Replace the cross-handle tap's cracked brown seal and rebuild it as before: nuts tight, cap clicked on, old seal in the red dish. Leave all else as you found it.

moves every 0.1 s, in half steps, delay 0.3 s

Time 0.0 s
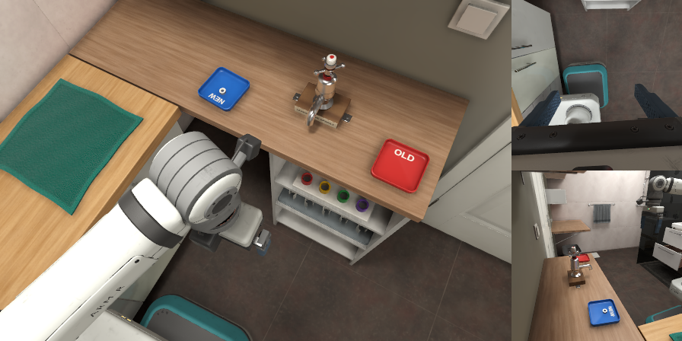C566 R480634277500600500591500458110e415596215

hold
E509507
E532524
E566549
E601575
E629596
E643607
E643607
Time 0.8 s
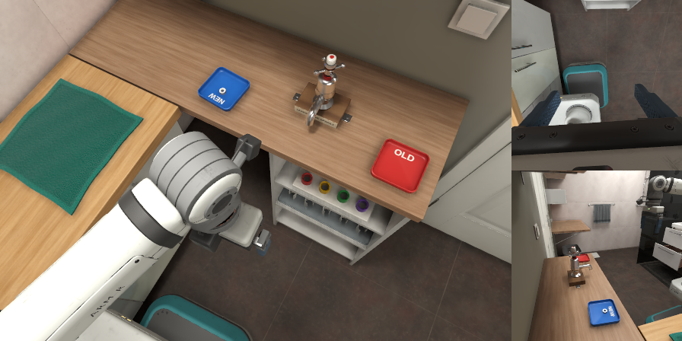C566 R480634278500600500591500458110e415596215

E628596
E600574
E562546
hold
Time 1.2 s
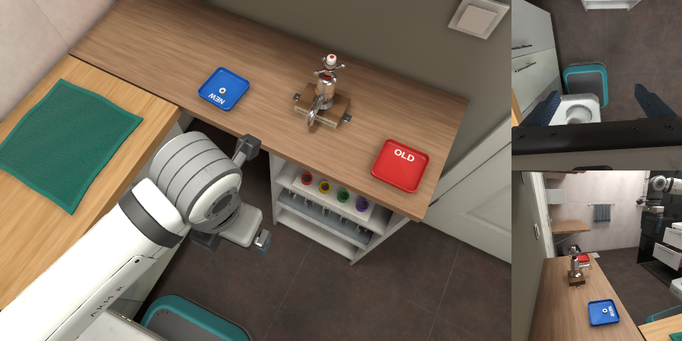C566 R480634278500600500591500458110e415596215

hold
hold
hold
hold
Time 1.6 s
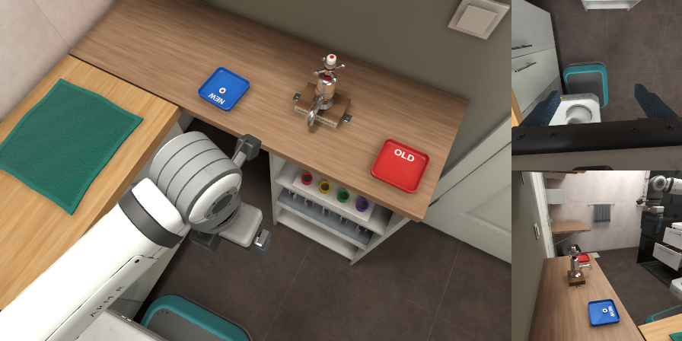C566 R480634278500600500591500458110e415596215

hold
E498499
E483491
E455475
E420454
E387435
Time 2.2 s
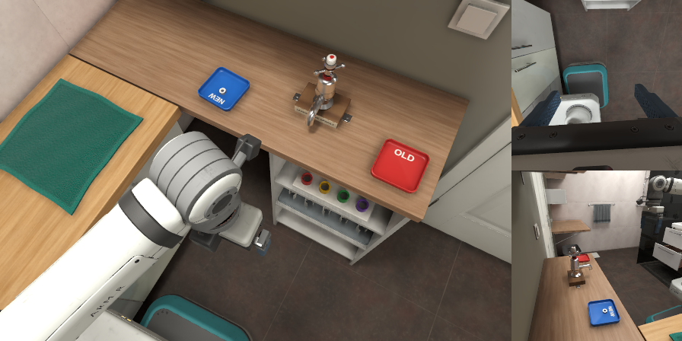C566 R480634278500600500591500458110e415596215

E365422
E356418
E363422
E385434
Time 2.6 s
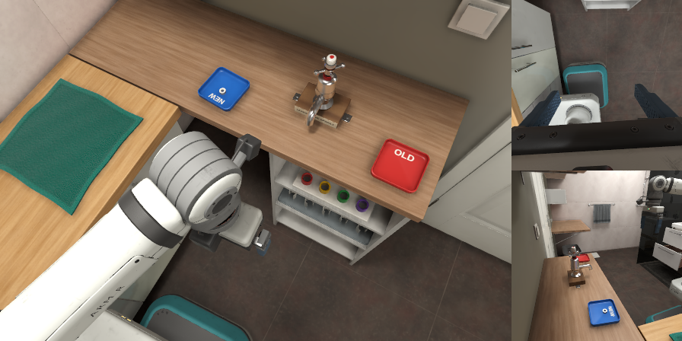C566 R480634278500600500591500458110e415596215

E419453
hold
hold
hold
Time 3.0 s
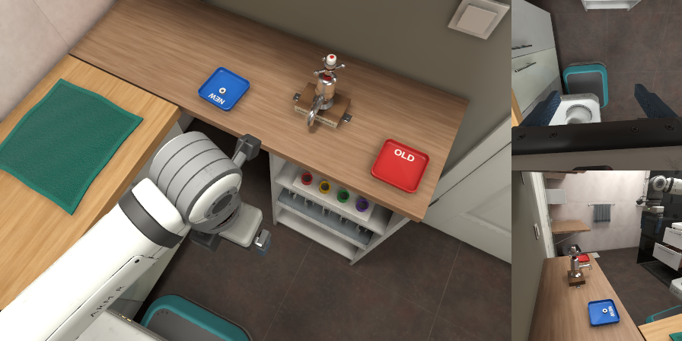C566 R480634278500600500591500458110e415596215

hold
hold
hold
hold
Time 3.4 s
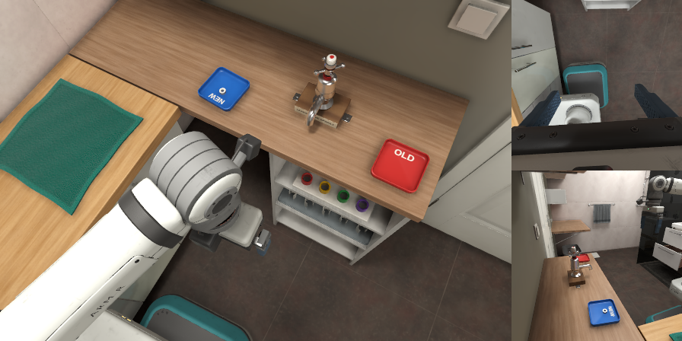C566 R480634278500600500591500458110e415596215

B502500500
B507500499
B516500498
B524500496
B532500494
B540500492
B547499489
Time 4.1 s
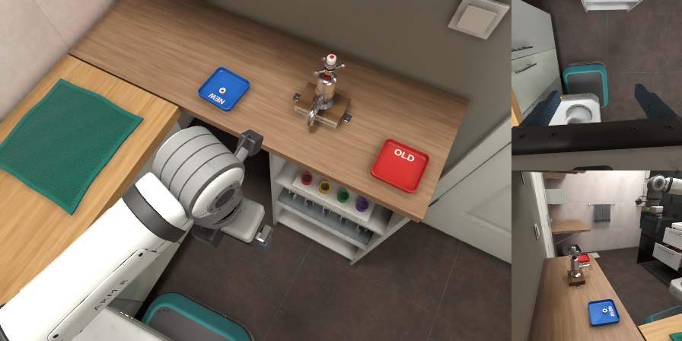C566 R483634283500600500591500458110e418596221

B551499488
B555499488
B558499488
B559499488
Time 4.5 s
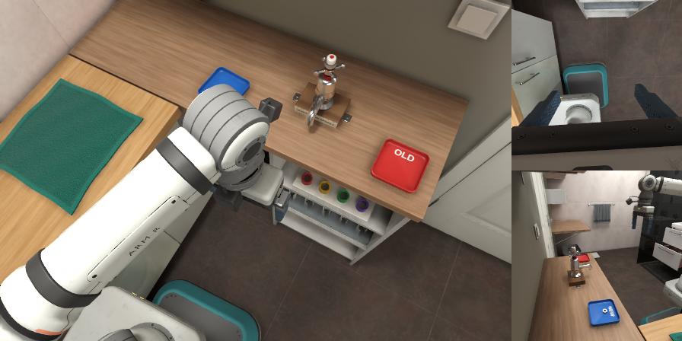C566 R490634296500600500590500457110e426596237

B559499489
B557498489
B554498490
B549498492
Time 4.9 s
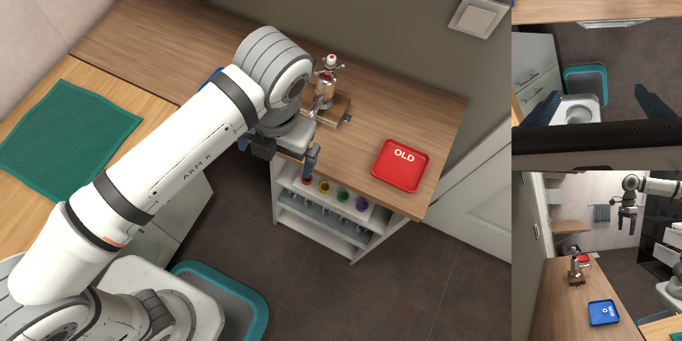C566 R502634314500600500589500455110e437596257

B544498494
B537498497
B529498499
B521498502
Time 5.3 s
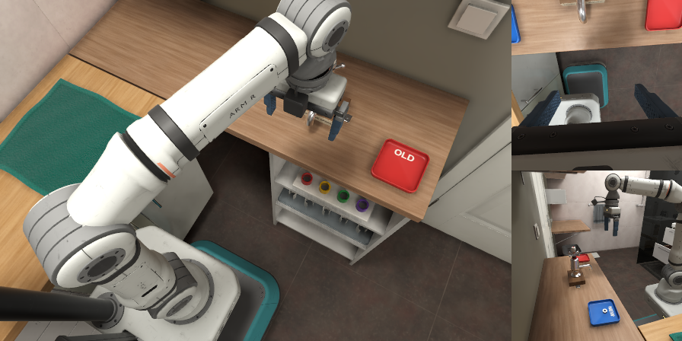C566 R514634331500600500588500452110e446596275

B512497503
hold
hold
hold
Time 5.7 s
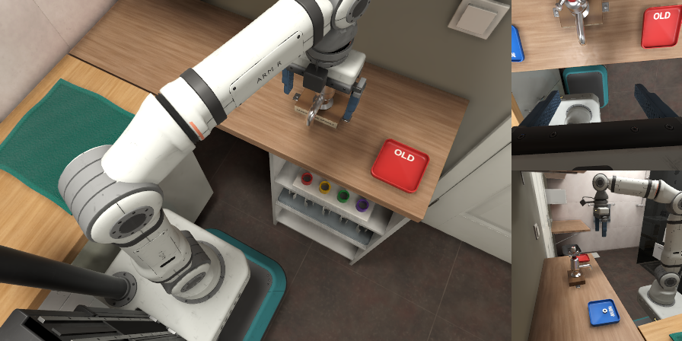C566 R520634340500600500587500451110e451596283

hold
hold
hold
R513502513500500500460 B500500500
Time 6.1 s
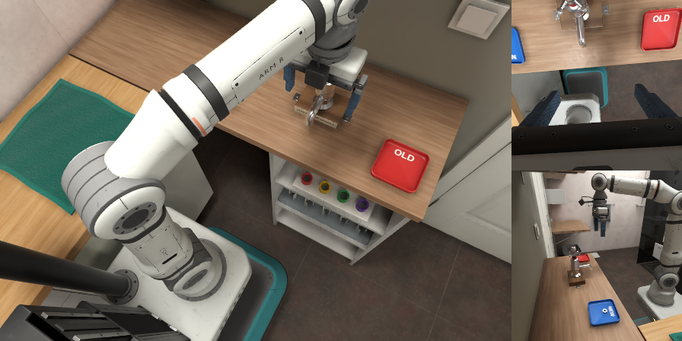C566 R520634340500600500587500451110e451596283

R528504525500500500460
R545510542499500501460
R557510551500500500460
R567512560500498500460
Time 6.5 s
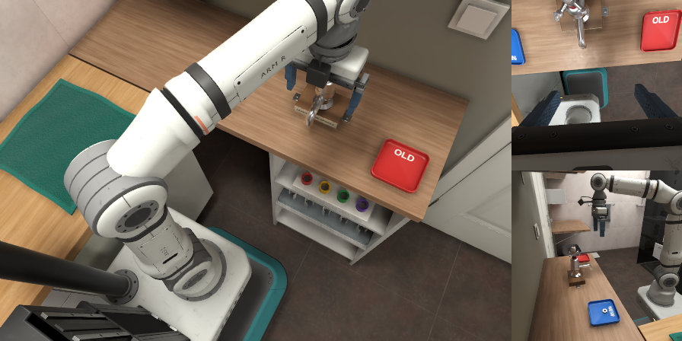C566 R523634342500600500587500451106e454597285

R572512566500498500460
R570514563500500500461
R561512555
R547508544501500499500
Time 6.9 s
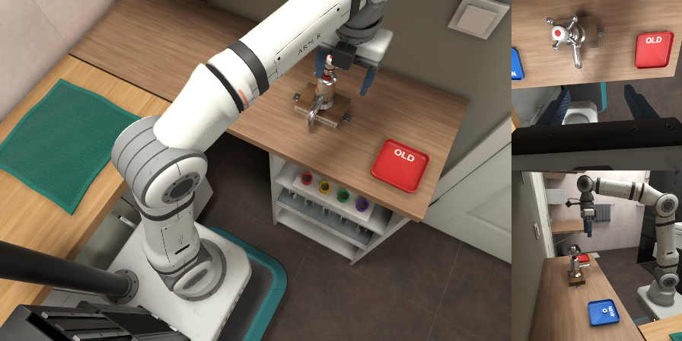C566 R535636354499600500588500452070e467600297

R534506531
R517502517
R506500506
hold
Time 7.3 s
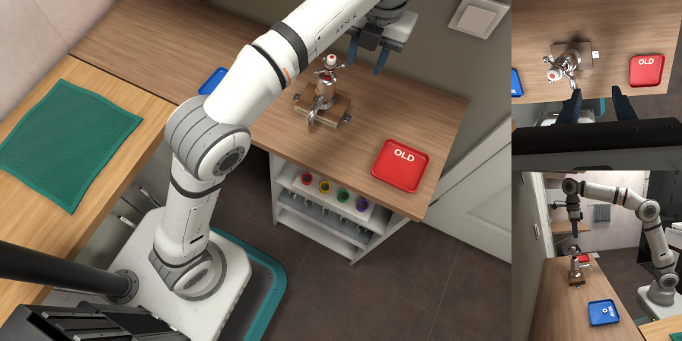C566 R546638363500600500588500452040e478606306

hold
R484500510
R468500524
R446500540
R435506548
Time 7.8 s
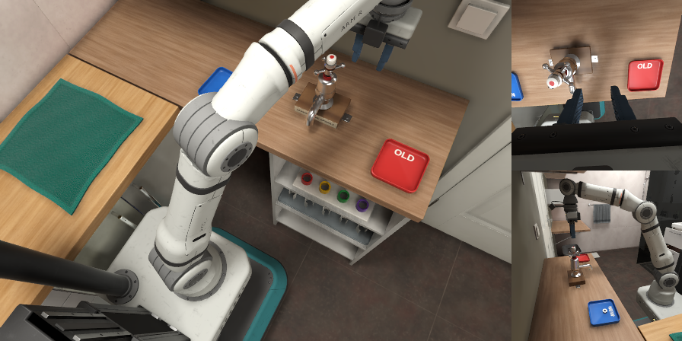C566 R546638364500600500588500452040e479606307

R438522546
R451536536
R475542520
R489534509
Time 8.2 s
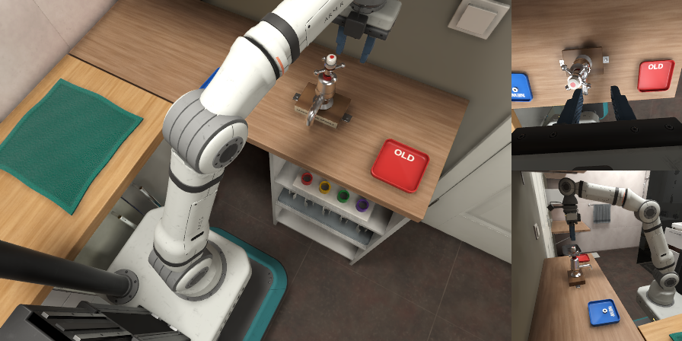C566 R536639372500600500588500452040e473605308

R497520500
hold
hold
hold
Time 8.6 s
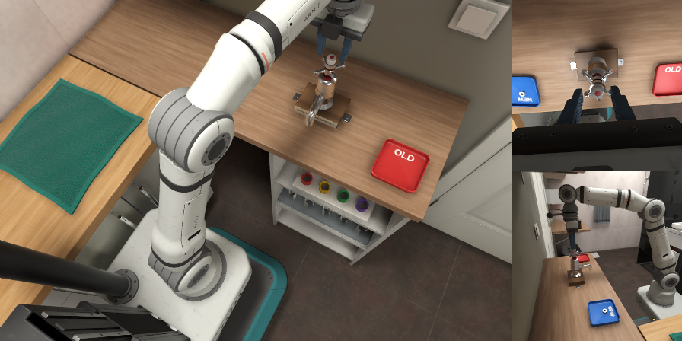C566 R531647376500600500588500452040e471604308

R501504499500500500490
R503506497
R503506497
hold
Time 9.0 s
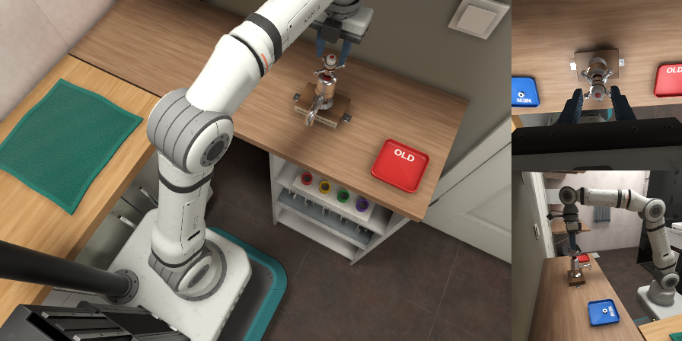C566 R531647376500600500588500452040e471604307

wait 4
R500500500500498500470
hold
hold
hold
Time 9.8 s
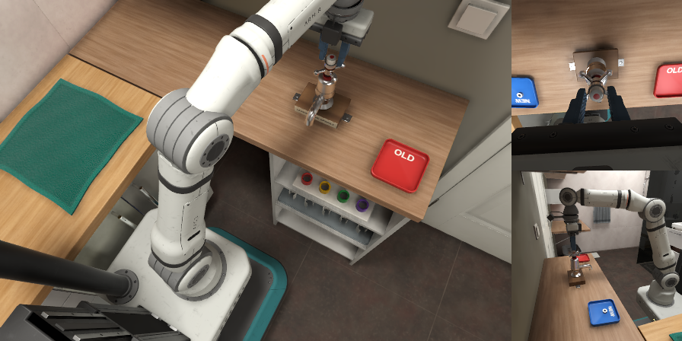C566 R531648376500600500588500452030e471604307

hold
hold
hold
hold
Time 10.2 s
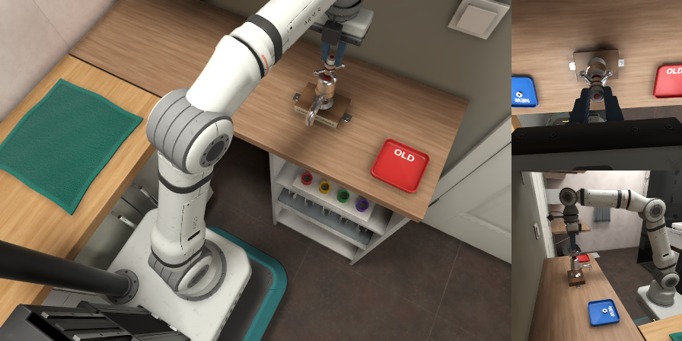C566 R531648376500600500588500453019e471604307

R499492499
R499484499
R499474499
R500468497
R507470490
R514468477
R525476455
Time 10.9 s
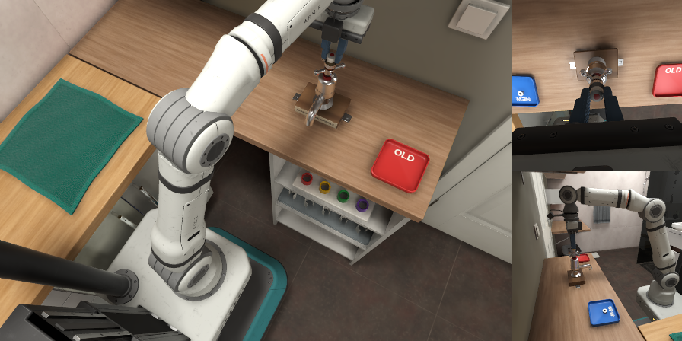C566 R531645375500600500588500453019e471604307

R535492436
R543518419
R546538413
R543564419
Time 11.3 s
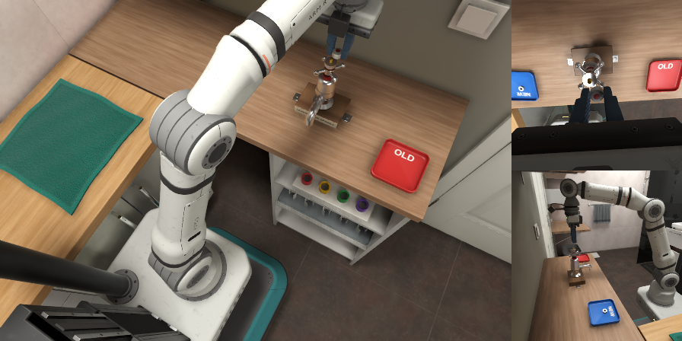C566 R536640368500600500588500453019e472603304

R536584432
R527602450
R518608465
R511614477
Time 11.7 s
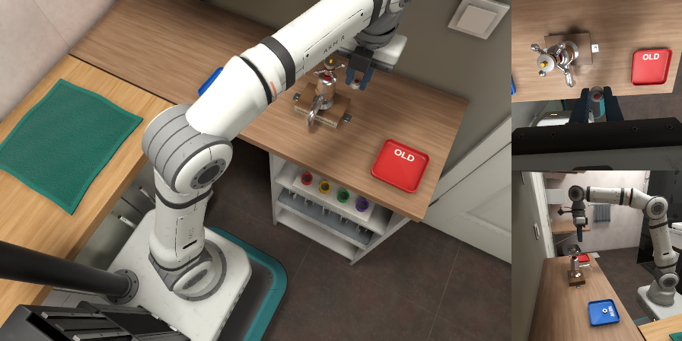C566 R543649353500600501588500453019e471601297

R506614486
R503606491
R500594497
R500574500
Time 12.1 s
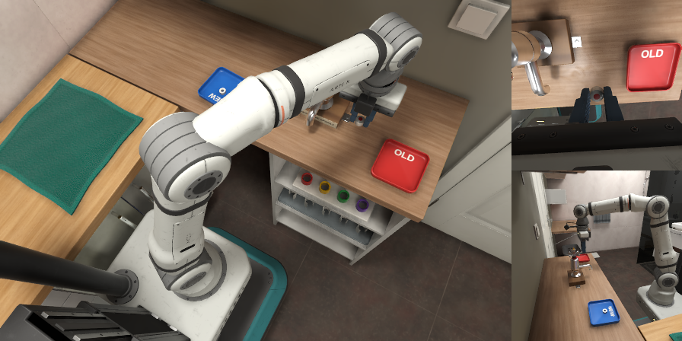C566 R547674346500600500588500453019e472601296

R500556500
R500534500
R500520500
R500508500
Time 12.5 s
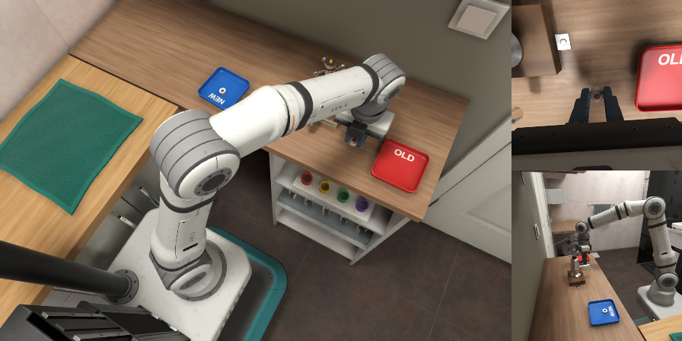C566 R547689346500600500588500453019e475602298

R500502500
hold
hold
R500502500
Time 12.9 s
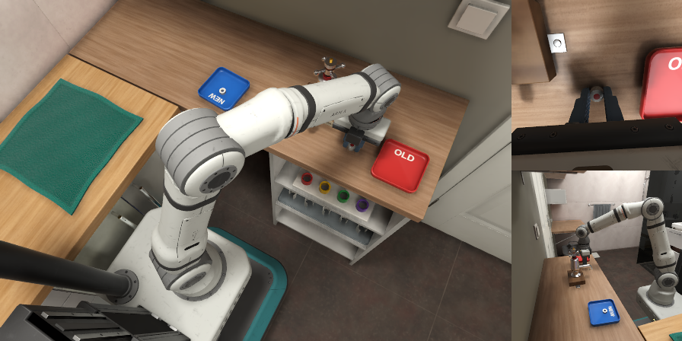C566 R547693346500600500588500453019e475603298

R500504500
hold
hold
R500502500500500500510
R500500500
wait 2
R500498500
hold
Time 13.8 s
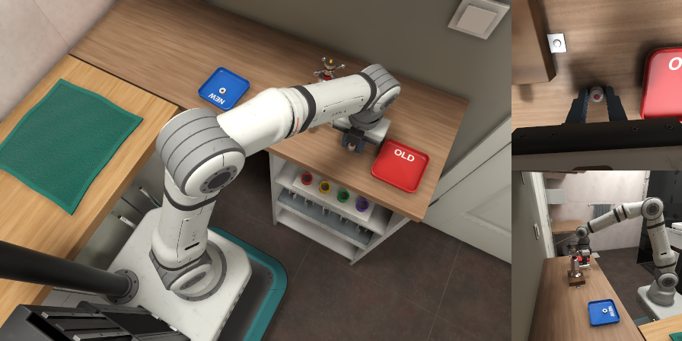C566 R547693346500600500588500453029e475603298

hold
R500480500
R500460500500502500500
R500436500500510500500
R499422501500520500509
R499406504500530500500
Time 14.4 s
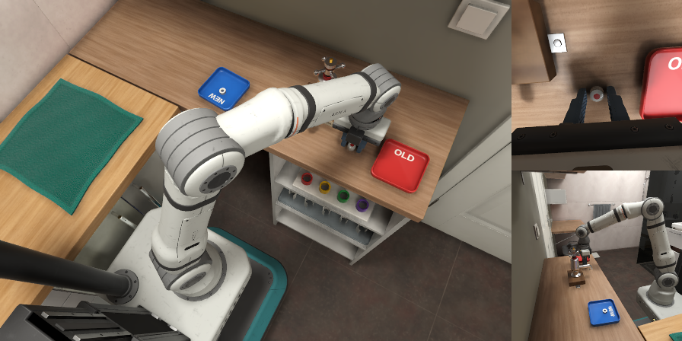C566 R547691346500600500588500453029e474602297

R496396507500536500500
R494392514500540500500
R489392523500540500500
R482398533499540501500
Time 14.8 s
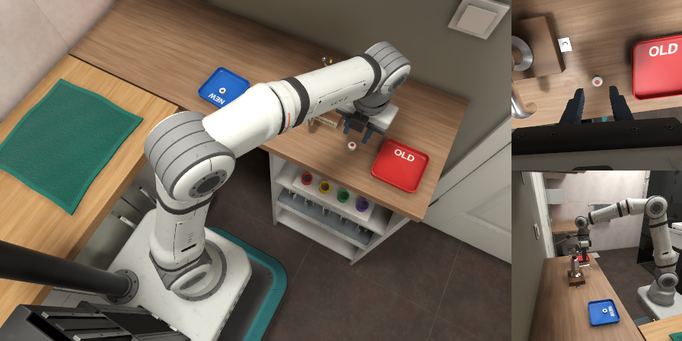C566 R547674346500600500580500439038e471601296

R476406544499540501500
R468420561500540500500
R459436575500540500500
R455460582500540500500
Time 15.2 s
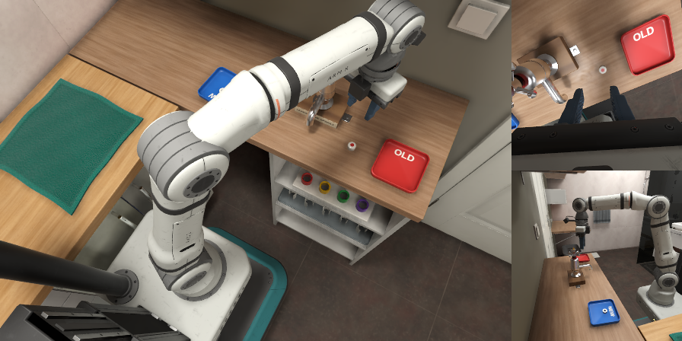C566 R544653351500600500560500420038e471601297

R458480579500540500500
R464500568501538501500
R471514552501538501500
R483534531501540501500
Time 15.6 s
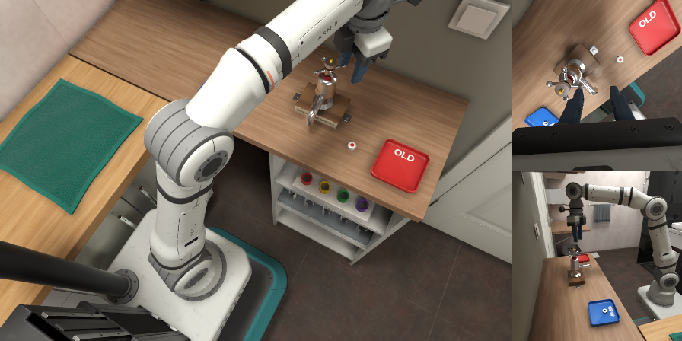C566 R536641366500600499535499406038e472603305

R492544514500540500500
R497542503500532500500
R500532500501530499500
R501518499501556499500
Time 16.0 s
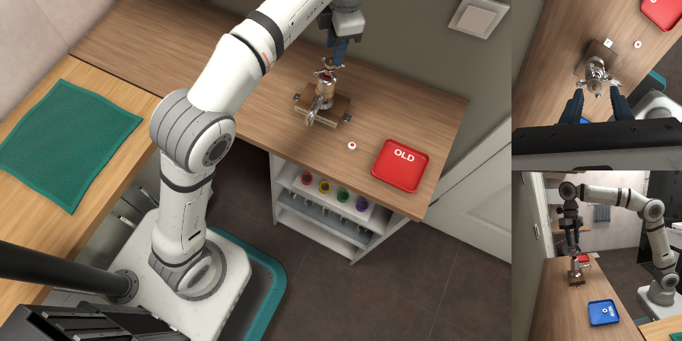C566 R531645375500600500508500400038e471604308

R501506499500590500500
R500500500500610500500
R500500500500614500500
R500500500500614500500
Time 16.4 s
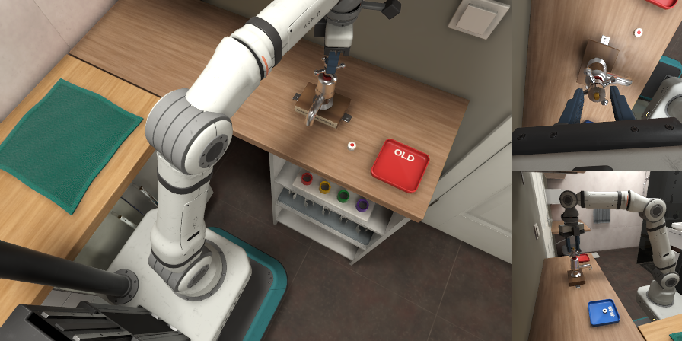C566 R531651375500600500475500403038e471604307

R500500500500614500500
R500500500500616500500
R499498499500616500500
R500500500500614500500
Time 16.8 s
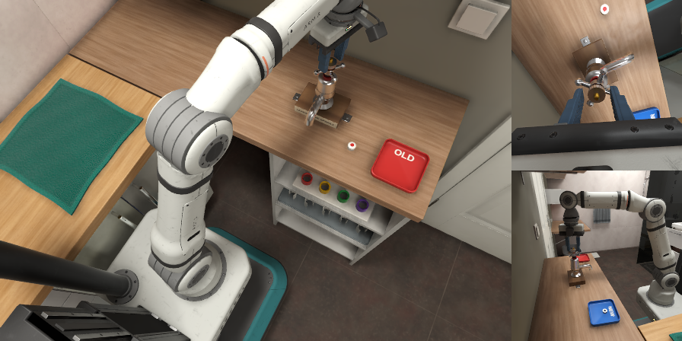C566 R531651376500600500414500450038e471604307

R500500500499608499500
R500500500499570499500
R500498500500530500500
hold
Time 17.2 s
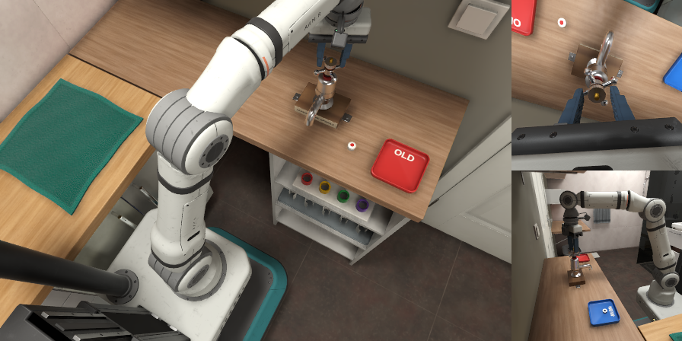C566 R531651376500600500406500535038e471604307

R500500500
hold
R500500500500498500462
hold
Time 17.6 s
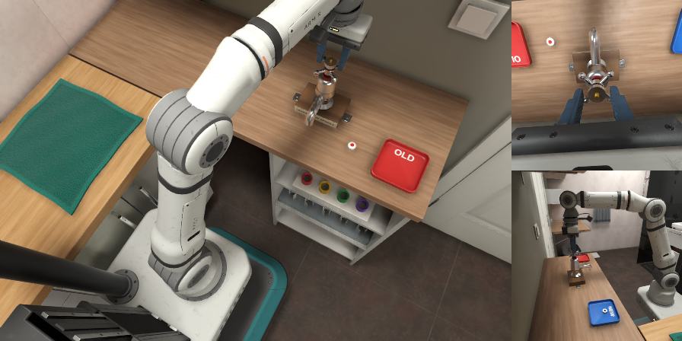C566 R531651376500600500412500547038e471604307

hold
hold
R500500500
hold
hold
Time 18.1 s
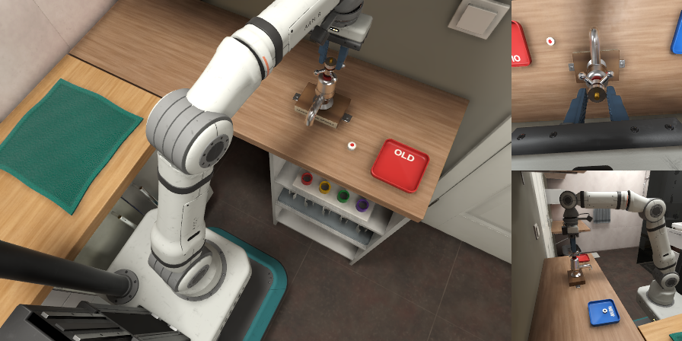C566 R531651376500600500412499547025e471604307

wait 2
R500500500501454499500
R500500500501408499500
R500500500500382500500
R500500500500382500500
R500500500500380500500
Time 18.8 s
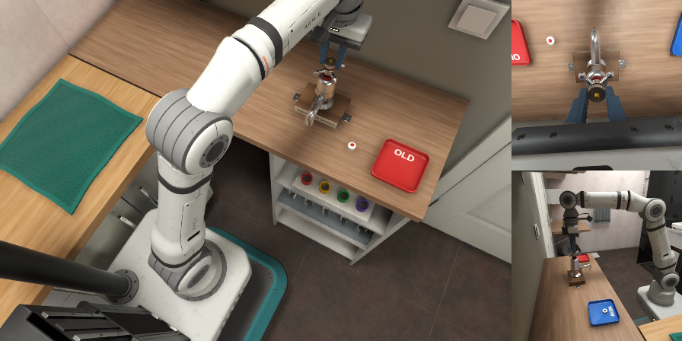C566 R531651376500600501404500529025e471603307

R500500500500380500500
R500500500500380500500
R500500500500380500500
R500500500500380500500
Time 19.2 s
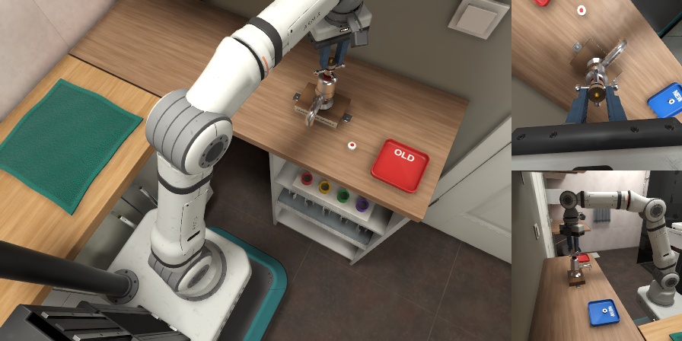C566 R531651376500600500420500440025e471604307

R500500500500380500500
R500500500500380500500
R500500500500380500500
R500500500500380500500
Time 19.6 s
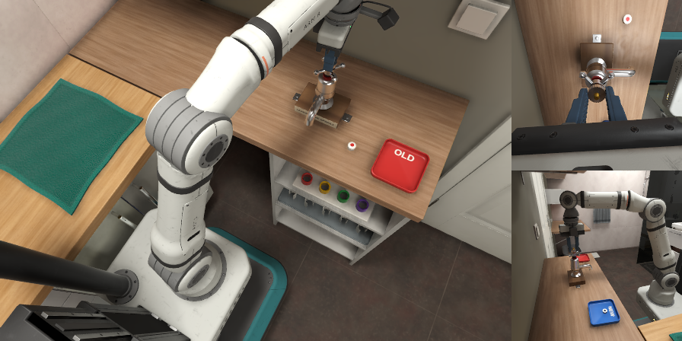C566 R531651376500600500480500402025e471604307

R500500500500380500500
R500500500500380500500
R500500500500380500500
R500500500499382501500
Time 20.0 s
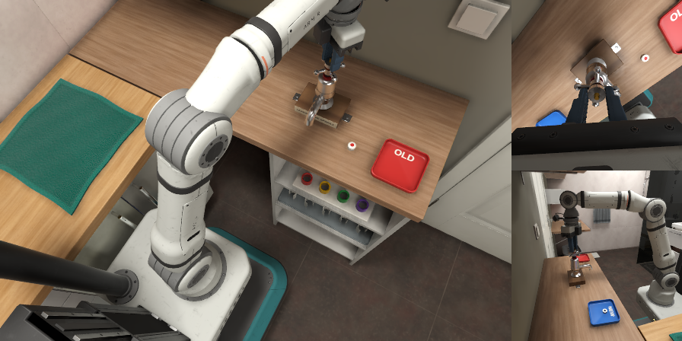C566 R531651376500600500559500419025e471603307

R500500500499382501500
R500500500499380501500
R500500500501380501500
R500500500501380501500
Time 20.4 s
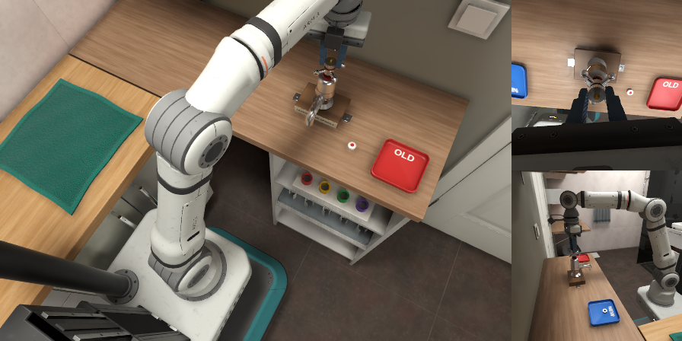C566 R531651376500600500600500499025e471604307

R500500500499380501500
R500500500499380501500
R500500500499380501500
R500500500499380501500
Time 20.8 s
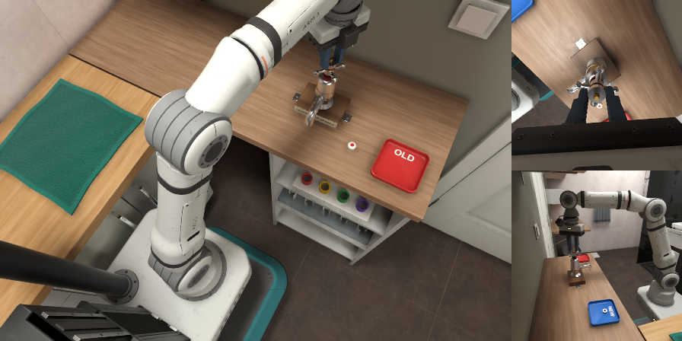C566 R531651376500600500568500574025e470603307

R500500500499380501500
R500500500499380501500
R500500500499388501500
R500500500500426500500
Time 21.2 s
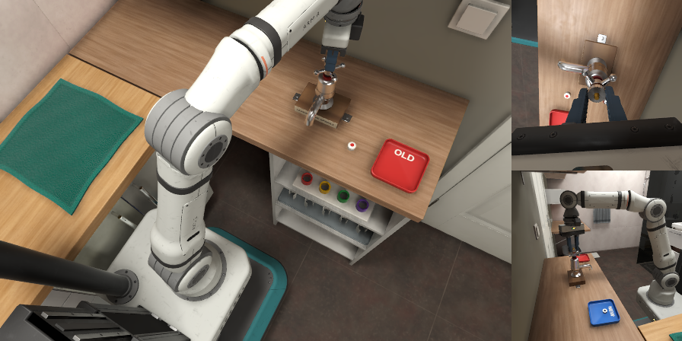C566 R531651376501600500501500600025e470603307

hold
hold
R500500500500500500500
hold
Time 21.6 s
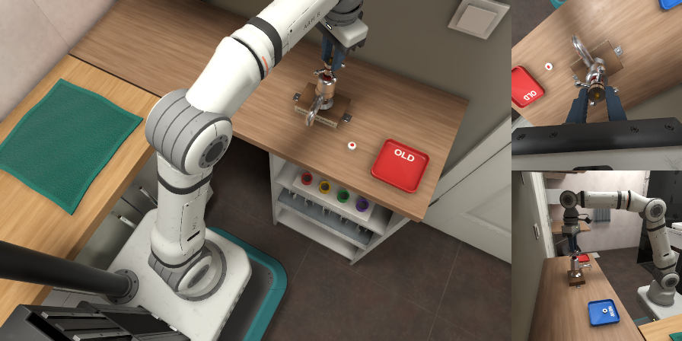C566 R531651376500600500442500581025e471603307

R500500500500500500510
R500500500500500500508
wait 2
R500500500500524500500
R500500500500570500500
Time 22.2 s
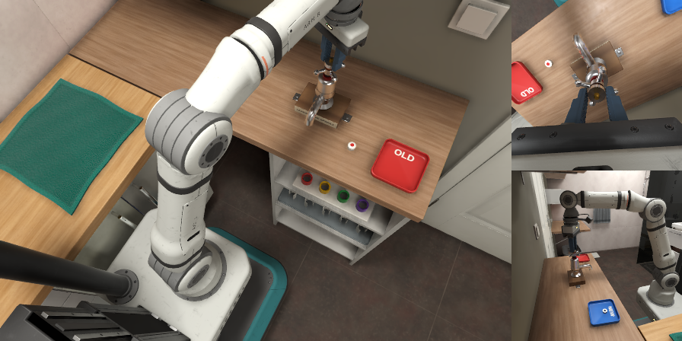C566 R531651376500600500441500581033e471604307

R500498500500604500500
R499498499500618500500
R499500499500620500500
R500500500499620499500
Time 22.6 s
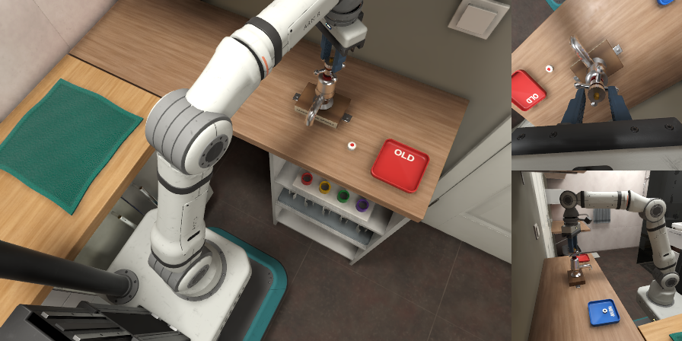C566 R531651376500600500468500595033e471604307

R500500500499620499500
R500500500500620500500
R500500500500620500500
R500498500500620500500
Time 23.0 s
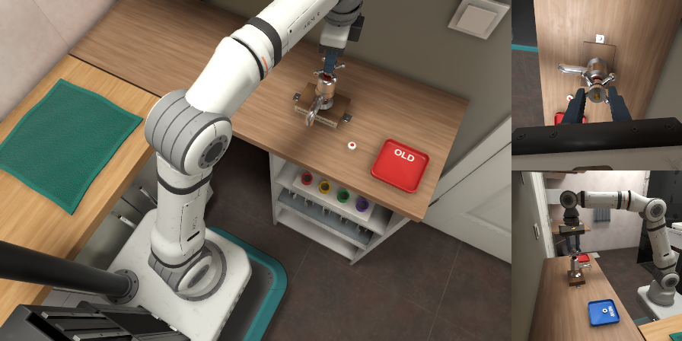C566 R531651376500600500548500588033e471604307

R500500500500618500500
R500500497500618500500
R501500499500620500500
R500500500500620500500
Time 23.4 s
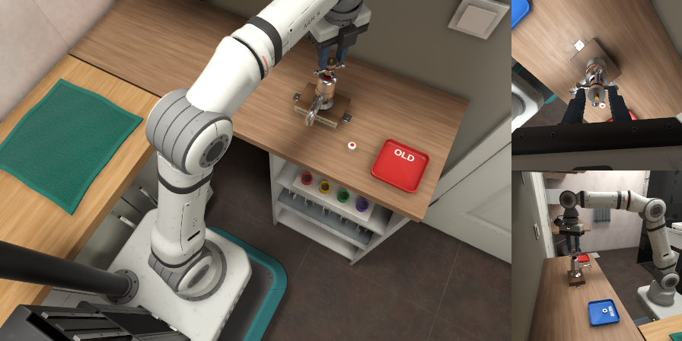C566 R531651376500600500597500523033e471604307

R499500501500620500500
R500500500500620500500
R500498500500620500500
R500498500500620500500
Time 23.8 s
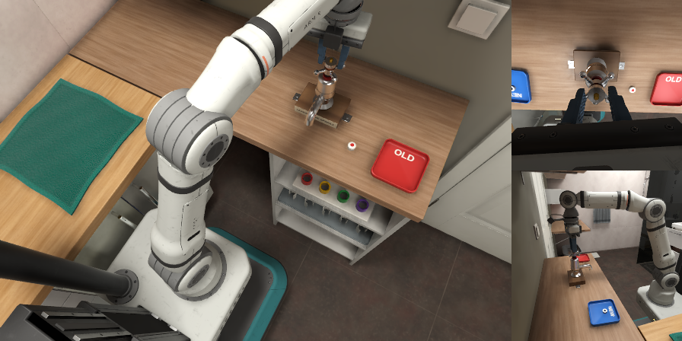C566 R531651376500600500583500444033e471604307

R500500500500620500500
R500500500500620500500
R500500500500620500500
R499500499500618500500
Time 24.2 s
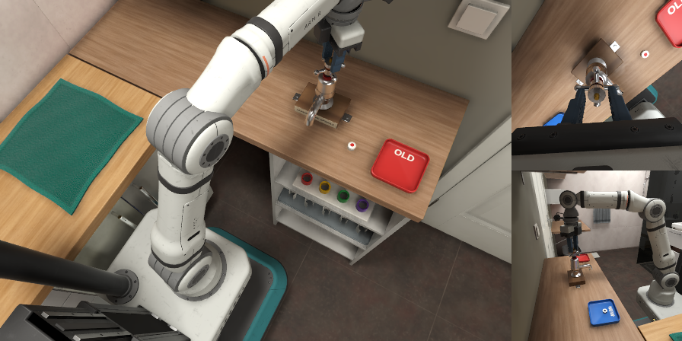C566 R531650376500600500514500401033e471604307

R500500500500618500500
R500500500499620499500
R500498500499620499500
R500500500500620500500
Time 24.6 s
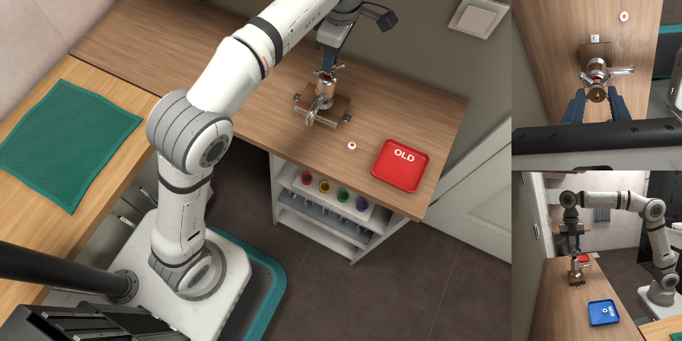C566 R531651376499600500436500423033e471604307

R500500500501620499500
R500500500501620499500
R499498499500594500500
R501498499500550500500
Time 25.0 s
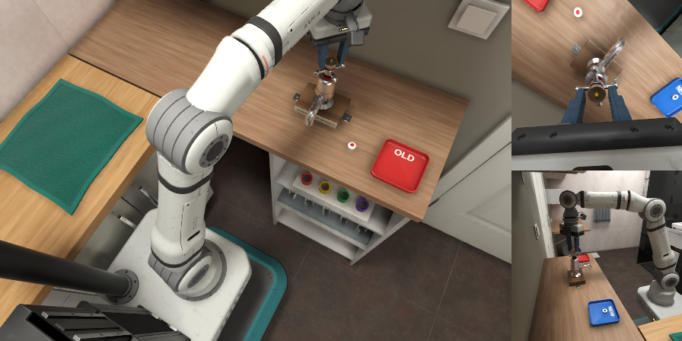C566 R531651376500600500400500495033e471604307

R500500500
hold
R500500500500500500467
hold
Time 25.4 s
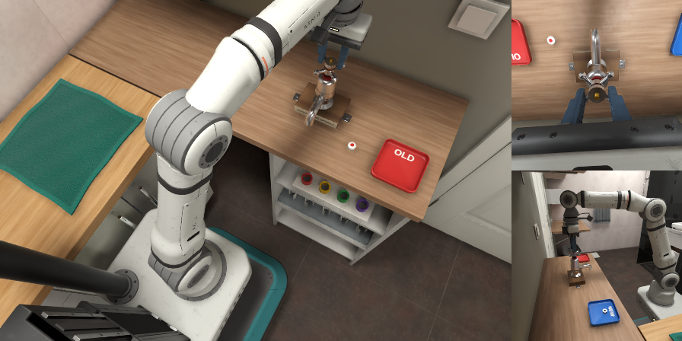C566 R531651376500600500412500547033e471603307

hold
hold
hold
hold
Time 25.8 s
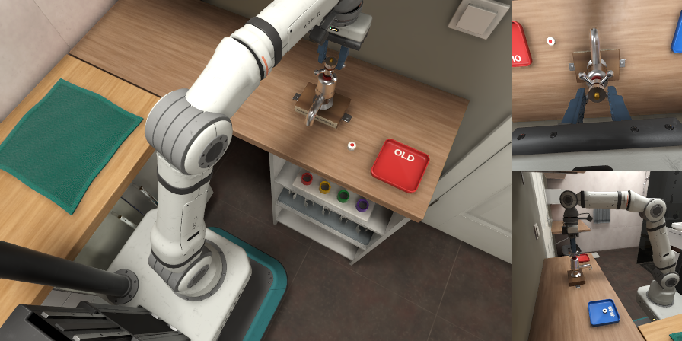C566 R531651376500600500412500547026e471604307

R500500500500474500500
R500498500500430500500
R500498500500396500500
R500498500500384500500
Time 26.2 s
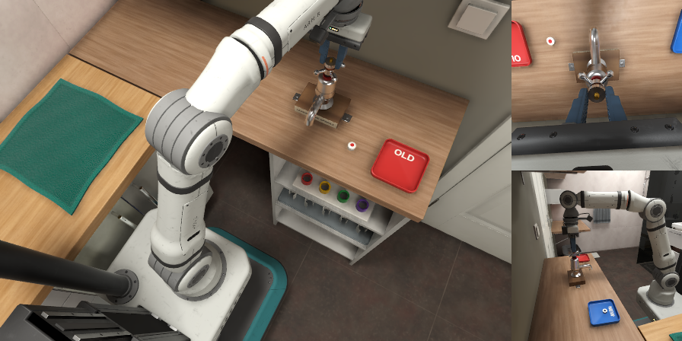C566 R531651376500600500409500542025e471604307

R500498500500380500500
R500498500500380500500
R501498499500380500500
R501496499500380500500
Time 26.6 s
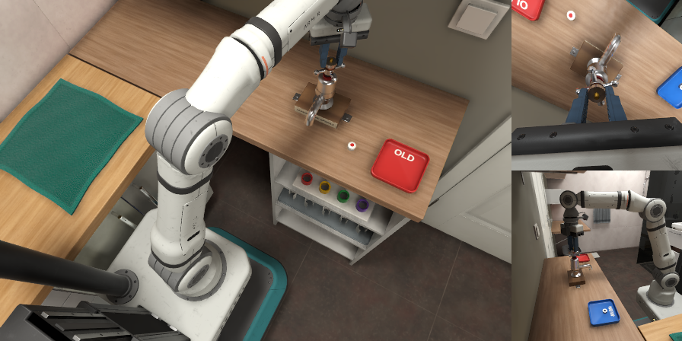C566 R531651376500600500405500468025e471604307

R501496499500380500500
R501496499500380500500
R501496499500380500500
R501496499500380500500
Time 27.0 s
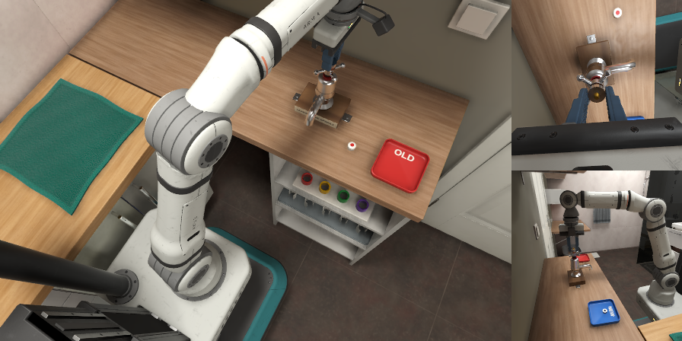C566 R531651376500600500470500405025e470603307

R500496500500380500500
R500496500500380500500
R500496500500380500500
R500494500500382500500
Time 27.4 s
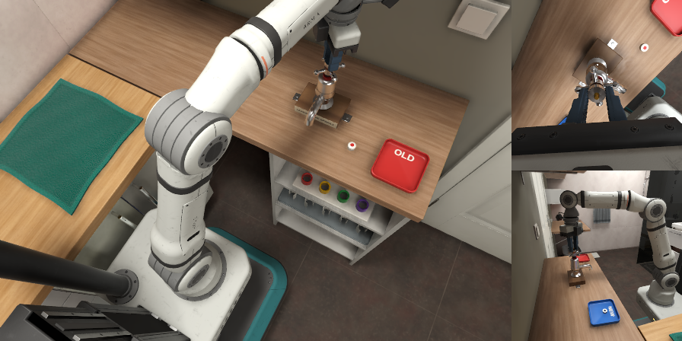C566 R531651376500600500541500409025e470603307

R500494500499382501500
R500494500500380500500
R500494500500380500500
R500494500500380500500
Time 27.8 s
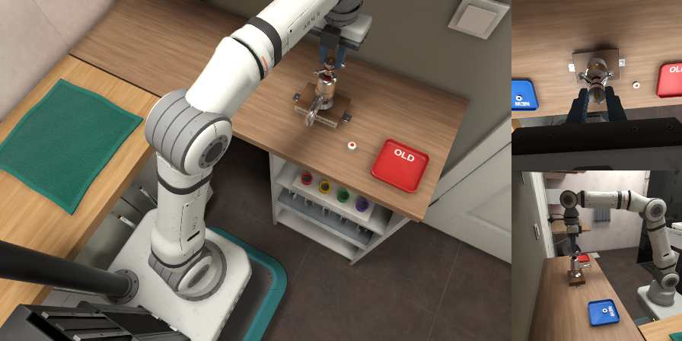C566 R531651375500600500595500469025e471604307

R500494500500380500500
R500494500500380500500
R500492500500380500500
R500492500500380500500
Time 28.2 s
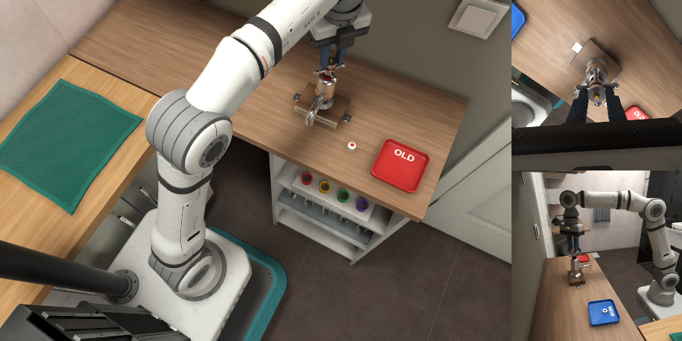C566 R531650375500600500587500549025e471604307

R500492500499380501500
R500492500499380501500
R500492500500380500500
R500492500500380500500
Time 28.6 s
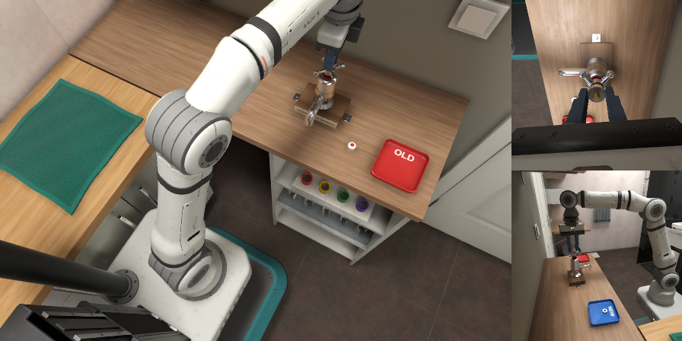C566 R531650376500600500522500598025e470603307

R500492500500406500500
R500492500500450500500
hold
R500492500500498500500
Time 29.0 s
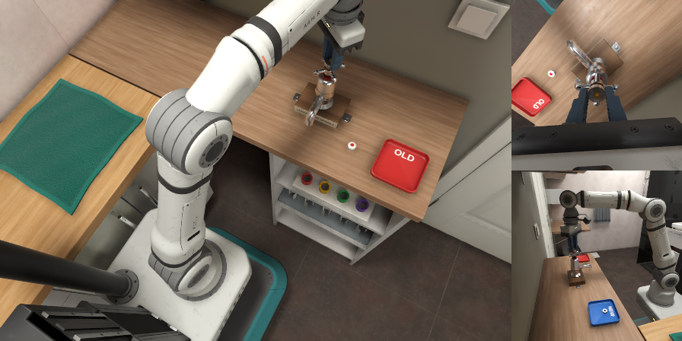C566 R531650376500600500447500585025e471604307

hold
R500492500500500500510
R500496500500502500508
R500498500500510500500
R499502499500548500500
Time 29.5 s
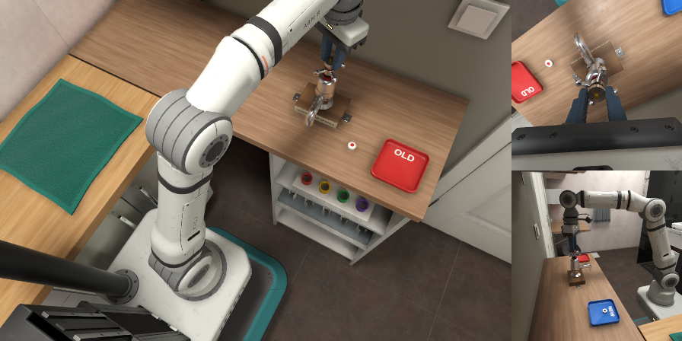C566 R531650376500600500441500581025e471604307

R500504500500588500500
R499502499500614500500
R500500500500620500500
R500500500500620500500
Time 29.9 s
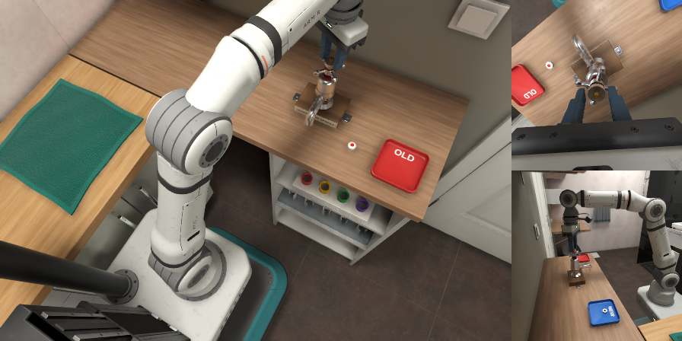C566 R531650376500600500459500591033e471603307

R500500500500620500500
R500500500500620500500
R500500500500620500500
R499500499500618500500
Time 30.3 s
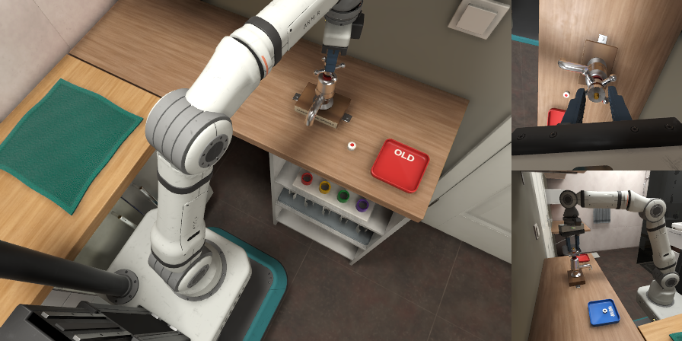C566 R531650376500600500539500592033e471604307

R499500499500620500500
R500498500500620500500
R500498500500620500500
R500500500500620500500
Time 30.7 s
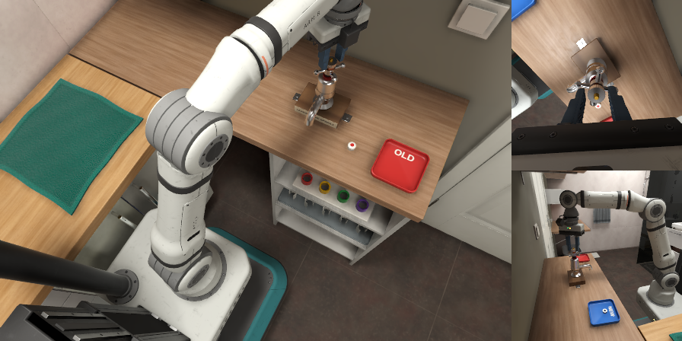C566 R531650376500600500597500523033e471603307

R500500500500620500500
R500500500500618500500
R500500500500618500500
R500500500500620500500
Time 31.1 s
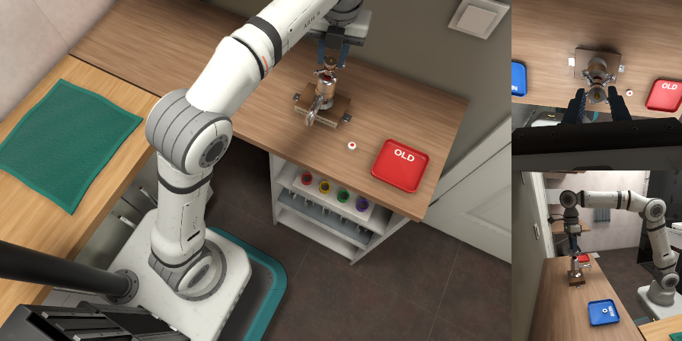C566 R531650376500600500583500444033e471604307

R500500500500620500500
R500500500500620500500
R500498497500620500500
R500498500500620500500
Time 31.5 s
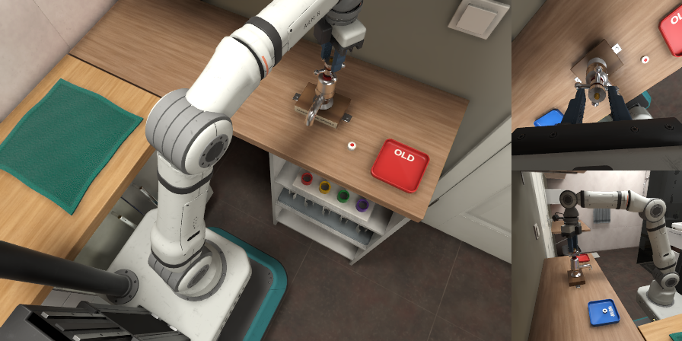C566 R531650376500600500524500403033e471604307

R500500500500620500500
R500500500500620500500
R500500500500620500500
R500498500500620500500
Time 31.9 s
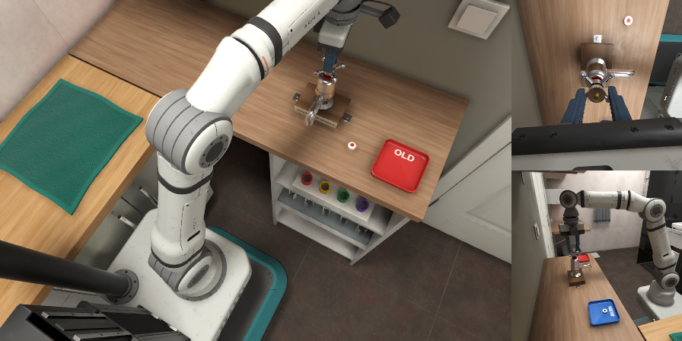C566 R531650376500600500445500417033e471604307

R500500500499618499500
R500500500499618499500
R499500499501612499500
R500500500501574499500
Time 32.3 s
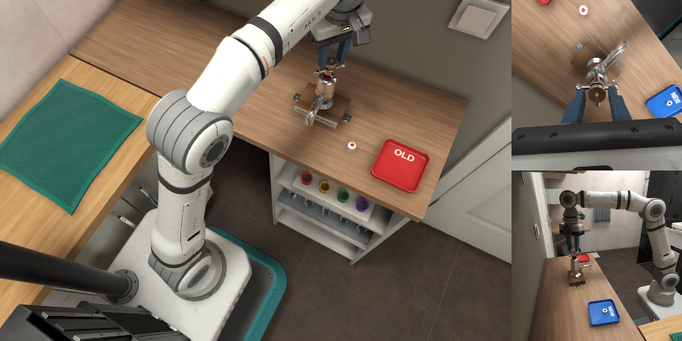C566 R531650376500600500401500485033e471604307

R500498497500532500500
hold
R500500500500500500467
hold
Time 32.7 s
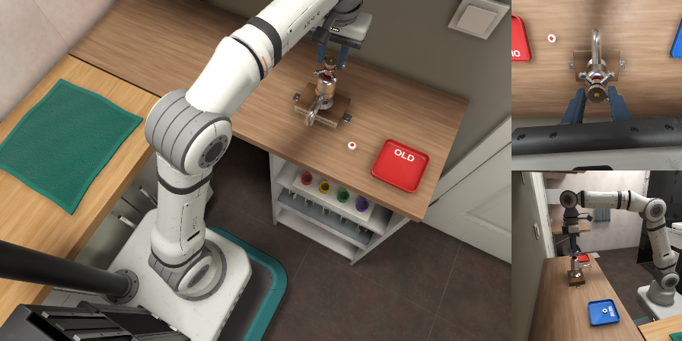C566 R531650375500600500411500547033e471603307

hold
hold
hold
hold
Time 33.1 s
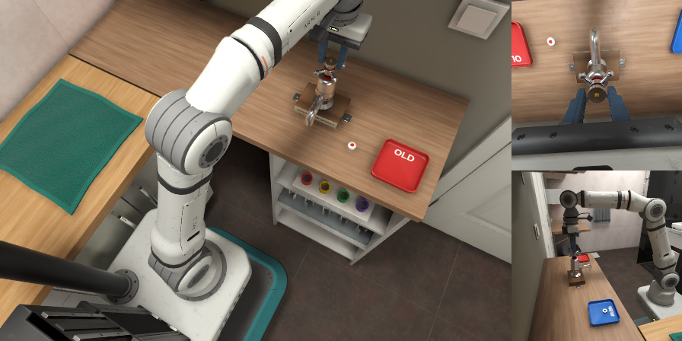C566 R531650376500600500412500547026e470603307

R500500500500492500500
R500500500500454500500
R500498500500410500500
R500498500500386500500
R500498500500382500500
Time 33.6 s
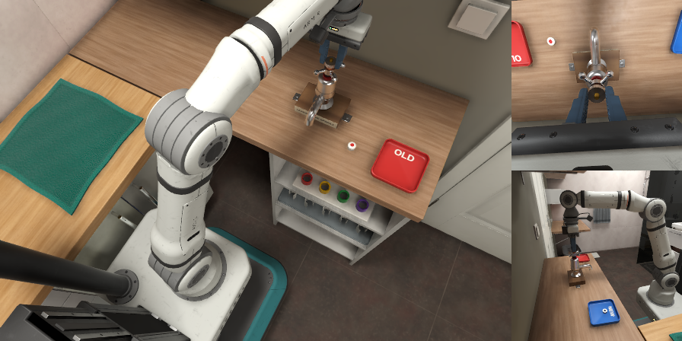C566 R531650376500600500407500537025e470603307

R500498500500380500500
R500498500500380500500
R500498500500380500500
R500496500499380501500
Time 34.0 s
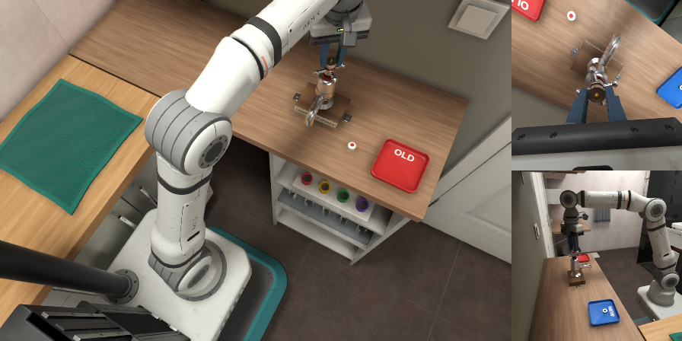C566 R531650376500600500405500468025e470603307

R500496500499380501500
R500496500500380500500
R500496500500380500500
R500496500500380500500
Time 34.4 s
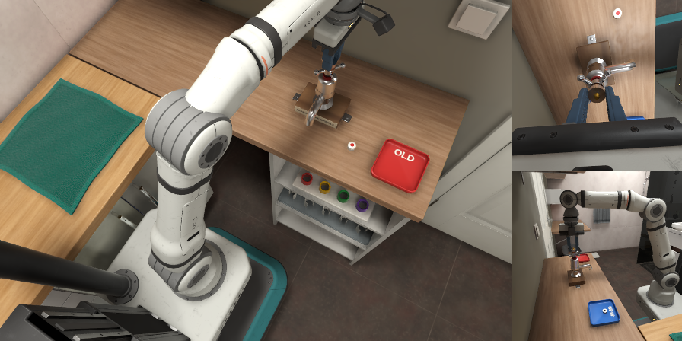C566 R531650376500600500460500408025e471604307

R500496500500380500500
R500496500500380500500
R500496500500380500500
R500494500500380500500
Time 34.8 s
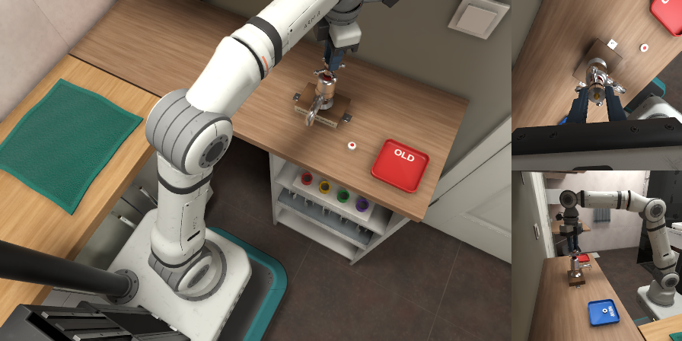C566 R531650376500600500541500409025e471604307

R500494500500380500500
R500494500500382500500
R500494500500382500500
R500494500500380500500
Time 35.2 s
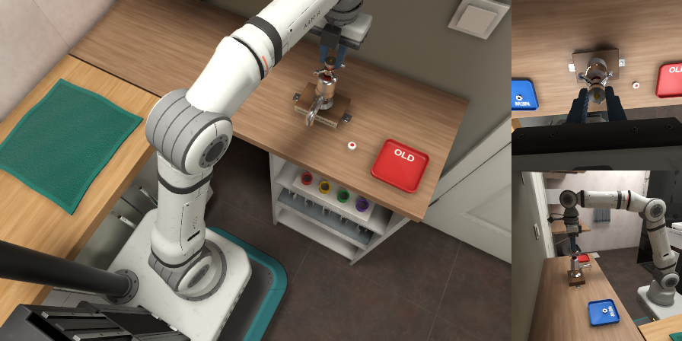C566 R531650376500600500595500469025e471604307

R500494500500380500500
R500494500500380500500
R500492500499380501500
R500492500499380501500
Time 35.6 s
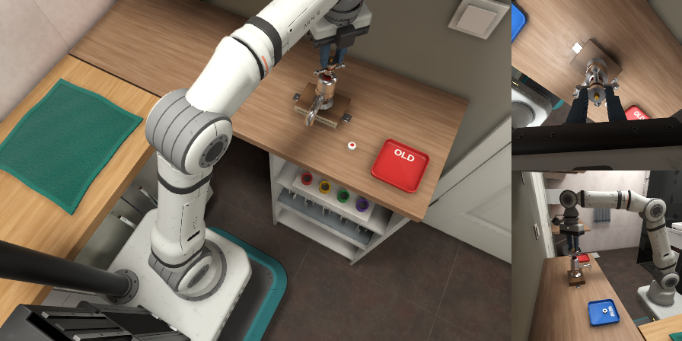C566 R531650376500600500587500549025e471603307

R500492500500380500500
R500492500500380500500
R500492500500380500500
R500492500500388500500
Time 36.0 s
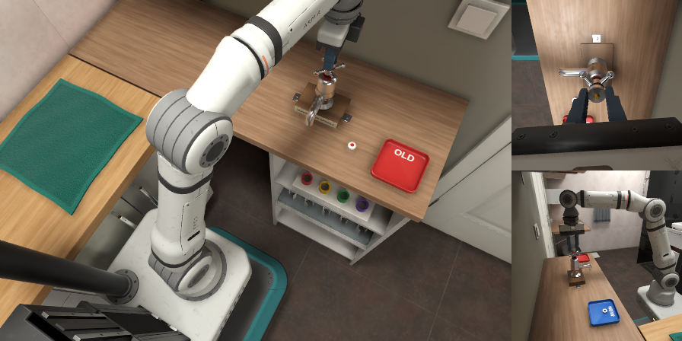C566 R531650376500600500522500598025e471604307

R500492500500426500500
hold
hold
R500492500501500499500
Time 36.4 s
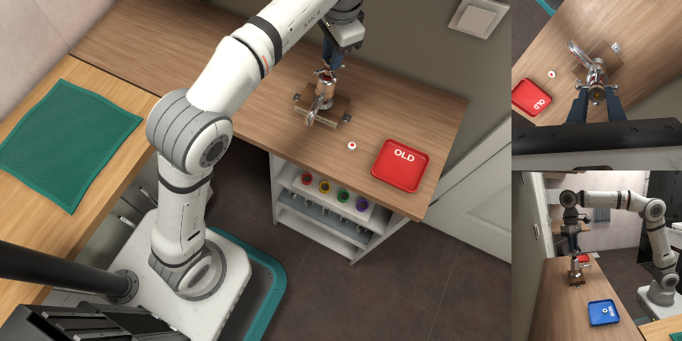C566 R531650376500600500446500584025e471604307

hold
hold
R500496500500500500510
R500498500500508500509
R500500500501548499500
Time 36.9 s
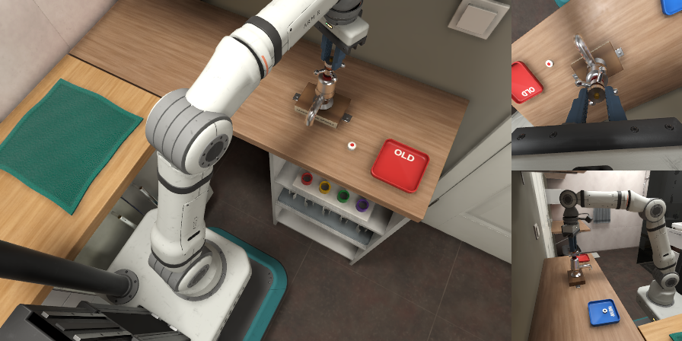C566 R531650376500600500441500581025e471604307

R500502500500590500500
R500500500500614500500
R500500500500618500500
R500500500500620500500
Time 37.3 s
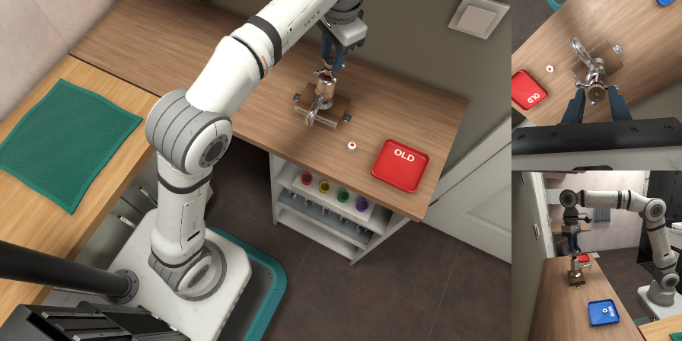C566 R531650376500600500468500595034e471603307

R499500499500620500500
R501500499500620500500
R500500500499620499500
R500500500500620500500
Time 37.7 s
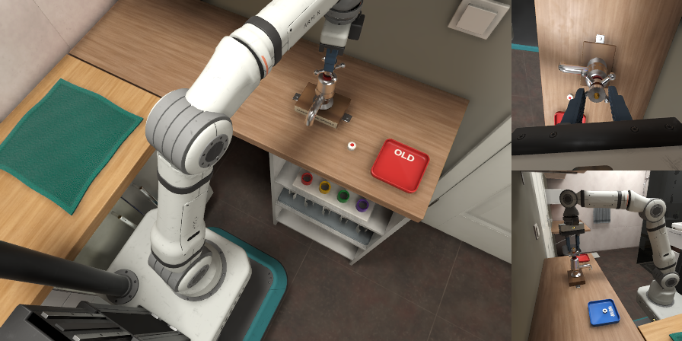C566 R531650376500600500548500588034e471604307

R500500500500620500500
R501500499500620500500
R500500500500620500500
R499500501500618500500
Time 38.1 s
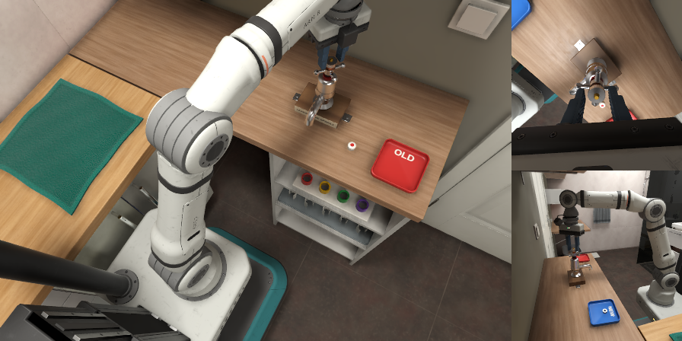C566 R531650376500600500597500523034e471604307

R499498499500618500500
R500498500500620500500
R500500500500620500500
R500500500500620500500
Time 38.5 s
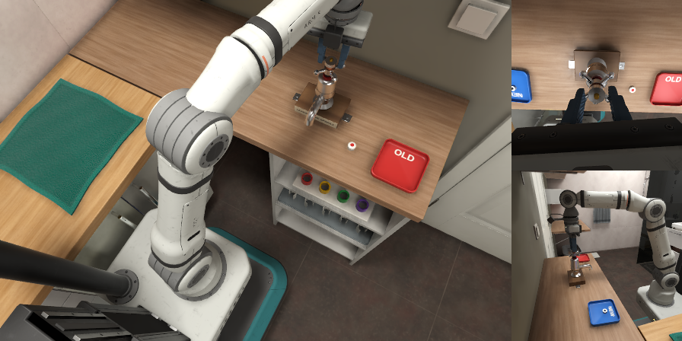C566 R531650376500600500583500444034e471604307

R500500500500620500500
R500500500500620500500
R500500500500620500500
R500500500500620500500
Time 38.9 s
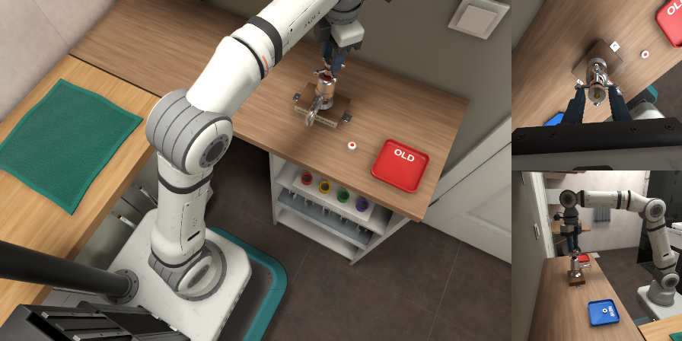C566 R531650376500600500514500401034e471604307

R500498500500620500500
R500500500500618500500
R500500500500618500500
R499500499500620500500
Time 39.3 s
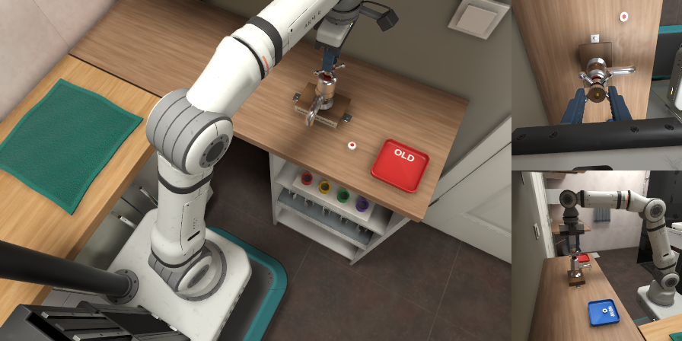C566 R531650376500600500436500423034e471604307

R499498499499620499500
R500498500499620499500
R500500500500612500500
R501500499500574500500
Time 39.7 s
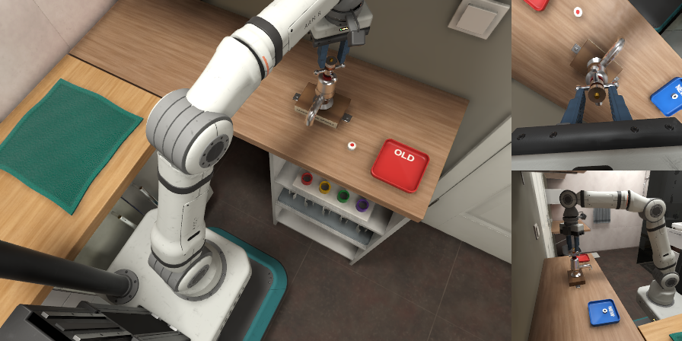C566 R531650375500600500400500495034e471604307

hold
hold
R499500501500500500466
hold
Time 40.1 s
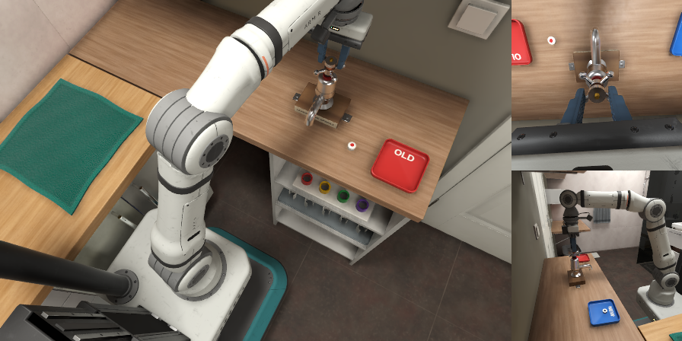C566 R531650375500600500412500547034e471604307

R500500500
hold
hold
hold
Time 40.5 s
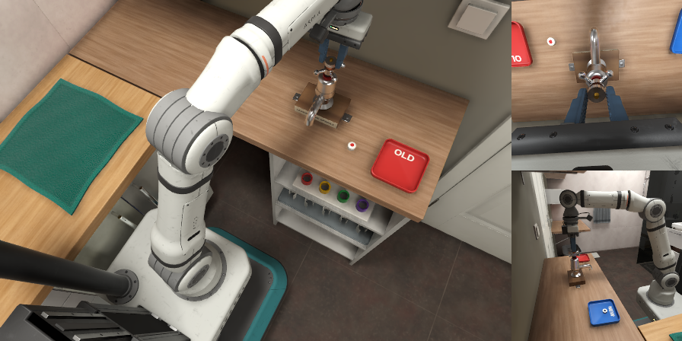C566 R531650376500600500412500547025e471604307

R500500500500492500500
R500500500500454500500
R500498500500412500500
R500498500500386500500
R500498500500380500500
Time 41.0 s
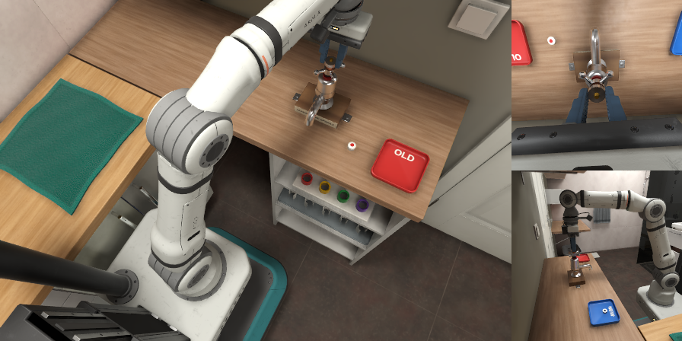C566 R531650376500600500407500537024e471604307

R500498500501380501500
R500496500501380501500
R500496500500380500500
R500496500500380500500
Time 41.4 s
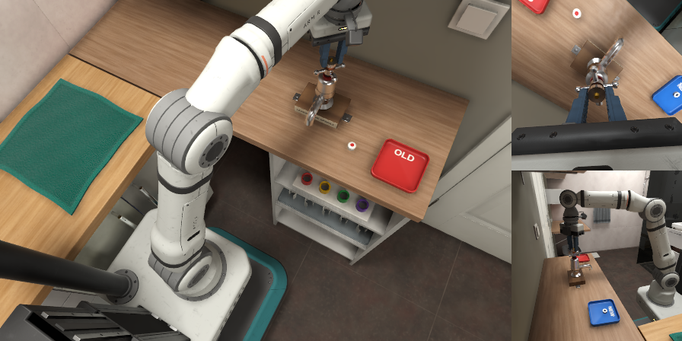C566 R531650376500600500414500449024e471604307

R500494500500380500500
R500494500500380500500
R500494500500380500500
R500494500500382500500
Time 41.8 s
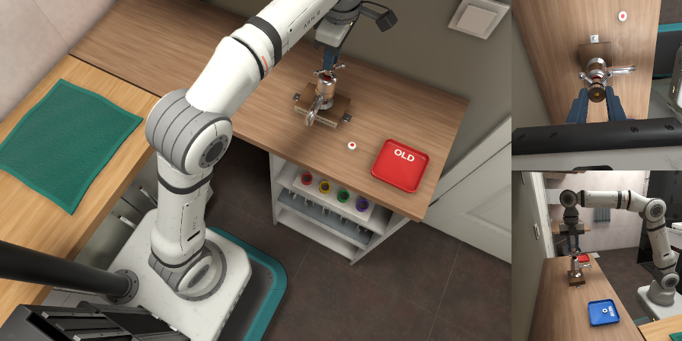C566 R531650376500600500470500405024e471604307

R500492500500380500500
R500492500500388500500
R500492500500426500500
hold
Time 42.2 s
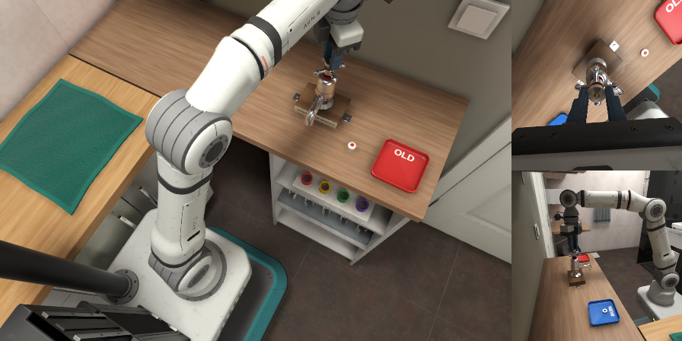C566 R531650376500600500550500414024e471604307

R500492500500494500500
hold
hold
R500492500500456500500
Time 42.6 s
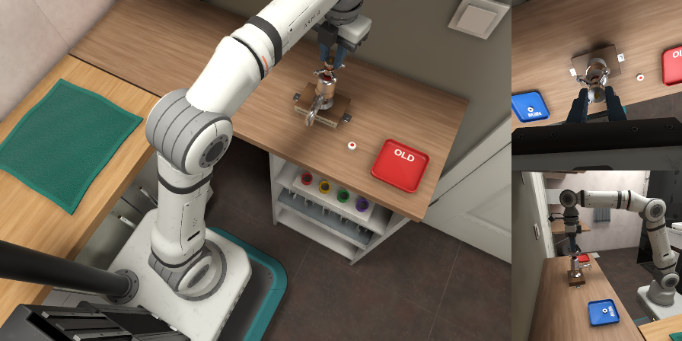C566 R531650376500600500576500435024e471604307

R500492500500410500500
R500492500500382500500
R500496500500380500500
R500502500500380500500
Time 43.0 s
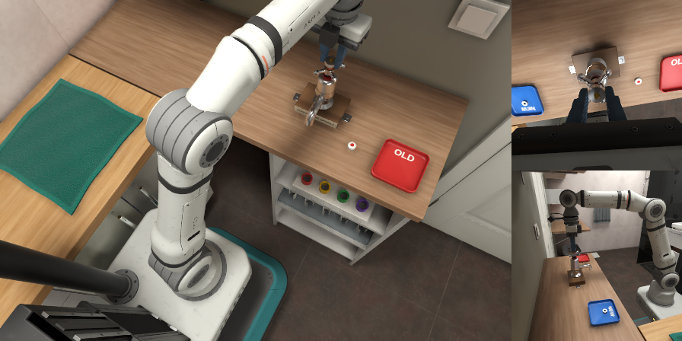C566 R531649376500600500591500459024e471604307

R500500500500382500500
R500500500500380500500
R500498500500380500500
R500500500500380500500
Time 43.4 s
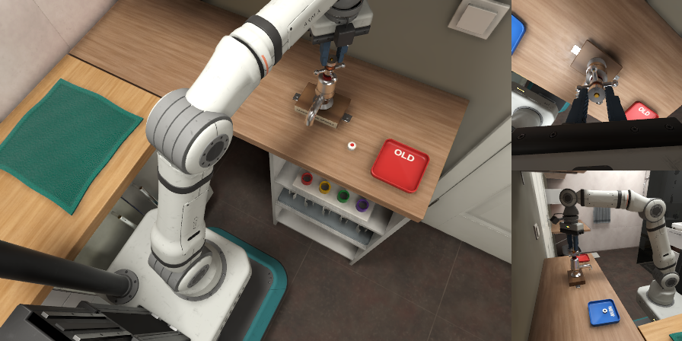C566 R531649376500600500592500540024e471604307

R500498500500380500500
R500500500500380500500
R499500499500380500500
R499500499500382500500
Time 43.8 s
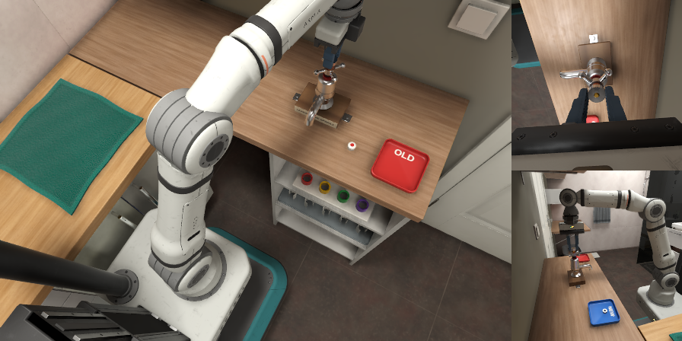C566 R531649376500600500532500595024e471604307

R500498500500388500500
R500498500500426500500
hold
hold
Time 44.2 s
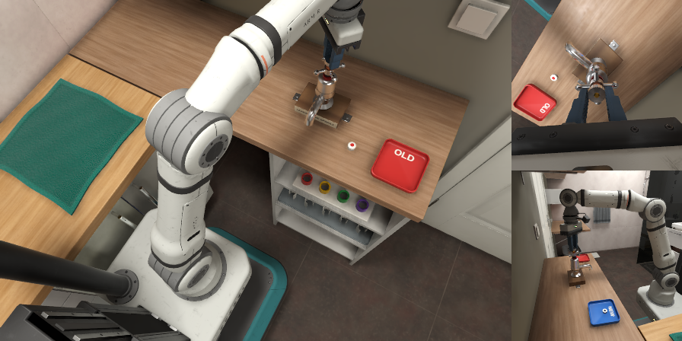C566 R531649376500600500453500588024e471604307

R501500499500500500500
hold
hold
R500498500500544500500
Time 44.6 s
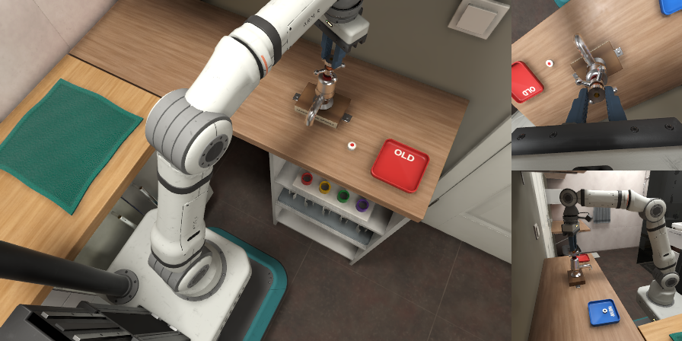C566 R531649376500600500441500581024e471604307

R500496500500586500500
R500496500500610500500
R500498500500612500500
R500498500500612500500
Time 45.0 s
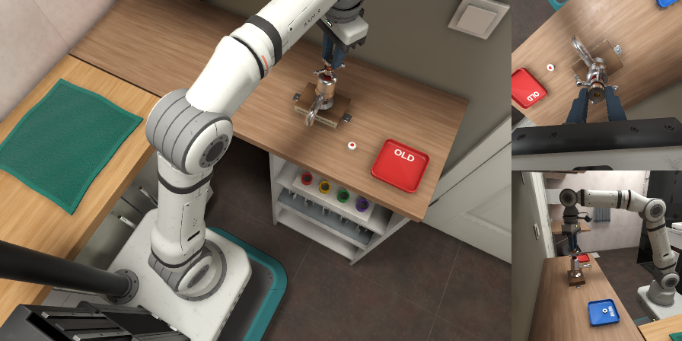C566 R531649376500600500466500594024e471604307

R500498500500612500500
R500496500500612500500
R500494500500606500500
R500482500500574500500
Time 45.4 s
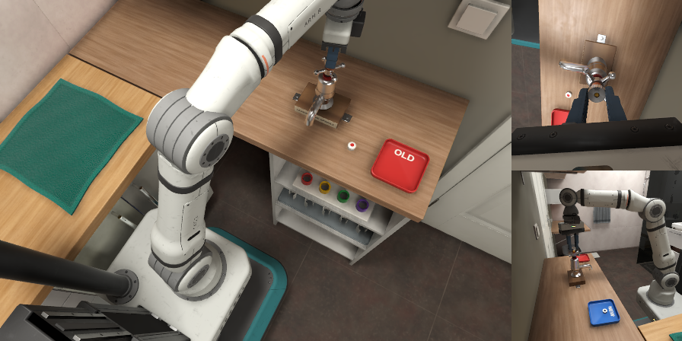C566 R531648376500600500542500591024e471604307

R501470499500542500500
R508460494500530500500
R520462489500534500500
R537474480500538500500
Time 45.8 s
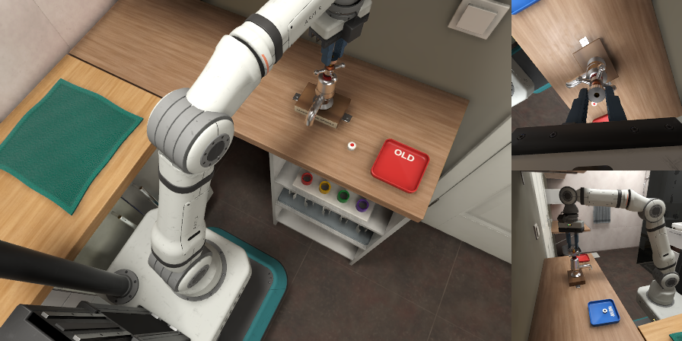C566 R531645376500600500583500556024e471604308

R551490471500538500500
R568510463500540500500
R576528457499540499500
R575550459499540499500
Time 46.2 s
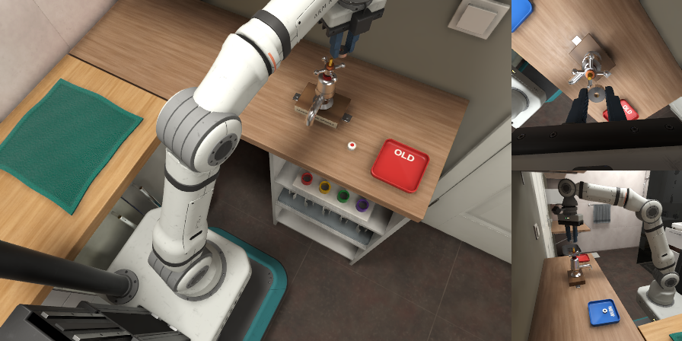C566 R539640371500600500595500531024e475605308

R566568464500538500500
R551584471500538500500
R538594479500538500500
R525600486499540499500
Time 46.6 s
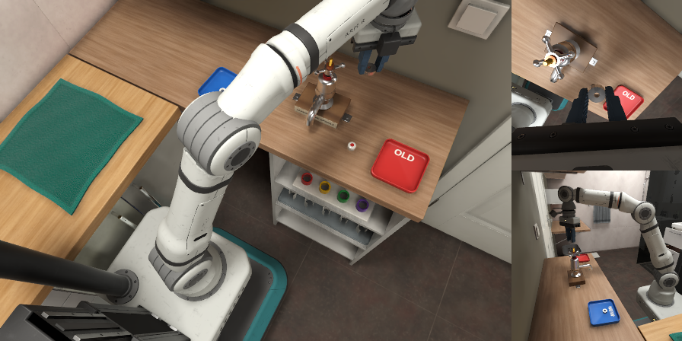C566 R552649364500600500600500506024e482607307

R517600489500540500500
R510600493500540500500
R504598496500538500500
R501588499500534500500
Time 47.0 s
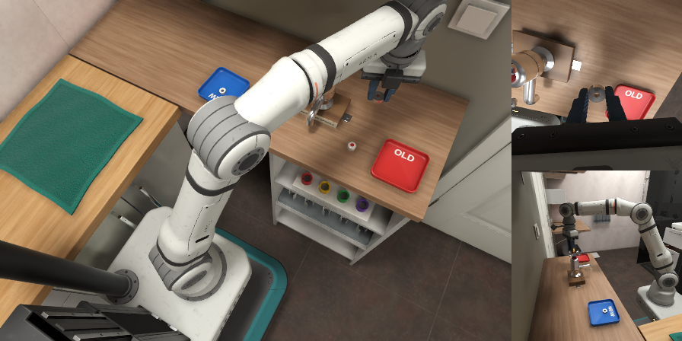C566 R558669361500600500598500479024e484608307

R500574500500530500500
R500556500500518500500
R499542501
R499526499
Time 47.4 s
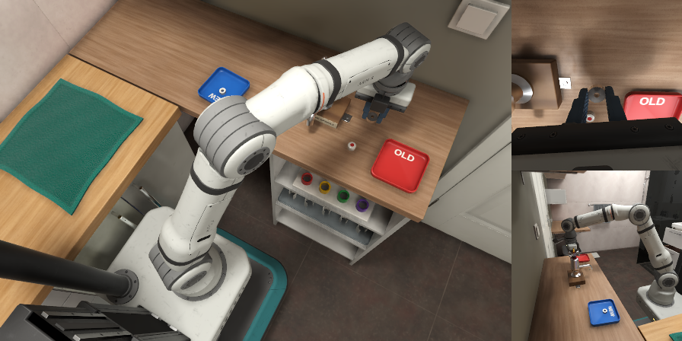C566 R559687360499600500589501455024e486610308

R499516499
hold
R500506500500502500500
hold
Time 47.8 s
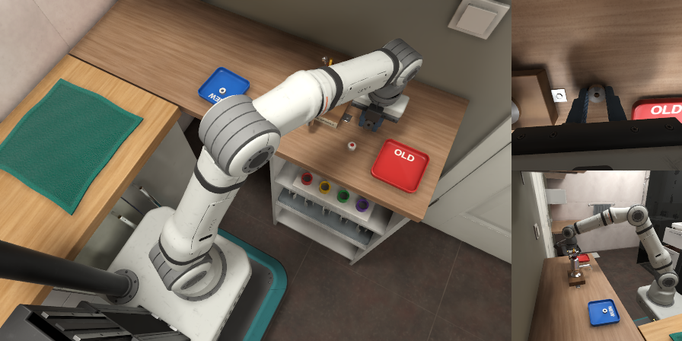C566 R559693360500600500588500453024e487610308

R500506500500500500500
hold
R500504500500500500511
R500502500
R500498500
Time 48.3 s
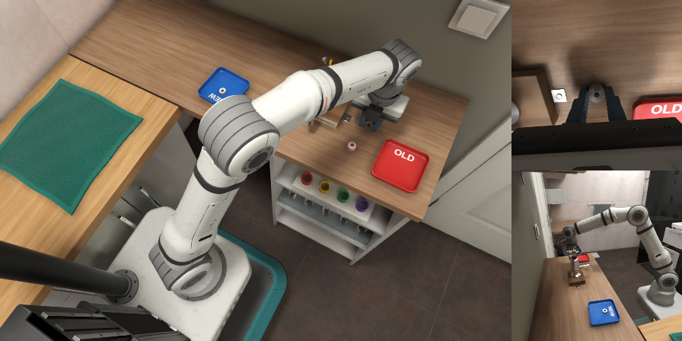C566 R559693360500600500588500452024e487610308

R500494500
hold
hold
hold
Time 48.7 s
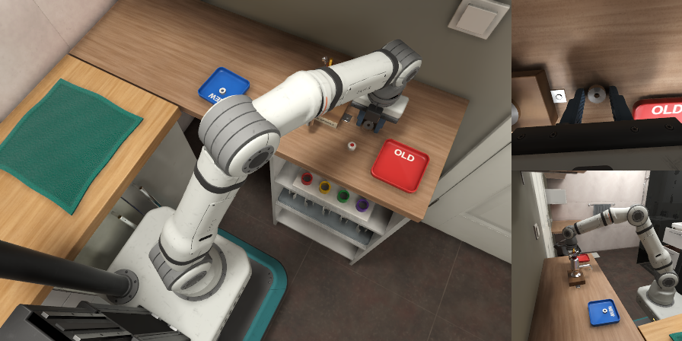C566 R559693360500600500588500452035e487610308

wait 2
R500480500
R500460500
R500434500
R500420500500500500493
R497402503
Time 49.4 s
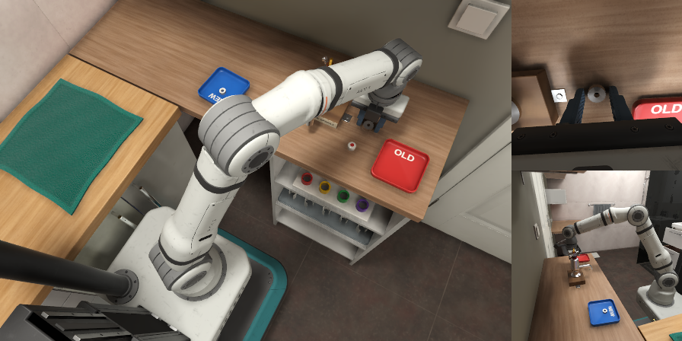C566 R559691360500600500588500452035e487610308

R493394504
R486390509
R477390511
R465396519
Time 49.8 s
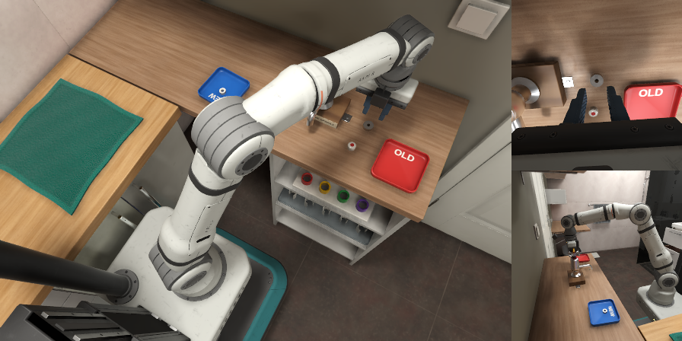C566 R559674361500600500588500452028e484608307

R452404526
R437422536
R425438541
R421462543
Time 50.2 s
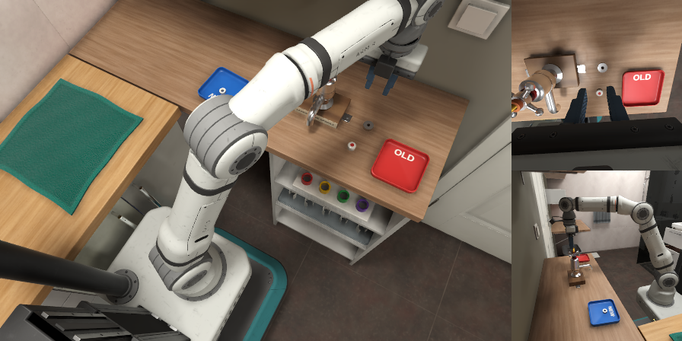C566 R553652363500600500588500452028e481607307

R425484541
R439508533
R458524523
R477542511
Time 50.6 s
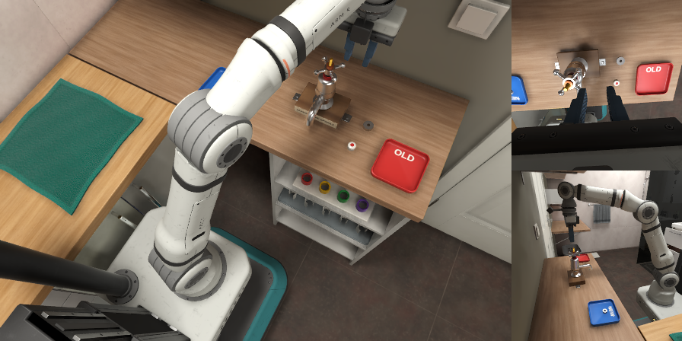C566 R539641371500600500588500452028e475605308

R492550503
R497544500
R501532499
R500518500
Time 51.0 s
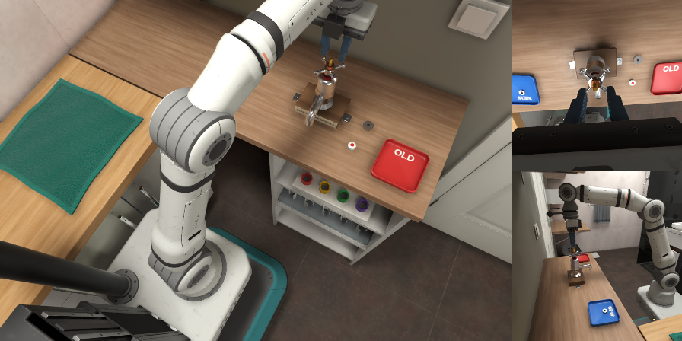C566 R531647376500600500588500452028e471604307

hold
hold
hold
hold
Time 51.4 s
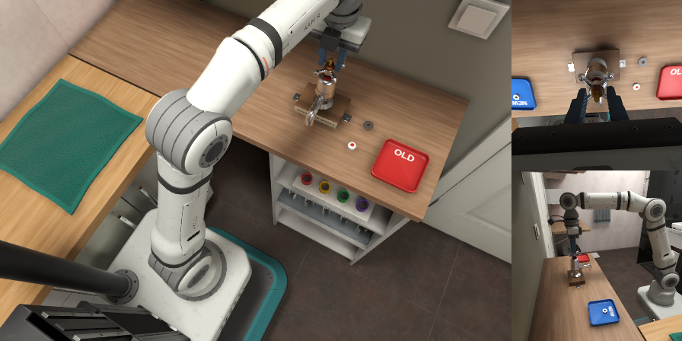C566 R531653376500600500588500452028e471603307

R500500500500500500472
hold
hold
hold
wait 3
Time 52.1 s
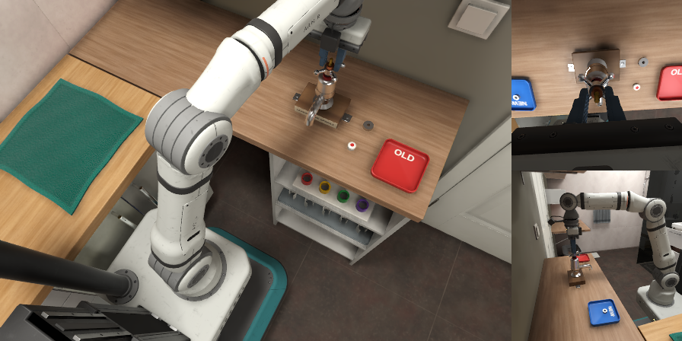C566 R531653376500600500588500452016e471603307

hold
R500482500
R501464499
R501448499
R504446499
R520454497
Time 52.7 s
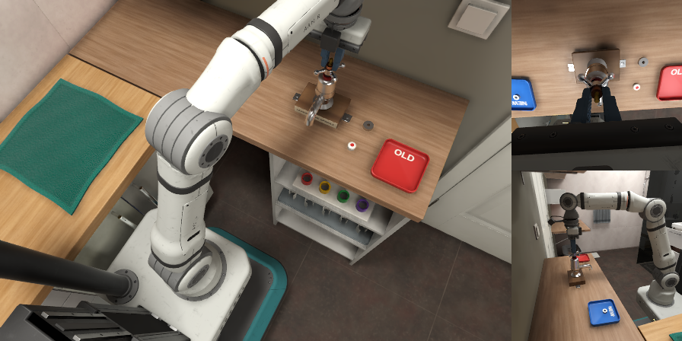C566 R531651376500600500588500452015e471604307

R540468494
R565488488
R581504484
R590528483
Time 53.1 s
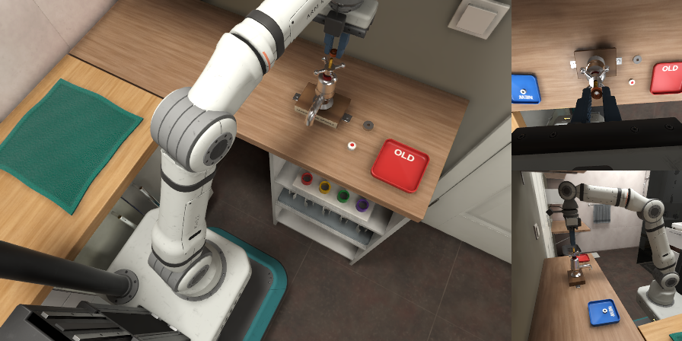C566 R533641375500600500588500452015e474606310

R590550483
R582574485
R566590487
R547602490
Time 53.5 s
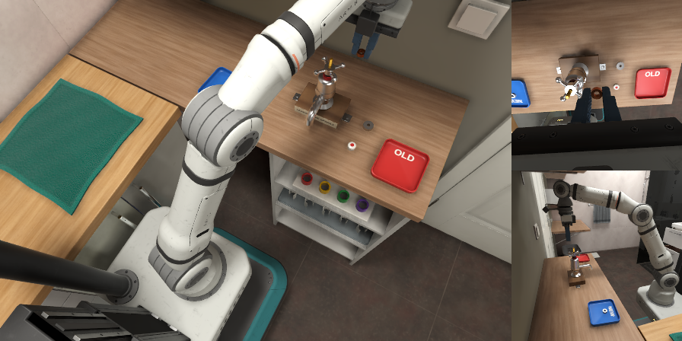C566 R550643372499600500588501452015e485611313

R532608493
R518610496
R511610497
R504600499
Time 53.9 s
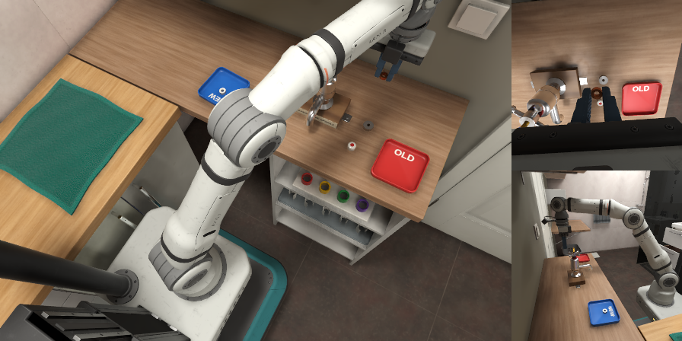C566 R563665370499600500588500452015e491614313

R501588499
R500568500
R499550499
R500532500
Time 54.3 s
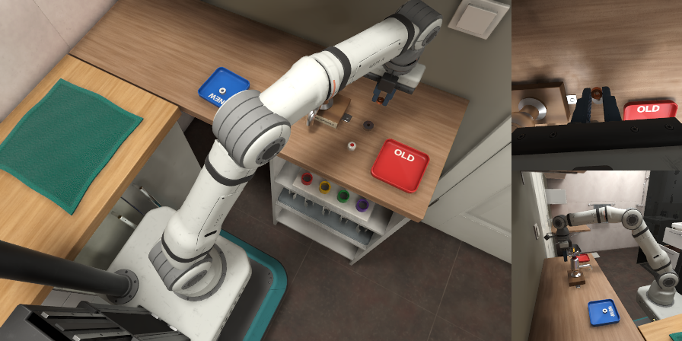C566 R564683370500600500588500452015e492615314

R499518499
R500508500
hold
hold
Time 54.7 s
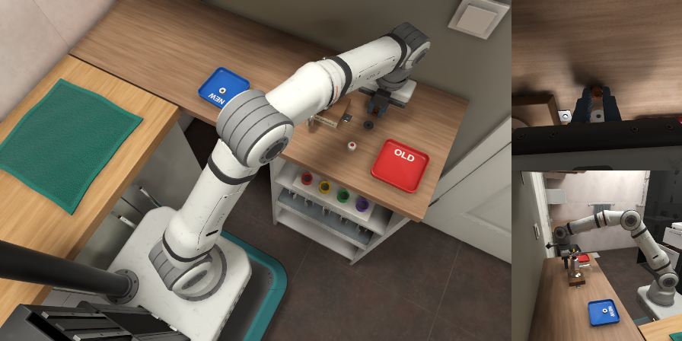C566 R564693370500600500588500452015e493616315

R500502500500500500510
R500500500
hold
hold
hold
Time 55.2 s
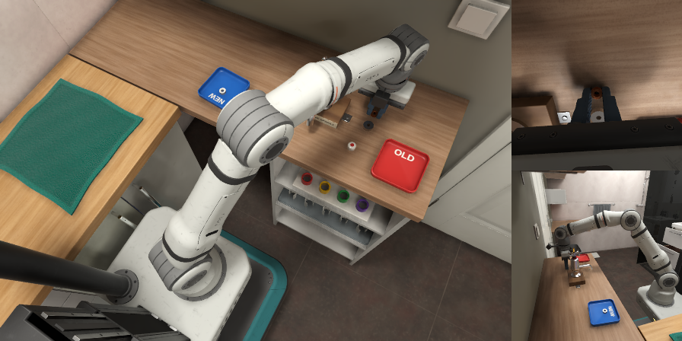C566 R564693369500600500588500452015e493616314

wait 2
R500478500
R500454500
R500426500
R499410501500500500515
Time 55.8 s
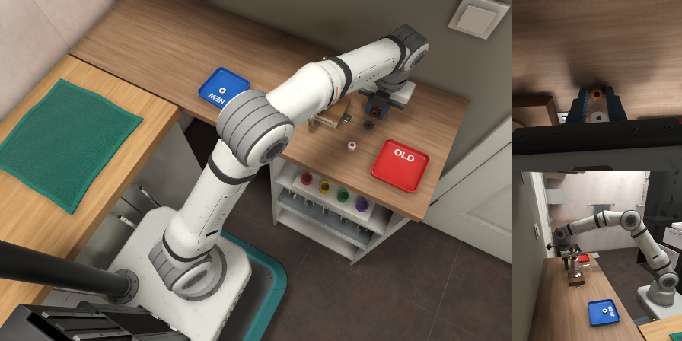C566 R564693369500600500588500452025e493616314

R494394503
R489386503
R477384503
R466386506500502500500
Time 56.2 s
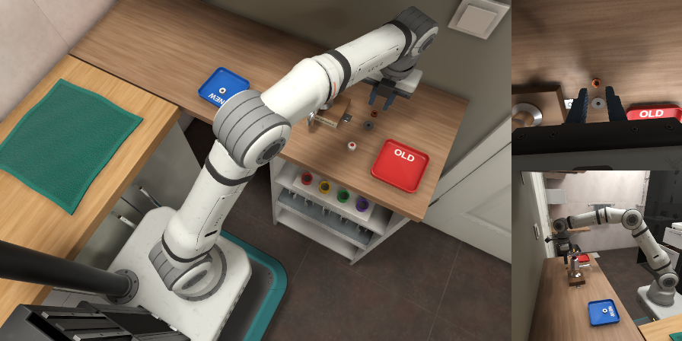C566 R564677370500600500588500452028e491614313

R448394510
R432406515
R414430516
R404450518500502500500
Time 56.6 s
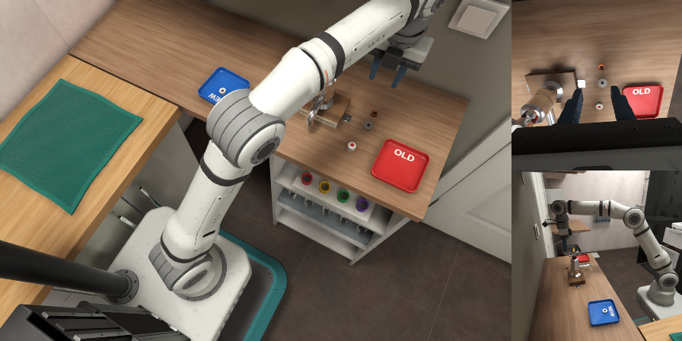C566 R559654370500600500587500451040e488612313

R405476516
R419498516
R445524510
R469542506
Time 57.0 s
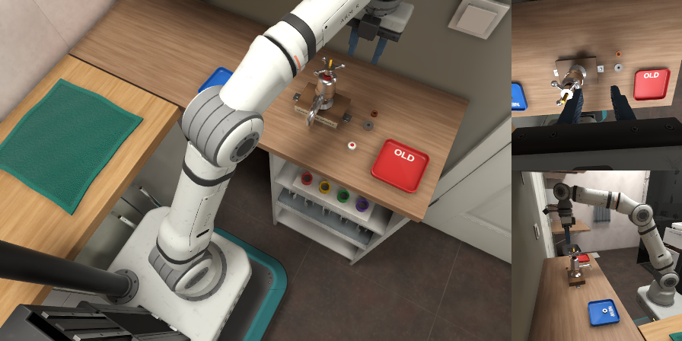C566 R541641374501600500587500451040e477607310

R487556501
R494558500
R500550500
R500538500
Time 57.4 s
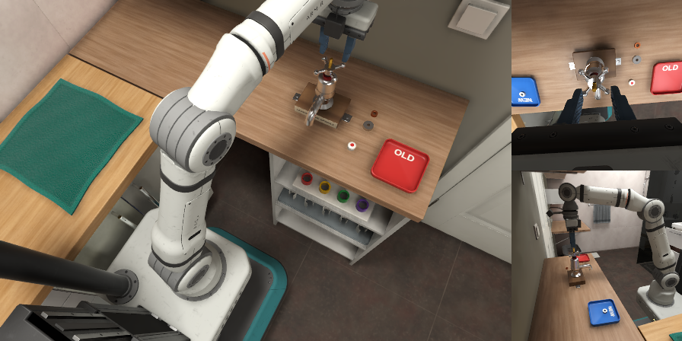C566 R531647375500600500587500451040e471604307

R500522500
hold
R500500500500502500500
hold
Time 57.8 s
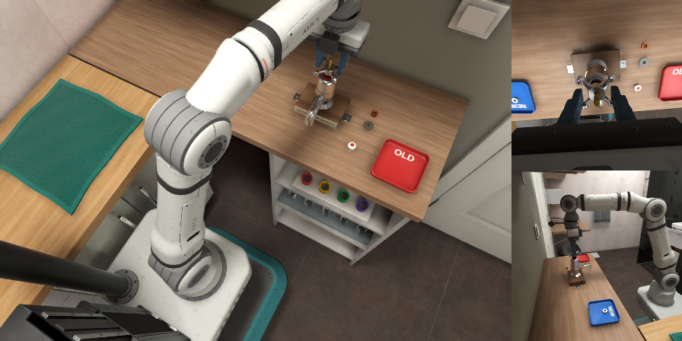C566 R531656376500600500587500451040e470603306

hold
R501498499500500500460
hold
hold
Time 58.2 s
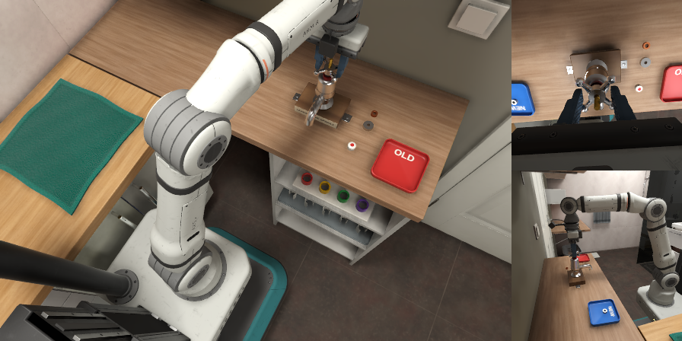C566 R531657376500600500587500450040e470603306

hold
hold
hold
hold
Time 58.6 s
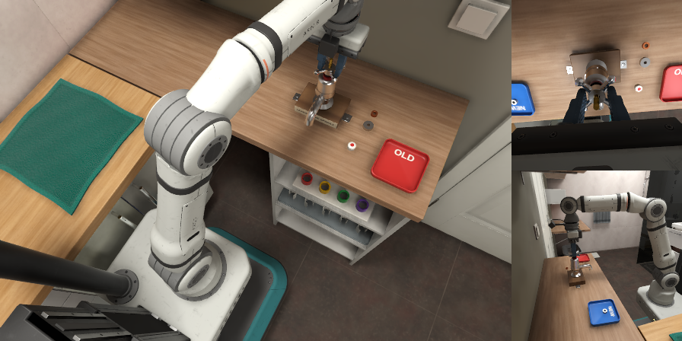C566 R531656376500600500587500450030e470603306

hold
R500482500
R500462500
R500442500
R499436501
R490440504
R479450510
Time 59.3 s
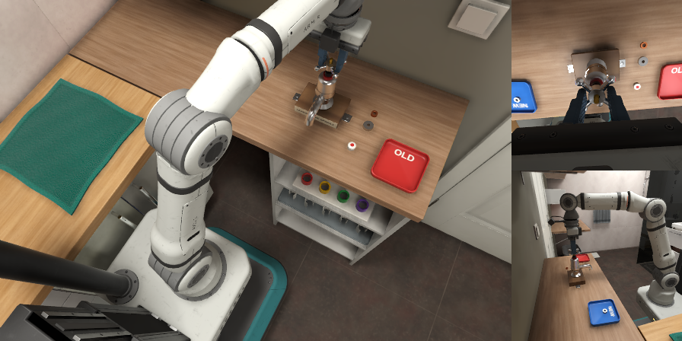C566 R531648376500600500587500450030e471604307

R459468521
R442488533
R421514543
R413536546
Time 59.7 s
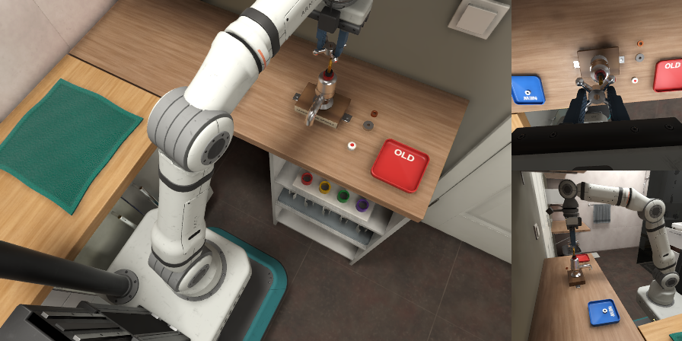C566 R527640378500600500587500450030e470604309

R418564543
R432584537
R449602526
R463608517
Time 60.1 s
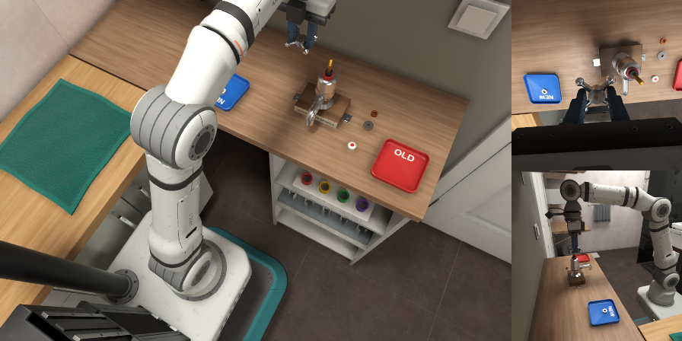C566 R511646386501600500587499450030e464602309

R477614511
R486614509
R493608504
R497596500
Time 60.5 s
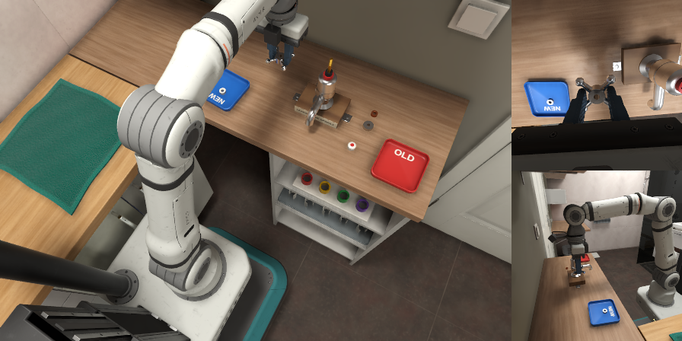C566 R503668391500600500587500450030e461602309

R500574497
R500556497
R500534497
R500520500
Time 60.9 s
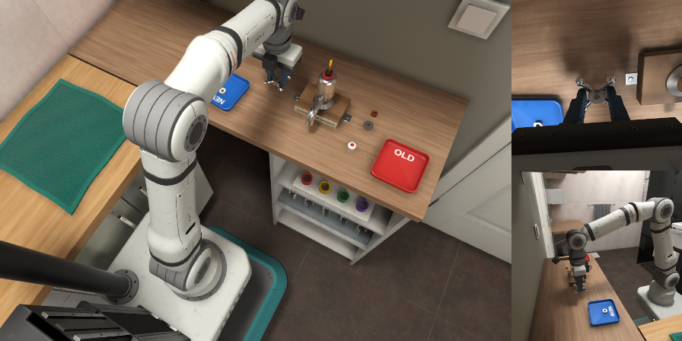C566 R502688391500600500587500450030e462603312

R500508500
R500502500
hold
hold
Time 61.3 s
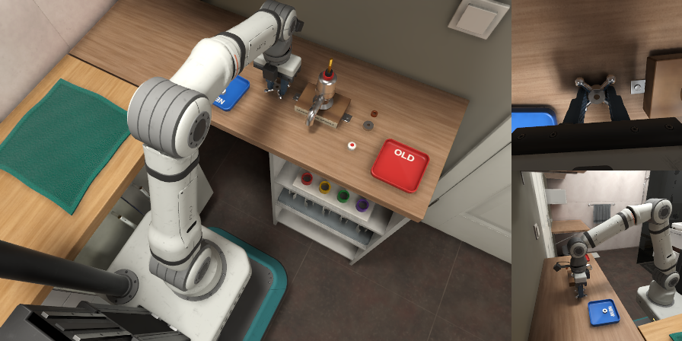C566 R502693391500600500587500450030e463604313

R500500500500500500510
R500500500500500500508
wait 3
R500498500
hold
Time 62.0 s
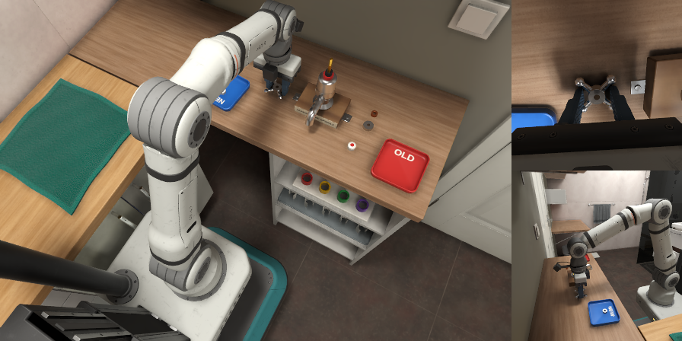C566 R502693391500600500587500450038e463604313

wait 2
R500480500
R500460500
R500434500
R500420500500498500491
R504404499
R508394497
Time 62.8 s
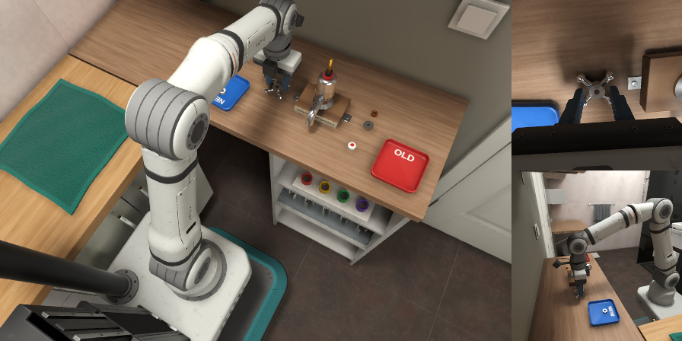C566 R502686391500600500587500450038e462603312

R516390493
R523392489
R534398480
R548406474
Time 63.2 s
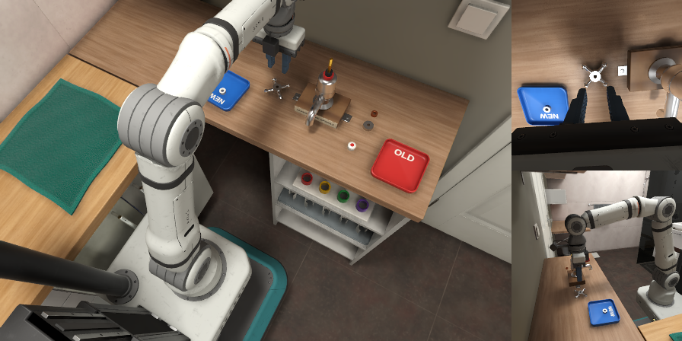C566 R504665390500600500587500451029e461602309

R565420466
R576438460499498501500
R580462459
R578482459
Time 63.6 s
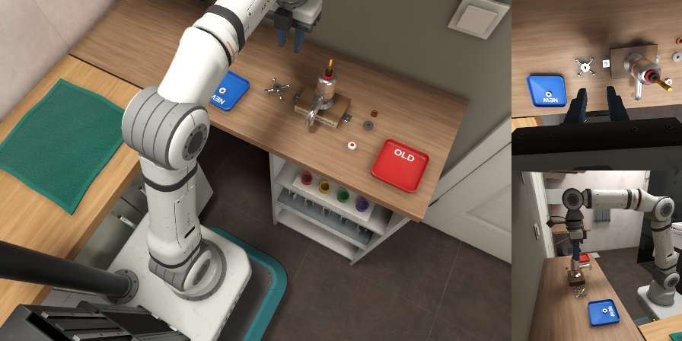C566 R514644384500600500587500451029e464602308

R563504464
R548522474
R525540486
R510550493
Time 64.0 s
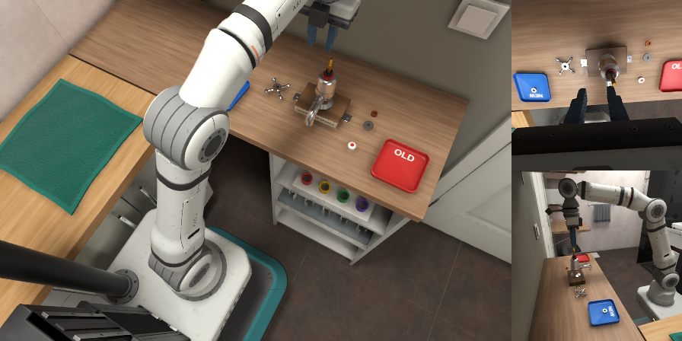C566 R529642377499600500587501452029e471604309

R500558497501498499500
R500560500
R500550500
R500534500
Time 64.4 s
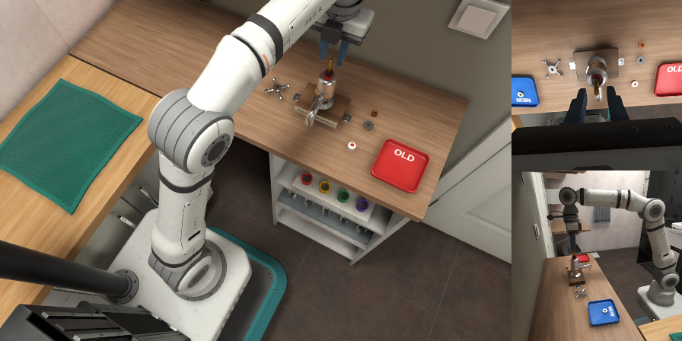C566 R531652375500600500588500452029e471604307

R500518500
hold
hold
hold
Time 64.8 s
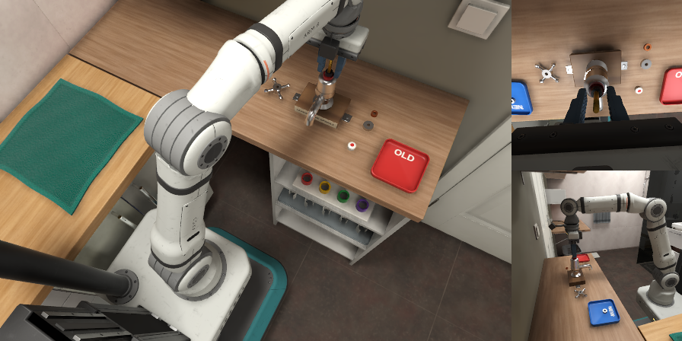C566 R531658376500600500588500452029e470603306

R499498499500500500471
hold
hold
R500500500
hold
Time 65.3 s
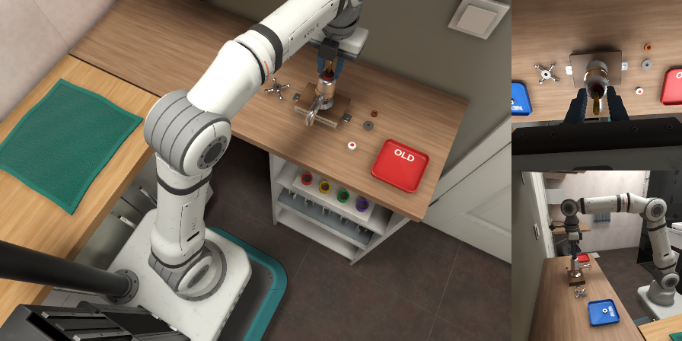C566 R531658375500600500588500452022e470603306

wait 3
R500484500
R500464500
R500444500
R500436500
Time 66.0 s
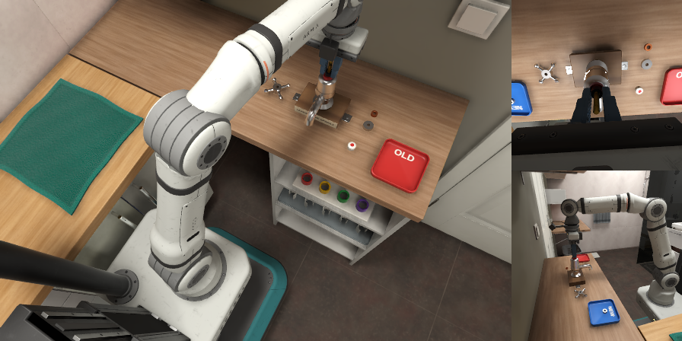C566 R531658375500600500588500452015e470603306

R499436501
R497442506
R487456521
R476472538
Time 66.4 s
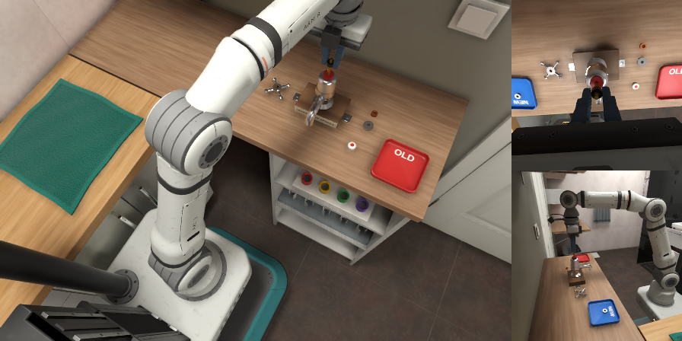C566 R531647375500600500588500452015e471604307

R464492557
R454510570
R450534577
R450556577500500500500
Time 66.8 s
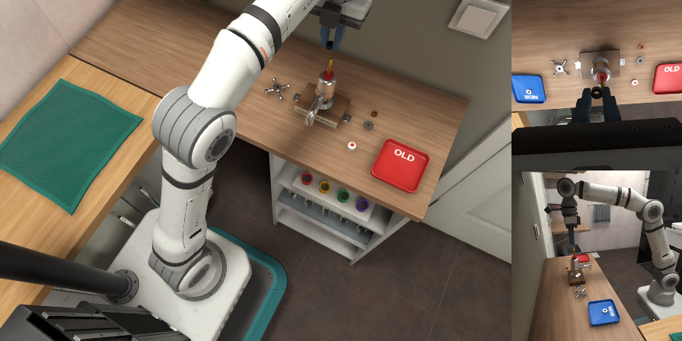C566 R528639381500600500588500452015e472606312

R458578562
R466592551
R475600534
R482606524
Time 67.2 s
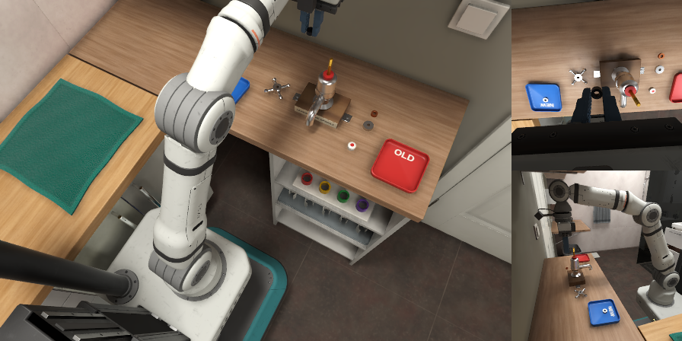C566 R518647396500600500588500452015e470608320

R489608514
R494608509
R497598503
R500586500
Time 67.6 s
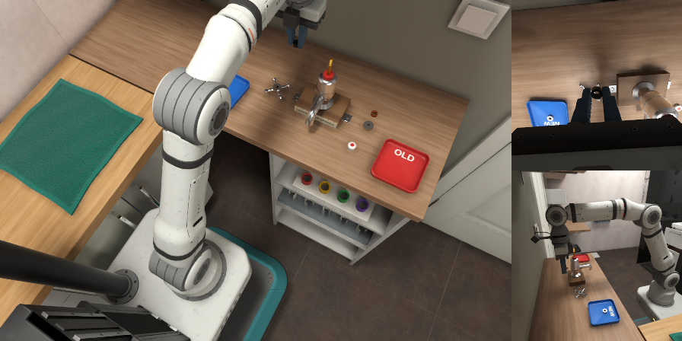C566 R513668402500600500588500452015e469609322

R500564500
R500548500
R500530500
R501518499
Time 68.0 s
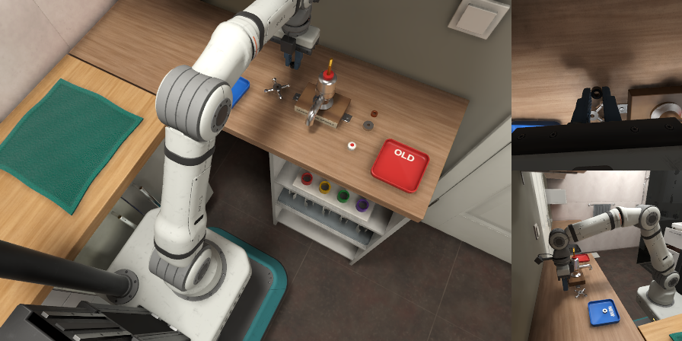C566 R513689403500600500588500452015e470611324

R501508499
hold
hold
R500502500500500500510
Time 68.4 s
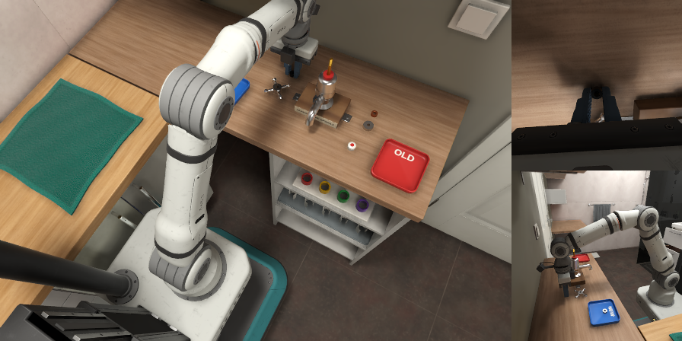C566 R513693403500600500588500452015e471611325

R500500500
hold
hold
hold
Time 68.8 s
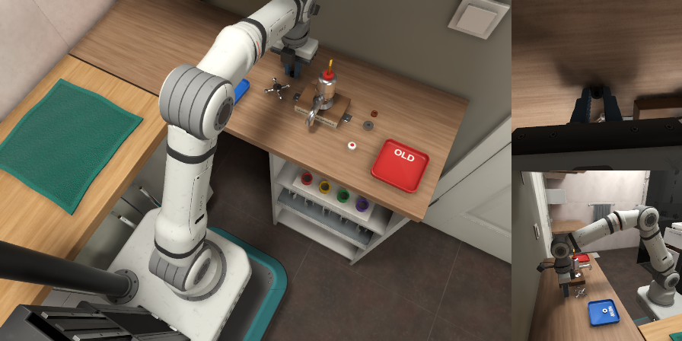C566 R513693403500600500588500452025e471611325

hold
R499478499
R500458500
R500432500
R501418499499500501511
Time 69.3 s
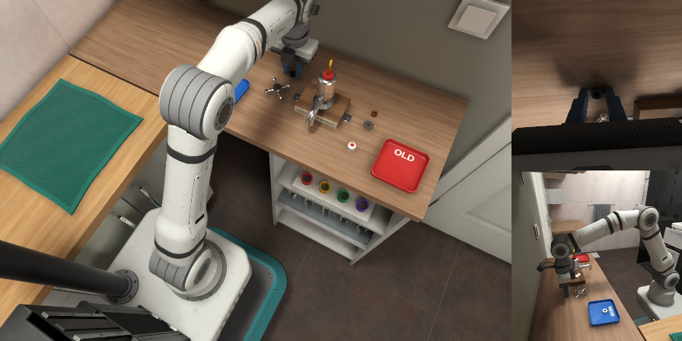C566 R513692403500600500588500452025e470611324

R504400496
R506392491500500500500
R510388484
R515390476
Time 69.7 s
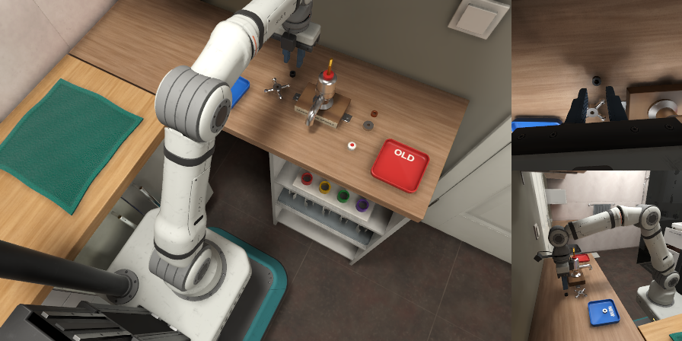C566 R513676403499600500588500452035e470609322

R524396465
R532406453
R542422435
R550442423
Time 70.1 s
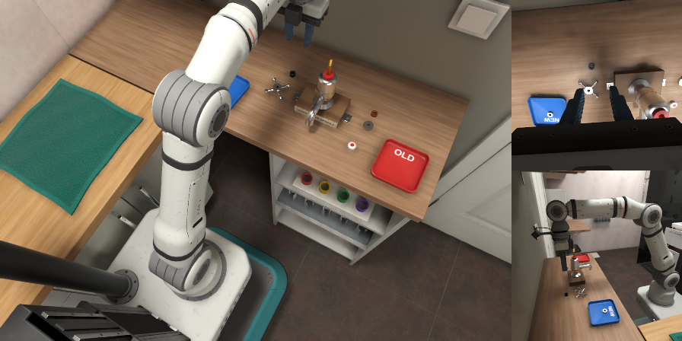C566 R516654398500600500588500452036e470608319

R552466422
R548486429
R535512445
R524528462
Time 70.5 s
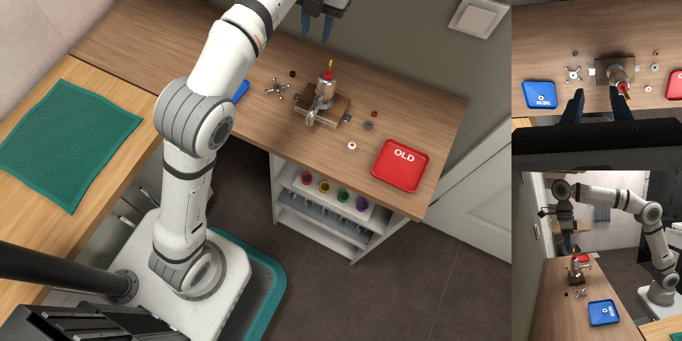C566 R525641384500600501588501452036e472606313

R511546480
R506554491
R501562499
R500564500
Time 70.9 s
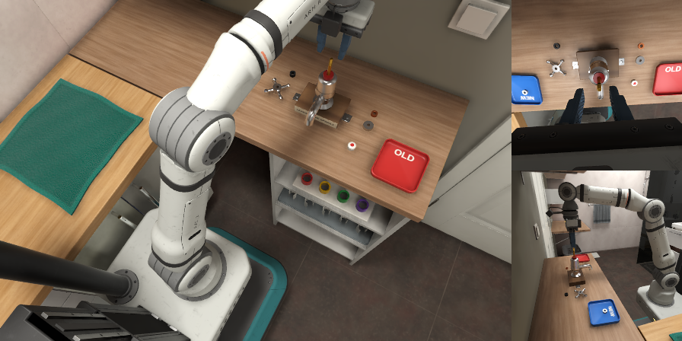C566 R531647376500600500588500452036e471604307

R499554501
R499536499
R500518500
hold
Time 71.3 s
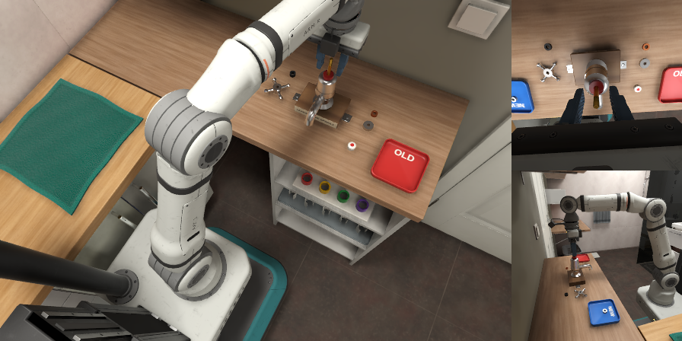C566 R531659376500600500588500452036e470603306

R500500500
hold
hold
R500500500500500500464
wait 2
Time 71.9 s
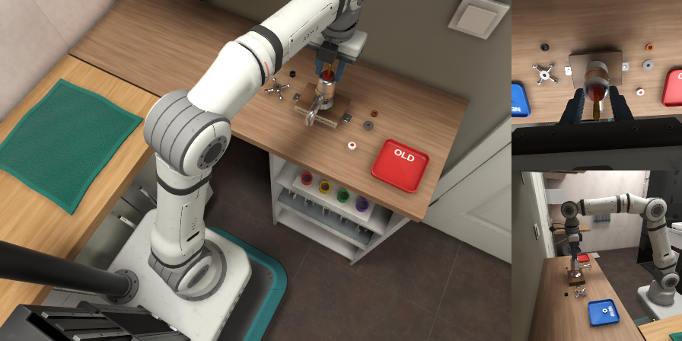C566 R531661375500600500588500452036e470603306

hold
hold
hold
hold
hold
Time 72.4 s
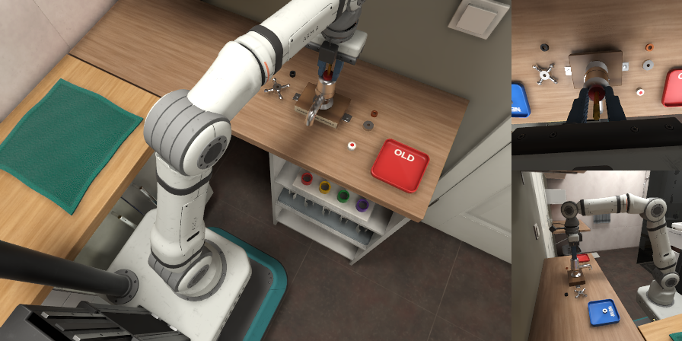C566 R531661375500600500588500452023e470603306

R500482500
R500462500
R500440500
R500432500
R500432500
R496440501
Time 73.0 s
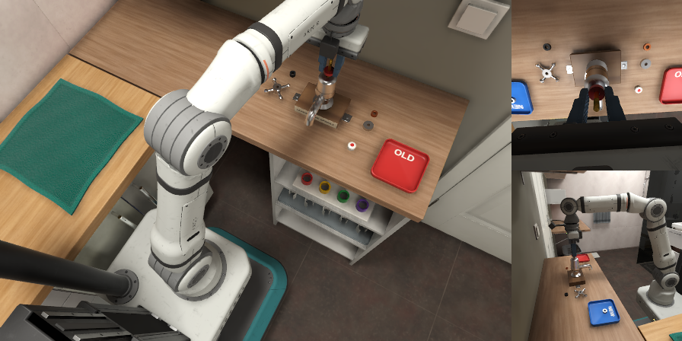C566 R531654375500600500588500452023e470603307

R480452500
R460466497
R436484496
R417502496
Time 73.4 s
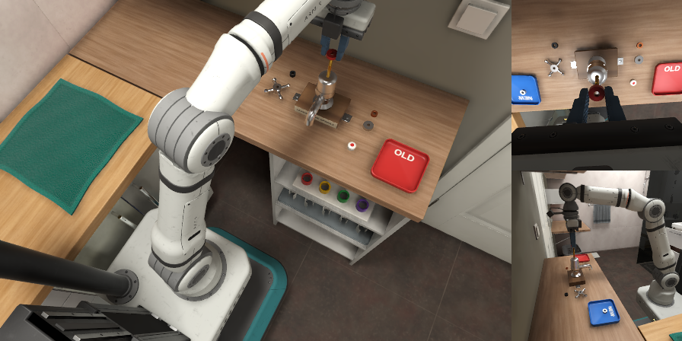C566 R530642376500600500588500452023e471604308

R405526496
R405548496
R417572496
R432588498
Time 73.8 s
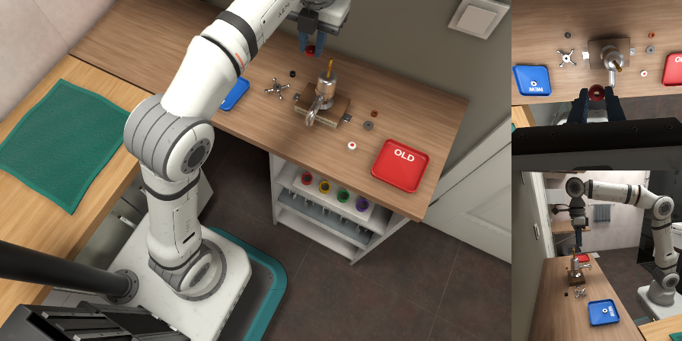C566 R514642375500600500588500452023e462600301

R452600497
R466606497
R479610499
R486610500
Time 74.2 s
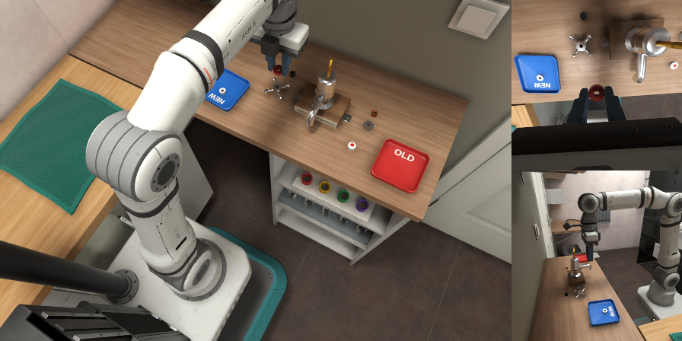C566 R500659374500600500588500452023e455598294

R493602499
R499590499
R499570499
R500552500
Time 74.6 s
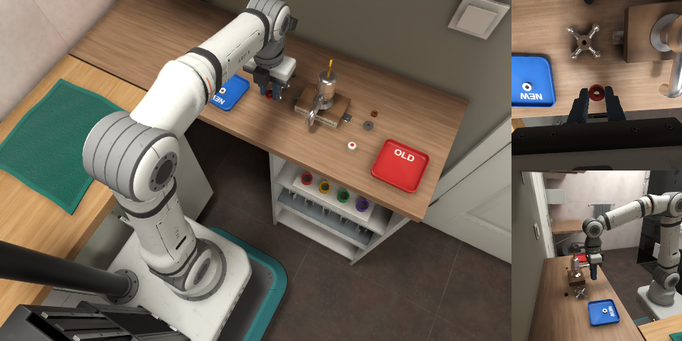C566 R497683374500600500588500452023e455598296

R500530500
R500518500
R500508500
hold
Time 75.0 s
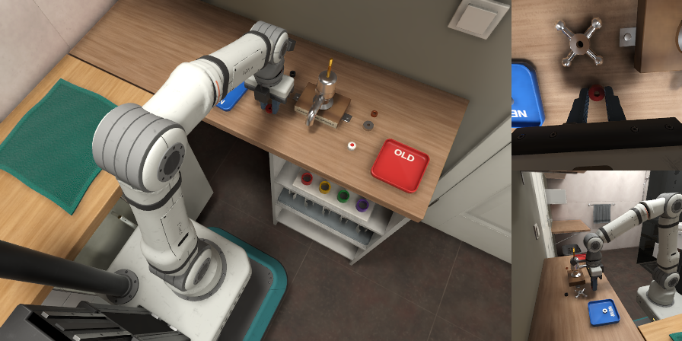C566 R497692374500600500588500452023e457599299

hold
R500504500
hold
R500506500
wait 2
R500502500500500500510
R500500500
hold
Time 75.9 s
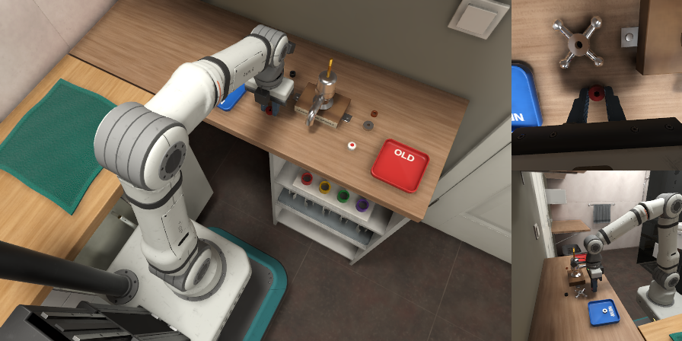C566 R497693374500600500588500452023e457599299

hold
hold
hold
R500480500
R500458500
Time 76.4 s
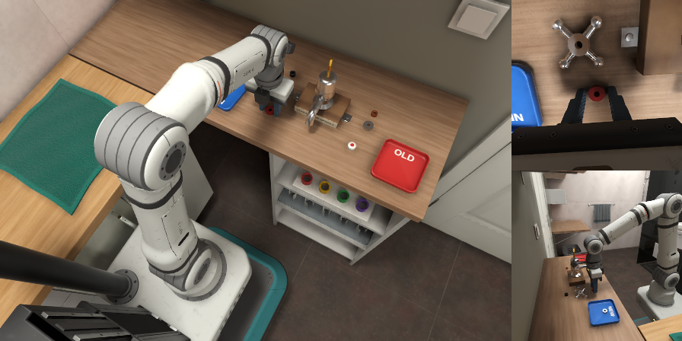C566 R497693374500600500588500452033e457599299

R500434500
R503422500500500500524
R506406500
R508396500
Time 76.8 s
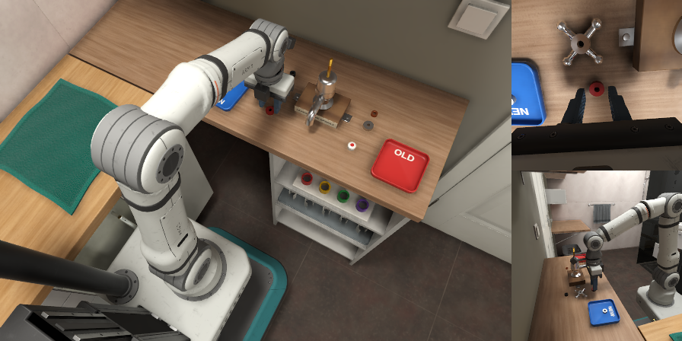C566 R497686374500600500588500452033e455598297

R516390501
R524392501
R540398503
R552406504
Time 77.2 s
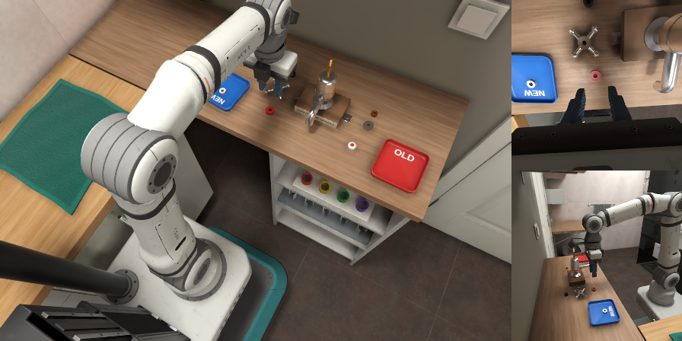C566 R499666374500600500588500452039e454598294

R572420504
R585438505
R593460505
R592480504
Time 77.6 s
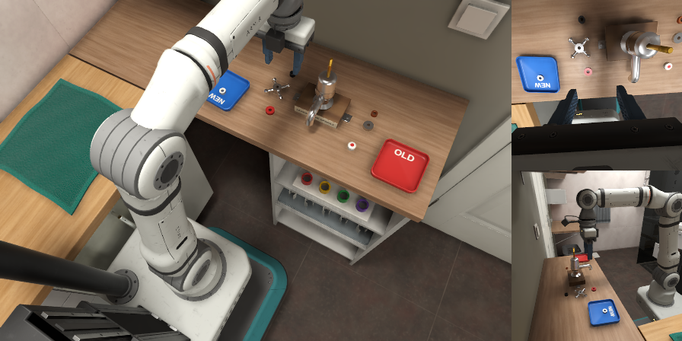C566 R508646374500600500588500452057e458599298

R579502502
R562518502
R537534503
R517548500
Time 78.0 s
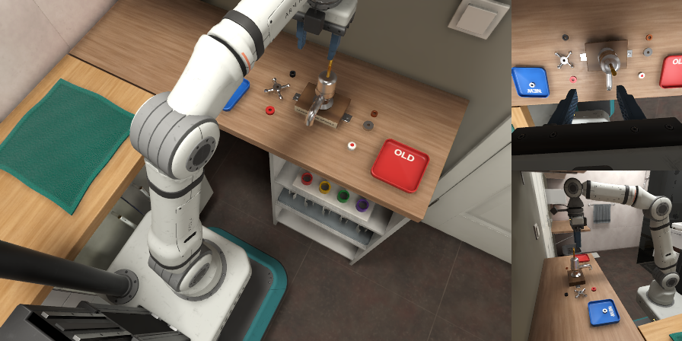C566 R527641375499600500588501452057e469603306

R504562499
R501568499
R500572500
R500566500
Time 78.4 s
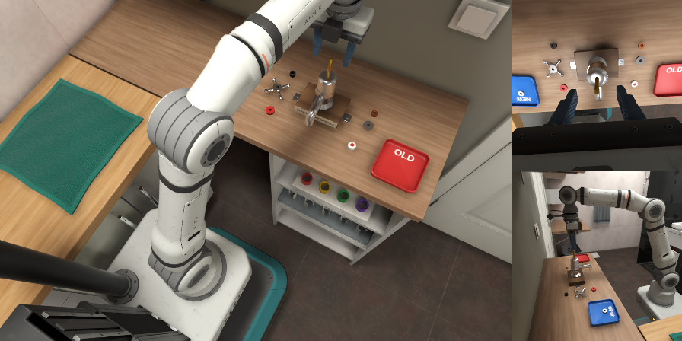C566 R531650375500600500588500452057e471604307

R499552499
R499534499
R500518500
hold
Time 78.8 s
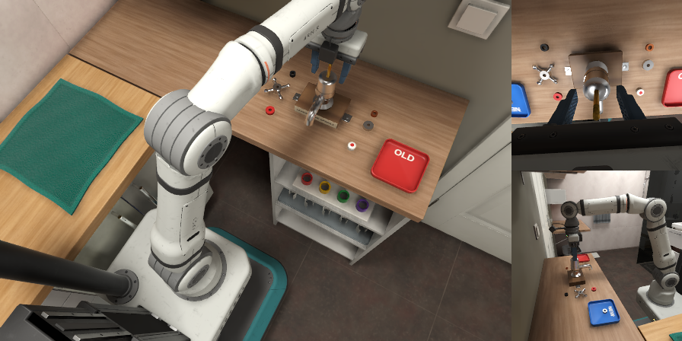C566 R531663375500600500588500452057e470603306

R500500500
hold
hold
hold
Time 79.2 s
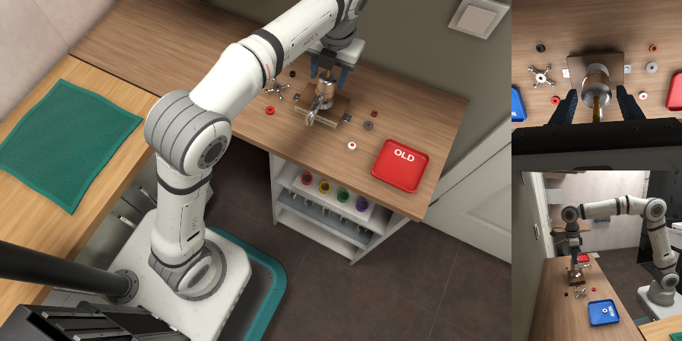C566 R531666375500600500588500452057e470603306

R500500500500500500460
R500500500500500500460
R500500500500500500460
R500498500500500500460
R500498500500500500490
R500498500500500500490
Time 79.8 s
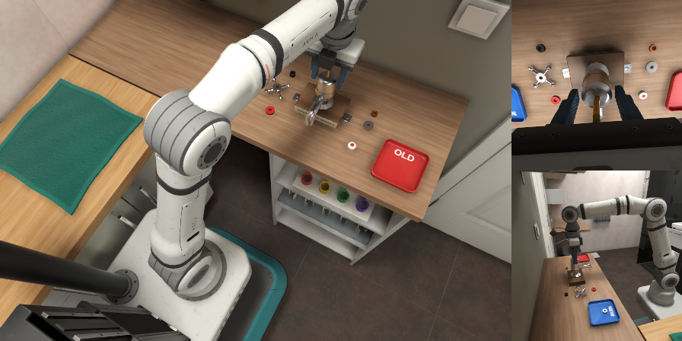C566 R531666375500600500588500452044e470603306

R500500500500500500490
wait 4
R500480500
R500458500
R500434500
R500422500
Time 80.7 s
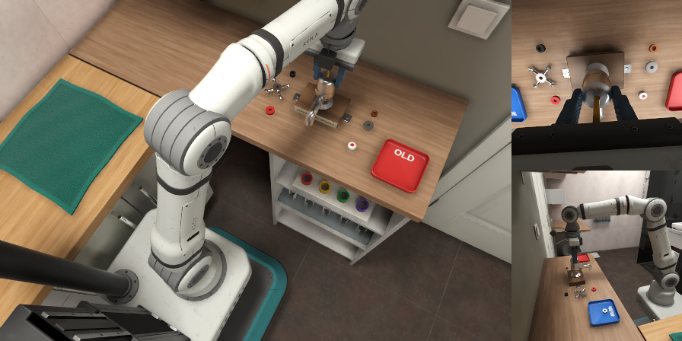C566 R531665375500600500588500452043e470603306

R500418500
R500422500
R507432499
R517444494
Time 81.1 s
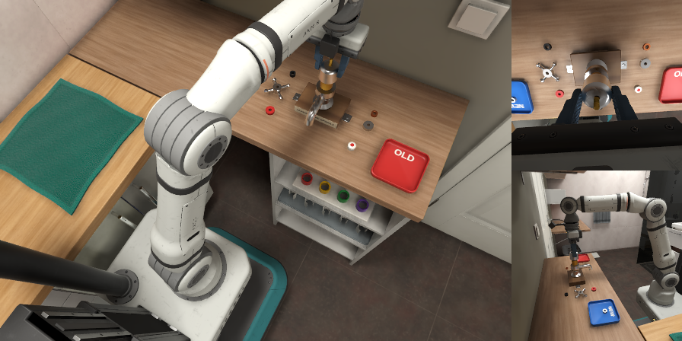C566 R531652376500600500588500452043e471604307

R538462484
R559480477
R583496467
R597508461
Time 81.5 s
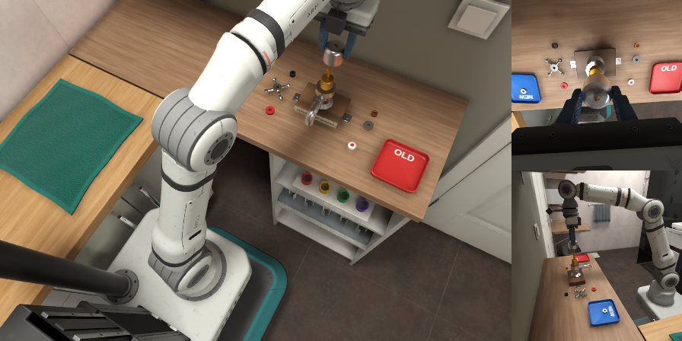C566 R533639375500600500588500452043e474605309

R604520457
R604534457
R597552461
R589570464
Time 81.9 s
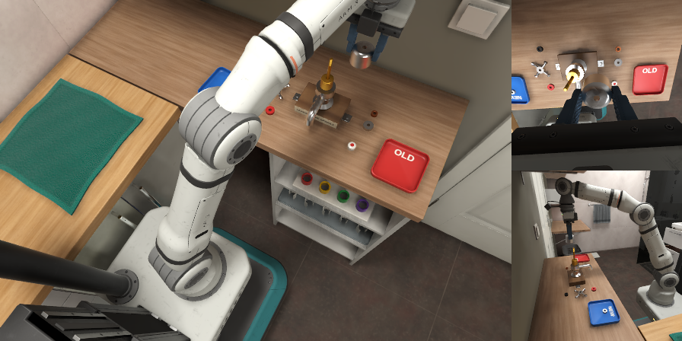C566 R550639368500600500588501452043e486611311

R573586471
R558598476
R540608483
R525612489
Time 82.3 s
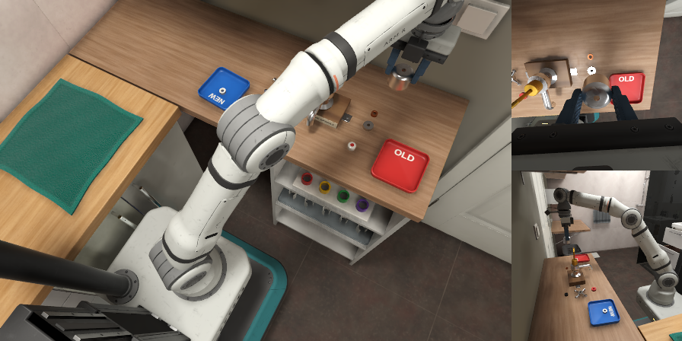C566 R571653360500600500588500452043e496616311

R514606494
R506594497
R501574499
R499556499
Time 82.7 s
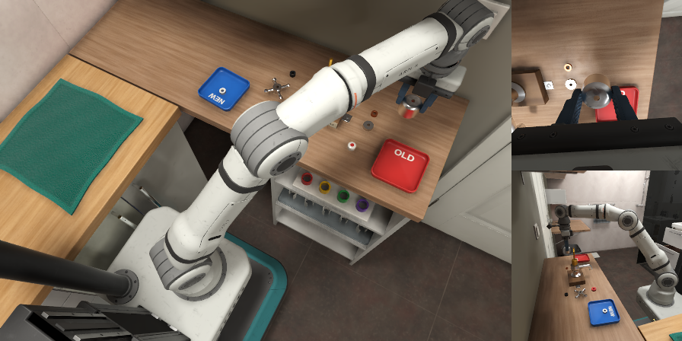C566 R577673358500600500588500452043e499617310

R499536499
R499520499
R500506500
hold
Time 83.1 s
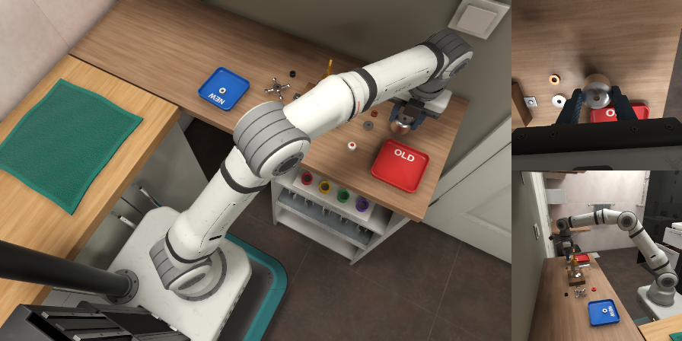C566 R578687357500600500588500452043e499618310

hold
R500502500500500500511
R500500500
hold
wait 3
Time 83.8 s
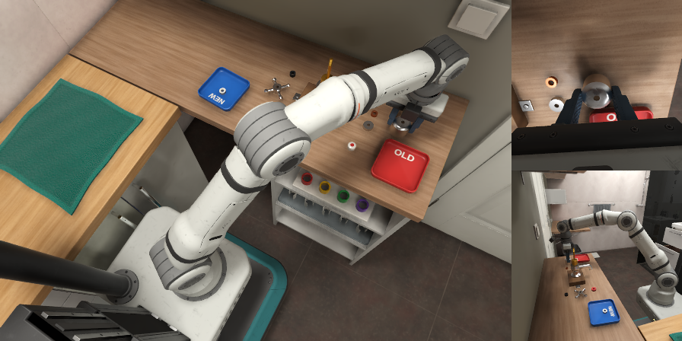C566 R578688357500600500588500452043e499618310

hold
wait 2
R500478500
R500456500
R499428501500508500500
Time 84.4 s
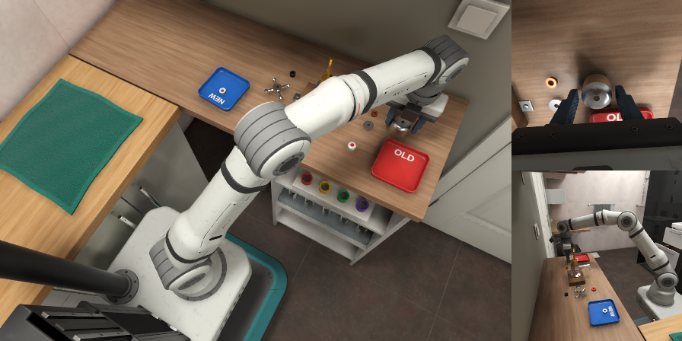C566 R578688357500600500588500452054e499618310

R496412501500518500488
R490396504500526500500
R479390507500530500500
R463392514500532500500
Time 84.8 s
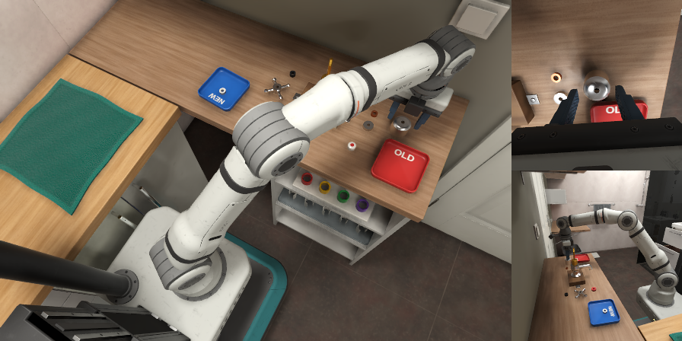C566 R578678358500600500586500449054e498617310

R449398520500532500500
R432410529500530500500
R420426533500530500500
R404444537500532500500
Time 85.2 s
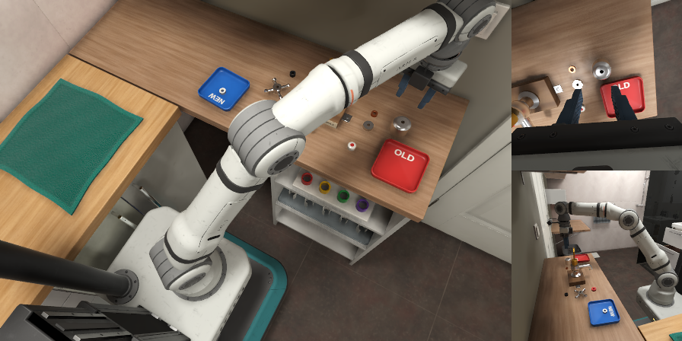C566 R572657359500600500574500432042e495615311

R397460539499532501500
R396476540499532501500
R400488542501530501500
R411500536501530501500
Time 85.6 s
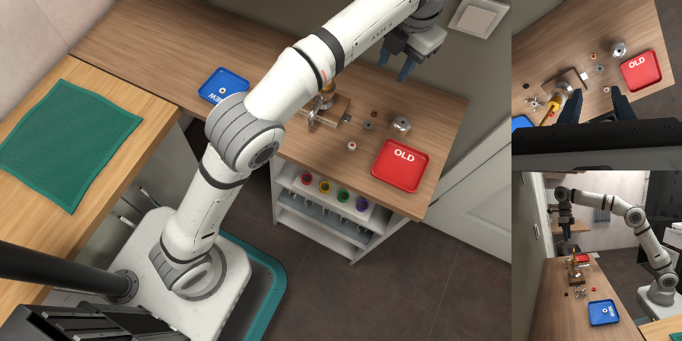C566 R555643366501600500557500418042e484610311

R428510527500532500500
R453528519500532500500
R473542510501532501500
R489558503501532501500
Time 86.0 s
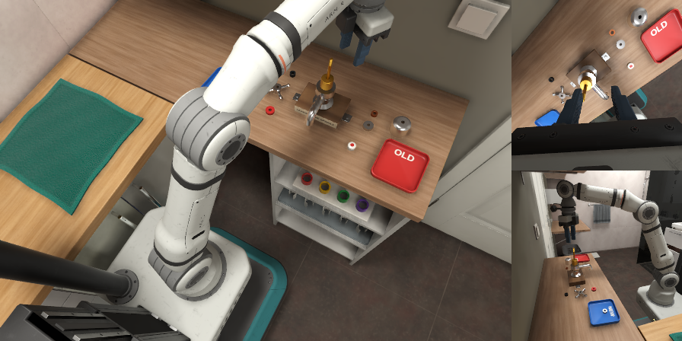C566 R536641374500600500538500408042e474605309

R497570500500532500500
R500574500500530500500
R500572500500530500500
R500556500500526500500
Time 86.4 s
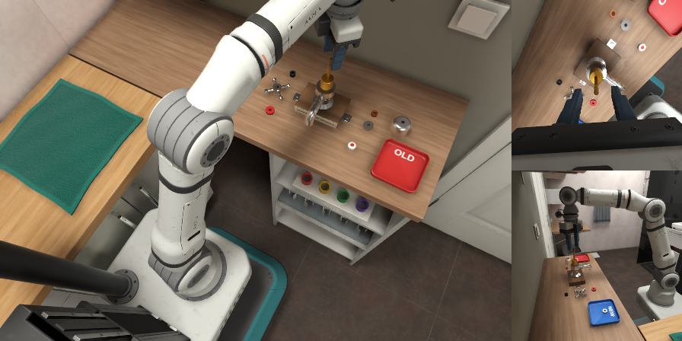C566 R531651375500600500516500401042e470603307

R500540500500526500500
R500520500500554500500
R500508500500588500500
R500498500501610499500
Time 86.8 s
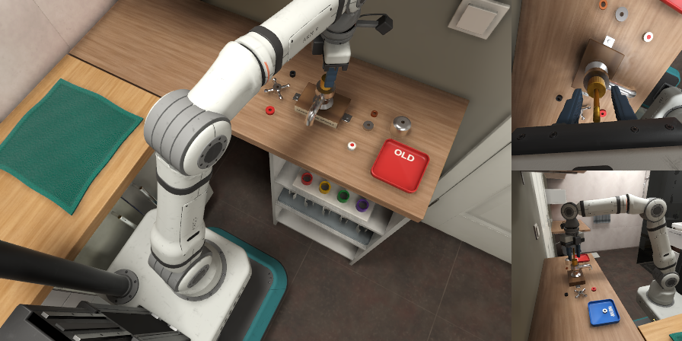C566 R531664376500600500496500400042e470603307

R501498499501614499500
R501498499500616500500
R500500500500616500500
R499500501500614500500
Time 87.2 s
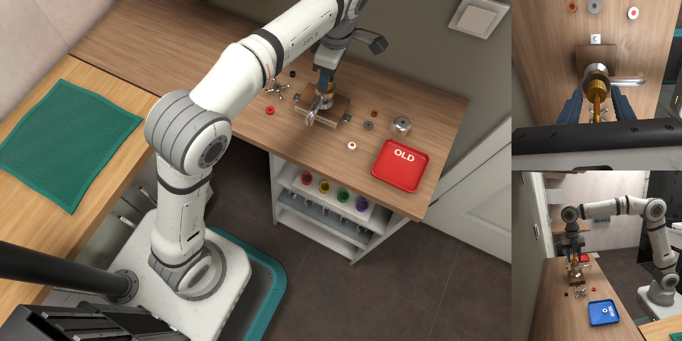C566 R531666376500600500440500420042e470603306

R499498499500614500500
R500498500500614500500
R500500500500608500500
R500500500499570499500
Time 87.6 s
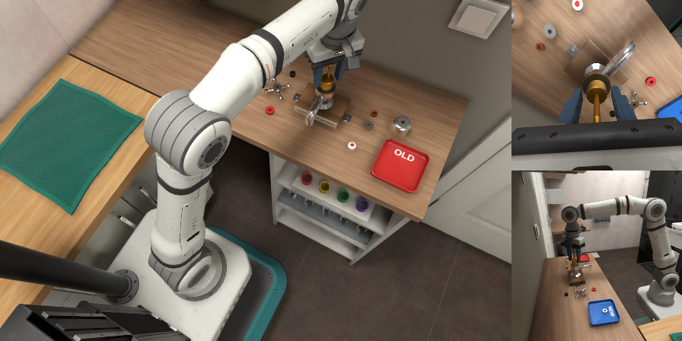C566 R531665376500600500400500497042e470603306

R500500500499530499500
hold
R500500500
hold
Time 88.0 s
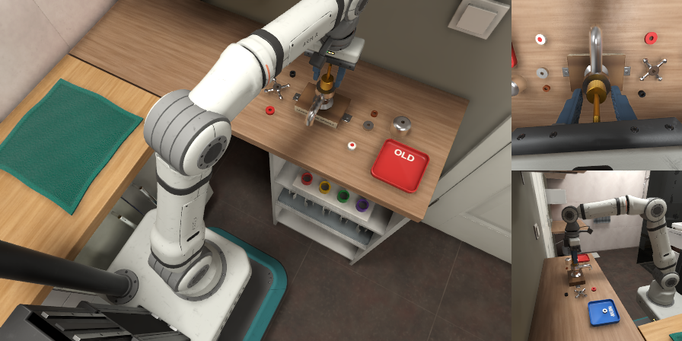C566 R531665375500600500411500546042e470603306

R500500500500500500460
R500500500500500500460
R500500500500500500460
hold
R500498500500500500467
hold
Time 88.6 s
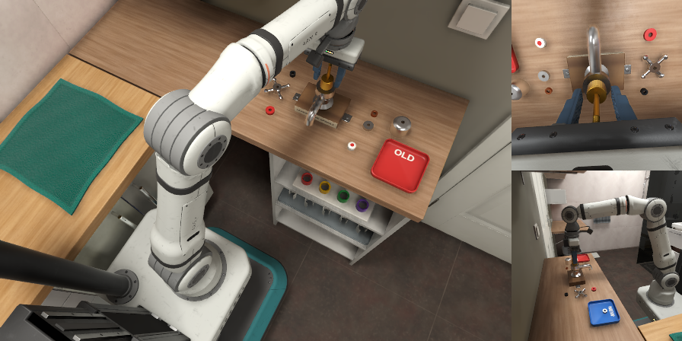C566 R531666376500600500412500547037e470603307

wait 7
R500496500
hold
hold
R500496500501454501500
R500496500501408501500
R500496500501382501500
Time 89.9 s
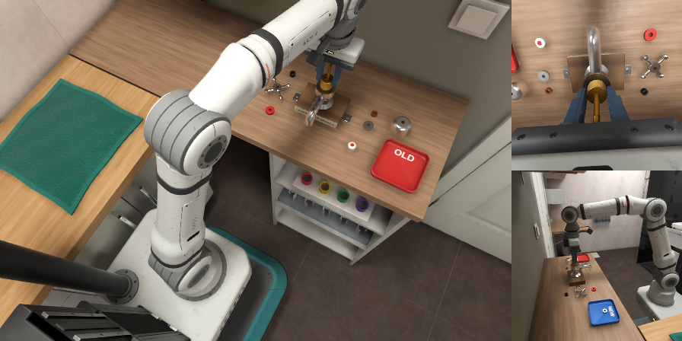C566 R531666376500600500412500547029e470603307

R500496500501380501500
R500496500501380501500
R500496500500380503500
R499496499499380501500
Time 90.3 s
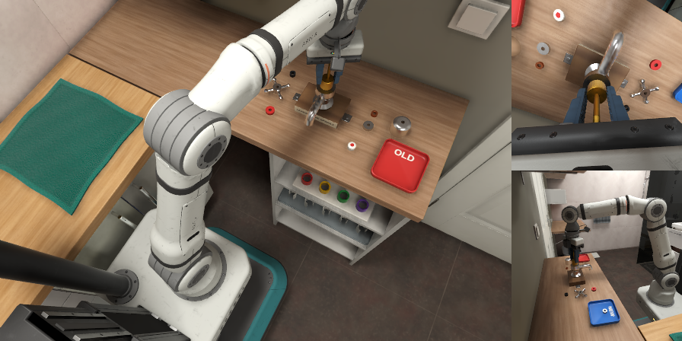C566 R531666376501600500402501478029e470603306

R499496499499380501500
R499496499499380501500
R499496499499380501500
R499496499499380501500
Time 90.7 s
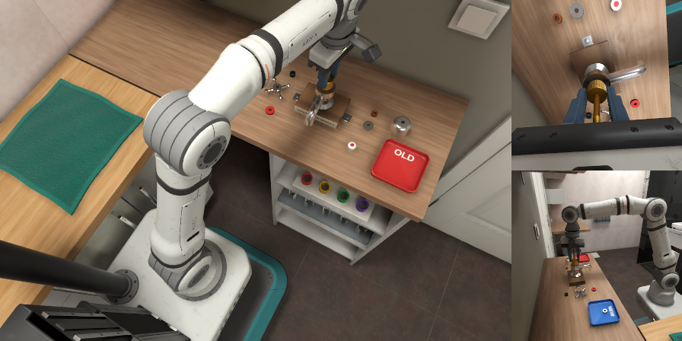C566 R531666376500600500451501413029e470603306

R499496499499380501500
R499496499499380501500
R499496499499380501500
R499496499500380500500
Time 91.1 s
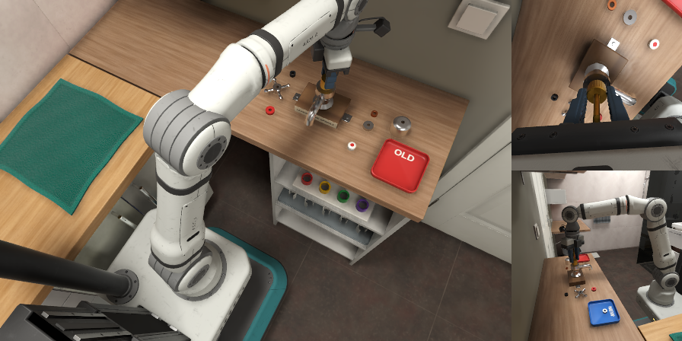C566 R531665376500600501531501405029e470603306

R499496499500380500500
R499496499500380500500
R499496499500380500500
R499496499500380500500
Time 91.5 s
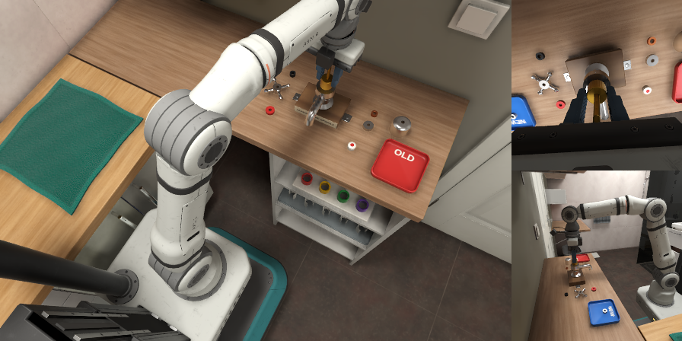C566 R531665376500600500595500469029e470603306

R499496499500382500500
R499496499500382500500
R499496499500380500500
R499496499500380500500
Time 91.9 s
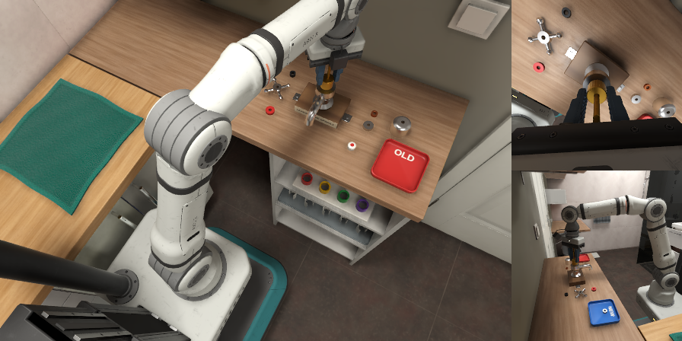C566 R531665376500600500592500540029e470603306

R499496499500380500500
R500496500500380500500
R500496500500380500500
R500496500500380500500
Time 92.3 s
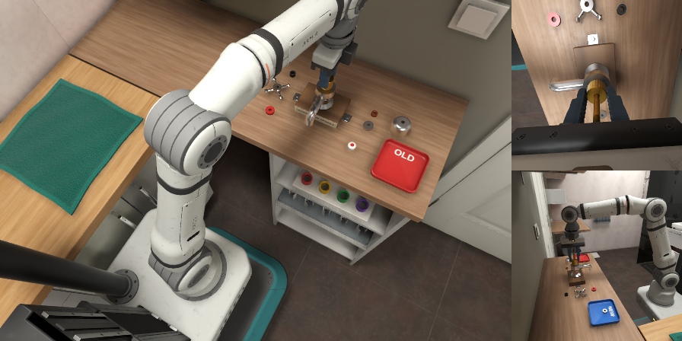C566 R531665376500600500532500595029e470603306

R500496500500388500500
R500496500500426500500
hold
R500496500500494500500
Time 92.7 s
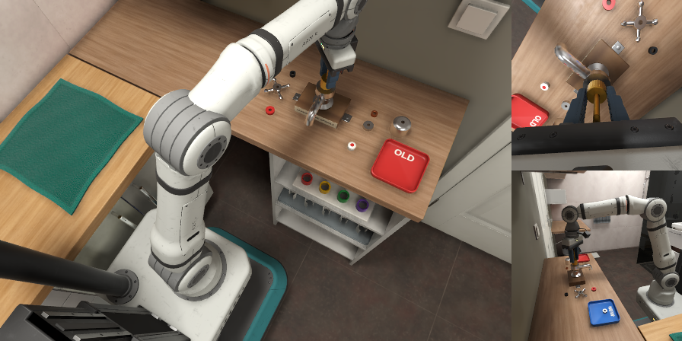C566 R531665376500600500453500588029e470603306

hold
hold
R500496500500500500510
R500498500500500500508
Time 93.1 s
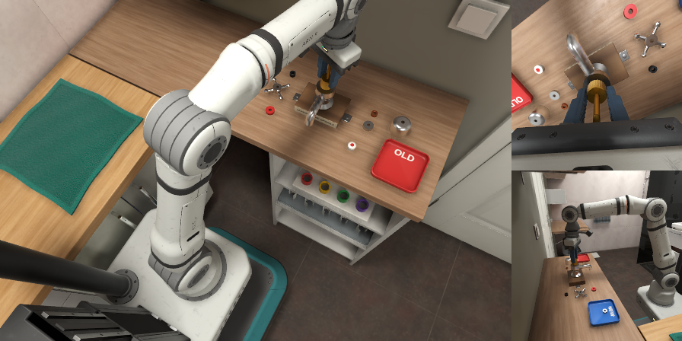C566 R531665376500600500441500581029e470603306

hold
hold
R499500499500526500500
R499500499500570500500
R500500500500604500500
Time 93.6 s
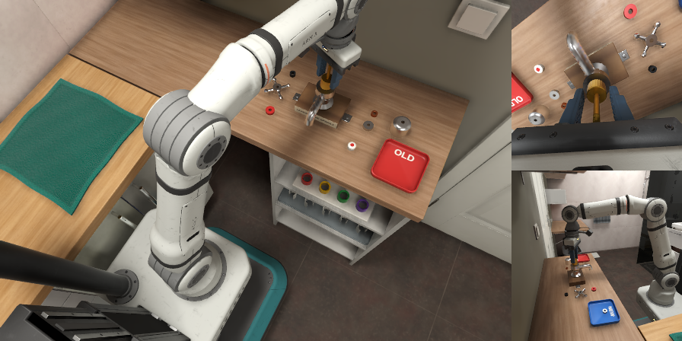C566 R531665376500600500441500581037e470603306

R500500500500618500500
R500500500500620500500
R499500499500620500500
R500500500500620500500
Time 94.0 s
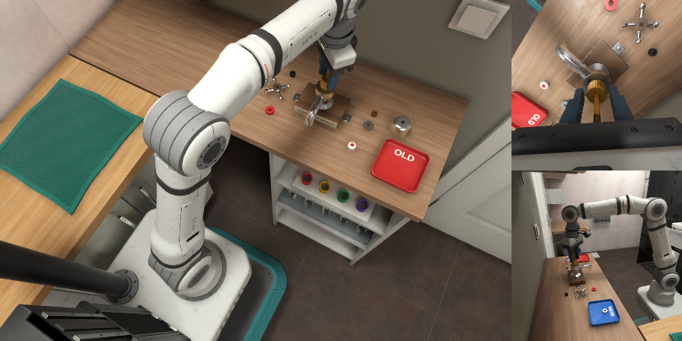C566 R531665376500600500488500599037e470603306

R500500500500620500500
R501498499500620500500
R500498500500620500500
R500500500500620500500
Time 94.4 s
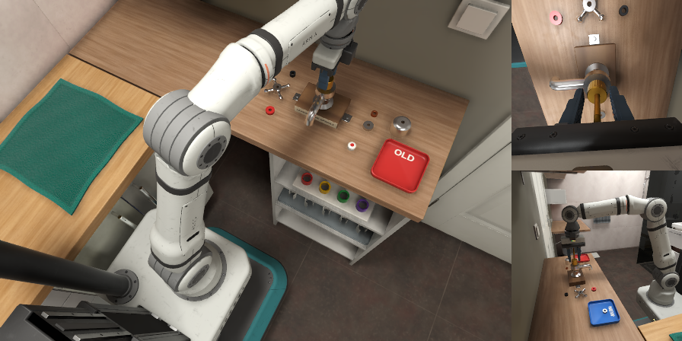C566 R531665376500600500573500568037e470603306

R500500500500618500500
R500500500500618500500
R500500500500620500500
R500500500500620500500
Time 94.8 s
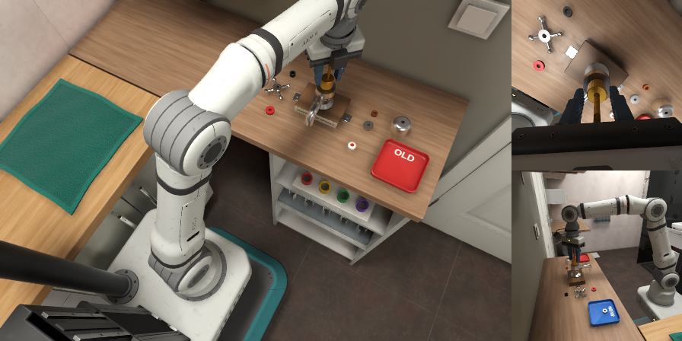C566 R531665376500600500600500502037e470603306

R500500500500620500500
R500498500500620500500
R499498499500620500500
R499500499500620500500
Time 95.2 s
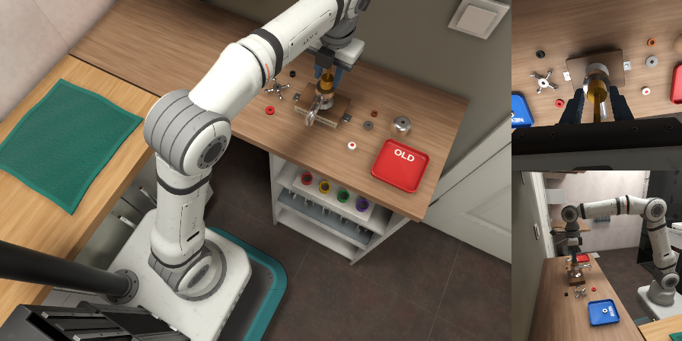C566 R531665376500600500569500428037e470603306

R500500500500620500500
R500500500500618500500
R500500500500618500500
R500500500500620500500
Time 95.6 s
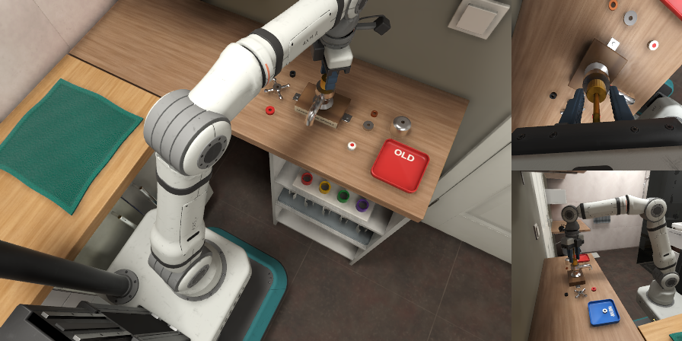C566 R531665376500600500483500402037e470603306

R500498500500620500500
R500498500500620500500
R500498500500620500500
R500500500499620499500
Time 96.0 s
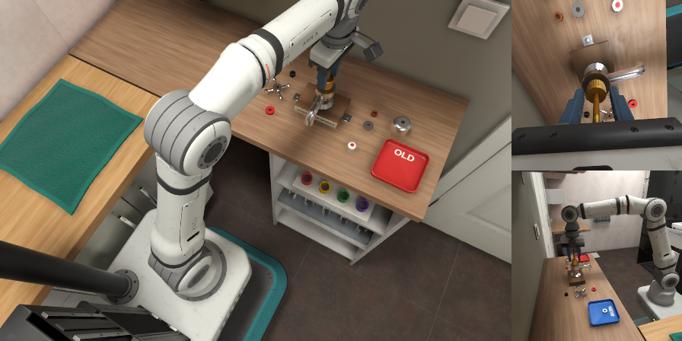C566 R531665376500600500422500438037e470603307

R500500500499620499500
R499500499500594500500
R500500500501550499500
hold
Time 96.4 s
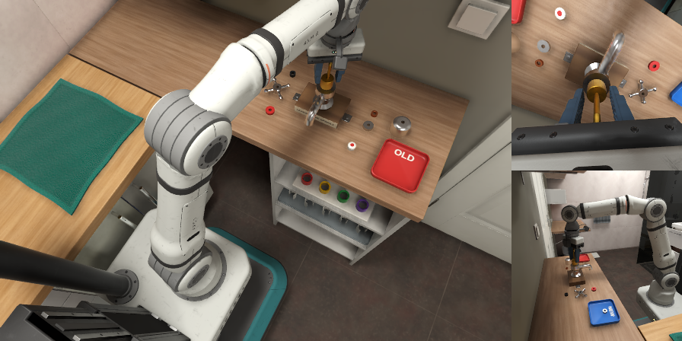C566 R531665376500600500401500516037e470603307

hold
R500498500500500500463
hold
hold
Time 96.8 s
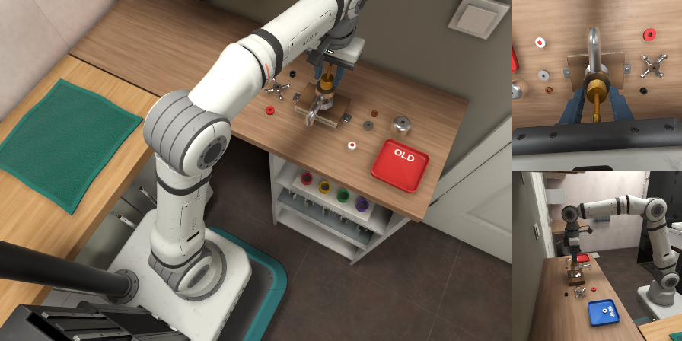C566 R531665376500600500412500547037e470603306

hold
R500500500500474500500
R500500500500430500500
R500500500500396500500
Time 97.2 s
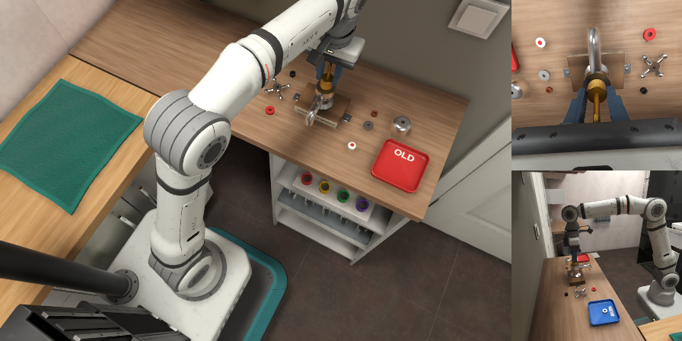C566 R531665376500600500412500547029e470603306

R499500499500382500500
R499498499499380501500
R499498499499380501500
R499498499499380501500
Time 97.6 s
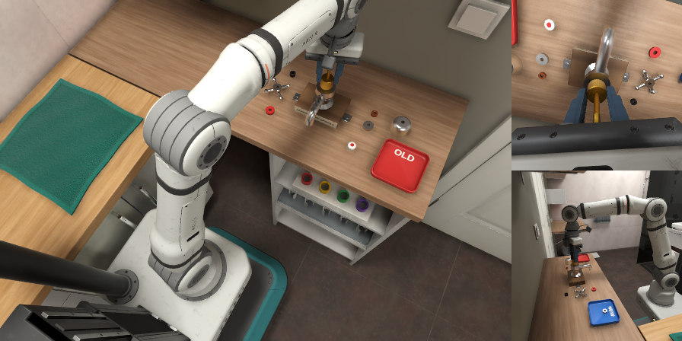C566 R531665376500600500400500499029e470603306

R499498499499380501500
R499498499499382501500
R499498499499382501500
R499498499499380501500
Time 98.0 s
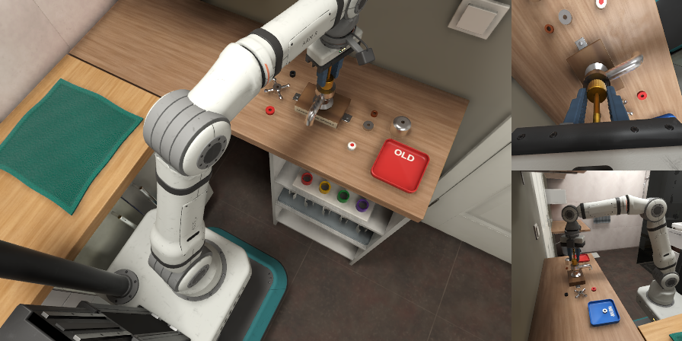C566 R531665376500600500434501425029e470603306

R499496499499380501500
R499496499499380501500
R499496499499380501500
R499496499500380500500
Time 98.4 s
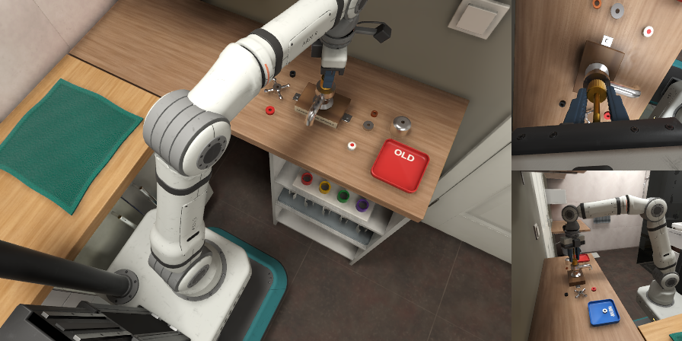C566 R531665376500600501511501401029e470603306

R499496499500380500500
R499496499500380500500
R499496499500380500500
R499494499500380500500
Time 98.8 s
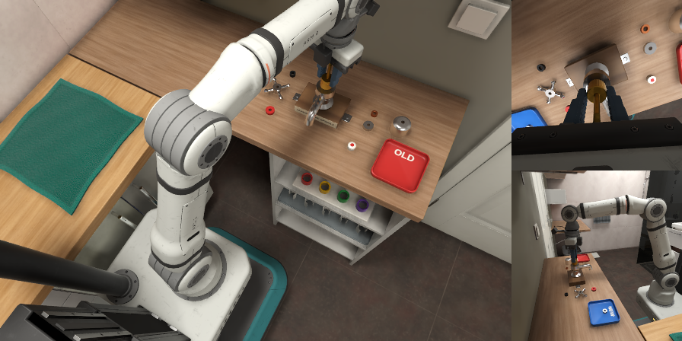C566 R531665376500600500581500441029e470603306

R499494499500380500500
R499494499500380500500
R499494499500380500500
R500494500500380500500
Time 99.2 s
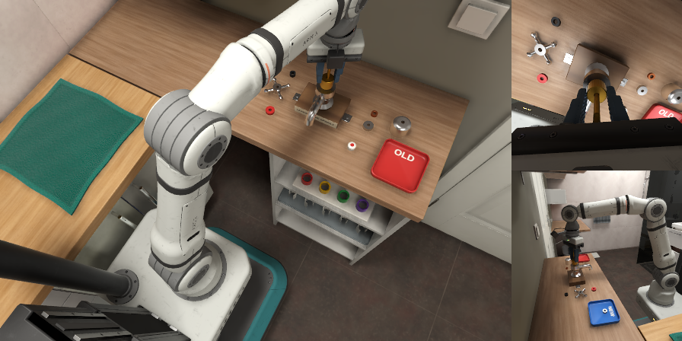C566 R531665376500600500598500520029e470603306

R500494500500380500500
R500494500500380500500
R500492500500380500500
R500492500500382500500
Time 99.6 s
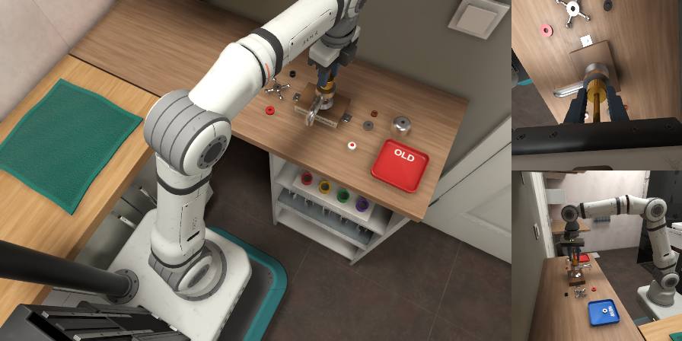C566 R531665376500600500551500586029e470603306

R500492500500382500500
R500492500500406500500
R500492500500448500500
hold
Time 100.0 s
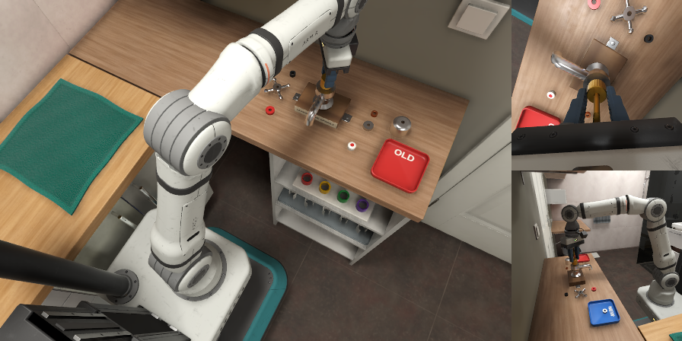C566 R531664376500600500471500596029e470603306

hold
hold
R500494500500502500510
R500496500500508500508
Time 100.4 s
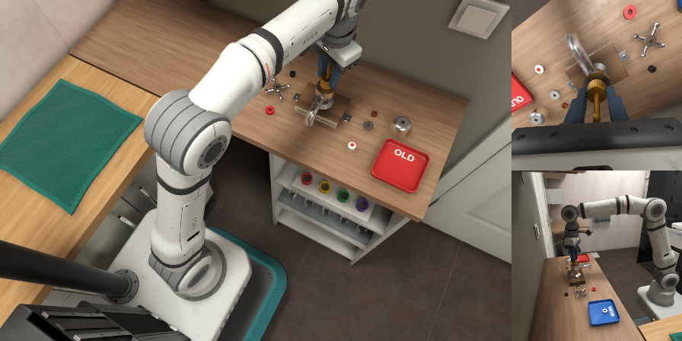C566 R531664376500600500441500581029e470603306

R500498500500546500500
R499498499500590500500
R499502499500616500500
R500502500500620500500
R500500500499620499500
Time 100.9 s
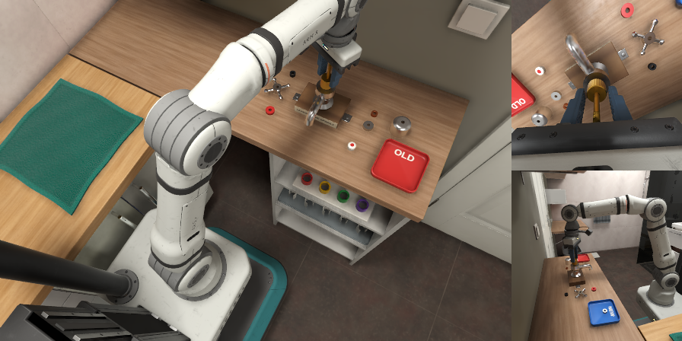C566 R531664376500600500458500591037e470603306

R500500500499620499500
R499500499500620500500
R501500499500618500500
R501500499500618500500
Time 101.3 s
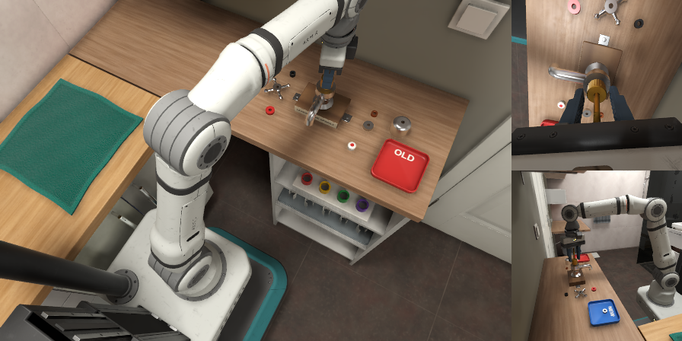C566 R531664376500600500539500592037e470603306

R500500500500620500500
R499500499500620500500
R500500500500620500500
R500500500500620500500
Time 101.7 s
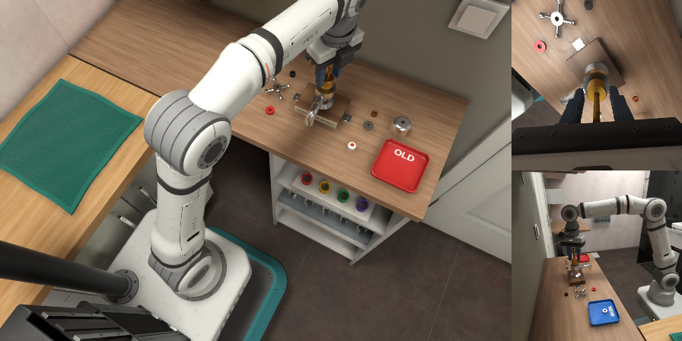C566 R531664376500600500597500523037e470603306

R500500500500620500500
R500500500500620500500
R500500500500620500500
R500500500500620500500
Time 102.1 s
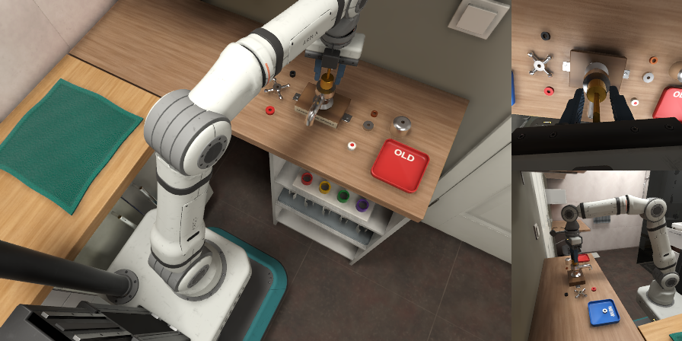C566 R531664376500600500588500453037e470603306

R499500499500620500500
R500500500500618500500
R500498500500618500500
R500498500500620500500
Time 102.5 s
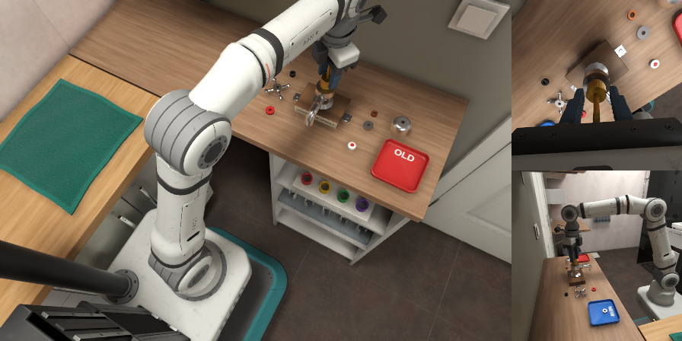C566 R531664375500600500524500403037e470603306

R500500500500620500500
R500500500500620500500
R500500500500620500500
R500500500499620499500
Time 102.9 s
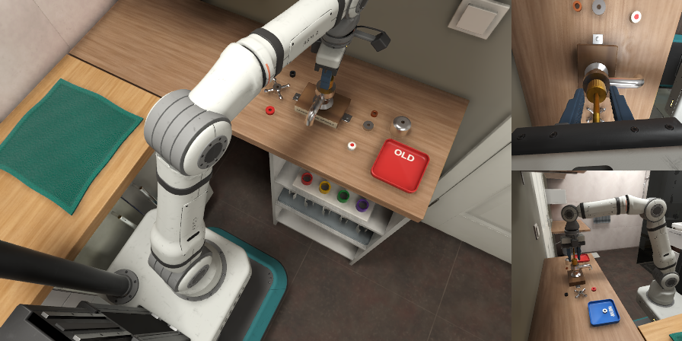C566 R531664375500600500444500417037e470603306

R500500500499620499500
R500500500500620500500
R500500500501612499500
R499500499500572500500
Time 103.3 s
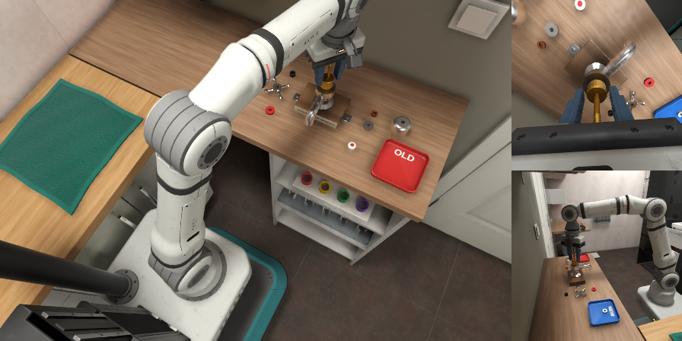C566 R531665376500600500401500485037e470603307

R499500501500530500500
hold
R500498500500500500463
hold
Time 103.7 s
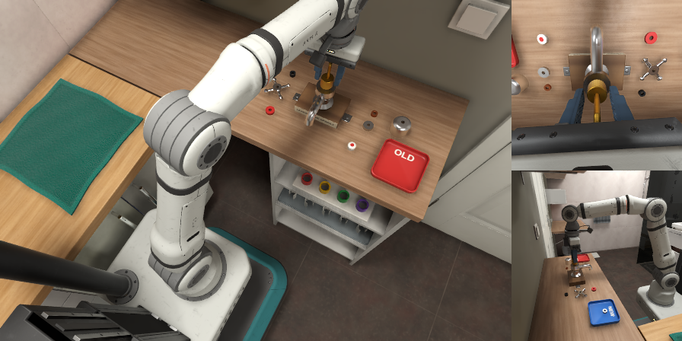C566 R531665376500600500411500546037e470603306

hold
hold
hold
hold
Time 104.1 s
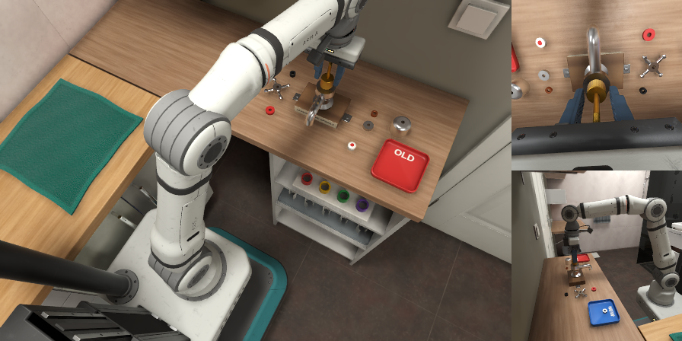C566 R531664376500600500412500547030e470603306

R500500500500492500500
R500500500500454500500
R500500500500412500500
R500500500500386500500
R500498500500380500500
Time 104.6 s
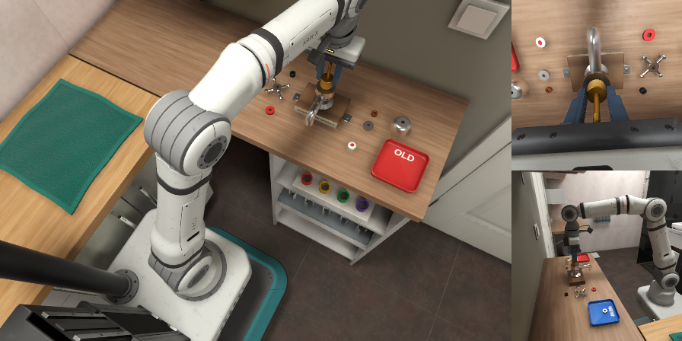C566 R531664376500600500407500537029e470603306

R500498500500380500500
R500498500500380500500
R500498500500380500500
R500498500500380500500
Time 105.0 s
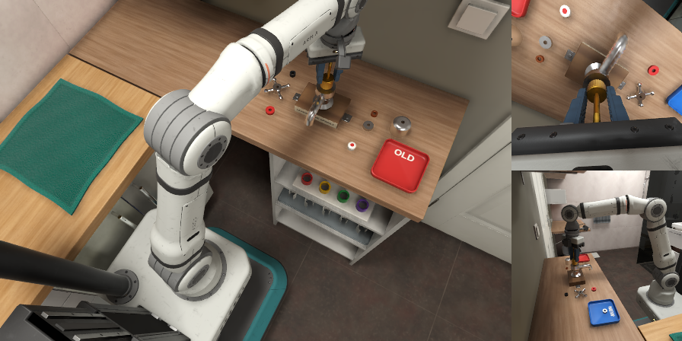C566 R531664376500600500405500468029e470603306

R499498499500380500500
R499498499500380500500
R499498499499380501500
R499496499499382501500
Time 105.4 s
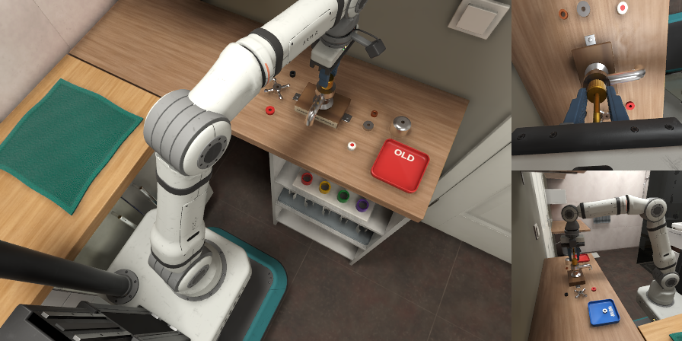C566 R531664376500600500460500408029e470603306

R499496499499382501500
R499496499499380501500
R499496499500380500500
R499496499500380500500
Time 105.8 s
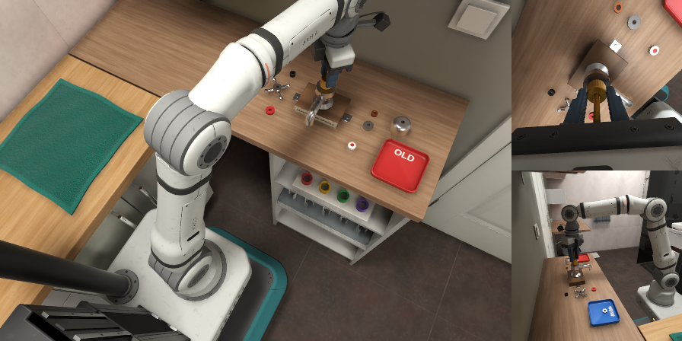C566 R531664376500600500541500409029e470603306

R499496499500380500500
R499496499499380501500
R499494499499380501500
R499494499500380500500
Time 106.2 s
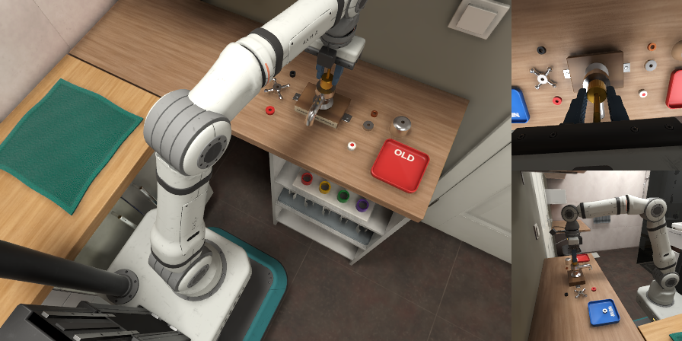C566 R531664376500600500595500469029e470603306

R499494499500380500500
R499494499500380500500
R499494499500380500500
R499494499499380501500
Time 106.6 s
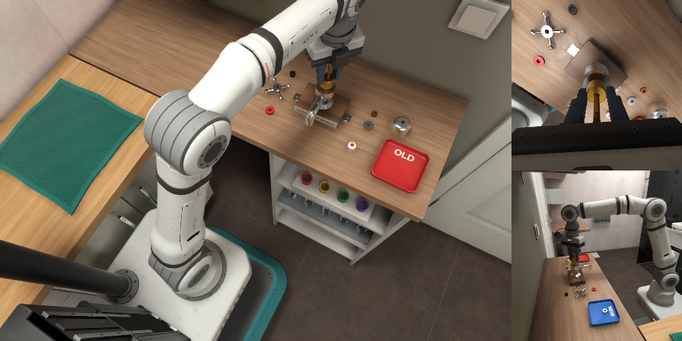C566 R531664376500600500587500549029e470603306

R499494499499380501500
R500492500500380500500
R500492500500380500500
R500492500500388500500
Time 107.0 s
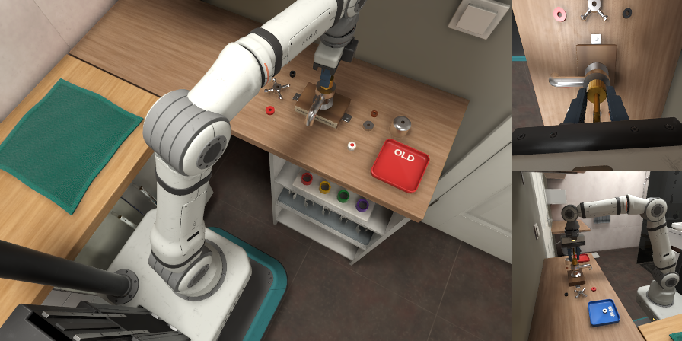C566 R531664376500600500522500598029e470603306

R500492500500428500500
R500492500500470500500
hold
hold
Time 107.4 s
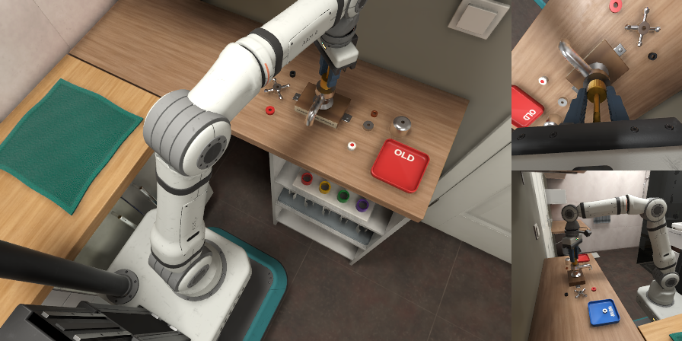C566 R531664376500600500446500584029e470603306

R500494500500500500510
R500496500500508500508
R500498500500548500500
R499498499500590500500
R500502500500614500500
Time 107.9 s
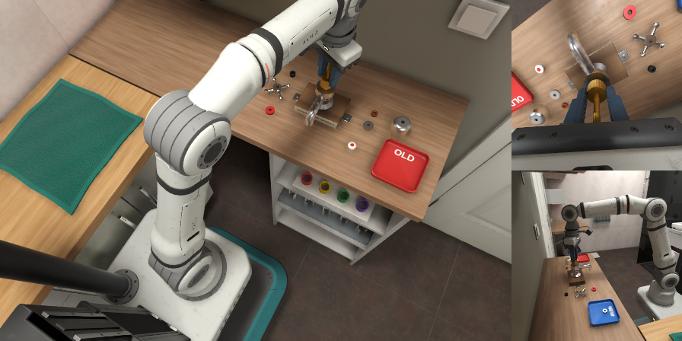C566 R531664376500600500441500581029e470603306

R500502500500618500500
R500502500500620500500
R499502499500620500500
R499500499500620500500
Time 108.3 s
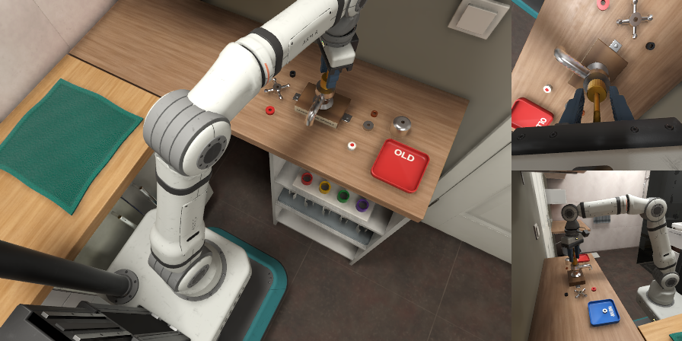C566 R531664376500600500498500600037e470603306

R500500500500620500500
R500500500499620501500
R500500500499620501500
R500500500500620500500
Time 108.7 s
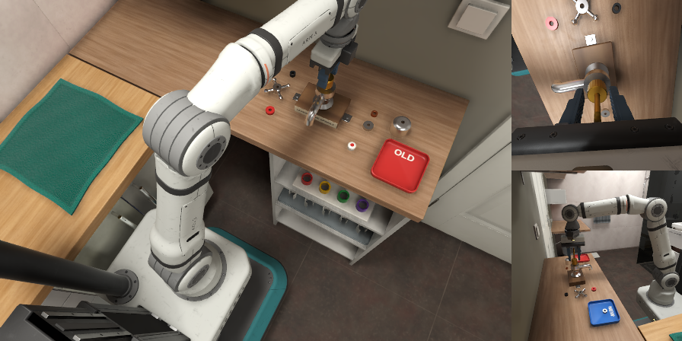C566 R531664376500600500573499569037e470603306

R500500500499618499500
R500498500500618500500
R500500500500620500500
R501500499500620500500
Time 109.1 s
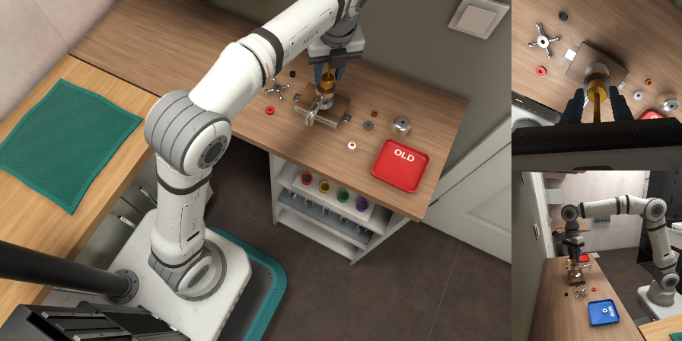C566 R531664376500600500600500492037e470603306

R499500499500620500500
R500500500500620500500
R500498500500620500500
R500500500500620500500
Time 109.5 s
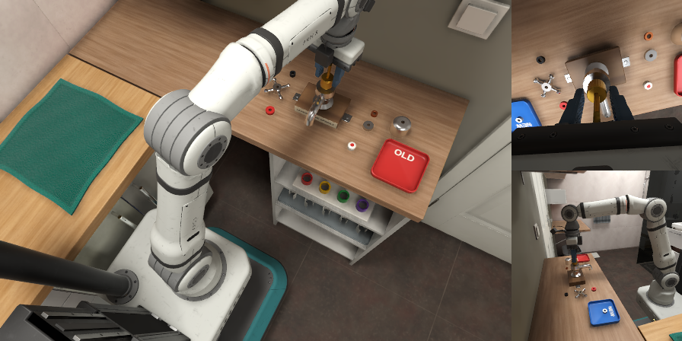C566 R531664376500600500562500421037e470603306

R500500500500620500500
R499500499500620500500
R500500500500620500500
R500500500500618500500
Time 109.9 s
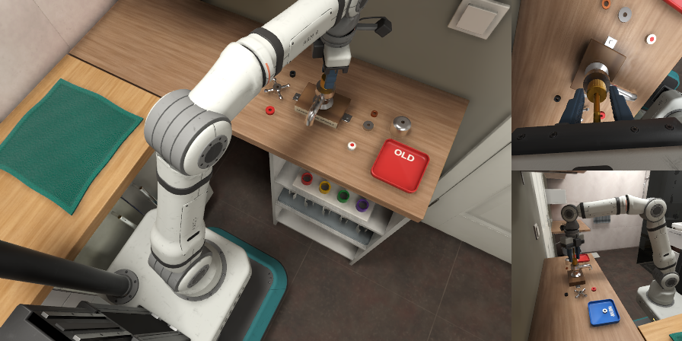C566 R531664376500600500483500402037e470603306

R500500500500618500500
R500500500499620499500
R500500500499620499500
R500498500500620500500
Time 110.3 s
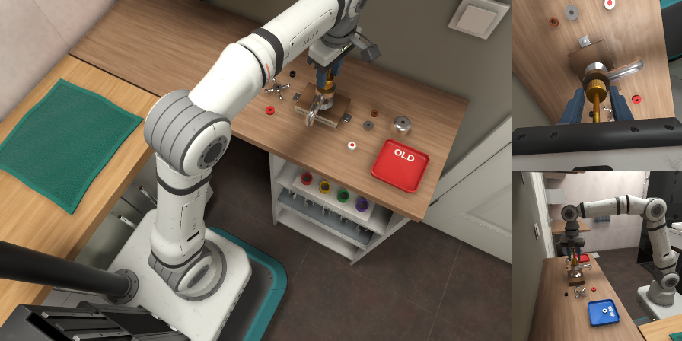C566 R531664376500600500416500446037e470603306

R500500500501612499500
R500500500500574500500
R500500500500530500500
hold
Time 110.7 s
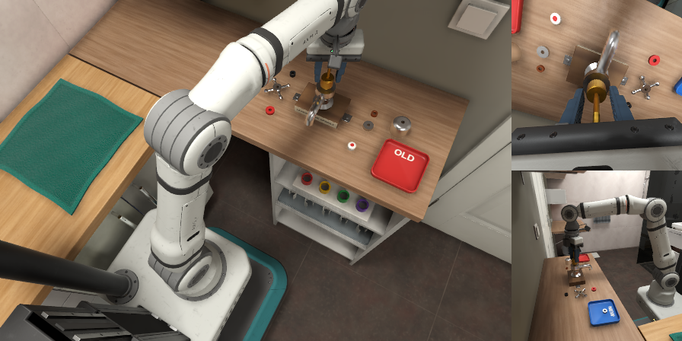C566 R531664376500600500403500526037e470603306

R499498499500500500463
hold
R500500500
hold
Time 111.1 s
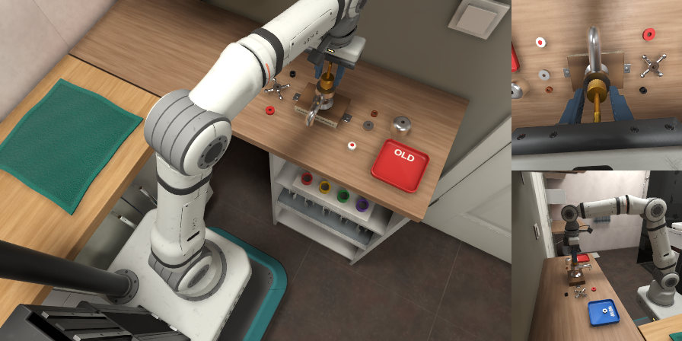C566 R531664376500600500412500547037e470603306

hold
hold
R500500500500492500500
R500500500500454500500
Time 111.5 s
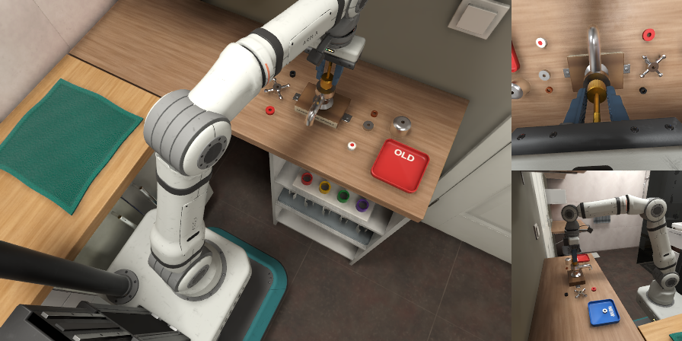C566 R531664376500600500412500547028e470603306

R500498500500410500500
R500498500500386500500
R500498500500382500500
R500496500500380500500
R500496500500380500500
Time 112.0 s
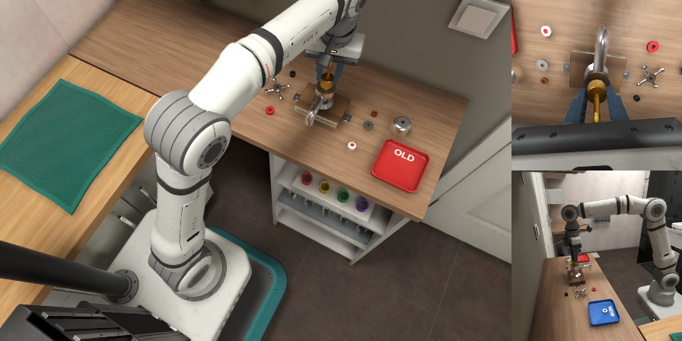C566 R531664376500600500400500509028e470603306

R500496500500380500500
R500496500500380500500
R499494499500380500500
R499494499499380501500
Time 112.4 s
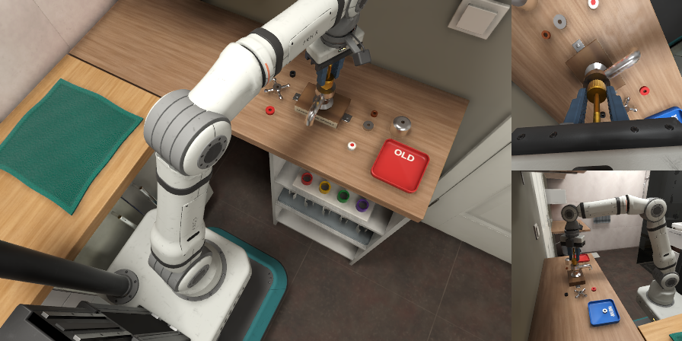C566 R531664376500600500426500432028e470603306

R499494499499380501500
R499492499499380501500
R499492499500380500500
R499492499500388500500
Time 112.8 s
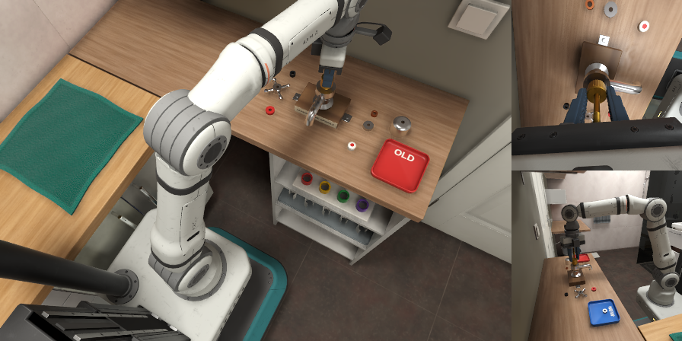C566 R531664376500600500501500400028e470603306

R499492499500428500500
R499492499500470500500
hold
hold
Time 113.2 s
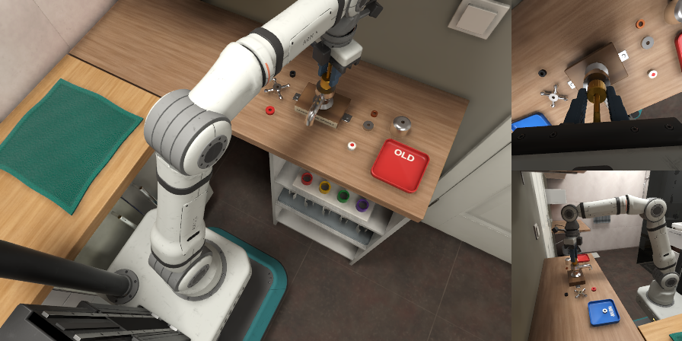C566 R531664376500600500572500430028e470603306

R499492499500454500500
R499492499500408500500
R499492499500382500500
R499492499500382500500
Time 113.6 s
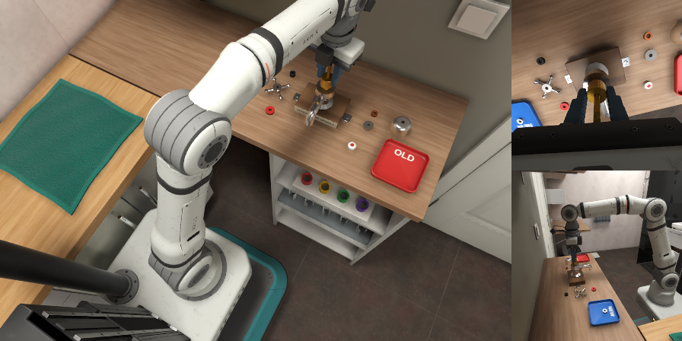C566 R531664376500600500576500436028e470603306

R499492499500380500500
R500492497499380501500
R500492497499380501500
R500492497500380500500
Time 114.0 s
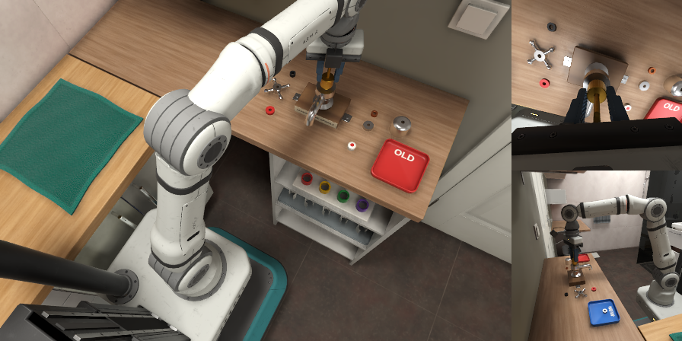C566 R531664376500600500600500510028e470603306

R500492497500380500500
R501492499500380500500
R501492499500380500500
R501492499500380500500
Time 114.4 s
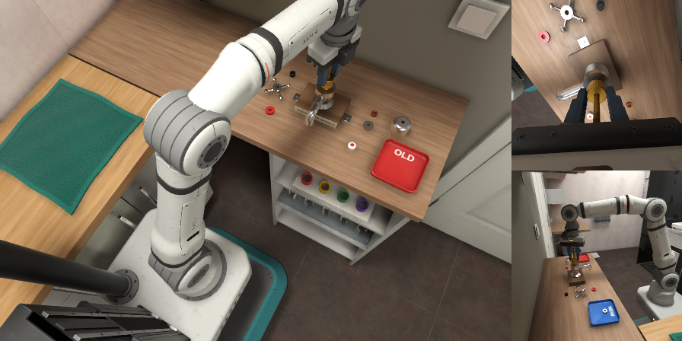C566 R531664376500600500559500580028e470603306

R500500500500380500500
R500500500500388500500
R500500500500428500500
R500500500500470500500
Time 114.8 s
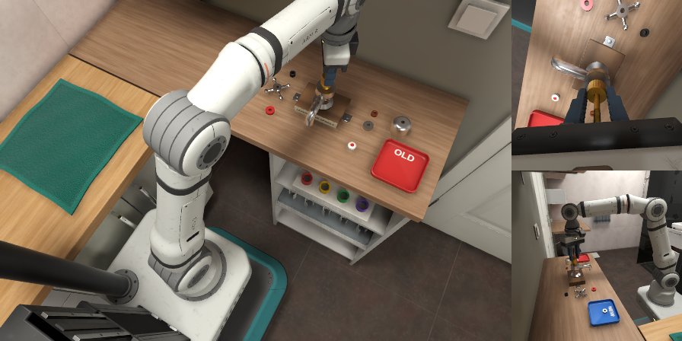C566 R531663376500600500480500598028e470603306

hold
hold
R499498499500544500500
R499498499500586500500
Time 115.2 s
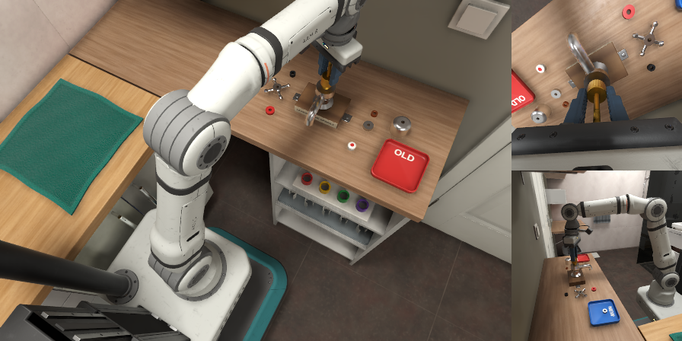C566 R531663376500600500441500581028e470603306

R500496500500610500500
R500496500500612500500
R500496500500612500500
R500498500500612500500
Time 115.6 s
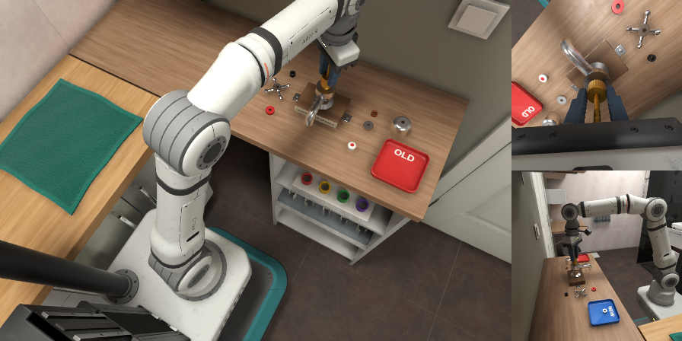C566 R531663375500600500475500597028e470603306

R500498500500612500500
R500494500500606500500
R500478500500574500500
R500460500500542500500
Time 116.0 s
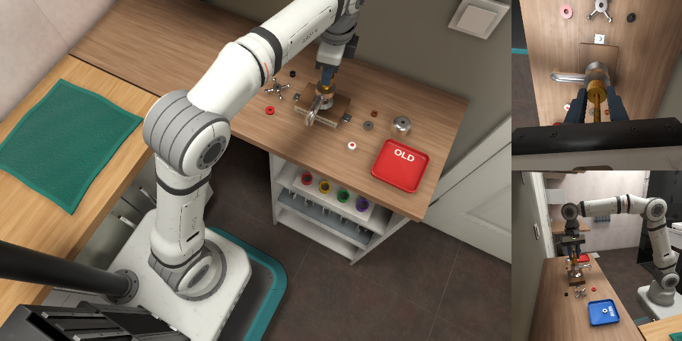C566 R531662376500600500550500586028e470603306

R500440500500528500500
R500426500500530500500
R500424500500532500500
R503432500499534501500
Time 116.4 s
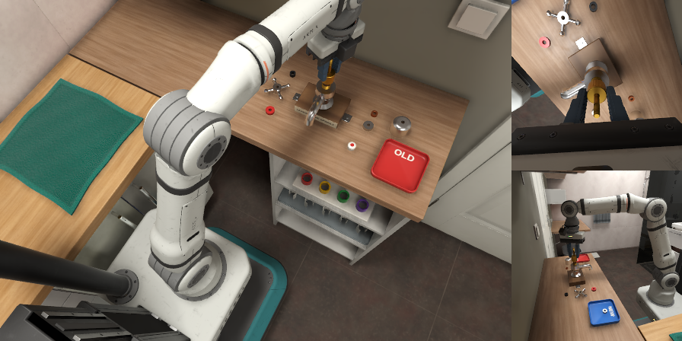C566 R531657376500600500584500554028e470603306

R516446501499534501500
R534458503500534500500
R558478504500534500500
R578496507500534500500
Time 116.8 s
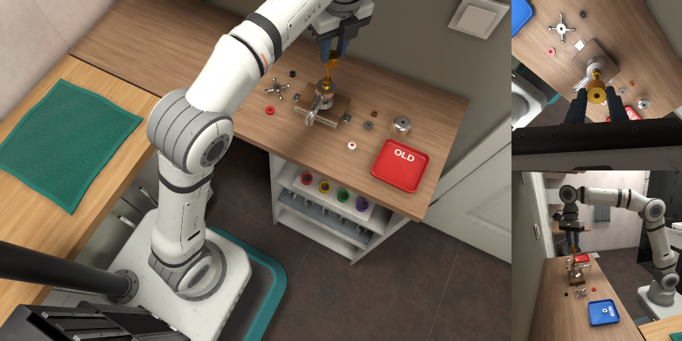C566 R531643376500600500594500534028e473605309

R596518511500534500500
R603534509500534500500
R598556509500534500500
R586576507499534499500
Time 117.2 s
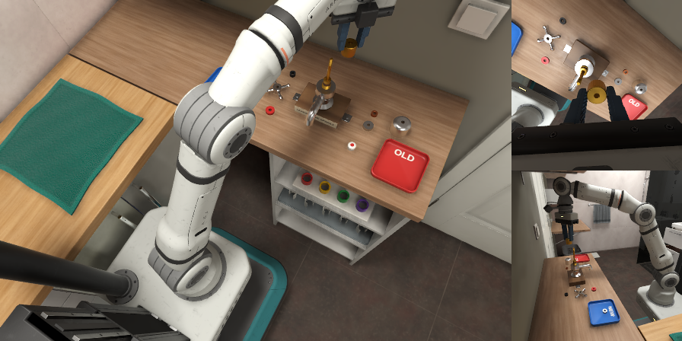C566 R546640377500600500600500507028e485612316

R567592507500532497500
R550602504501532499500
R534610503501534499500
R521612501500534500500
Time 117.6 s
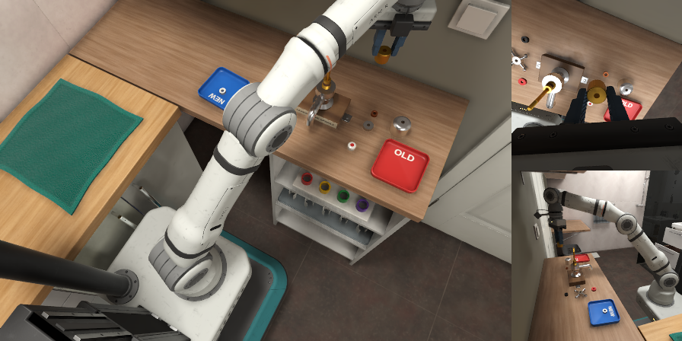C566 R564654379500600499599500484028e497622322

R511606500500534500500
R504592499500532500500
R500572500500520500500
R497554500
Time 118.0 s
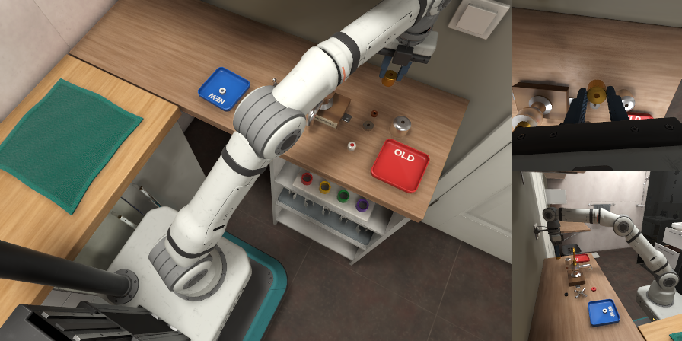C566 R569674379499600500593500464028e498623321

R499534499
R499518499
R500506500
R500506500500500500500
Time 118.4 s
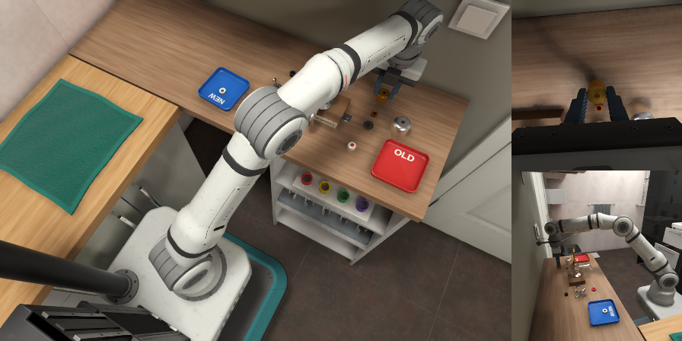C566 R570688379499600500588500453028e499623321

hold
hold
R500502500500500500511
R500498500
hold
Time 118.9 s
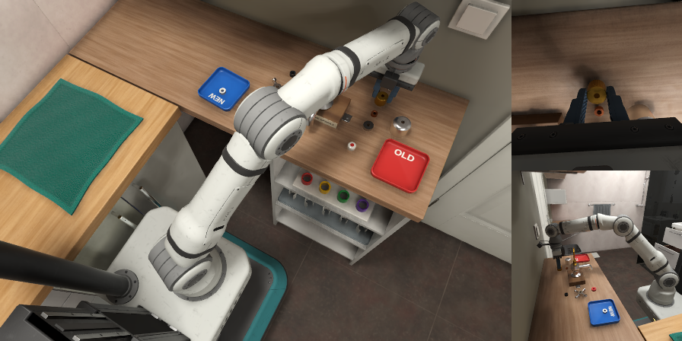C566 R570689379500600500588500453028e499623321

hold
hold
R500498500
hold
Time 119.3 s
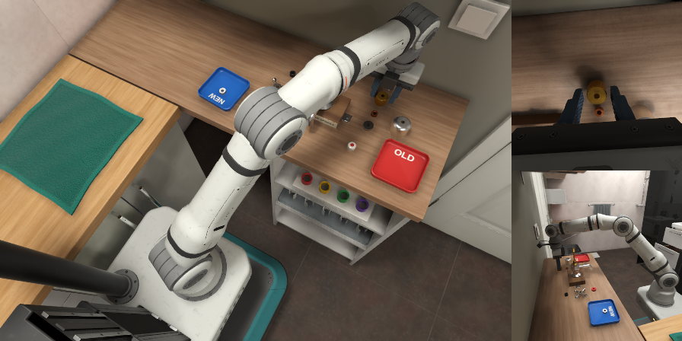C566 R570689379500600500588500453039e498623321

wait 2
R500482500
R500460500
R500436500
R497420500500500500490
R494406500
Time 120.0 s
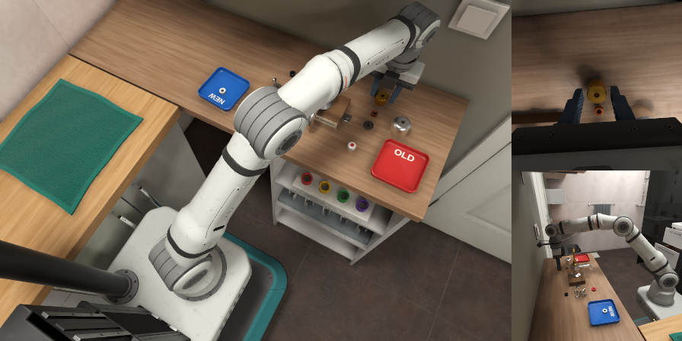C566 R570686379500600500588500453039e498623321

R487396499
R477394497
R463396497
R448406496
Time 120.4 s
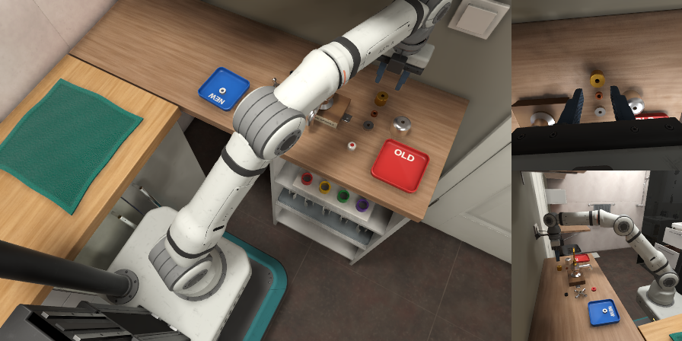C566 R569670379500600500588500453035e498622321

R433416493
R417432491
R405448491
R402468491
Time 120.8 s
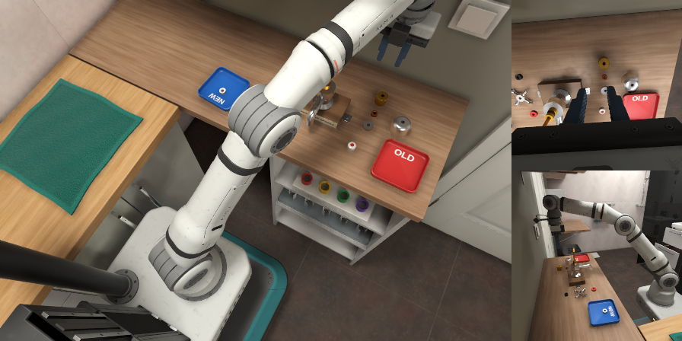C566 R561650379500600500588500453029e493619320

R407486492
R422502493
R439516493
R465532496
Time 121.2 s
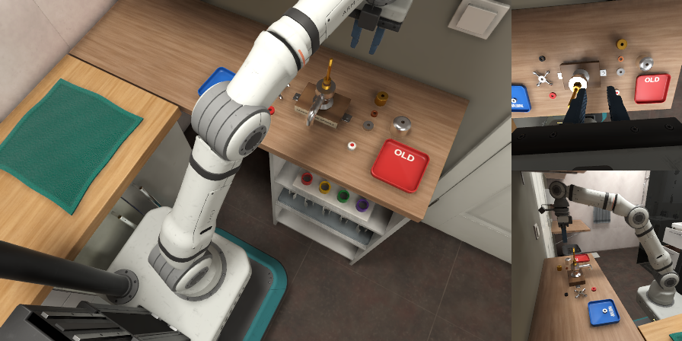C566 R542641377500600500588500453029e478608313

R483548497
R494560500
R499568499
R500570500
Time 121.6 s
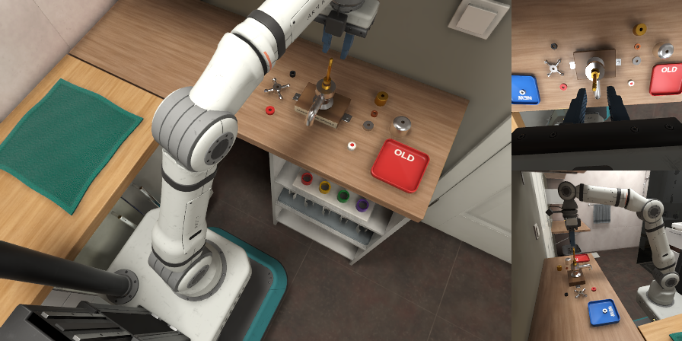C566 R531645376500600500588500453029e471604307

R501566499
R500552500
R500534500
R500516500
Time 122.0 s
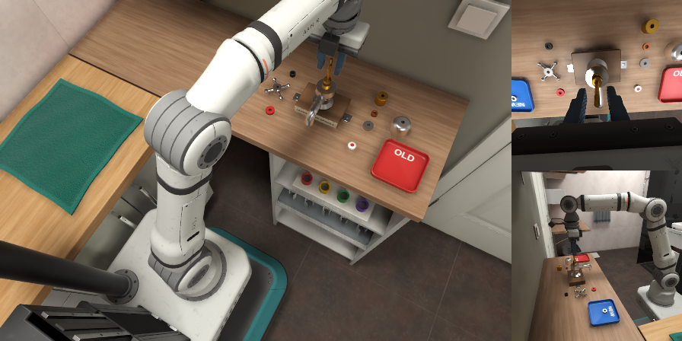C566 R531659376500600500588500453029e470603306

hold
R500500500
R500500500
hold
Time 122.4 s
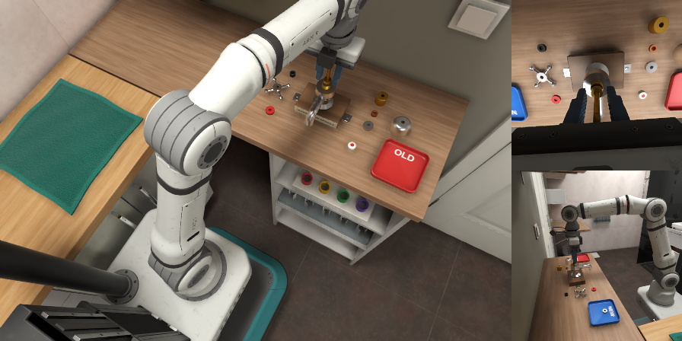C566 R531665376500600500588500453029e470603306

hold
R500498500500500500471
hold
R500500500
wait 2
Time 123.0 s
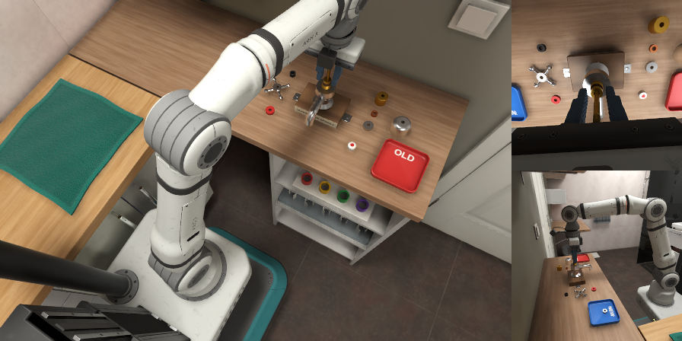C566 R531665376500600500588500453017e470603306

hold
R500484500
R500464500
R500440500
R500426500
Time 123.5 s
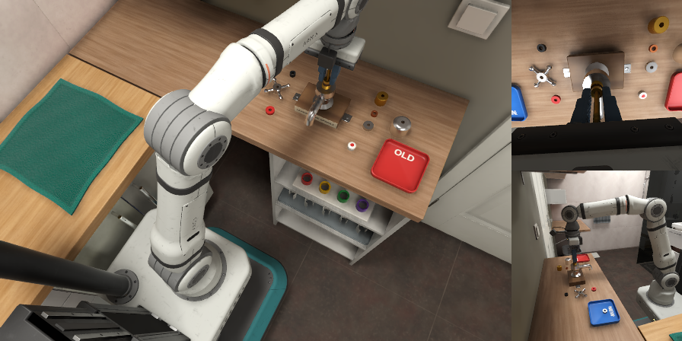C566 R531664376500600500588500453016e470603306

R500422500
R501426499
R503436494
R506448486
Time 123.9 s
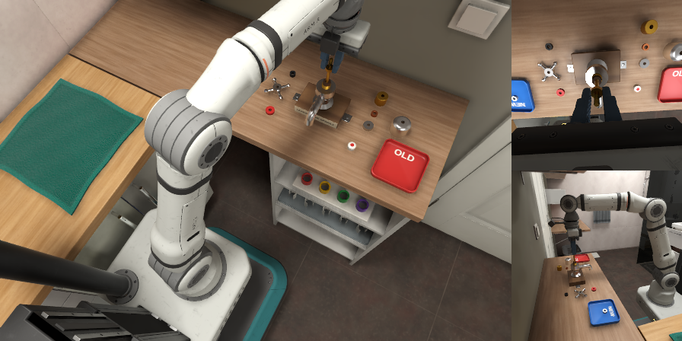C566 R531650376500600500588500453016e471604307

R508464466
R515480445
R524496422
R529510408
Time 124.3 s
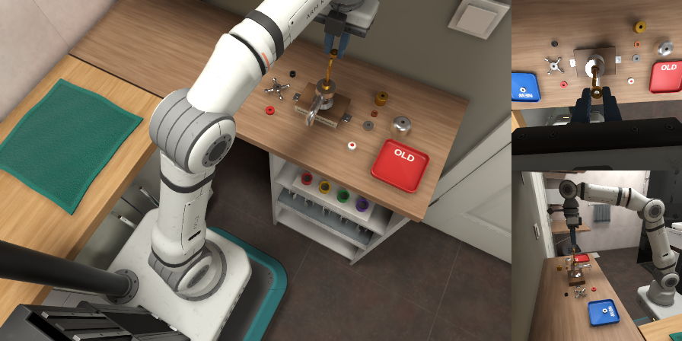C566 R532640373500600500588500453016e472604307

R529530402
R528550404
R524570416
R521586431
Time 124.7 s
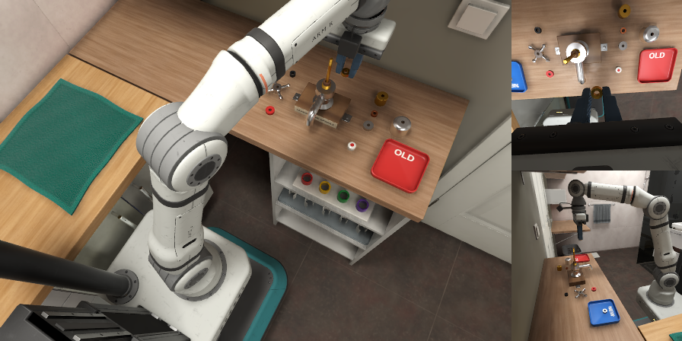C566 R537642355499600501588501453016e468600297

R514598449
R510604462
R507610476
R504610484
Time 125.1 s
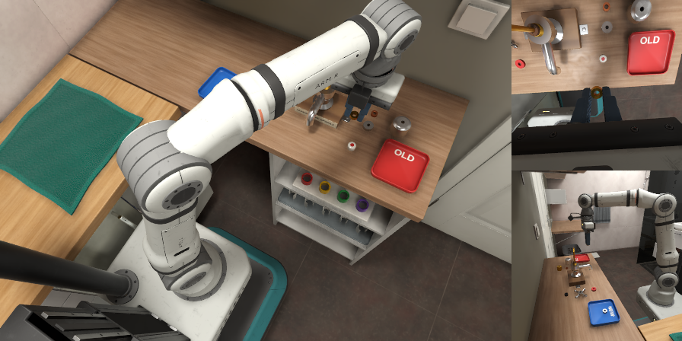C566 R541658341499600500588501453016e464599291

R501602493
R500588497
R500568500
R500550500
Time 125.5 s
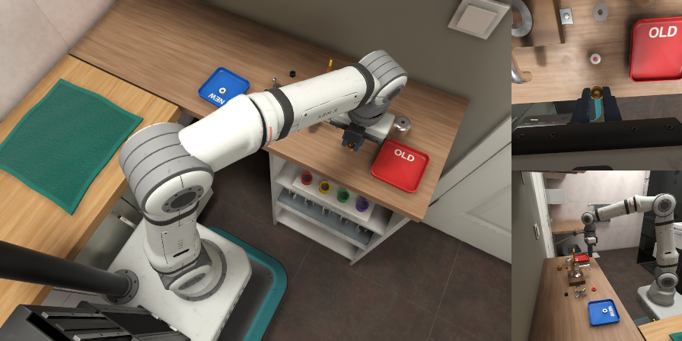C566 R542680337499600500588500453016e466599291

R499532499
R500518500
R500508500
hold
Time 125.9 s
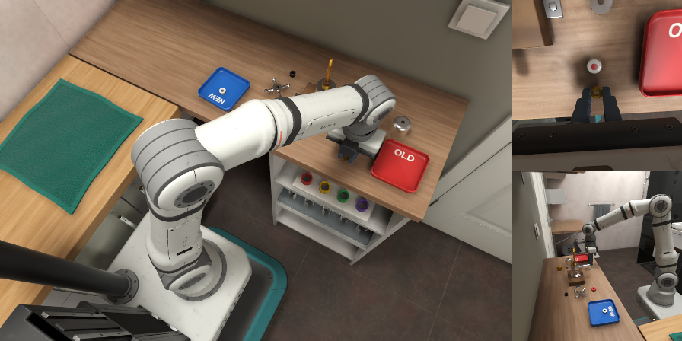C566 R542692337500600500588500453016e469600293

hold
hold
R500500500
R500502500
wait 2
R500500500500500500511
R500498500
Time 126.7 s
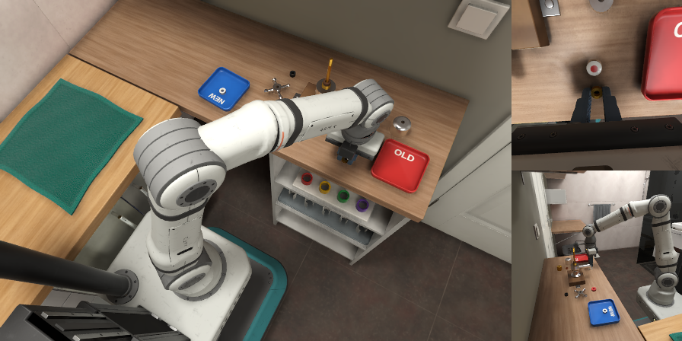C566 R542693337500600500588500453016e469600293

hold
hold
R500498500
hold
hold
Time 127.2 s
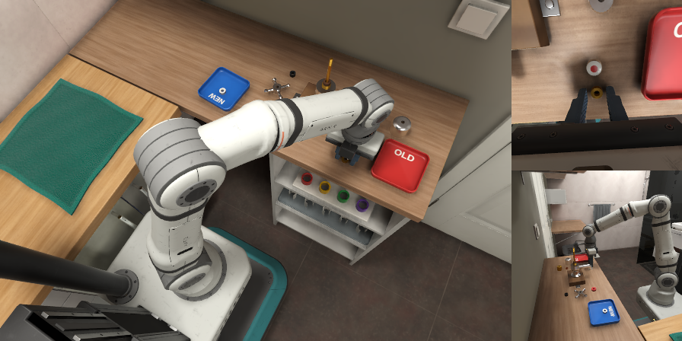C566 R543692337500600500588500453027e469600293

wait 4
R500502500
hold
hold
hold
R500480500
R500456500
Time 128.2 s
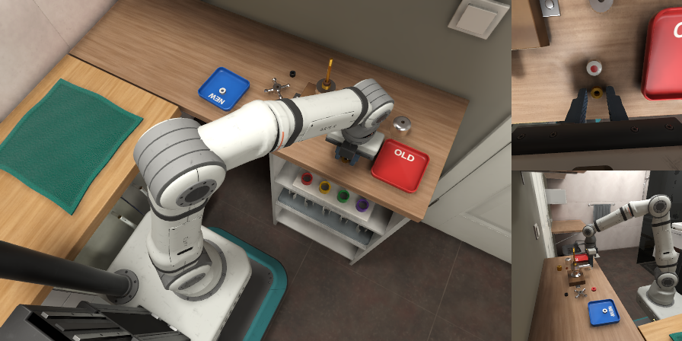C566 R543693337500600500588500453027e469600293

R500430500
R499414501500500500503
R499400507
R496390513
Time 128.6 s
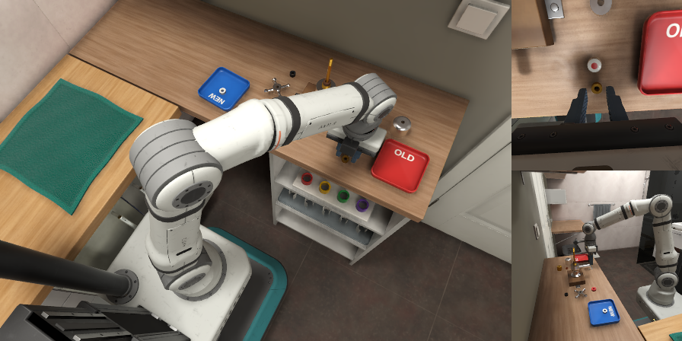C566 R542685337500600500588500453027e467599292

R494388523
R492392534
R486400551
R482410567
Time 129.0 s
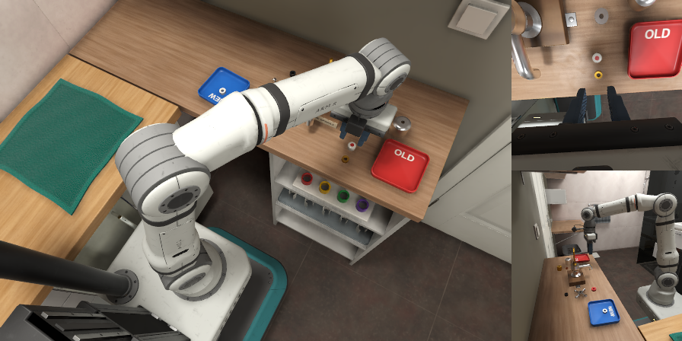C566 R542664340500600500588500453030e464599290

R475428585
R472446596
R471468601
R472486596
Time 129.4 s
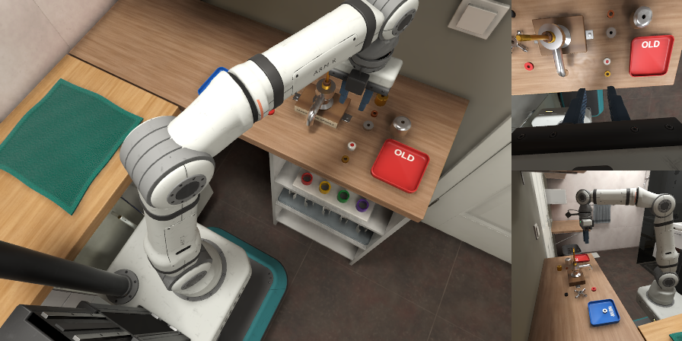C566 R538645352500600500588500453030e467600295

R475504582
R481518562
R487536535
R496552516
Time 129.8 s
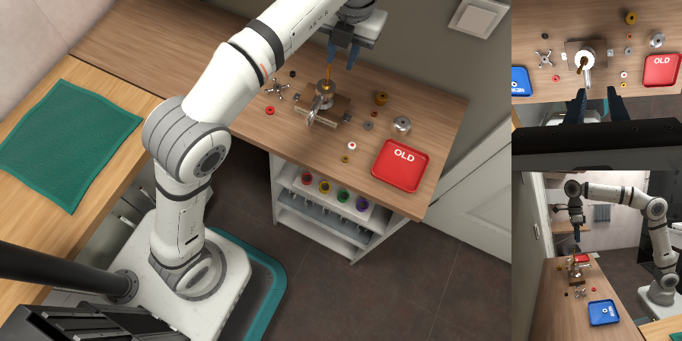C566 R532641371500600500588500453030e471603305

R499566504
R500574500
R499576499
R499570499
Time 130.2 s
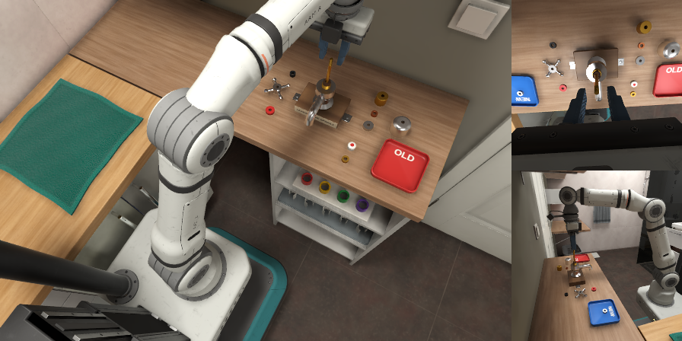C566 R531651376500600500588500453030e471604307

R500556500
R500538500
R501520499
hold
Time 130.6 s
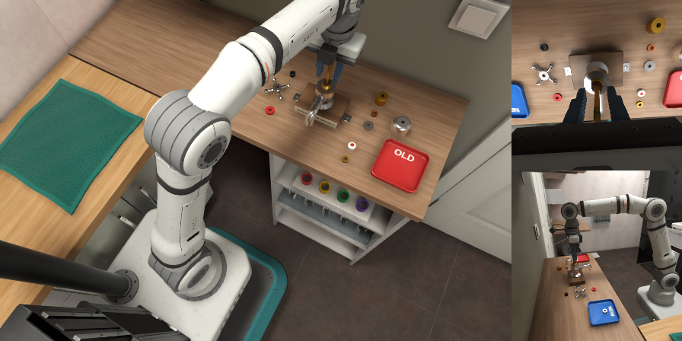C566 R531665376500600500588500453030e470603306

hold
hold
R500498500500500500470
hold
hold
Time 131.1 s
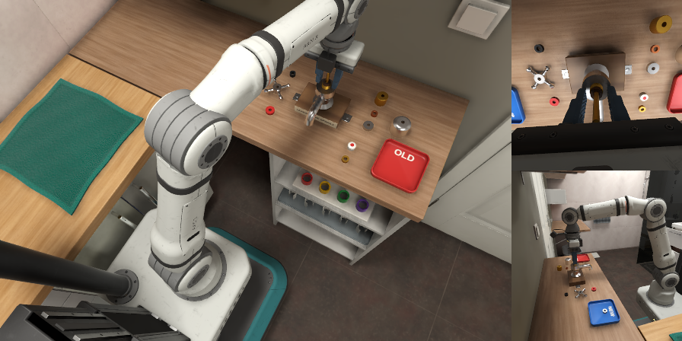C566 R531667376500600500588500453030e470603306

hold
R500500500
hold
hold
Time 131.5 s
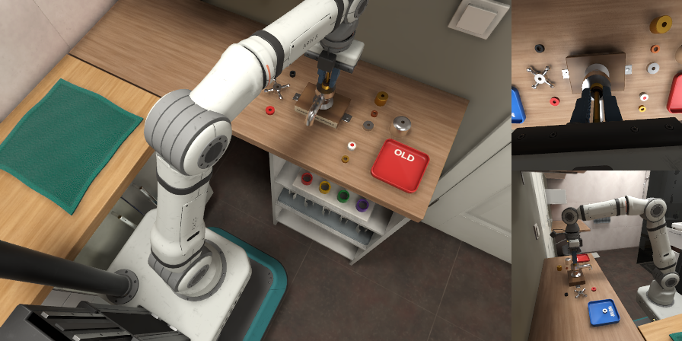C566 R531667376500600500588500453016e470603307

hold
R500484500
R500466500
R500436500
R500406500
R499390499
R500366500
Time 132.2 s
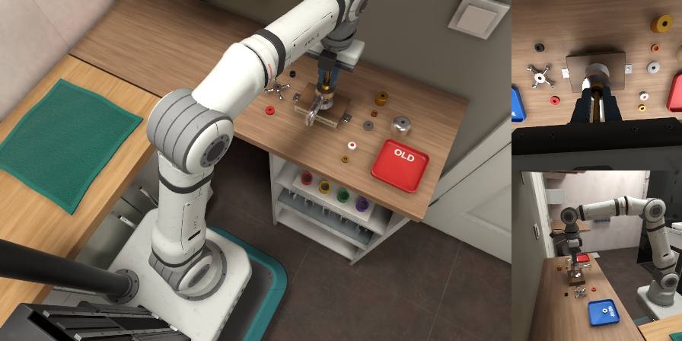C566 R531665376498600499588501453016e471604307

R501374496
R506394491
R517472480
R520510486
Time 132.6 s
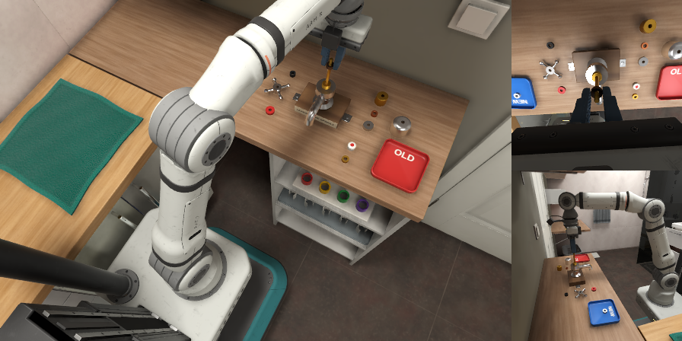C566 R531644376500600500588500453001e471604308

R510512490
hold
hold
R500500500500500500530
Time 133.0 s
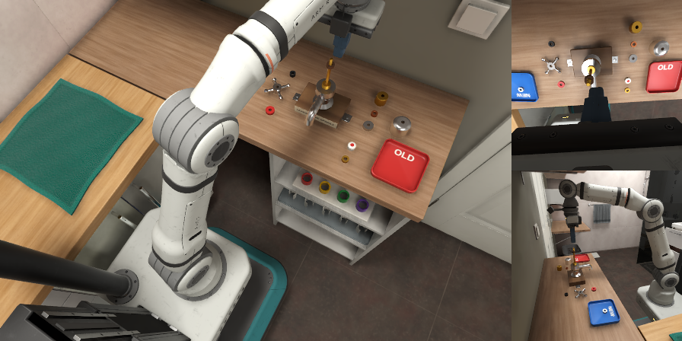C566 R534640373500600500588500453000e473604307

R499500501
R490508510
R483522517
R485540516
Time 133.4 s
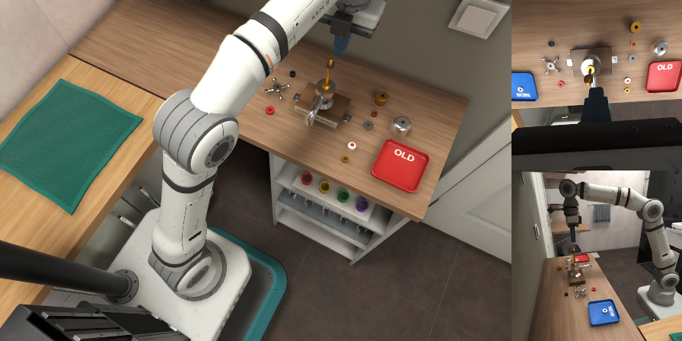C566 R534640373500600500588500453004e473604307

R490552507
R497548500
R499534499
R500518500
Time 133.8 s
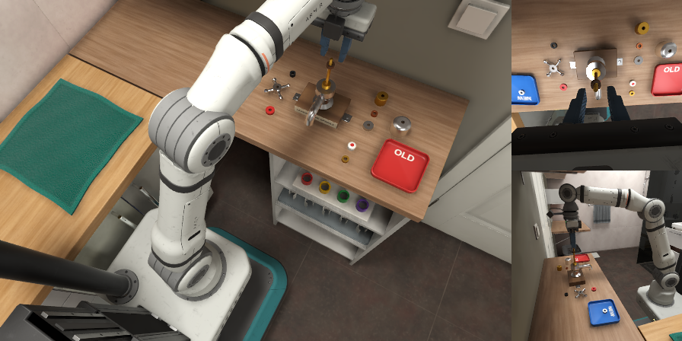C566 R531648376500600500588500453030e471604307

hold
R500500500
hold
hold
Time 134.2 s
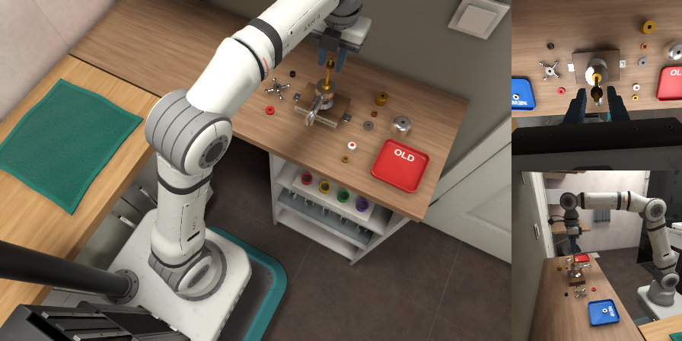C566 R531652376500600500588500453030e470603307

R500500500499500499470
hold
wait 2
R500498500
hold
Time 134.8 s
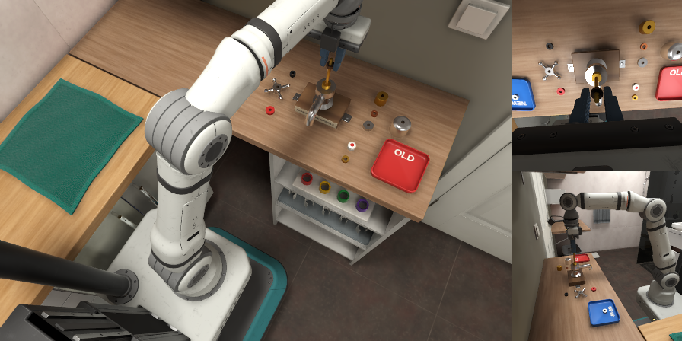C566 R531652376500600500588499453017e470603307

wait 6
R500496500
hold
hold
R500480500
R500464500
R501442499
R506422494
R520424480
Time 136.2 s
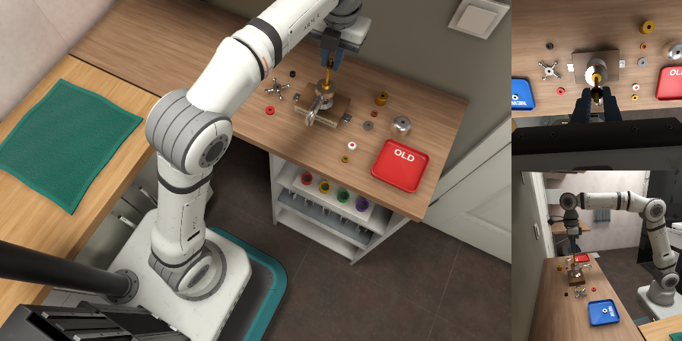C566 R531652376499600499588500453016e471604307

R537438463
R553466443
R566496436
R576506423
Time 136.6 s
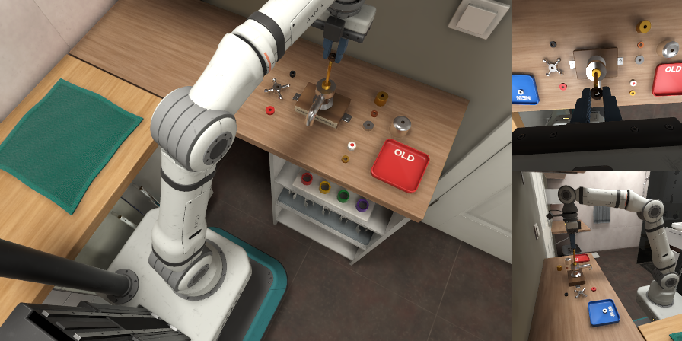C566 R533642373500600500588500453016e473604307

R580510416
R580520416
R579528418
R575542422500500500500
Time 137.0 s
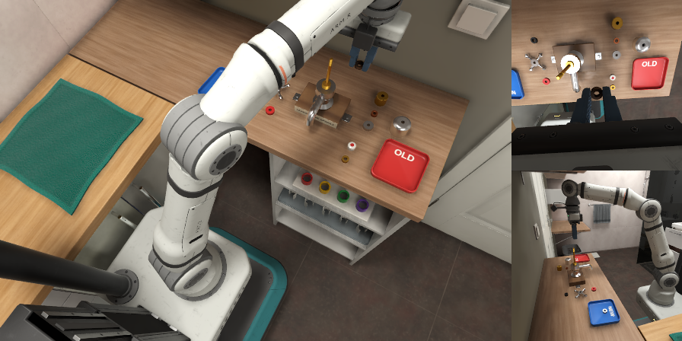C566 R547640360500600500588500453016e478605303

R570554426
R563568436
R553582443
R542596457
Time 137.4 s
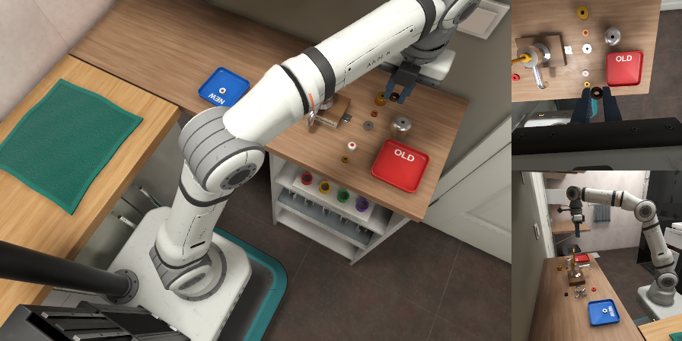C566 R562647344500600500588500453016e484606299

R530604467
R517602483
R507594490
R500576497
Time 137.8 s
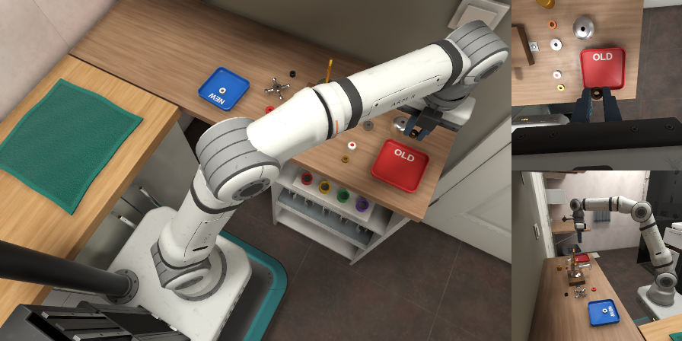C566 R573664333500600500588500453016e489608297

R500556500
R500528500
R500510500
hold
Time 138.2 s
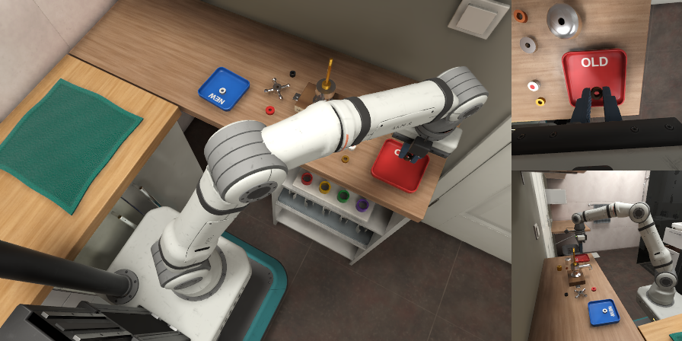C566 R574682331500600500588500453016e490609297

hold
hold
R500514500
R500528500
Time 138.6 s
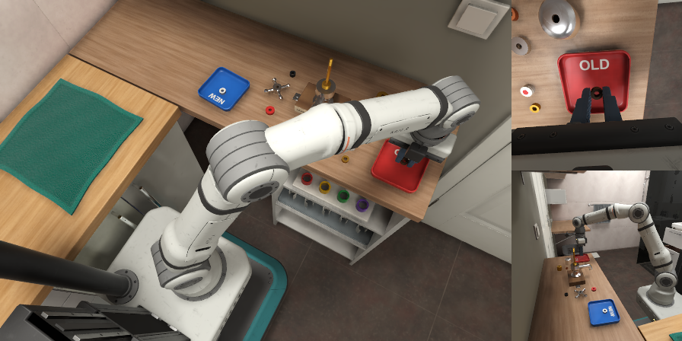C566 R574685331500600500588500453016e491609297

R500536500
R500530500
R500522500
R500514500
hold
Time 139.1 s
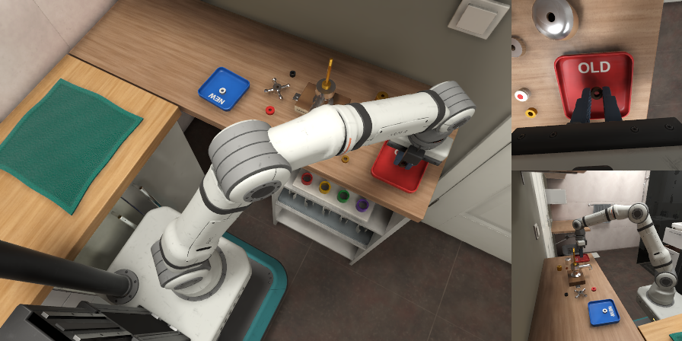C566 R574691332500600500588500453016e492609297

hold
R500502500499500501510
R500498500
hold
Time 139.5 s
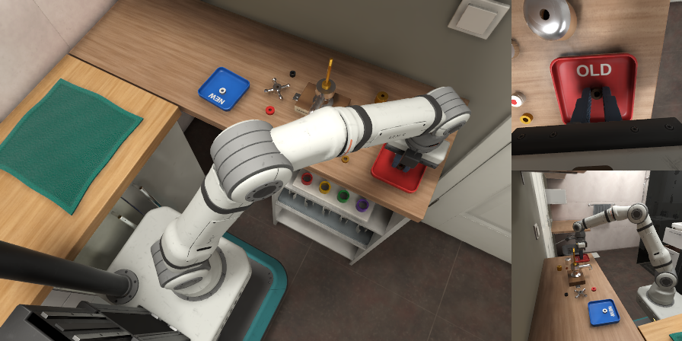C566 R574692332500600500588500453016e492610297

hold
hold
hold
hold
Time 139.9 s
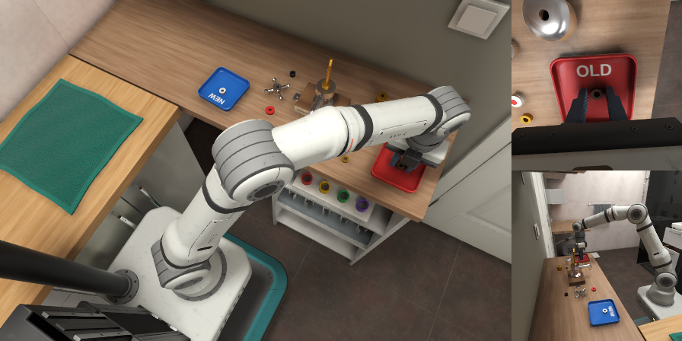C566 R574692332500600499588500453026e492610298

hold
R500480500
R500458500
R497434500
R496420501500500500503
R493402504
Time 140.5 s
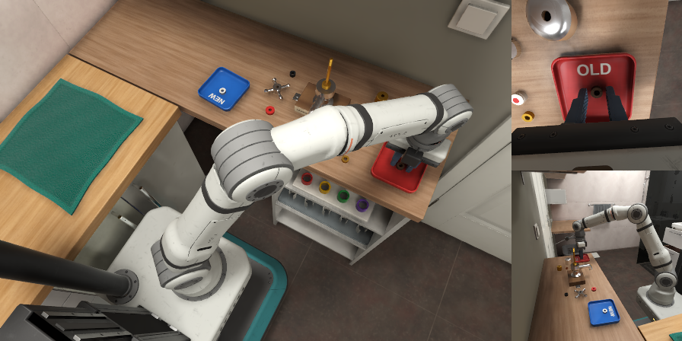C566 R574688332500600499588500453026e491609297

R486392509
R473394516
R461400523
R445408530
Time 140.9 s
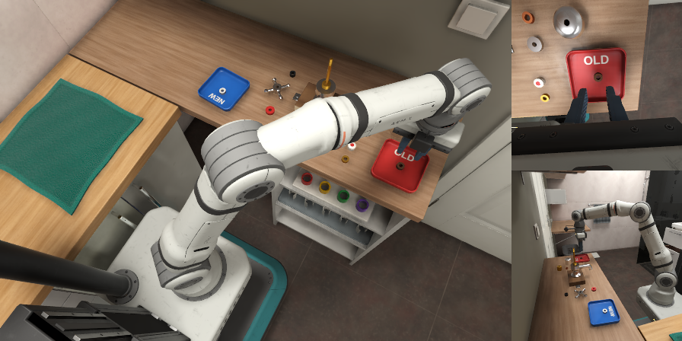C566 R573669332500600500588500453029e488607296

R432418537
R421432543
R413446546
R407460549
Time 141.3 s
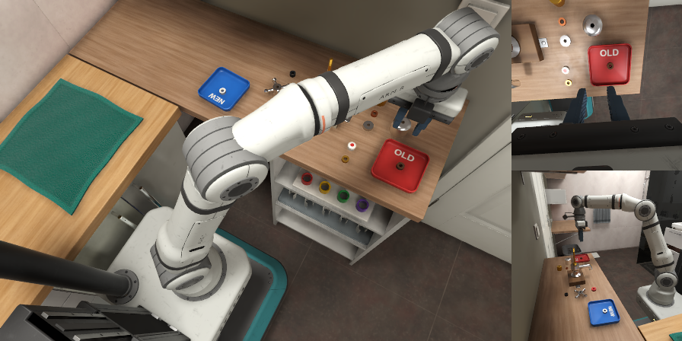C566 R562651338500600499588499453029e481604297

R404470551
R401482554
R401490554
R400494553
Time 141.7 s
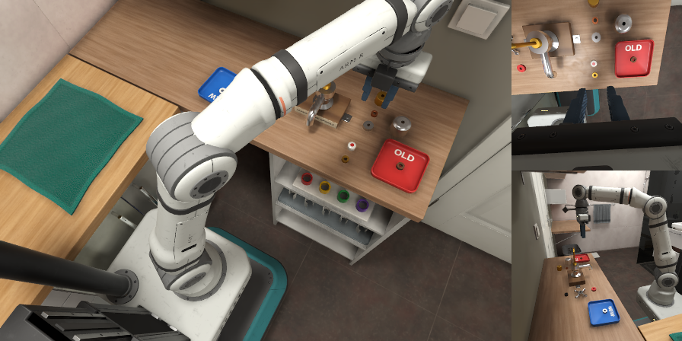C566 R542641349500600499588499453029e470601296

R400496553
R398498554
R398500554
R398502554
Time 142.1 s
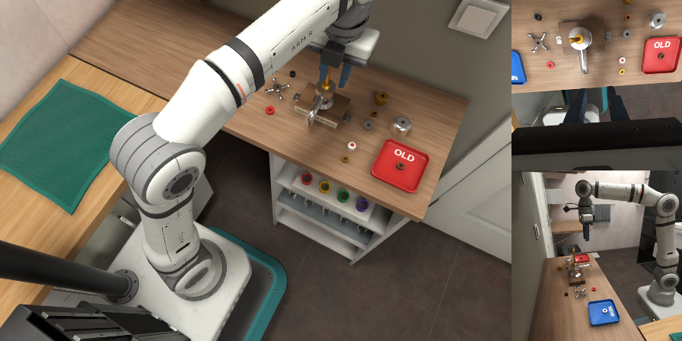C566 R524640358500600499588499453029e460598294

R401504554
R401510554
R401516554
R401526551
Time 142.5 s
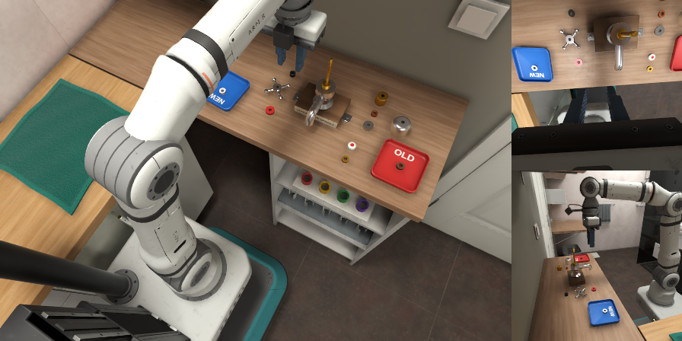C566 R501641370500600499588499453029e455597293

R406536550
R411550547
R420564544
R429578537
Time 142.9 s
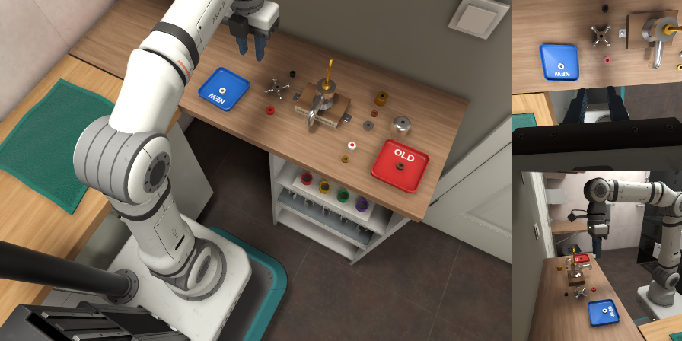C566 R484646379500600499588499453029e451597294

R442590530
R458598523
R470604516
R483598509
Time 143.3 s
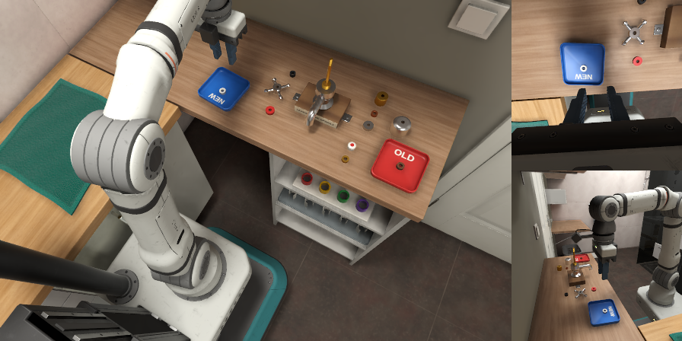C566 R469661387500600499588499453029e450598298

R492586503
R497568500
R500550500
R500526500
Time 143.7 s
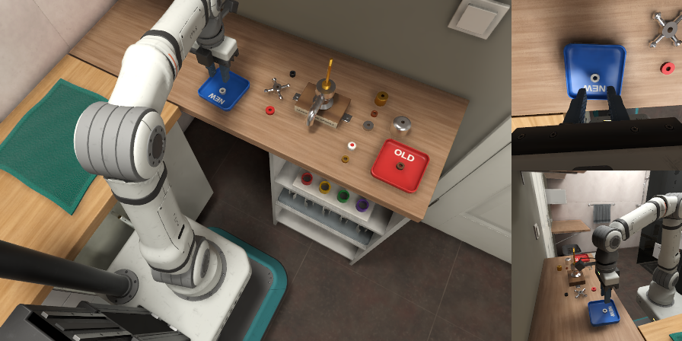C566 R465680389500600499588500453029e450599302

hold
hold
hold
R500510500
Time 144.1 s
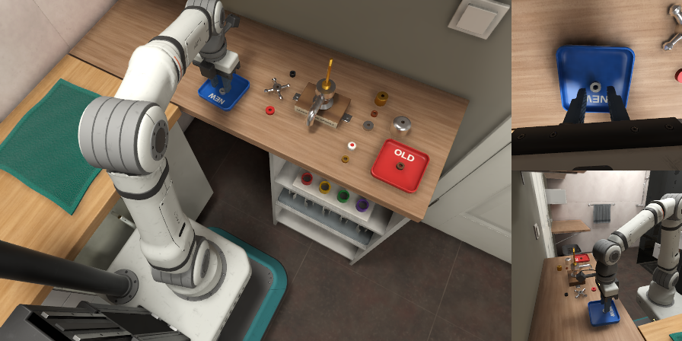C566 R465687390500600499588500453029e450599304

R499520501501502499500
R499526501
R499520501
R500512500
hold
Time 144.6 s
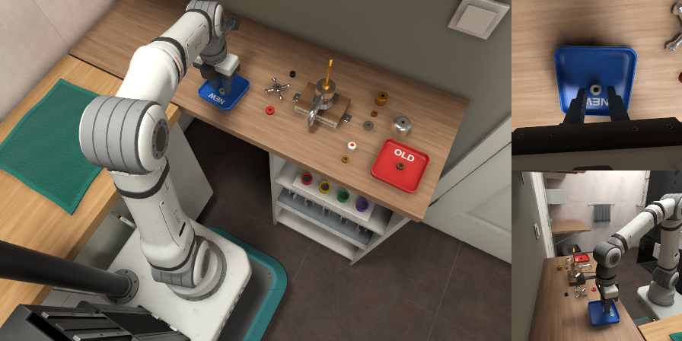C566 R465691390500600500588500452029e450600305

hold
hold
R500500500500500500471
hold
hold
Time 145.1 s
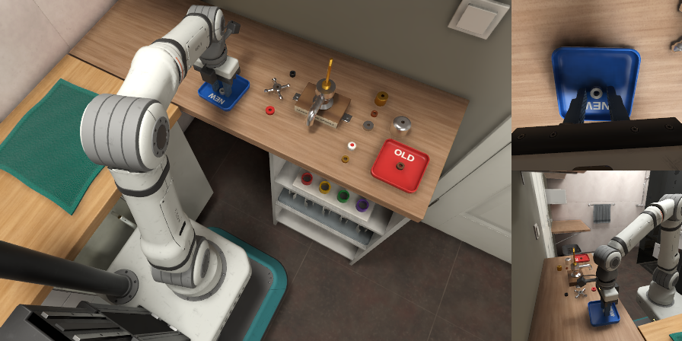C566 R465692390500600500588500452029e450600305

hold
hold
hold
hold
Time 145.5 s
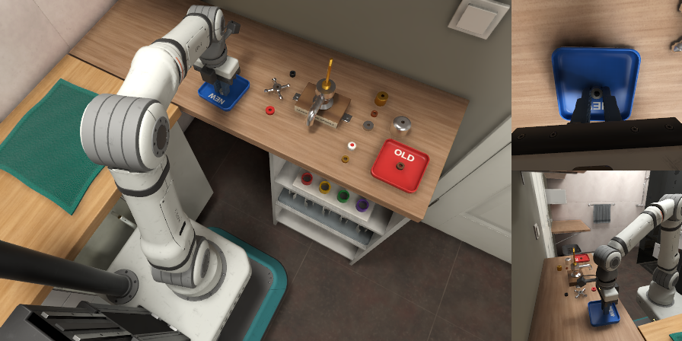C566 R465692390500600500588500452015e450600305

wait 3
R500502500
hold
hold
R500482500
R500460500
R500434500
R503418500
R508402500
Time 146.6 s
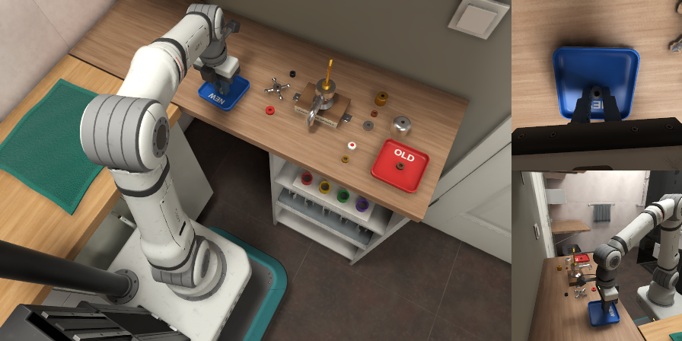C566 R465688390500600500588500452015e450599304

R517394497
R531394494
R547398490
R562406486
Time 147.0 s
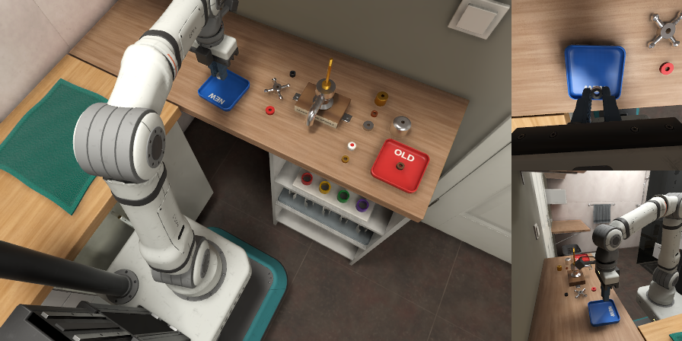C566 R466670390500600500588500452015e449598300

R575418484
R589434481
R599448480
R605462477
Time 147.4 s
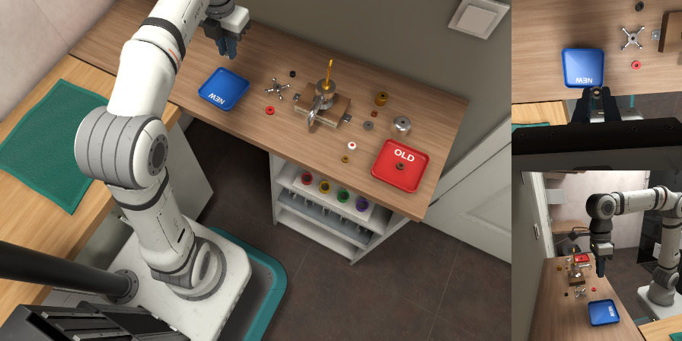C566 R478650387500600500588500452015e451598299

R607472477
R610482477
R612490475
R609496475
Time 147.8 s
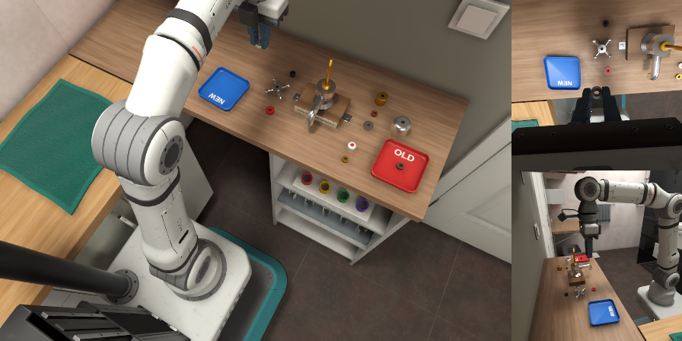C566 R498642383500600500588500452015e457599302

R602500477
R588506480500500500500
R572514484
R547522490
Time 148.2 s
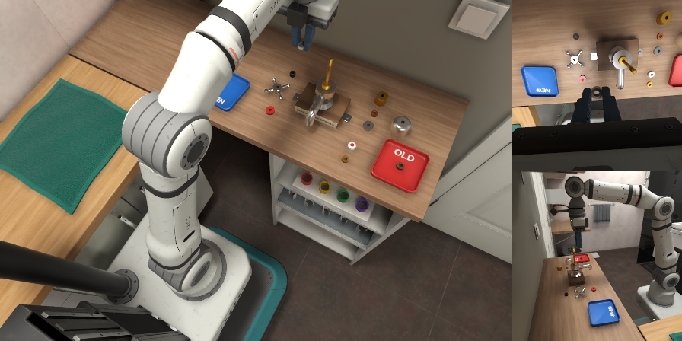C566 R522640377500600500588500452015e466602306

R525524494
R508516497
hold
R500500500
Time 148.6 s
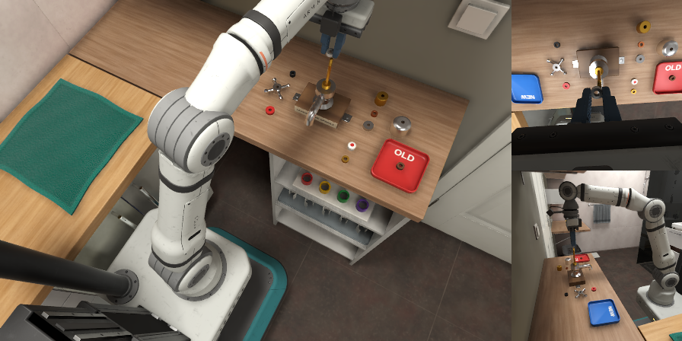C566 R531644376500600500588500452015e471604308

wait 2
R500506500
R500512500
R500524500
R499534499
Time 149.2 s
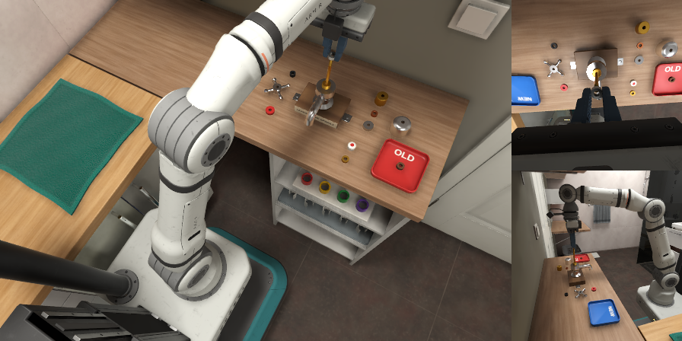C566 R531645376500600500588500452015e471604308

R500550500
R500560500
R500564500
R500566500
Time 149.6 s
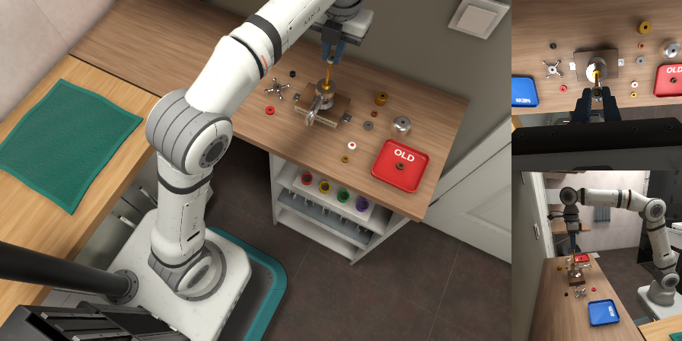C566 R531649375500600501588500452015e470603307

R500562500
R500558500
R500544500
R500532500
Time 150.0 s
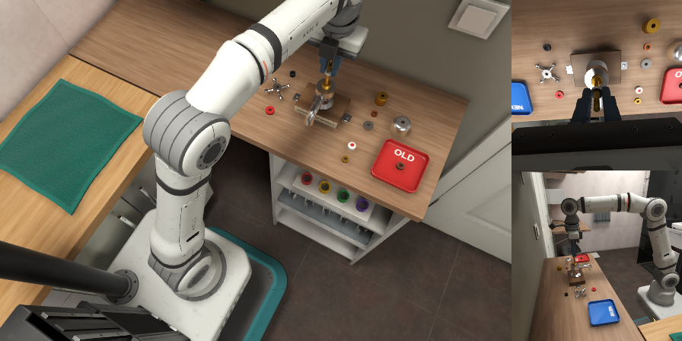C566 R531662375500600500588500452015e470603306

hold
R500512500
hold
hold
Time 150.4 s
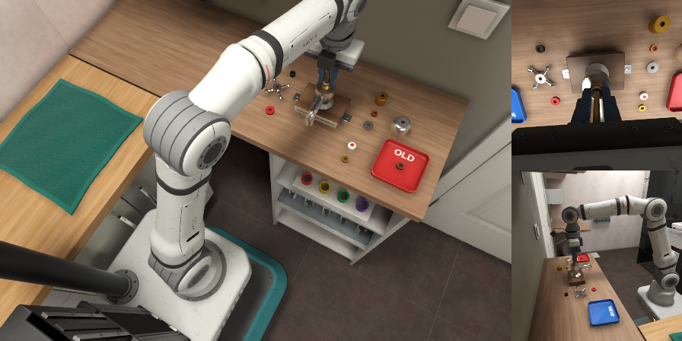C566 R531667375500600500588500452015e470603306

R500504500499500501511
R500502500
R500500500
hold
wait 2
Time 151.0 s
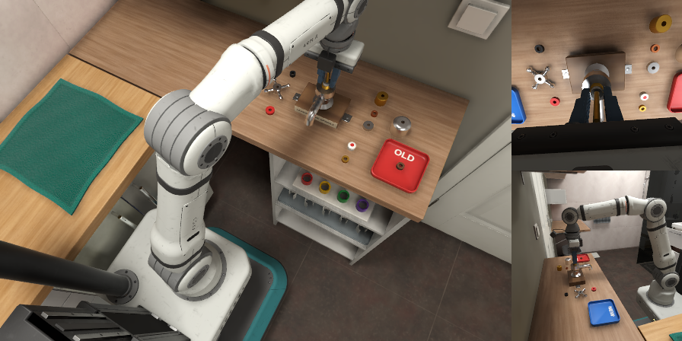C566 R531667376500600500588500452026e470603307

hold
hold
R500480500
R500456500500500500503
R500432500
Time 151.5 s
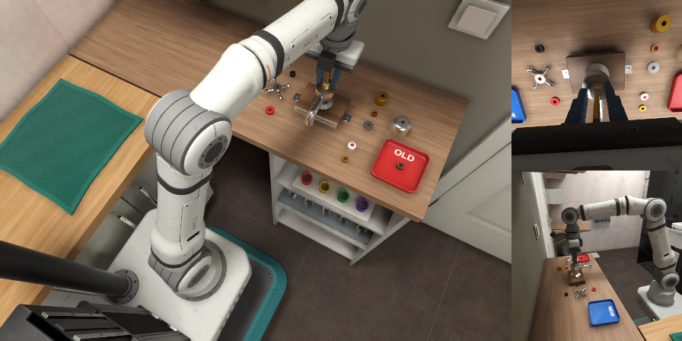C566 R531667376500600500588500452026e470603307

R500422500
R500420500
R501428499
R504440490
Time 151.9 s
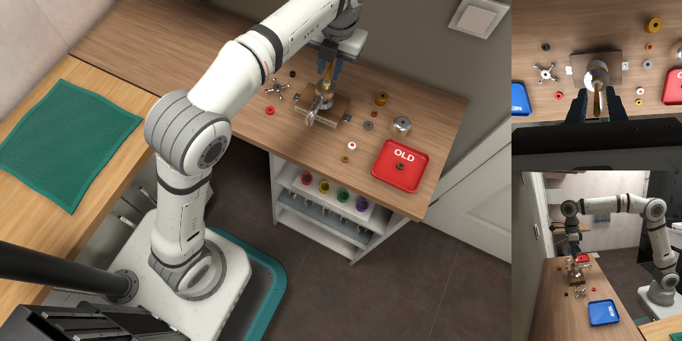C566 R531655376500600500588500452029e470603307

R507452476
R514470452
R521488431
R528508409
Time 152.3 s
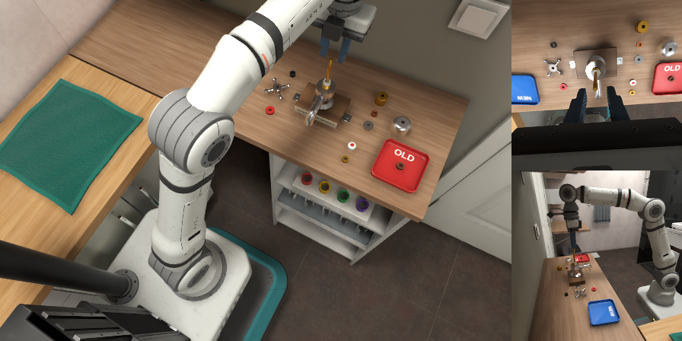C566 R532643373500600500588500452029e471604307

R531522398
R531544398
R528564407
R522586426
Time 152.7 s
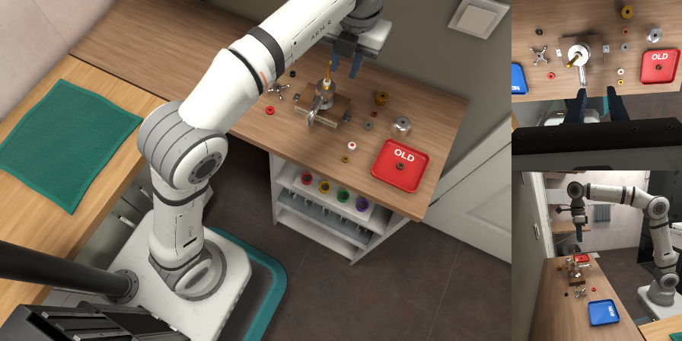C566 R537643357499600500588501452029e468601298

R515600442
R511610460
R507612473
R504606484
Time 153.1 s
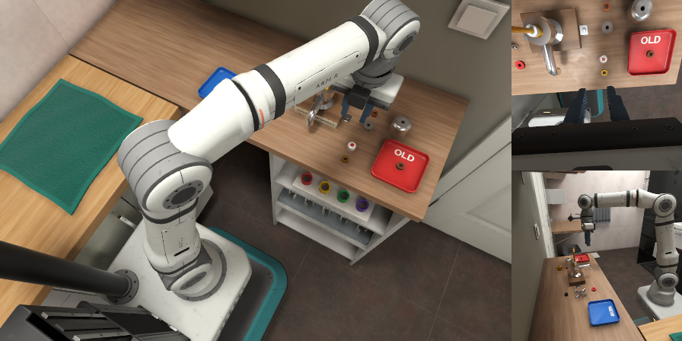C566 R541659341499600500588501452029e465599291

R501596493
R500576497
R500554500
R500528500
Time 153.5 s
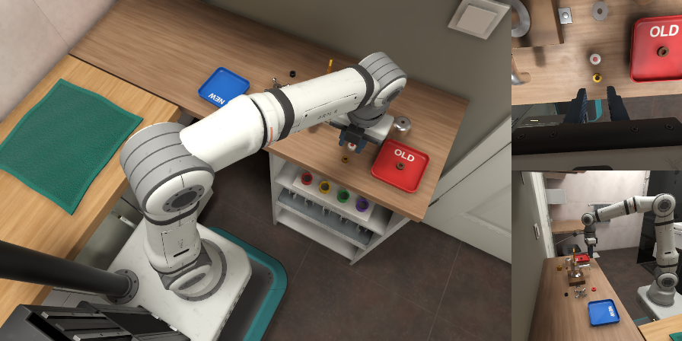C566 R542681337499600500588500452029e467599291

R500510500
hold
hold
R500510500
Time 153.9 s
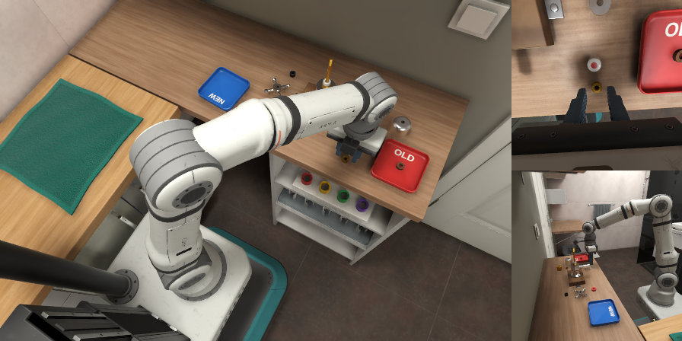C566 R543688337500600500588500452029e468600292

R500520500
R500524500
R500518500
R499510499
R499504499
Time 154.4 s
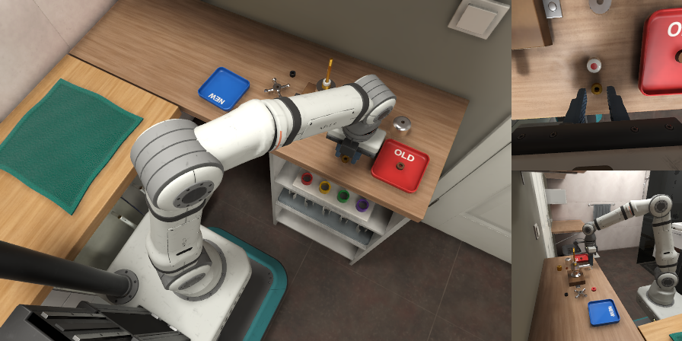C566 R543691337500600500588500452029e469600293

hold
hold
R500500500500500500471
hold
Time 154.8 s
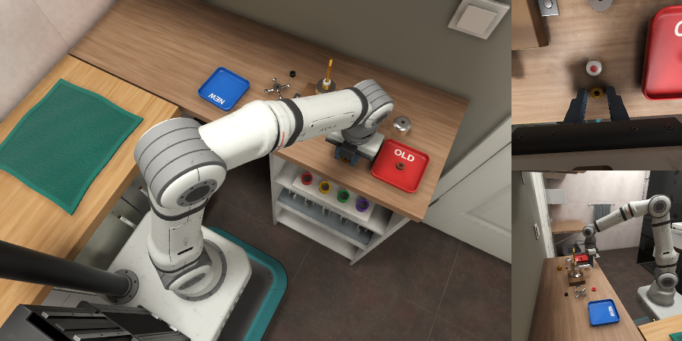C566 R542693337500600500588500452029e470600293

hold
hold
hold
hold
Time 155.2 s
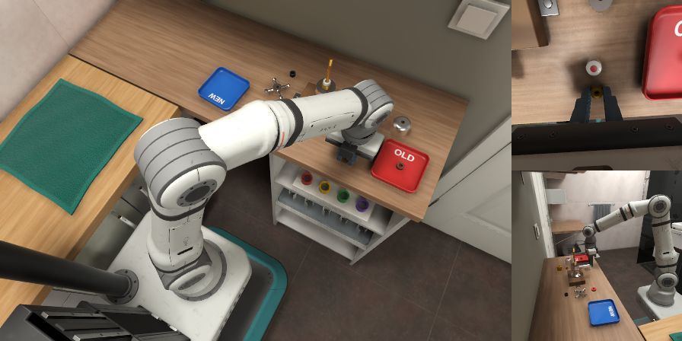C566 R542693337500600500588500452016e470600293

R500480500
R500458500
R500432500
R500418503
R500402506
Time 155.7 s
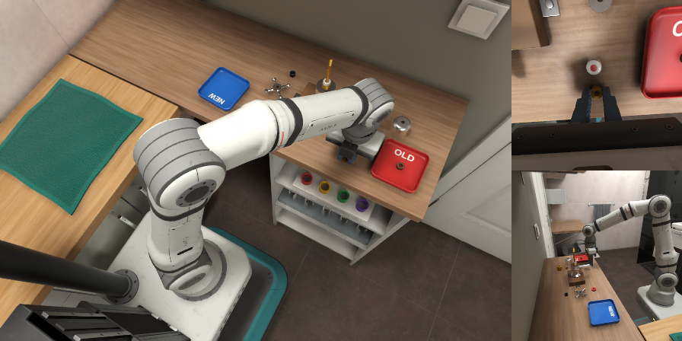C566 R542689337500600500588500452016e468600292

R497392511
R494390520
R492392531
R488400547
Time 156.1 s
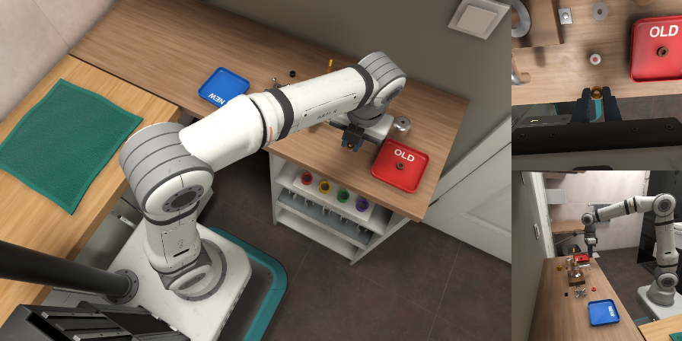C566 R542670338500600500588500452016e465599290

R482408561
R478426579
R474442592
R471464598
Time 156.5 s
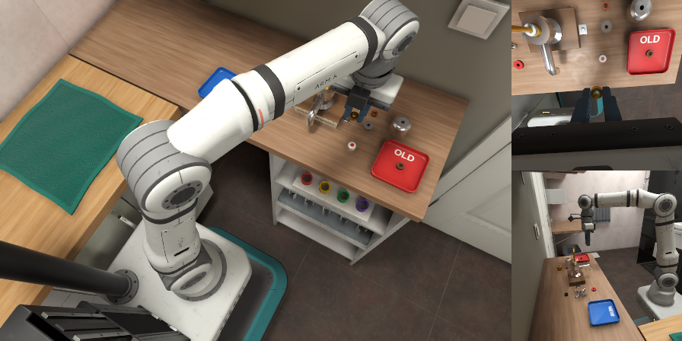C566 R540650347500600500588500452016e465599293

R471480598
R475498585
R481510568501500499500
R486520543
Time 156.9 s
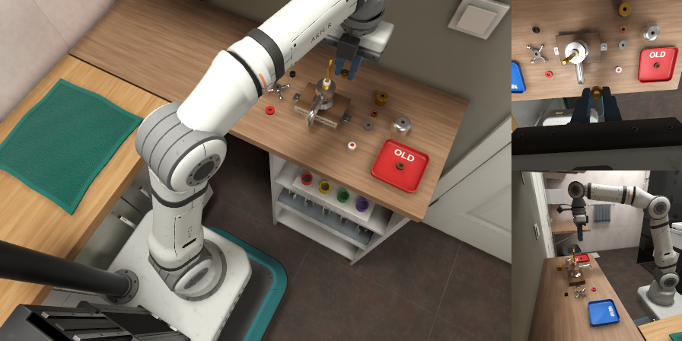C566 R533640367500600499588500452016e470602302

R492524523
R497518509
R500508503
hold
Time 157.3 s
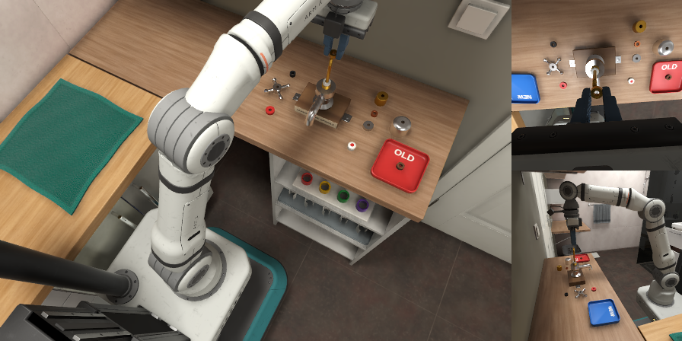C566 R531644375500600500588500452016e471604307

hold
R501506499
R500512497
R500520497
R499528499
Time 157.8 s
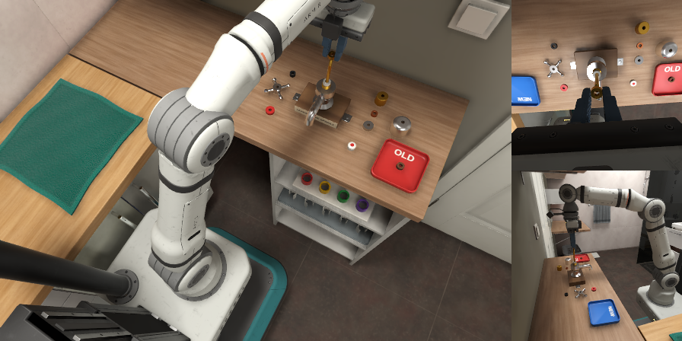C566 R531645376500600500588500452016e471604308

R500542500
R500552500
R500560500
R500560500
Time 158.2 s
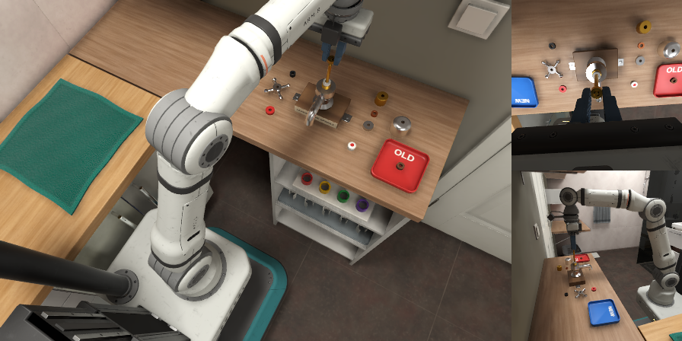C566 R531651375500600500588500452016e470603307

R500550500
R500538500
R500528500
R500520500
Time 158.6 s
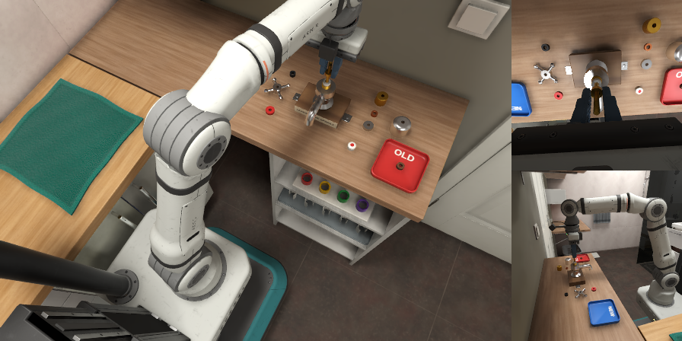C566 R531663375500600500588500452016e470603306

R500516500
hold
hold
R500508500499500501510
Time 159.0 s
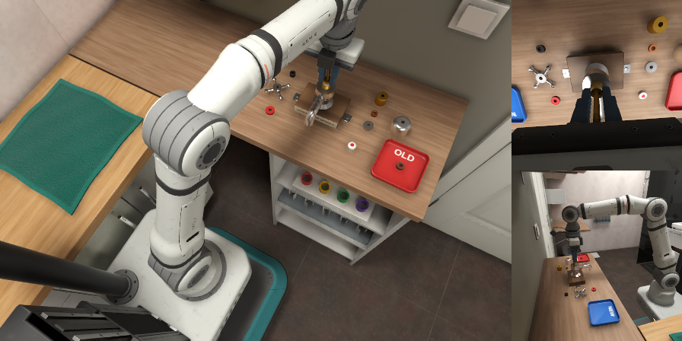C566 R531665375501600501588500452016e470603306

R500502500
R500500500
hold
hold
hold
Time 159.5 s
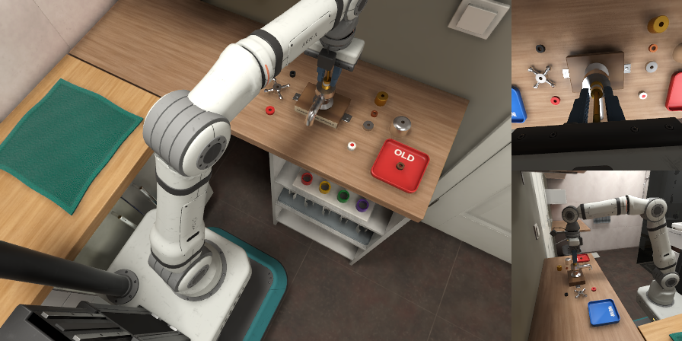C566 R531666376500600500588500452026e470603306

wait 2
R500480500
R500460500
R500436500
R500426500500500500516
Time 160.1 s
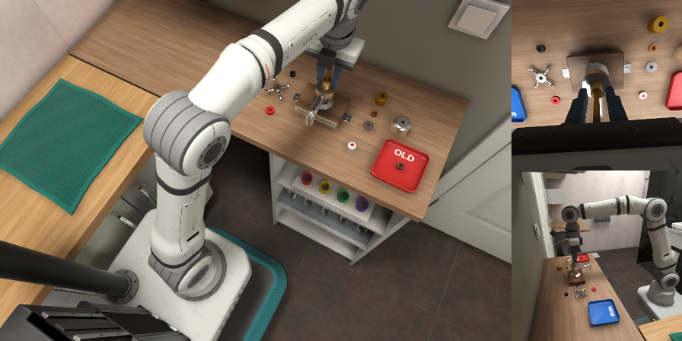C566 R531664376500600500588500452026e470603306

R500426500
R501434499
R511446500
R525456503
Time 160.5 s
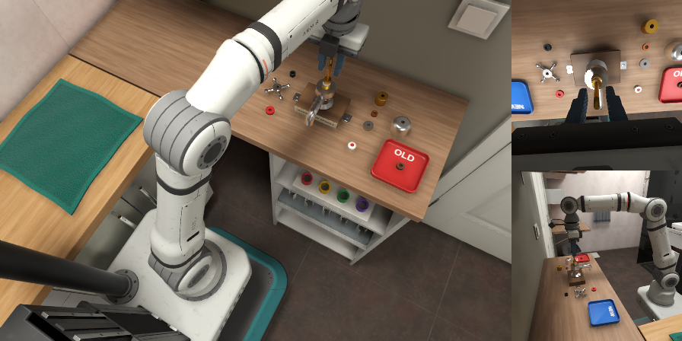C566 R531652375500600500588500452031e470603307

R545472505
R565488508
R586508507
R599522508
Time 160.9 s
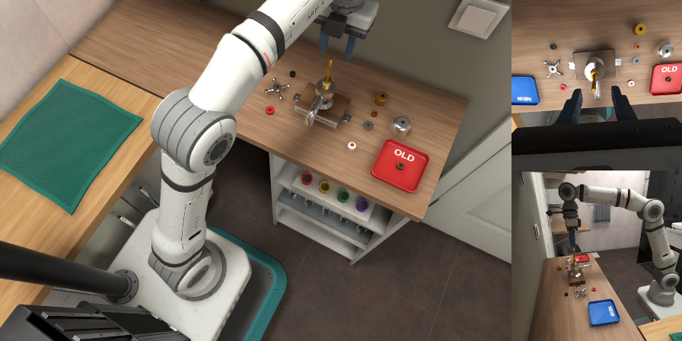C566 R534641376500600500588500452042e475606310

R600540507
R593558508
R578578507
R562590505
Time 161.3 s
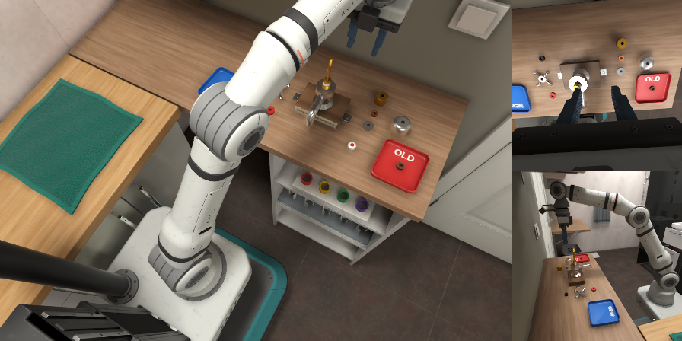C566 R552643377500600500588500452042e489616318

R541600504
R527604501
R514600500
R506588500
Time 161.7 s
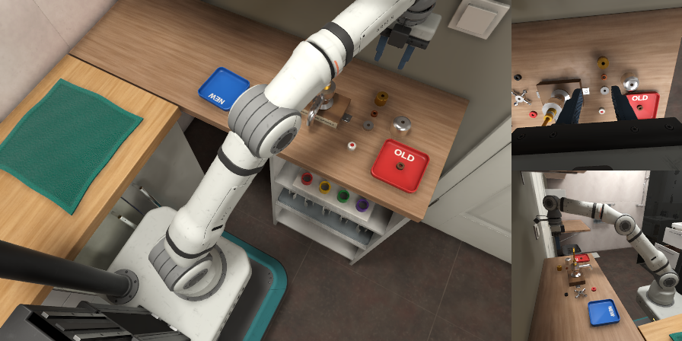C566 R567659379500600500588500452042e498622321

R500568500
R500548500
R500526500
hold
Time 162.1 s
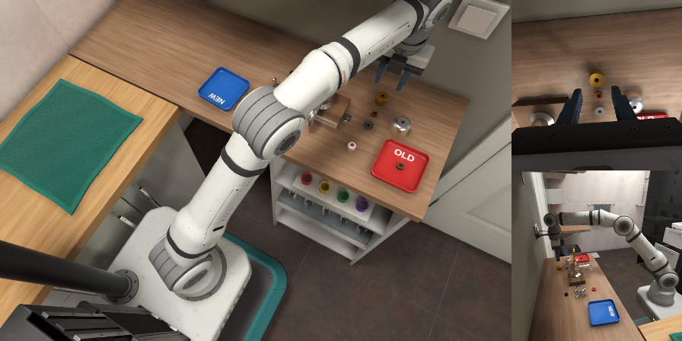C566 R569679379500600500588500452042e498622321

hold
hold
hold
R500512500
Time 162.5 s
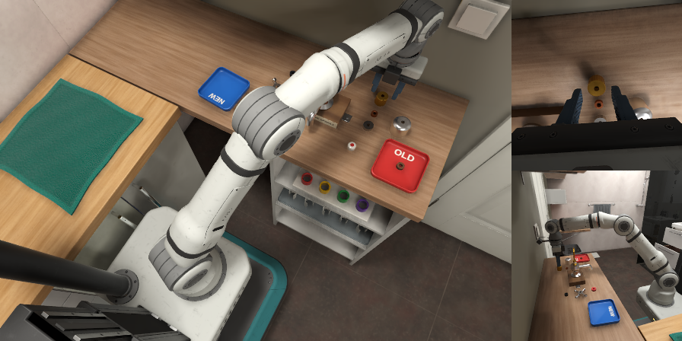C566 R569684379500600500588500452042e498622321

R501524501
R501530501
R500524500
R499514499
hold
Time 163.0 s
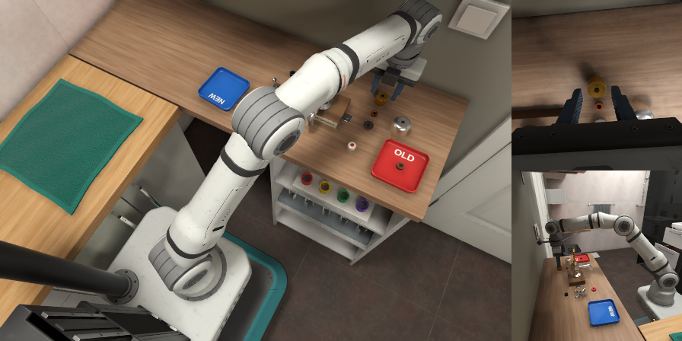C566 R570687379500600500588500452042e498622321

hold
hold
R500500500500500500460
R500500500500500500460
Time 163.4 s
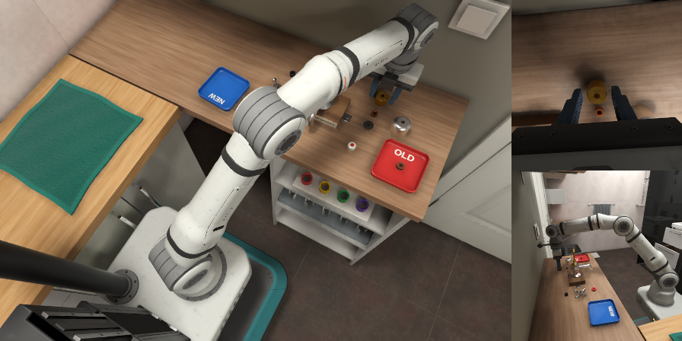C566 R570689379500600500588500452042e498622321

R500500500500500500460
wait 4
R500500500500500500464
hold
hold
hold
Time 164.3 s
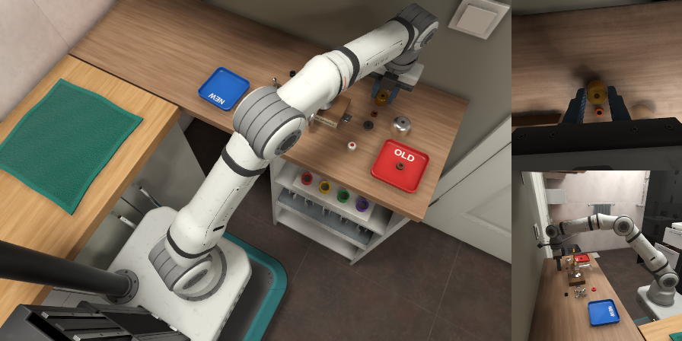C566 R570689379500600500588500452029e498622321

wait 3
R500482500
R500462500500498500500
R500438500500488500500
R499424499500476500500
R496410499500466500500
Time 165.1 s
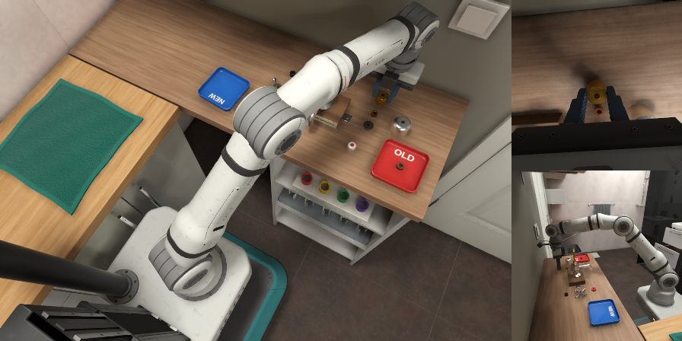C566 R570686379500600500588500452028e498622321

R490400499500462500500
R483396500500462500500
R473396499499462501500
R459402496499460501500
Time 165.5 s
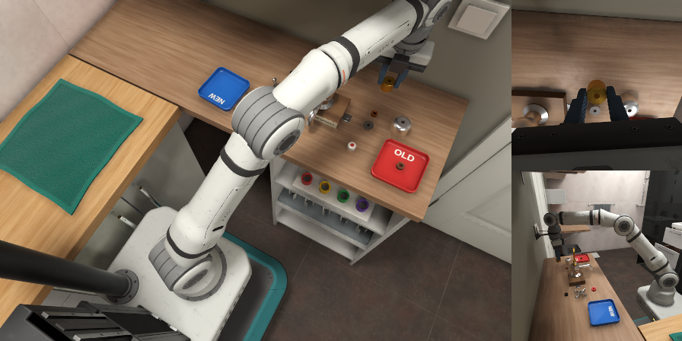C566 R569669379500600500596500472028e498622321

R446410495500460500500
R431422493500460500500
R418434492500460500500
R409454492500460500500
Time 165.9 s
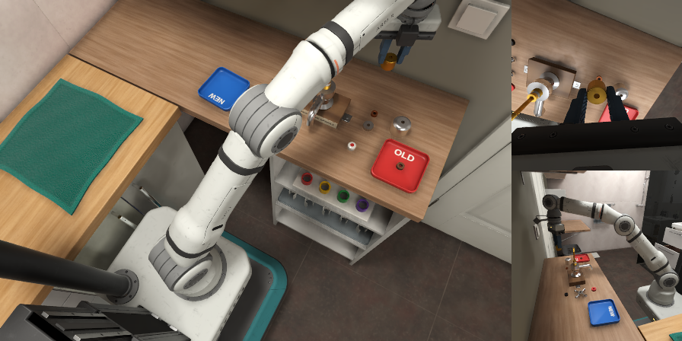C566 R561649378500600500600500499028e495620321

R405470491500460500500
R412488492500462500500
R425502493500462503500
R448518496500460503500
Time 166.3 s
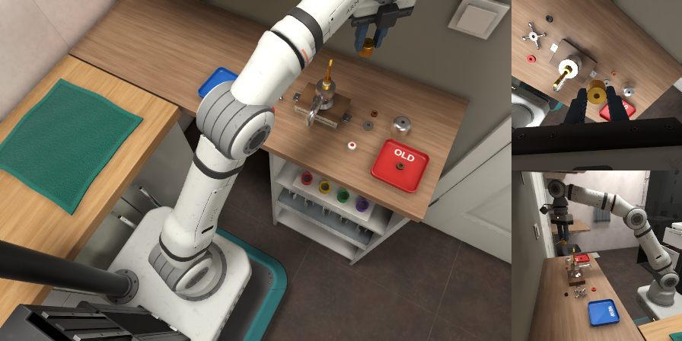C566 R543639377501600500596499527028e481610315

R466530497500460500500
R482534499500460500500
R493530499500464500500
R501518499500476500500
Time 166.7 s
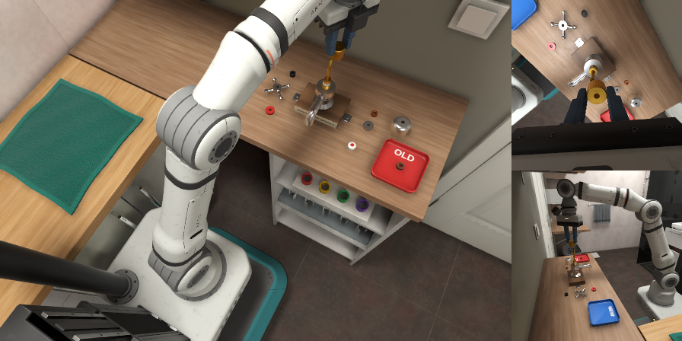C566 R532642376500600500585500552028e472604308

hold
hold
hold
hold
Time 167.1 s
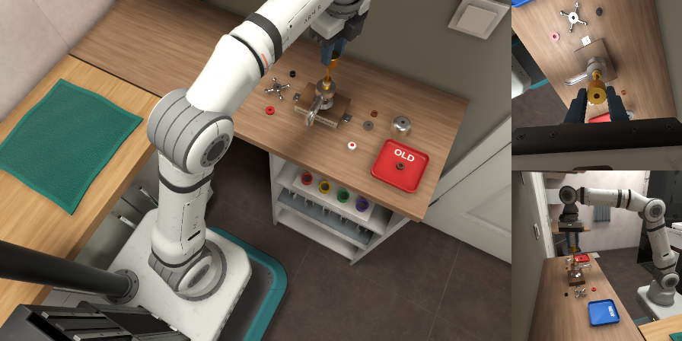C566 R531647376500600500575500567028e471604307

R500506500
R500512500
R500514500
R500514500
R500522500
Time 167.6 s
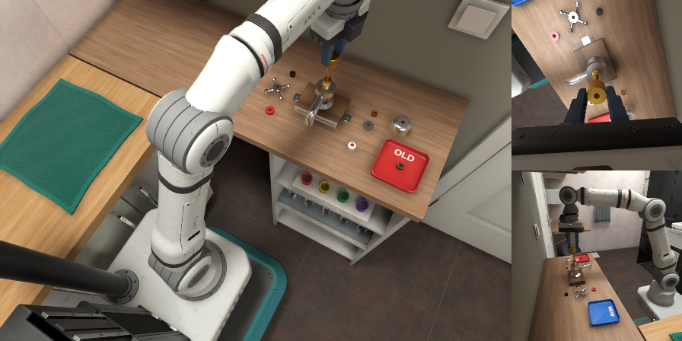C566 R531648376500600500575500566028e471604307

R500532500
R499544499
R499552499
R499552499
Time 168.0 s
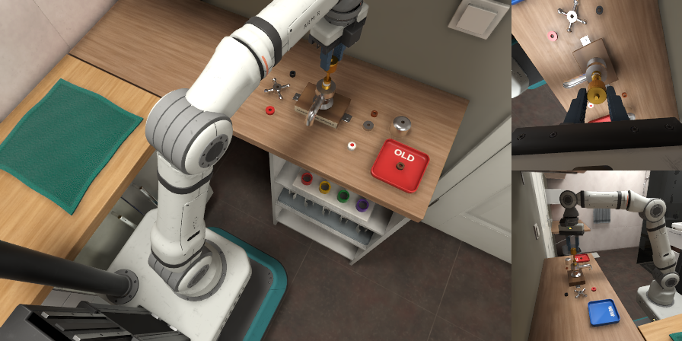C566 R531652376500600500575500566028e470603307

R500544500
R500530500
R500518500
hold
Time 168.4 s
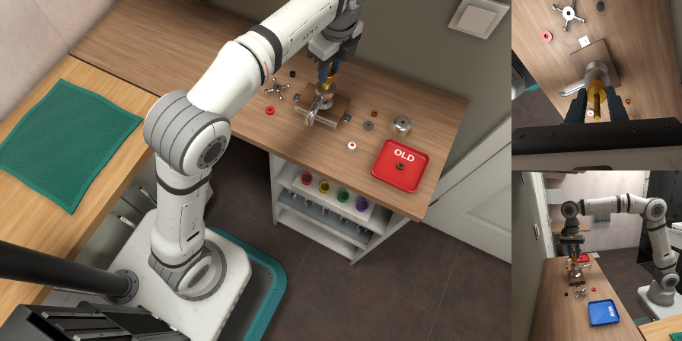C566 R531663376500600500575500566028e470603306

hold
R500504500500544500500
R500504500500588500500
R500504500500612500500
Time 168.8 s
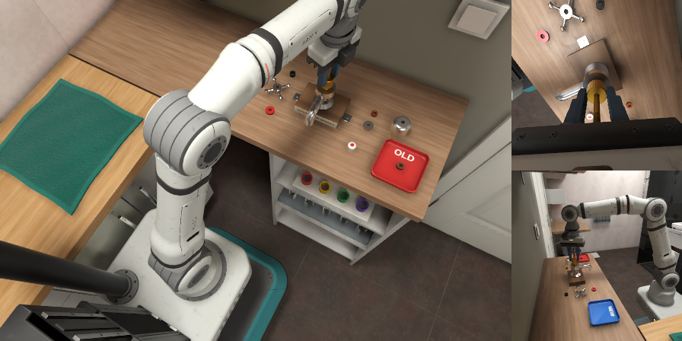C566 R531664376500600500575500566028e470603306

R500504500500614500500
R500504500500616500500
R500504500500616500500
R500504500500616500500
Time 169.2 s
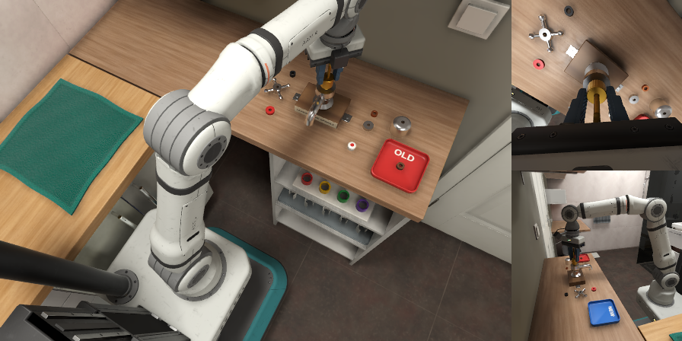C566 R531664376500600500600500505028e470603306

R500504500500614500500
R500504500500614500500
R500504500500616500500
R500504500500616500500
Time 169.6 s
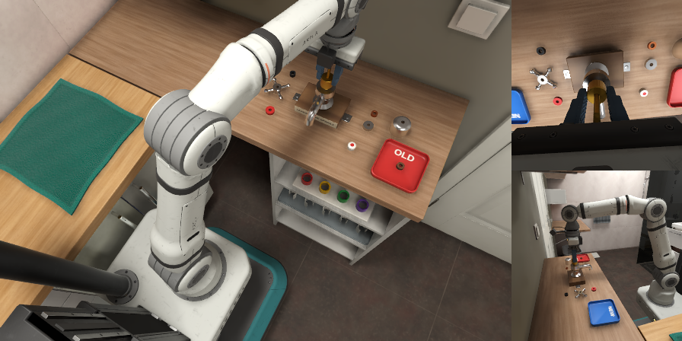C566 R531665376500600500567500426028e470603307

R500504500500616500500
R501504499500616500500
R501504499499616499500
R501504499499614499500
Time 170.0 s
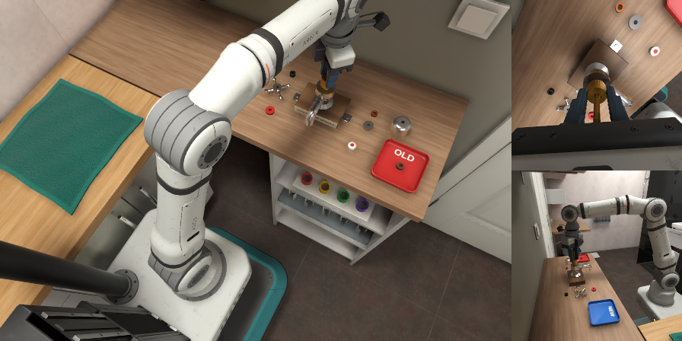C566 R531665376500600500504500400028e470603306

R501504499500614500500
R501504499500616500500
R501504499500616500500
R501502499499616499500
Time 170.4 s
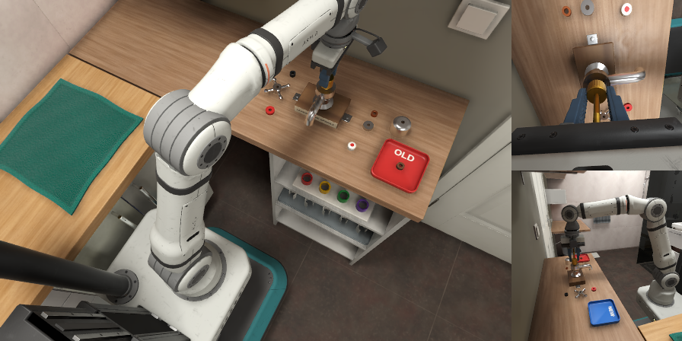C566 R531665376500600500432500427028e470603306

R501502499499616499500
R501502499500616500500
R501502499500608500500
R499502499500570500500
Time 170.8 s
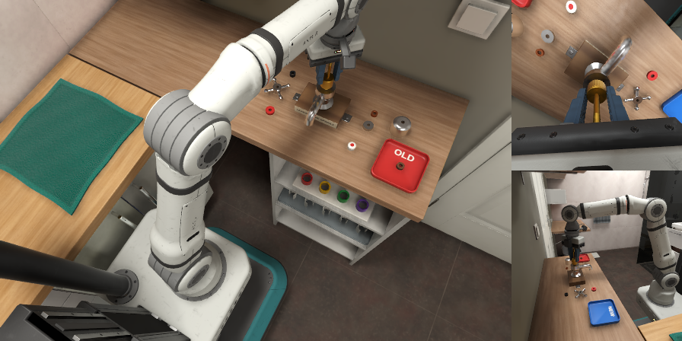C566 R531665376500600500400500498028e470603306

R499502499500530500500
hold
hold
R499502499499500501510
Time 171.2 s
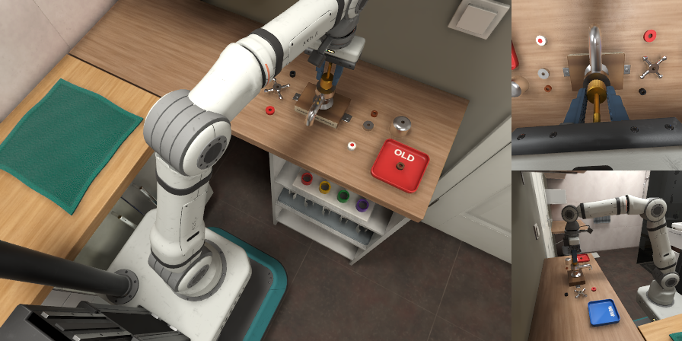C566 R531665376500600501412500547028e470603306

R499500499499492501509
R500500500500456500500
R500498500500414500500
R500498500500388500500
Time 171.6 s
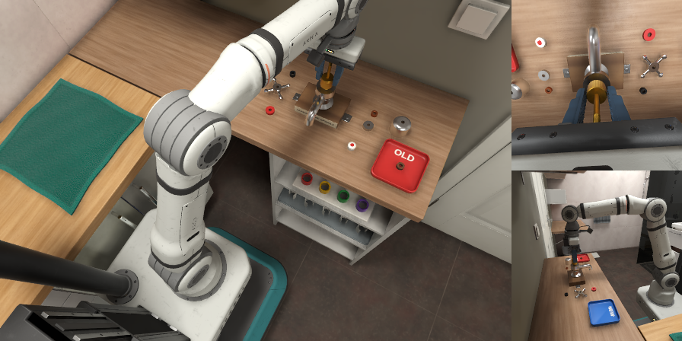C566 R531665376500600500410500543037e470603306

R500500500500384500500
R500500500500384500500
R500500500500382500500
R500500500500382500500
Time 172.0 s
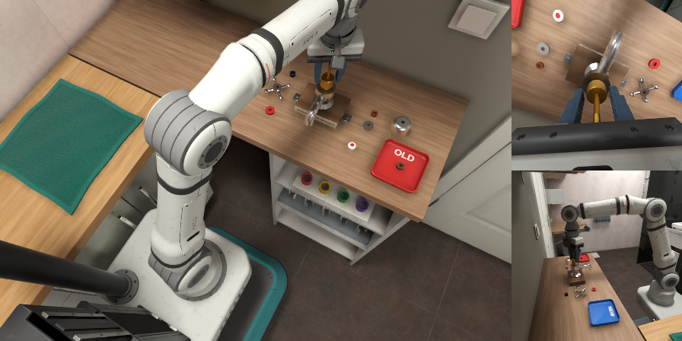C566 R531665376500600500402500480037e470603306

R501500499500382500500
R500498500500384500500
R500498500500384500500
R499500499499384501500
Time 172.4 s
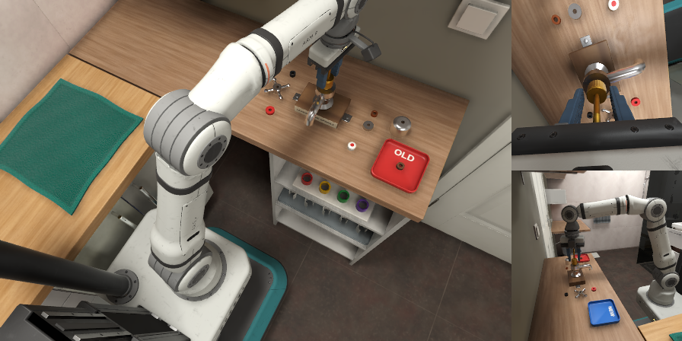C566 R531665376500600500457500410037e470603306

R499500499499382501500
R500500500500382500500
R500500500501382501500
R500500500500384500500
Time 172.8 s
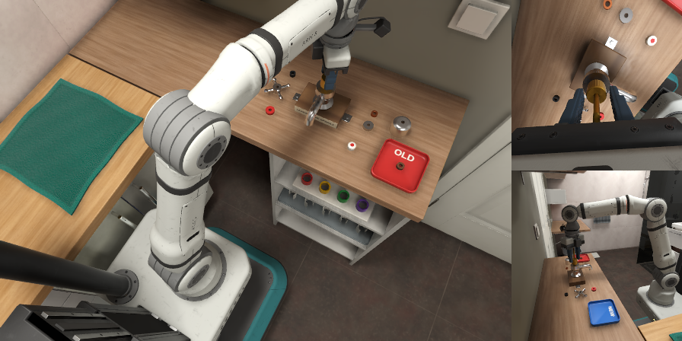C566 R531665376500600500526500403037e470603306

R500500500500384500500
R500500500500384500500
R501498499500382500500
R500500500500382500500
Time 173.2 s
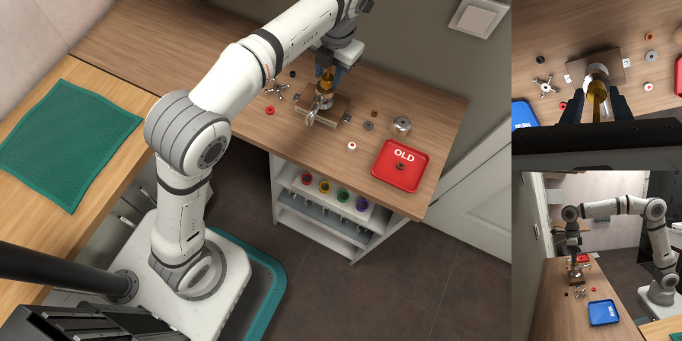C566 R531665376500600500588500453037e470603306

R500500500500384500500
R500500500500384500500
R500500500500384500500
R499500499500382500500
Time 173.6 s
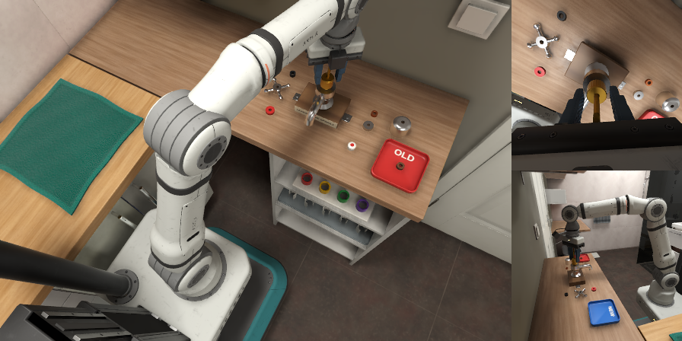C566 R531665376500600500595500532037e470603306

R500498500500390500500
R500498500500428500500
R500500500500470500500
hold
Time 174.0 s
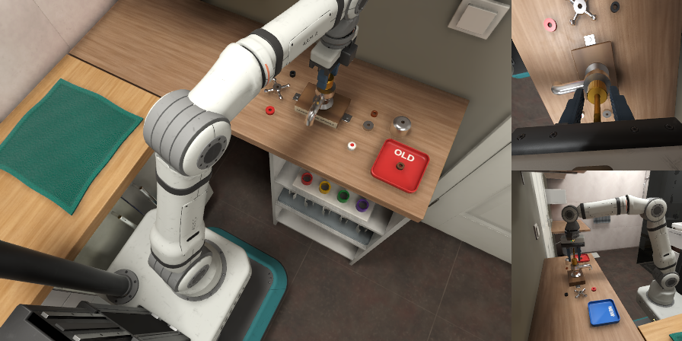C566 R531665375500600500543500590037e470603306

R500500500500500500463
hold
hold
hold
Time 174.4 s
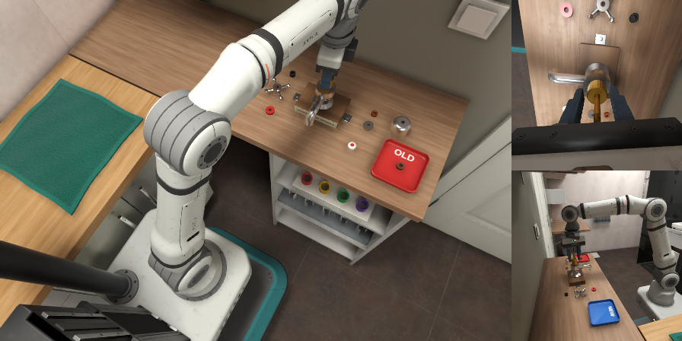C566 R531665376500600500531500595037e470603306

hold
hold
R500500500500508500500
R500500500500546500500
R500500500500588500500
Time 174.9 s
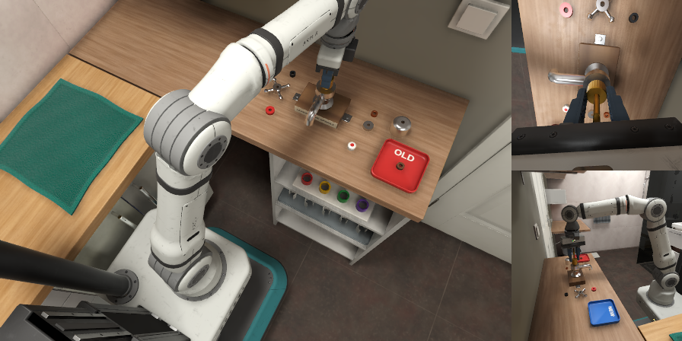C566 R531665376500600500531500595029e470603306

R500500500500612500500
R500500500500616500500
R499500499500616500500
R499500499500616500500
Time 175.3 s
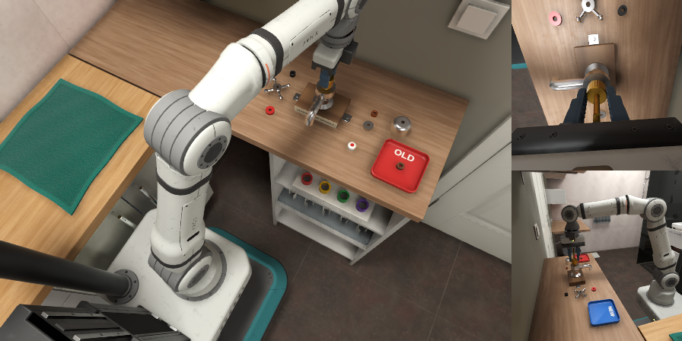C566 R531665376500600500565500576029e470603306

R499500499500616500500
R499500499500618500500
R499500499500618500500
R499500499500618500500
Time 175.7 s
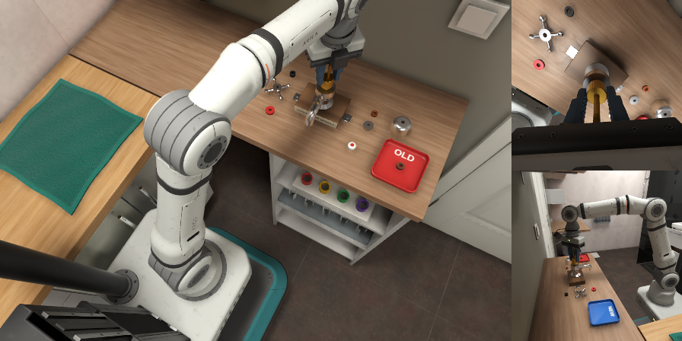C566 R531665376500600500600500505029e470603306

R499500499500616500500
R499500499500616500500
R499500499500616500500
R499500499499618501500
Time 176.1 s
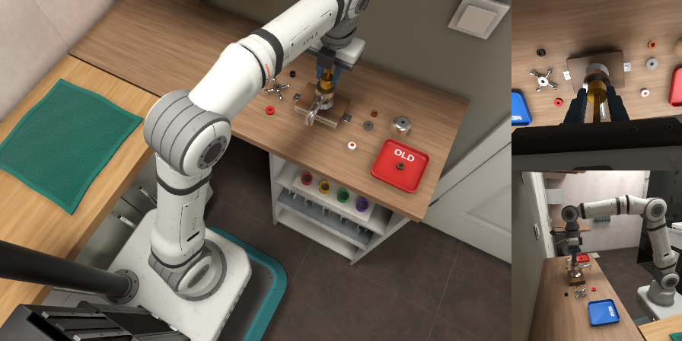C566 R531665376500600501565500424029e470603306

R499500499499618501500
R499500499500618500500
R499500499499616499500
R499500499500616500500
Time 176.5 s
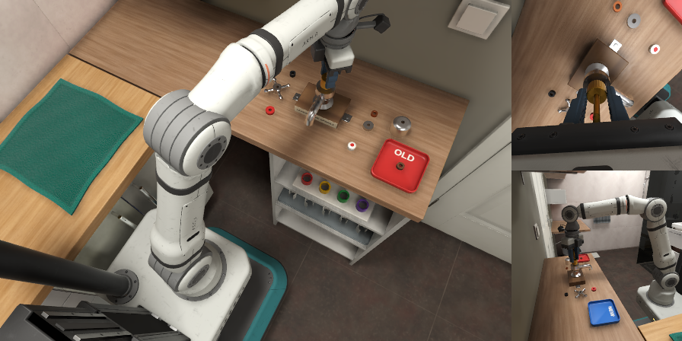C566 R531665376500600500499500400029e470603306

R499500499500618500500
R499500499499618501500
R499500499500616500500
R499500499500616500500
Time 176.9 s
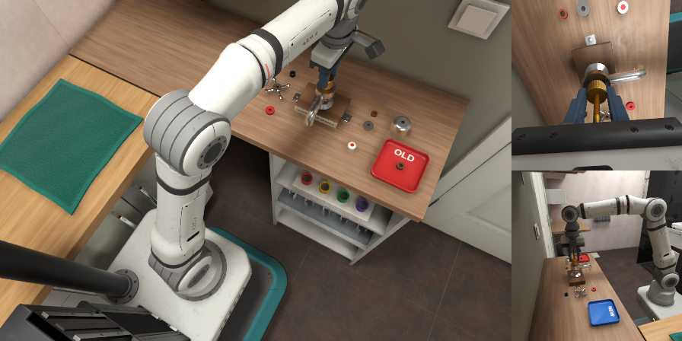C566 R531665376500600500427500432029e470603306

R500500500500618500500
R500500500500610500500
R500500500500572500500
R500500500500530500500
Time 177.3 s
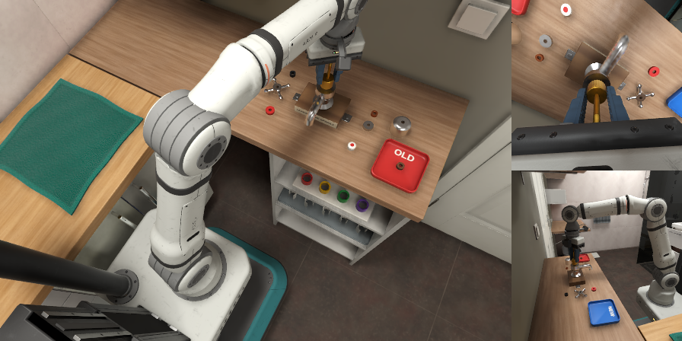C566 R531665376500600500400500507029e470603306

hold
hold
R500500500500500500510
R500500500500500500508
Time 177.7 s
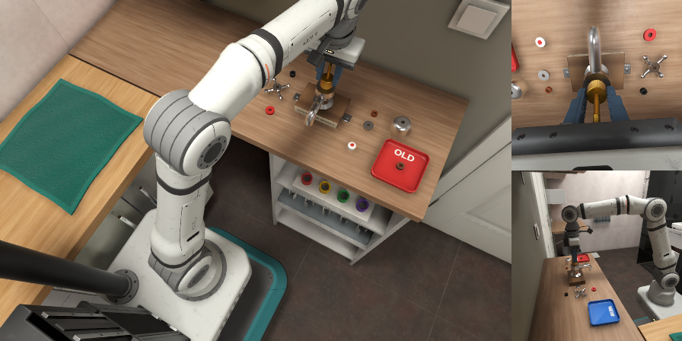C566 R531665376500600500412500547029e470603306

hold
hold
R499500499500492500500
R499500499500454500500
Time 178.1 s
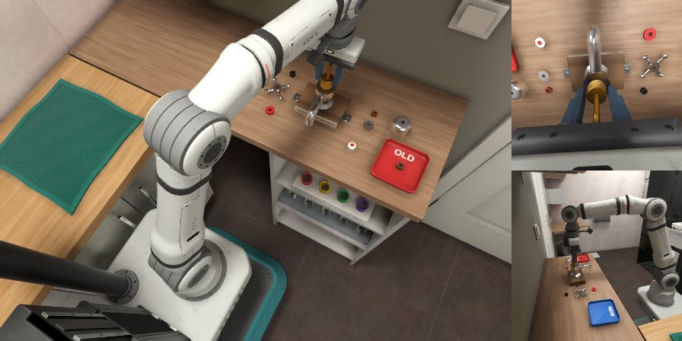C566 R531665376500600500412500547037e470603306

R500500500500412500500
R500498500500390500500
R500498500500384500500
R500498500500384500500
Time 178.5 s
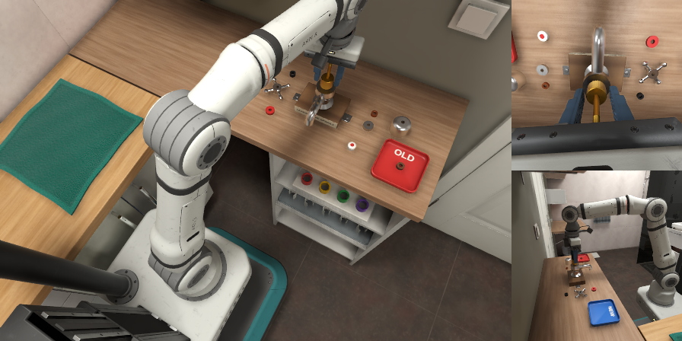C566 R531665376500600500402500519037e470603306

R500500500499382501500
R500500500499382501500
R500500500500382500500
R500500500501384501500
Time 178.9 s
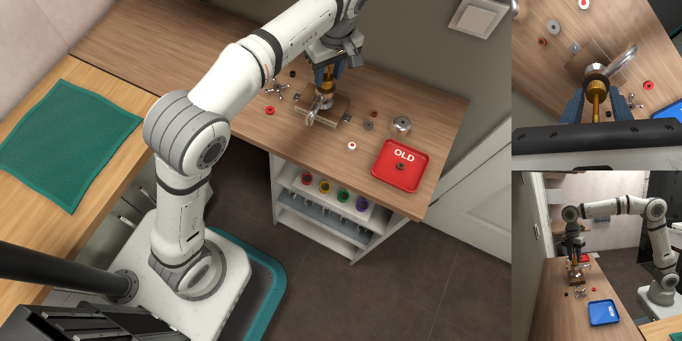C566 R531665376500600500425500434037e470603306

R500500500500384500500
R501500499500384500500
R499500499500382500500
R500498500500382500500
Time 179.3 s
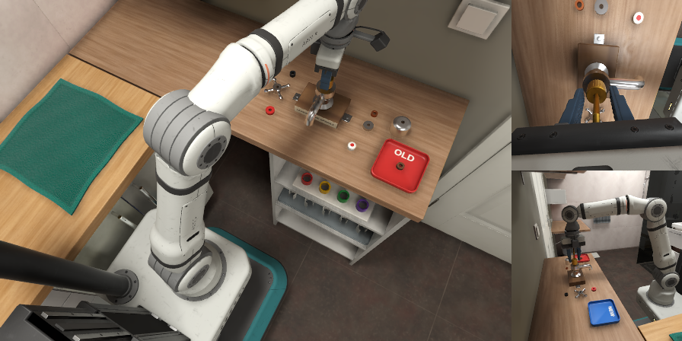C566 R531665376500600500486500401037e470603306

R500500500500384500500
R500500500500384500500
R500500500499384501500
R500498500500382500500
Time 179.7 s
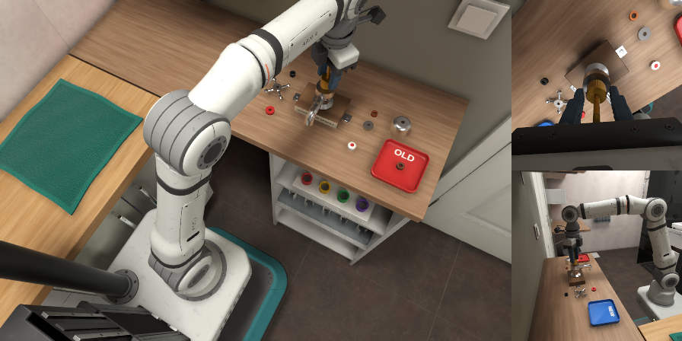C566 R531665376500600500562500422037e470603306

R500500500500382500500
R499500499500384500500
R500500500500384500500
R500500500500382500500
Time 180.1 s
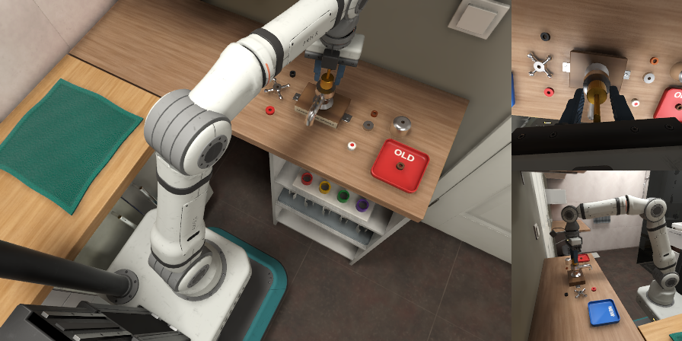C566 R531665376500600500600500492037e470603306

R501498499500382500500
R500498500500384500500
R500500500500392500500
R500500500500428500500
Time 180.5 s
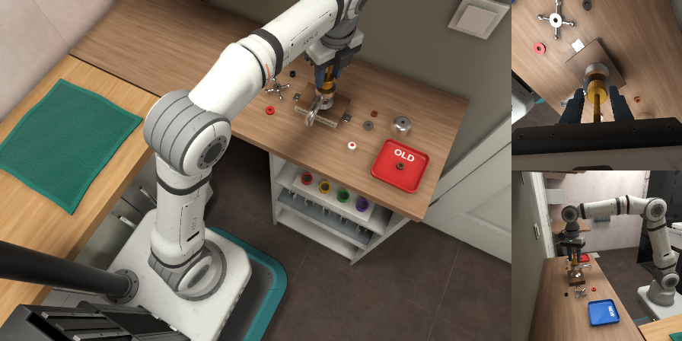C566 R531665376500600500574500567037e470603306

hold
R500500500500494500500
R500500500500500500463
hold
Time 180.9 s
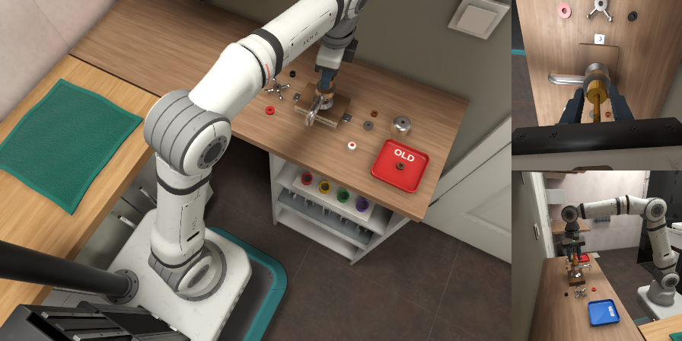C566 R531665376500600500531500595037e470603306

hold
hold
R499500499500508500500
R499500499500546500500
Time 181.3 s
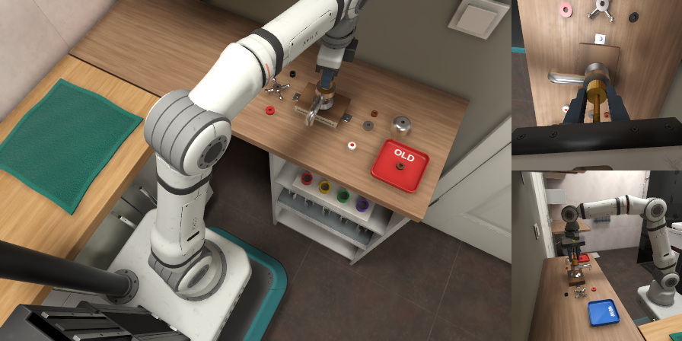C566 R531665376500600500531500595029e470603306

R499500499500586500500
R499500499500612500500
R500500500500616500500
R500500500500618500500
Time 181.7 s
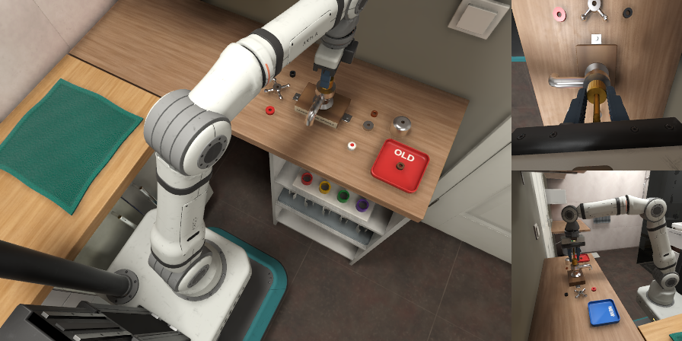C566 R531665376500600500557500582029e470603306

R500500500500618500500
R500500500500618500500
R500500500500616500500
R500500500499616499500
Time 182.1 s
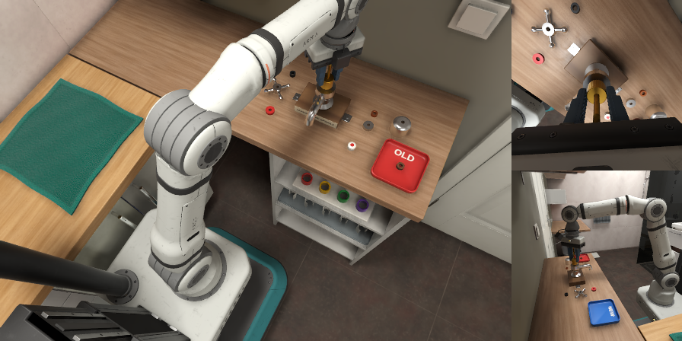C566 R531665376500600500599500514029e470603306

R500500500499616499500
R500500500500618500500
R500500500500618500500
R500500500499618499500
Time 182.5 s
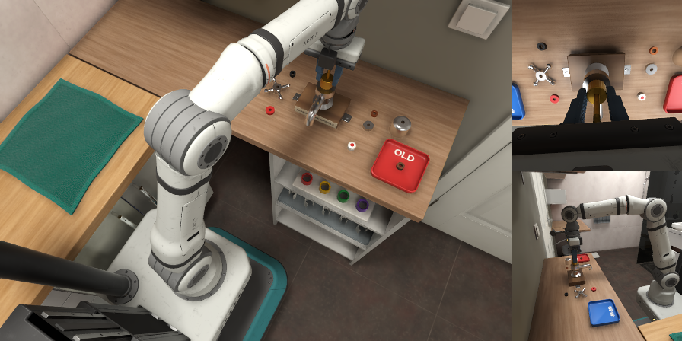C566 R531665376500600500579500438029e470603306

R500500500499616499500
R500500500499616499500
R499500499500616500500
R499500499500618500500
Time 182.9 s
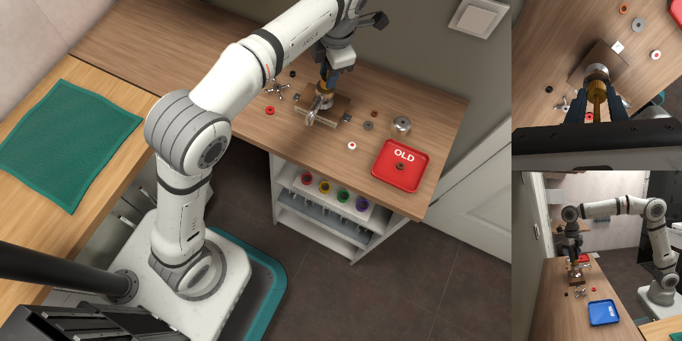C566 R531665376500600500509500400029e470603306

R499500499500618500500
R500500500500618500500
R500500500500616500500
R499500499500616500500
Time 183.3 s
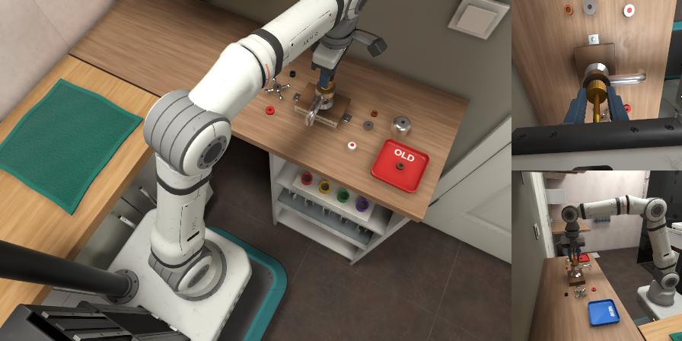C566 R531665376500600500434500425029e470603306

R499500499500618500500
R499500499500618500500
R499500499500610500500
R499500499500572500500
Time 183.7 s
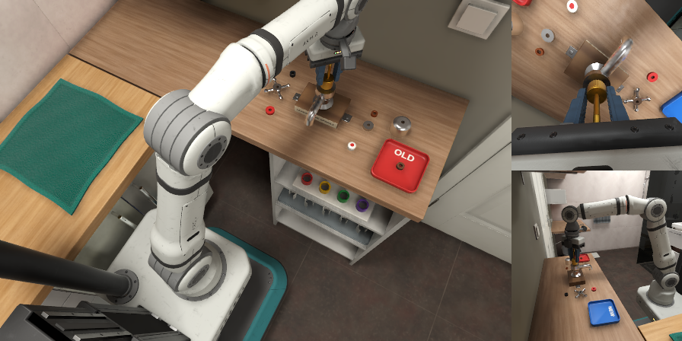C566 R531665376500600500400500497029e470603306

hold
hold
hold
R499500499500500500510
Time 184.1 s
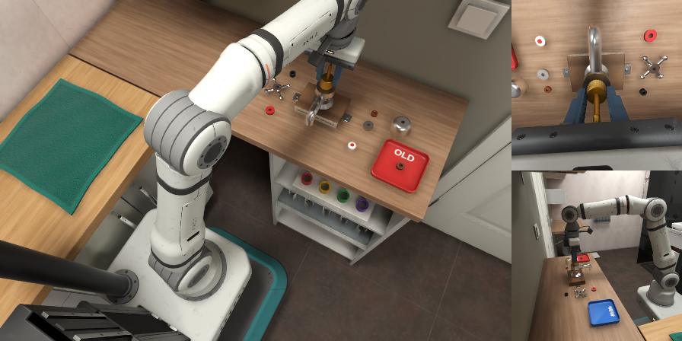C566 R531665376500600500412500547029e470603306

R499500499500500500508
hold
hold
R500500500500474500500
R500500500500432500500
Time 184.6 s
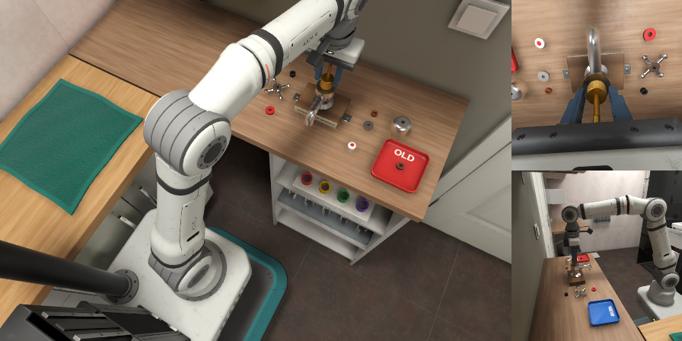C566 R531665375500600500412500548037e470603306

R500500500500398500500
R500498500500384500500
R500498500500384500500
R500500500500384500500
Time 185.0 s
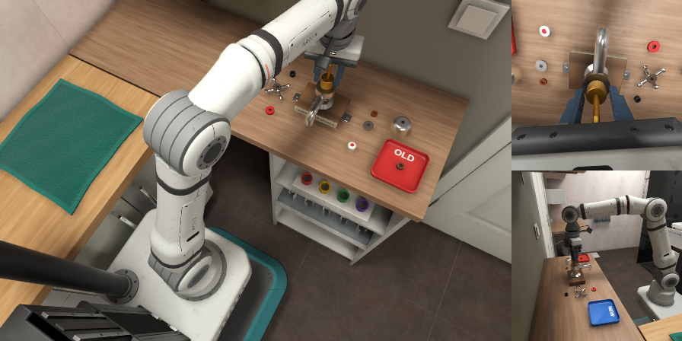C566 R531665376500600500400500510037e470603306

R500500500500384500500
R500500500500382500500
R500498500500382500500
R500500500499382501500
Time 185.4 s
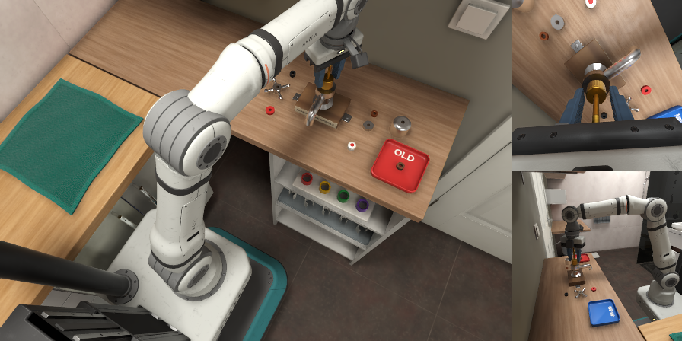C566 R531665376500600500424500435037e470603306

R500500500499384501500
R500500500500384500500
R501500499500384500500
R501498499500382500500
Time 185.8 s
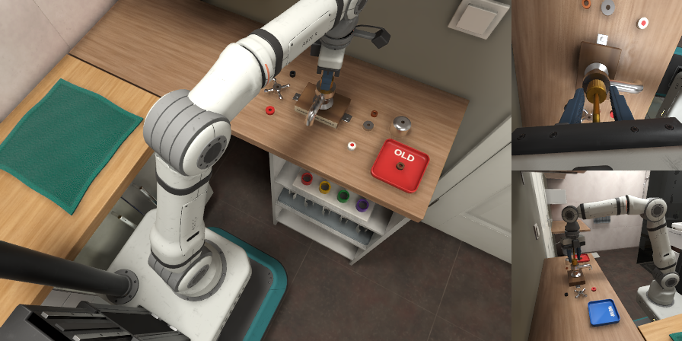C566 R531665376500600500496500400037e470603307

R500500500500382500500
R500500500500382500500
R499500499500384500500
R500500500499384501500
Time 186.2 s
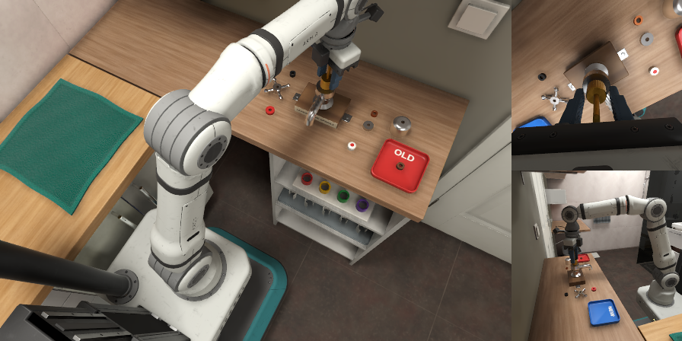C566 R531665376500600500570500429037e470603306

R500498500500384500500
R500498500500382500500
R500500500500382500500
R500500500500384500500
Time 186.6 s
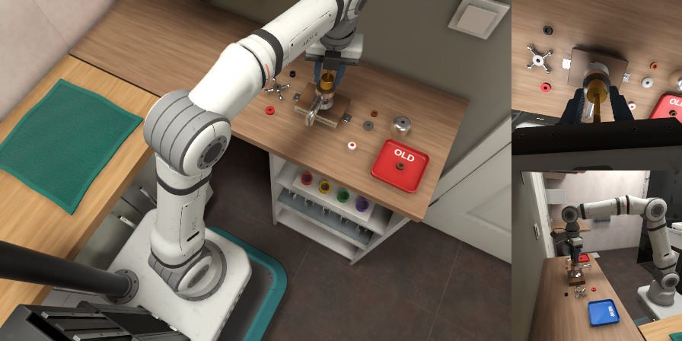C566 R531665376500600500600500501037e470603306

R500500500500384500500
R500498500500382500500
R500500500500406500500
R500500500500450500500
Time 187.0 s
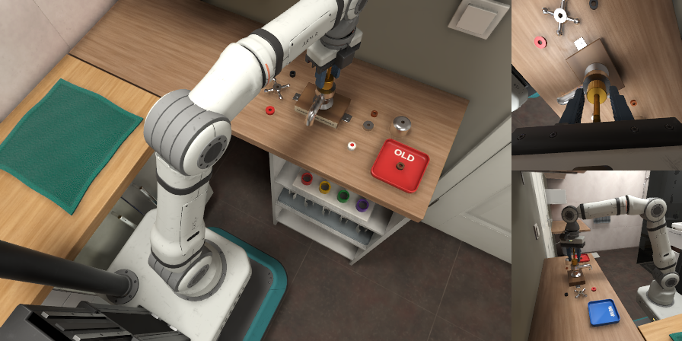C566 R531665376500600500568500574037e470603306

hold
hold
R500500500500502500463
hold
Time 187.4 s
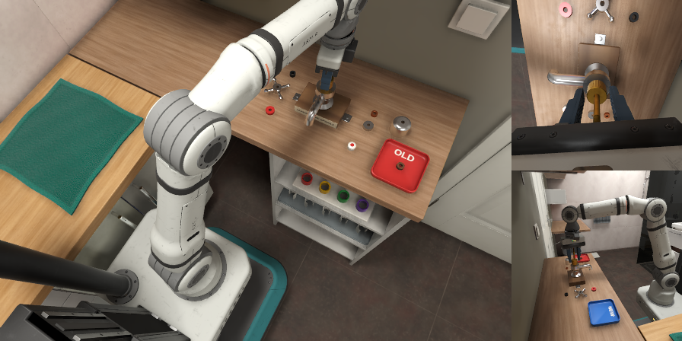C566 R531665376500600500531500595037e470603306

hold
hold
hold
hold
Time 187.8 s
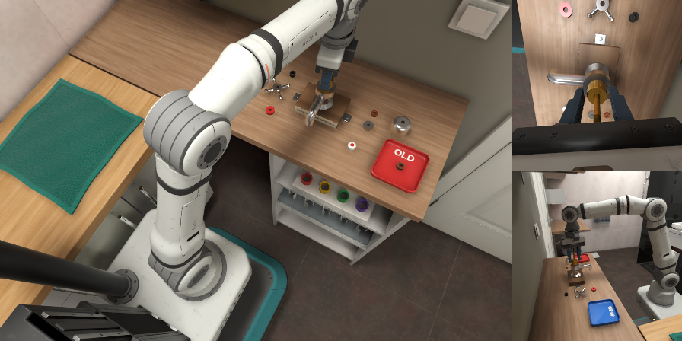C566 R531665376500600500531500595029e470603306

R500500500500524500500
R500500500500566500500
R500500500500602500500
R500500500500616500500
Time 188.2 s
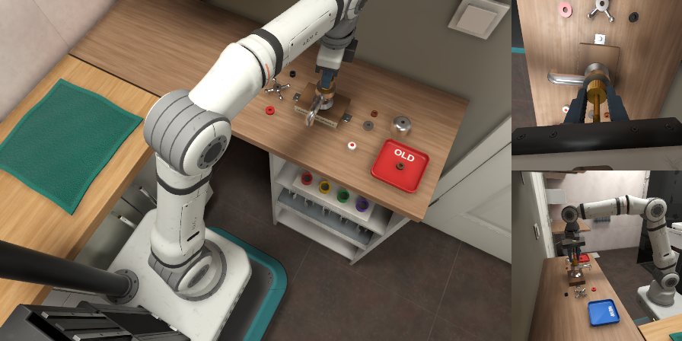C566 R531665376500600500536500593028e470603306

R499500499500616500500
R499500499500616500500
R499500499500618500500
R499500499500618500500
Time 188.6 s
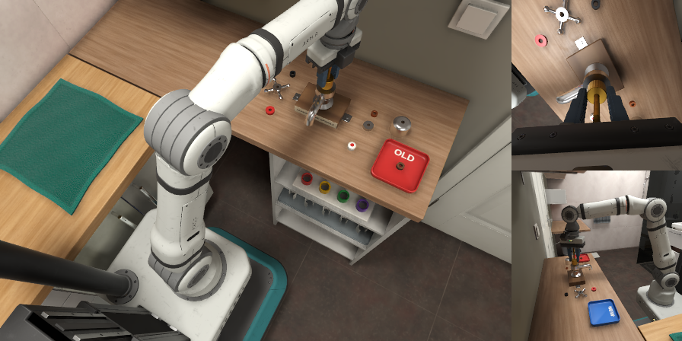C566 R531665376500600500590500544028e470603306

R499500499500616500500
R499500499500616500500
R499500499500618500500
R499500499499618499500
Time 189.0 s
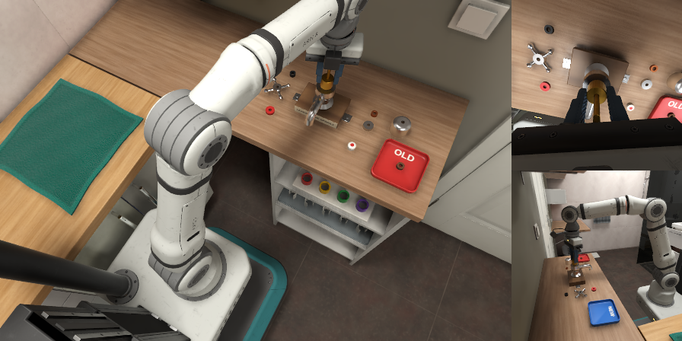C566 R531665376500600500594500465028e470603306

R499500499499618499500
R499500499499616499500
R499500499500616500500
R499500499500616500500
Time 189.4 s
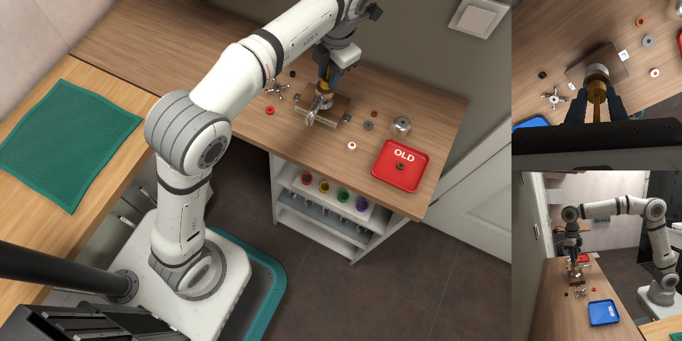C566 R531665376500600500538500408028e470603306

R499500499500618500500
R499500499500618500500
R499500499500618500500
R499500499500616500500
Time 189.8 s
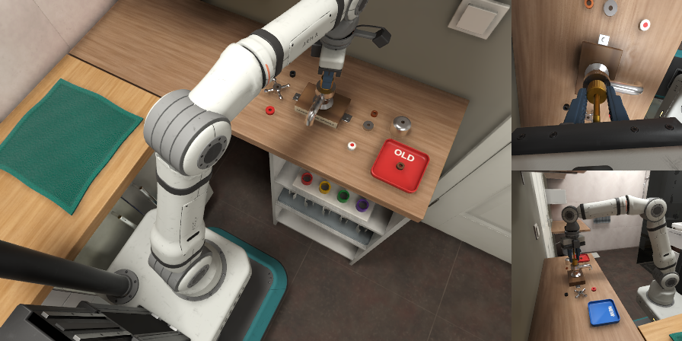C566 R531666376500600500460500409028e470603306

R499500499500616500500
R499500499500616500500
R500500500500618500500
R500500500500618500500
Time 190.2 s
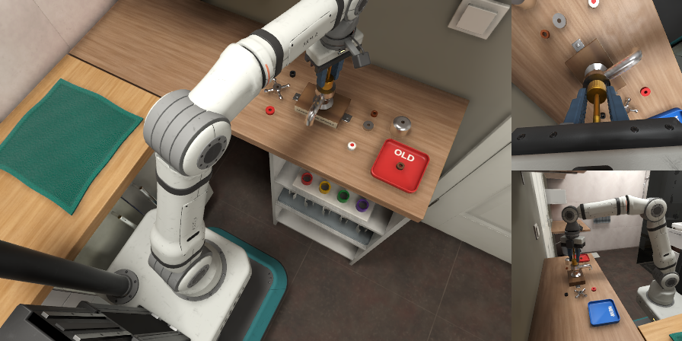C566 R531666376500600500406500467028e470603306

R500500500500594500500
R500500500500550500500
hold
hold
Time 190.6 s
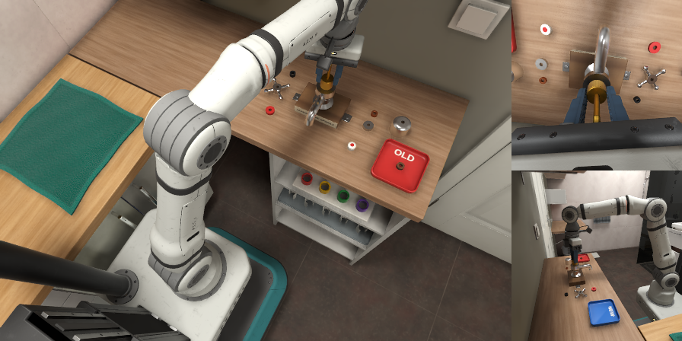C566 R531666376500600500409500542028e470603306

hold
R500500500500500500510
R500500500500500500509
hold
hold
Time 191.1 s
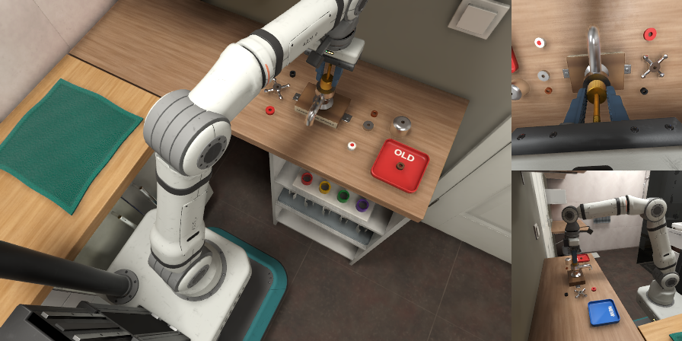C566 R531666376500600500412500547028e470603306

R499500499500474500500
R499500499500430500500
R500500500500396500500
R500498500500382500500
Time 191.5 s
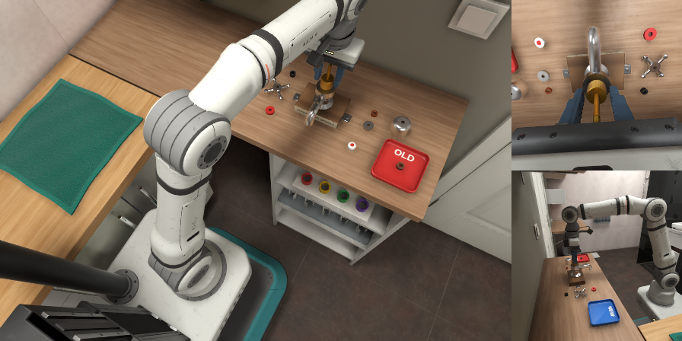C566 R531666376500600500410500543037e470603306

R500500500499380501500
R500498500500380500500
R500500500500380500500
R500500500500380500500
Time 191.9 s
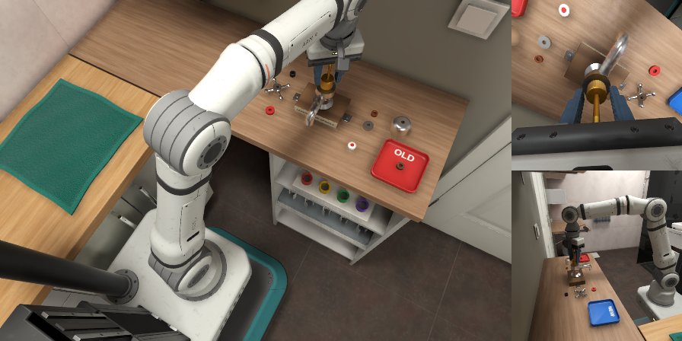C566 R531666376500600500405500468037e470603306

R500500500500380500500
R500500500500382500500
R500498497500382500500
R500498500499380501500
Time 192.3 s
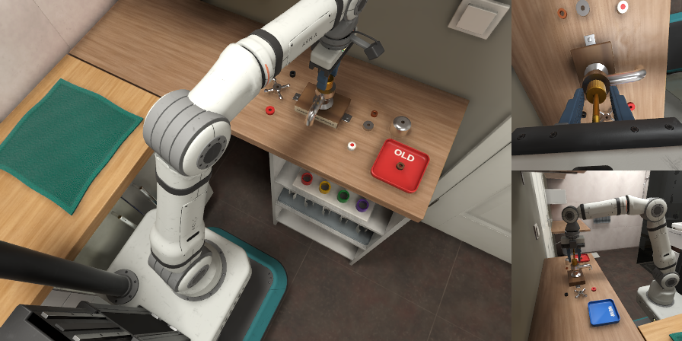C566 R531666376500600500460500408037e470603306

R500500500499380501500
R500500500500380500500
R500500500500380500500
R500500500500380500500
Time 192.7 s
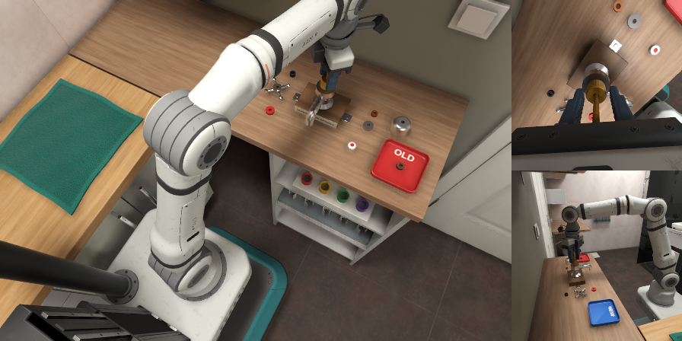C566 R531666376500600500541500409037e470603307

R500500500500380500500
R499498499500380500500
R500498500500380500500
R501500501500380500500
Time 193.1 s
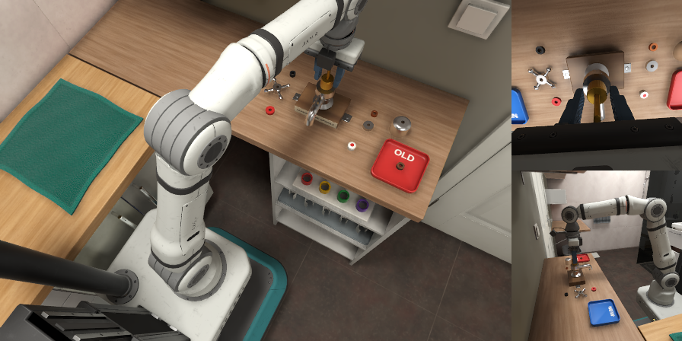C566 R531666376500600500595500469037e470603306

R500500500500382500500
R499500499500382500500
R500500500500380500500
R500500500500380500500
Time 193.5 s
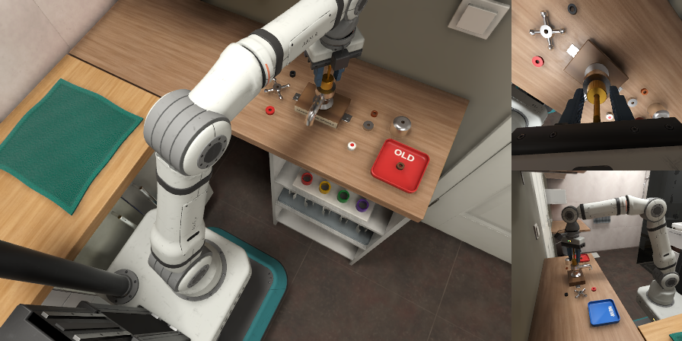C566 R531666376500600500587500549037e470603306

R500500500500380500500
R500500500500380500500
R500498500500380500500
R500498500500380500500
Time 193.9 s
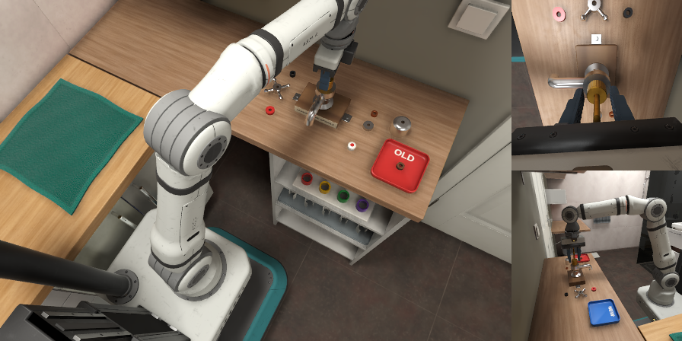C566 R531666376500600500522500598037e470603306

R500498500500406500500
R500500500500450500500
hold
hold
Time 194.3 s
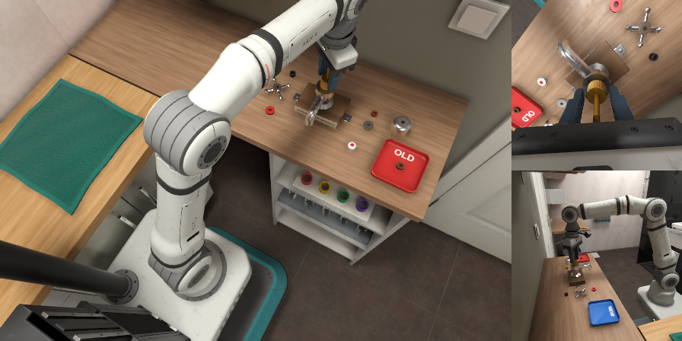C566 R531665376500600500447500585037e470603306

R500500500500500500463
hold
hold
hold
hold
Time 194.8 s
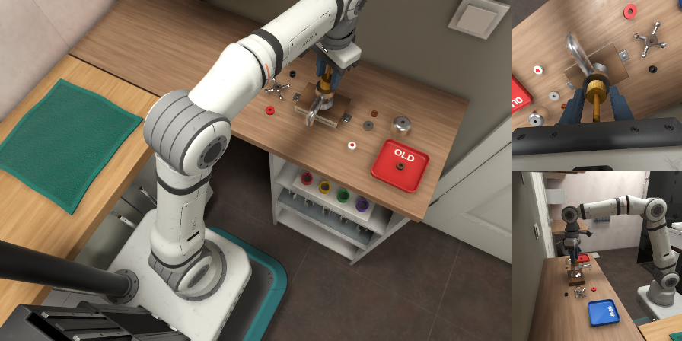C566 R531666376500600500441500581037e470603306

hold
R500500500500524500500
R500500500500566500500
R500500500500598500500
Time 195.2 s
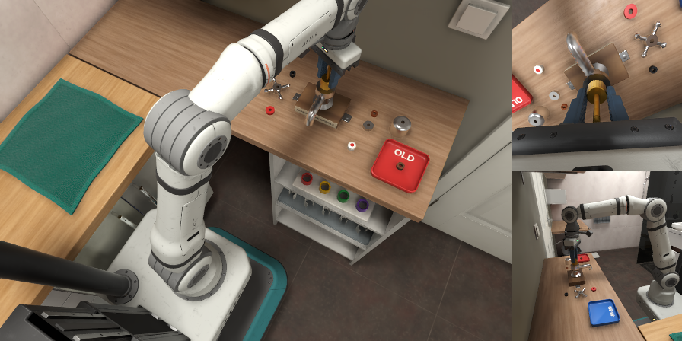C566 R531666376500600500441500581029e470603306

R500500500500610500500
R500500500500612500500
R500500500500612500500
R500500500500612500500
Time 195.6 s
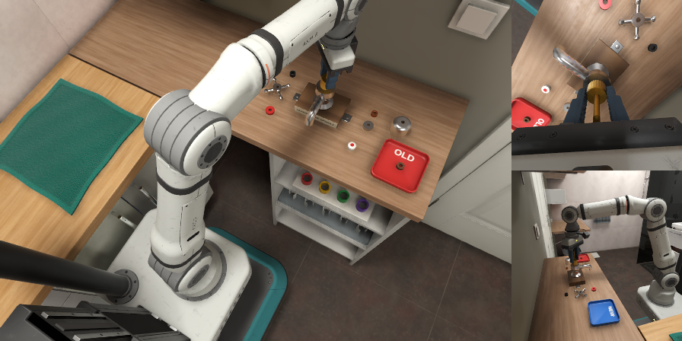C566 R531666376500600500495500600029e470603306

R500500500500614500500
R500500500500614500500
R499498499500612500500
R499498499499612499500
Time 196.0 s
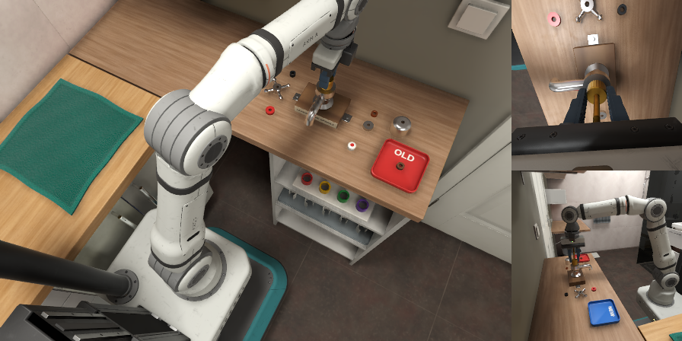C566 R531666376500600500567500575029e470603306

R499498499499612499500
R499498499500612500500
R499498499500612500500
R499498499500614500500
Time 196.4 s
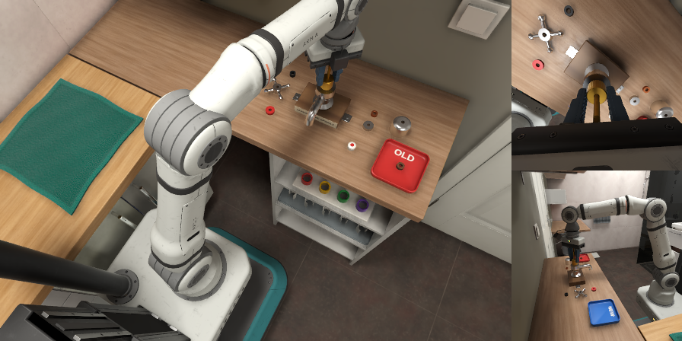C566 R531666376500600500600500506029e470603307

R499498499500614500500
R499498499500612500500
R499498499500612500500
R500498500500614500500
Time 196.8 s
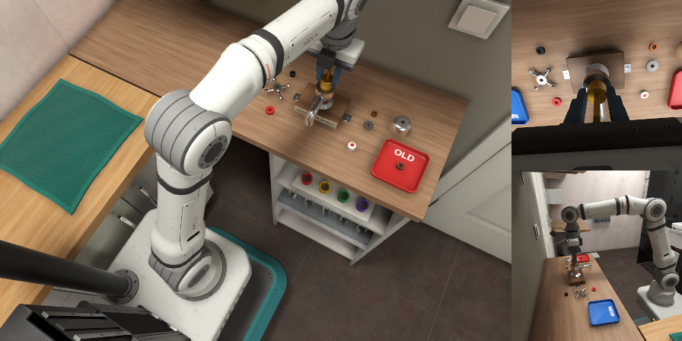C566 R531666376500600500575500433029e470603306

R500498500500614500500
R500498500500592500500
R500500500500554500500
hold
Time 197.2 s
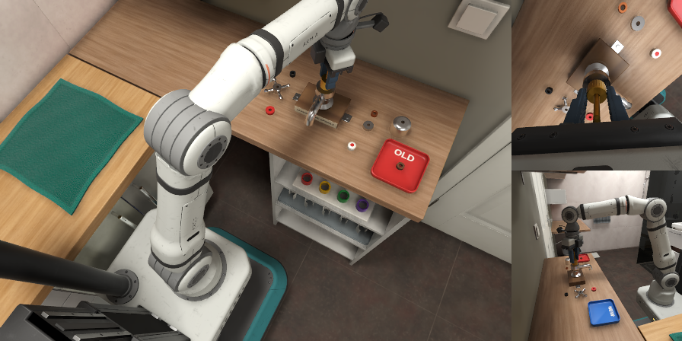C566 R531666376500600500509500400029e470603306

hold
hold
R500500500500542500500
R500500500499584499500
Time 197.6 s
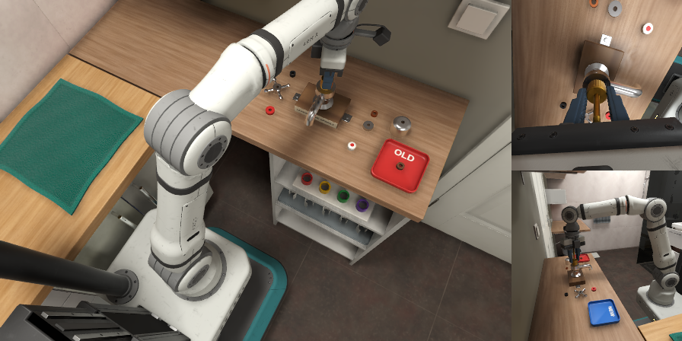C566 R531666376500600500486500401029e470603306

R500500500499606499500
R500500500500602500500
R501500499500570500500
hold
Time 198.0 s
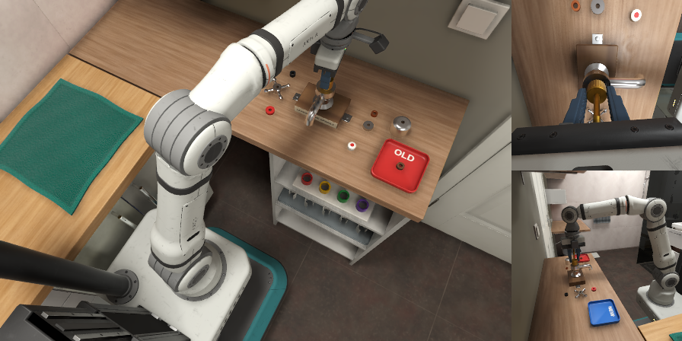C566 R531666376500600500445500416030e470603307

hold
hold
R499500499500504500511
hold
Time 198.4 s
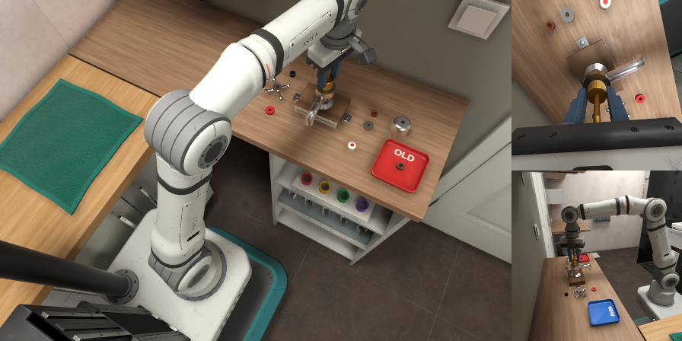C566 R531666376500600500424500436028e470603307

hold
hold
R500500500500476500500
R500500500500432500500
R500500500500396500500
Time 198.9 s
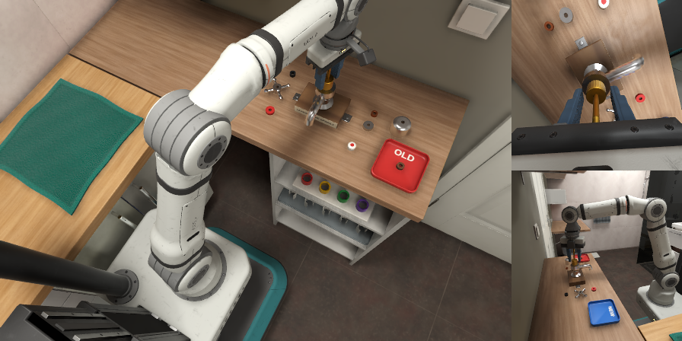C566 R531666375500600500423500437039e470603306

R500498500500384500500
R500498500500406500500
R500500500500450500500
R500500500
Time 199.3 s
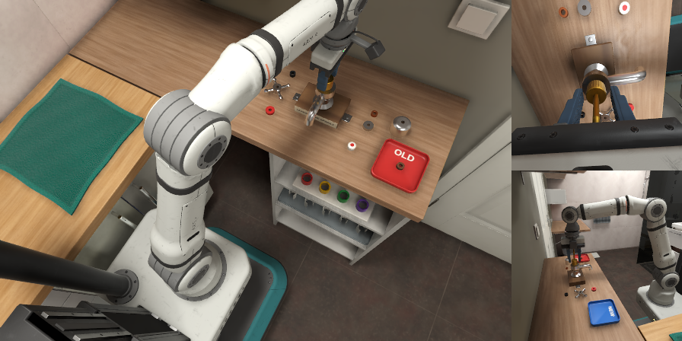C566 R531666376500600500463500407039e470603306

hold
hold
R500478500
R500456500500498500518
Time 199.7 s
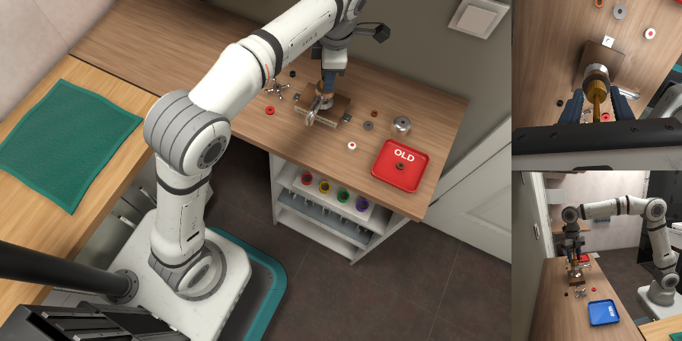C566 R531666376500600500494500400039e470603306

R500432500500488500500
R500422500500476500500
R500422500500468500500
R503432500500466500500
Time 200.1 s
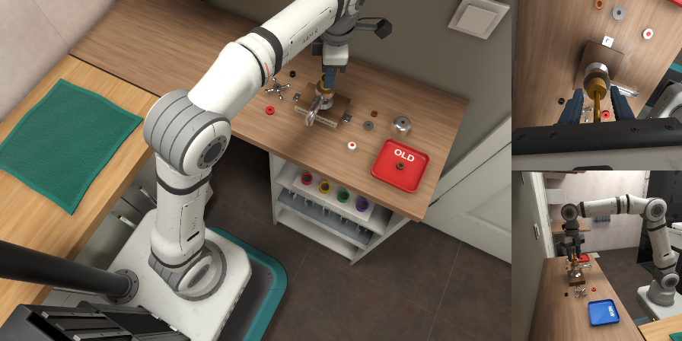C566 R531660376500600500495500400039e470603306

R516446496499466501500
R532458487499466501500
R556476477500466500500
R575490470500466500500
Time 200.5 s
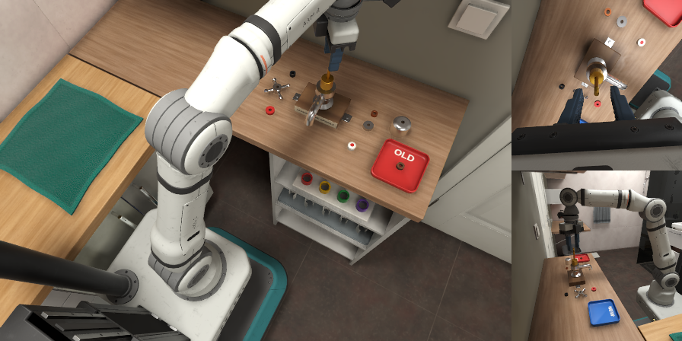C566 R531645376501600500517500401043e472604308

R595504464500466500500
R606514458500464500500
R607528457500464500500
R603540458500466500500
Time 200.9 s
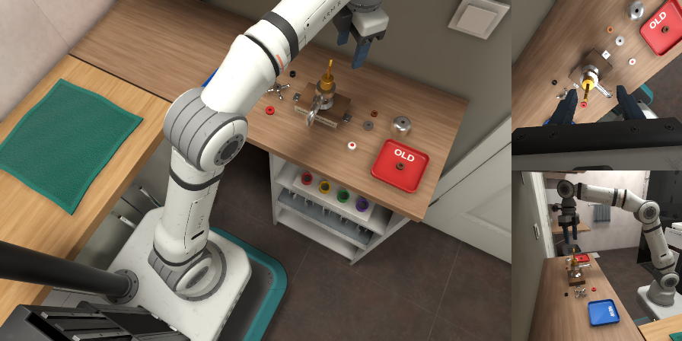C566 R546641370500600500543500410057e480608310

R595560464500466500500
R583576467500466500500
R563594473499464499500
R547604481499464499500
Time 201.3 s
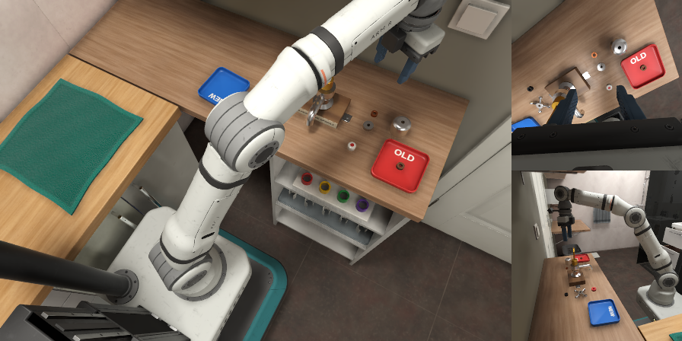C566 R564647363500600500561500421057e494615311

R525602489501466499500
R513594496501468499500
R503574497500474500500
R499554499499482499500
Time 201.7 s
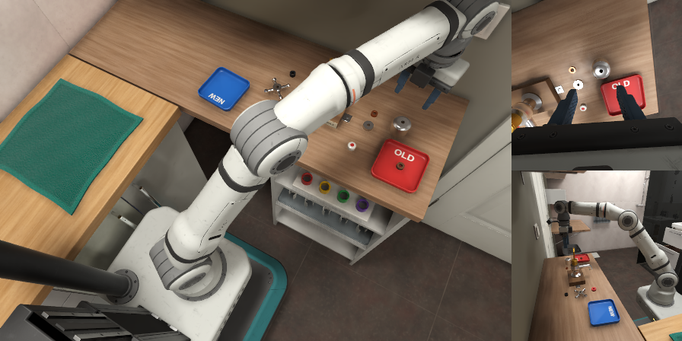C566 R577666358500600500579500438057e499618310

R500530500
hold
R500498500500500500500
hold
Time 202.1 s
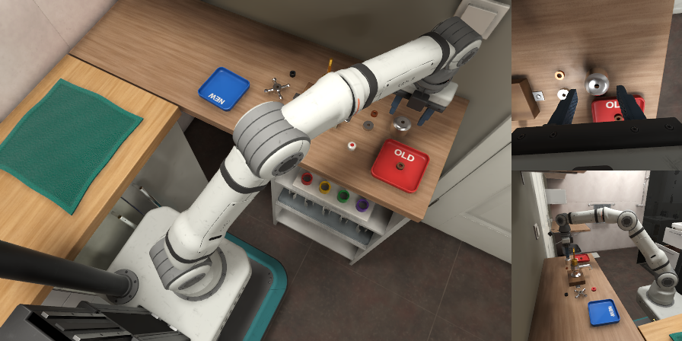C566 R578681357500600500588500452057e499618310

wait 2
R500516500
R500532500
R500540500
R500534500
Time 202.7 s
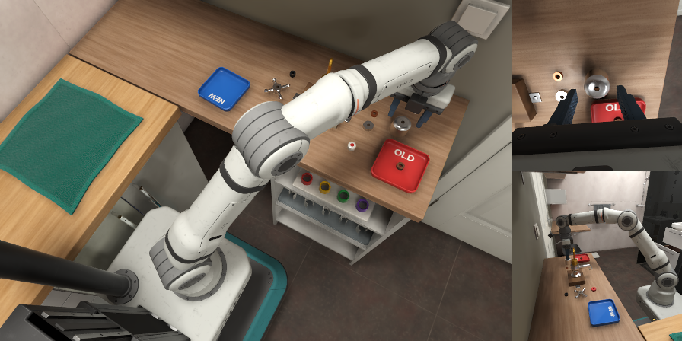C566 R578681358500600500588500452057e499618310

R500520500
hold
hold
hold
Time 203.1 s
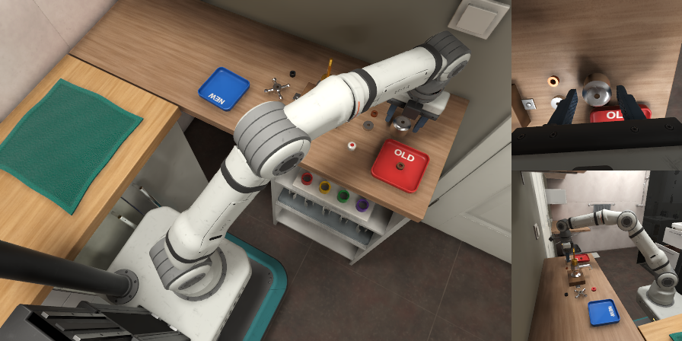C566 R578688358500600500588500452057e499618311

R499500499500500500460
R499500499500500500460
R500500500500500500460
hold
R500500500500500500460
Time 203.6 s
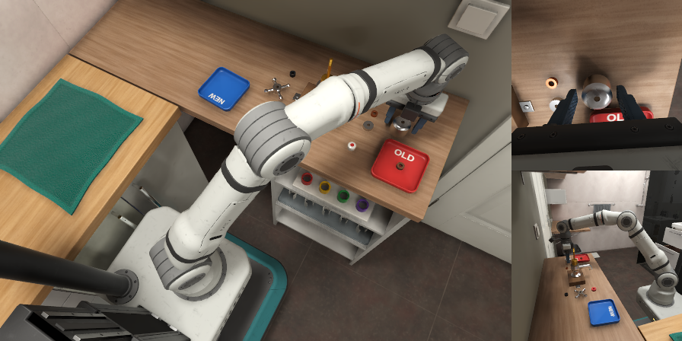C566 R578688358500600500588500452057e499618311

R500500500500500500490
R500500500500500500490
R500500500500500500490
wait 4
R500478500
R500456500
R499426499
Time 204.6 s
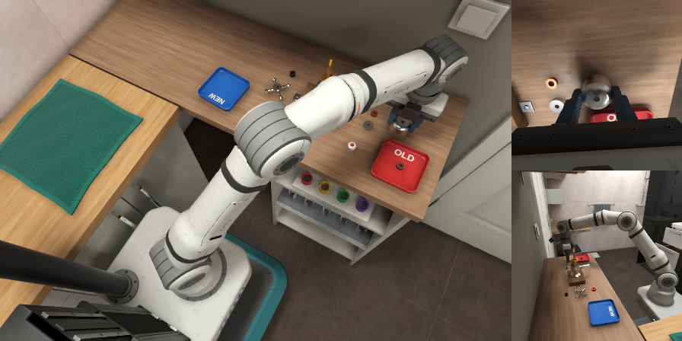C566 R578688358500600500588500452043e499618311

R497410500
R492394503
R482386507
R468386513
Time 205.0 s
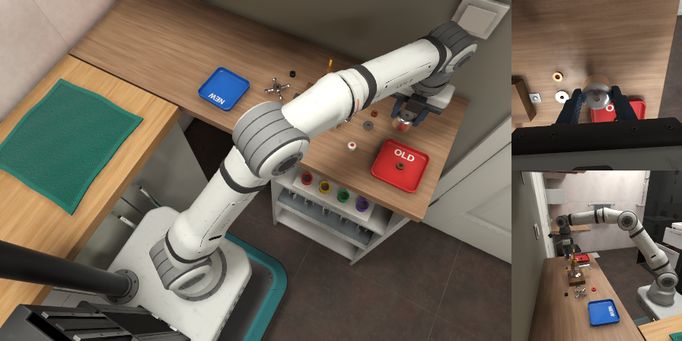C566 R577673358500600500588500452043e498617310

R453392519
R438406526
R422418530
R408436536
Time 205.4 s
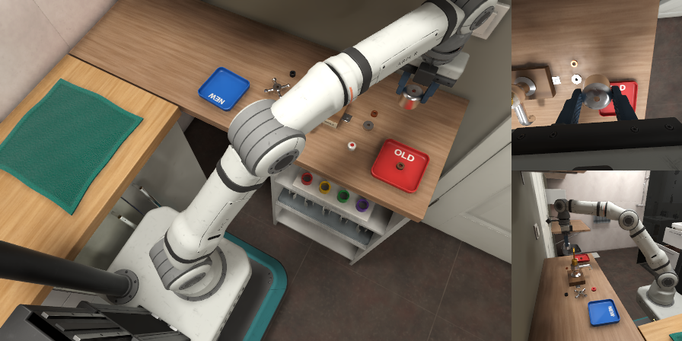C566 R572654360500600500588500452043e496616311

R400450539
R396468540
R396482540
R405496536
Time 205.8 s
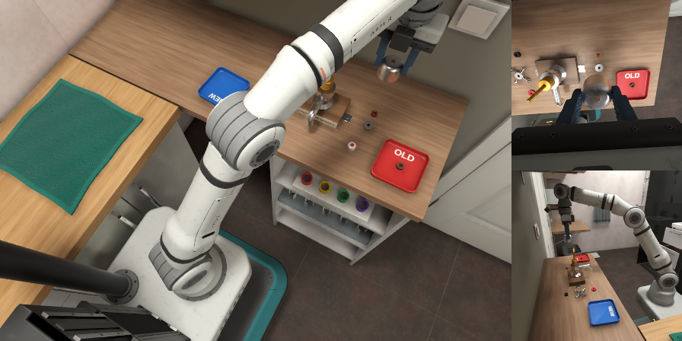C566 R554640367500600500588499452043e486611311

R422506530
R446524520
R468538513
R486542506
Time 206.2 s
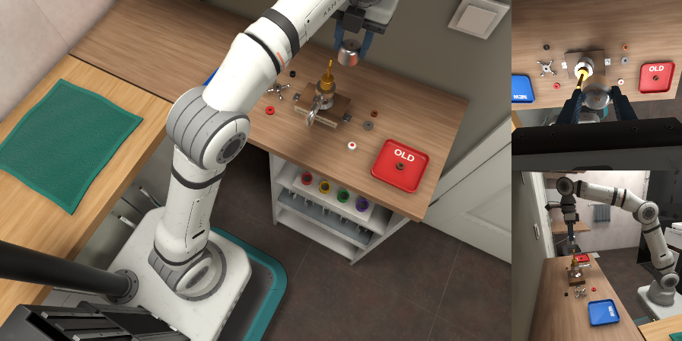C566 R534639374500600499588499452043e475605309

R496536501
R500522500
R501508499
hold
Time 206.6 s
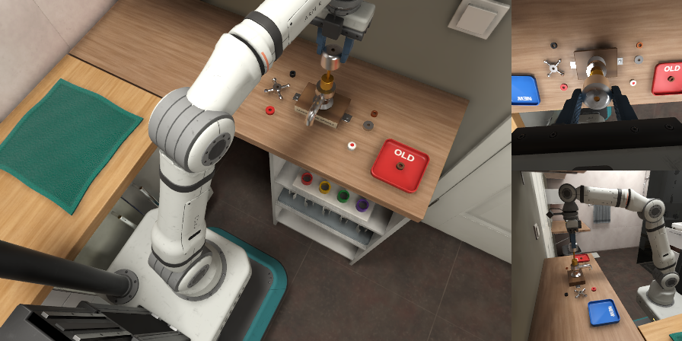C566 R531646376500600500588500452043e471604308

hold
hold
R500504500
R500510500
R500514500
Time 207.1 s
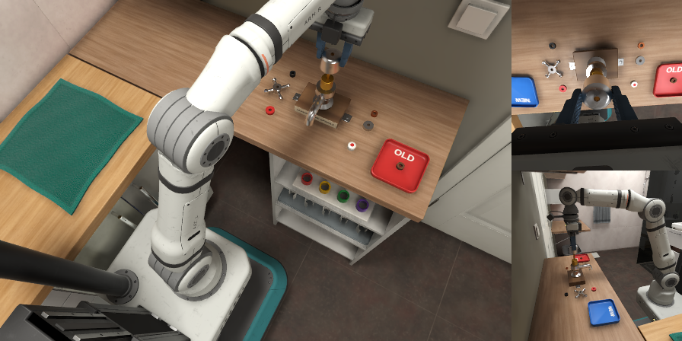C566 R531648376500600500588500452043e471604307

R500516500
R500522500
R499530499
R499544499
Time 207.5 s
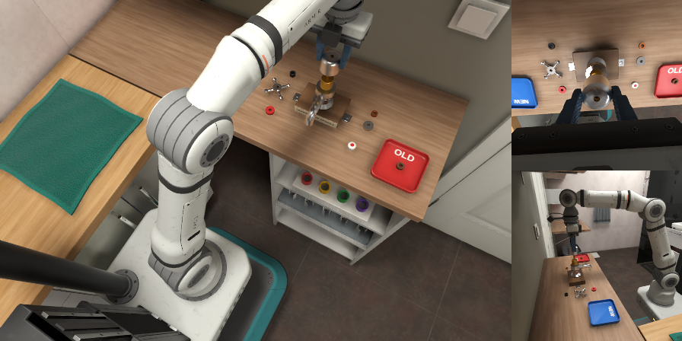C566 R531650376500600500588500452043e471604307

R499552499
R500552500
R500544500
R500530500
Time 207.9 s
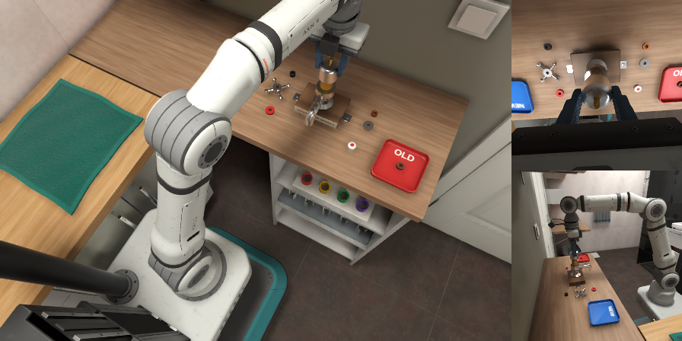C566 R531660376500600500588500452043e470603307

R500518500
hold
hold
hold
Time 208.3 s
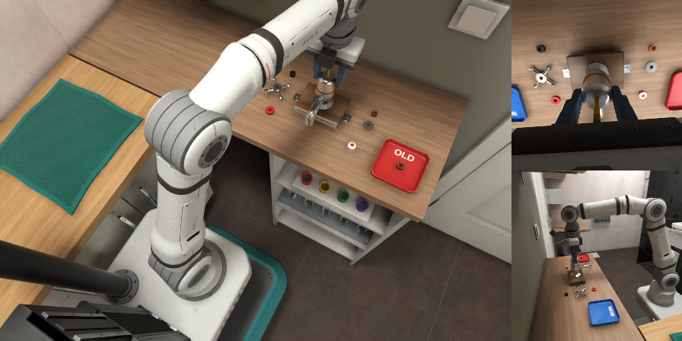C566 R531666376500600500588500452043e470603307

R500502500500500500511
R500500500
hold
hold
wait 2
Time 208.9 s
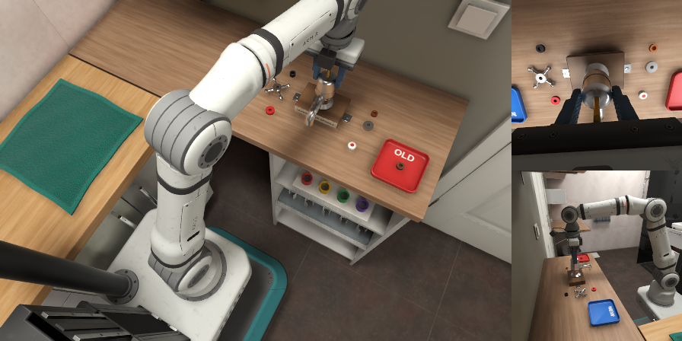C566 R531666376500600500588500452053e470603307

hold
R500480500
R500458500500500500483
R500436500
R500426500
R500426500
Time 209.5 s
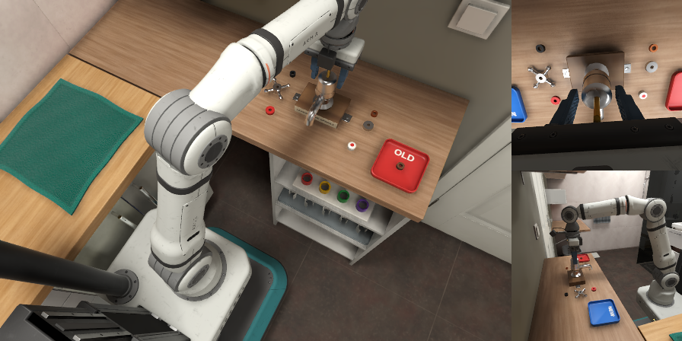C566 R531662376500600500588500452054e470603307

R499432499
R490442499
R477452500
R456470499
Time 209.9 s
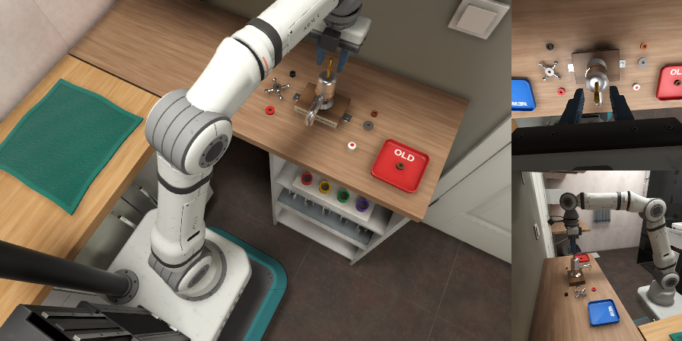C566 R531649376500600500588500452037e471604307

R435490498
R414510496
R402528496
R407552495
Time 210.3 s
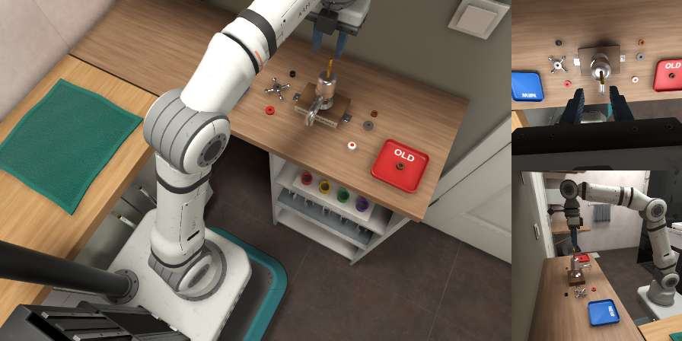C566 R525641375500600500588500452037e467602305

R418572495
R438590498
R453602499
R469608497
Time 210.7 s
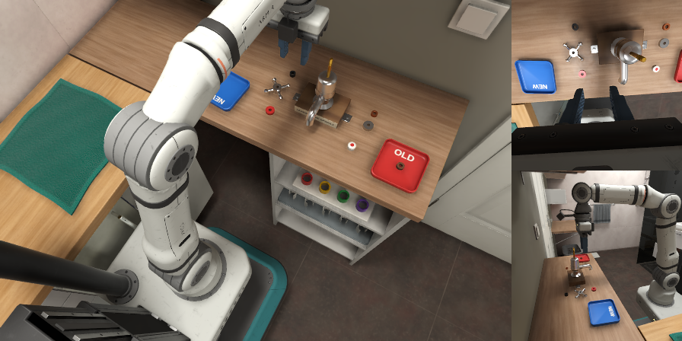C566 R507649374500600500588499452037e457598296

R479608499
R489600500
R494590500
R499570499
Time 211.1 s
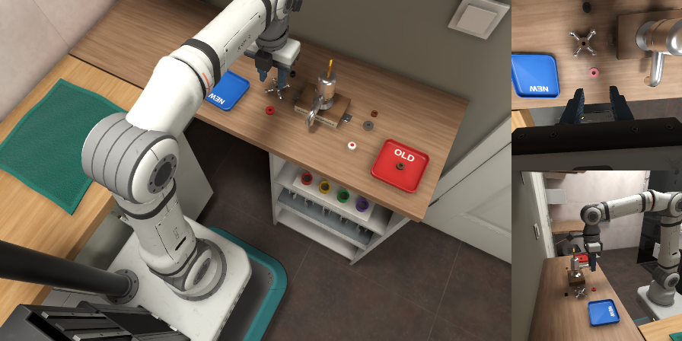C566 R498669374500600499588500452037e454598295

R499550499
R500526500
hold
R501500499
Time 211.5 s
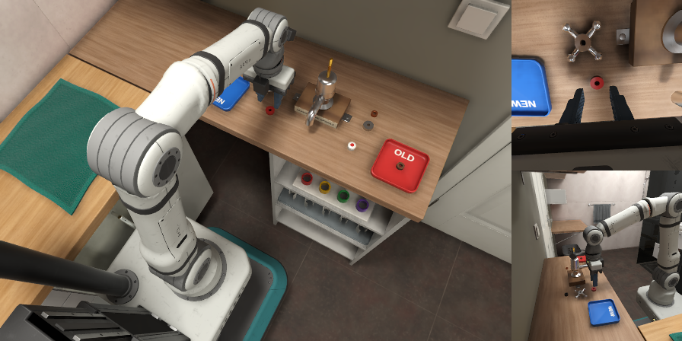C566 R497686374500600499588500452037e456598298

hold
hold
R500510500
R499520499
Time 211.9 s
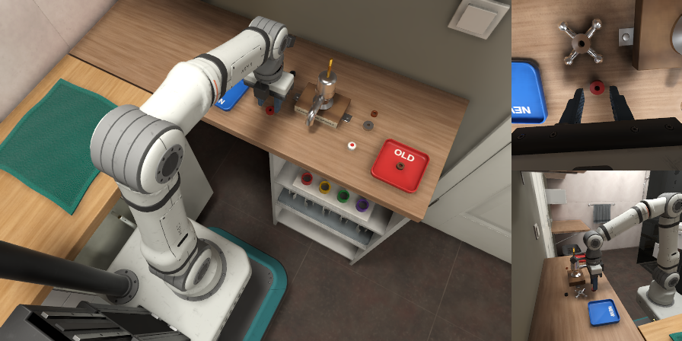C566 R497688374500600500588500452037e456599298

R499524499
R500518500
R500512500
hold
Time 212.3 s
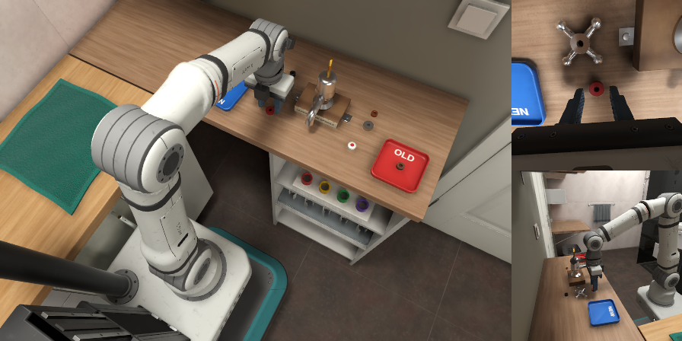C566 R497691374500600499588500452037e456599299

hold
hold
R500500500501500499463
hold
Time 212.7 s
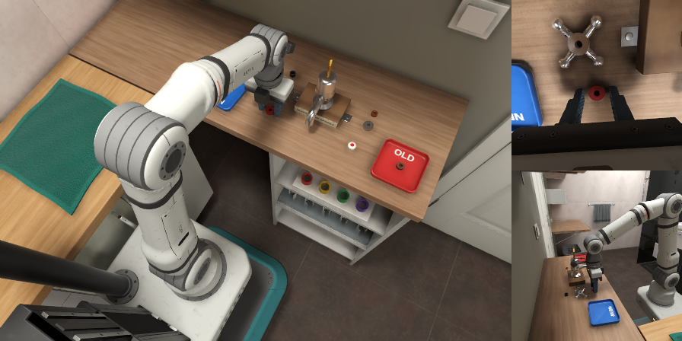C566 R497693374500600500588500452037e457599299

hold
hold
hold
hold
hold
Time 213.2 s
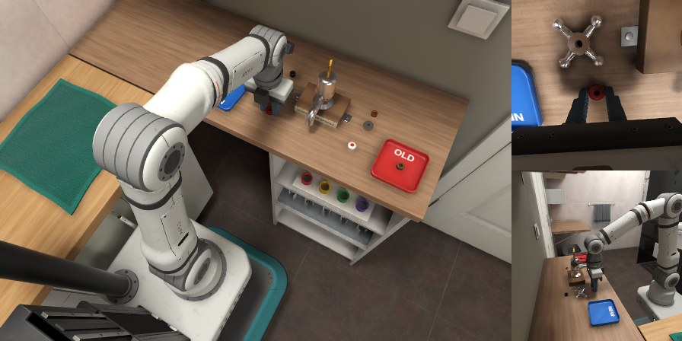C566 R497693374501600500588500452023e456599299

hold
R501480499
R500460500
R500436500
R501424501
R506408500
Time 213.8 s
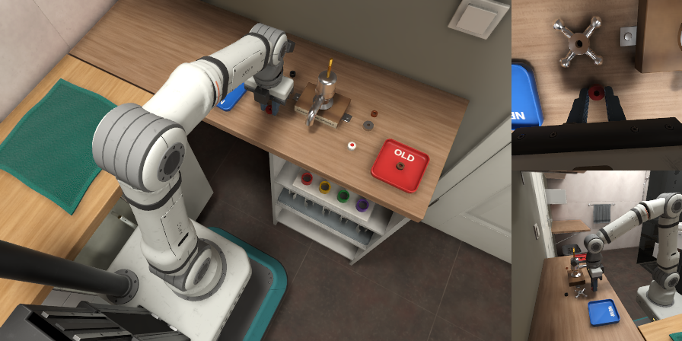C566 R497688374500600500588500452023e456598298

R508398500
R516392501
R524394501
R537400503
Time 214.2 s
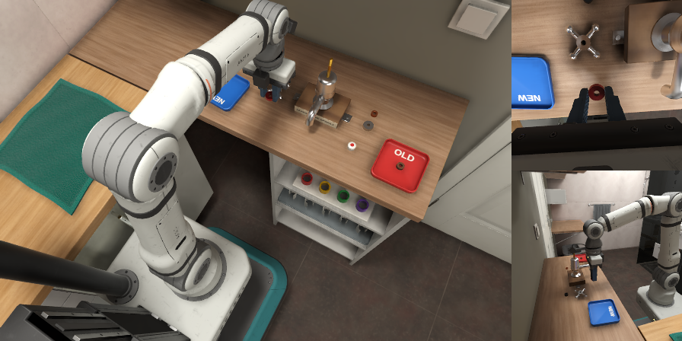C566 R498672374501600500588500452023e454598294

R548406503
R566420504
R582434505
R593458505
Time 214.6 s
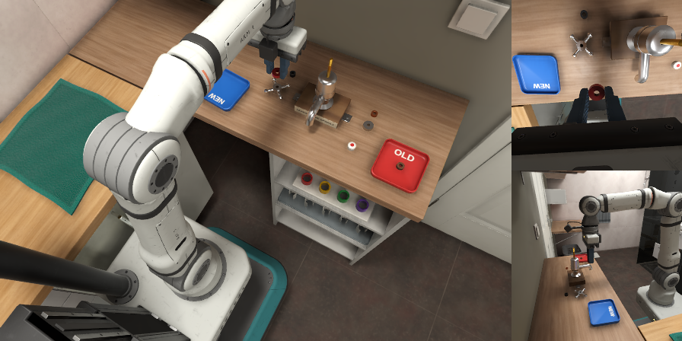C566 R504651374500600500588500452023e456598296

R593478505
R581498504500500500500
R565510502
R541520501
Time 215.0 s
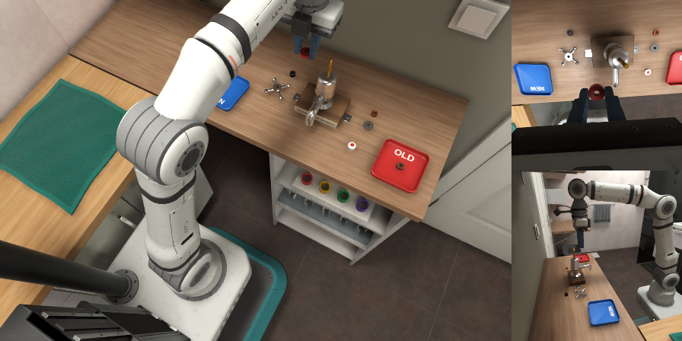C566 R521641375500600500588500452023e466601304

R521524501
R507518501
hold
hold
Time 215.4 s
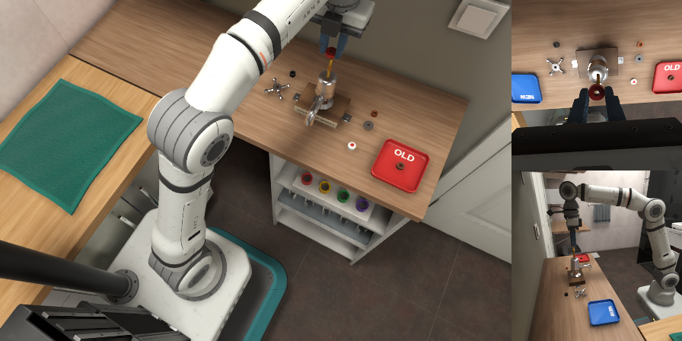C566 R531645376500600500588500452023e471604308

R499500499
hold
hold
R500506500
R500512500
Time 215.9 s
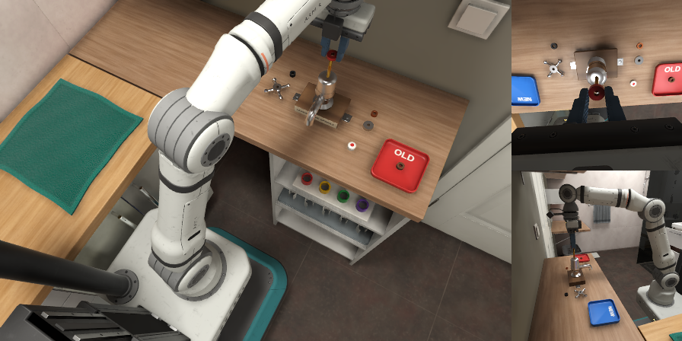C566 R531645376500600500588500452023e471604307

R499520499
R499528499
R500542500
R500550500
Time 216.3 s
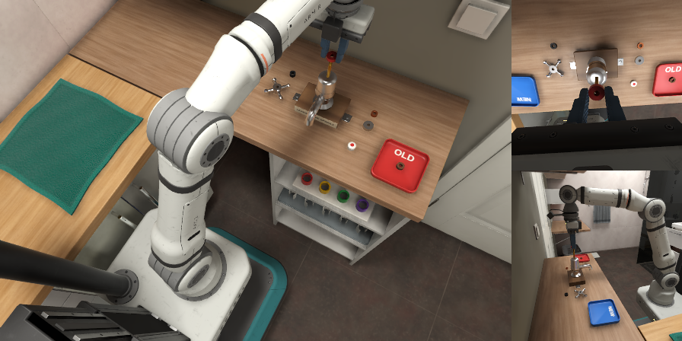C566 R531646375500600500588500452023e471604307

R500552500
R500546500
R500530500
R500518500
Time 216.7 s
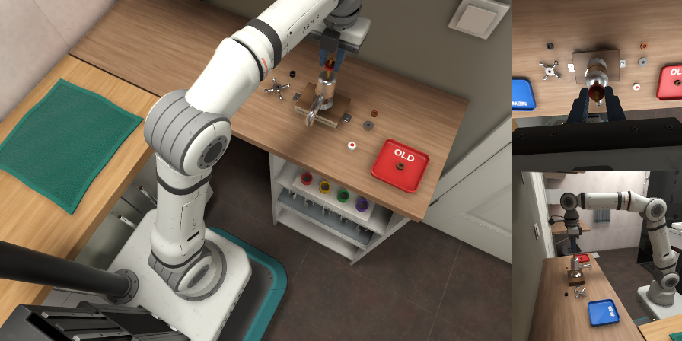C566 R531655375500600500588500452023e470603306

R500508500
hold
hold
R500502500499500501510
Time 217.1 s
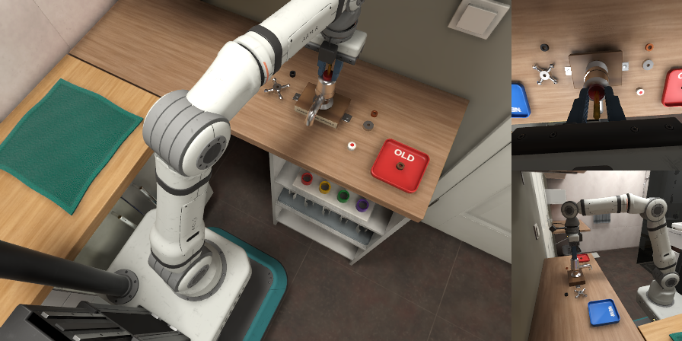C566 R531661375501600501588500452023e470603306

R500500500
hold
hold
hold
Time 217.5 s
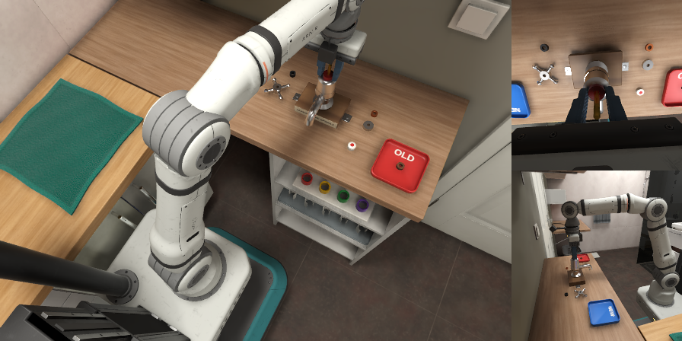C566 R531661376500600500588500452033e470603306

hold
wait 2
R500480500
R500458500500500500496
R500438500
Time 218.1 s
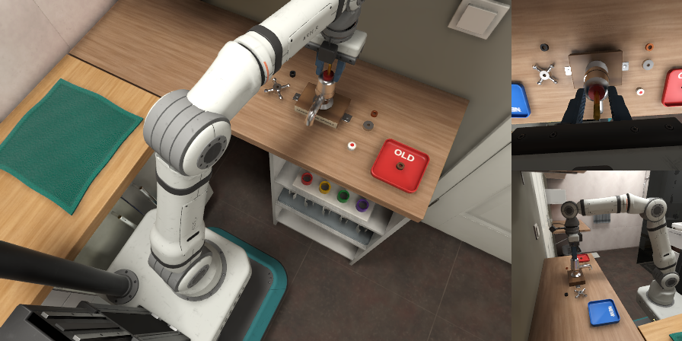C566 R531661375500600500588500452033e470603306

R500430500
R497432503
R494442509
R485462527
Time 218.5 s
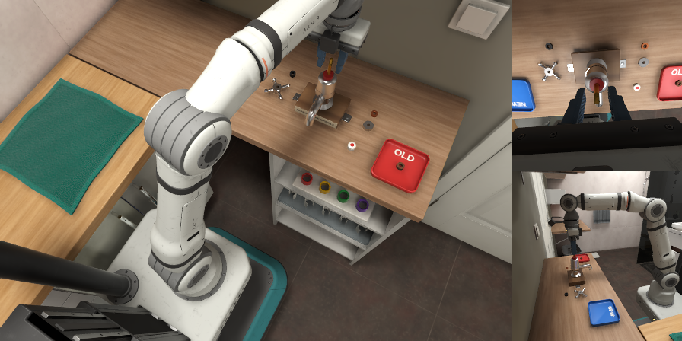C566 R531650375500600500588500452029e471603307

R472480545
R457500567
R450518579
R448546581
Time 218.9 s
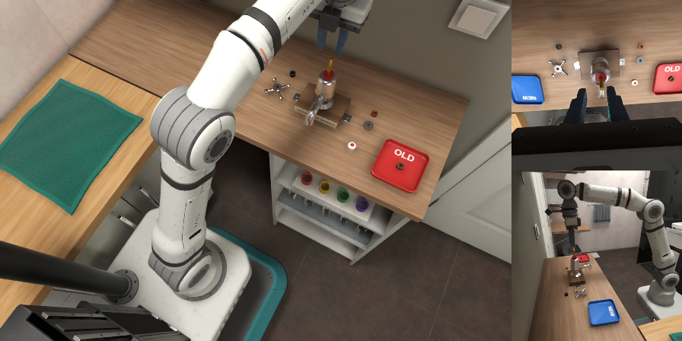C566 R528641380500600500588500452029e472605311

R452570574
R461590560
R471602544
R480610528
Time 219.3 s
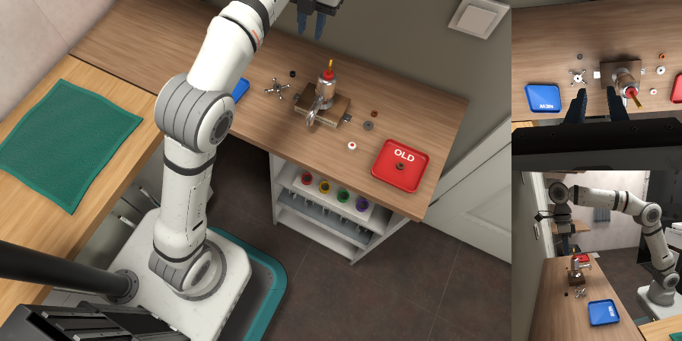C566 R518649396500600499588500452029e470608319

R486610517
R493606510
R497594503
R500572500
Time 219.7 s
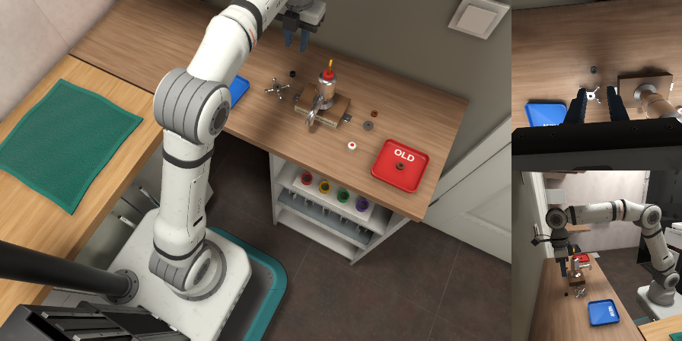C566 R513671403500600500588500452029e469609322

R500552500
R500528500
hold
hold
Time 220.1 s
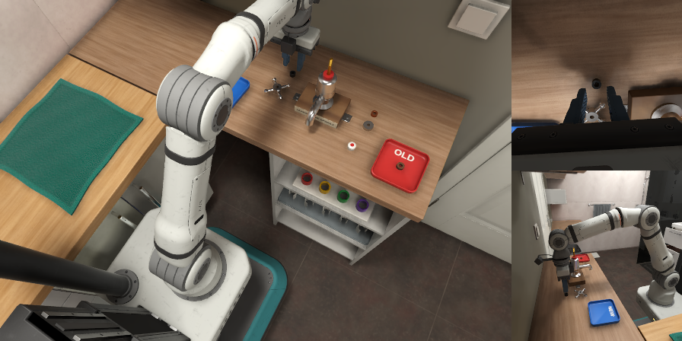C566 R513686403500600500588500452029e470610324

hold
hold
R500510500
R500520500
R500526500
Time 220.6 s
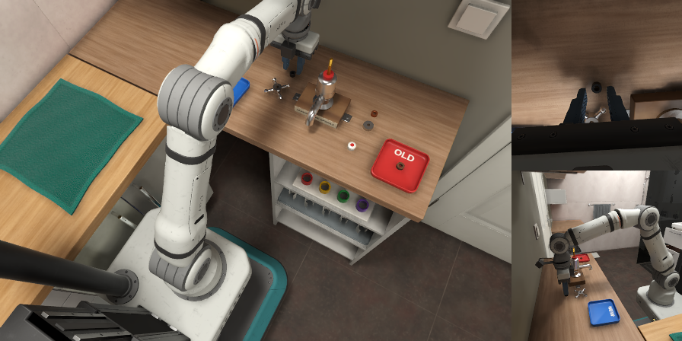C566 R513688403500600500588500452029e470611324

R499522499
R499514499
hold
hold
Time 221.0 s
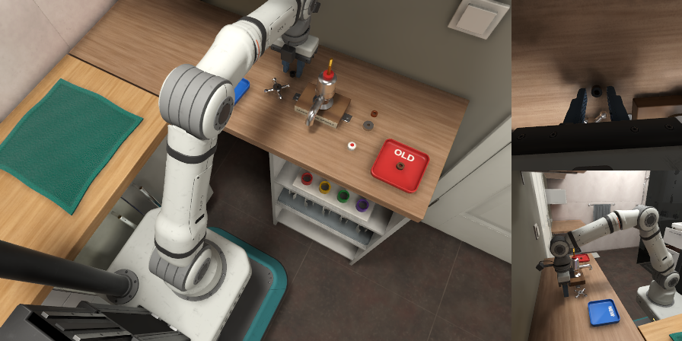C566 R513692403500600500588500452029e471611325

hold
R500500500500500500471
hold
hold
hold
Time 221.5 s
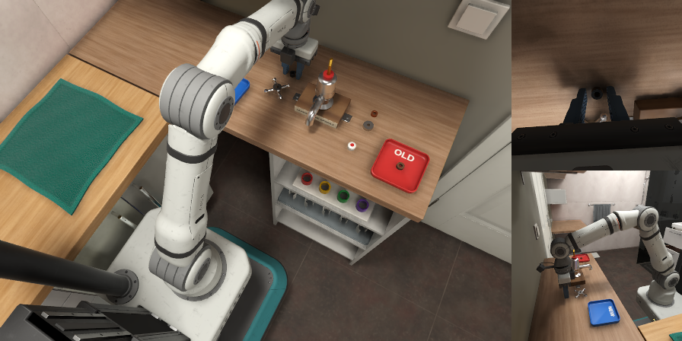C566 R513693403500600500588500452027e471611325

hold
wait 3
R500480500
R500460500
R501438499
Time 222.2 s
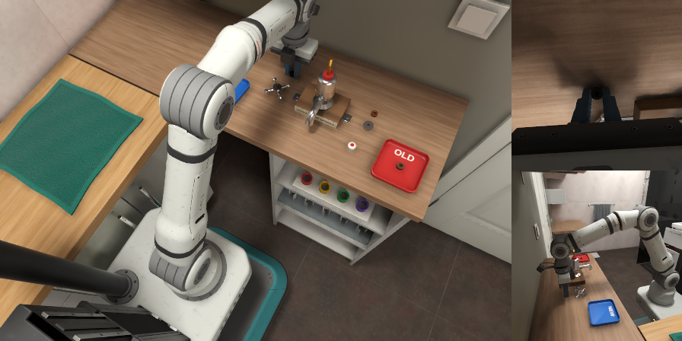C566 R513693403500600500588500452015e471611325

R501426499
R503408497
R503396494
R508392489
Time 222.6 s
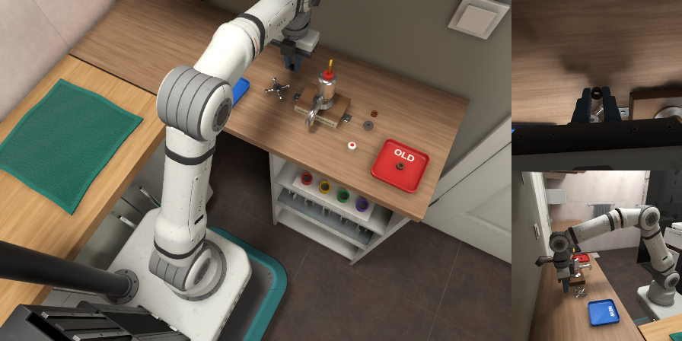C566 R513682403500600500588500452015e470610323

R513396482
R520400472
R525404460
R535416447
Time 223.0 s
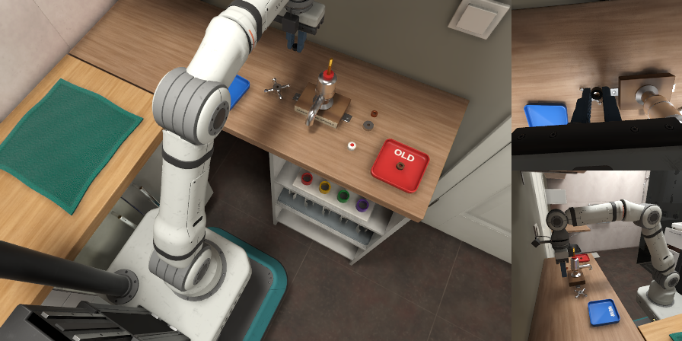C566 R514661401500600500588500452015e469609321

R542432435
R548454426
R549474425
R543494433
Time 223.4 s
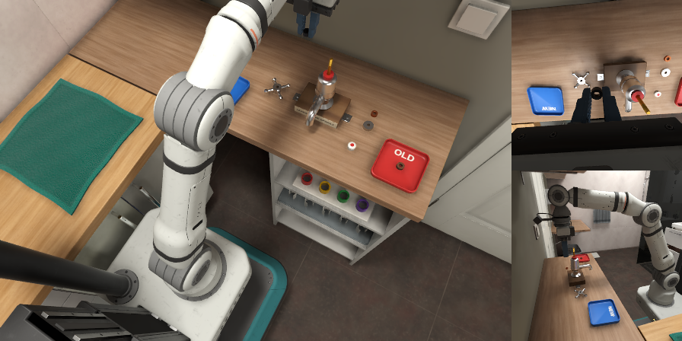C566 R522643389500600500588500452015e471607316

R534508446
R521520467
R510524484
R503518494
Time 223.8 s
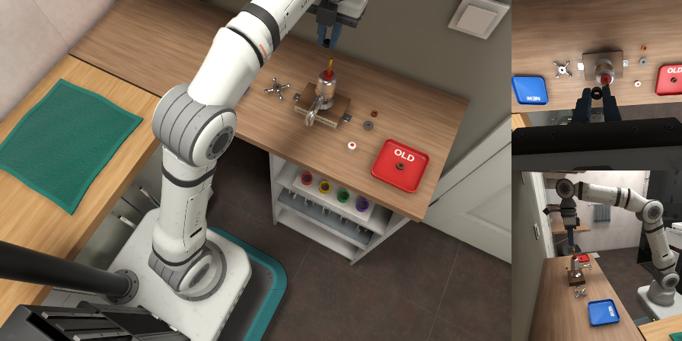C566 R530642377500600500588500452015e472605309

hold
hold
hold
R500508500
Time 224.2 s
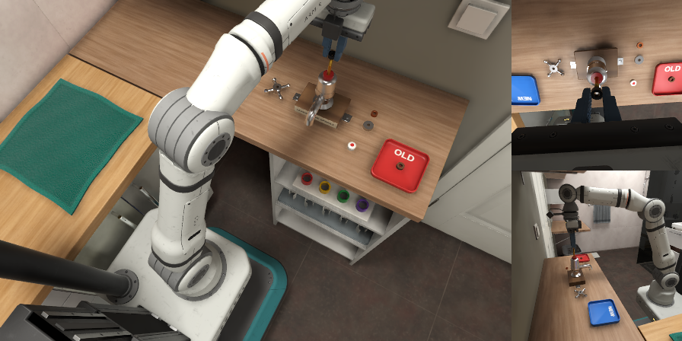C566 R531645375500600500588500452015e471604307

R500516500
R500528500
R500540500
R500550500
R500554500
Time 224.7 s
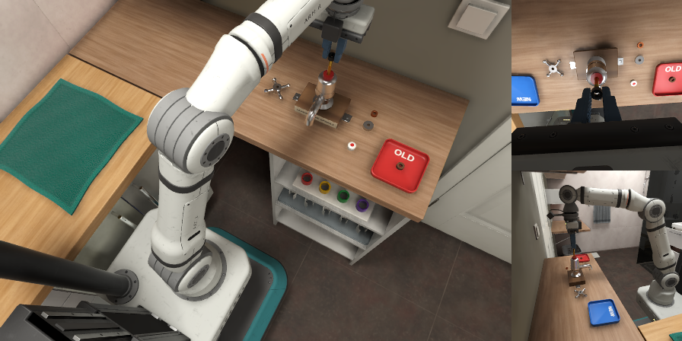C566 R531647375500600500588500452015e471604307

R499542499
R499526499
R500510500
R500504500
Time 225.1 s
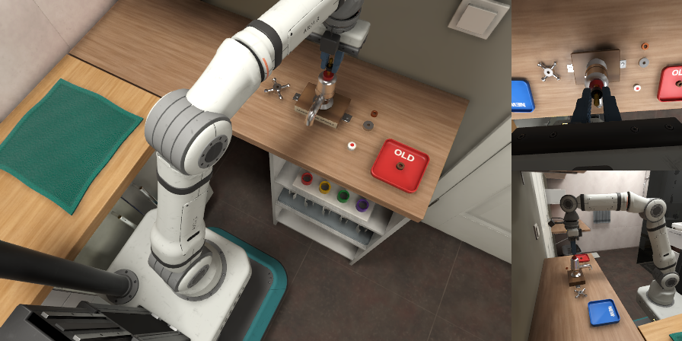C566 R531657376500600500588500452015e470603306

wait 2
R500502500500500500510
hold
R500500500
hold
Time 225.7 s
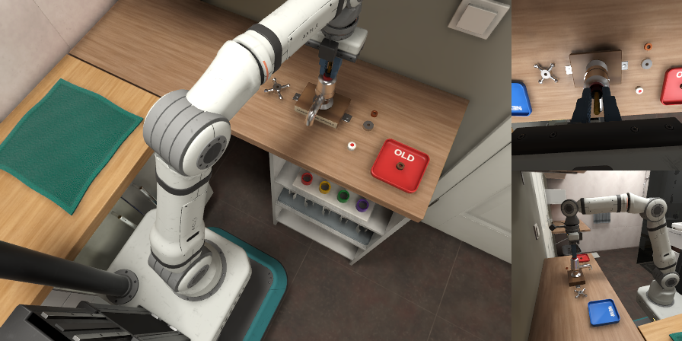C566 R531659375500600500588500452015e470603306

hold
hold
hold
hold
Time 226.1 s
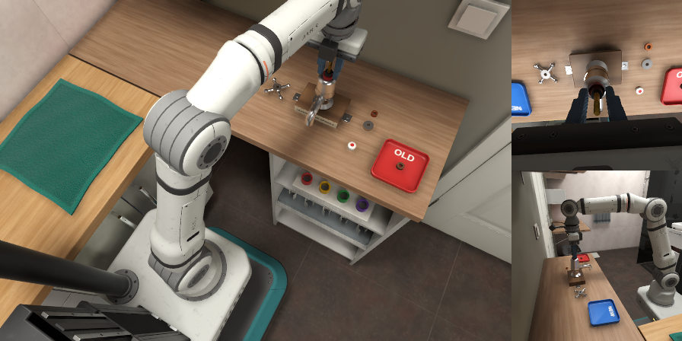C566 R531659375500600500588500452025e470603306

R500480500
R500460500
R500442500
R500438500500500500516
R494438503
R487446507
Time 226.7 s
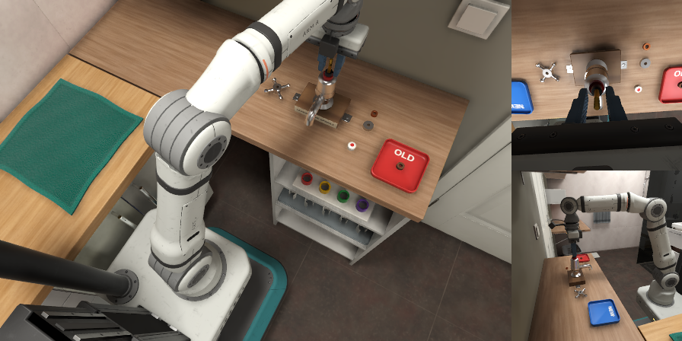C566 R531654375500600500588500452025e470603307

R469464517
R452484526
R429502537500502500500
R420520544
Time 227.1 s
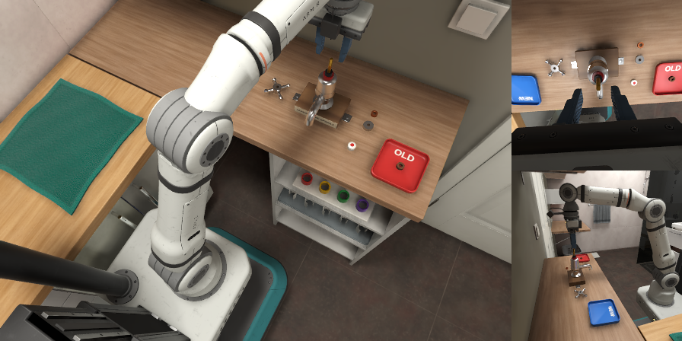C566 R529642376500600500588500452041e470604308

R418546546
R424566540
R439586530
R455598523
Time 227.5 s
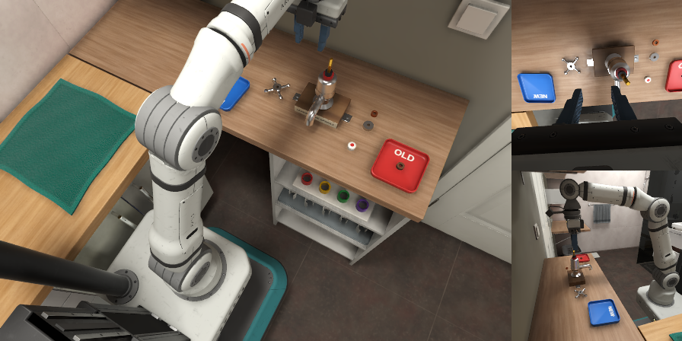C566 R515644384500600500587500451041e465603308

R470608516501502501500
R482608510
R490600504
R496588501
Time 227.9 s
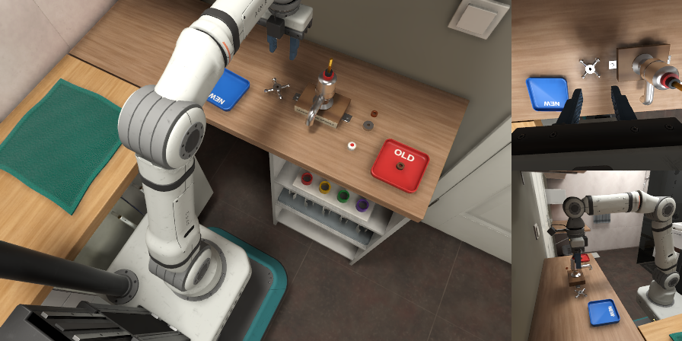C566 R504662390500600500587500451041e461602309

R497570500
R499552499
R500526500
hold
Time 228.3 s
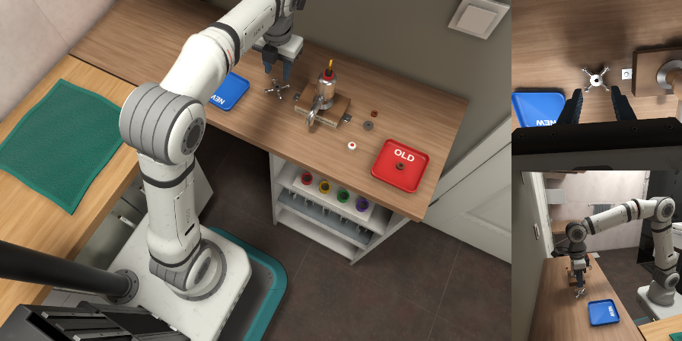C566 R502681391500600500587500450041e462603311

R500500500
hold
hold
R500512500
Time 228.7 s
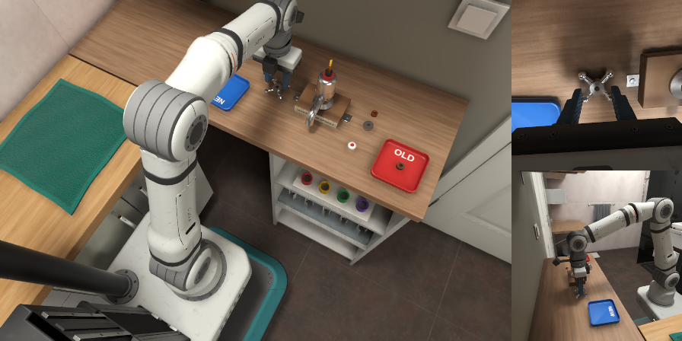C566 R502687391500600500587500450041e462603312

R500526500
R499534499
R499528499
R500516497
hold
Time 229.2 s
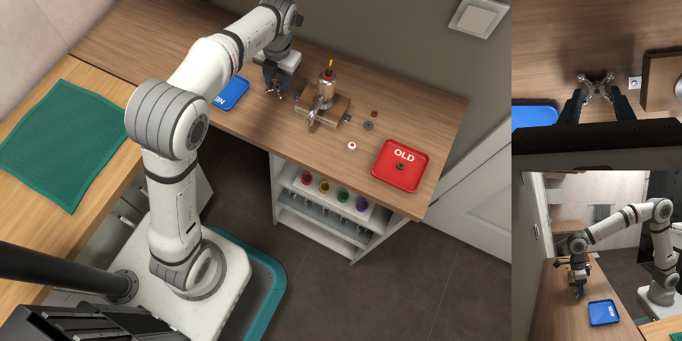C566 R502691391500600500587500450041e463604313

R500500500
hold
hold
R500500500500500500460
hold
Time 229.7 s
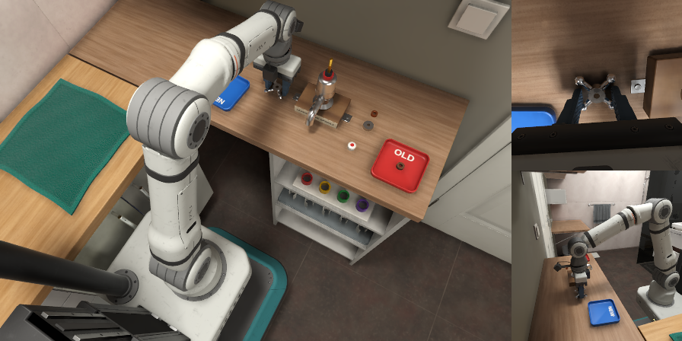C566 R502693391500600500587500450041e463604313

hold
hold
hold
hold
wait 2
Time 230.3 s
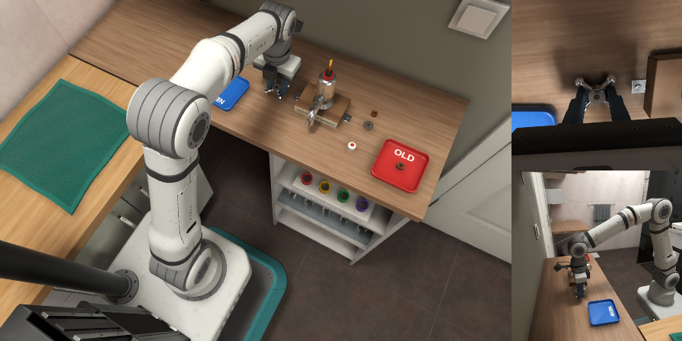C566 R502693391500600500587500450030e463604313

R500482500
R500462500
R500438500
R501424499
R504406499
R508396497
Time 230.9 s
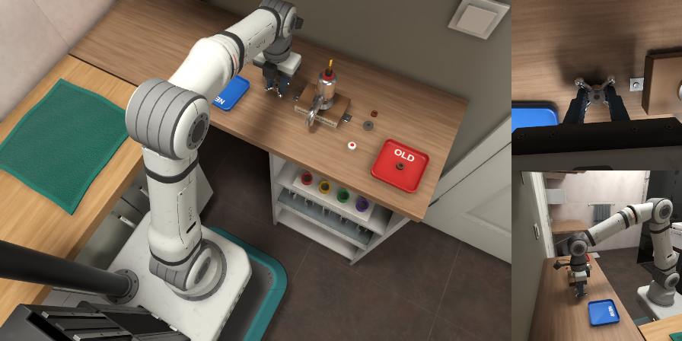C566 R502688391500600500587500450030e462603311

R514394494
R520396491
R530398484
R541404479
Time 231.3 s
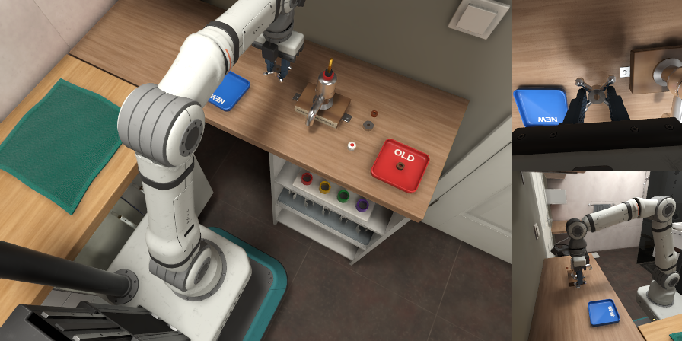C566 R503669390500600500587500450030e461602308

R555416470
R569432464
R578454459
R580474459
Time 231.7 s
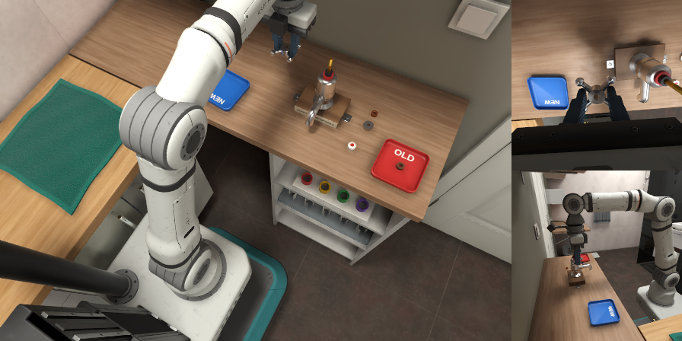C566 R509649387500600501587500451030e464602308

R568494463
R555508470
R535522481
R517526491
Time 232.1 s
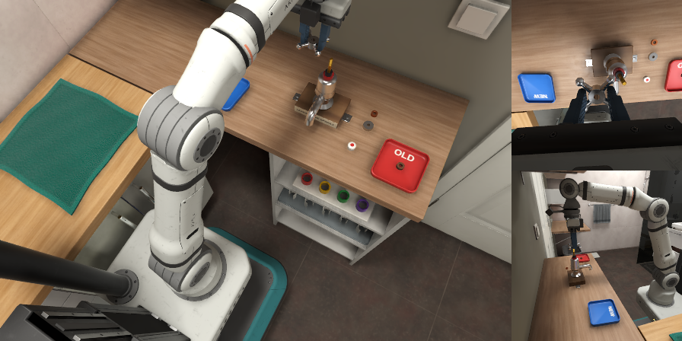C566 R525641379500600501587501451030e470604308

R504518496
hold
hold
hold
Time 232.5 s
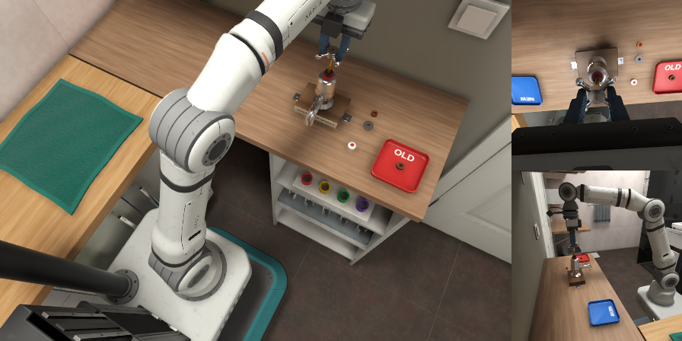C566 R531645376500600500587500451030e471604307

R500506503
R501512501
R501524501
R500532500500502500500
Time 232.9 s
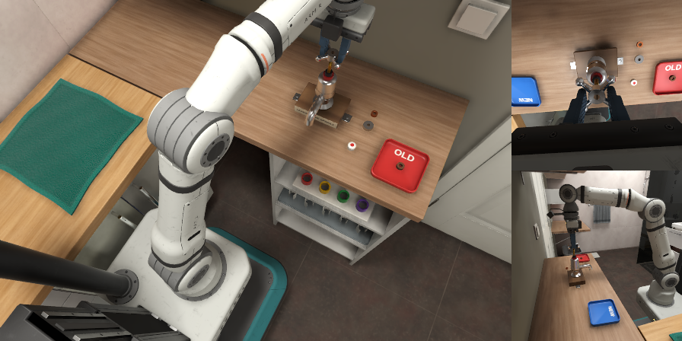C566 R531645375500600500587500451030e471604307

R500540500
R499544499
R500536500
R500524500
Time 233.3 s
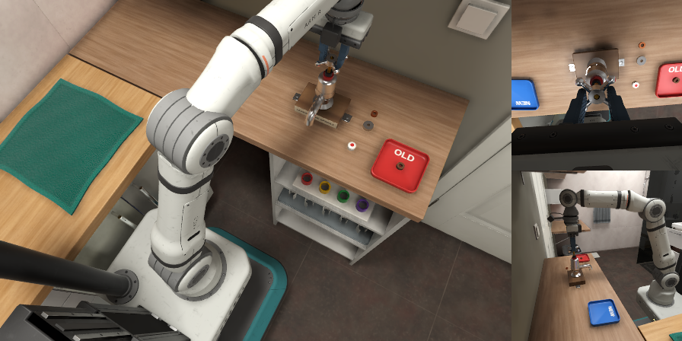C566 R531651376500600500586500450030e471604307

hold
hold
R500502500499500501510
R500500500500500500508
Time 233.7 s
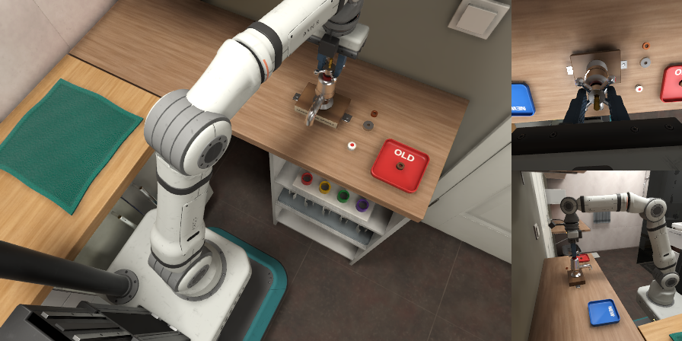C566 R531656376500600501586500450030e470603306

hold
hold
hold
hold
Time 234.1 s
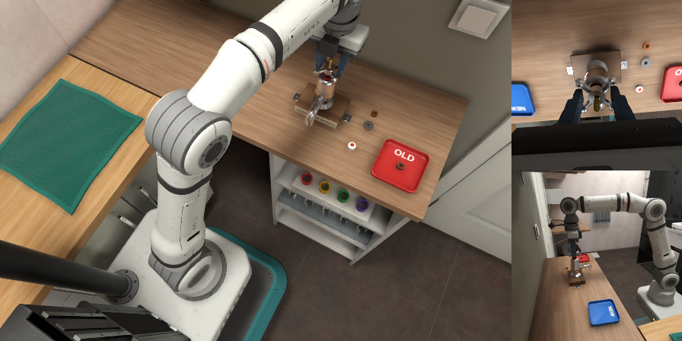C566 R531657376500600500586500450038e470603306

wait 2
R500480500
R500460500
R500446500
R501444499499498501491
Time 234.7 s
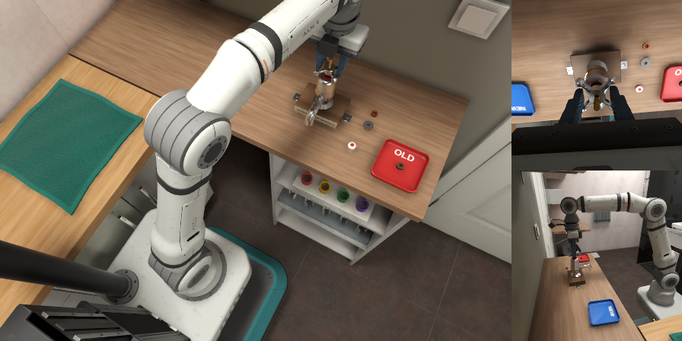C566 R531655376500600500586500450038e470603306

R511446497
R525456494
R547474490
R565492488
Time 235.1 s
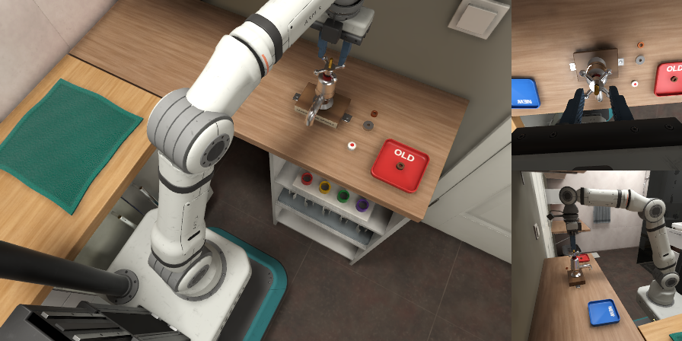C566 R532644375500600500587500451029e472604308

R585514485
R593534483
R589558481501498499500
R576576483
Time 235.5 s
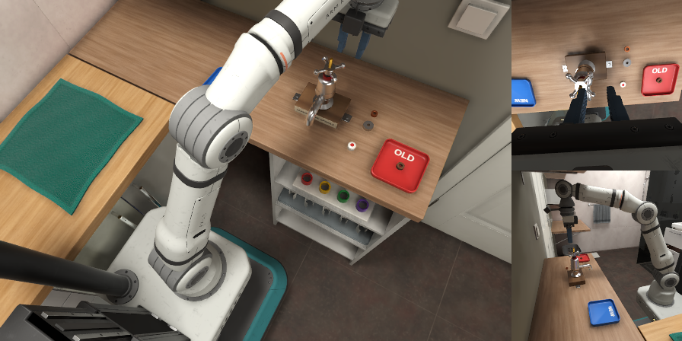C566 R544642373499600500587501451029e480608312

R558590487
R542600491
R527608496499498499500
R517608494
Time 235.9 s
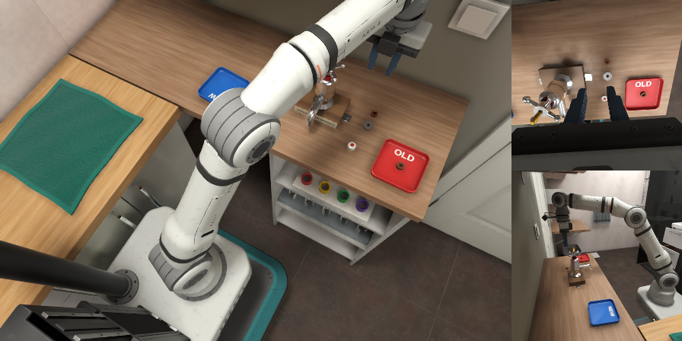C566 R560656370500600501587501451029e489613313

R508600497
R504586499
R500566500
R500548500
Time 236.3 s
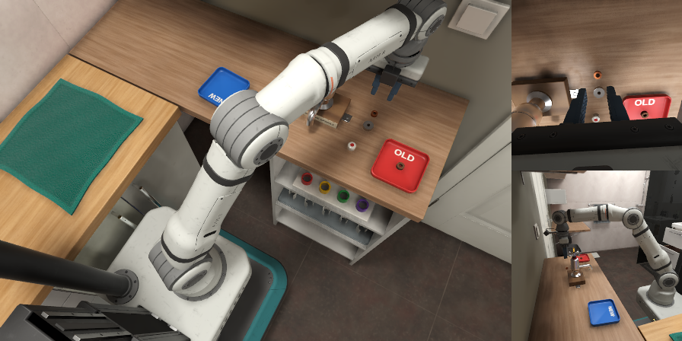C566 R564677369500600500588500452029e491614313

R500526500
hold
hold
hold
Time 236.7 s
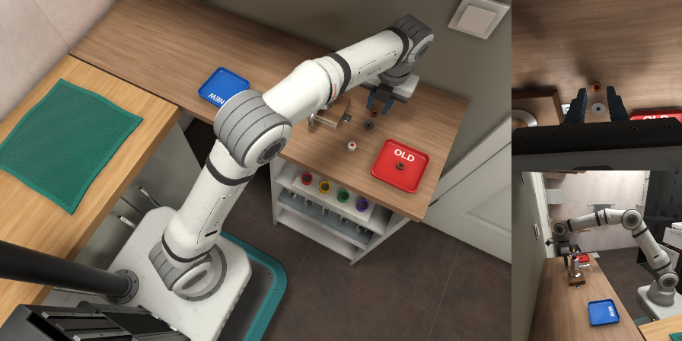C566 R564688369500600500588500452029e492615314

hold
R499510499
R499520499
R500524500
R500520500
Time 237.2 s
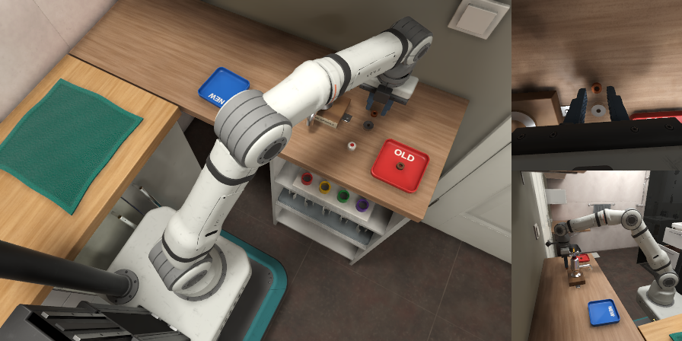C566 R564689369500600500588500452029e492615314

hold
hold
R500500500
hold
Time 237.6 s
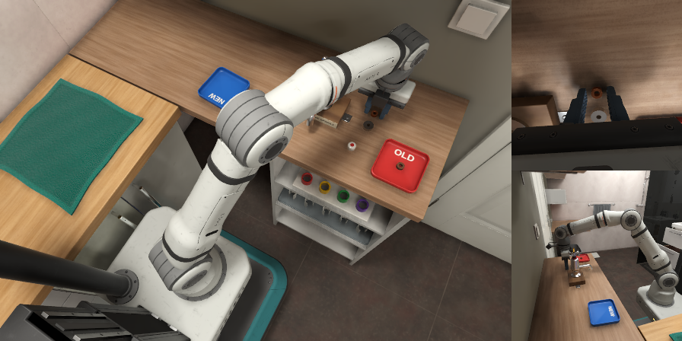C566 R564693369500600500588500452029e493615314

hold
R499500499500500500471
hold
hold
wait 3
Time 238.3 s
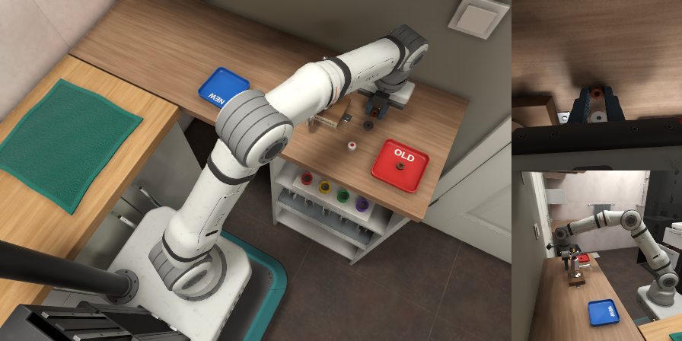C566 R564693369500600500588500452016e492615314

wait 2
R500480500
R500460500
R500436500
R500424500
R499408501
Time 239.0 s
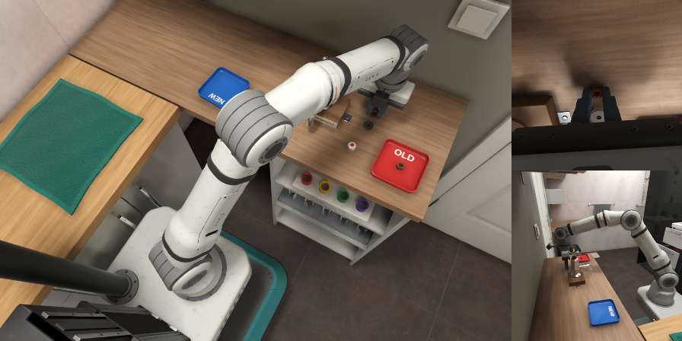C566 R564691369500600500588500452015e492615314

R493398501
R484394504
R477394506
R465398507
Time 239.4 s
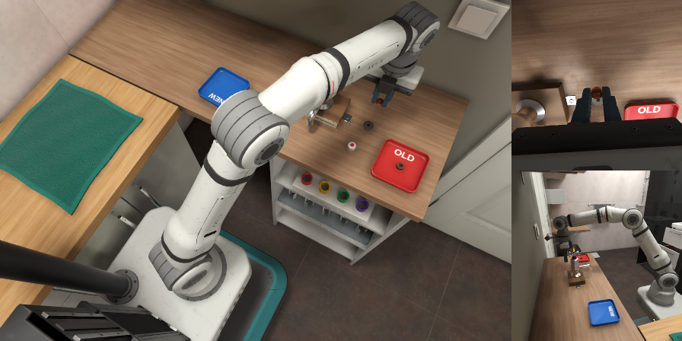C566 R564675369500600500588500452015e490614313

R453404507
R435418512
R422434516
R412454517
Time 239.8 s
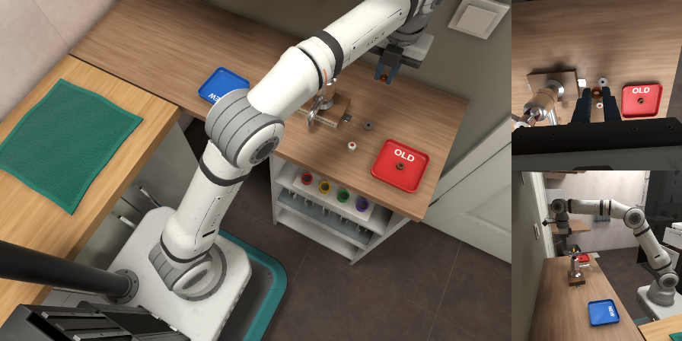C566 R558653370500600500588500452015e487612313

R411474516
R422494513
R438508512
R462520507
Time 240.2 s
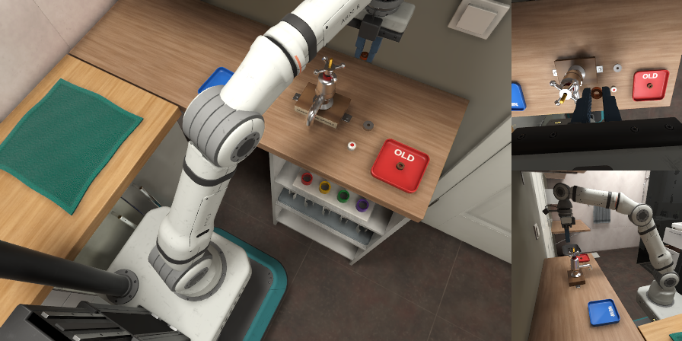C566 R542641373501600500588499452015e477607310

R479524504
R493516501
hold
hold
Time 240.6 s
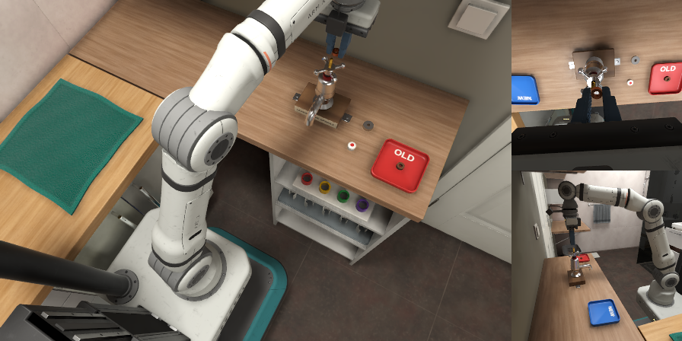C566 R531644375500600500588500452015e471604308

R501506499
R500512500
R500518500
R500522500
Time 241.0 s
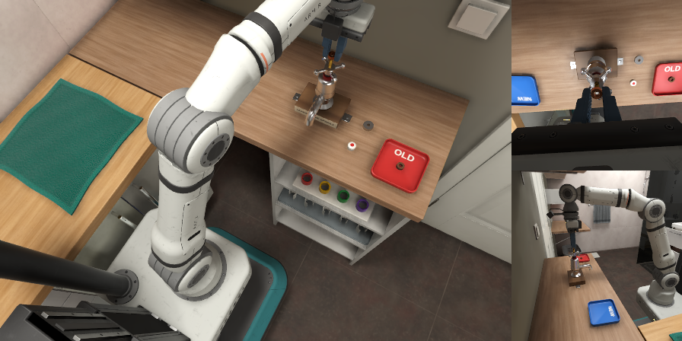C566 R531645375500600500588500452015e471604307

R499526499
R500528500
R500524500
R500516500
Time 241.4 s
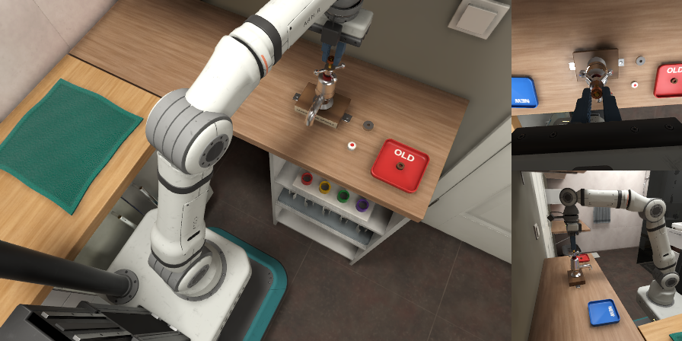C566 R531650375500600500588500452015e471603307

hold
R500504500
hold
hold
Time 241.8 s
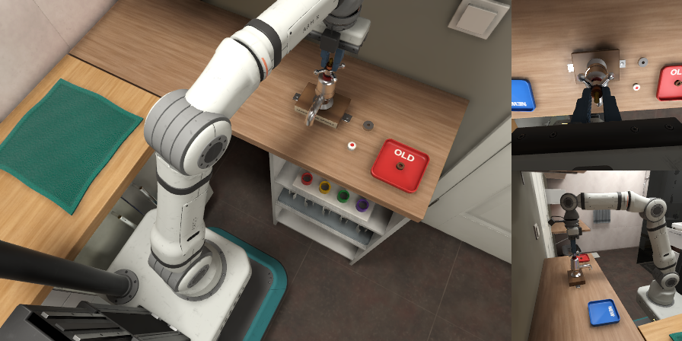C566 R531653375500600500588500452015e470603306

R500502500500500500510
R500500500
hold
hold
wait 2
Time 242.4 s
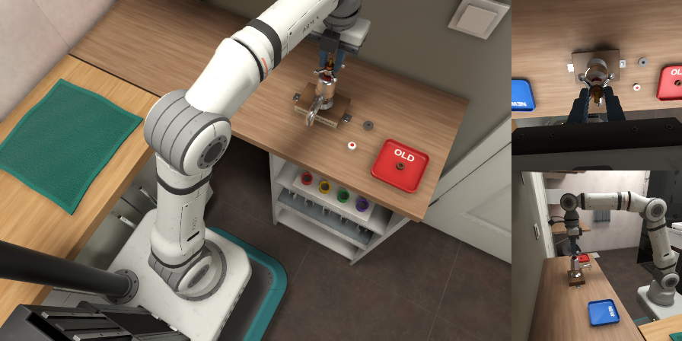C566 R531653375500600500588500452025e470603306

hold
R500480500
R501460499500500500513
R503446497
R508448494
R527460487
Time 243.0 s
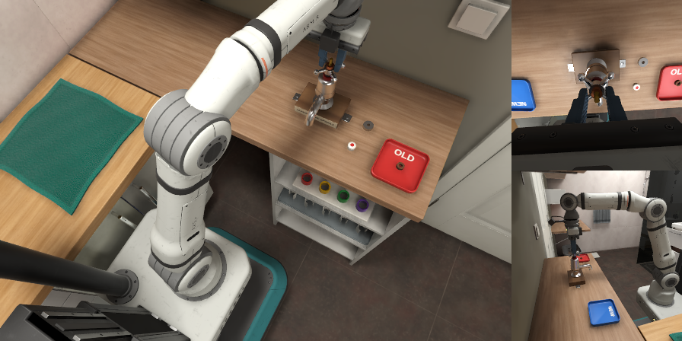C566 R531651375500600500588500452025e470603307

R547478476
R568500463
R580520456
R583546456
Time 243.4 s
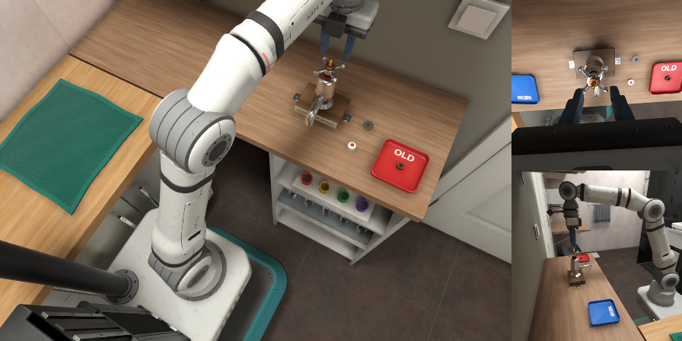C566 R534641374500600500588500452038e474605308

R575570459
R558590467
R544602476500500500500
R530610484
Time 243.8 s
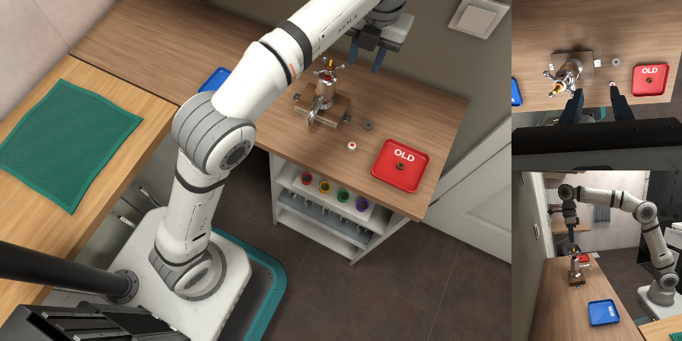C566 R550647365500600500588500452038e481607307

R518612490
R508604491
R504592496
R501572499
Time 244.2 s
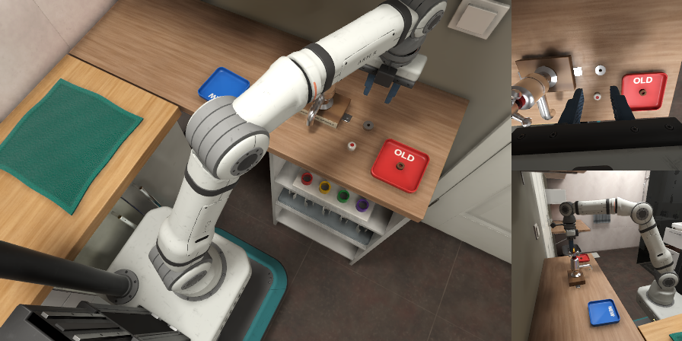C566 R558668361499600500588501452038e484608306

R499552501
R497528500
hold
hold
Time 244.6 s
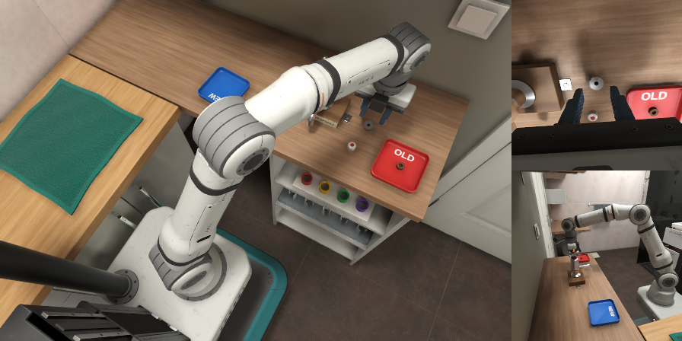C566 R559686360500600500588500452038e486609307

hold
hold
R500510500
R500522500
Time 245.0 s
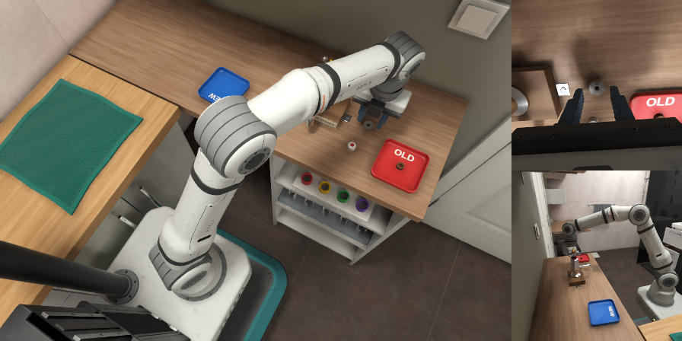C566 R559688360500600500588500452038e486609307

R500528500
R500522500
R500512500
hold
hold
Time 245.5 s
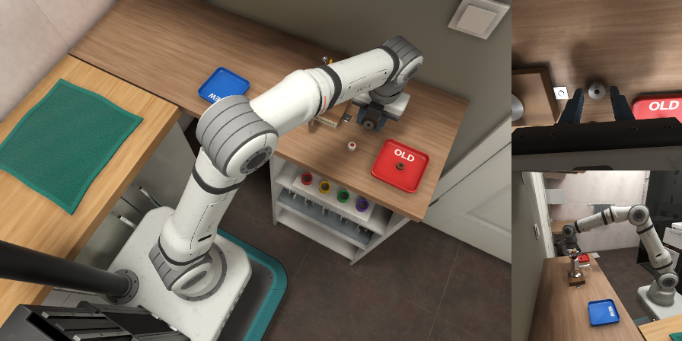C566 R559692360500600500588500452038e487610308

hold
R500500500500500500462
hold
hold
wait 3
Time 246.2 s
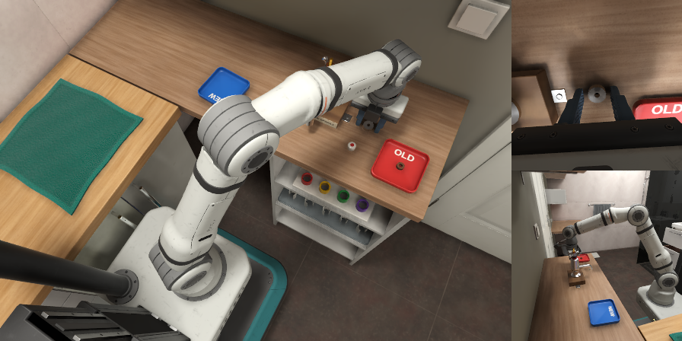C566 R559693360500600500588500452038e487610308

hold
hold
hold
hold
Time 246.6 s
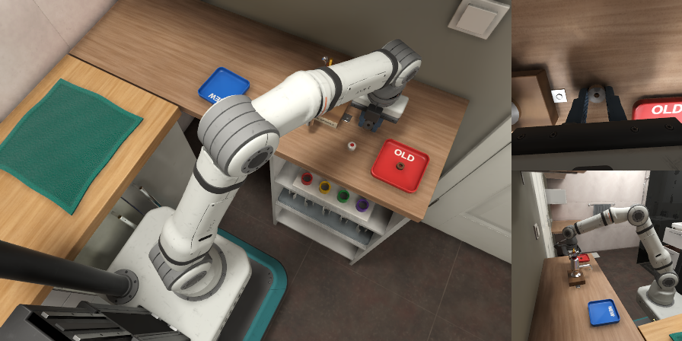C566 R559693360500600500588500452024e487610308

R500484500
R500466500500498500500
R500446500500490500500
R499436499500480500500
R500422500500470500500
R497412500500464500500
R493406504500460500500
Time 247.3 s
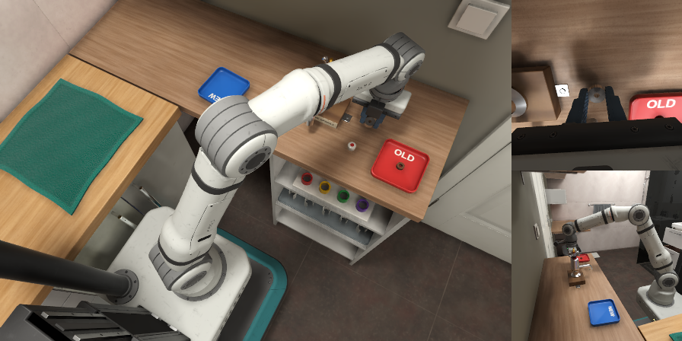C566 R559686360500600500590500456024e485609307

R487404507500460500500
R482406510500460500500
R475410514500460500500
R465414521500460500500
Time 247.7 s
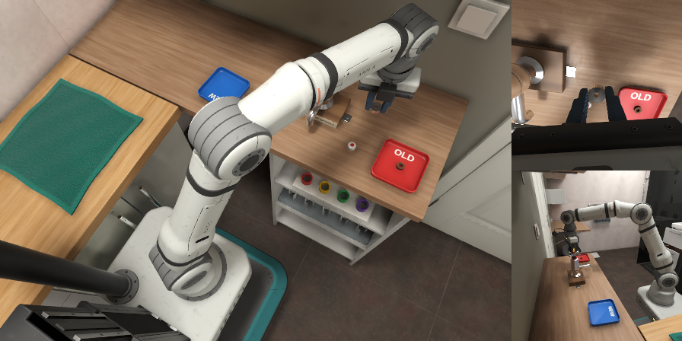C566 R558668361500600500598500480024e483608306

R453422527500460500500
R442436533499460501500
R432450537500460500500
R431468539500460500500
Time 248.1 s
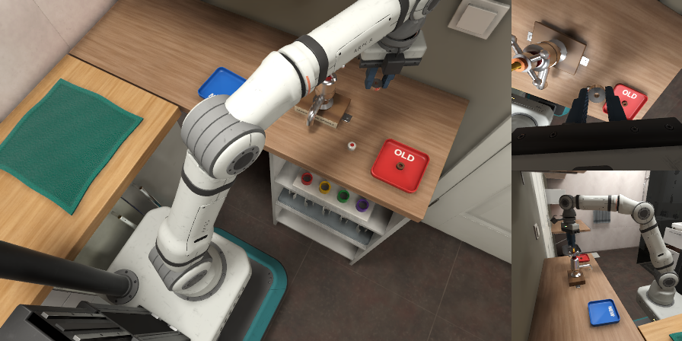C566 R551648365500600500599500512024e481607307

R434484536501460501500
R445502530500460503500
R456512524500460500500
R472520514500460500500
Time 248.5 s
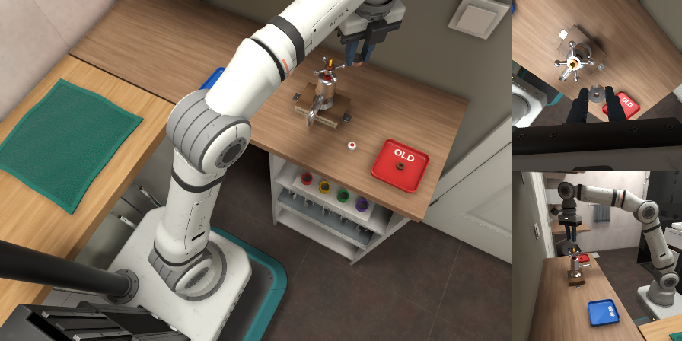C566 R539641371501600500593500536024e475605308

R486522506500462500500
R499516501500476500500
R500506500500490500500
hold
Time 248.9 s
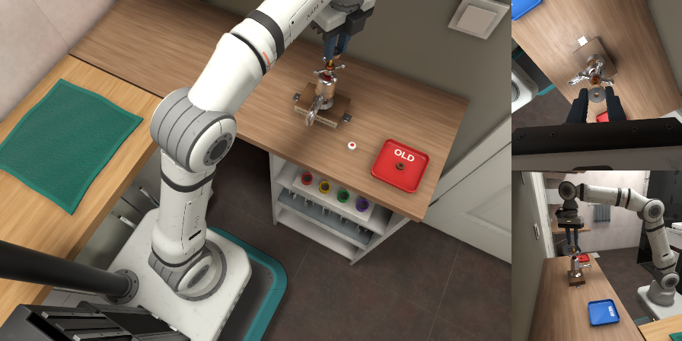C566 R531644375500600500580500560024e471604308

hold
R500506500
R500512500
R500518500
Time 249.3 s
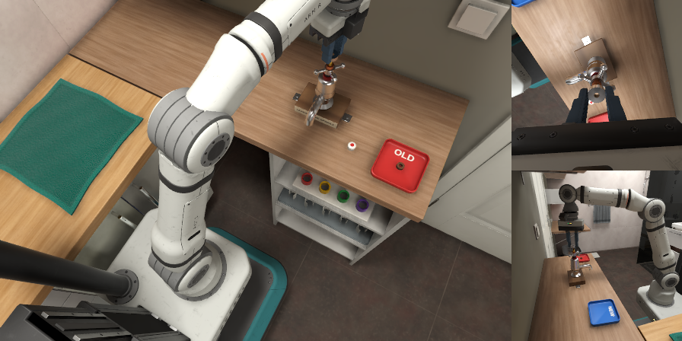C566 R531645376500600500575500566024e471604308

R500522500
R500520500
R500516500
hold
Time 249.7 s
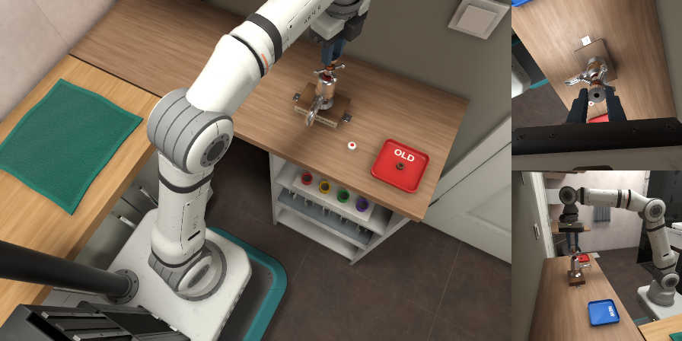C566 R531648376500600500575500566024e471604307

hold
R500504500500544500500
R500504500500588500500
R500504500500612500500
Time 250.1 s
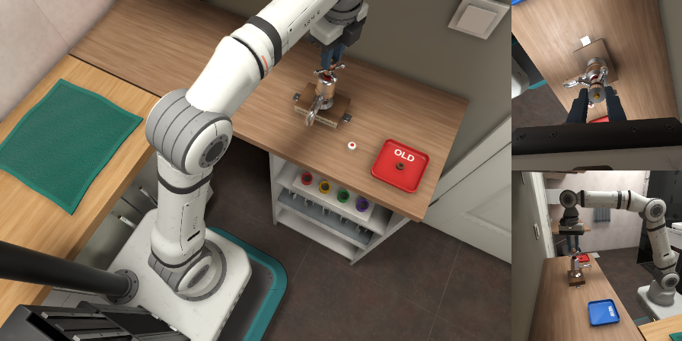C566 R531650376500600500575500566024e471604307

R500504500500614500500
R500504500500616500500
R500504500500616500500
R500504500500616500500
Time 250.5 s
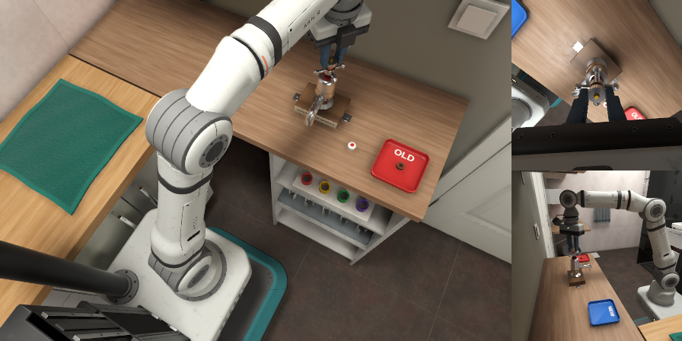C566 R531650376500600500599500515024e471604307

R500504500500616500500
R500504500499616499500
R500504500499614499500
R500504500499614499500
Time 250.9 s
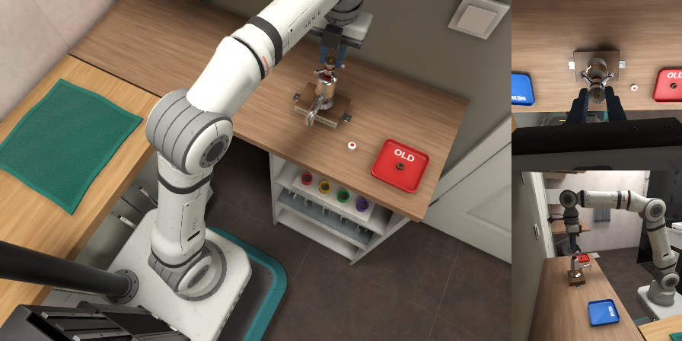C566 R531650376500600500574501432024e471604307

R500504500499616499500
R500504500499616499500
R500504500499616499500
R500504500500614500500
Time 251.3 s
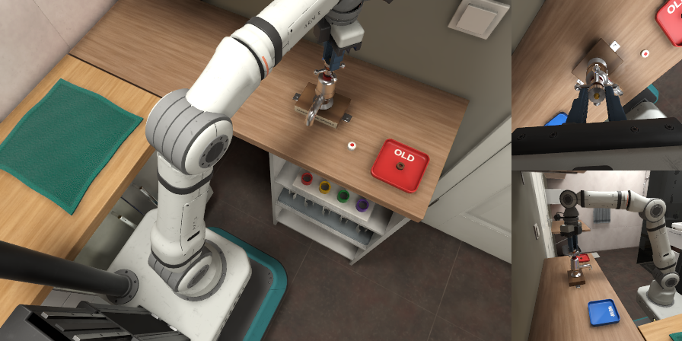C566 R531650376500600500514500401024e471604307

R500504500500614500500
R500504500500616500500
R500504500500616500500
R500504500500616500500
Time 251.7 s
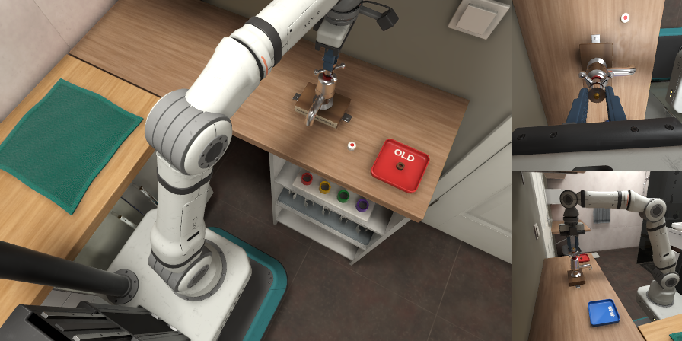C566 R531650376500600501439501420024e470603307

R500504500500614500500
R500504500500616500500
R500504500500608500500
R500502500500572500500
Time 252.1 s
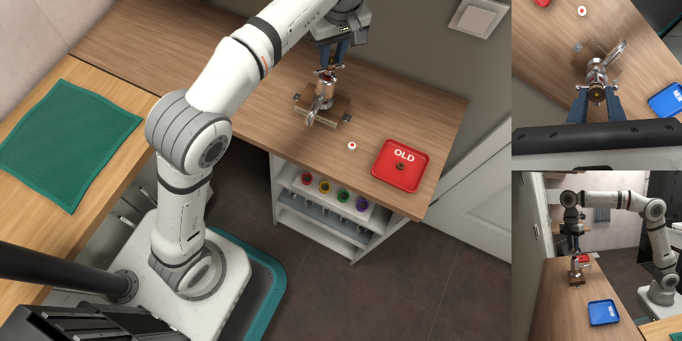C566 R531650376500600500401500488024e470603307

hold
hold
hold
R500502500500502500510
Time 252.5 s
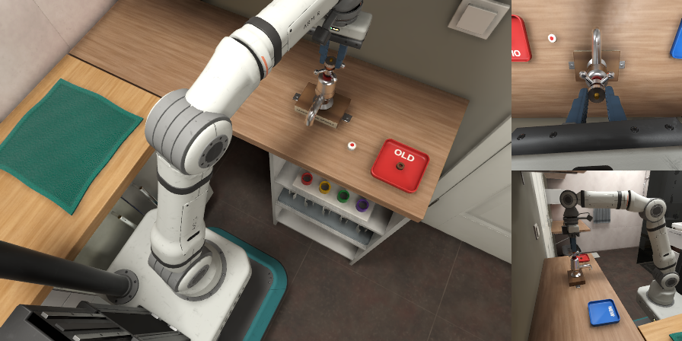C566 R531650376500600500411500546024e471604307

R500500500500494500509
R500500500500456500500
R500498500500416500500
R500500500500392500500
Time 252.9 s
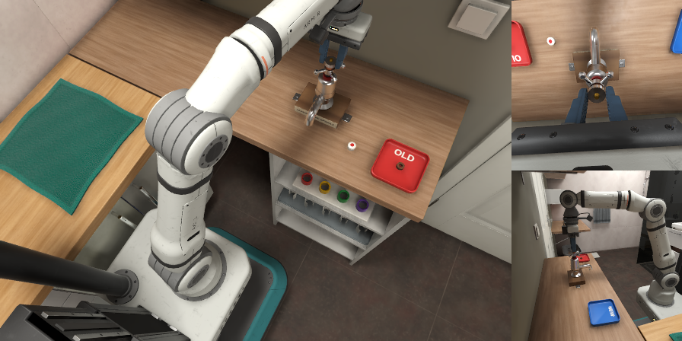C566 R531650376500600500411500546034e471604307

R500500500500388500500
R500500500500386500500
R500500500500386500500
R500500500500386500500
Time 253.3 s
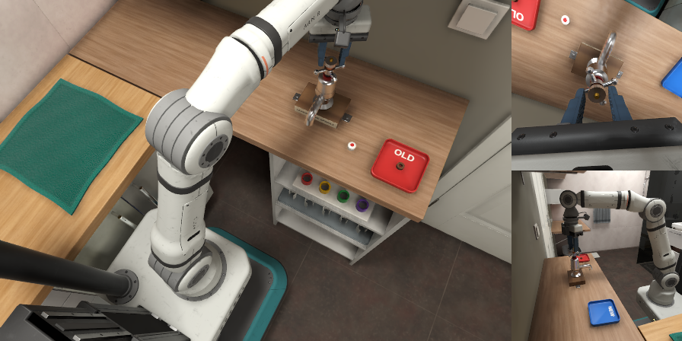C566 R531650376500600500402500482033e471604307

R500500500500388500500
R499498499500388500500
R499500499500386500500
R500500500499386501500
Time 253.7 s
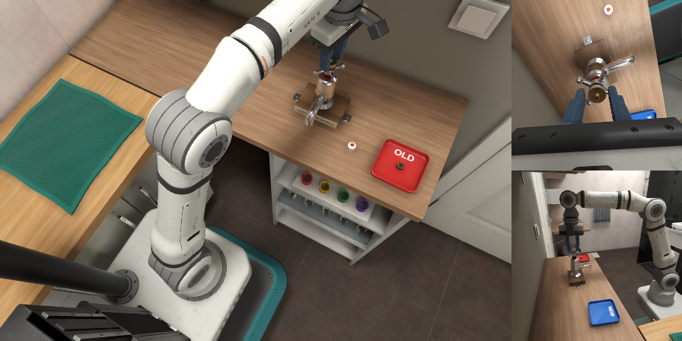C566 R531650376500600500444500417033e471603307

R500500500499386501500
R500500500500388500500
R499498499500386500500
R500498500500386500500
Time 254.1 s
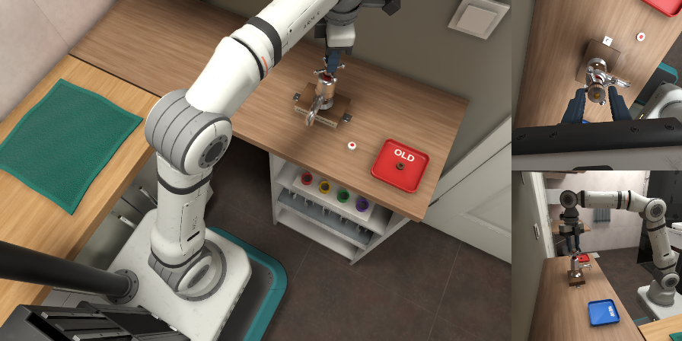C566 R531650376500600500519500402033e471604307

R501500501500386500500
R501500499500388500500
R500500497500388500500
R500500500500386500500
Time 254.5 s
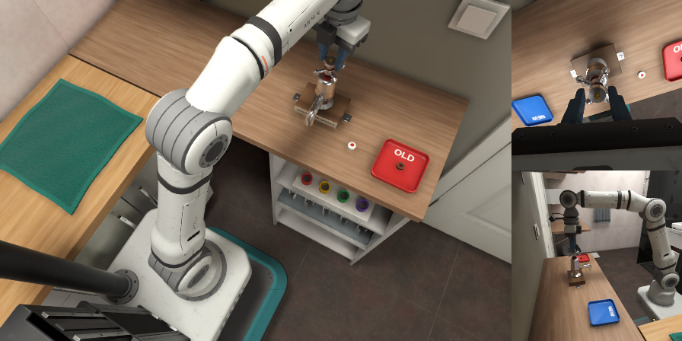C566 R531650376500600500583500445033e471604307

R500500500500386500500
R500500500500386500500
R500500500500388500500
R500500500500388500500
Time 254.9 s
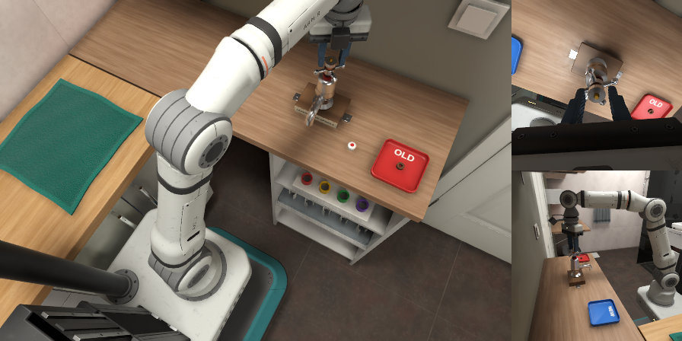C566 R531650376500600500598500520033e471604307

R500500500500386500500
R500500500500386500500
R500498500500394500500
R500498500500430500500
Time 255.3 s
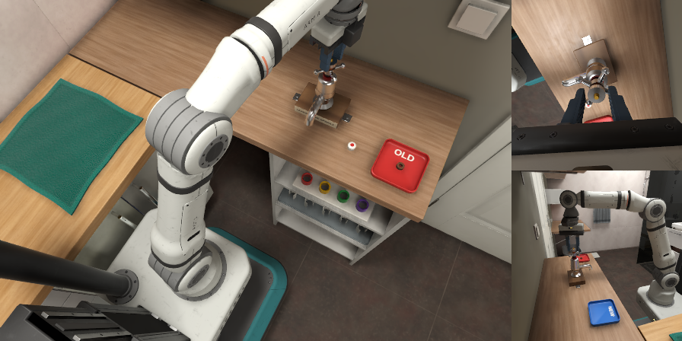C566 R531650376500600500555500584033e471604307

hold
hold
R499500499500500500467
hold
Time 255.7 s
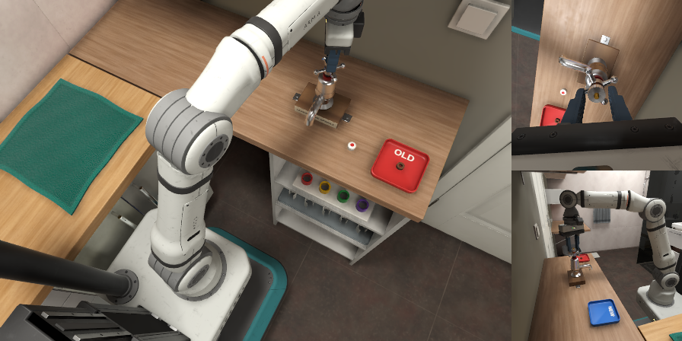C566 R531650376500600500507500600033e471604307

R500500500
hold
R500500500500508500500
R500500500500544500500
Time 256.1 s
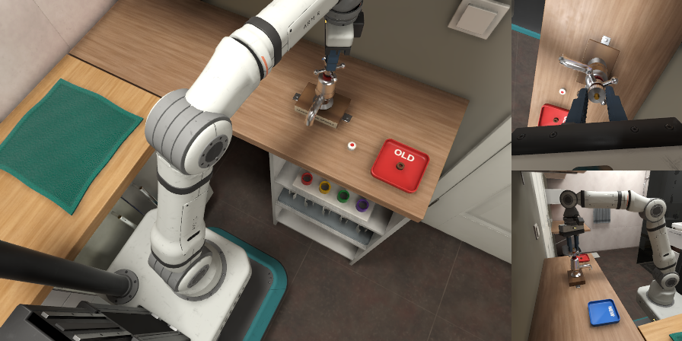C566 R531650376500600500507500600025e471603307

R500500500500584500500
R500500500500608500500
R500500500500614500500
R500500500500614500500
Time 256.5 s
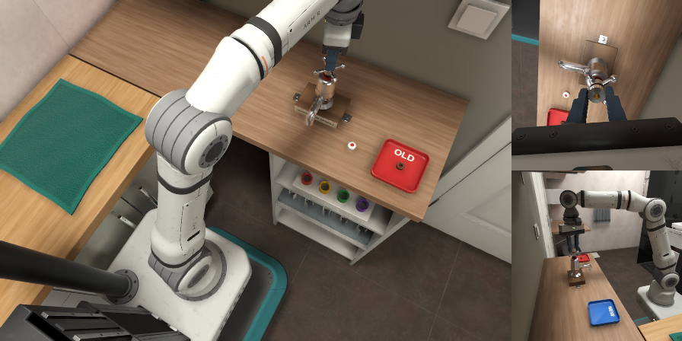C566 R531650376500600500535500594024e471603307

R500500500500614500500
R500500500500612500500
R500500500500612500500
R500500500500614500500
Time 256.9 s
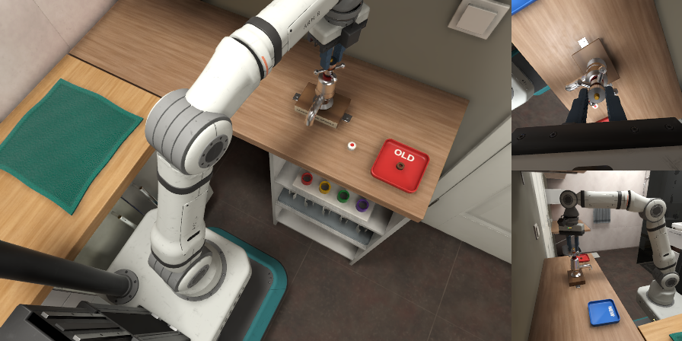C566 R531650376500600500591500541024e471603307

R500500500500614500500
R500500500500614500500
R500500500500614500500
R500500500500614500500
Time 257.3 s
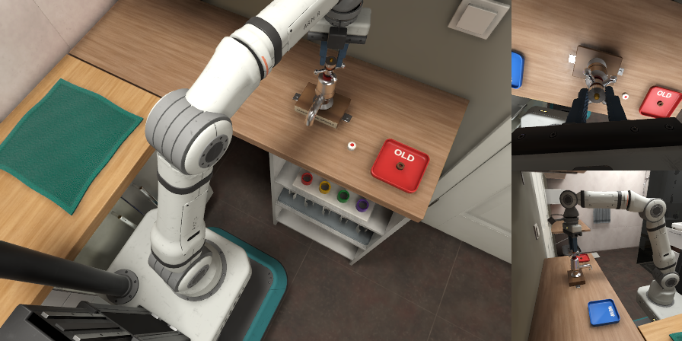C566 R531650376500600500594500465024e471604307

R500500500500612500500
R500500500500612500500
R500500500500614500500
R500500500500614500500
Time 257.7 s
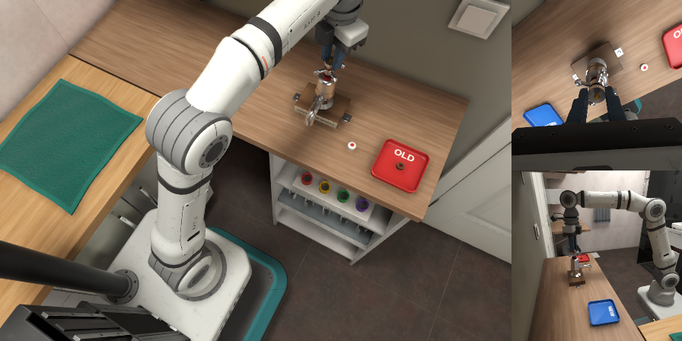C566 R531650376500600500541500409024e471604307

R500500500500614500500
R500500500500614500500
R500500500500614500500
R500500500500614500500
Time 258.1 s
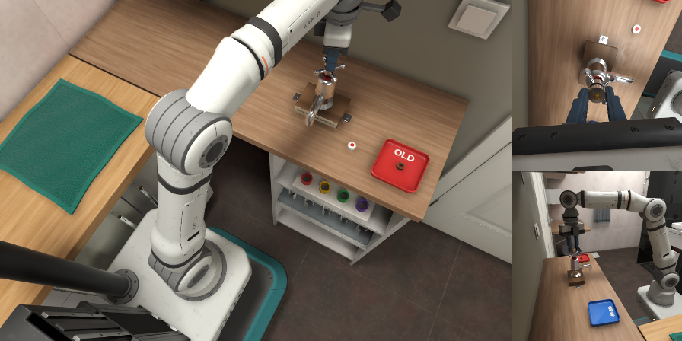C566 R531650376500600500464500407024e471603307

R500500500500612500500
R500500500500612500500
R500500500500614500500
R500500500500614500500
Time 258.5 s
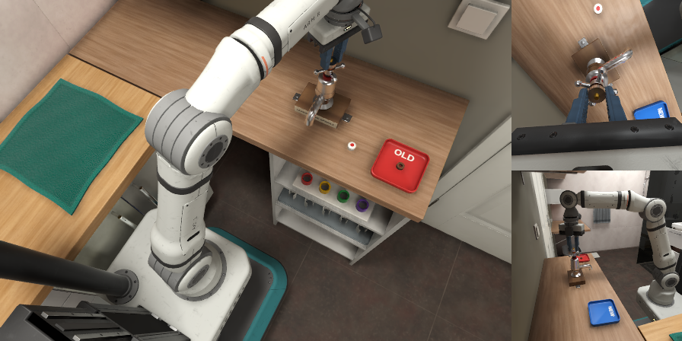C566 R531650376500600500408500460024e471603307

R500500500500606500500
R500500500500570500500
hold
R500500500500506500500
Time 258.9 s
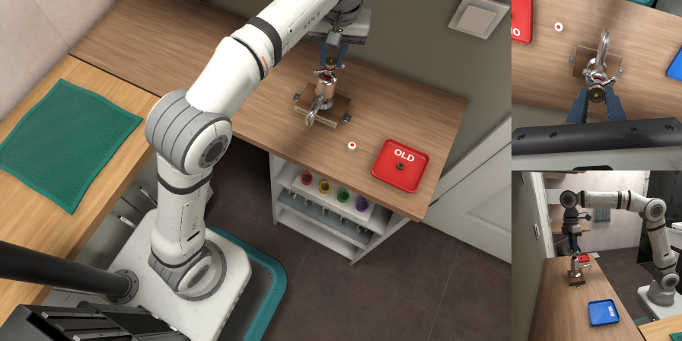C566 R531651376500600500406500535024e471603307

hold
hold
R500500500500500500510
R500500500500500500509
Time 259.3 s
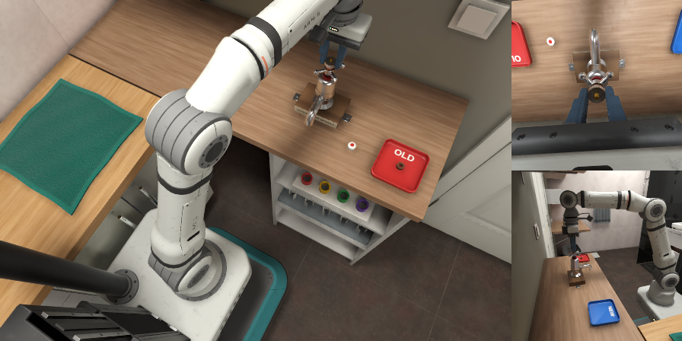C566 R531651376500600500412500547024e471603307

hold
hold
hold
hold
R500500500500476500500
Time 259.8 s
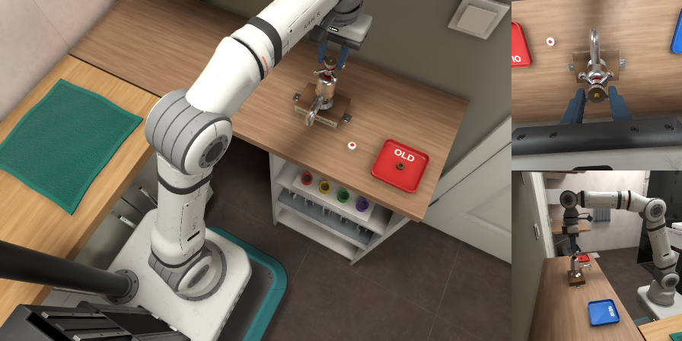C566 R531651376500600500412500547033e471603307

R500500500500434500500
R500500500500400500500
R500500500500388500500
R500500500500386500500
R500498500500386500500
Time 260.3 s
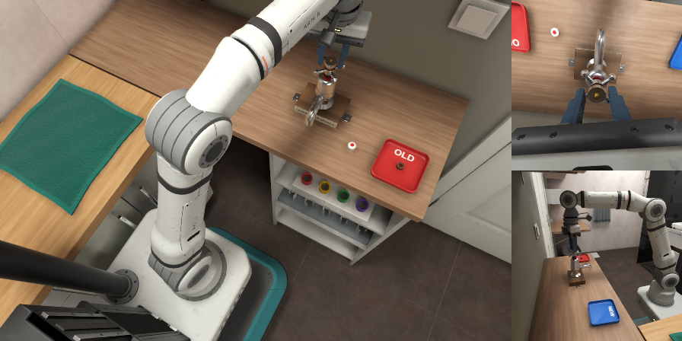C566 R531651376500600500401500511033e471603307

R500498500500388500500
R500500500500388500500
R500500500500386500500
R499500499500386500500
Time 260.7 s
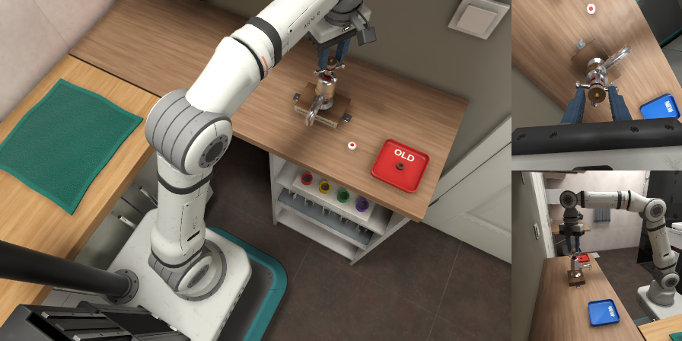C566 R531650376500600500422500437033e471603307

R499498499500386500500
R501500499499388501500
R500500500499388501500
R500500500500386500500
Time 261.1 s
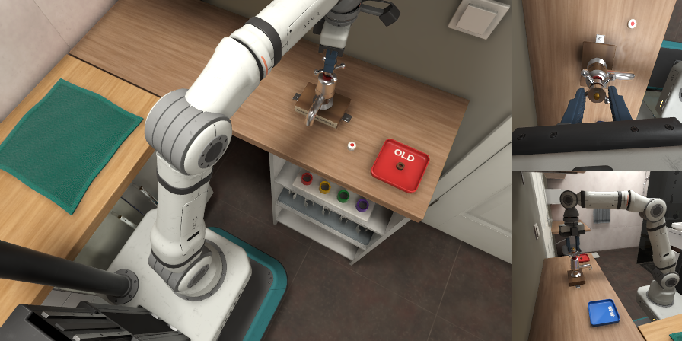C566 R531651376500600500490500401033e470603307

R499498499500386500500
R500500500500386500500
R501500501500386500500
R500500500500386500500
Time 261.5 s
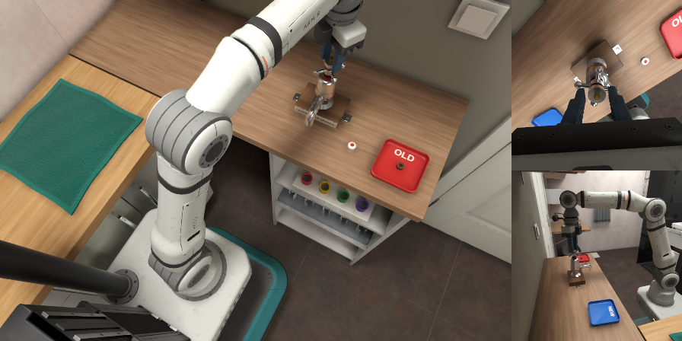C566 R531650375500600500571500429033e470603307

R499498499500388500500
R500500500500388500500
R500500500500386500500
R500500500500386500500
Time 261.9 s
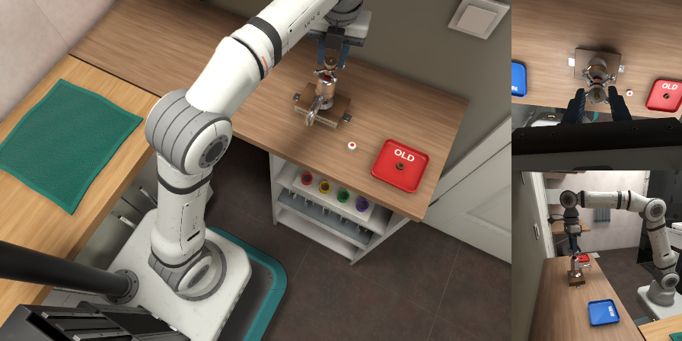C566 R531651375500600500600500491033e471603307

R500500500500386500500
R500500500500388500500
R500500500500388500500
R500500500500386500500
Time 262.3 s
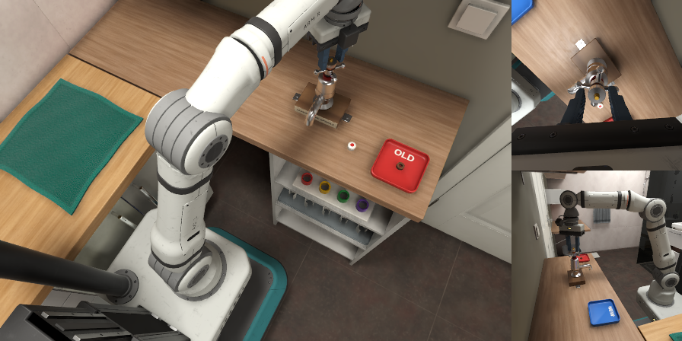C566 R531651376500600500577500564033e471603307

R500500500500410500500
R500500500500452500500
hold
hold
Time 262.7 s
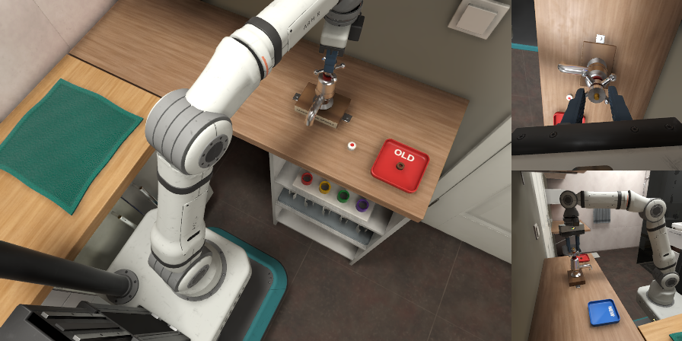C566 R531651376500600500513500599033e471604307

R501498499500500500466
hold
R500500500
hold
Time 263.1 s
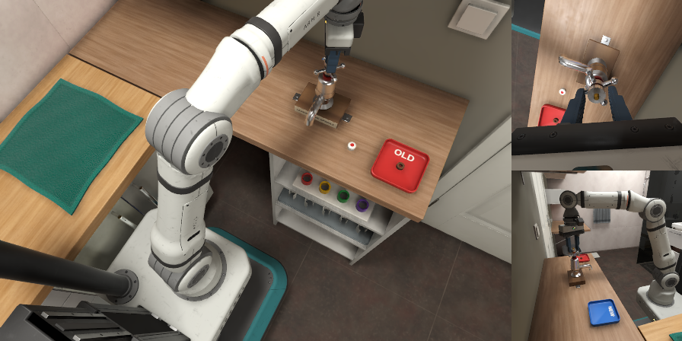C566 R531651376500600500507500600033e471604307

hold
hold
R499500499500524500500
R499500499500566500500
R499500499500600500500
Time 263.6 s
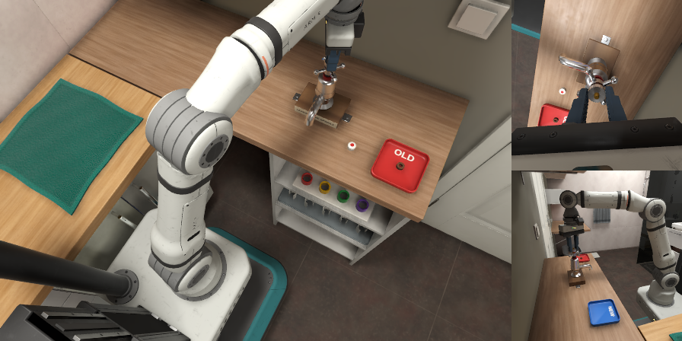C566 R531650376500600500507500600025e471604307

R499500499500612500500
R500500500500614500500
R500500500500614500500
R499500501500614500500
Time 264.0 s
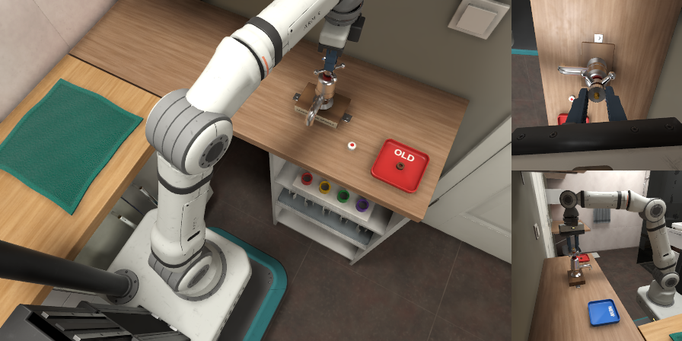C566 R531650375500600500552500585025e471603307

R500500500500612500500
R500500500500612500500
R500500500500614500500
R500500500500614500500
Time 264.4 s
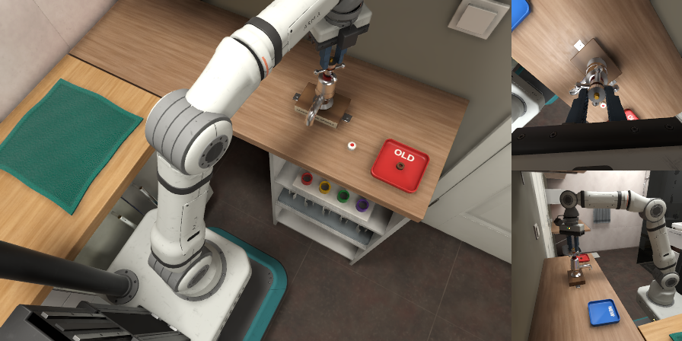C566 R531651375500600500597500523025e471603307

R500500500500614500500
R500500500500614500500
R501500501500614500500
R501500501500614500500
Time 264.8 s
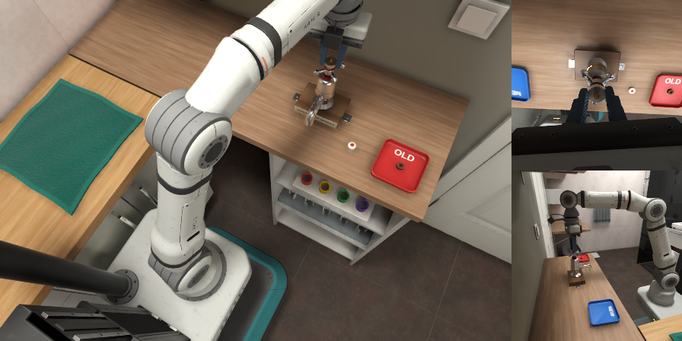C566 R531651375500600500585500447025e470603307

R500500500500614500500
R501500499500612500500
R501500499500612500500
R501500499500614500500
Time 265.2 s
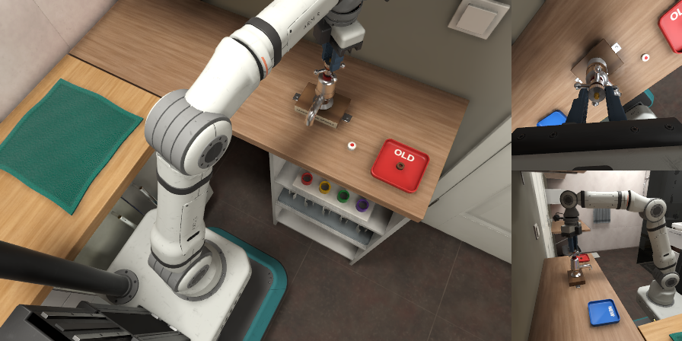C566 R531651376500600500522500402025e470603307

R501500499500614500500
R501500499500614500500
R501500499500614500500
R501500499500614500500
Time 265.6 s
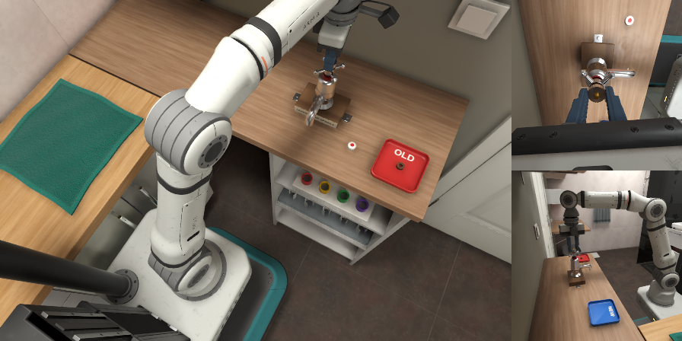C566 R531651376500600500446500416025e470603307

R501500499500614500500
R500500497500614500500
R500500497500614500500
R500500497500590500500
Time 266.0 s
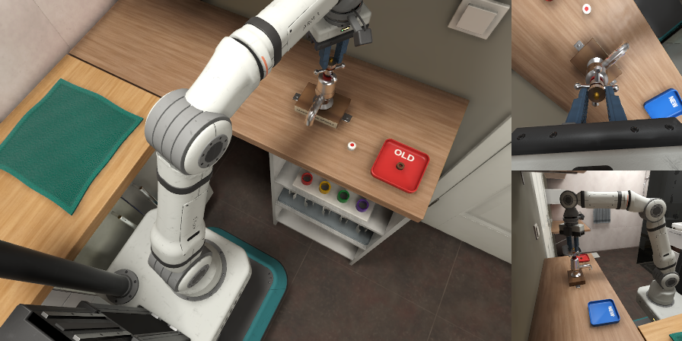C566 R531651376500600500401500489025e471603307

R500500497500548500500
hold
hold
hold
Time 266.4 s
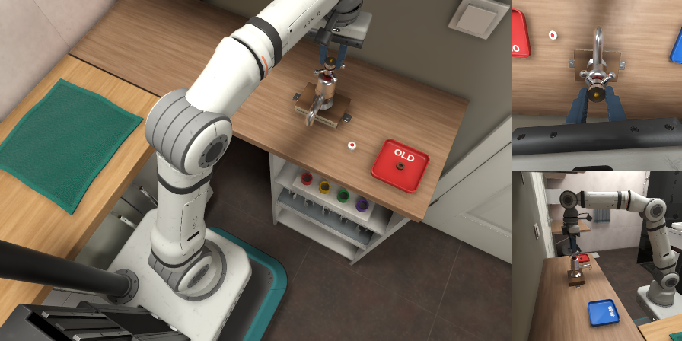C566 R531651376500600500411500546025e470603307

R499500499499498501510
R499500499499498501508
hold
R499500499500500500500
hold
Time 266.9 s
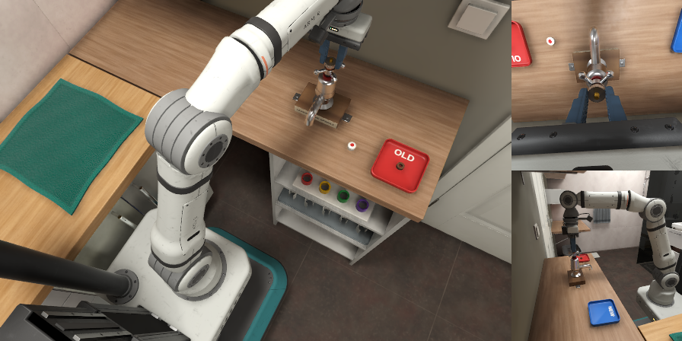C566 R531651376500600500412500547025e471604307

hold
R500500500500476500500
R500500500500434500500
R500500500500400500500
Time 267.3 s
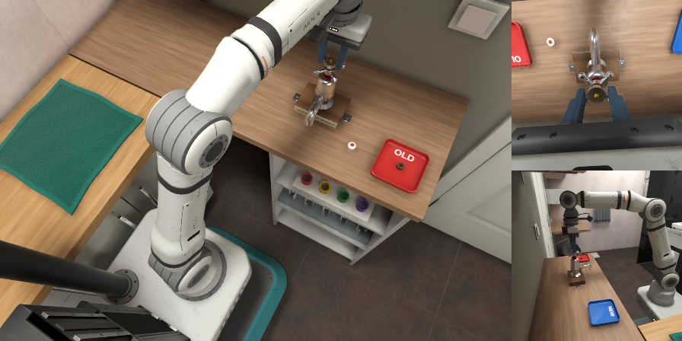C566 R531651376500600500412500547033e471604307

R500500500500388500500
R500500500500388500500
R500500500500386500500
R501498499500386500500
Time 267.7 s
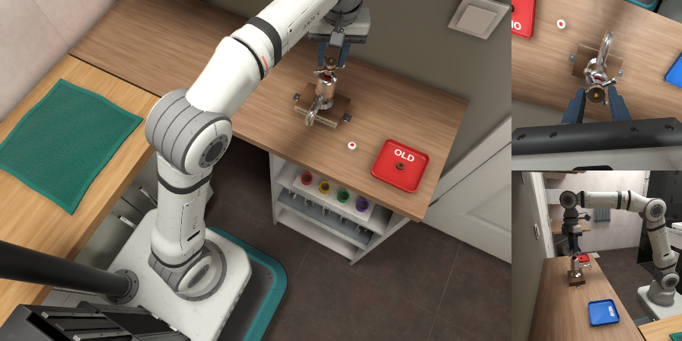C566 R531651376500600500400500491033e470603307

R501498499500386500500
R500500500499388501500
R500500500499388501500
R500500500500386500500
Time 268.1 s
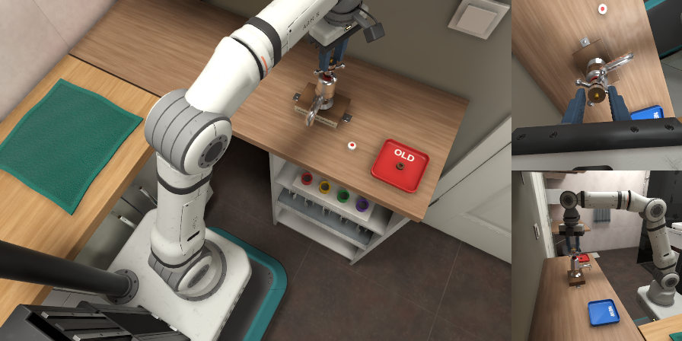C566 R531651375501600500436501423033e470603307

R499500499501386501500
R499500499500386500500
R500500500500386500500
R500498500500386500500
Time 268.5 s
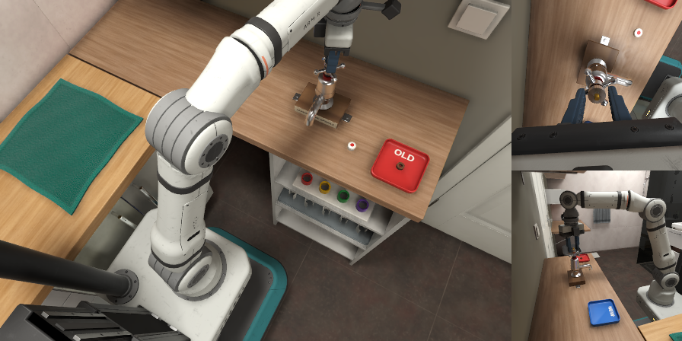C566 R531651375500600500519500402033e470603307

R500498500499388501500
R500500500499388501500
R500502500500386500500
R500500500500386500500
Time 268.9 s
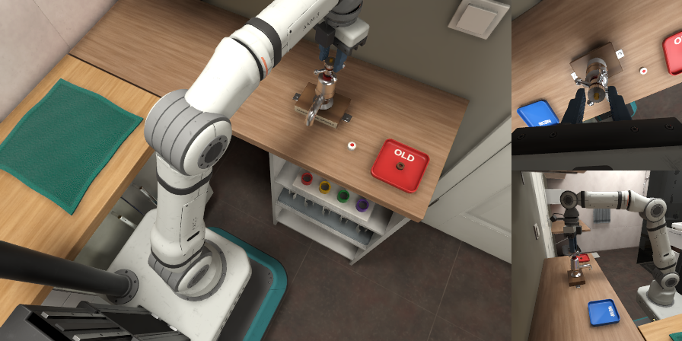C566 R531651375500600500583500444033e471603307

R500498500500386500500
R500500500500388500500
R500500500500388500500
R500500500500386500500
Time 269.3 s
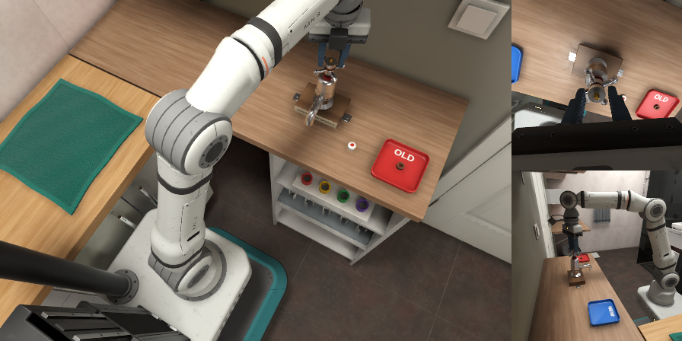C566 R531651376500600500599500510033e471604307

R500500500500386500500
R499500499500386500500
R499498499500386500500
R500500500500410500500
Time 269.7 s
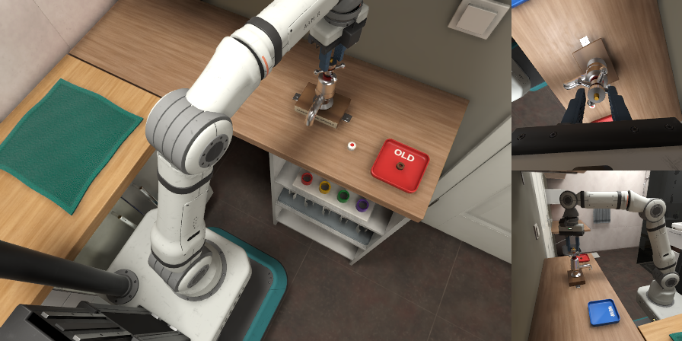C566 R531651376500600500563500578033e471604307

R501500501500452500500
hold
hold
R499500499500502500467
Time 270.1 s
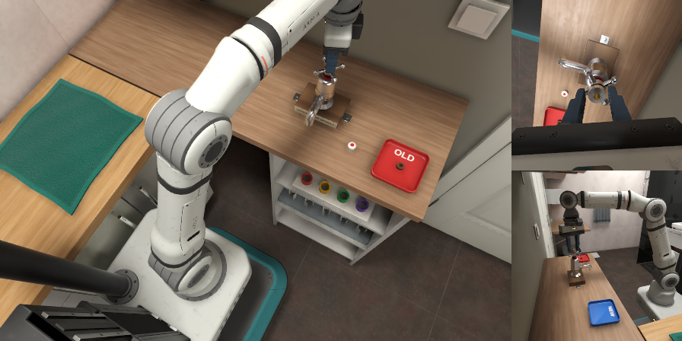C566 R531651376500600500507500600033e471603307

hold
hold
hold
hold
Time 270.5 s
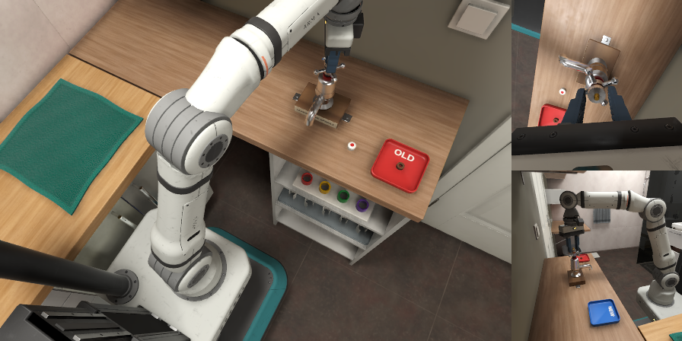C566 R531651376500600500507500600026e470603307

hold
R500498500500524500500
R500498500500564500500
R500498500500598500500
R500498500500612500500
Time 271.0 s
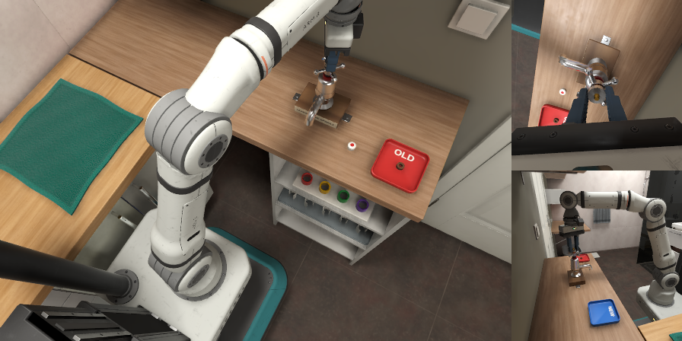C566 R531651376500600500512500599025e470603307

R500498500500614500500
R501498499500614500500
R501498499500614500500
R501498499500614500500
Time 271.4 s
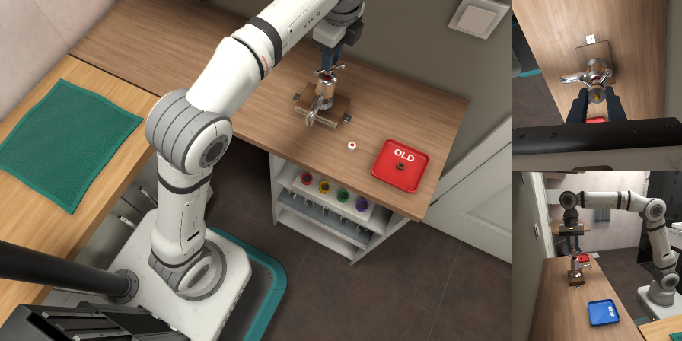C566 R531651376500600500575500566025e471604307

R500498500500612500500
R500498500500612500500
R500498500500614500500
R500498500499614499500
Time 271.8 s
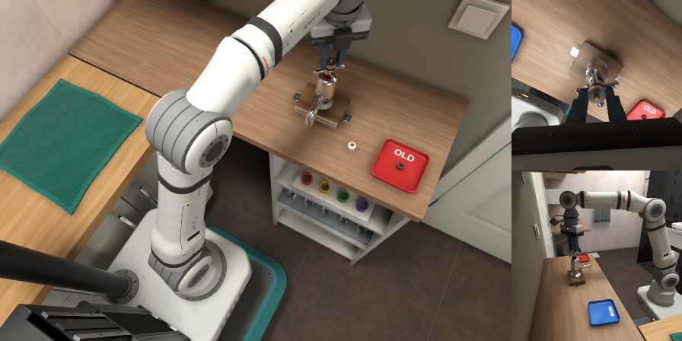C566 R531651376500600500600500493025e471604307

R500498500499614499500
R500498500499614499500
R500498500499614499500
R500498500499612499500
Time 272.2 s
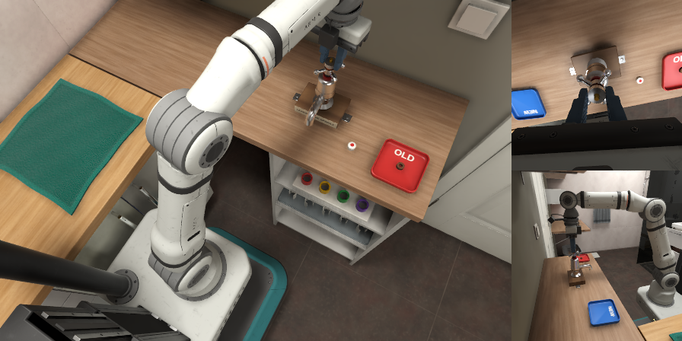C566 R531651376500600500558500418025e471604307

R500498500499612499500
R500498500499614499500
R500498500499614499500
R500498500499614499500
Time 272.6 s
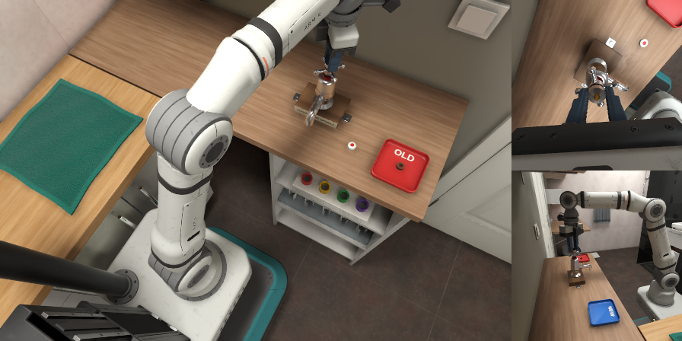C566 R531651376500600501493500400025e471603307

R500498500500614500500
R500498500500614500500
R500498500500612500500
R500498500500612500500
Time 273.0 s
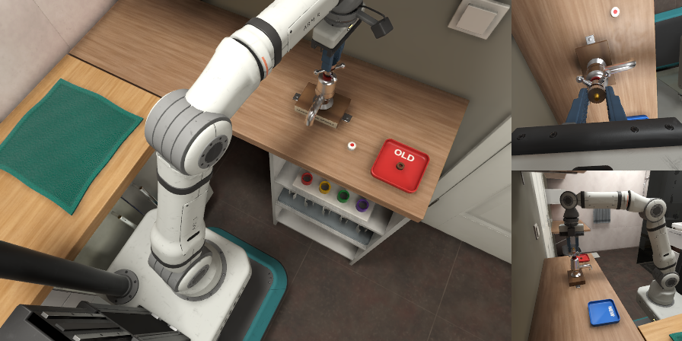C566 R531651376500600500424500435025e470603307

R500498500500614500500
R500498500500614500500
R500498500500590500500
R500498500500548500500
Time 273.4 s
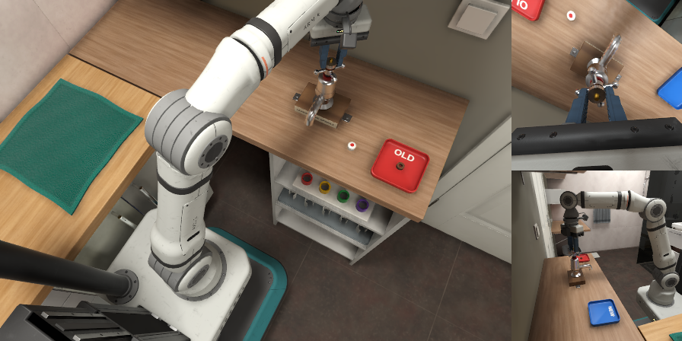C566 R531651376500600500400500508025e470603307

hold
hold
hold
R500500500500500500510
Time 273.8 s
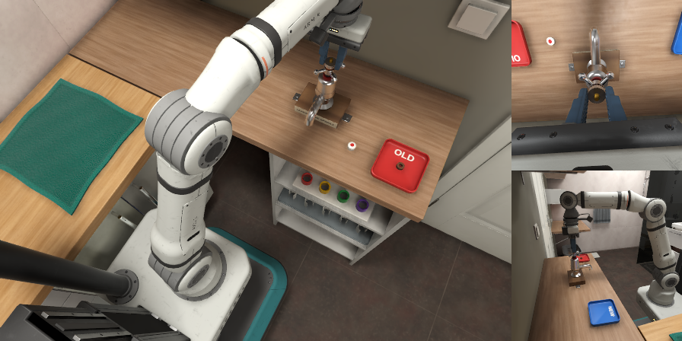C566 R531651376500600500412500547025e470603307

R500500500500500500508
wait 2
R500500500500476500500
R500500500500432500500
R500500500500396500500
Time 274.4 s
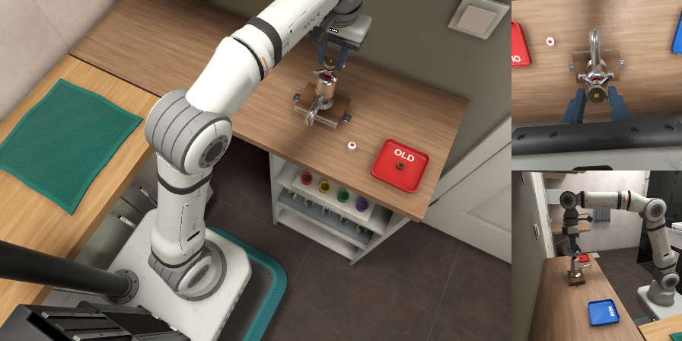C566 R531651376500600500412500547033e470603307

R500500500500382500500
R500500500500380500500
R500500500500380500500
R499498499500380500500
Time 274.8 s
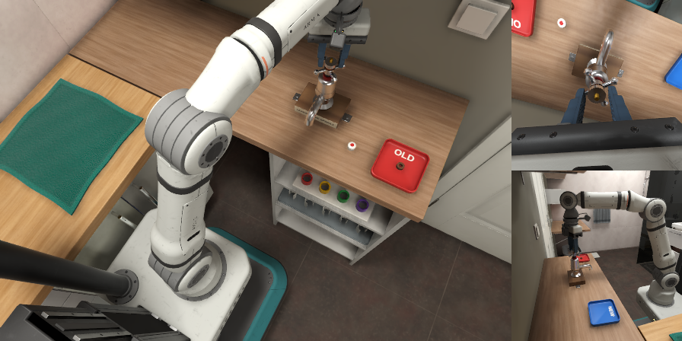C566 R531651376500600500401500489033e470603307

R499498499499380501500
R500498500499380501500
R501500501500380500500
R500500500500380500500
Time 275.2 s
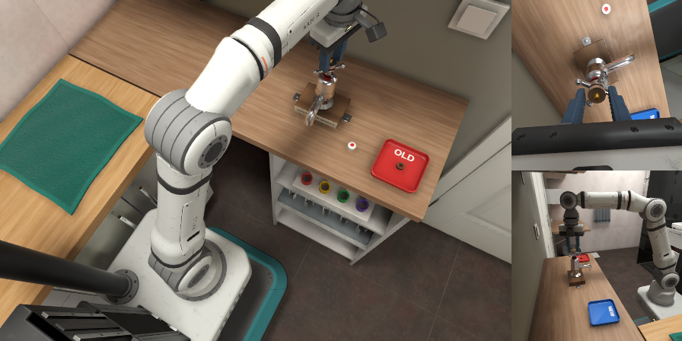C566 R531651375500600500442500419033e470603307

R500500497500380500500
R500500500500380500500
R500500500500380500500
R500498500500380500500
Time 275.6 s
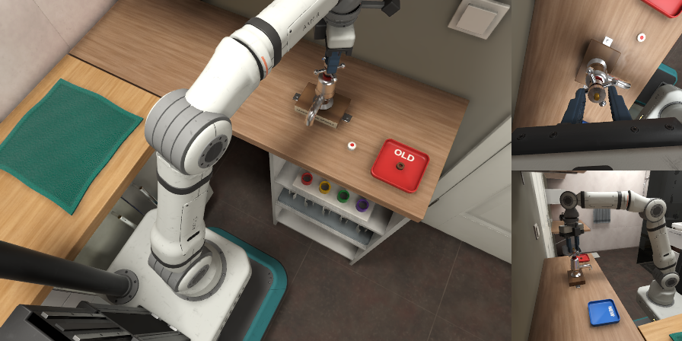C566 R531651376500600500521500402033e470603307

R500500500499382501500
R500500500499382501500
R500500500500380500500
R500498500500380500500
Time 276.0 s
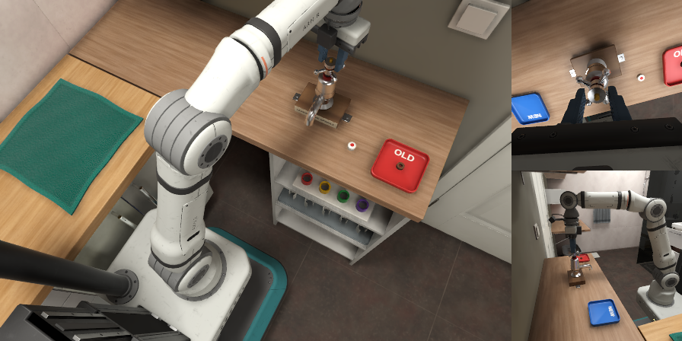C566 R531651376500600500587500450033e471603307

R499498499500380500500
R500500500500380500500
R500500500500380500500
R501500499500380500500
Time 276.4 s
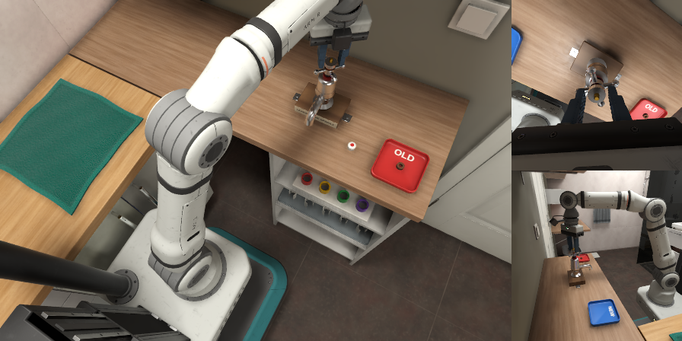C566 R531651376500600500595500530033e471604307

R500500500500380500500
R500500500500380500500
R500498500500382500500
R500500500500382500500
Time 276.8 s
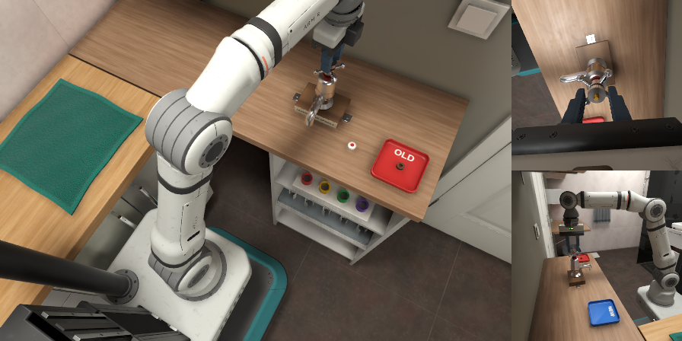C566 R531651376500600500541500591033e471603307

R499500499500380500500
R499500499500404500500
R500498500500450500500
hold
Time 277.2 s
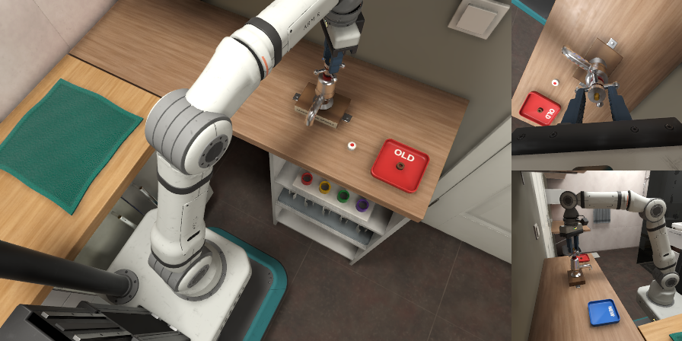C566 R531651376500600500461500592033e470603307

R500500500500498500500
R500500500500500500467
hold
hold
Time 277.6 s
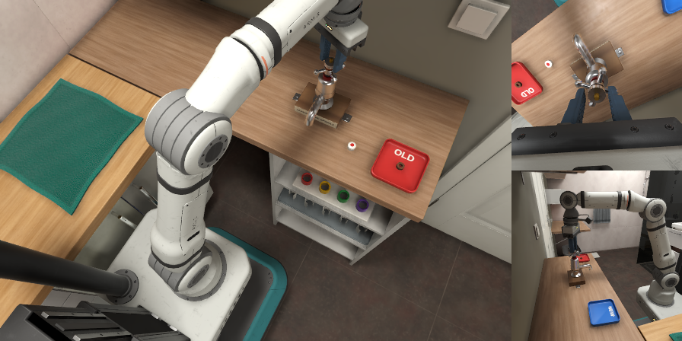C566 R531651376500600500441500581033e470603307

hold
hold
hold
R500500500500524500500
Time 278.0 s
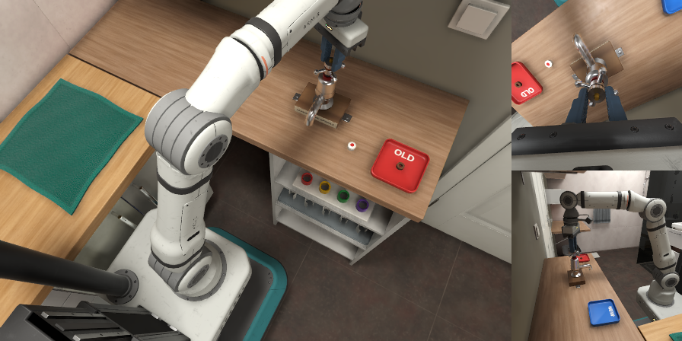C566 R531651376500600500441500581025e470603307

R500500500500564500500
R500500500500598500500
R500500500500610500500
R500500500500612500500
R500500500500612500500
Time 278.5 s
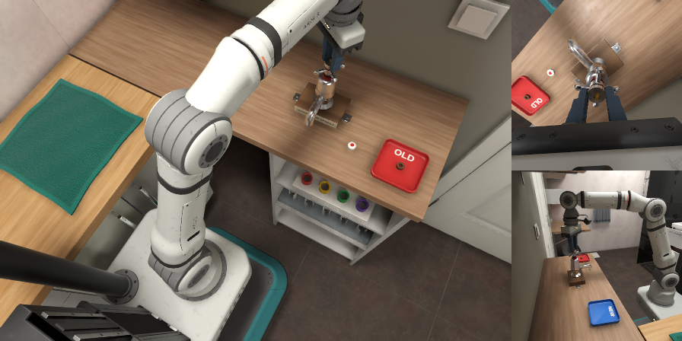C566 R531651376500600500475500597025e471603307

R500500500500614500500
R500500500500616500500
R500500500500614500500
R500500500500616500500
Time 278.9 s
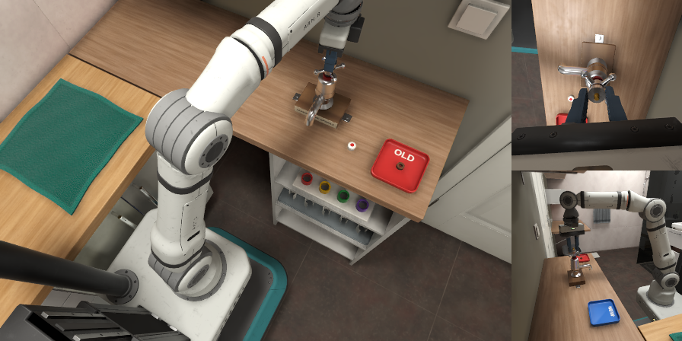C566 R531651376500600500550500587025e471604307

R500500500500618500500
R500500500500616500500
R500500500500614500500
R500500500500616500500
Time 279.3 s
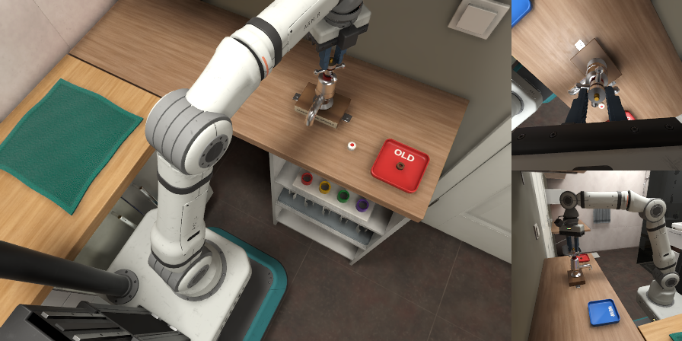C566 R531651376500600500599500517025e471604307

R500500500500616500500
R500500500500616500500
R499500499500616500500
R499500499500614500500
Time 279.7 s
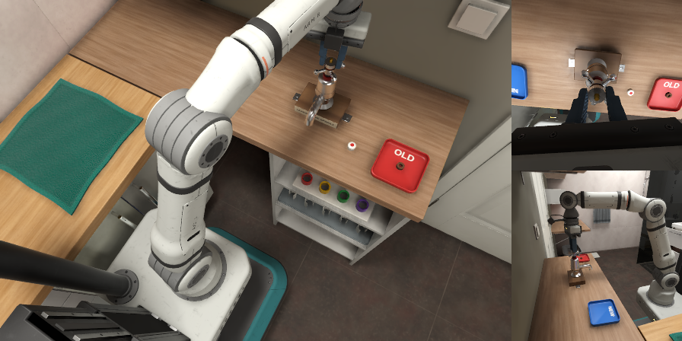C566 R531651376500600500587500451026e471603307

R500500500500618500500
R500500500500618500500
R501500499500592500500
R500500500500552500500
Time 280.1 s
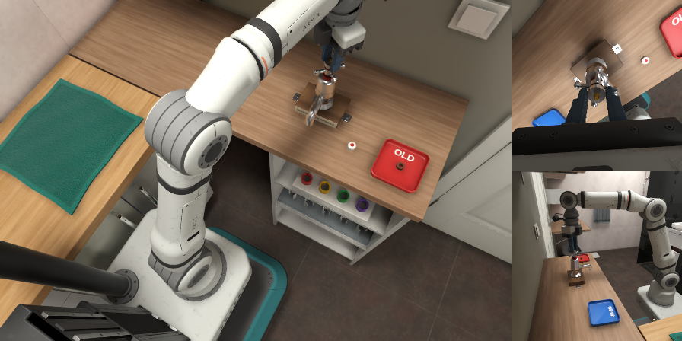C566 R531651376500600500527500404025e470603307

hold
hold
hold
R500500500500544500500
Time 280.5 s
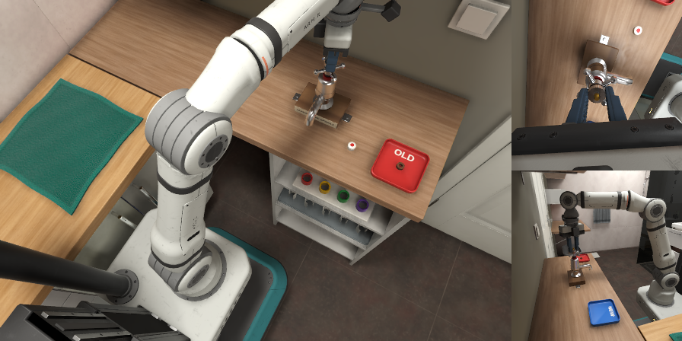C566 R531651376500600500485500401024e471604307

R500500500500578500500
R500500500500568500500
hold
hold
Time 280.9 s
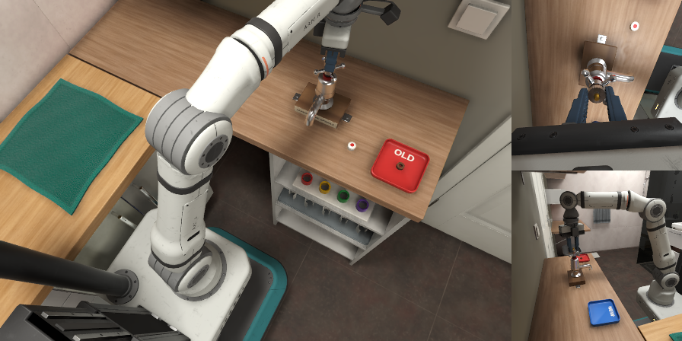C566 R531651376500600500462500408025e471604307

hold
R500500500500502500510
hold
hold
hold
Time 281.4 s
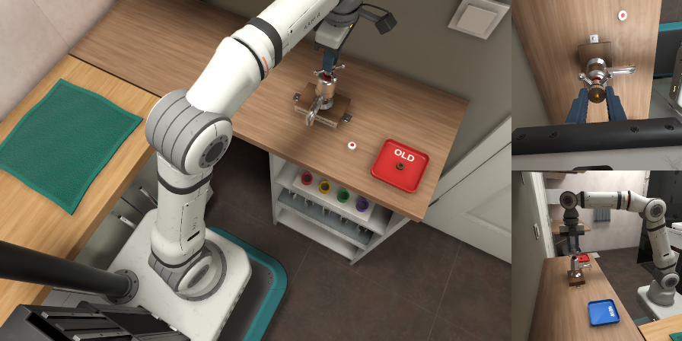C566 R531651376500600500450500413025e471604307

R500500500500488500500
R500500500500462500500
R500500500500442500500
R500500500500434500500
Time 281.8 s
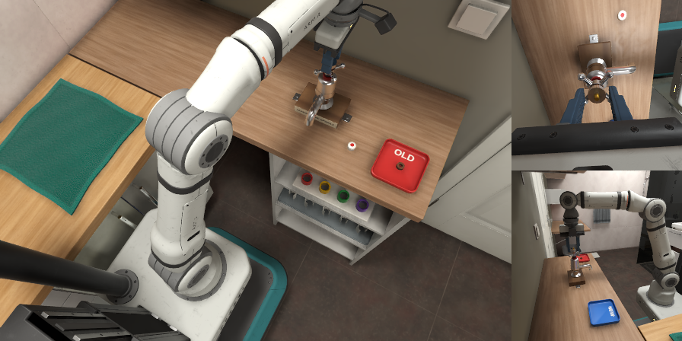C566 R531651376500600500452500412035e471604307

R499500499500446500500
R499500499500470500500
hold
hold
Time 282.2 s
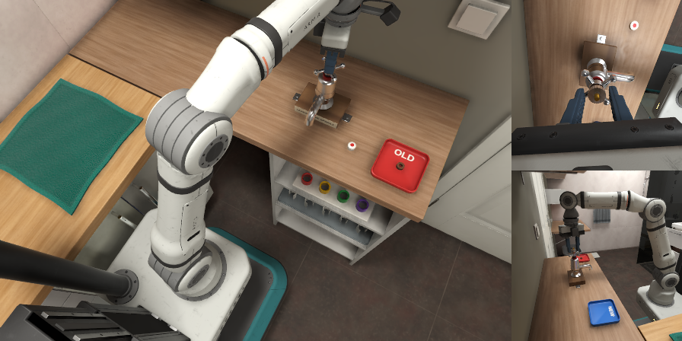C566 R531651376500600500490500400035e471604307

R500482500
R501466499500500500500
R503454497500492500500
R506456491500480500497
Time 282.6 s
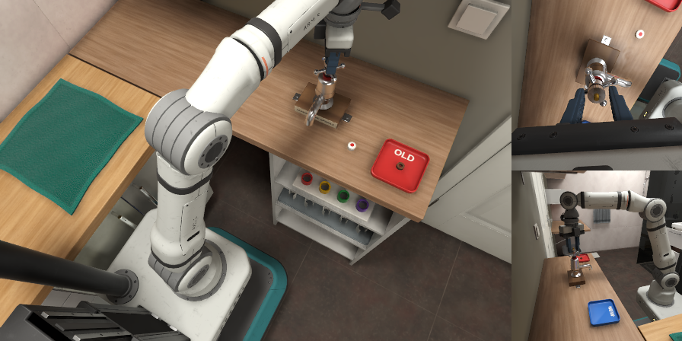C566 R531650376500600500494500400035e471603307

R513464476500470500500
R521478459500464500500
R532494442500460500500
R538508430500458500500
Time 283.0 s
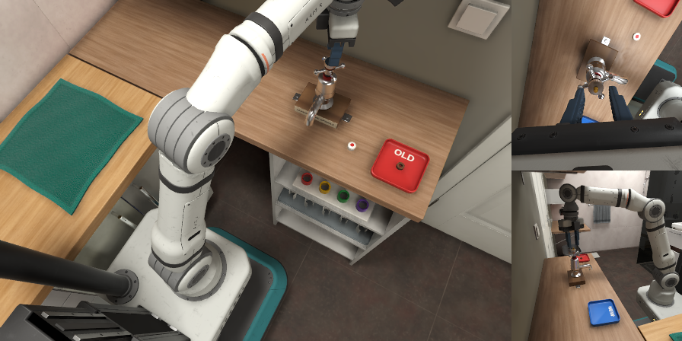C566 R532643374500600500503500400035e472604307

R542526423500458500500
R542544423500460500500
R536564432499460499500
R529578445499458499500
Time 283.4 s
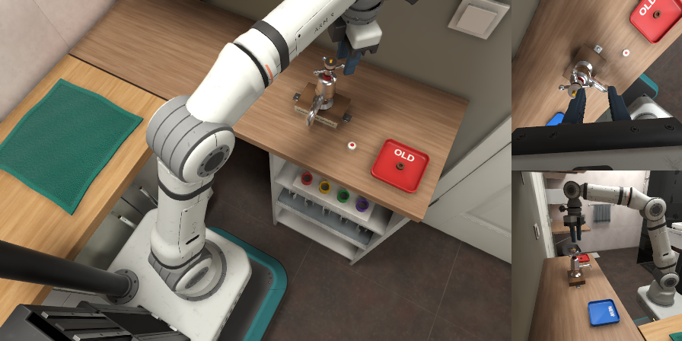C566 R538642362500600501531501405032e471602301

R521588459499458499500
R515594470500460500500
R508598480500460500500
R506596486500460500500
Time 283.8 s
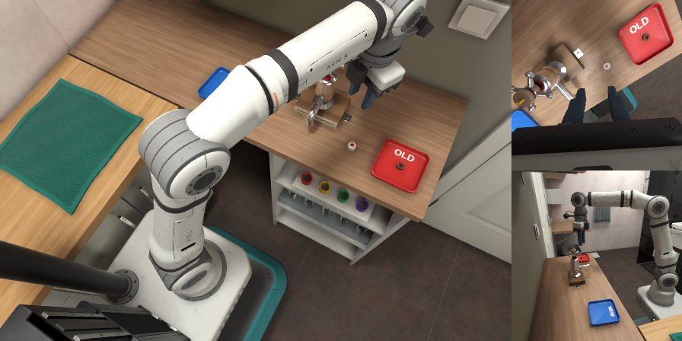C566 R545656350500600500557500418032e470601296

R504588493500458500500
R501574499500460500500
R500558500500470500500
R500542500499482499500
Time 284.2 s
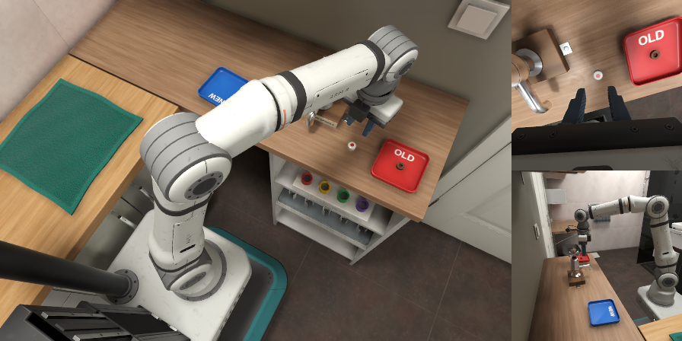C566 R547678346500600500580500440032e472601296

R499522499
R497508500
R500500500
hold
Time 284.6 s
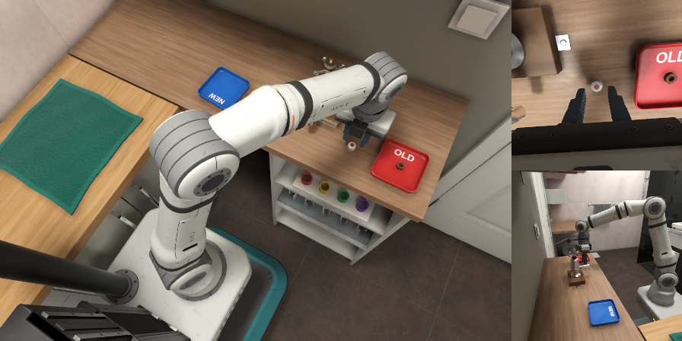C566 R547687346500600500588500452032e474602297

hold
R500512500
R500524500
R500530500
R499526499
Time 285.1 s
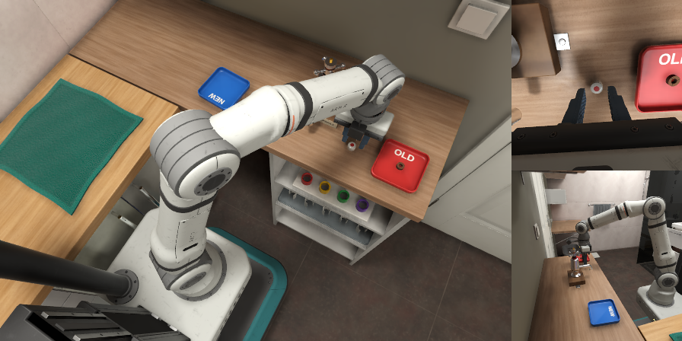C566 R547687346500600500588500452032e474602297

R499516499
hold
R500500500
hold
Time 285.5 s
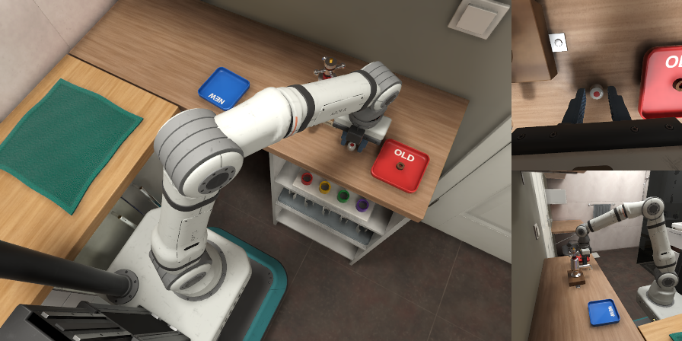C566 R547693346500600500588500452032e475603298

hold
R500500500501500501468
hold
R500500500500500500500
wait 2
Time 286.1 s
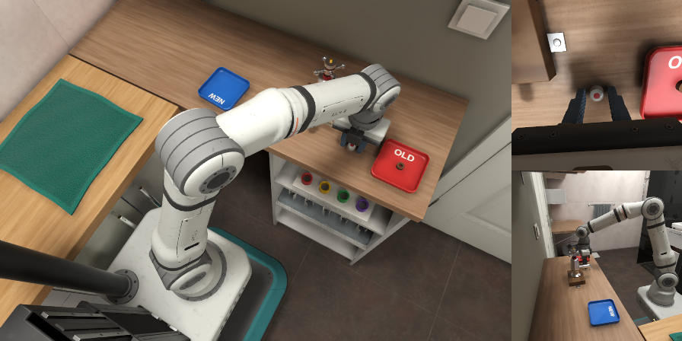C566 R547693346500600500588500452022e475603298

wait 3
R500480500
R500460500
R500438500
R500424500
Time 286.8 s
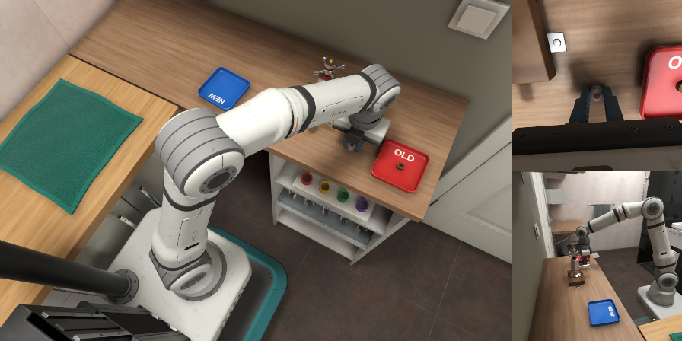C566 R547693346500600500588500452019e475602298

R499406504
R496396507
R494394514
R490396521
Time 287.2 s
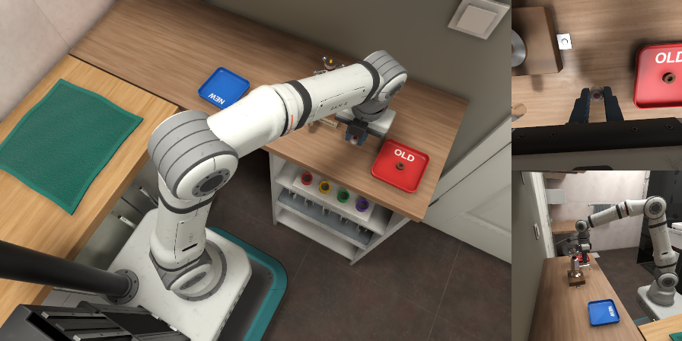C566 R547677346500600500588500452019e472601296

R483400531
R478406543
R469418560
R464434571
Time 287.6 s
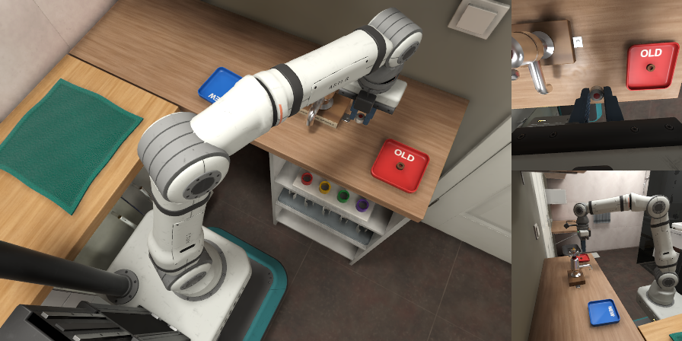C566 R545658349500600500588500452019e470601296

R458456579
R458476579
R461496571
R469508557
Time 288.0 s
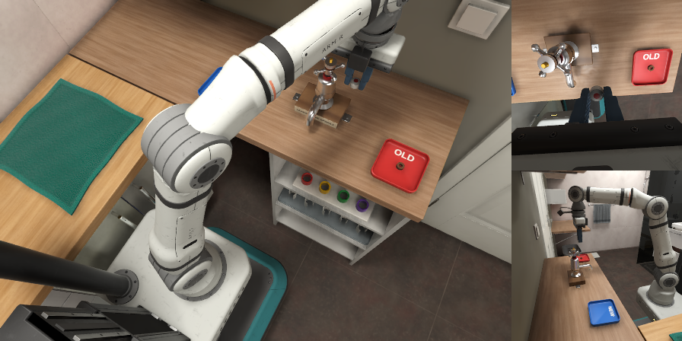C566 R539643361500600500588500452019e471602302

R480520534
R492524517
R497518506
R499506501
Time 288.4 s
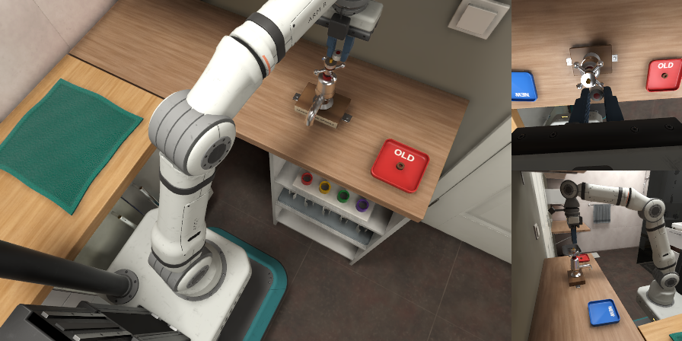C566 R532642374500600500588500452019e472604308

hold
hold
R500506500
R500514500
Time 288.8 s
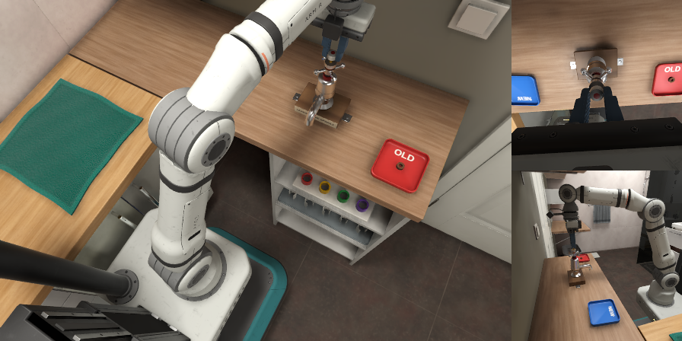C566 R531645376500600500588500452019e471604308

R500518500
R501516499
hold
R500504500
R500504500
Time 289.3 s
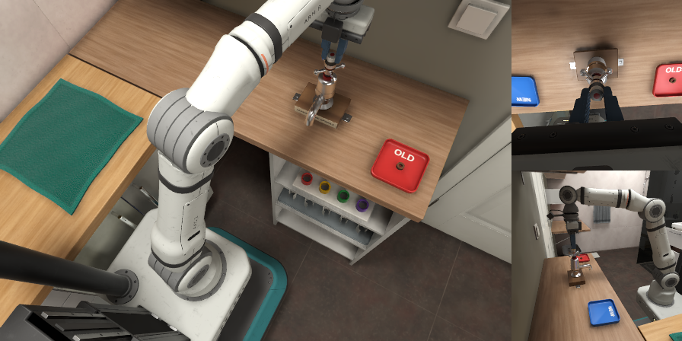C566 R531648376500600500588500452019e471604307

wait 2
R500508500
R500514500
R500518500
R500520500
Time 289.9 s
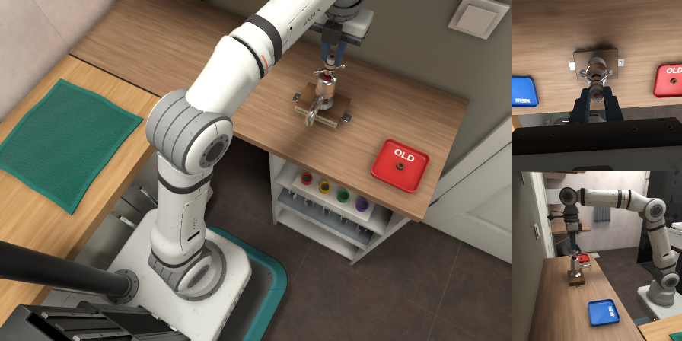C566 R531648375500600500588500452019e471604307

R500520500
hold
hold
R500516500
R500512500
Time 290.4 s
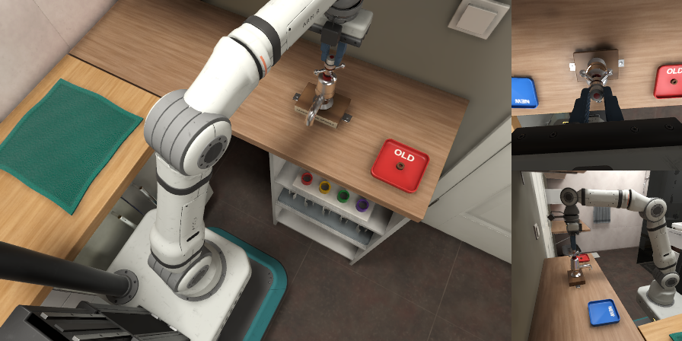C566 R531648375501600501588500452019e470603307

R500508500
R500506500
R500502500
R500498500
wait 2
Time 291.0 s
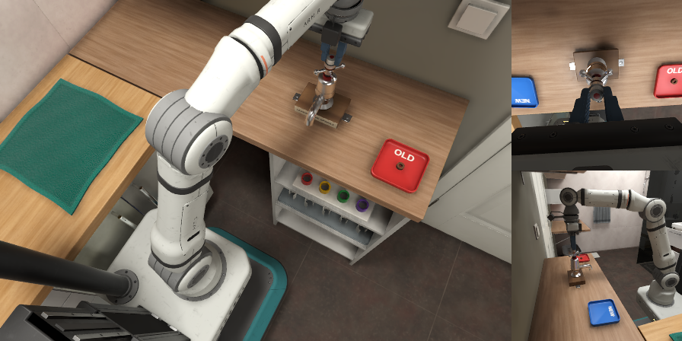C566 R531648375500600501588500452019e471604307

R500498500500500500510
R500500500
hold
hold
hold
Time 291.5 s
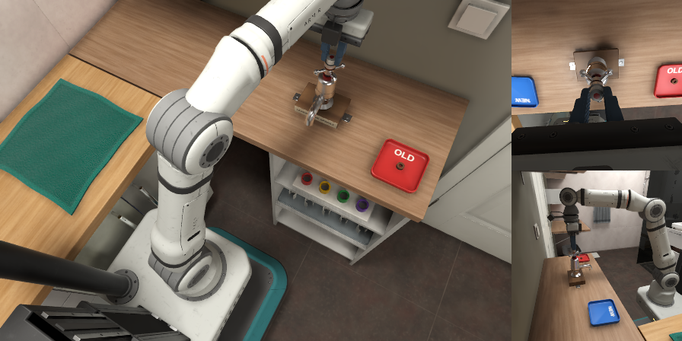C566 R531648376500600501588500452025e471604307

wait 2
R500482500500500500521
R503464497
R511450486
R525450469
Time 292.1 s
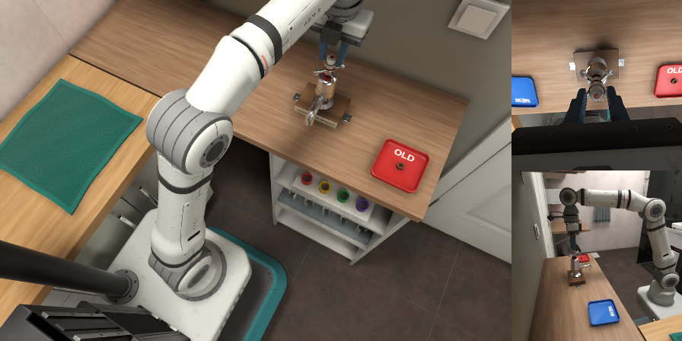C566 R531647376500600500588500452029e471604307

R544462447
R558478430
R559492429
R552498436
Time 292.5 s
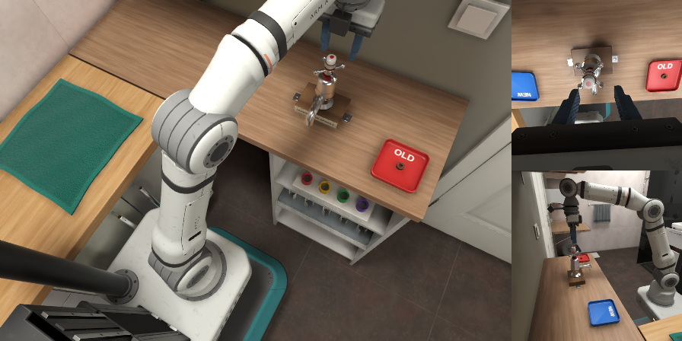C566 R536638370500600500588500452050e473604306

R539500452
R530500464
R515500482
R507500493
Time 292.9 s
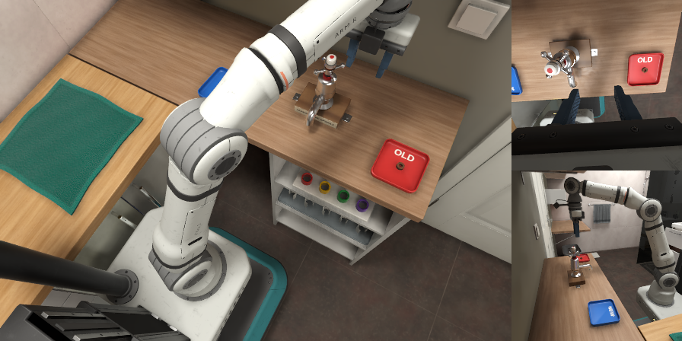C566 R546637357500600501588501452050e476604302

hold
hold
hold
hold
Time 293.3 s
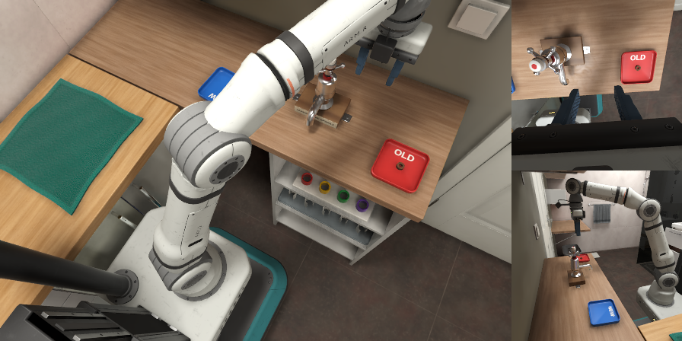C566 R548637355500600500588500452050e477604302

hold
hold
hold
hold
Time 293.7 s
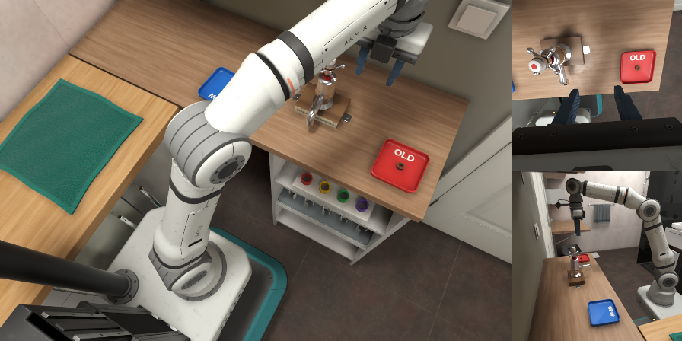C566 R548637355500600500588500452050e477604302

hold
hold
hold
hold
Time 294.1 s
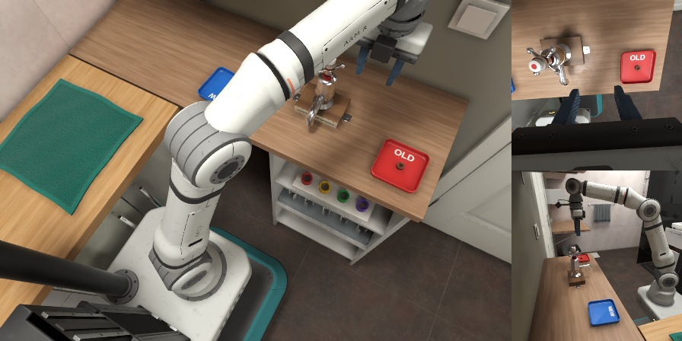C566 R548637355500600500588500452050e477604302

done
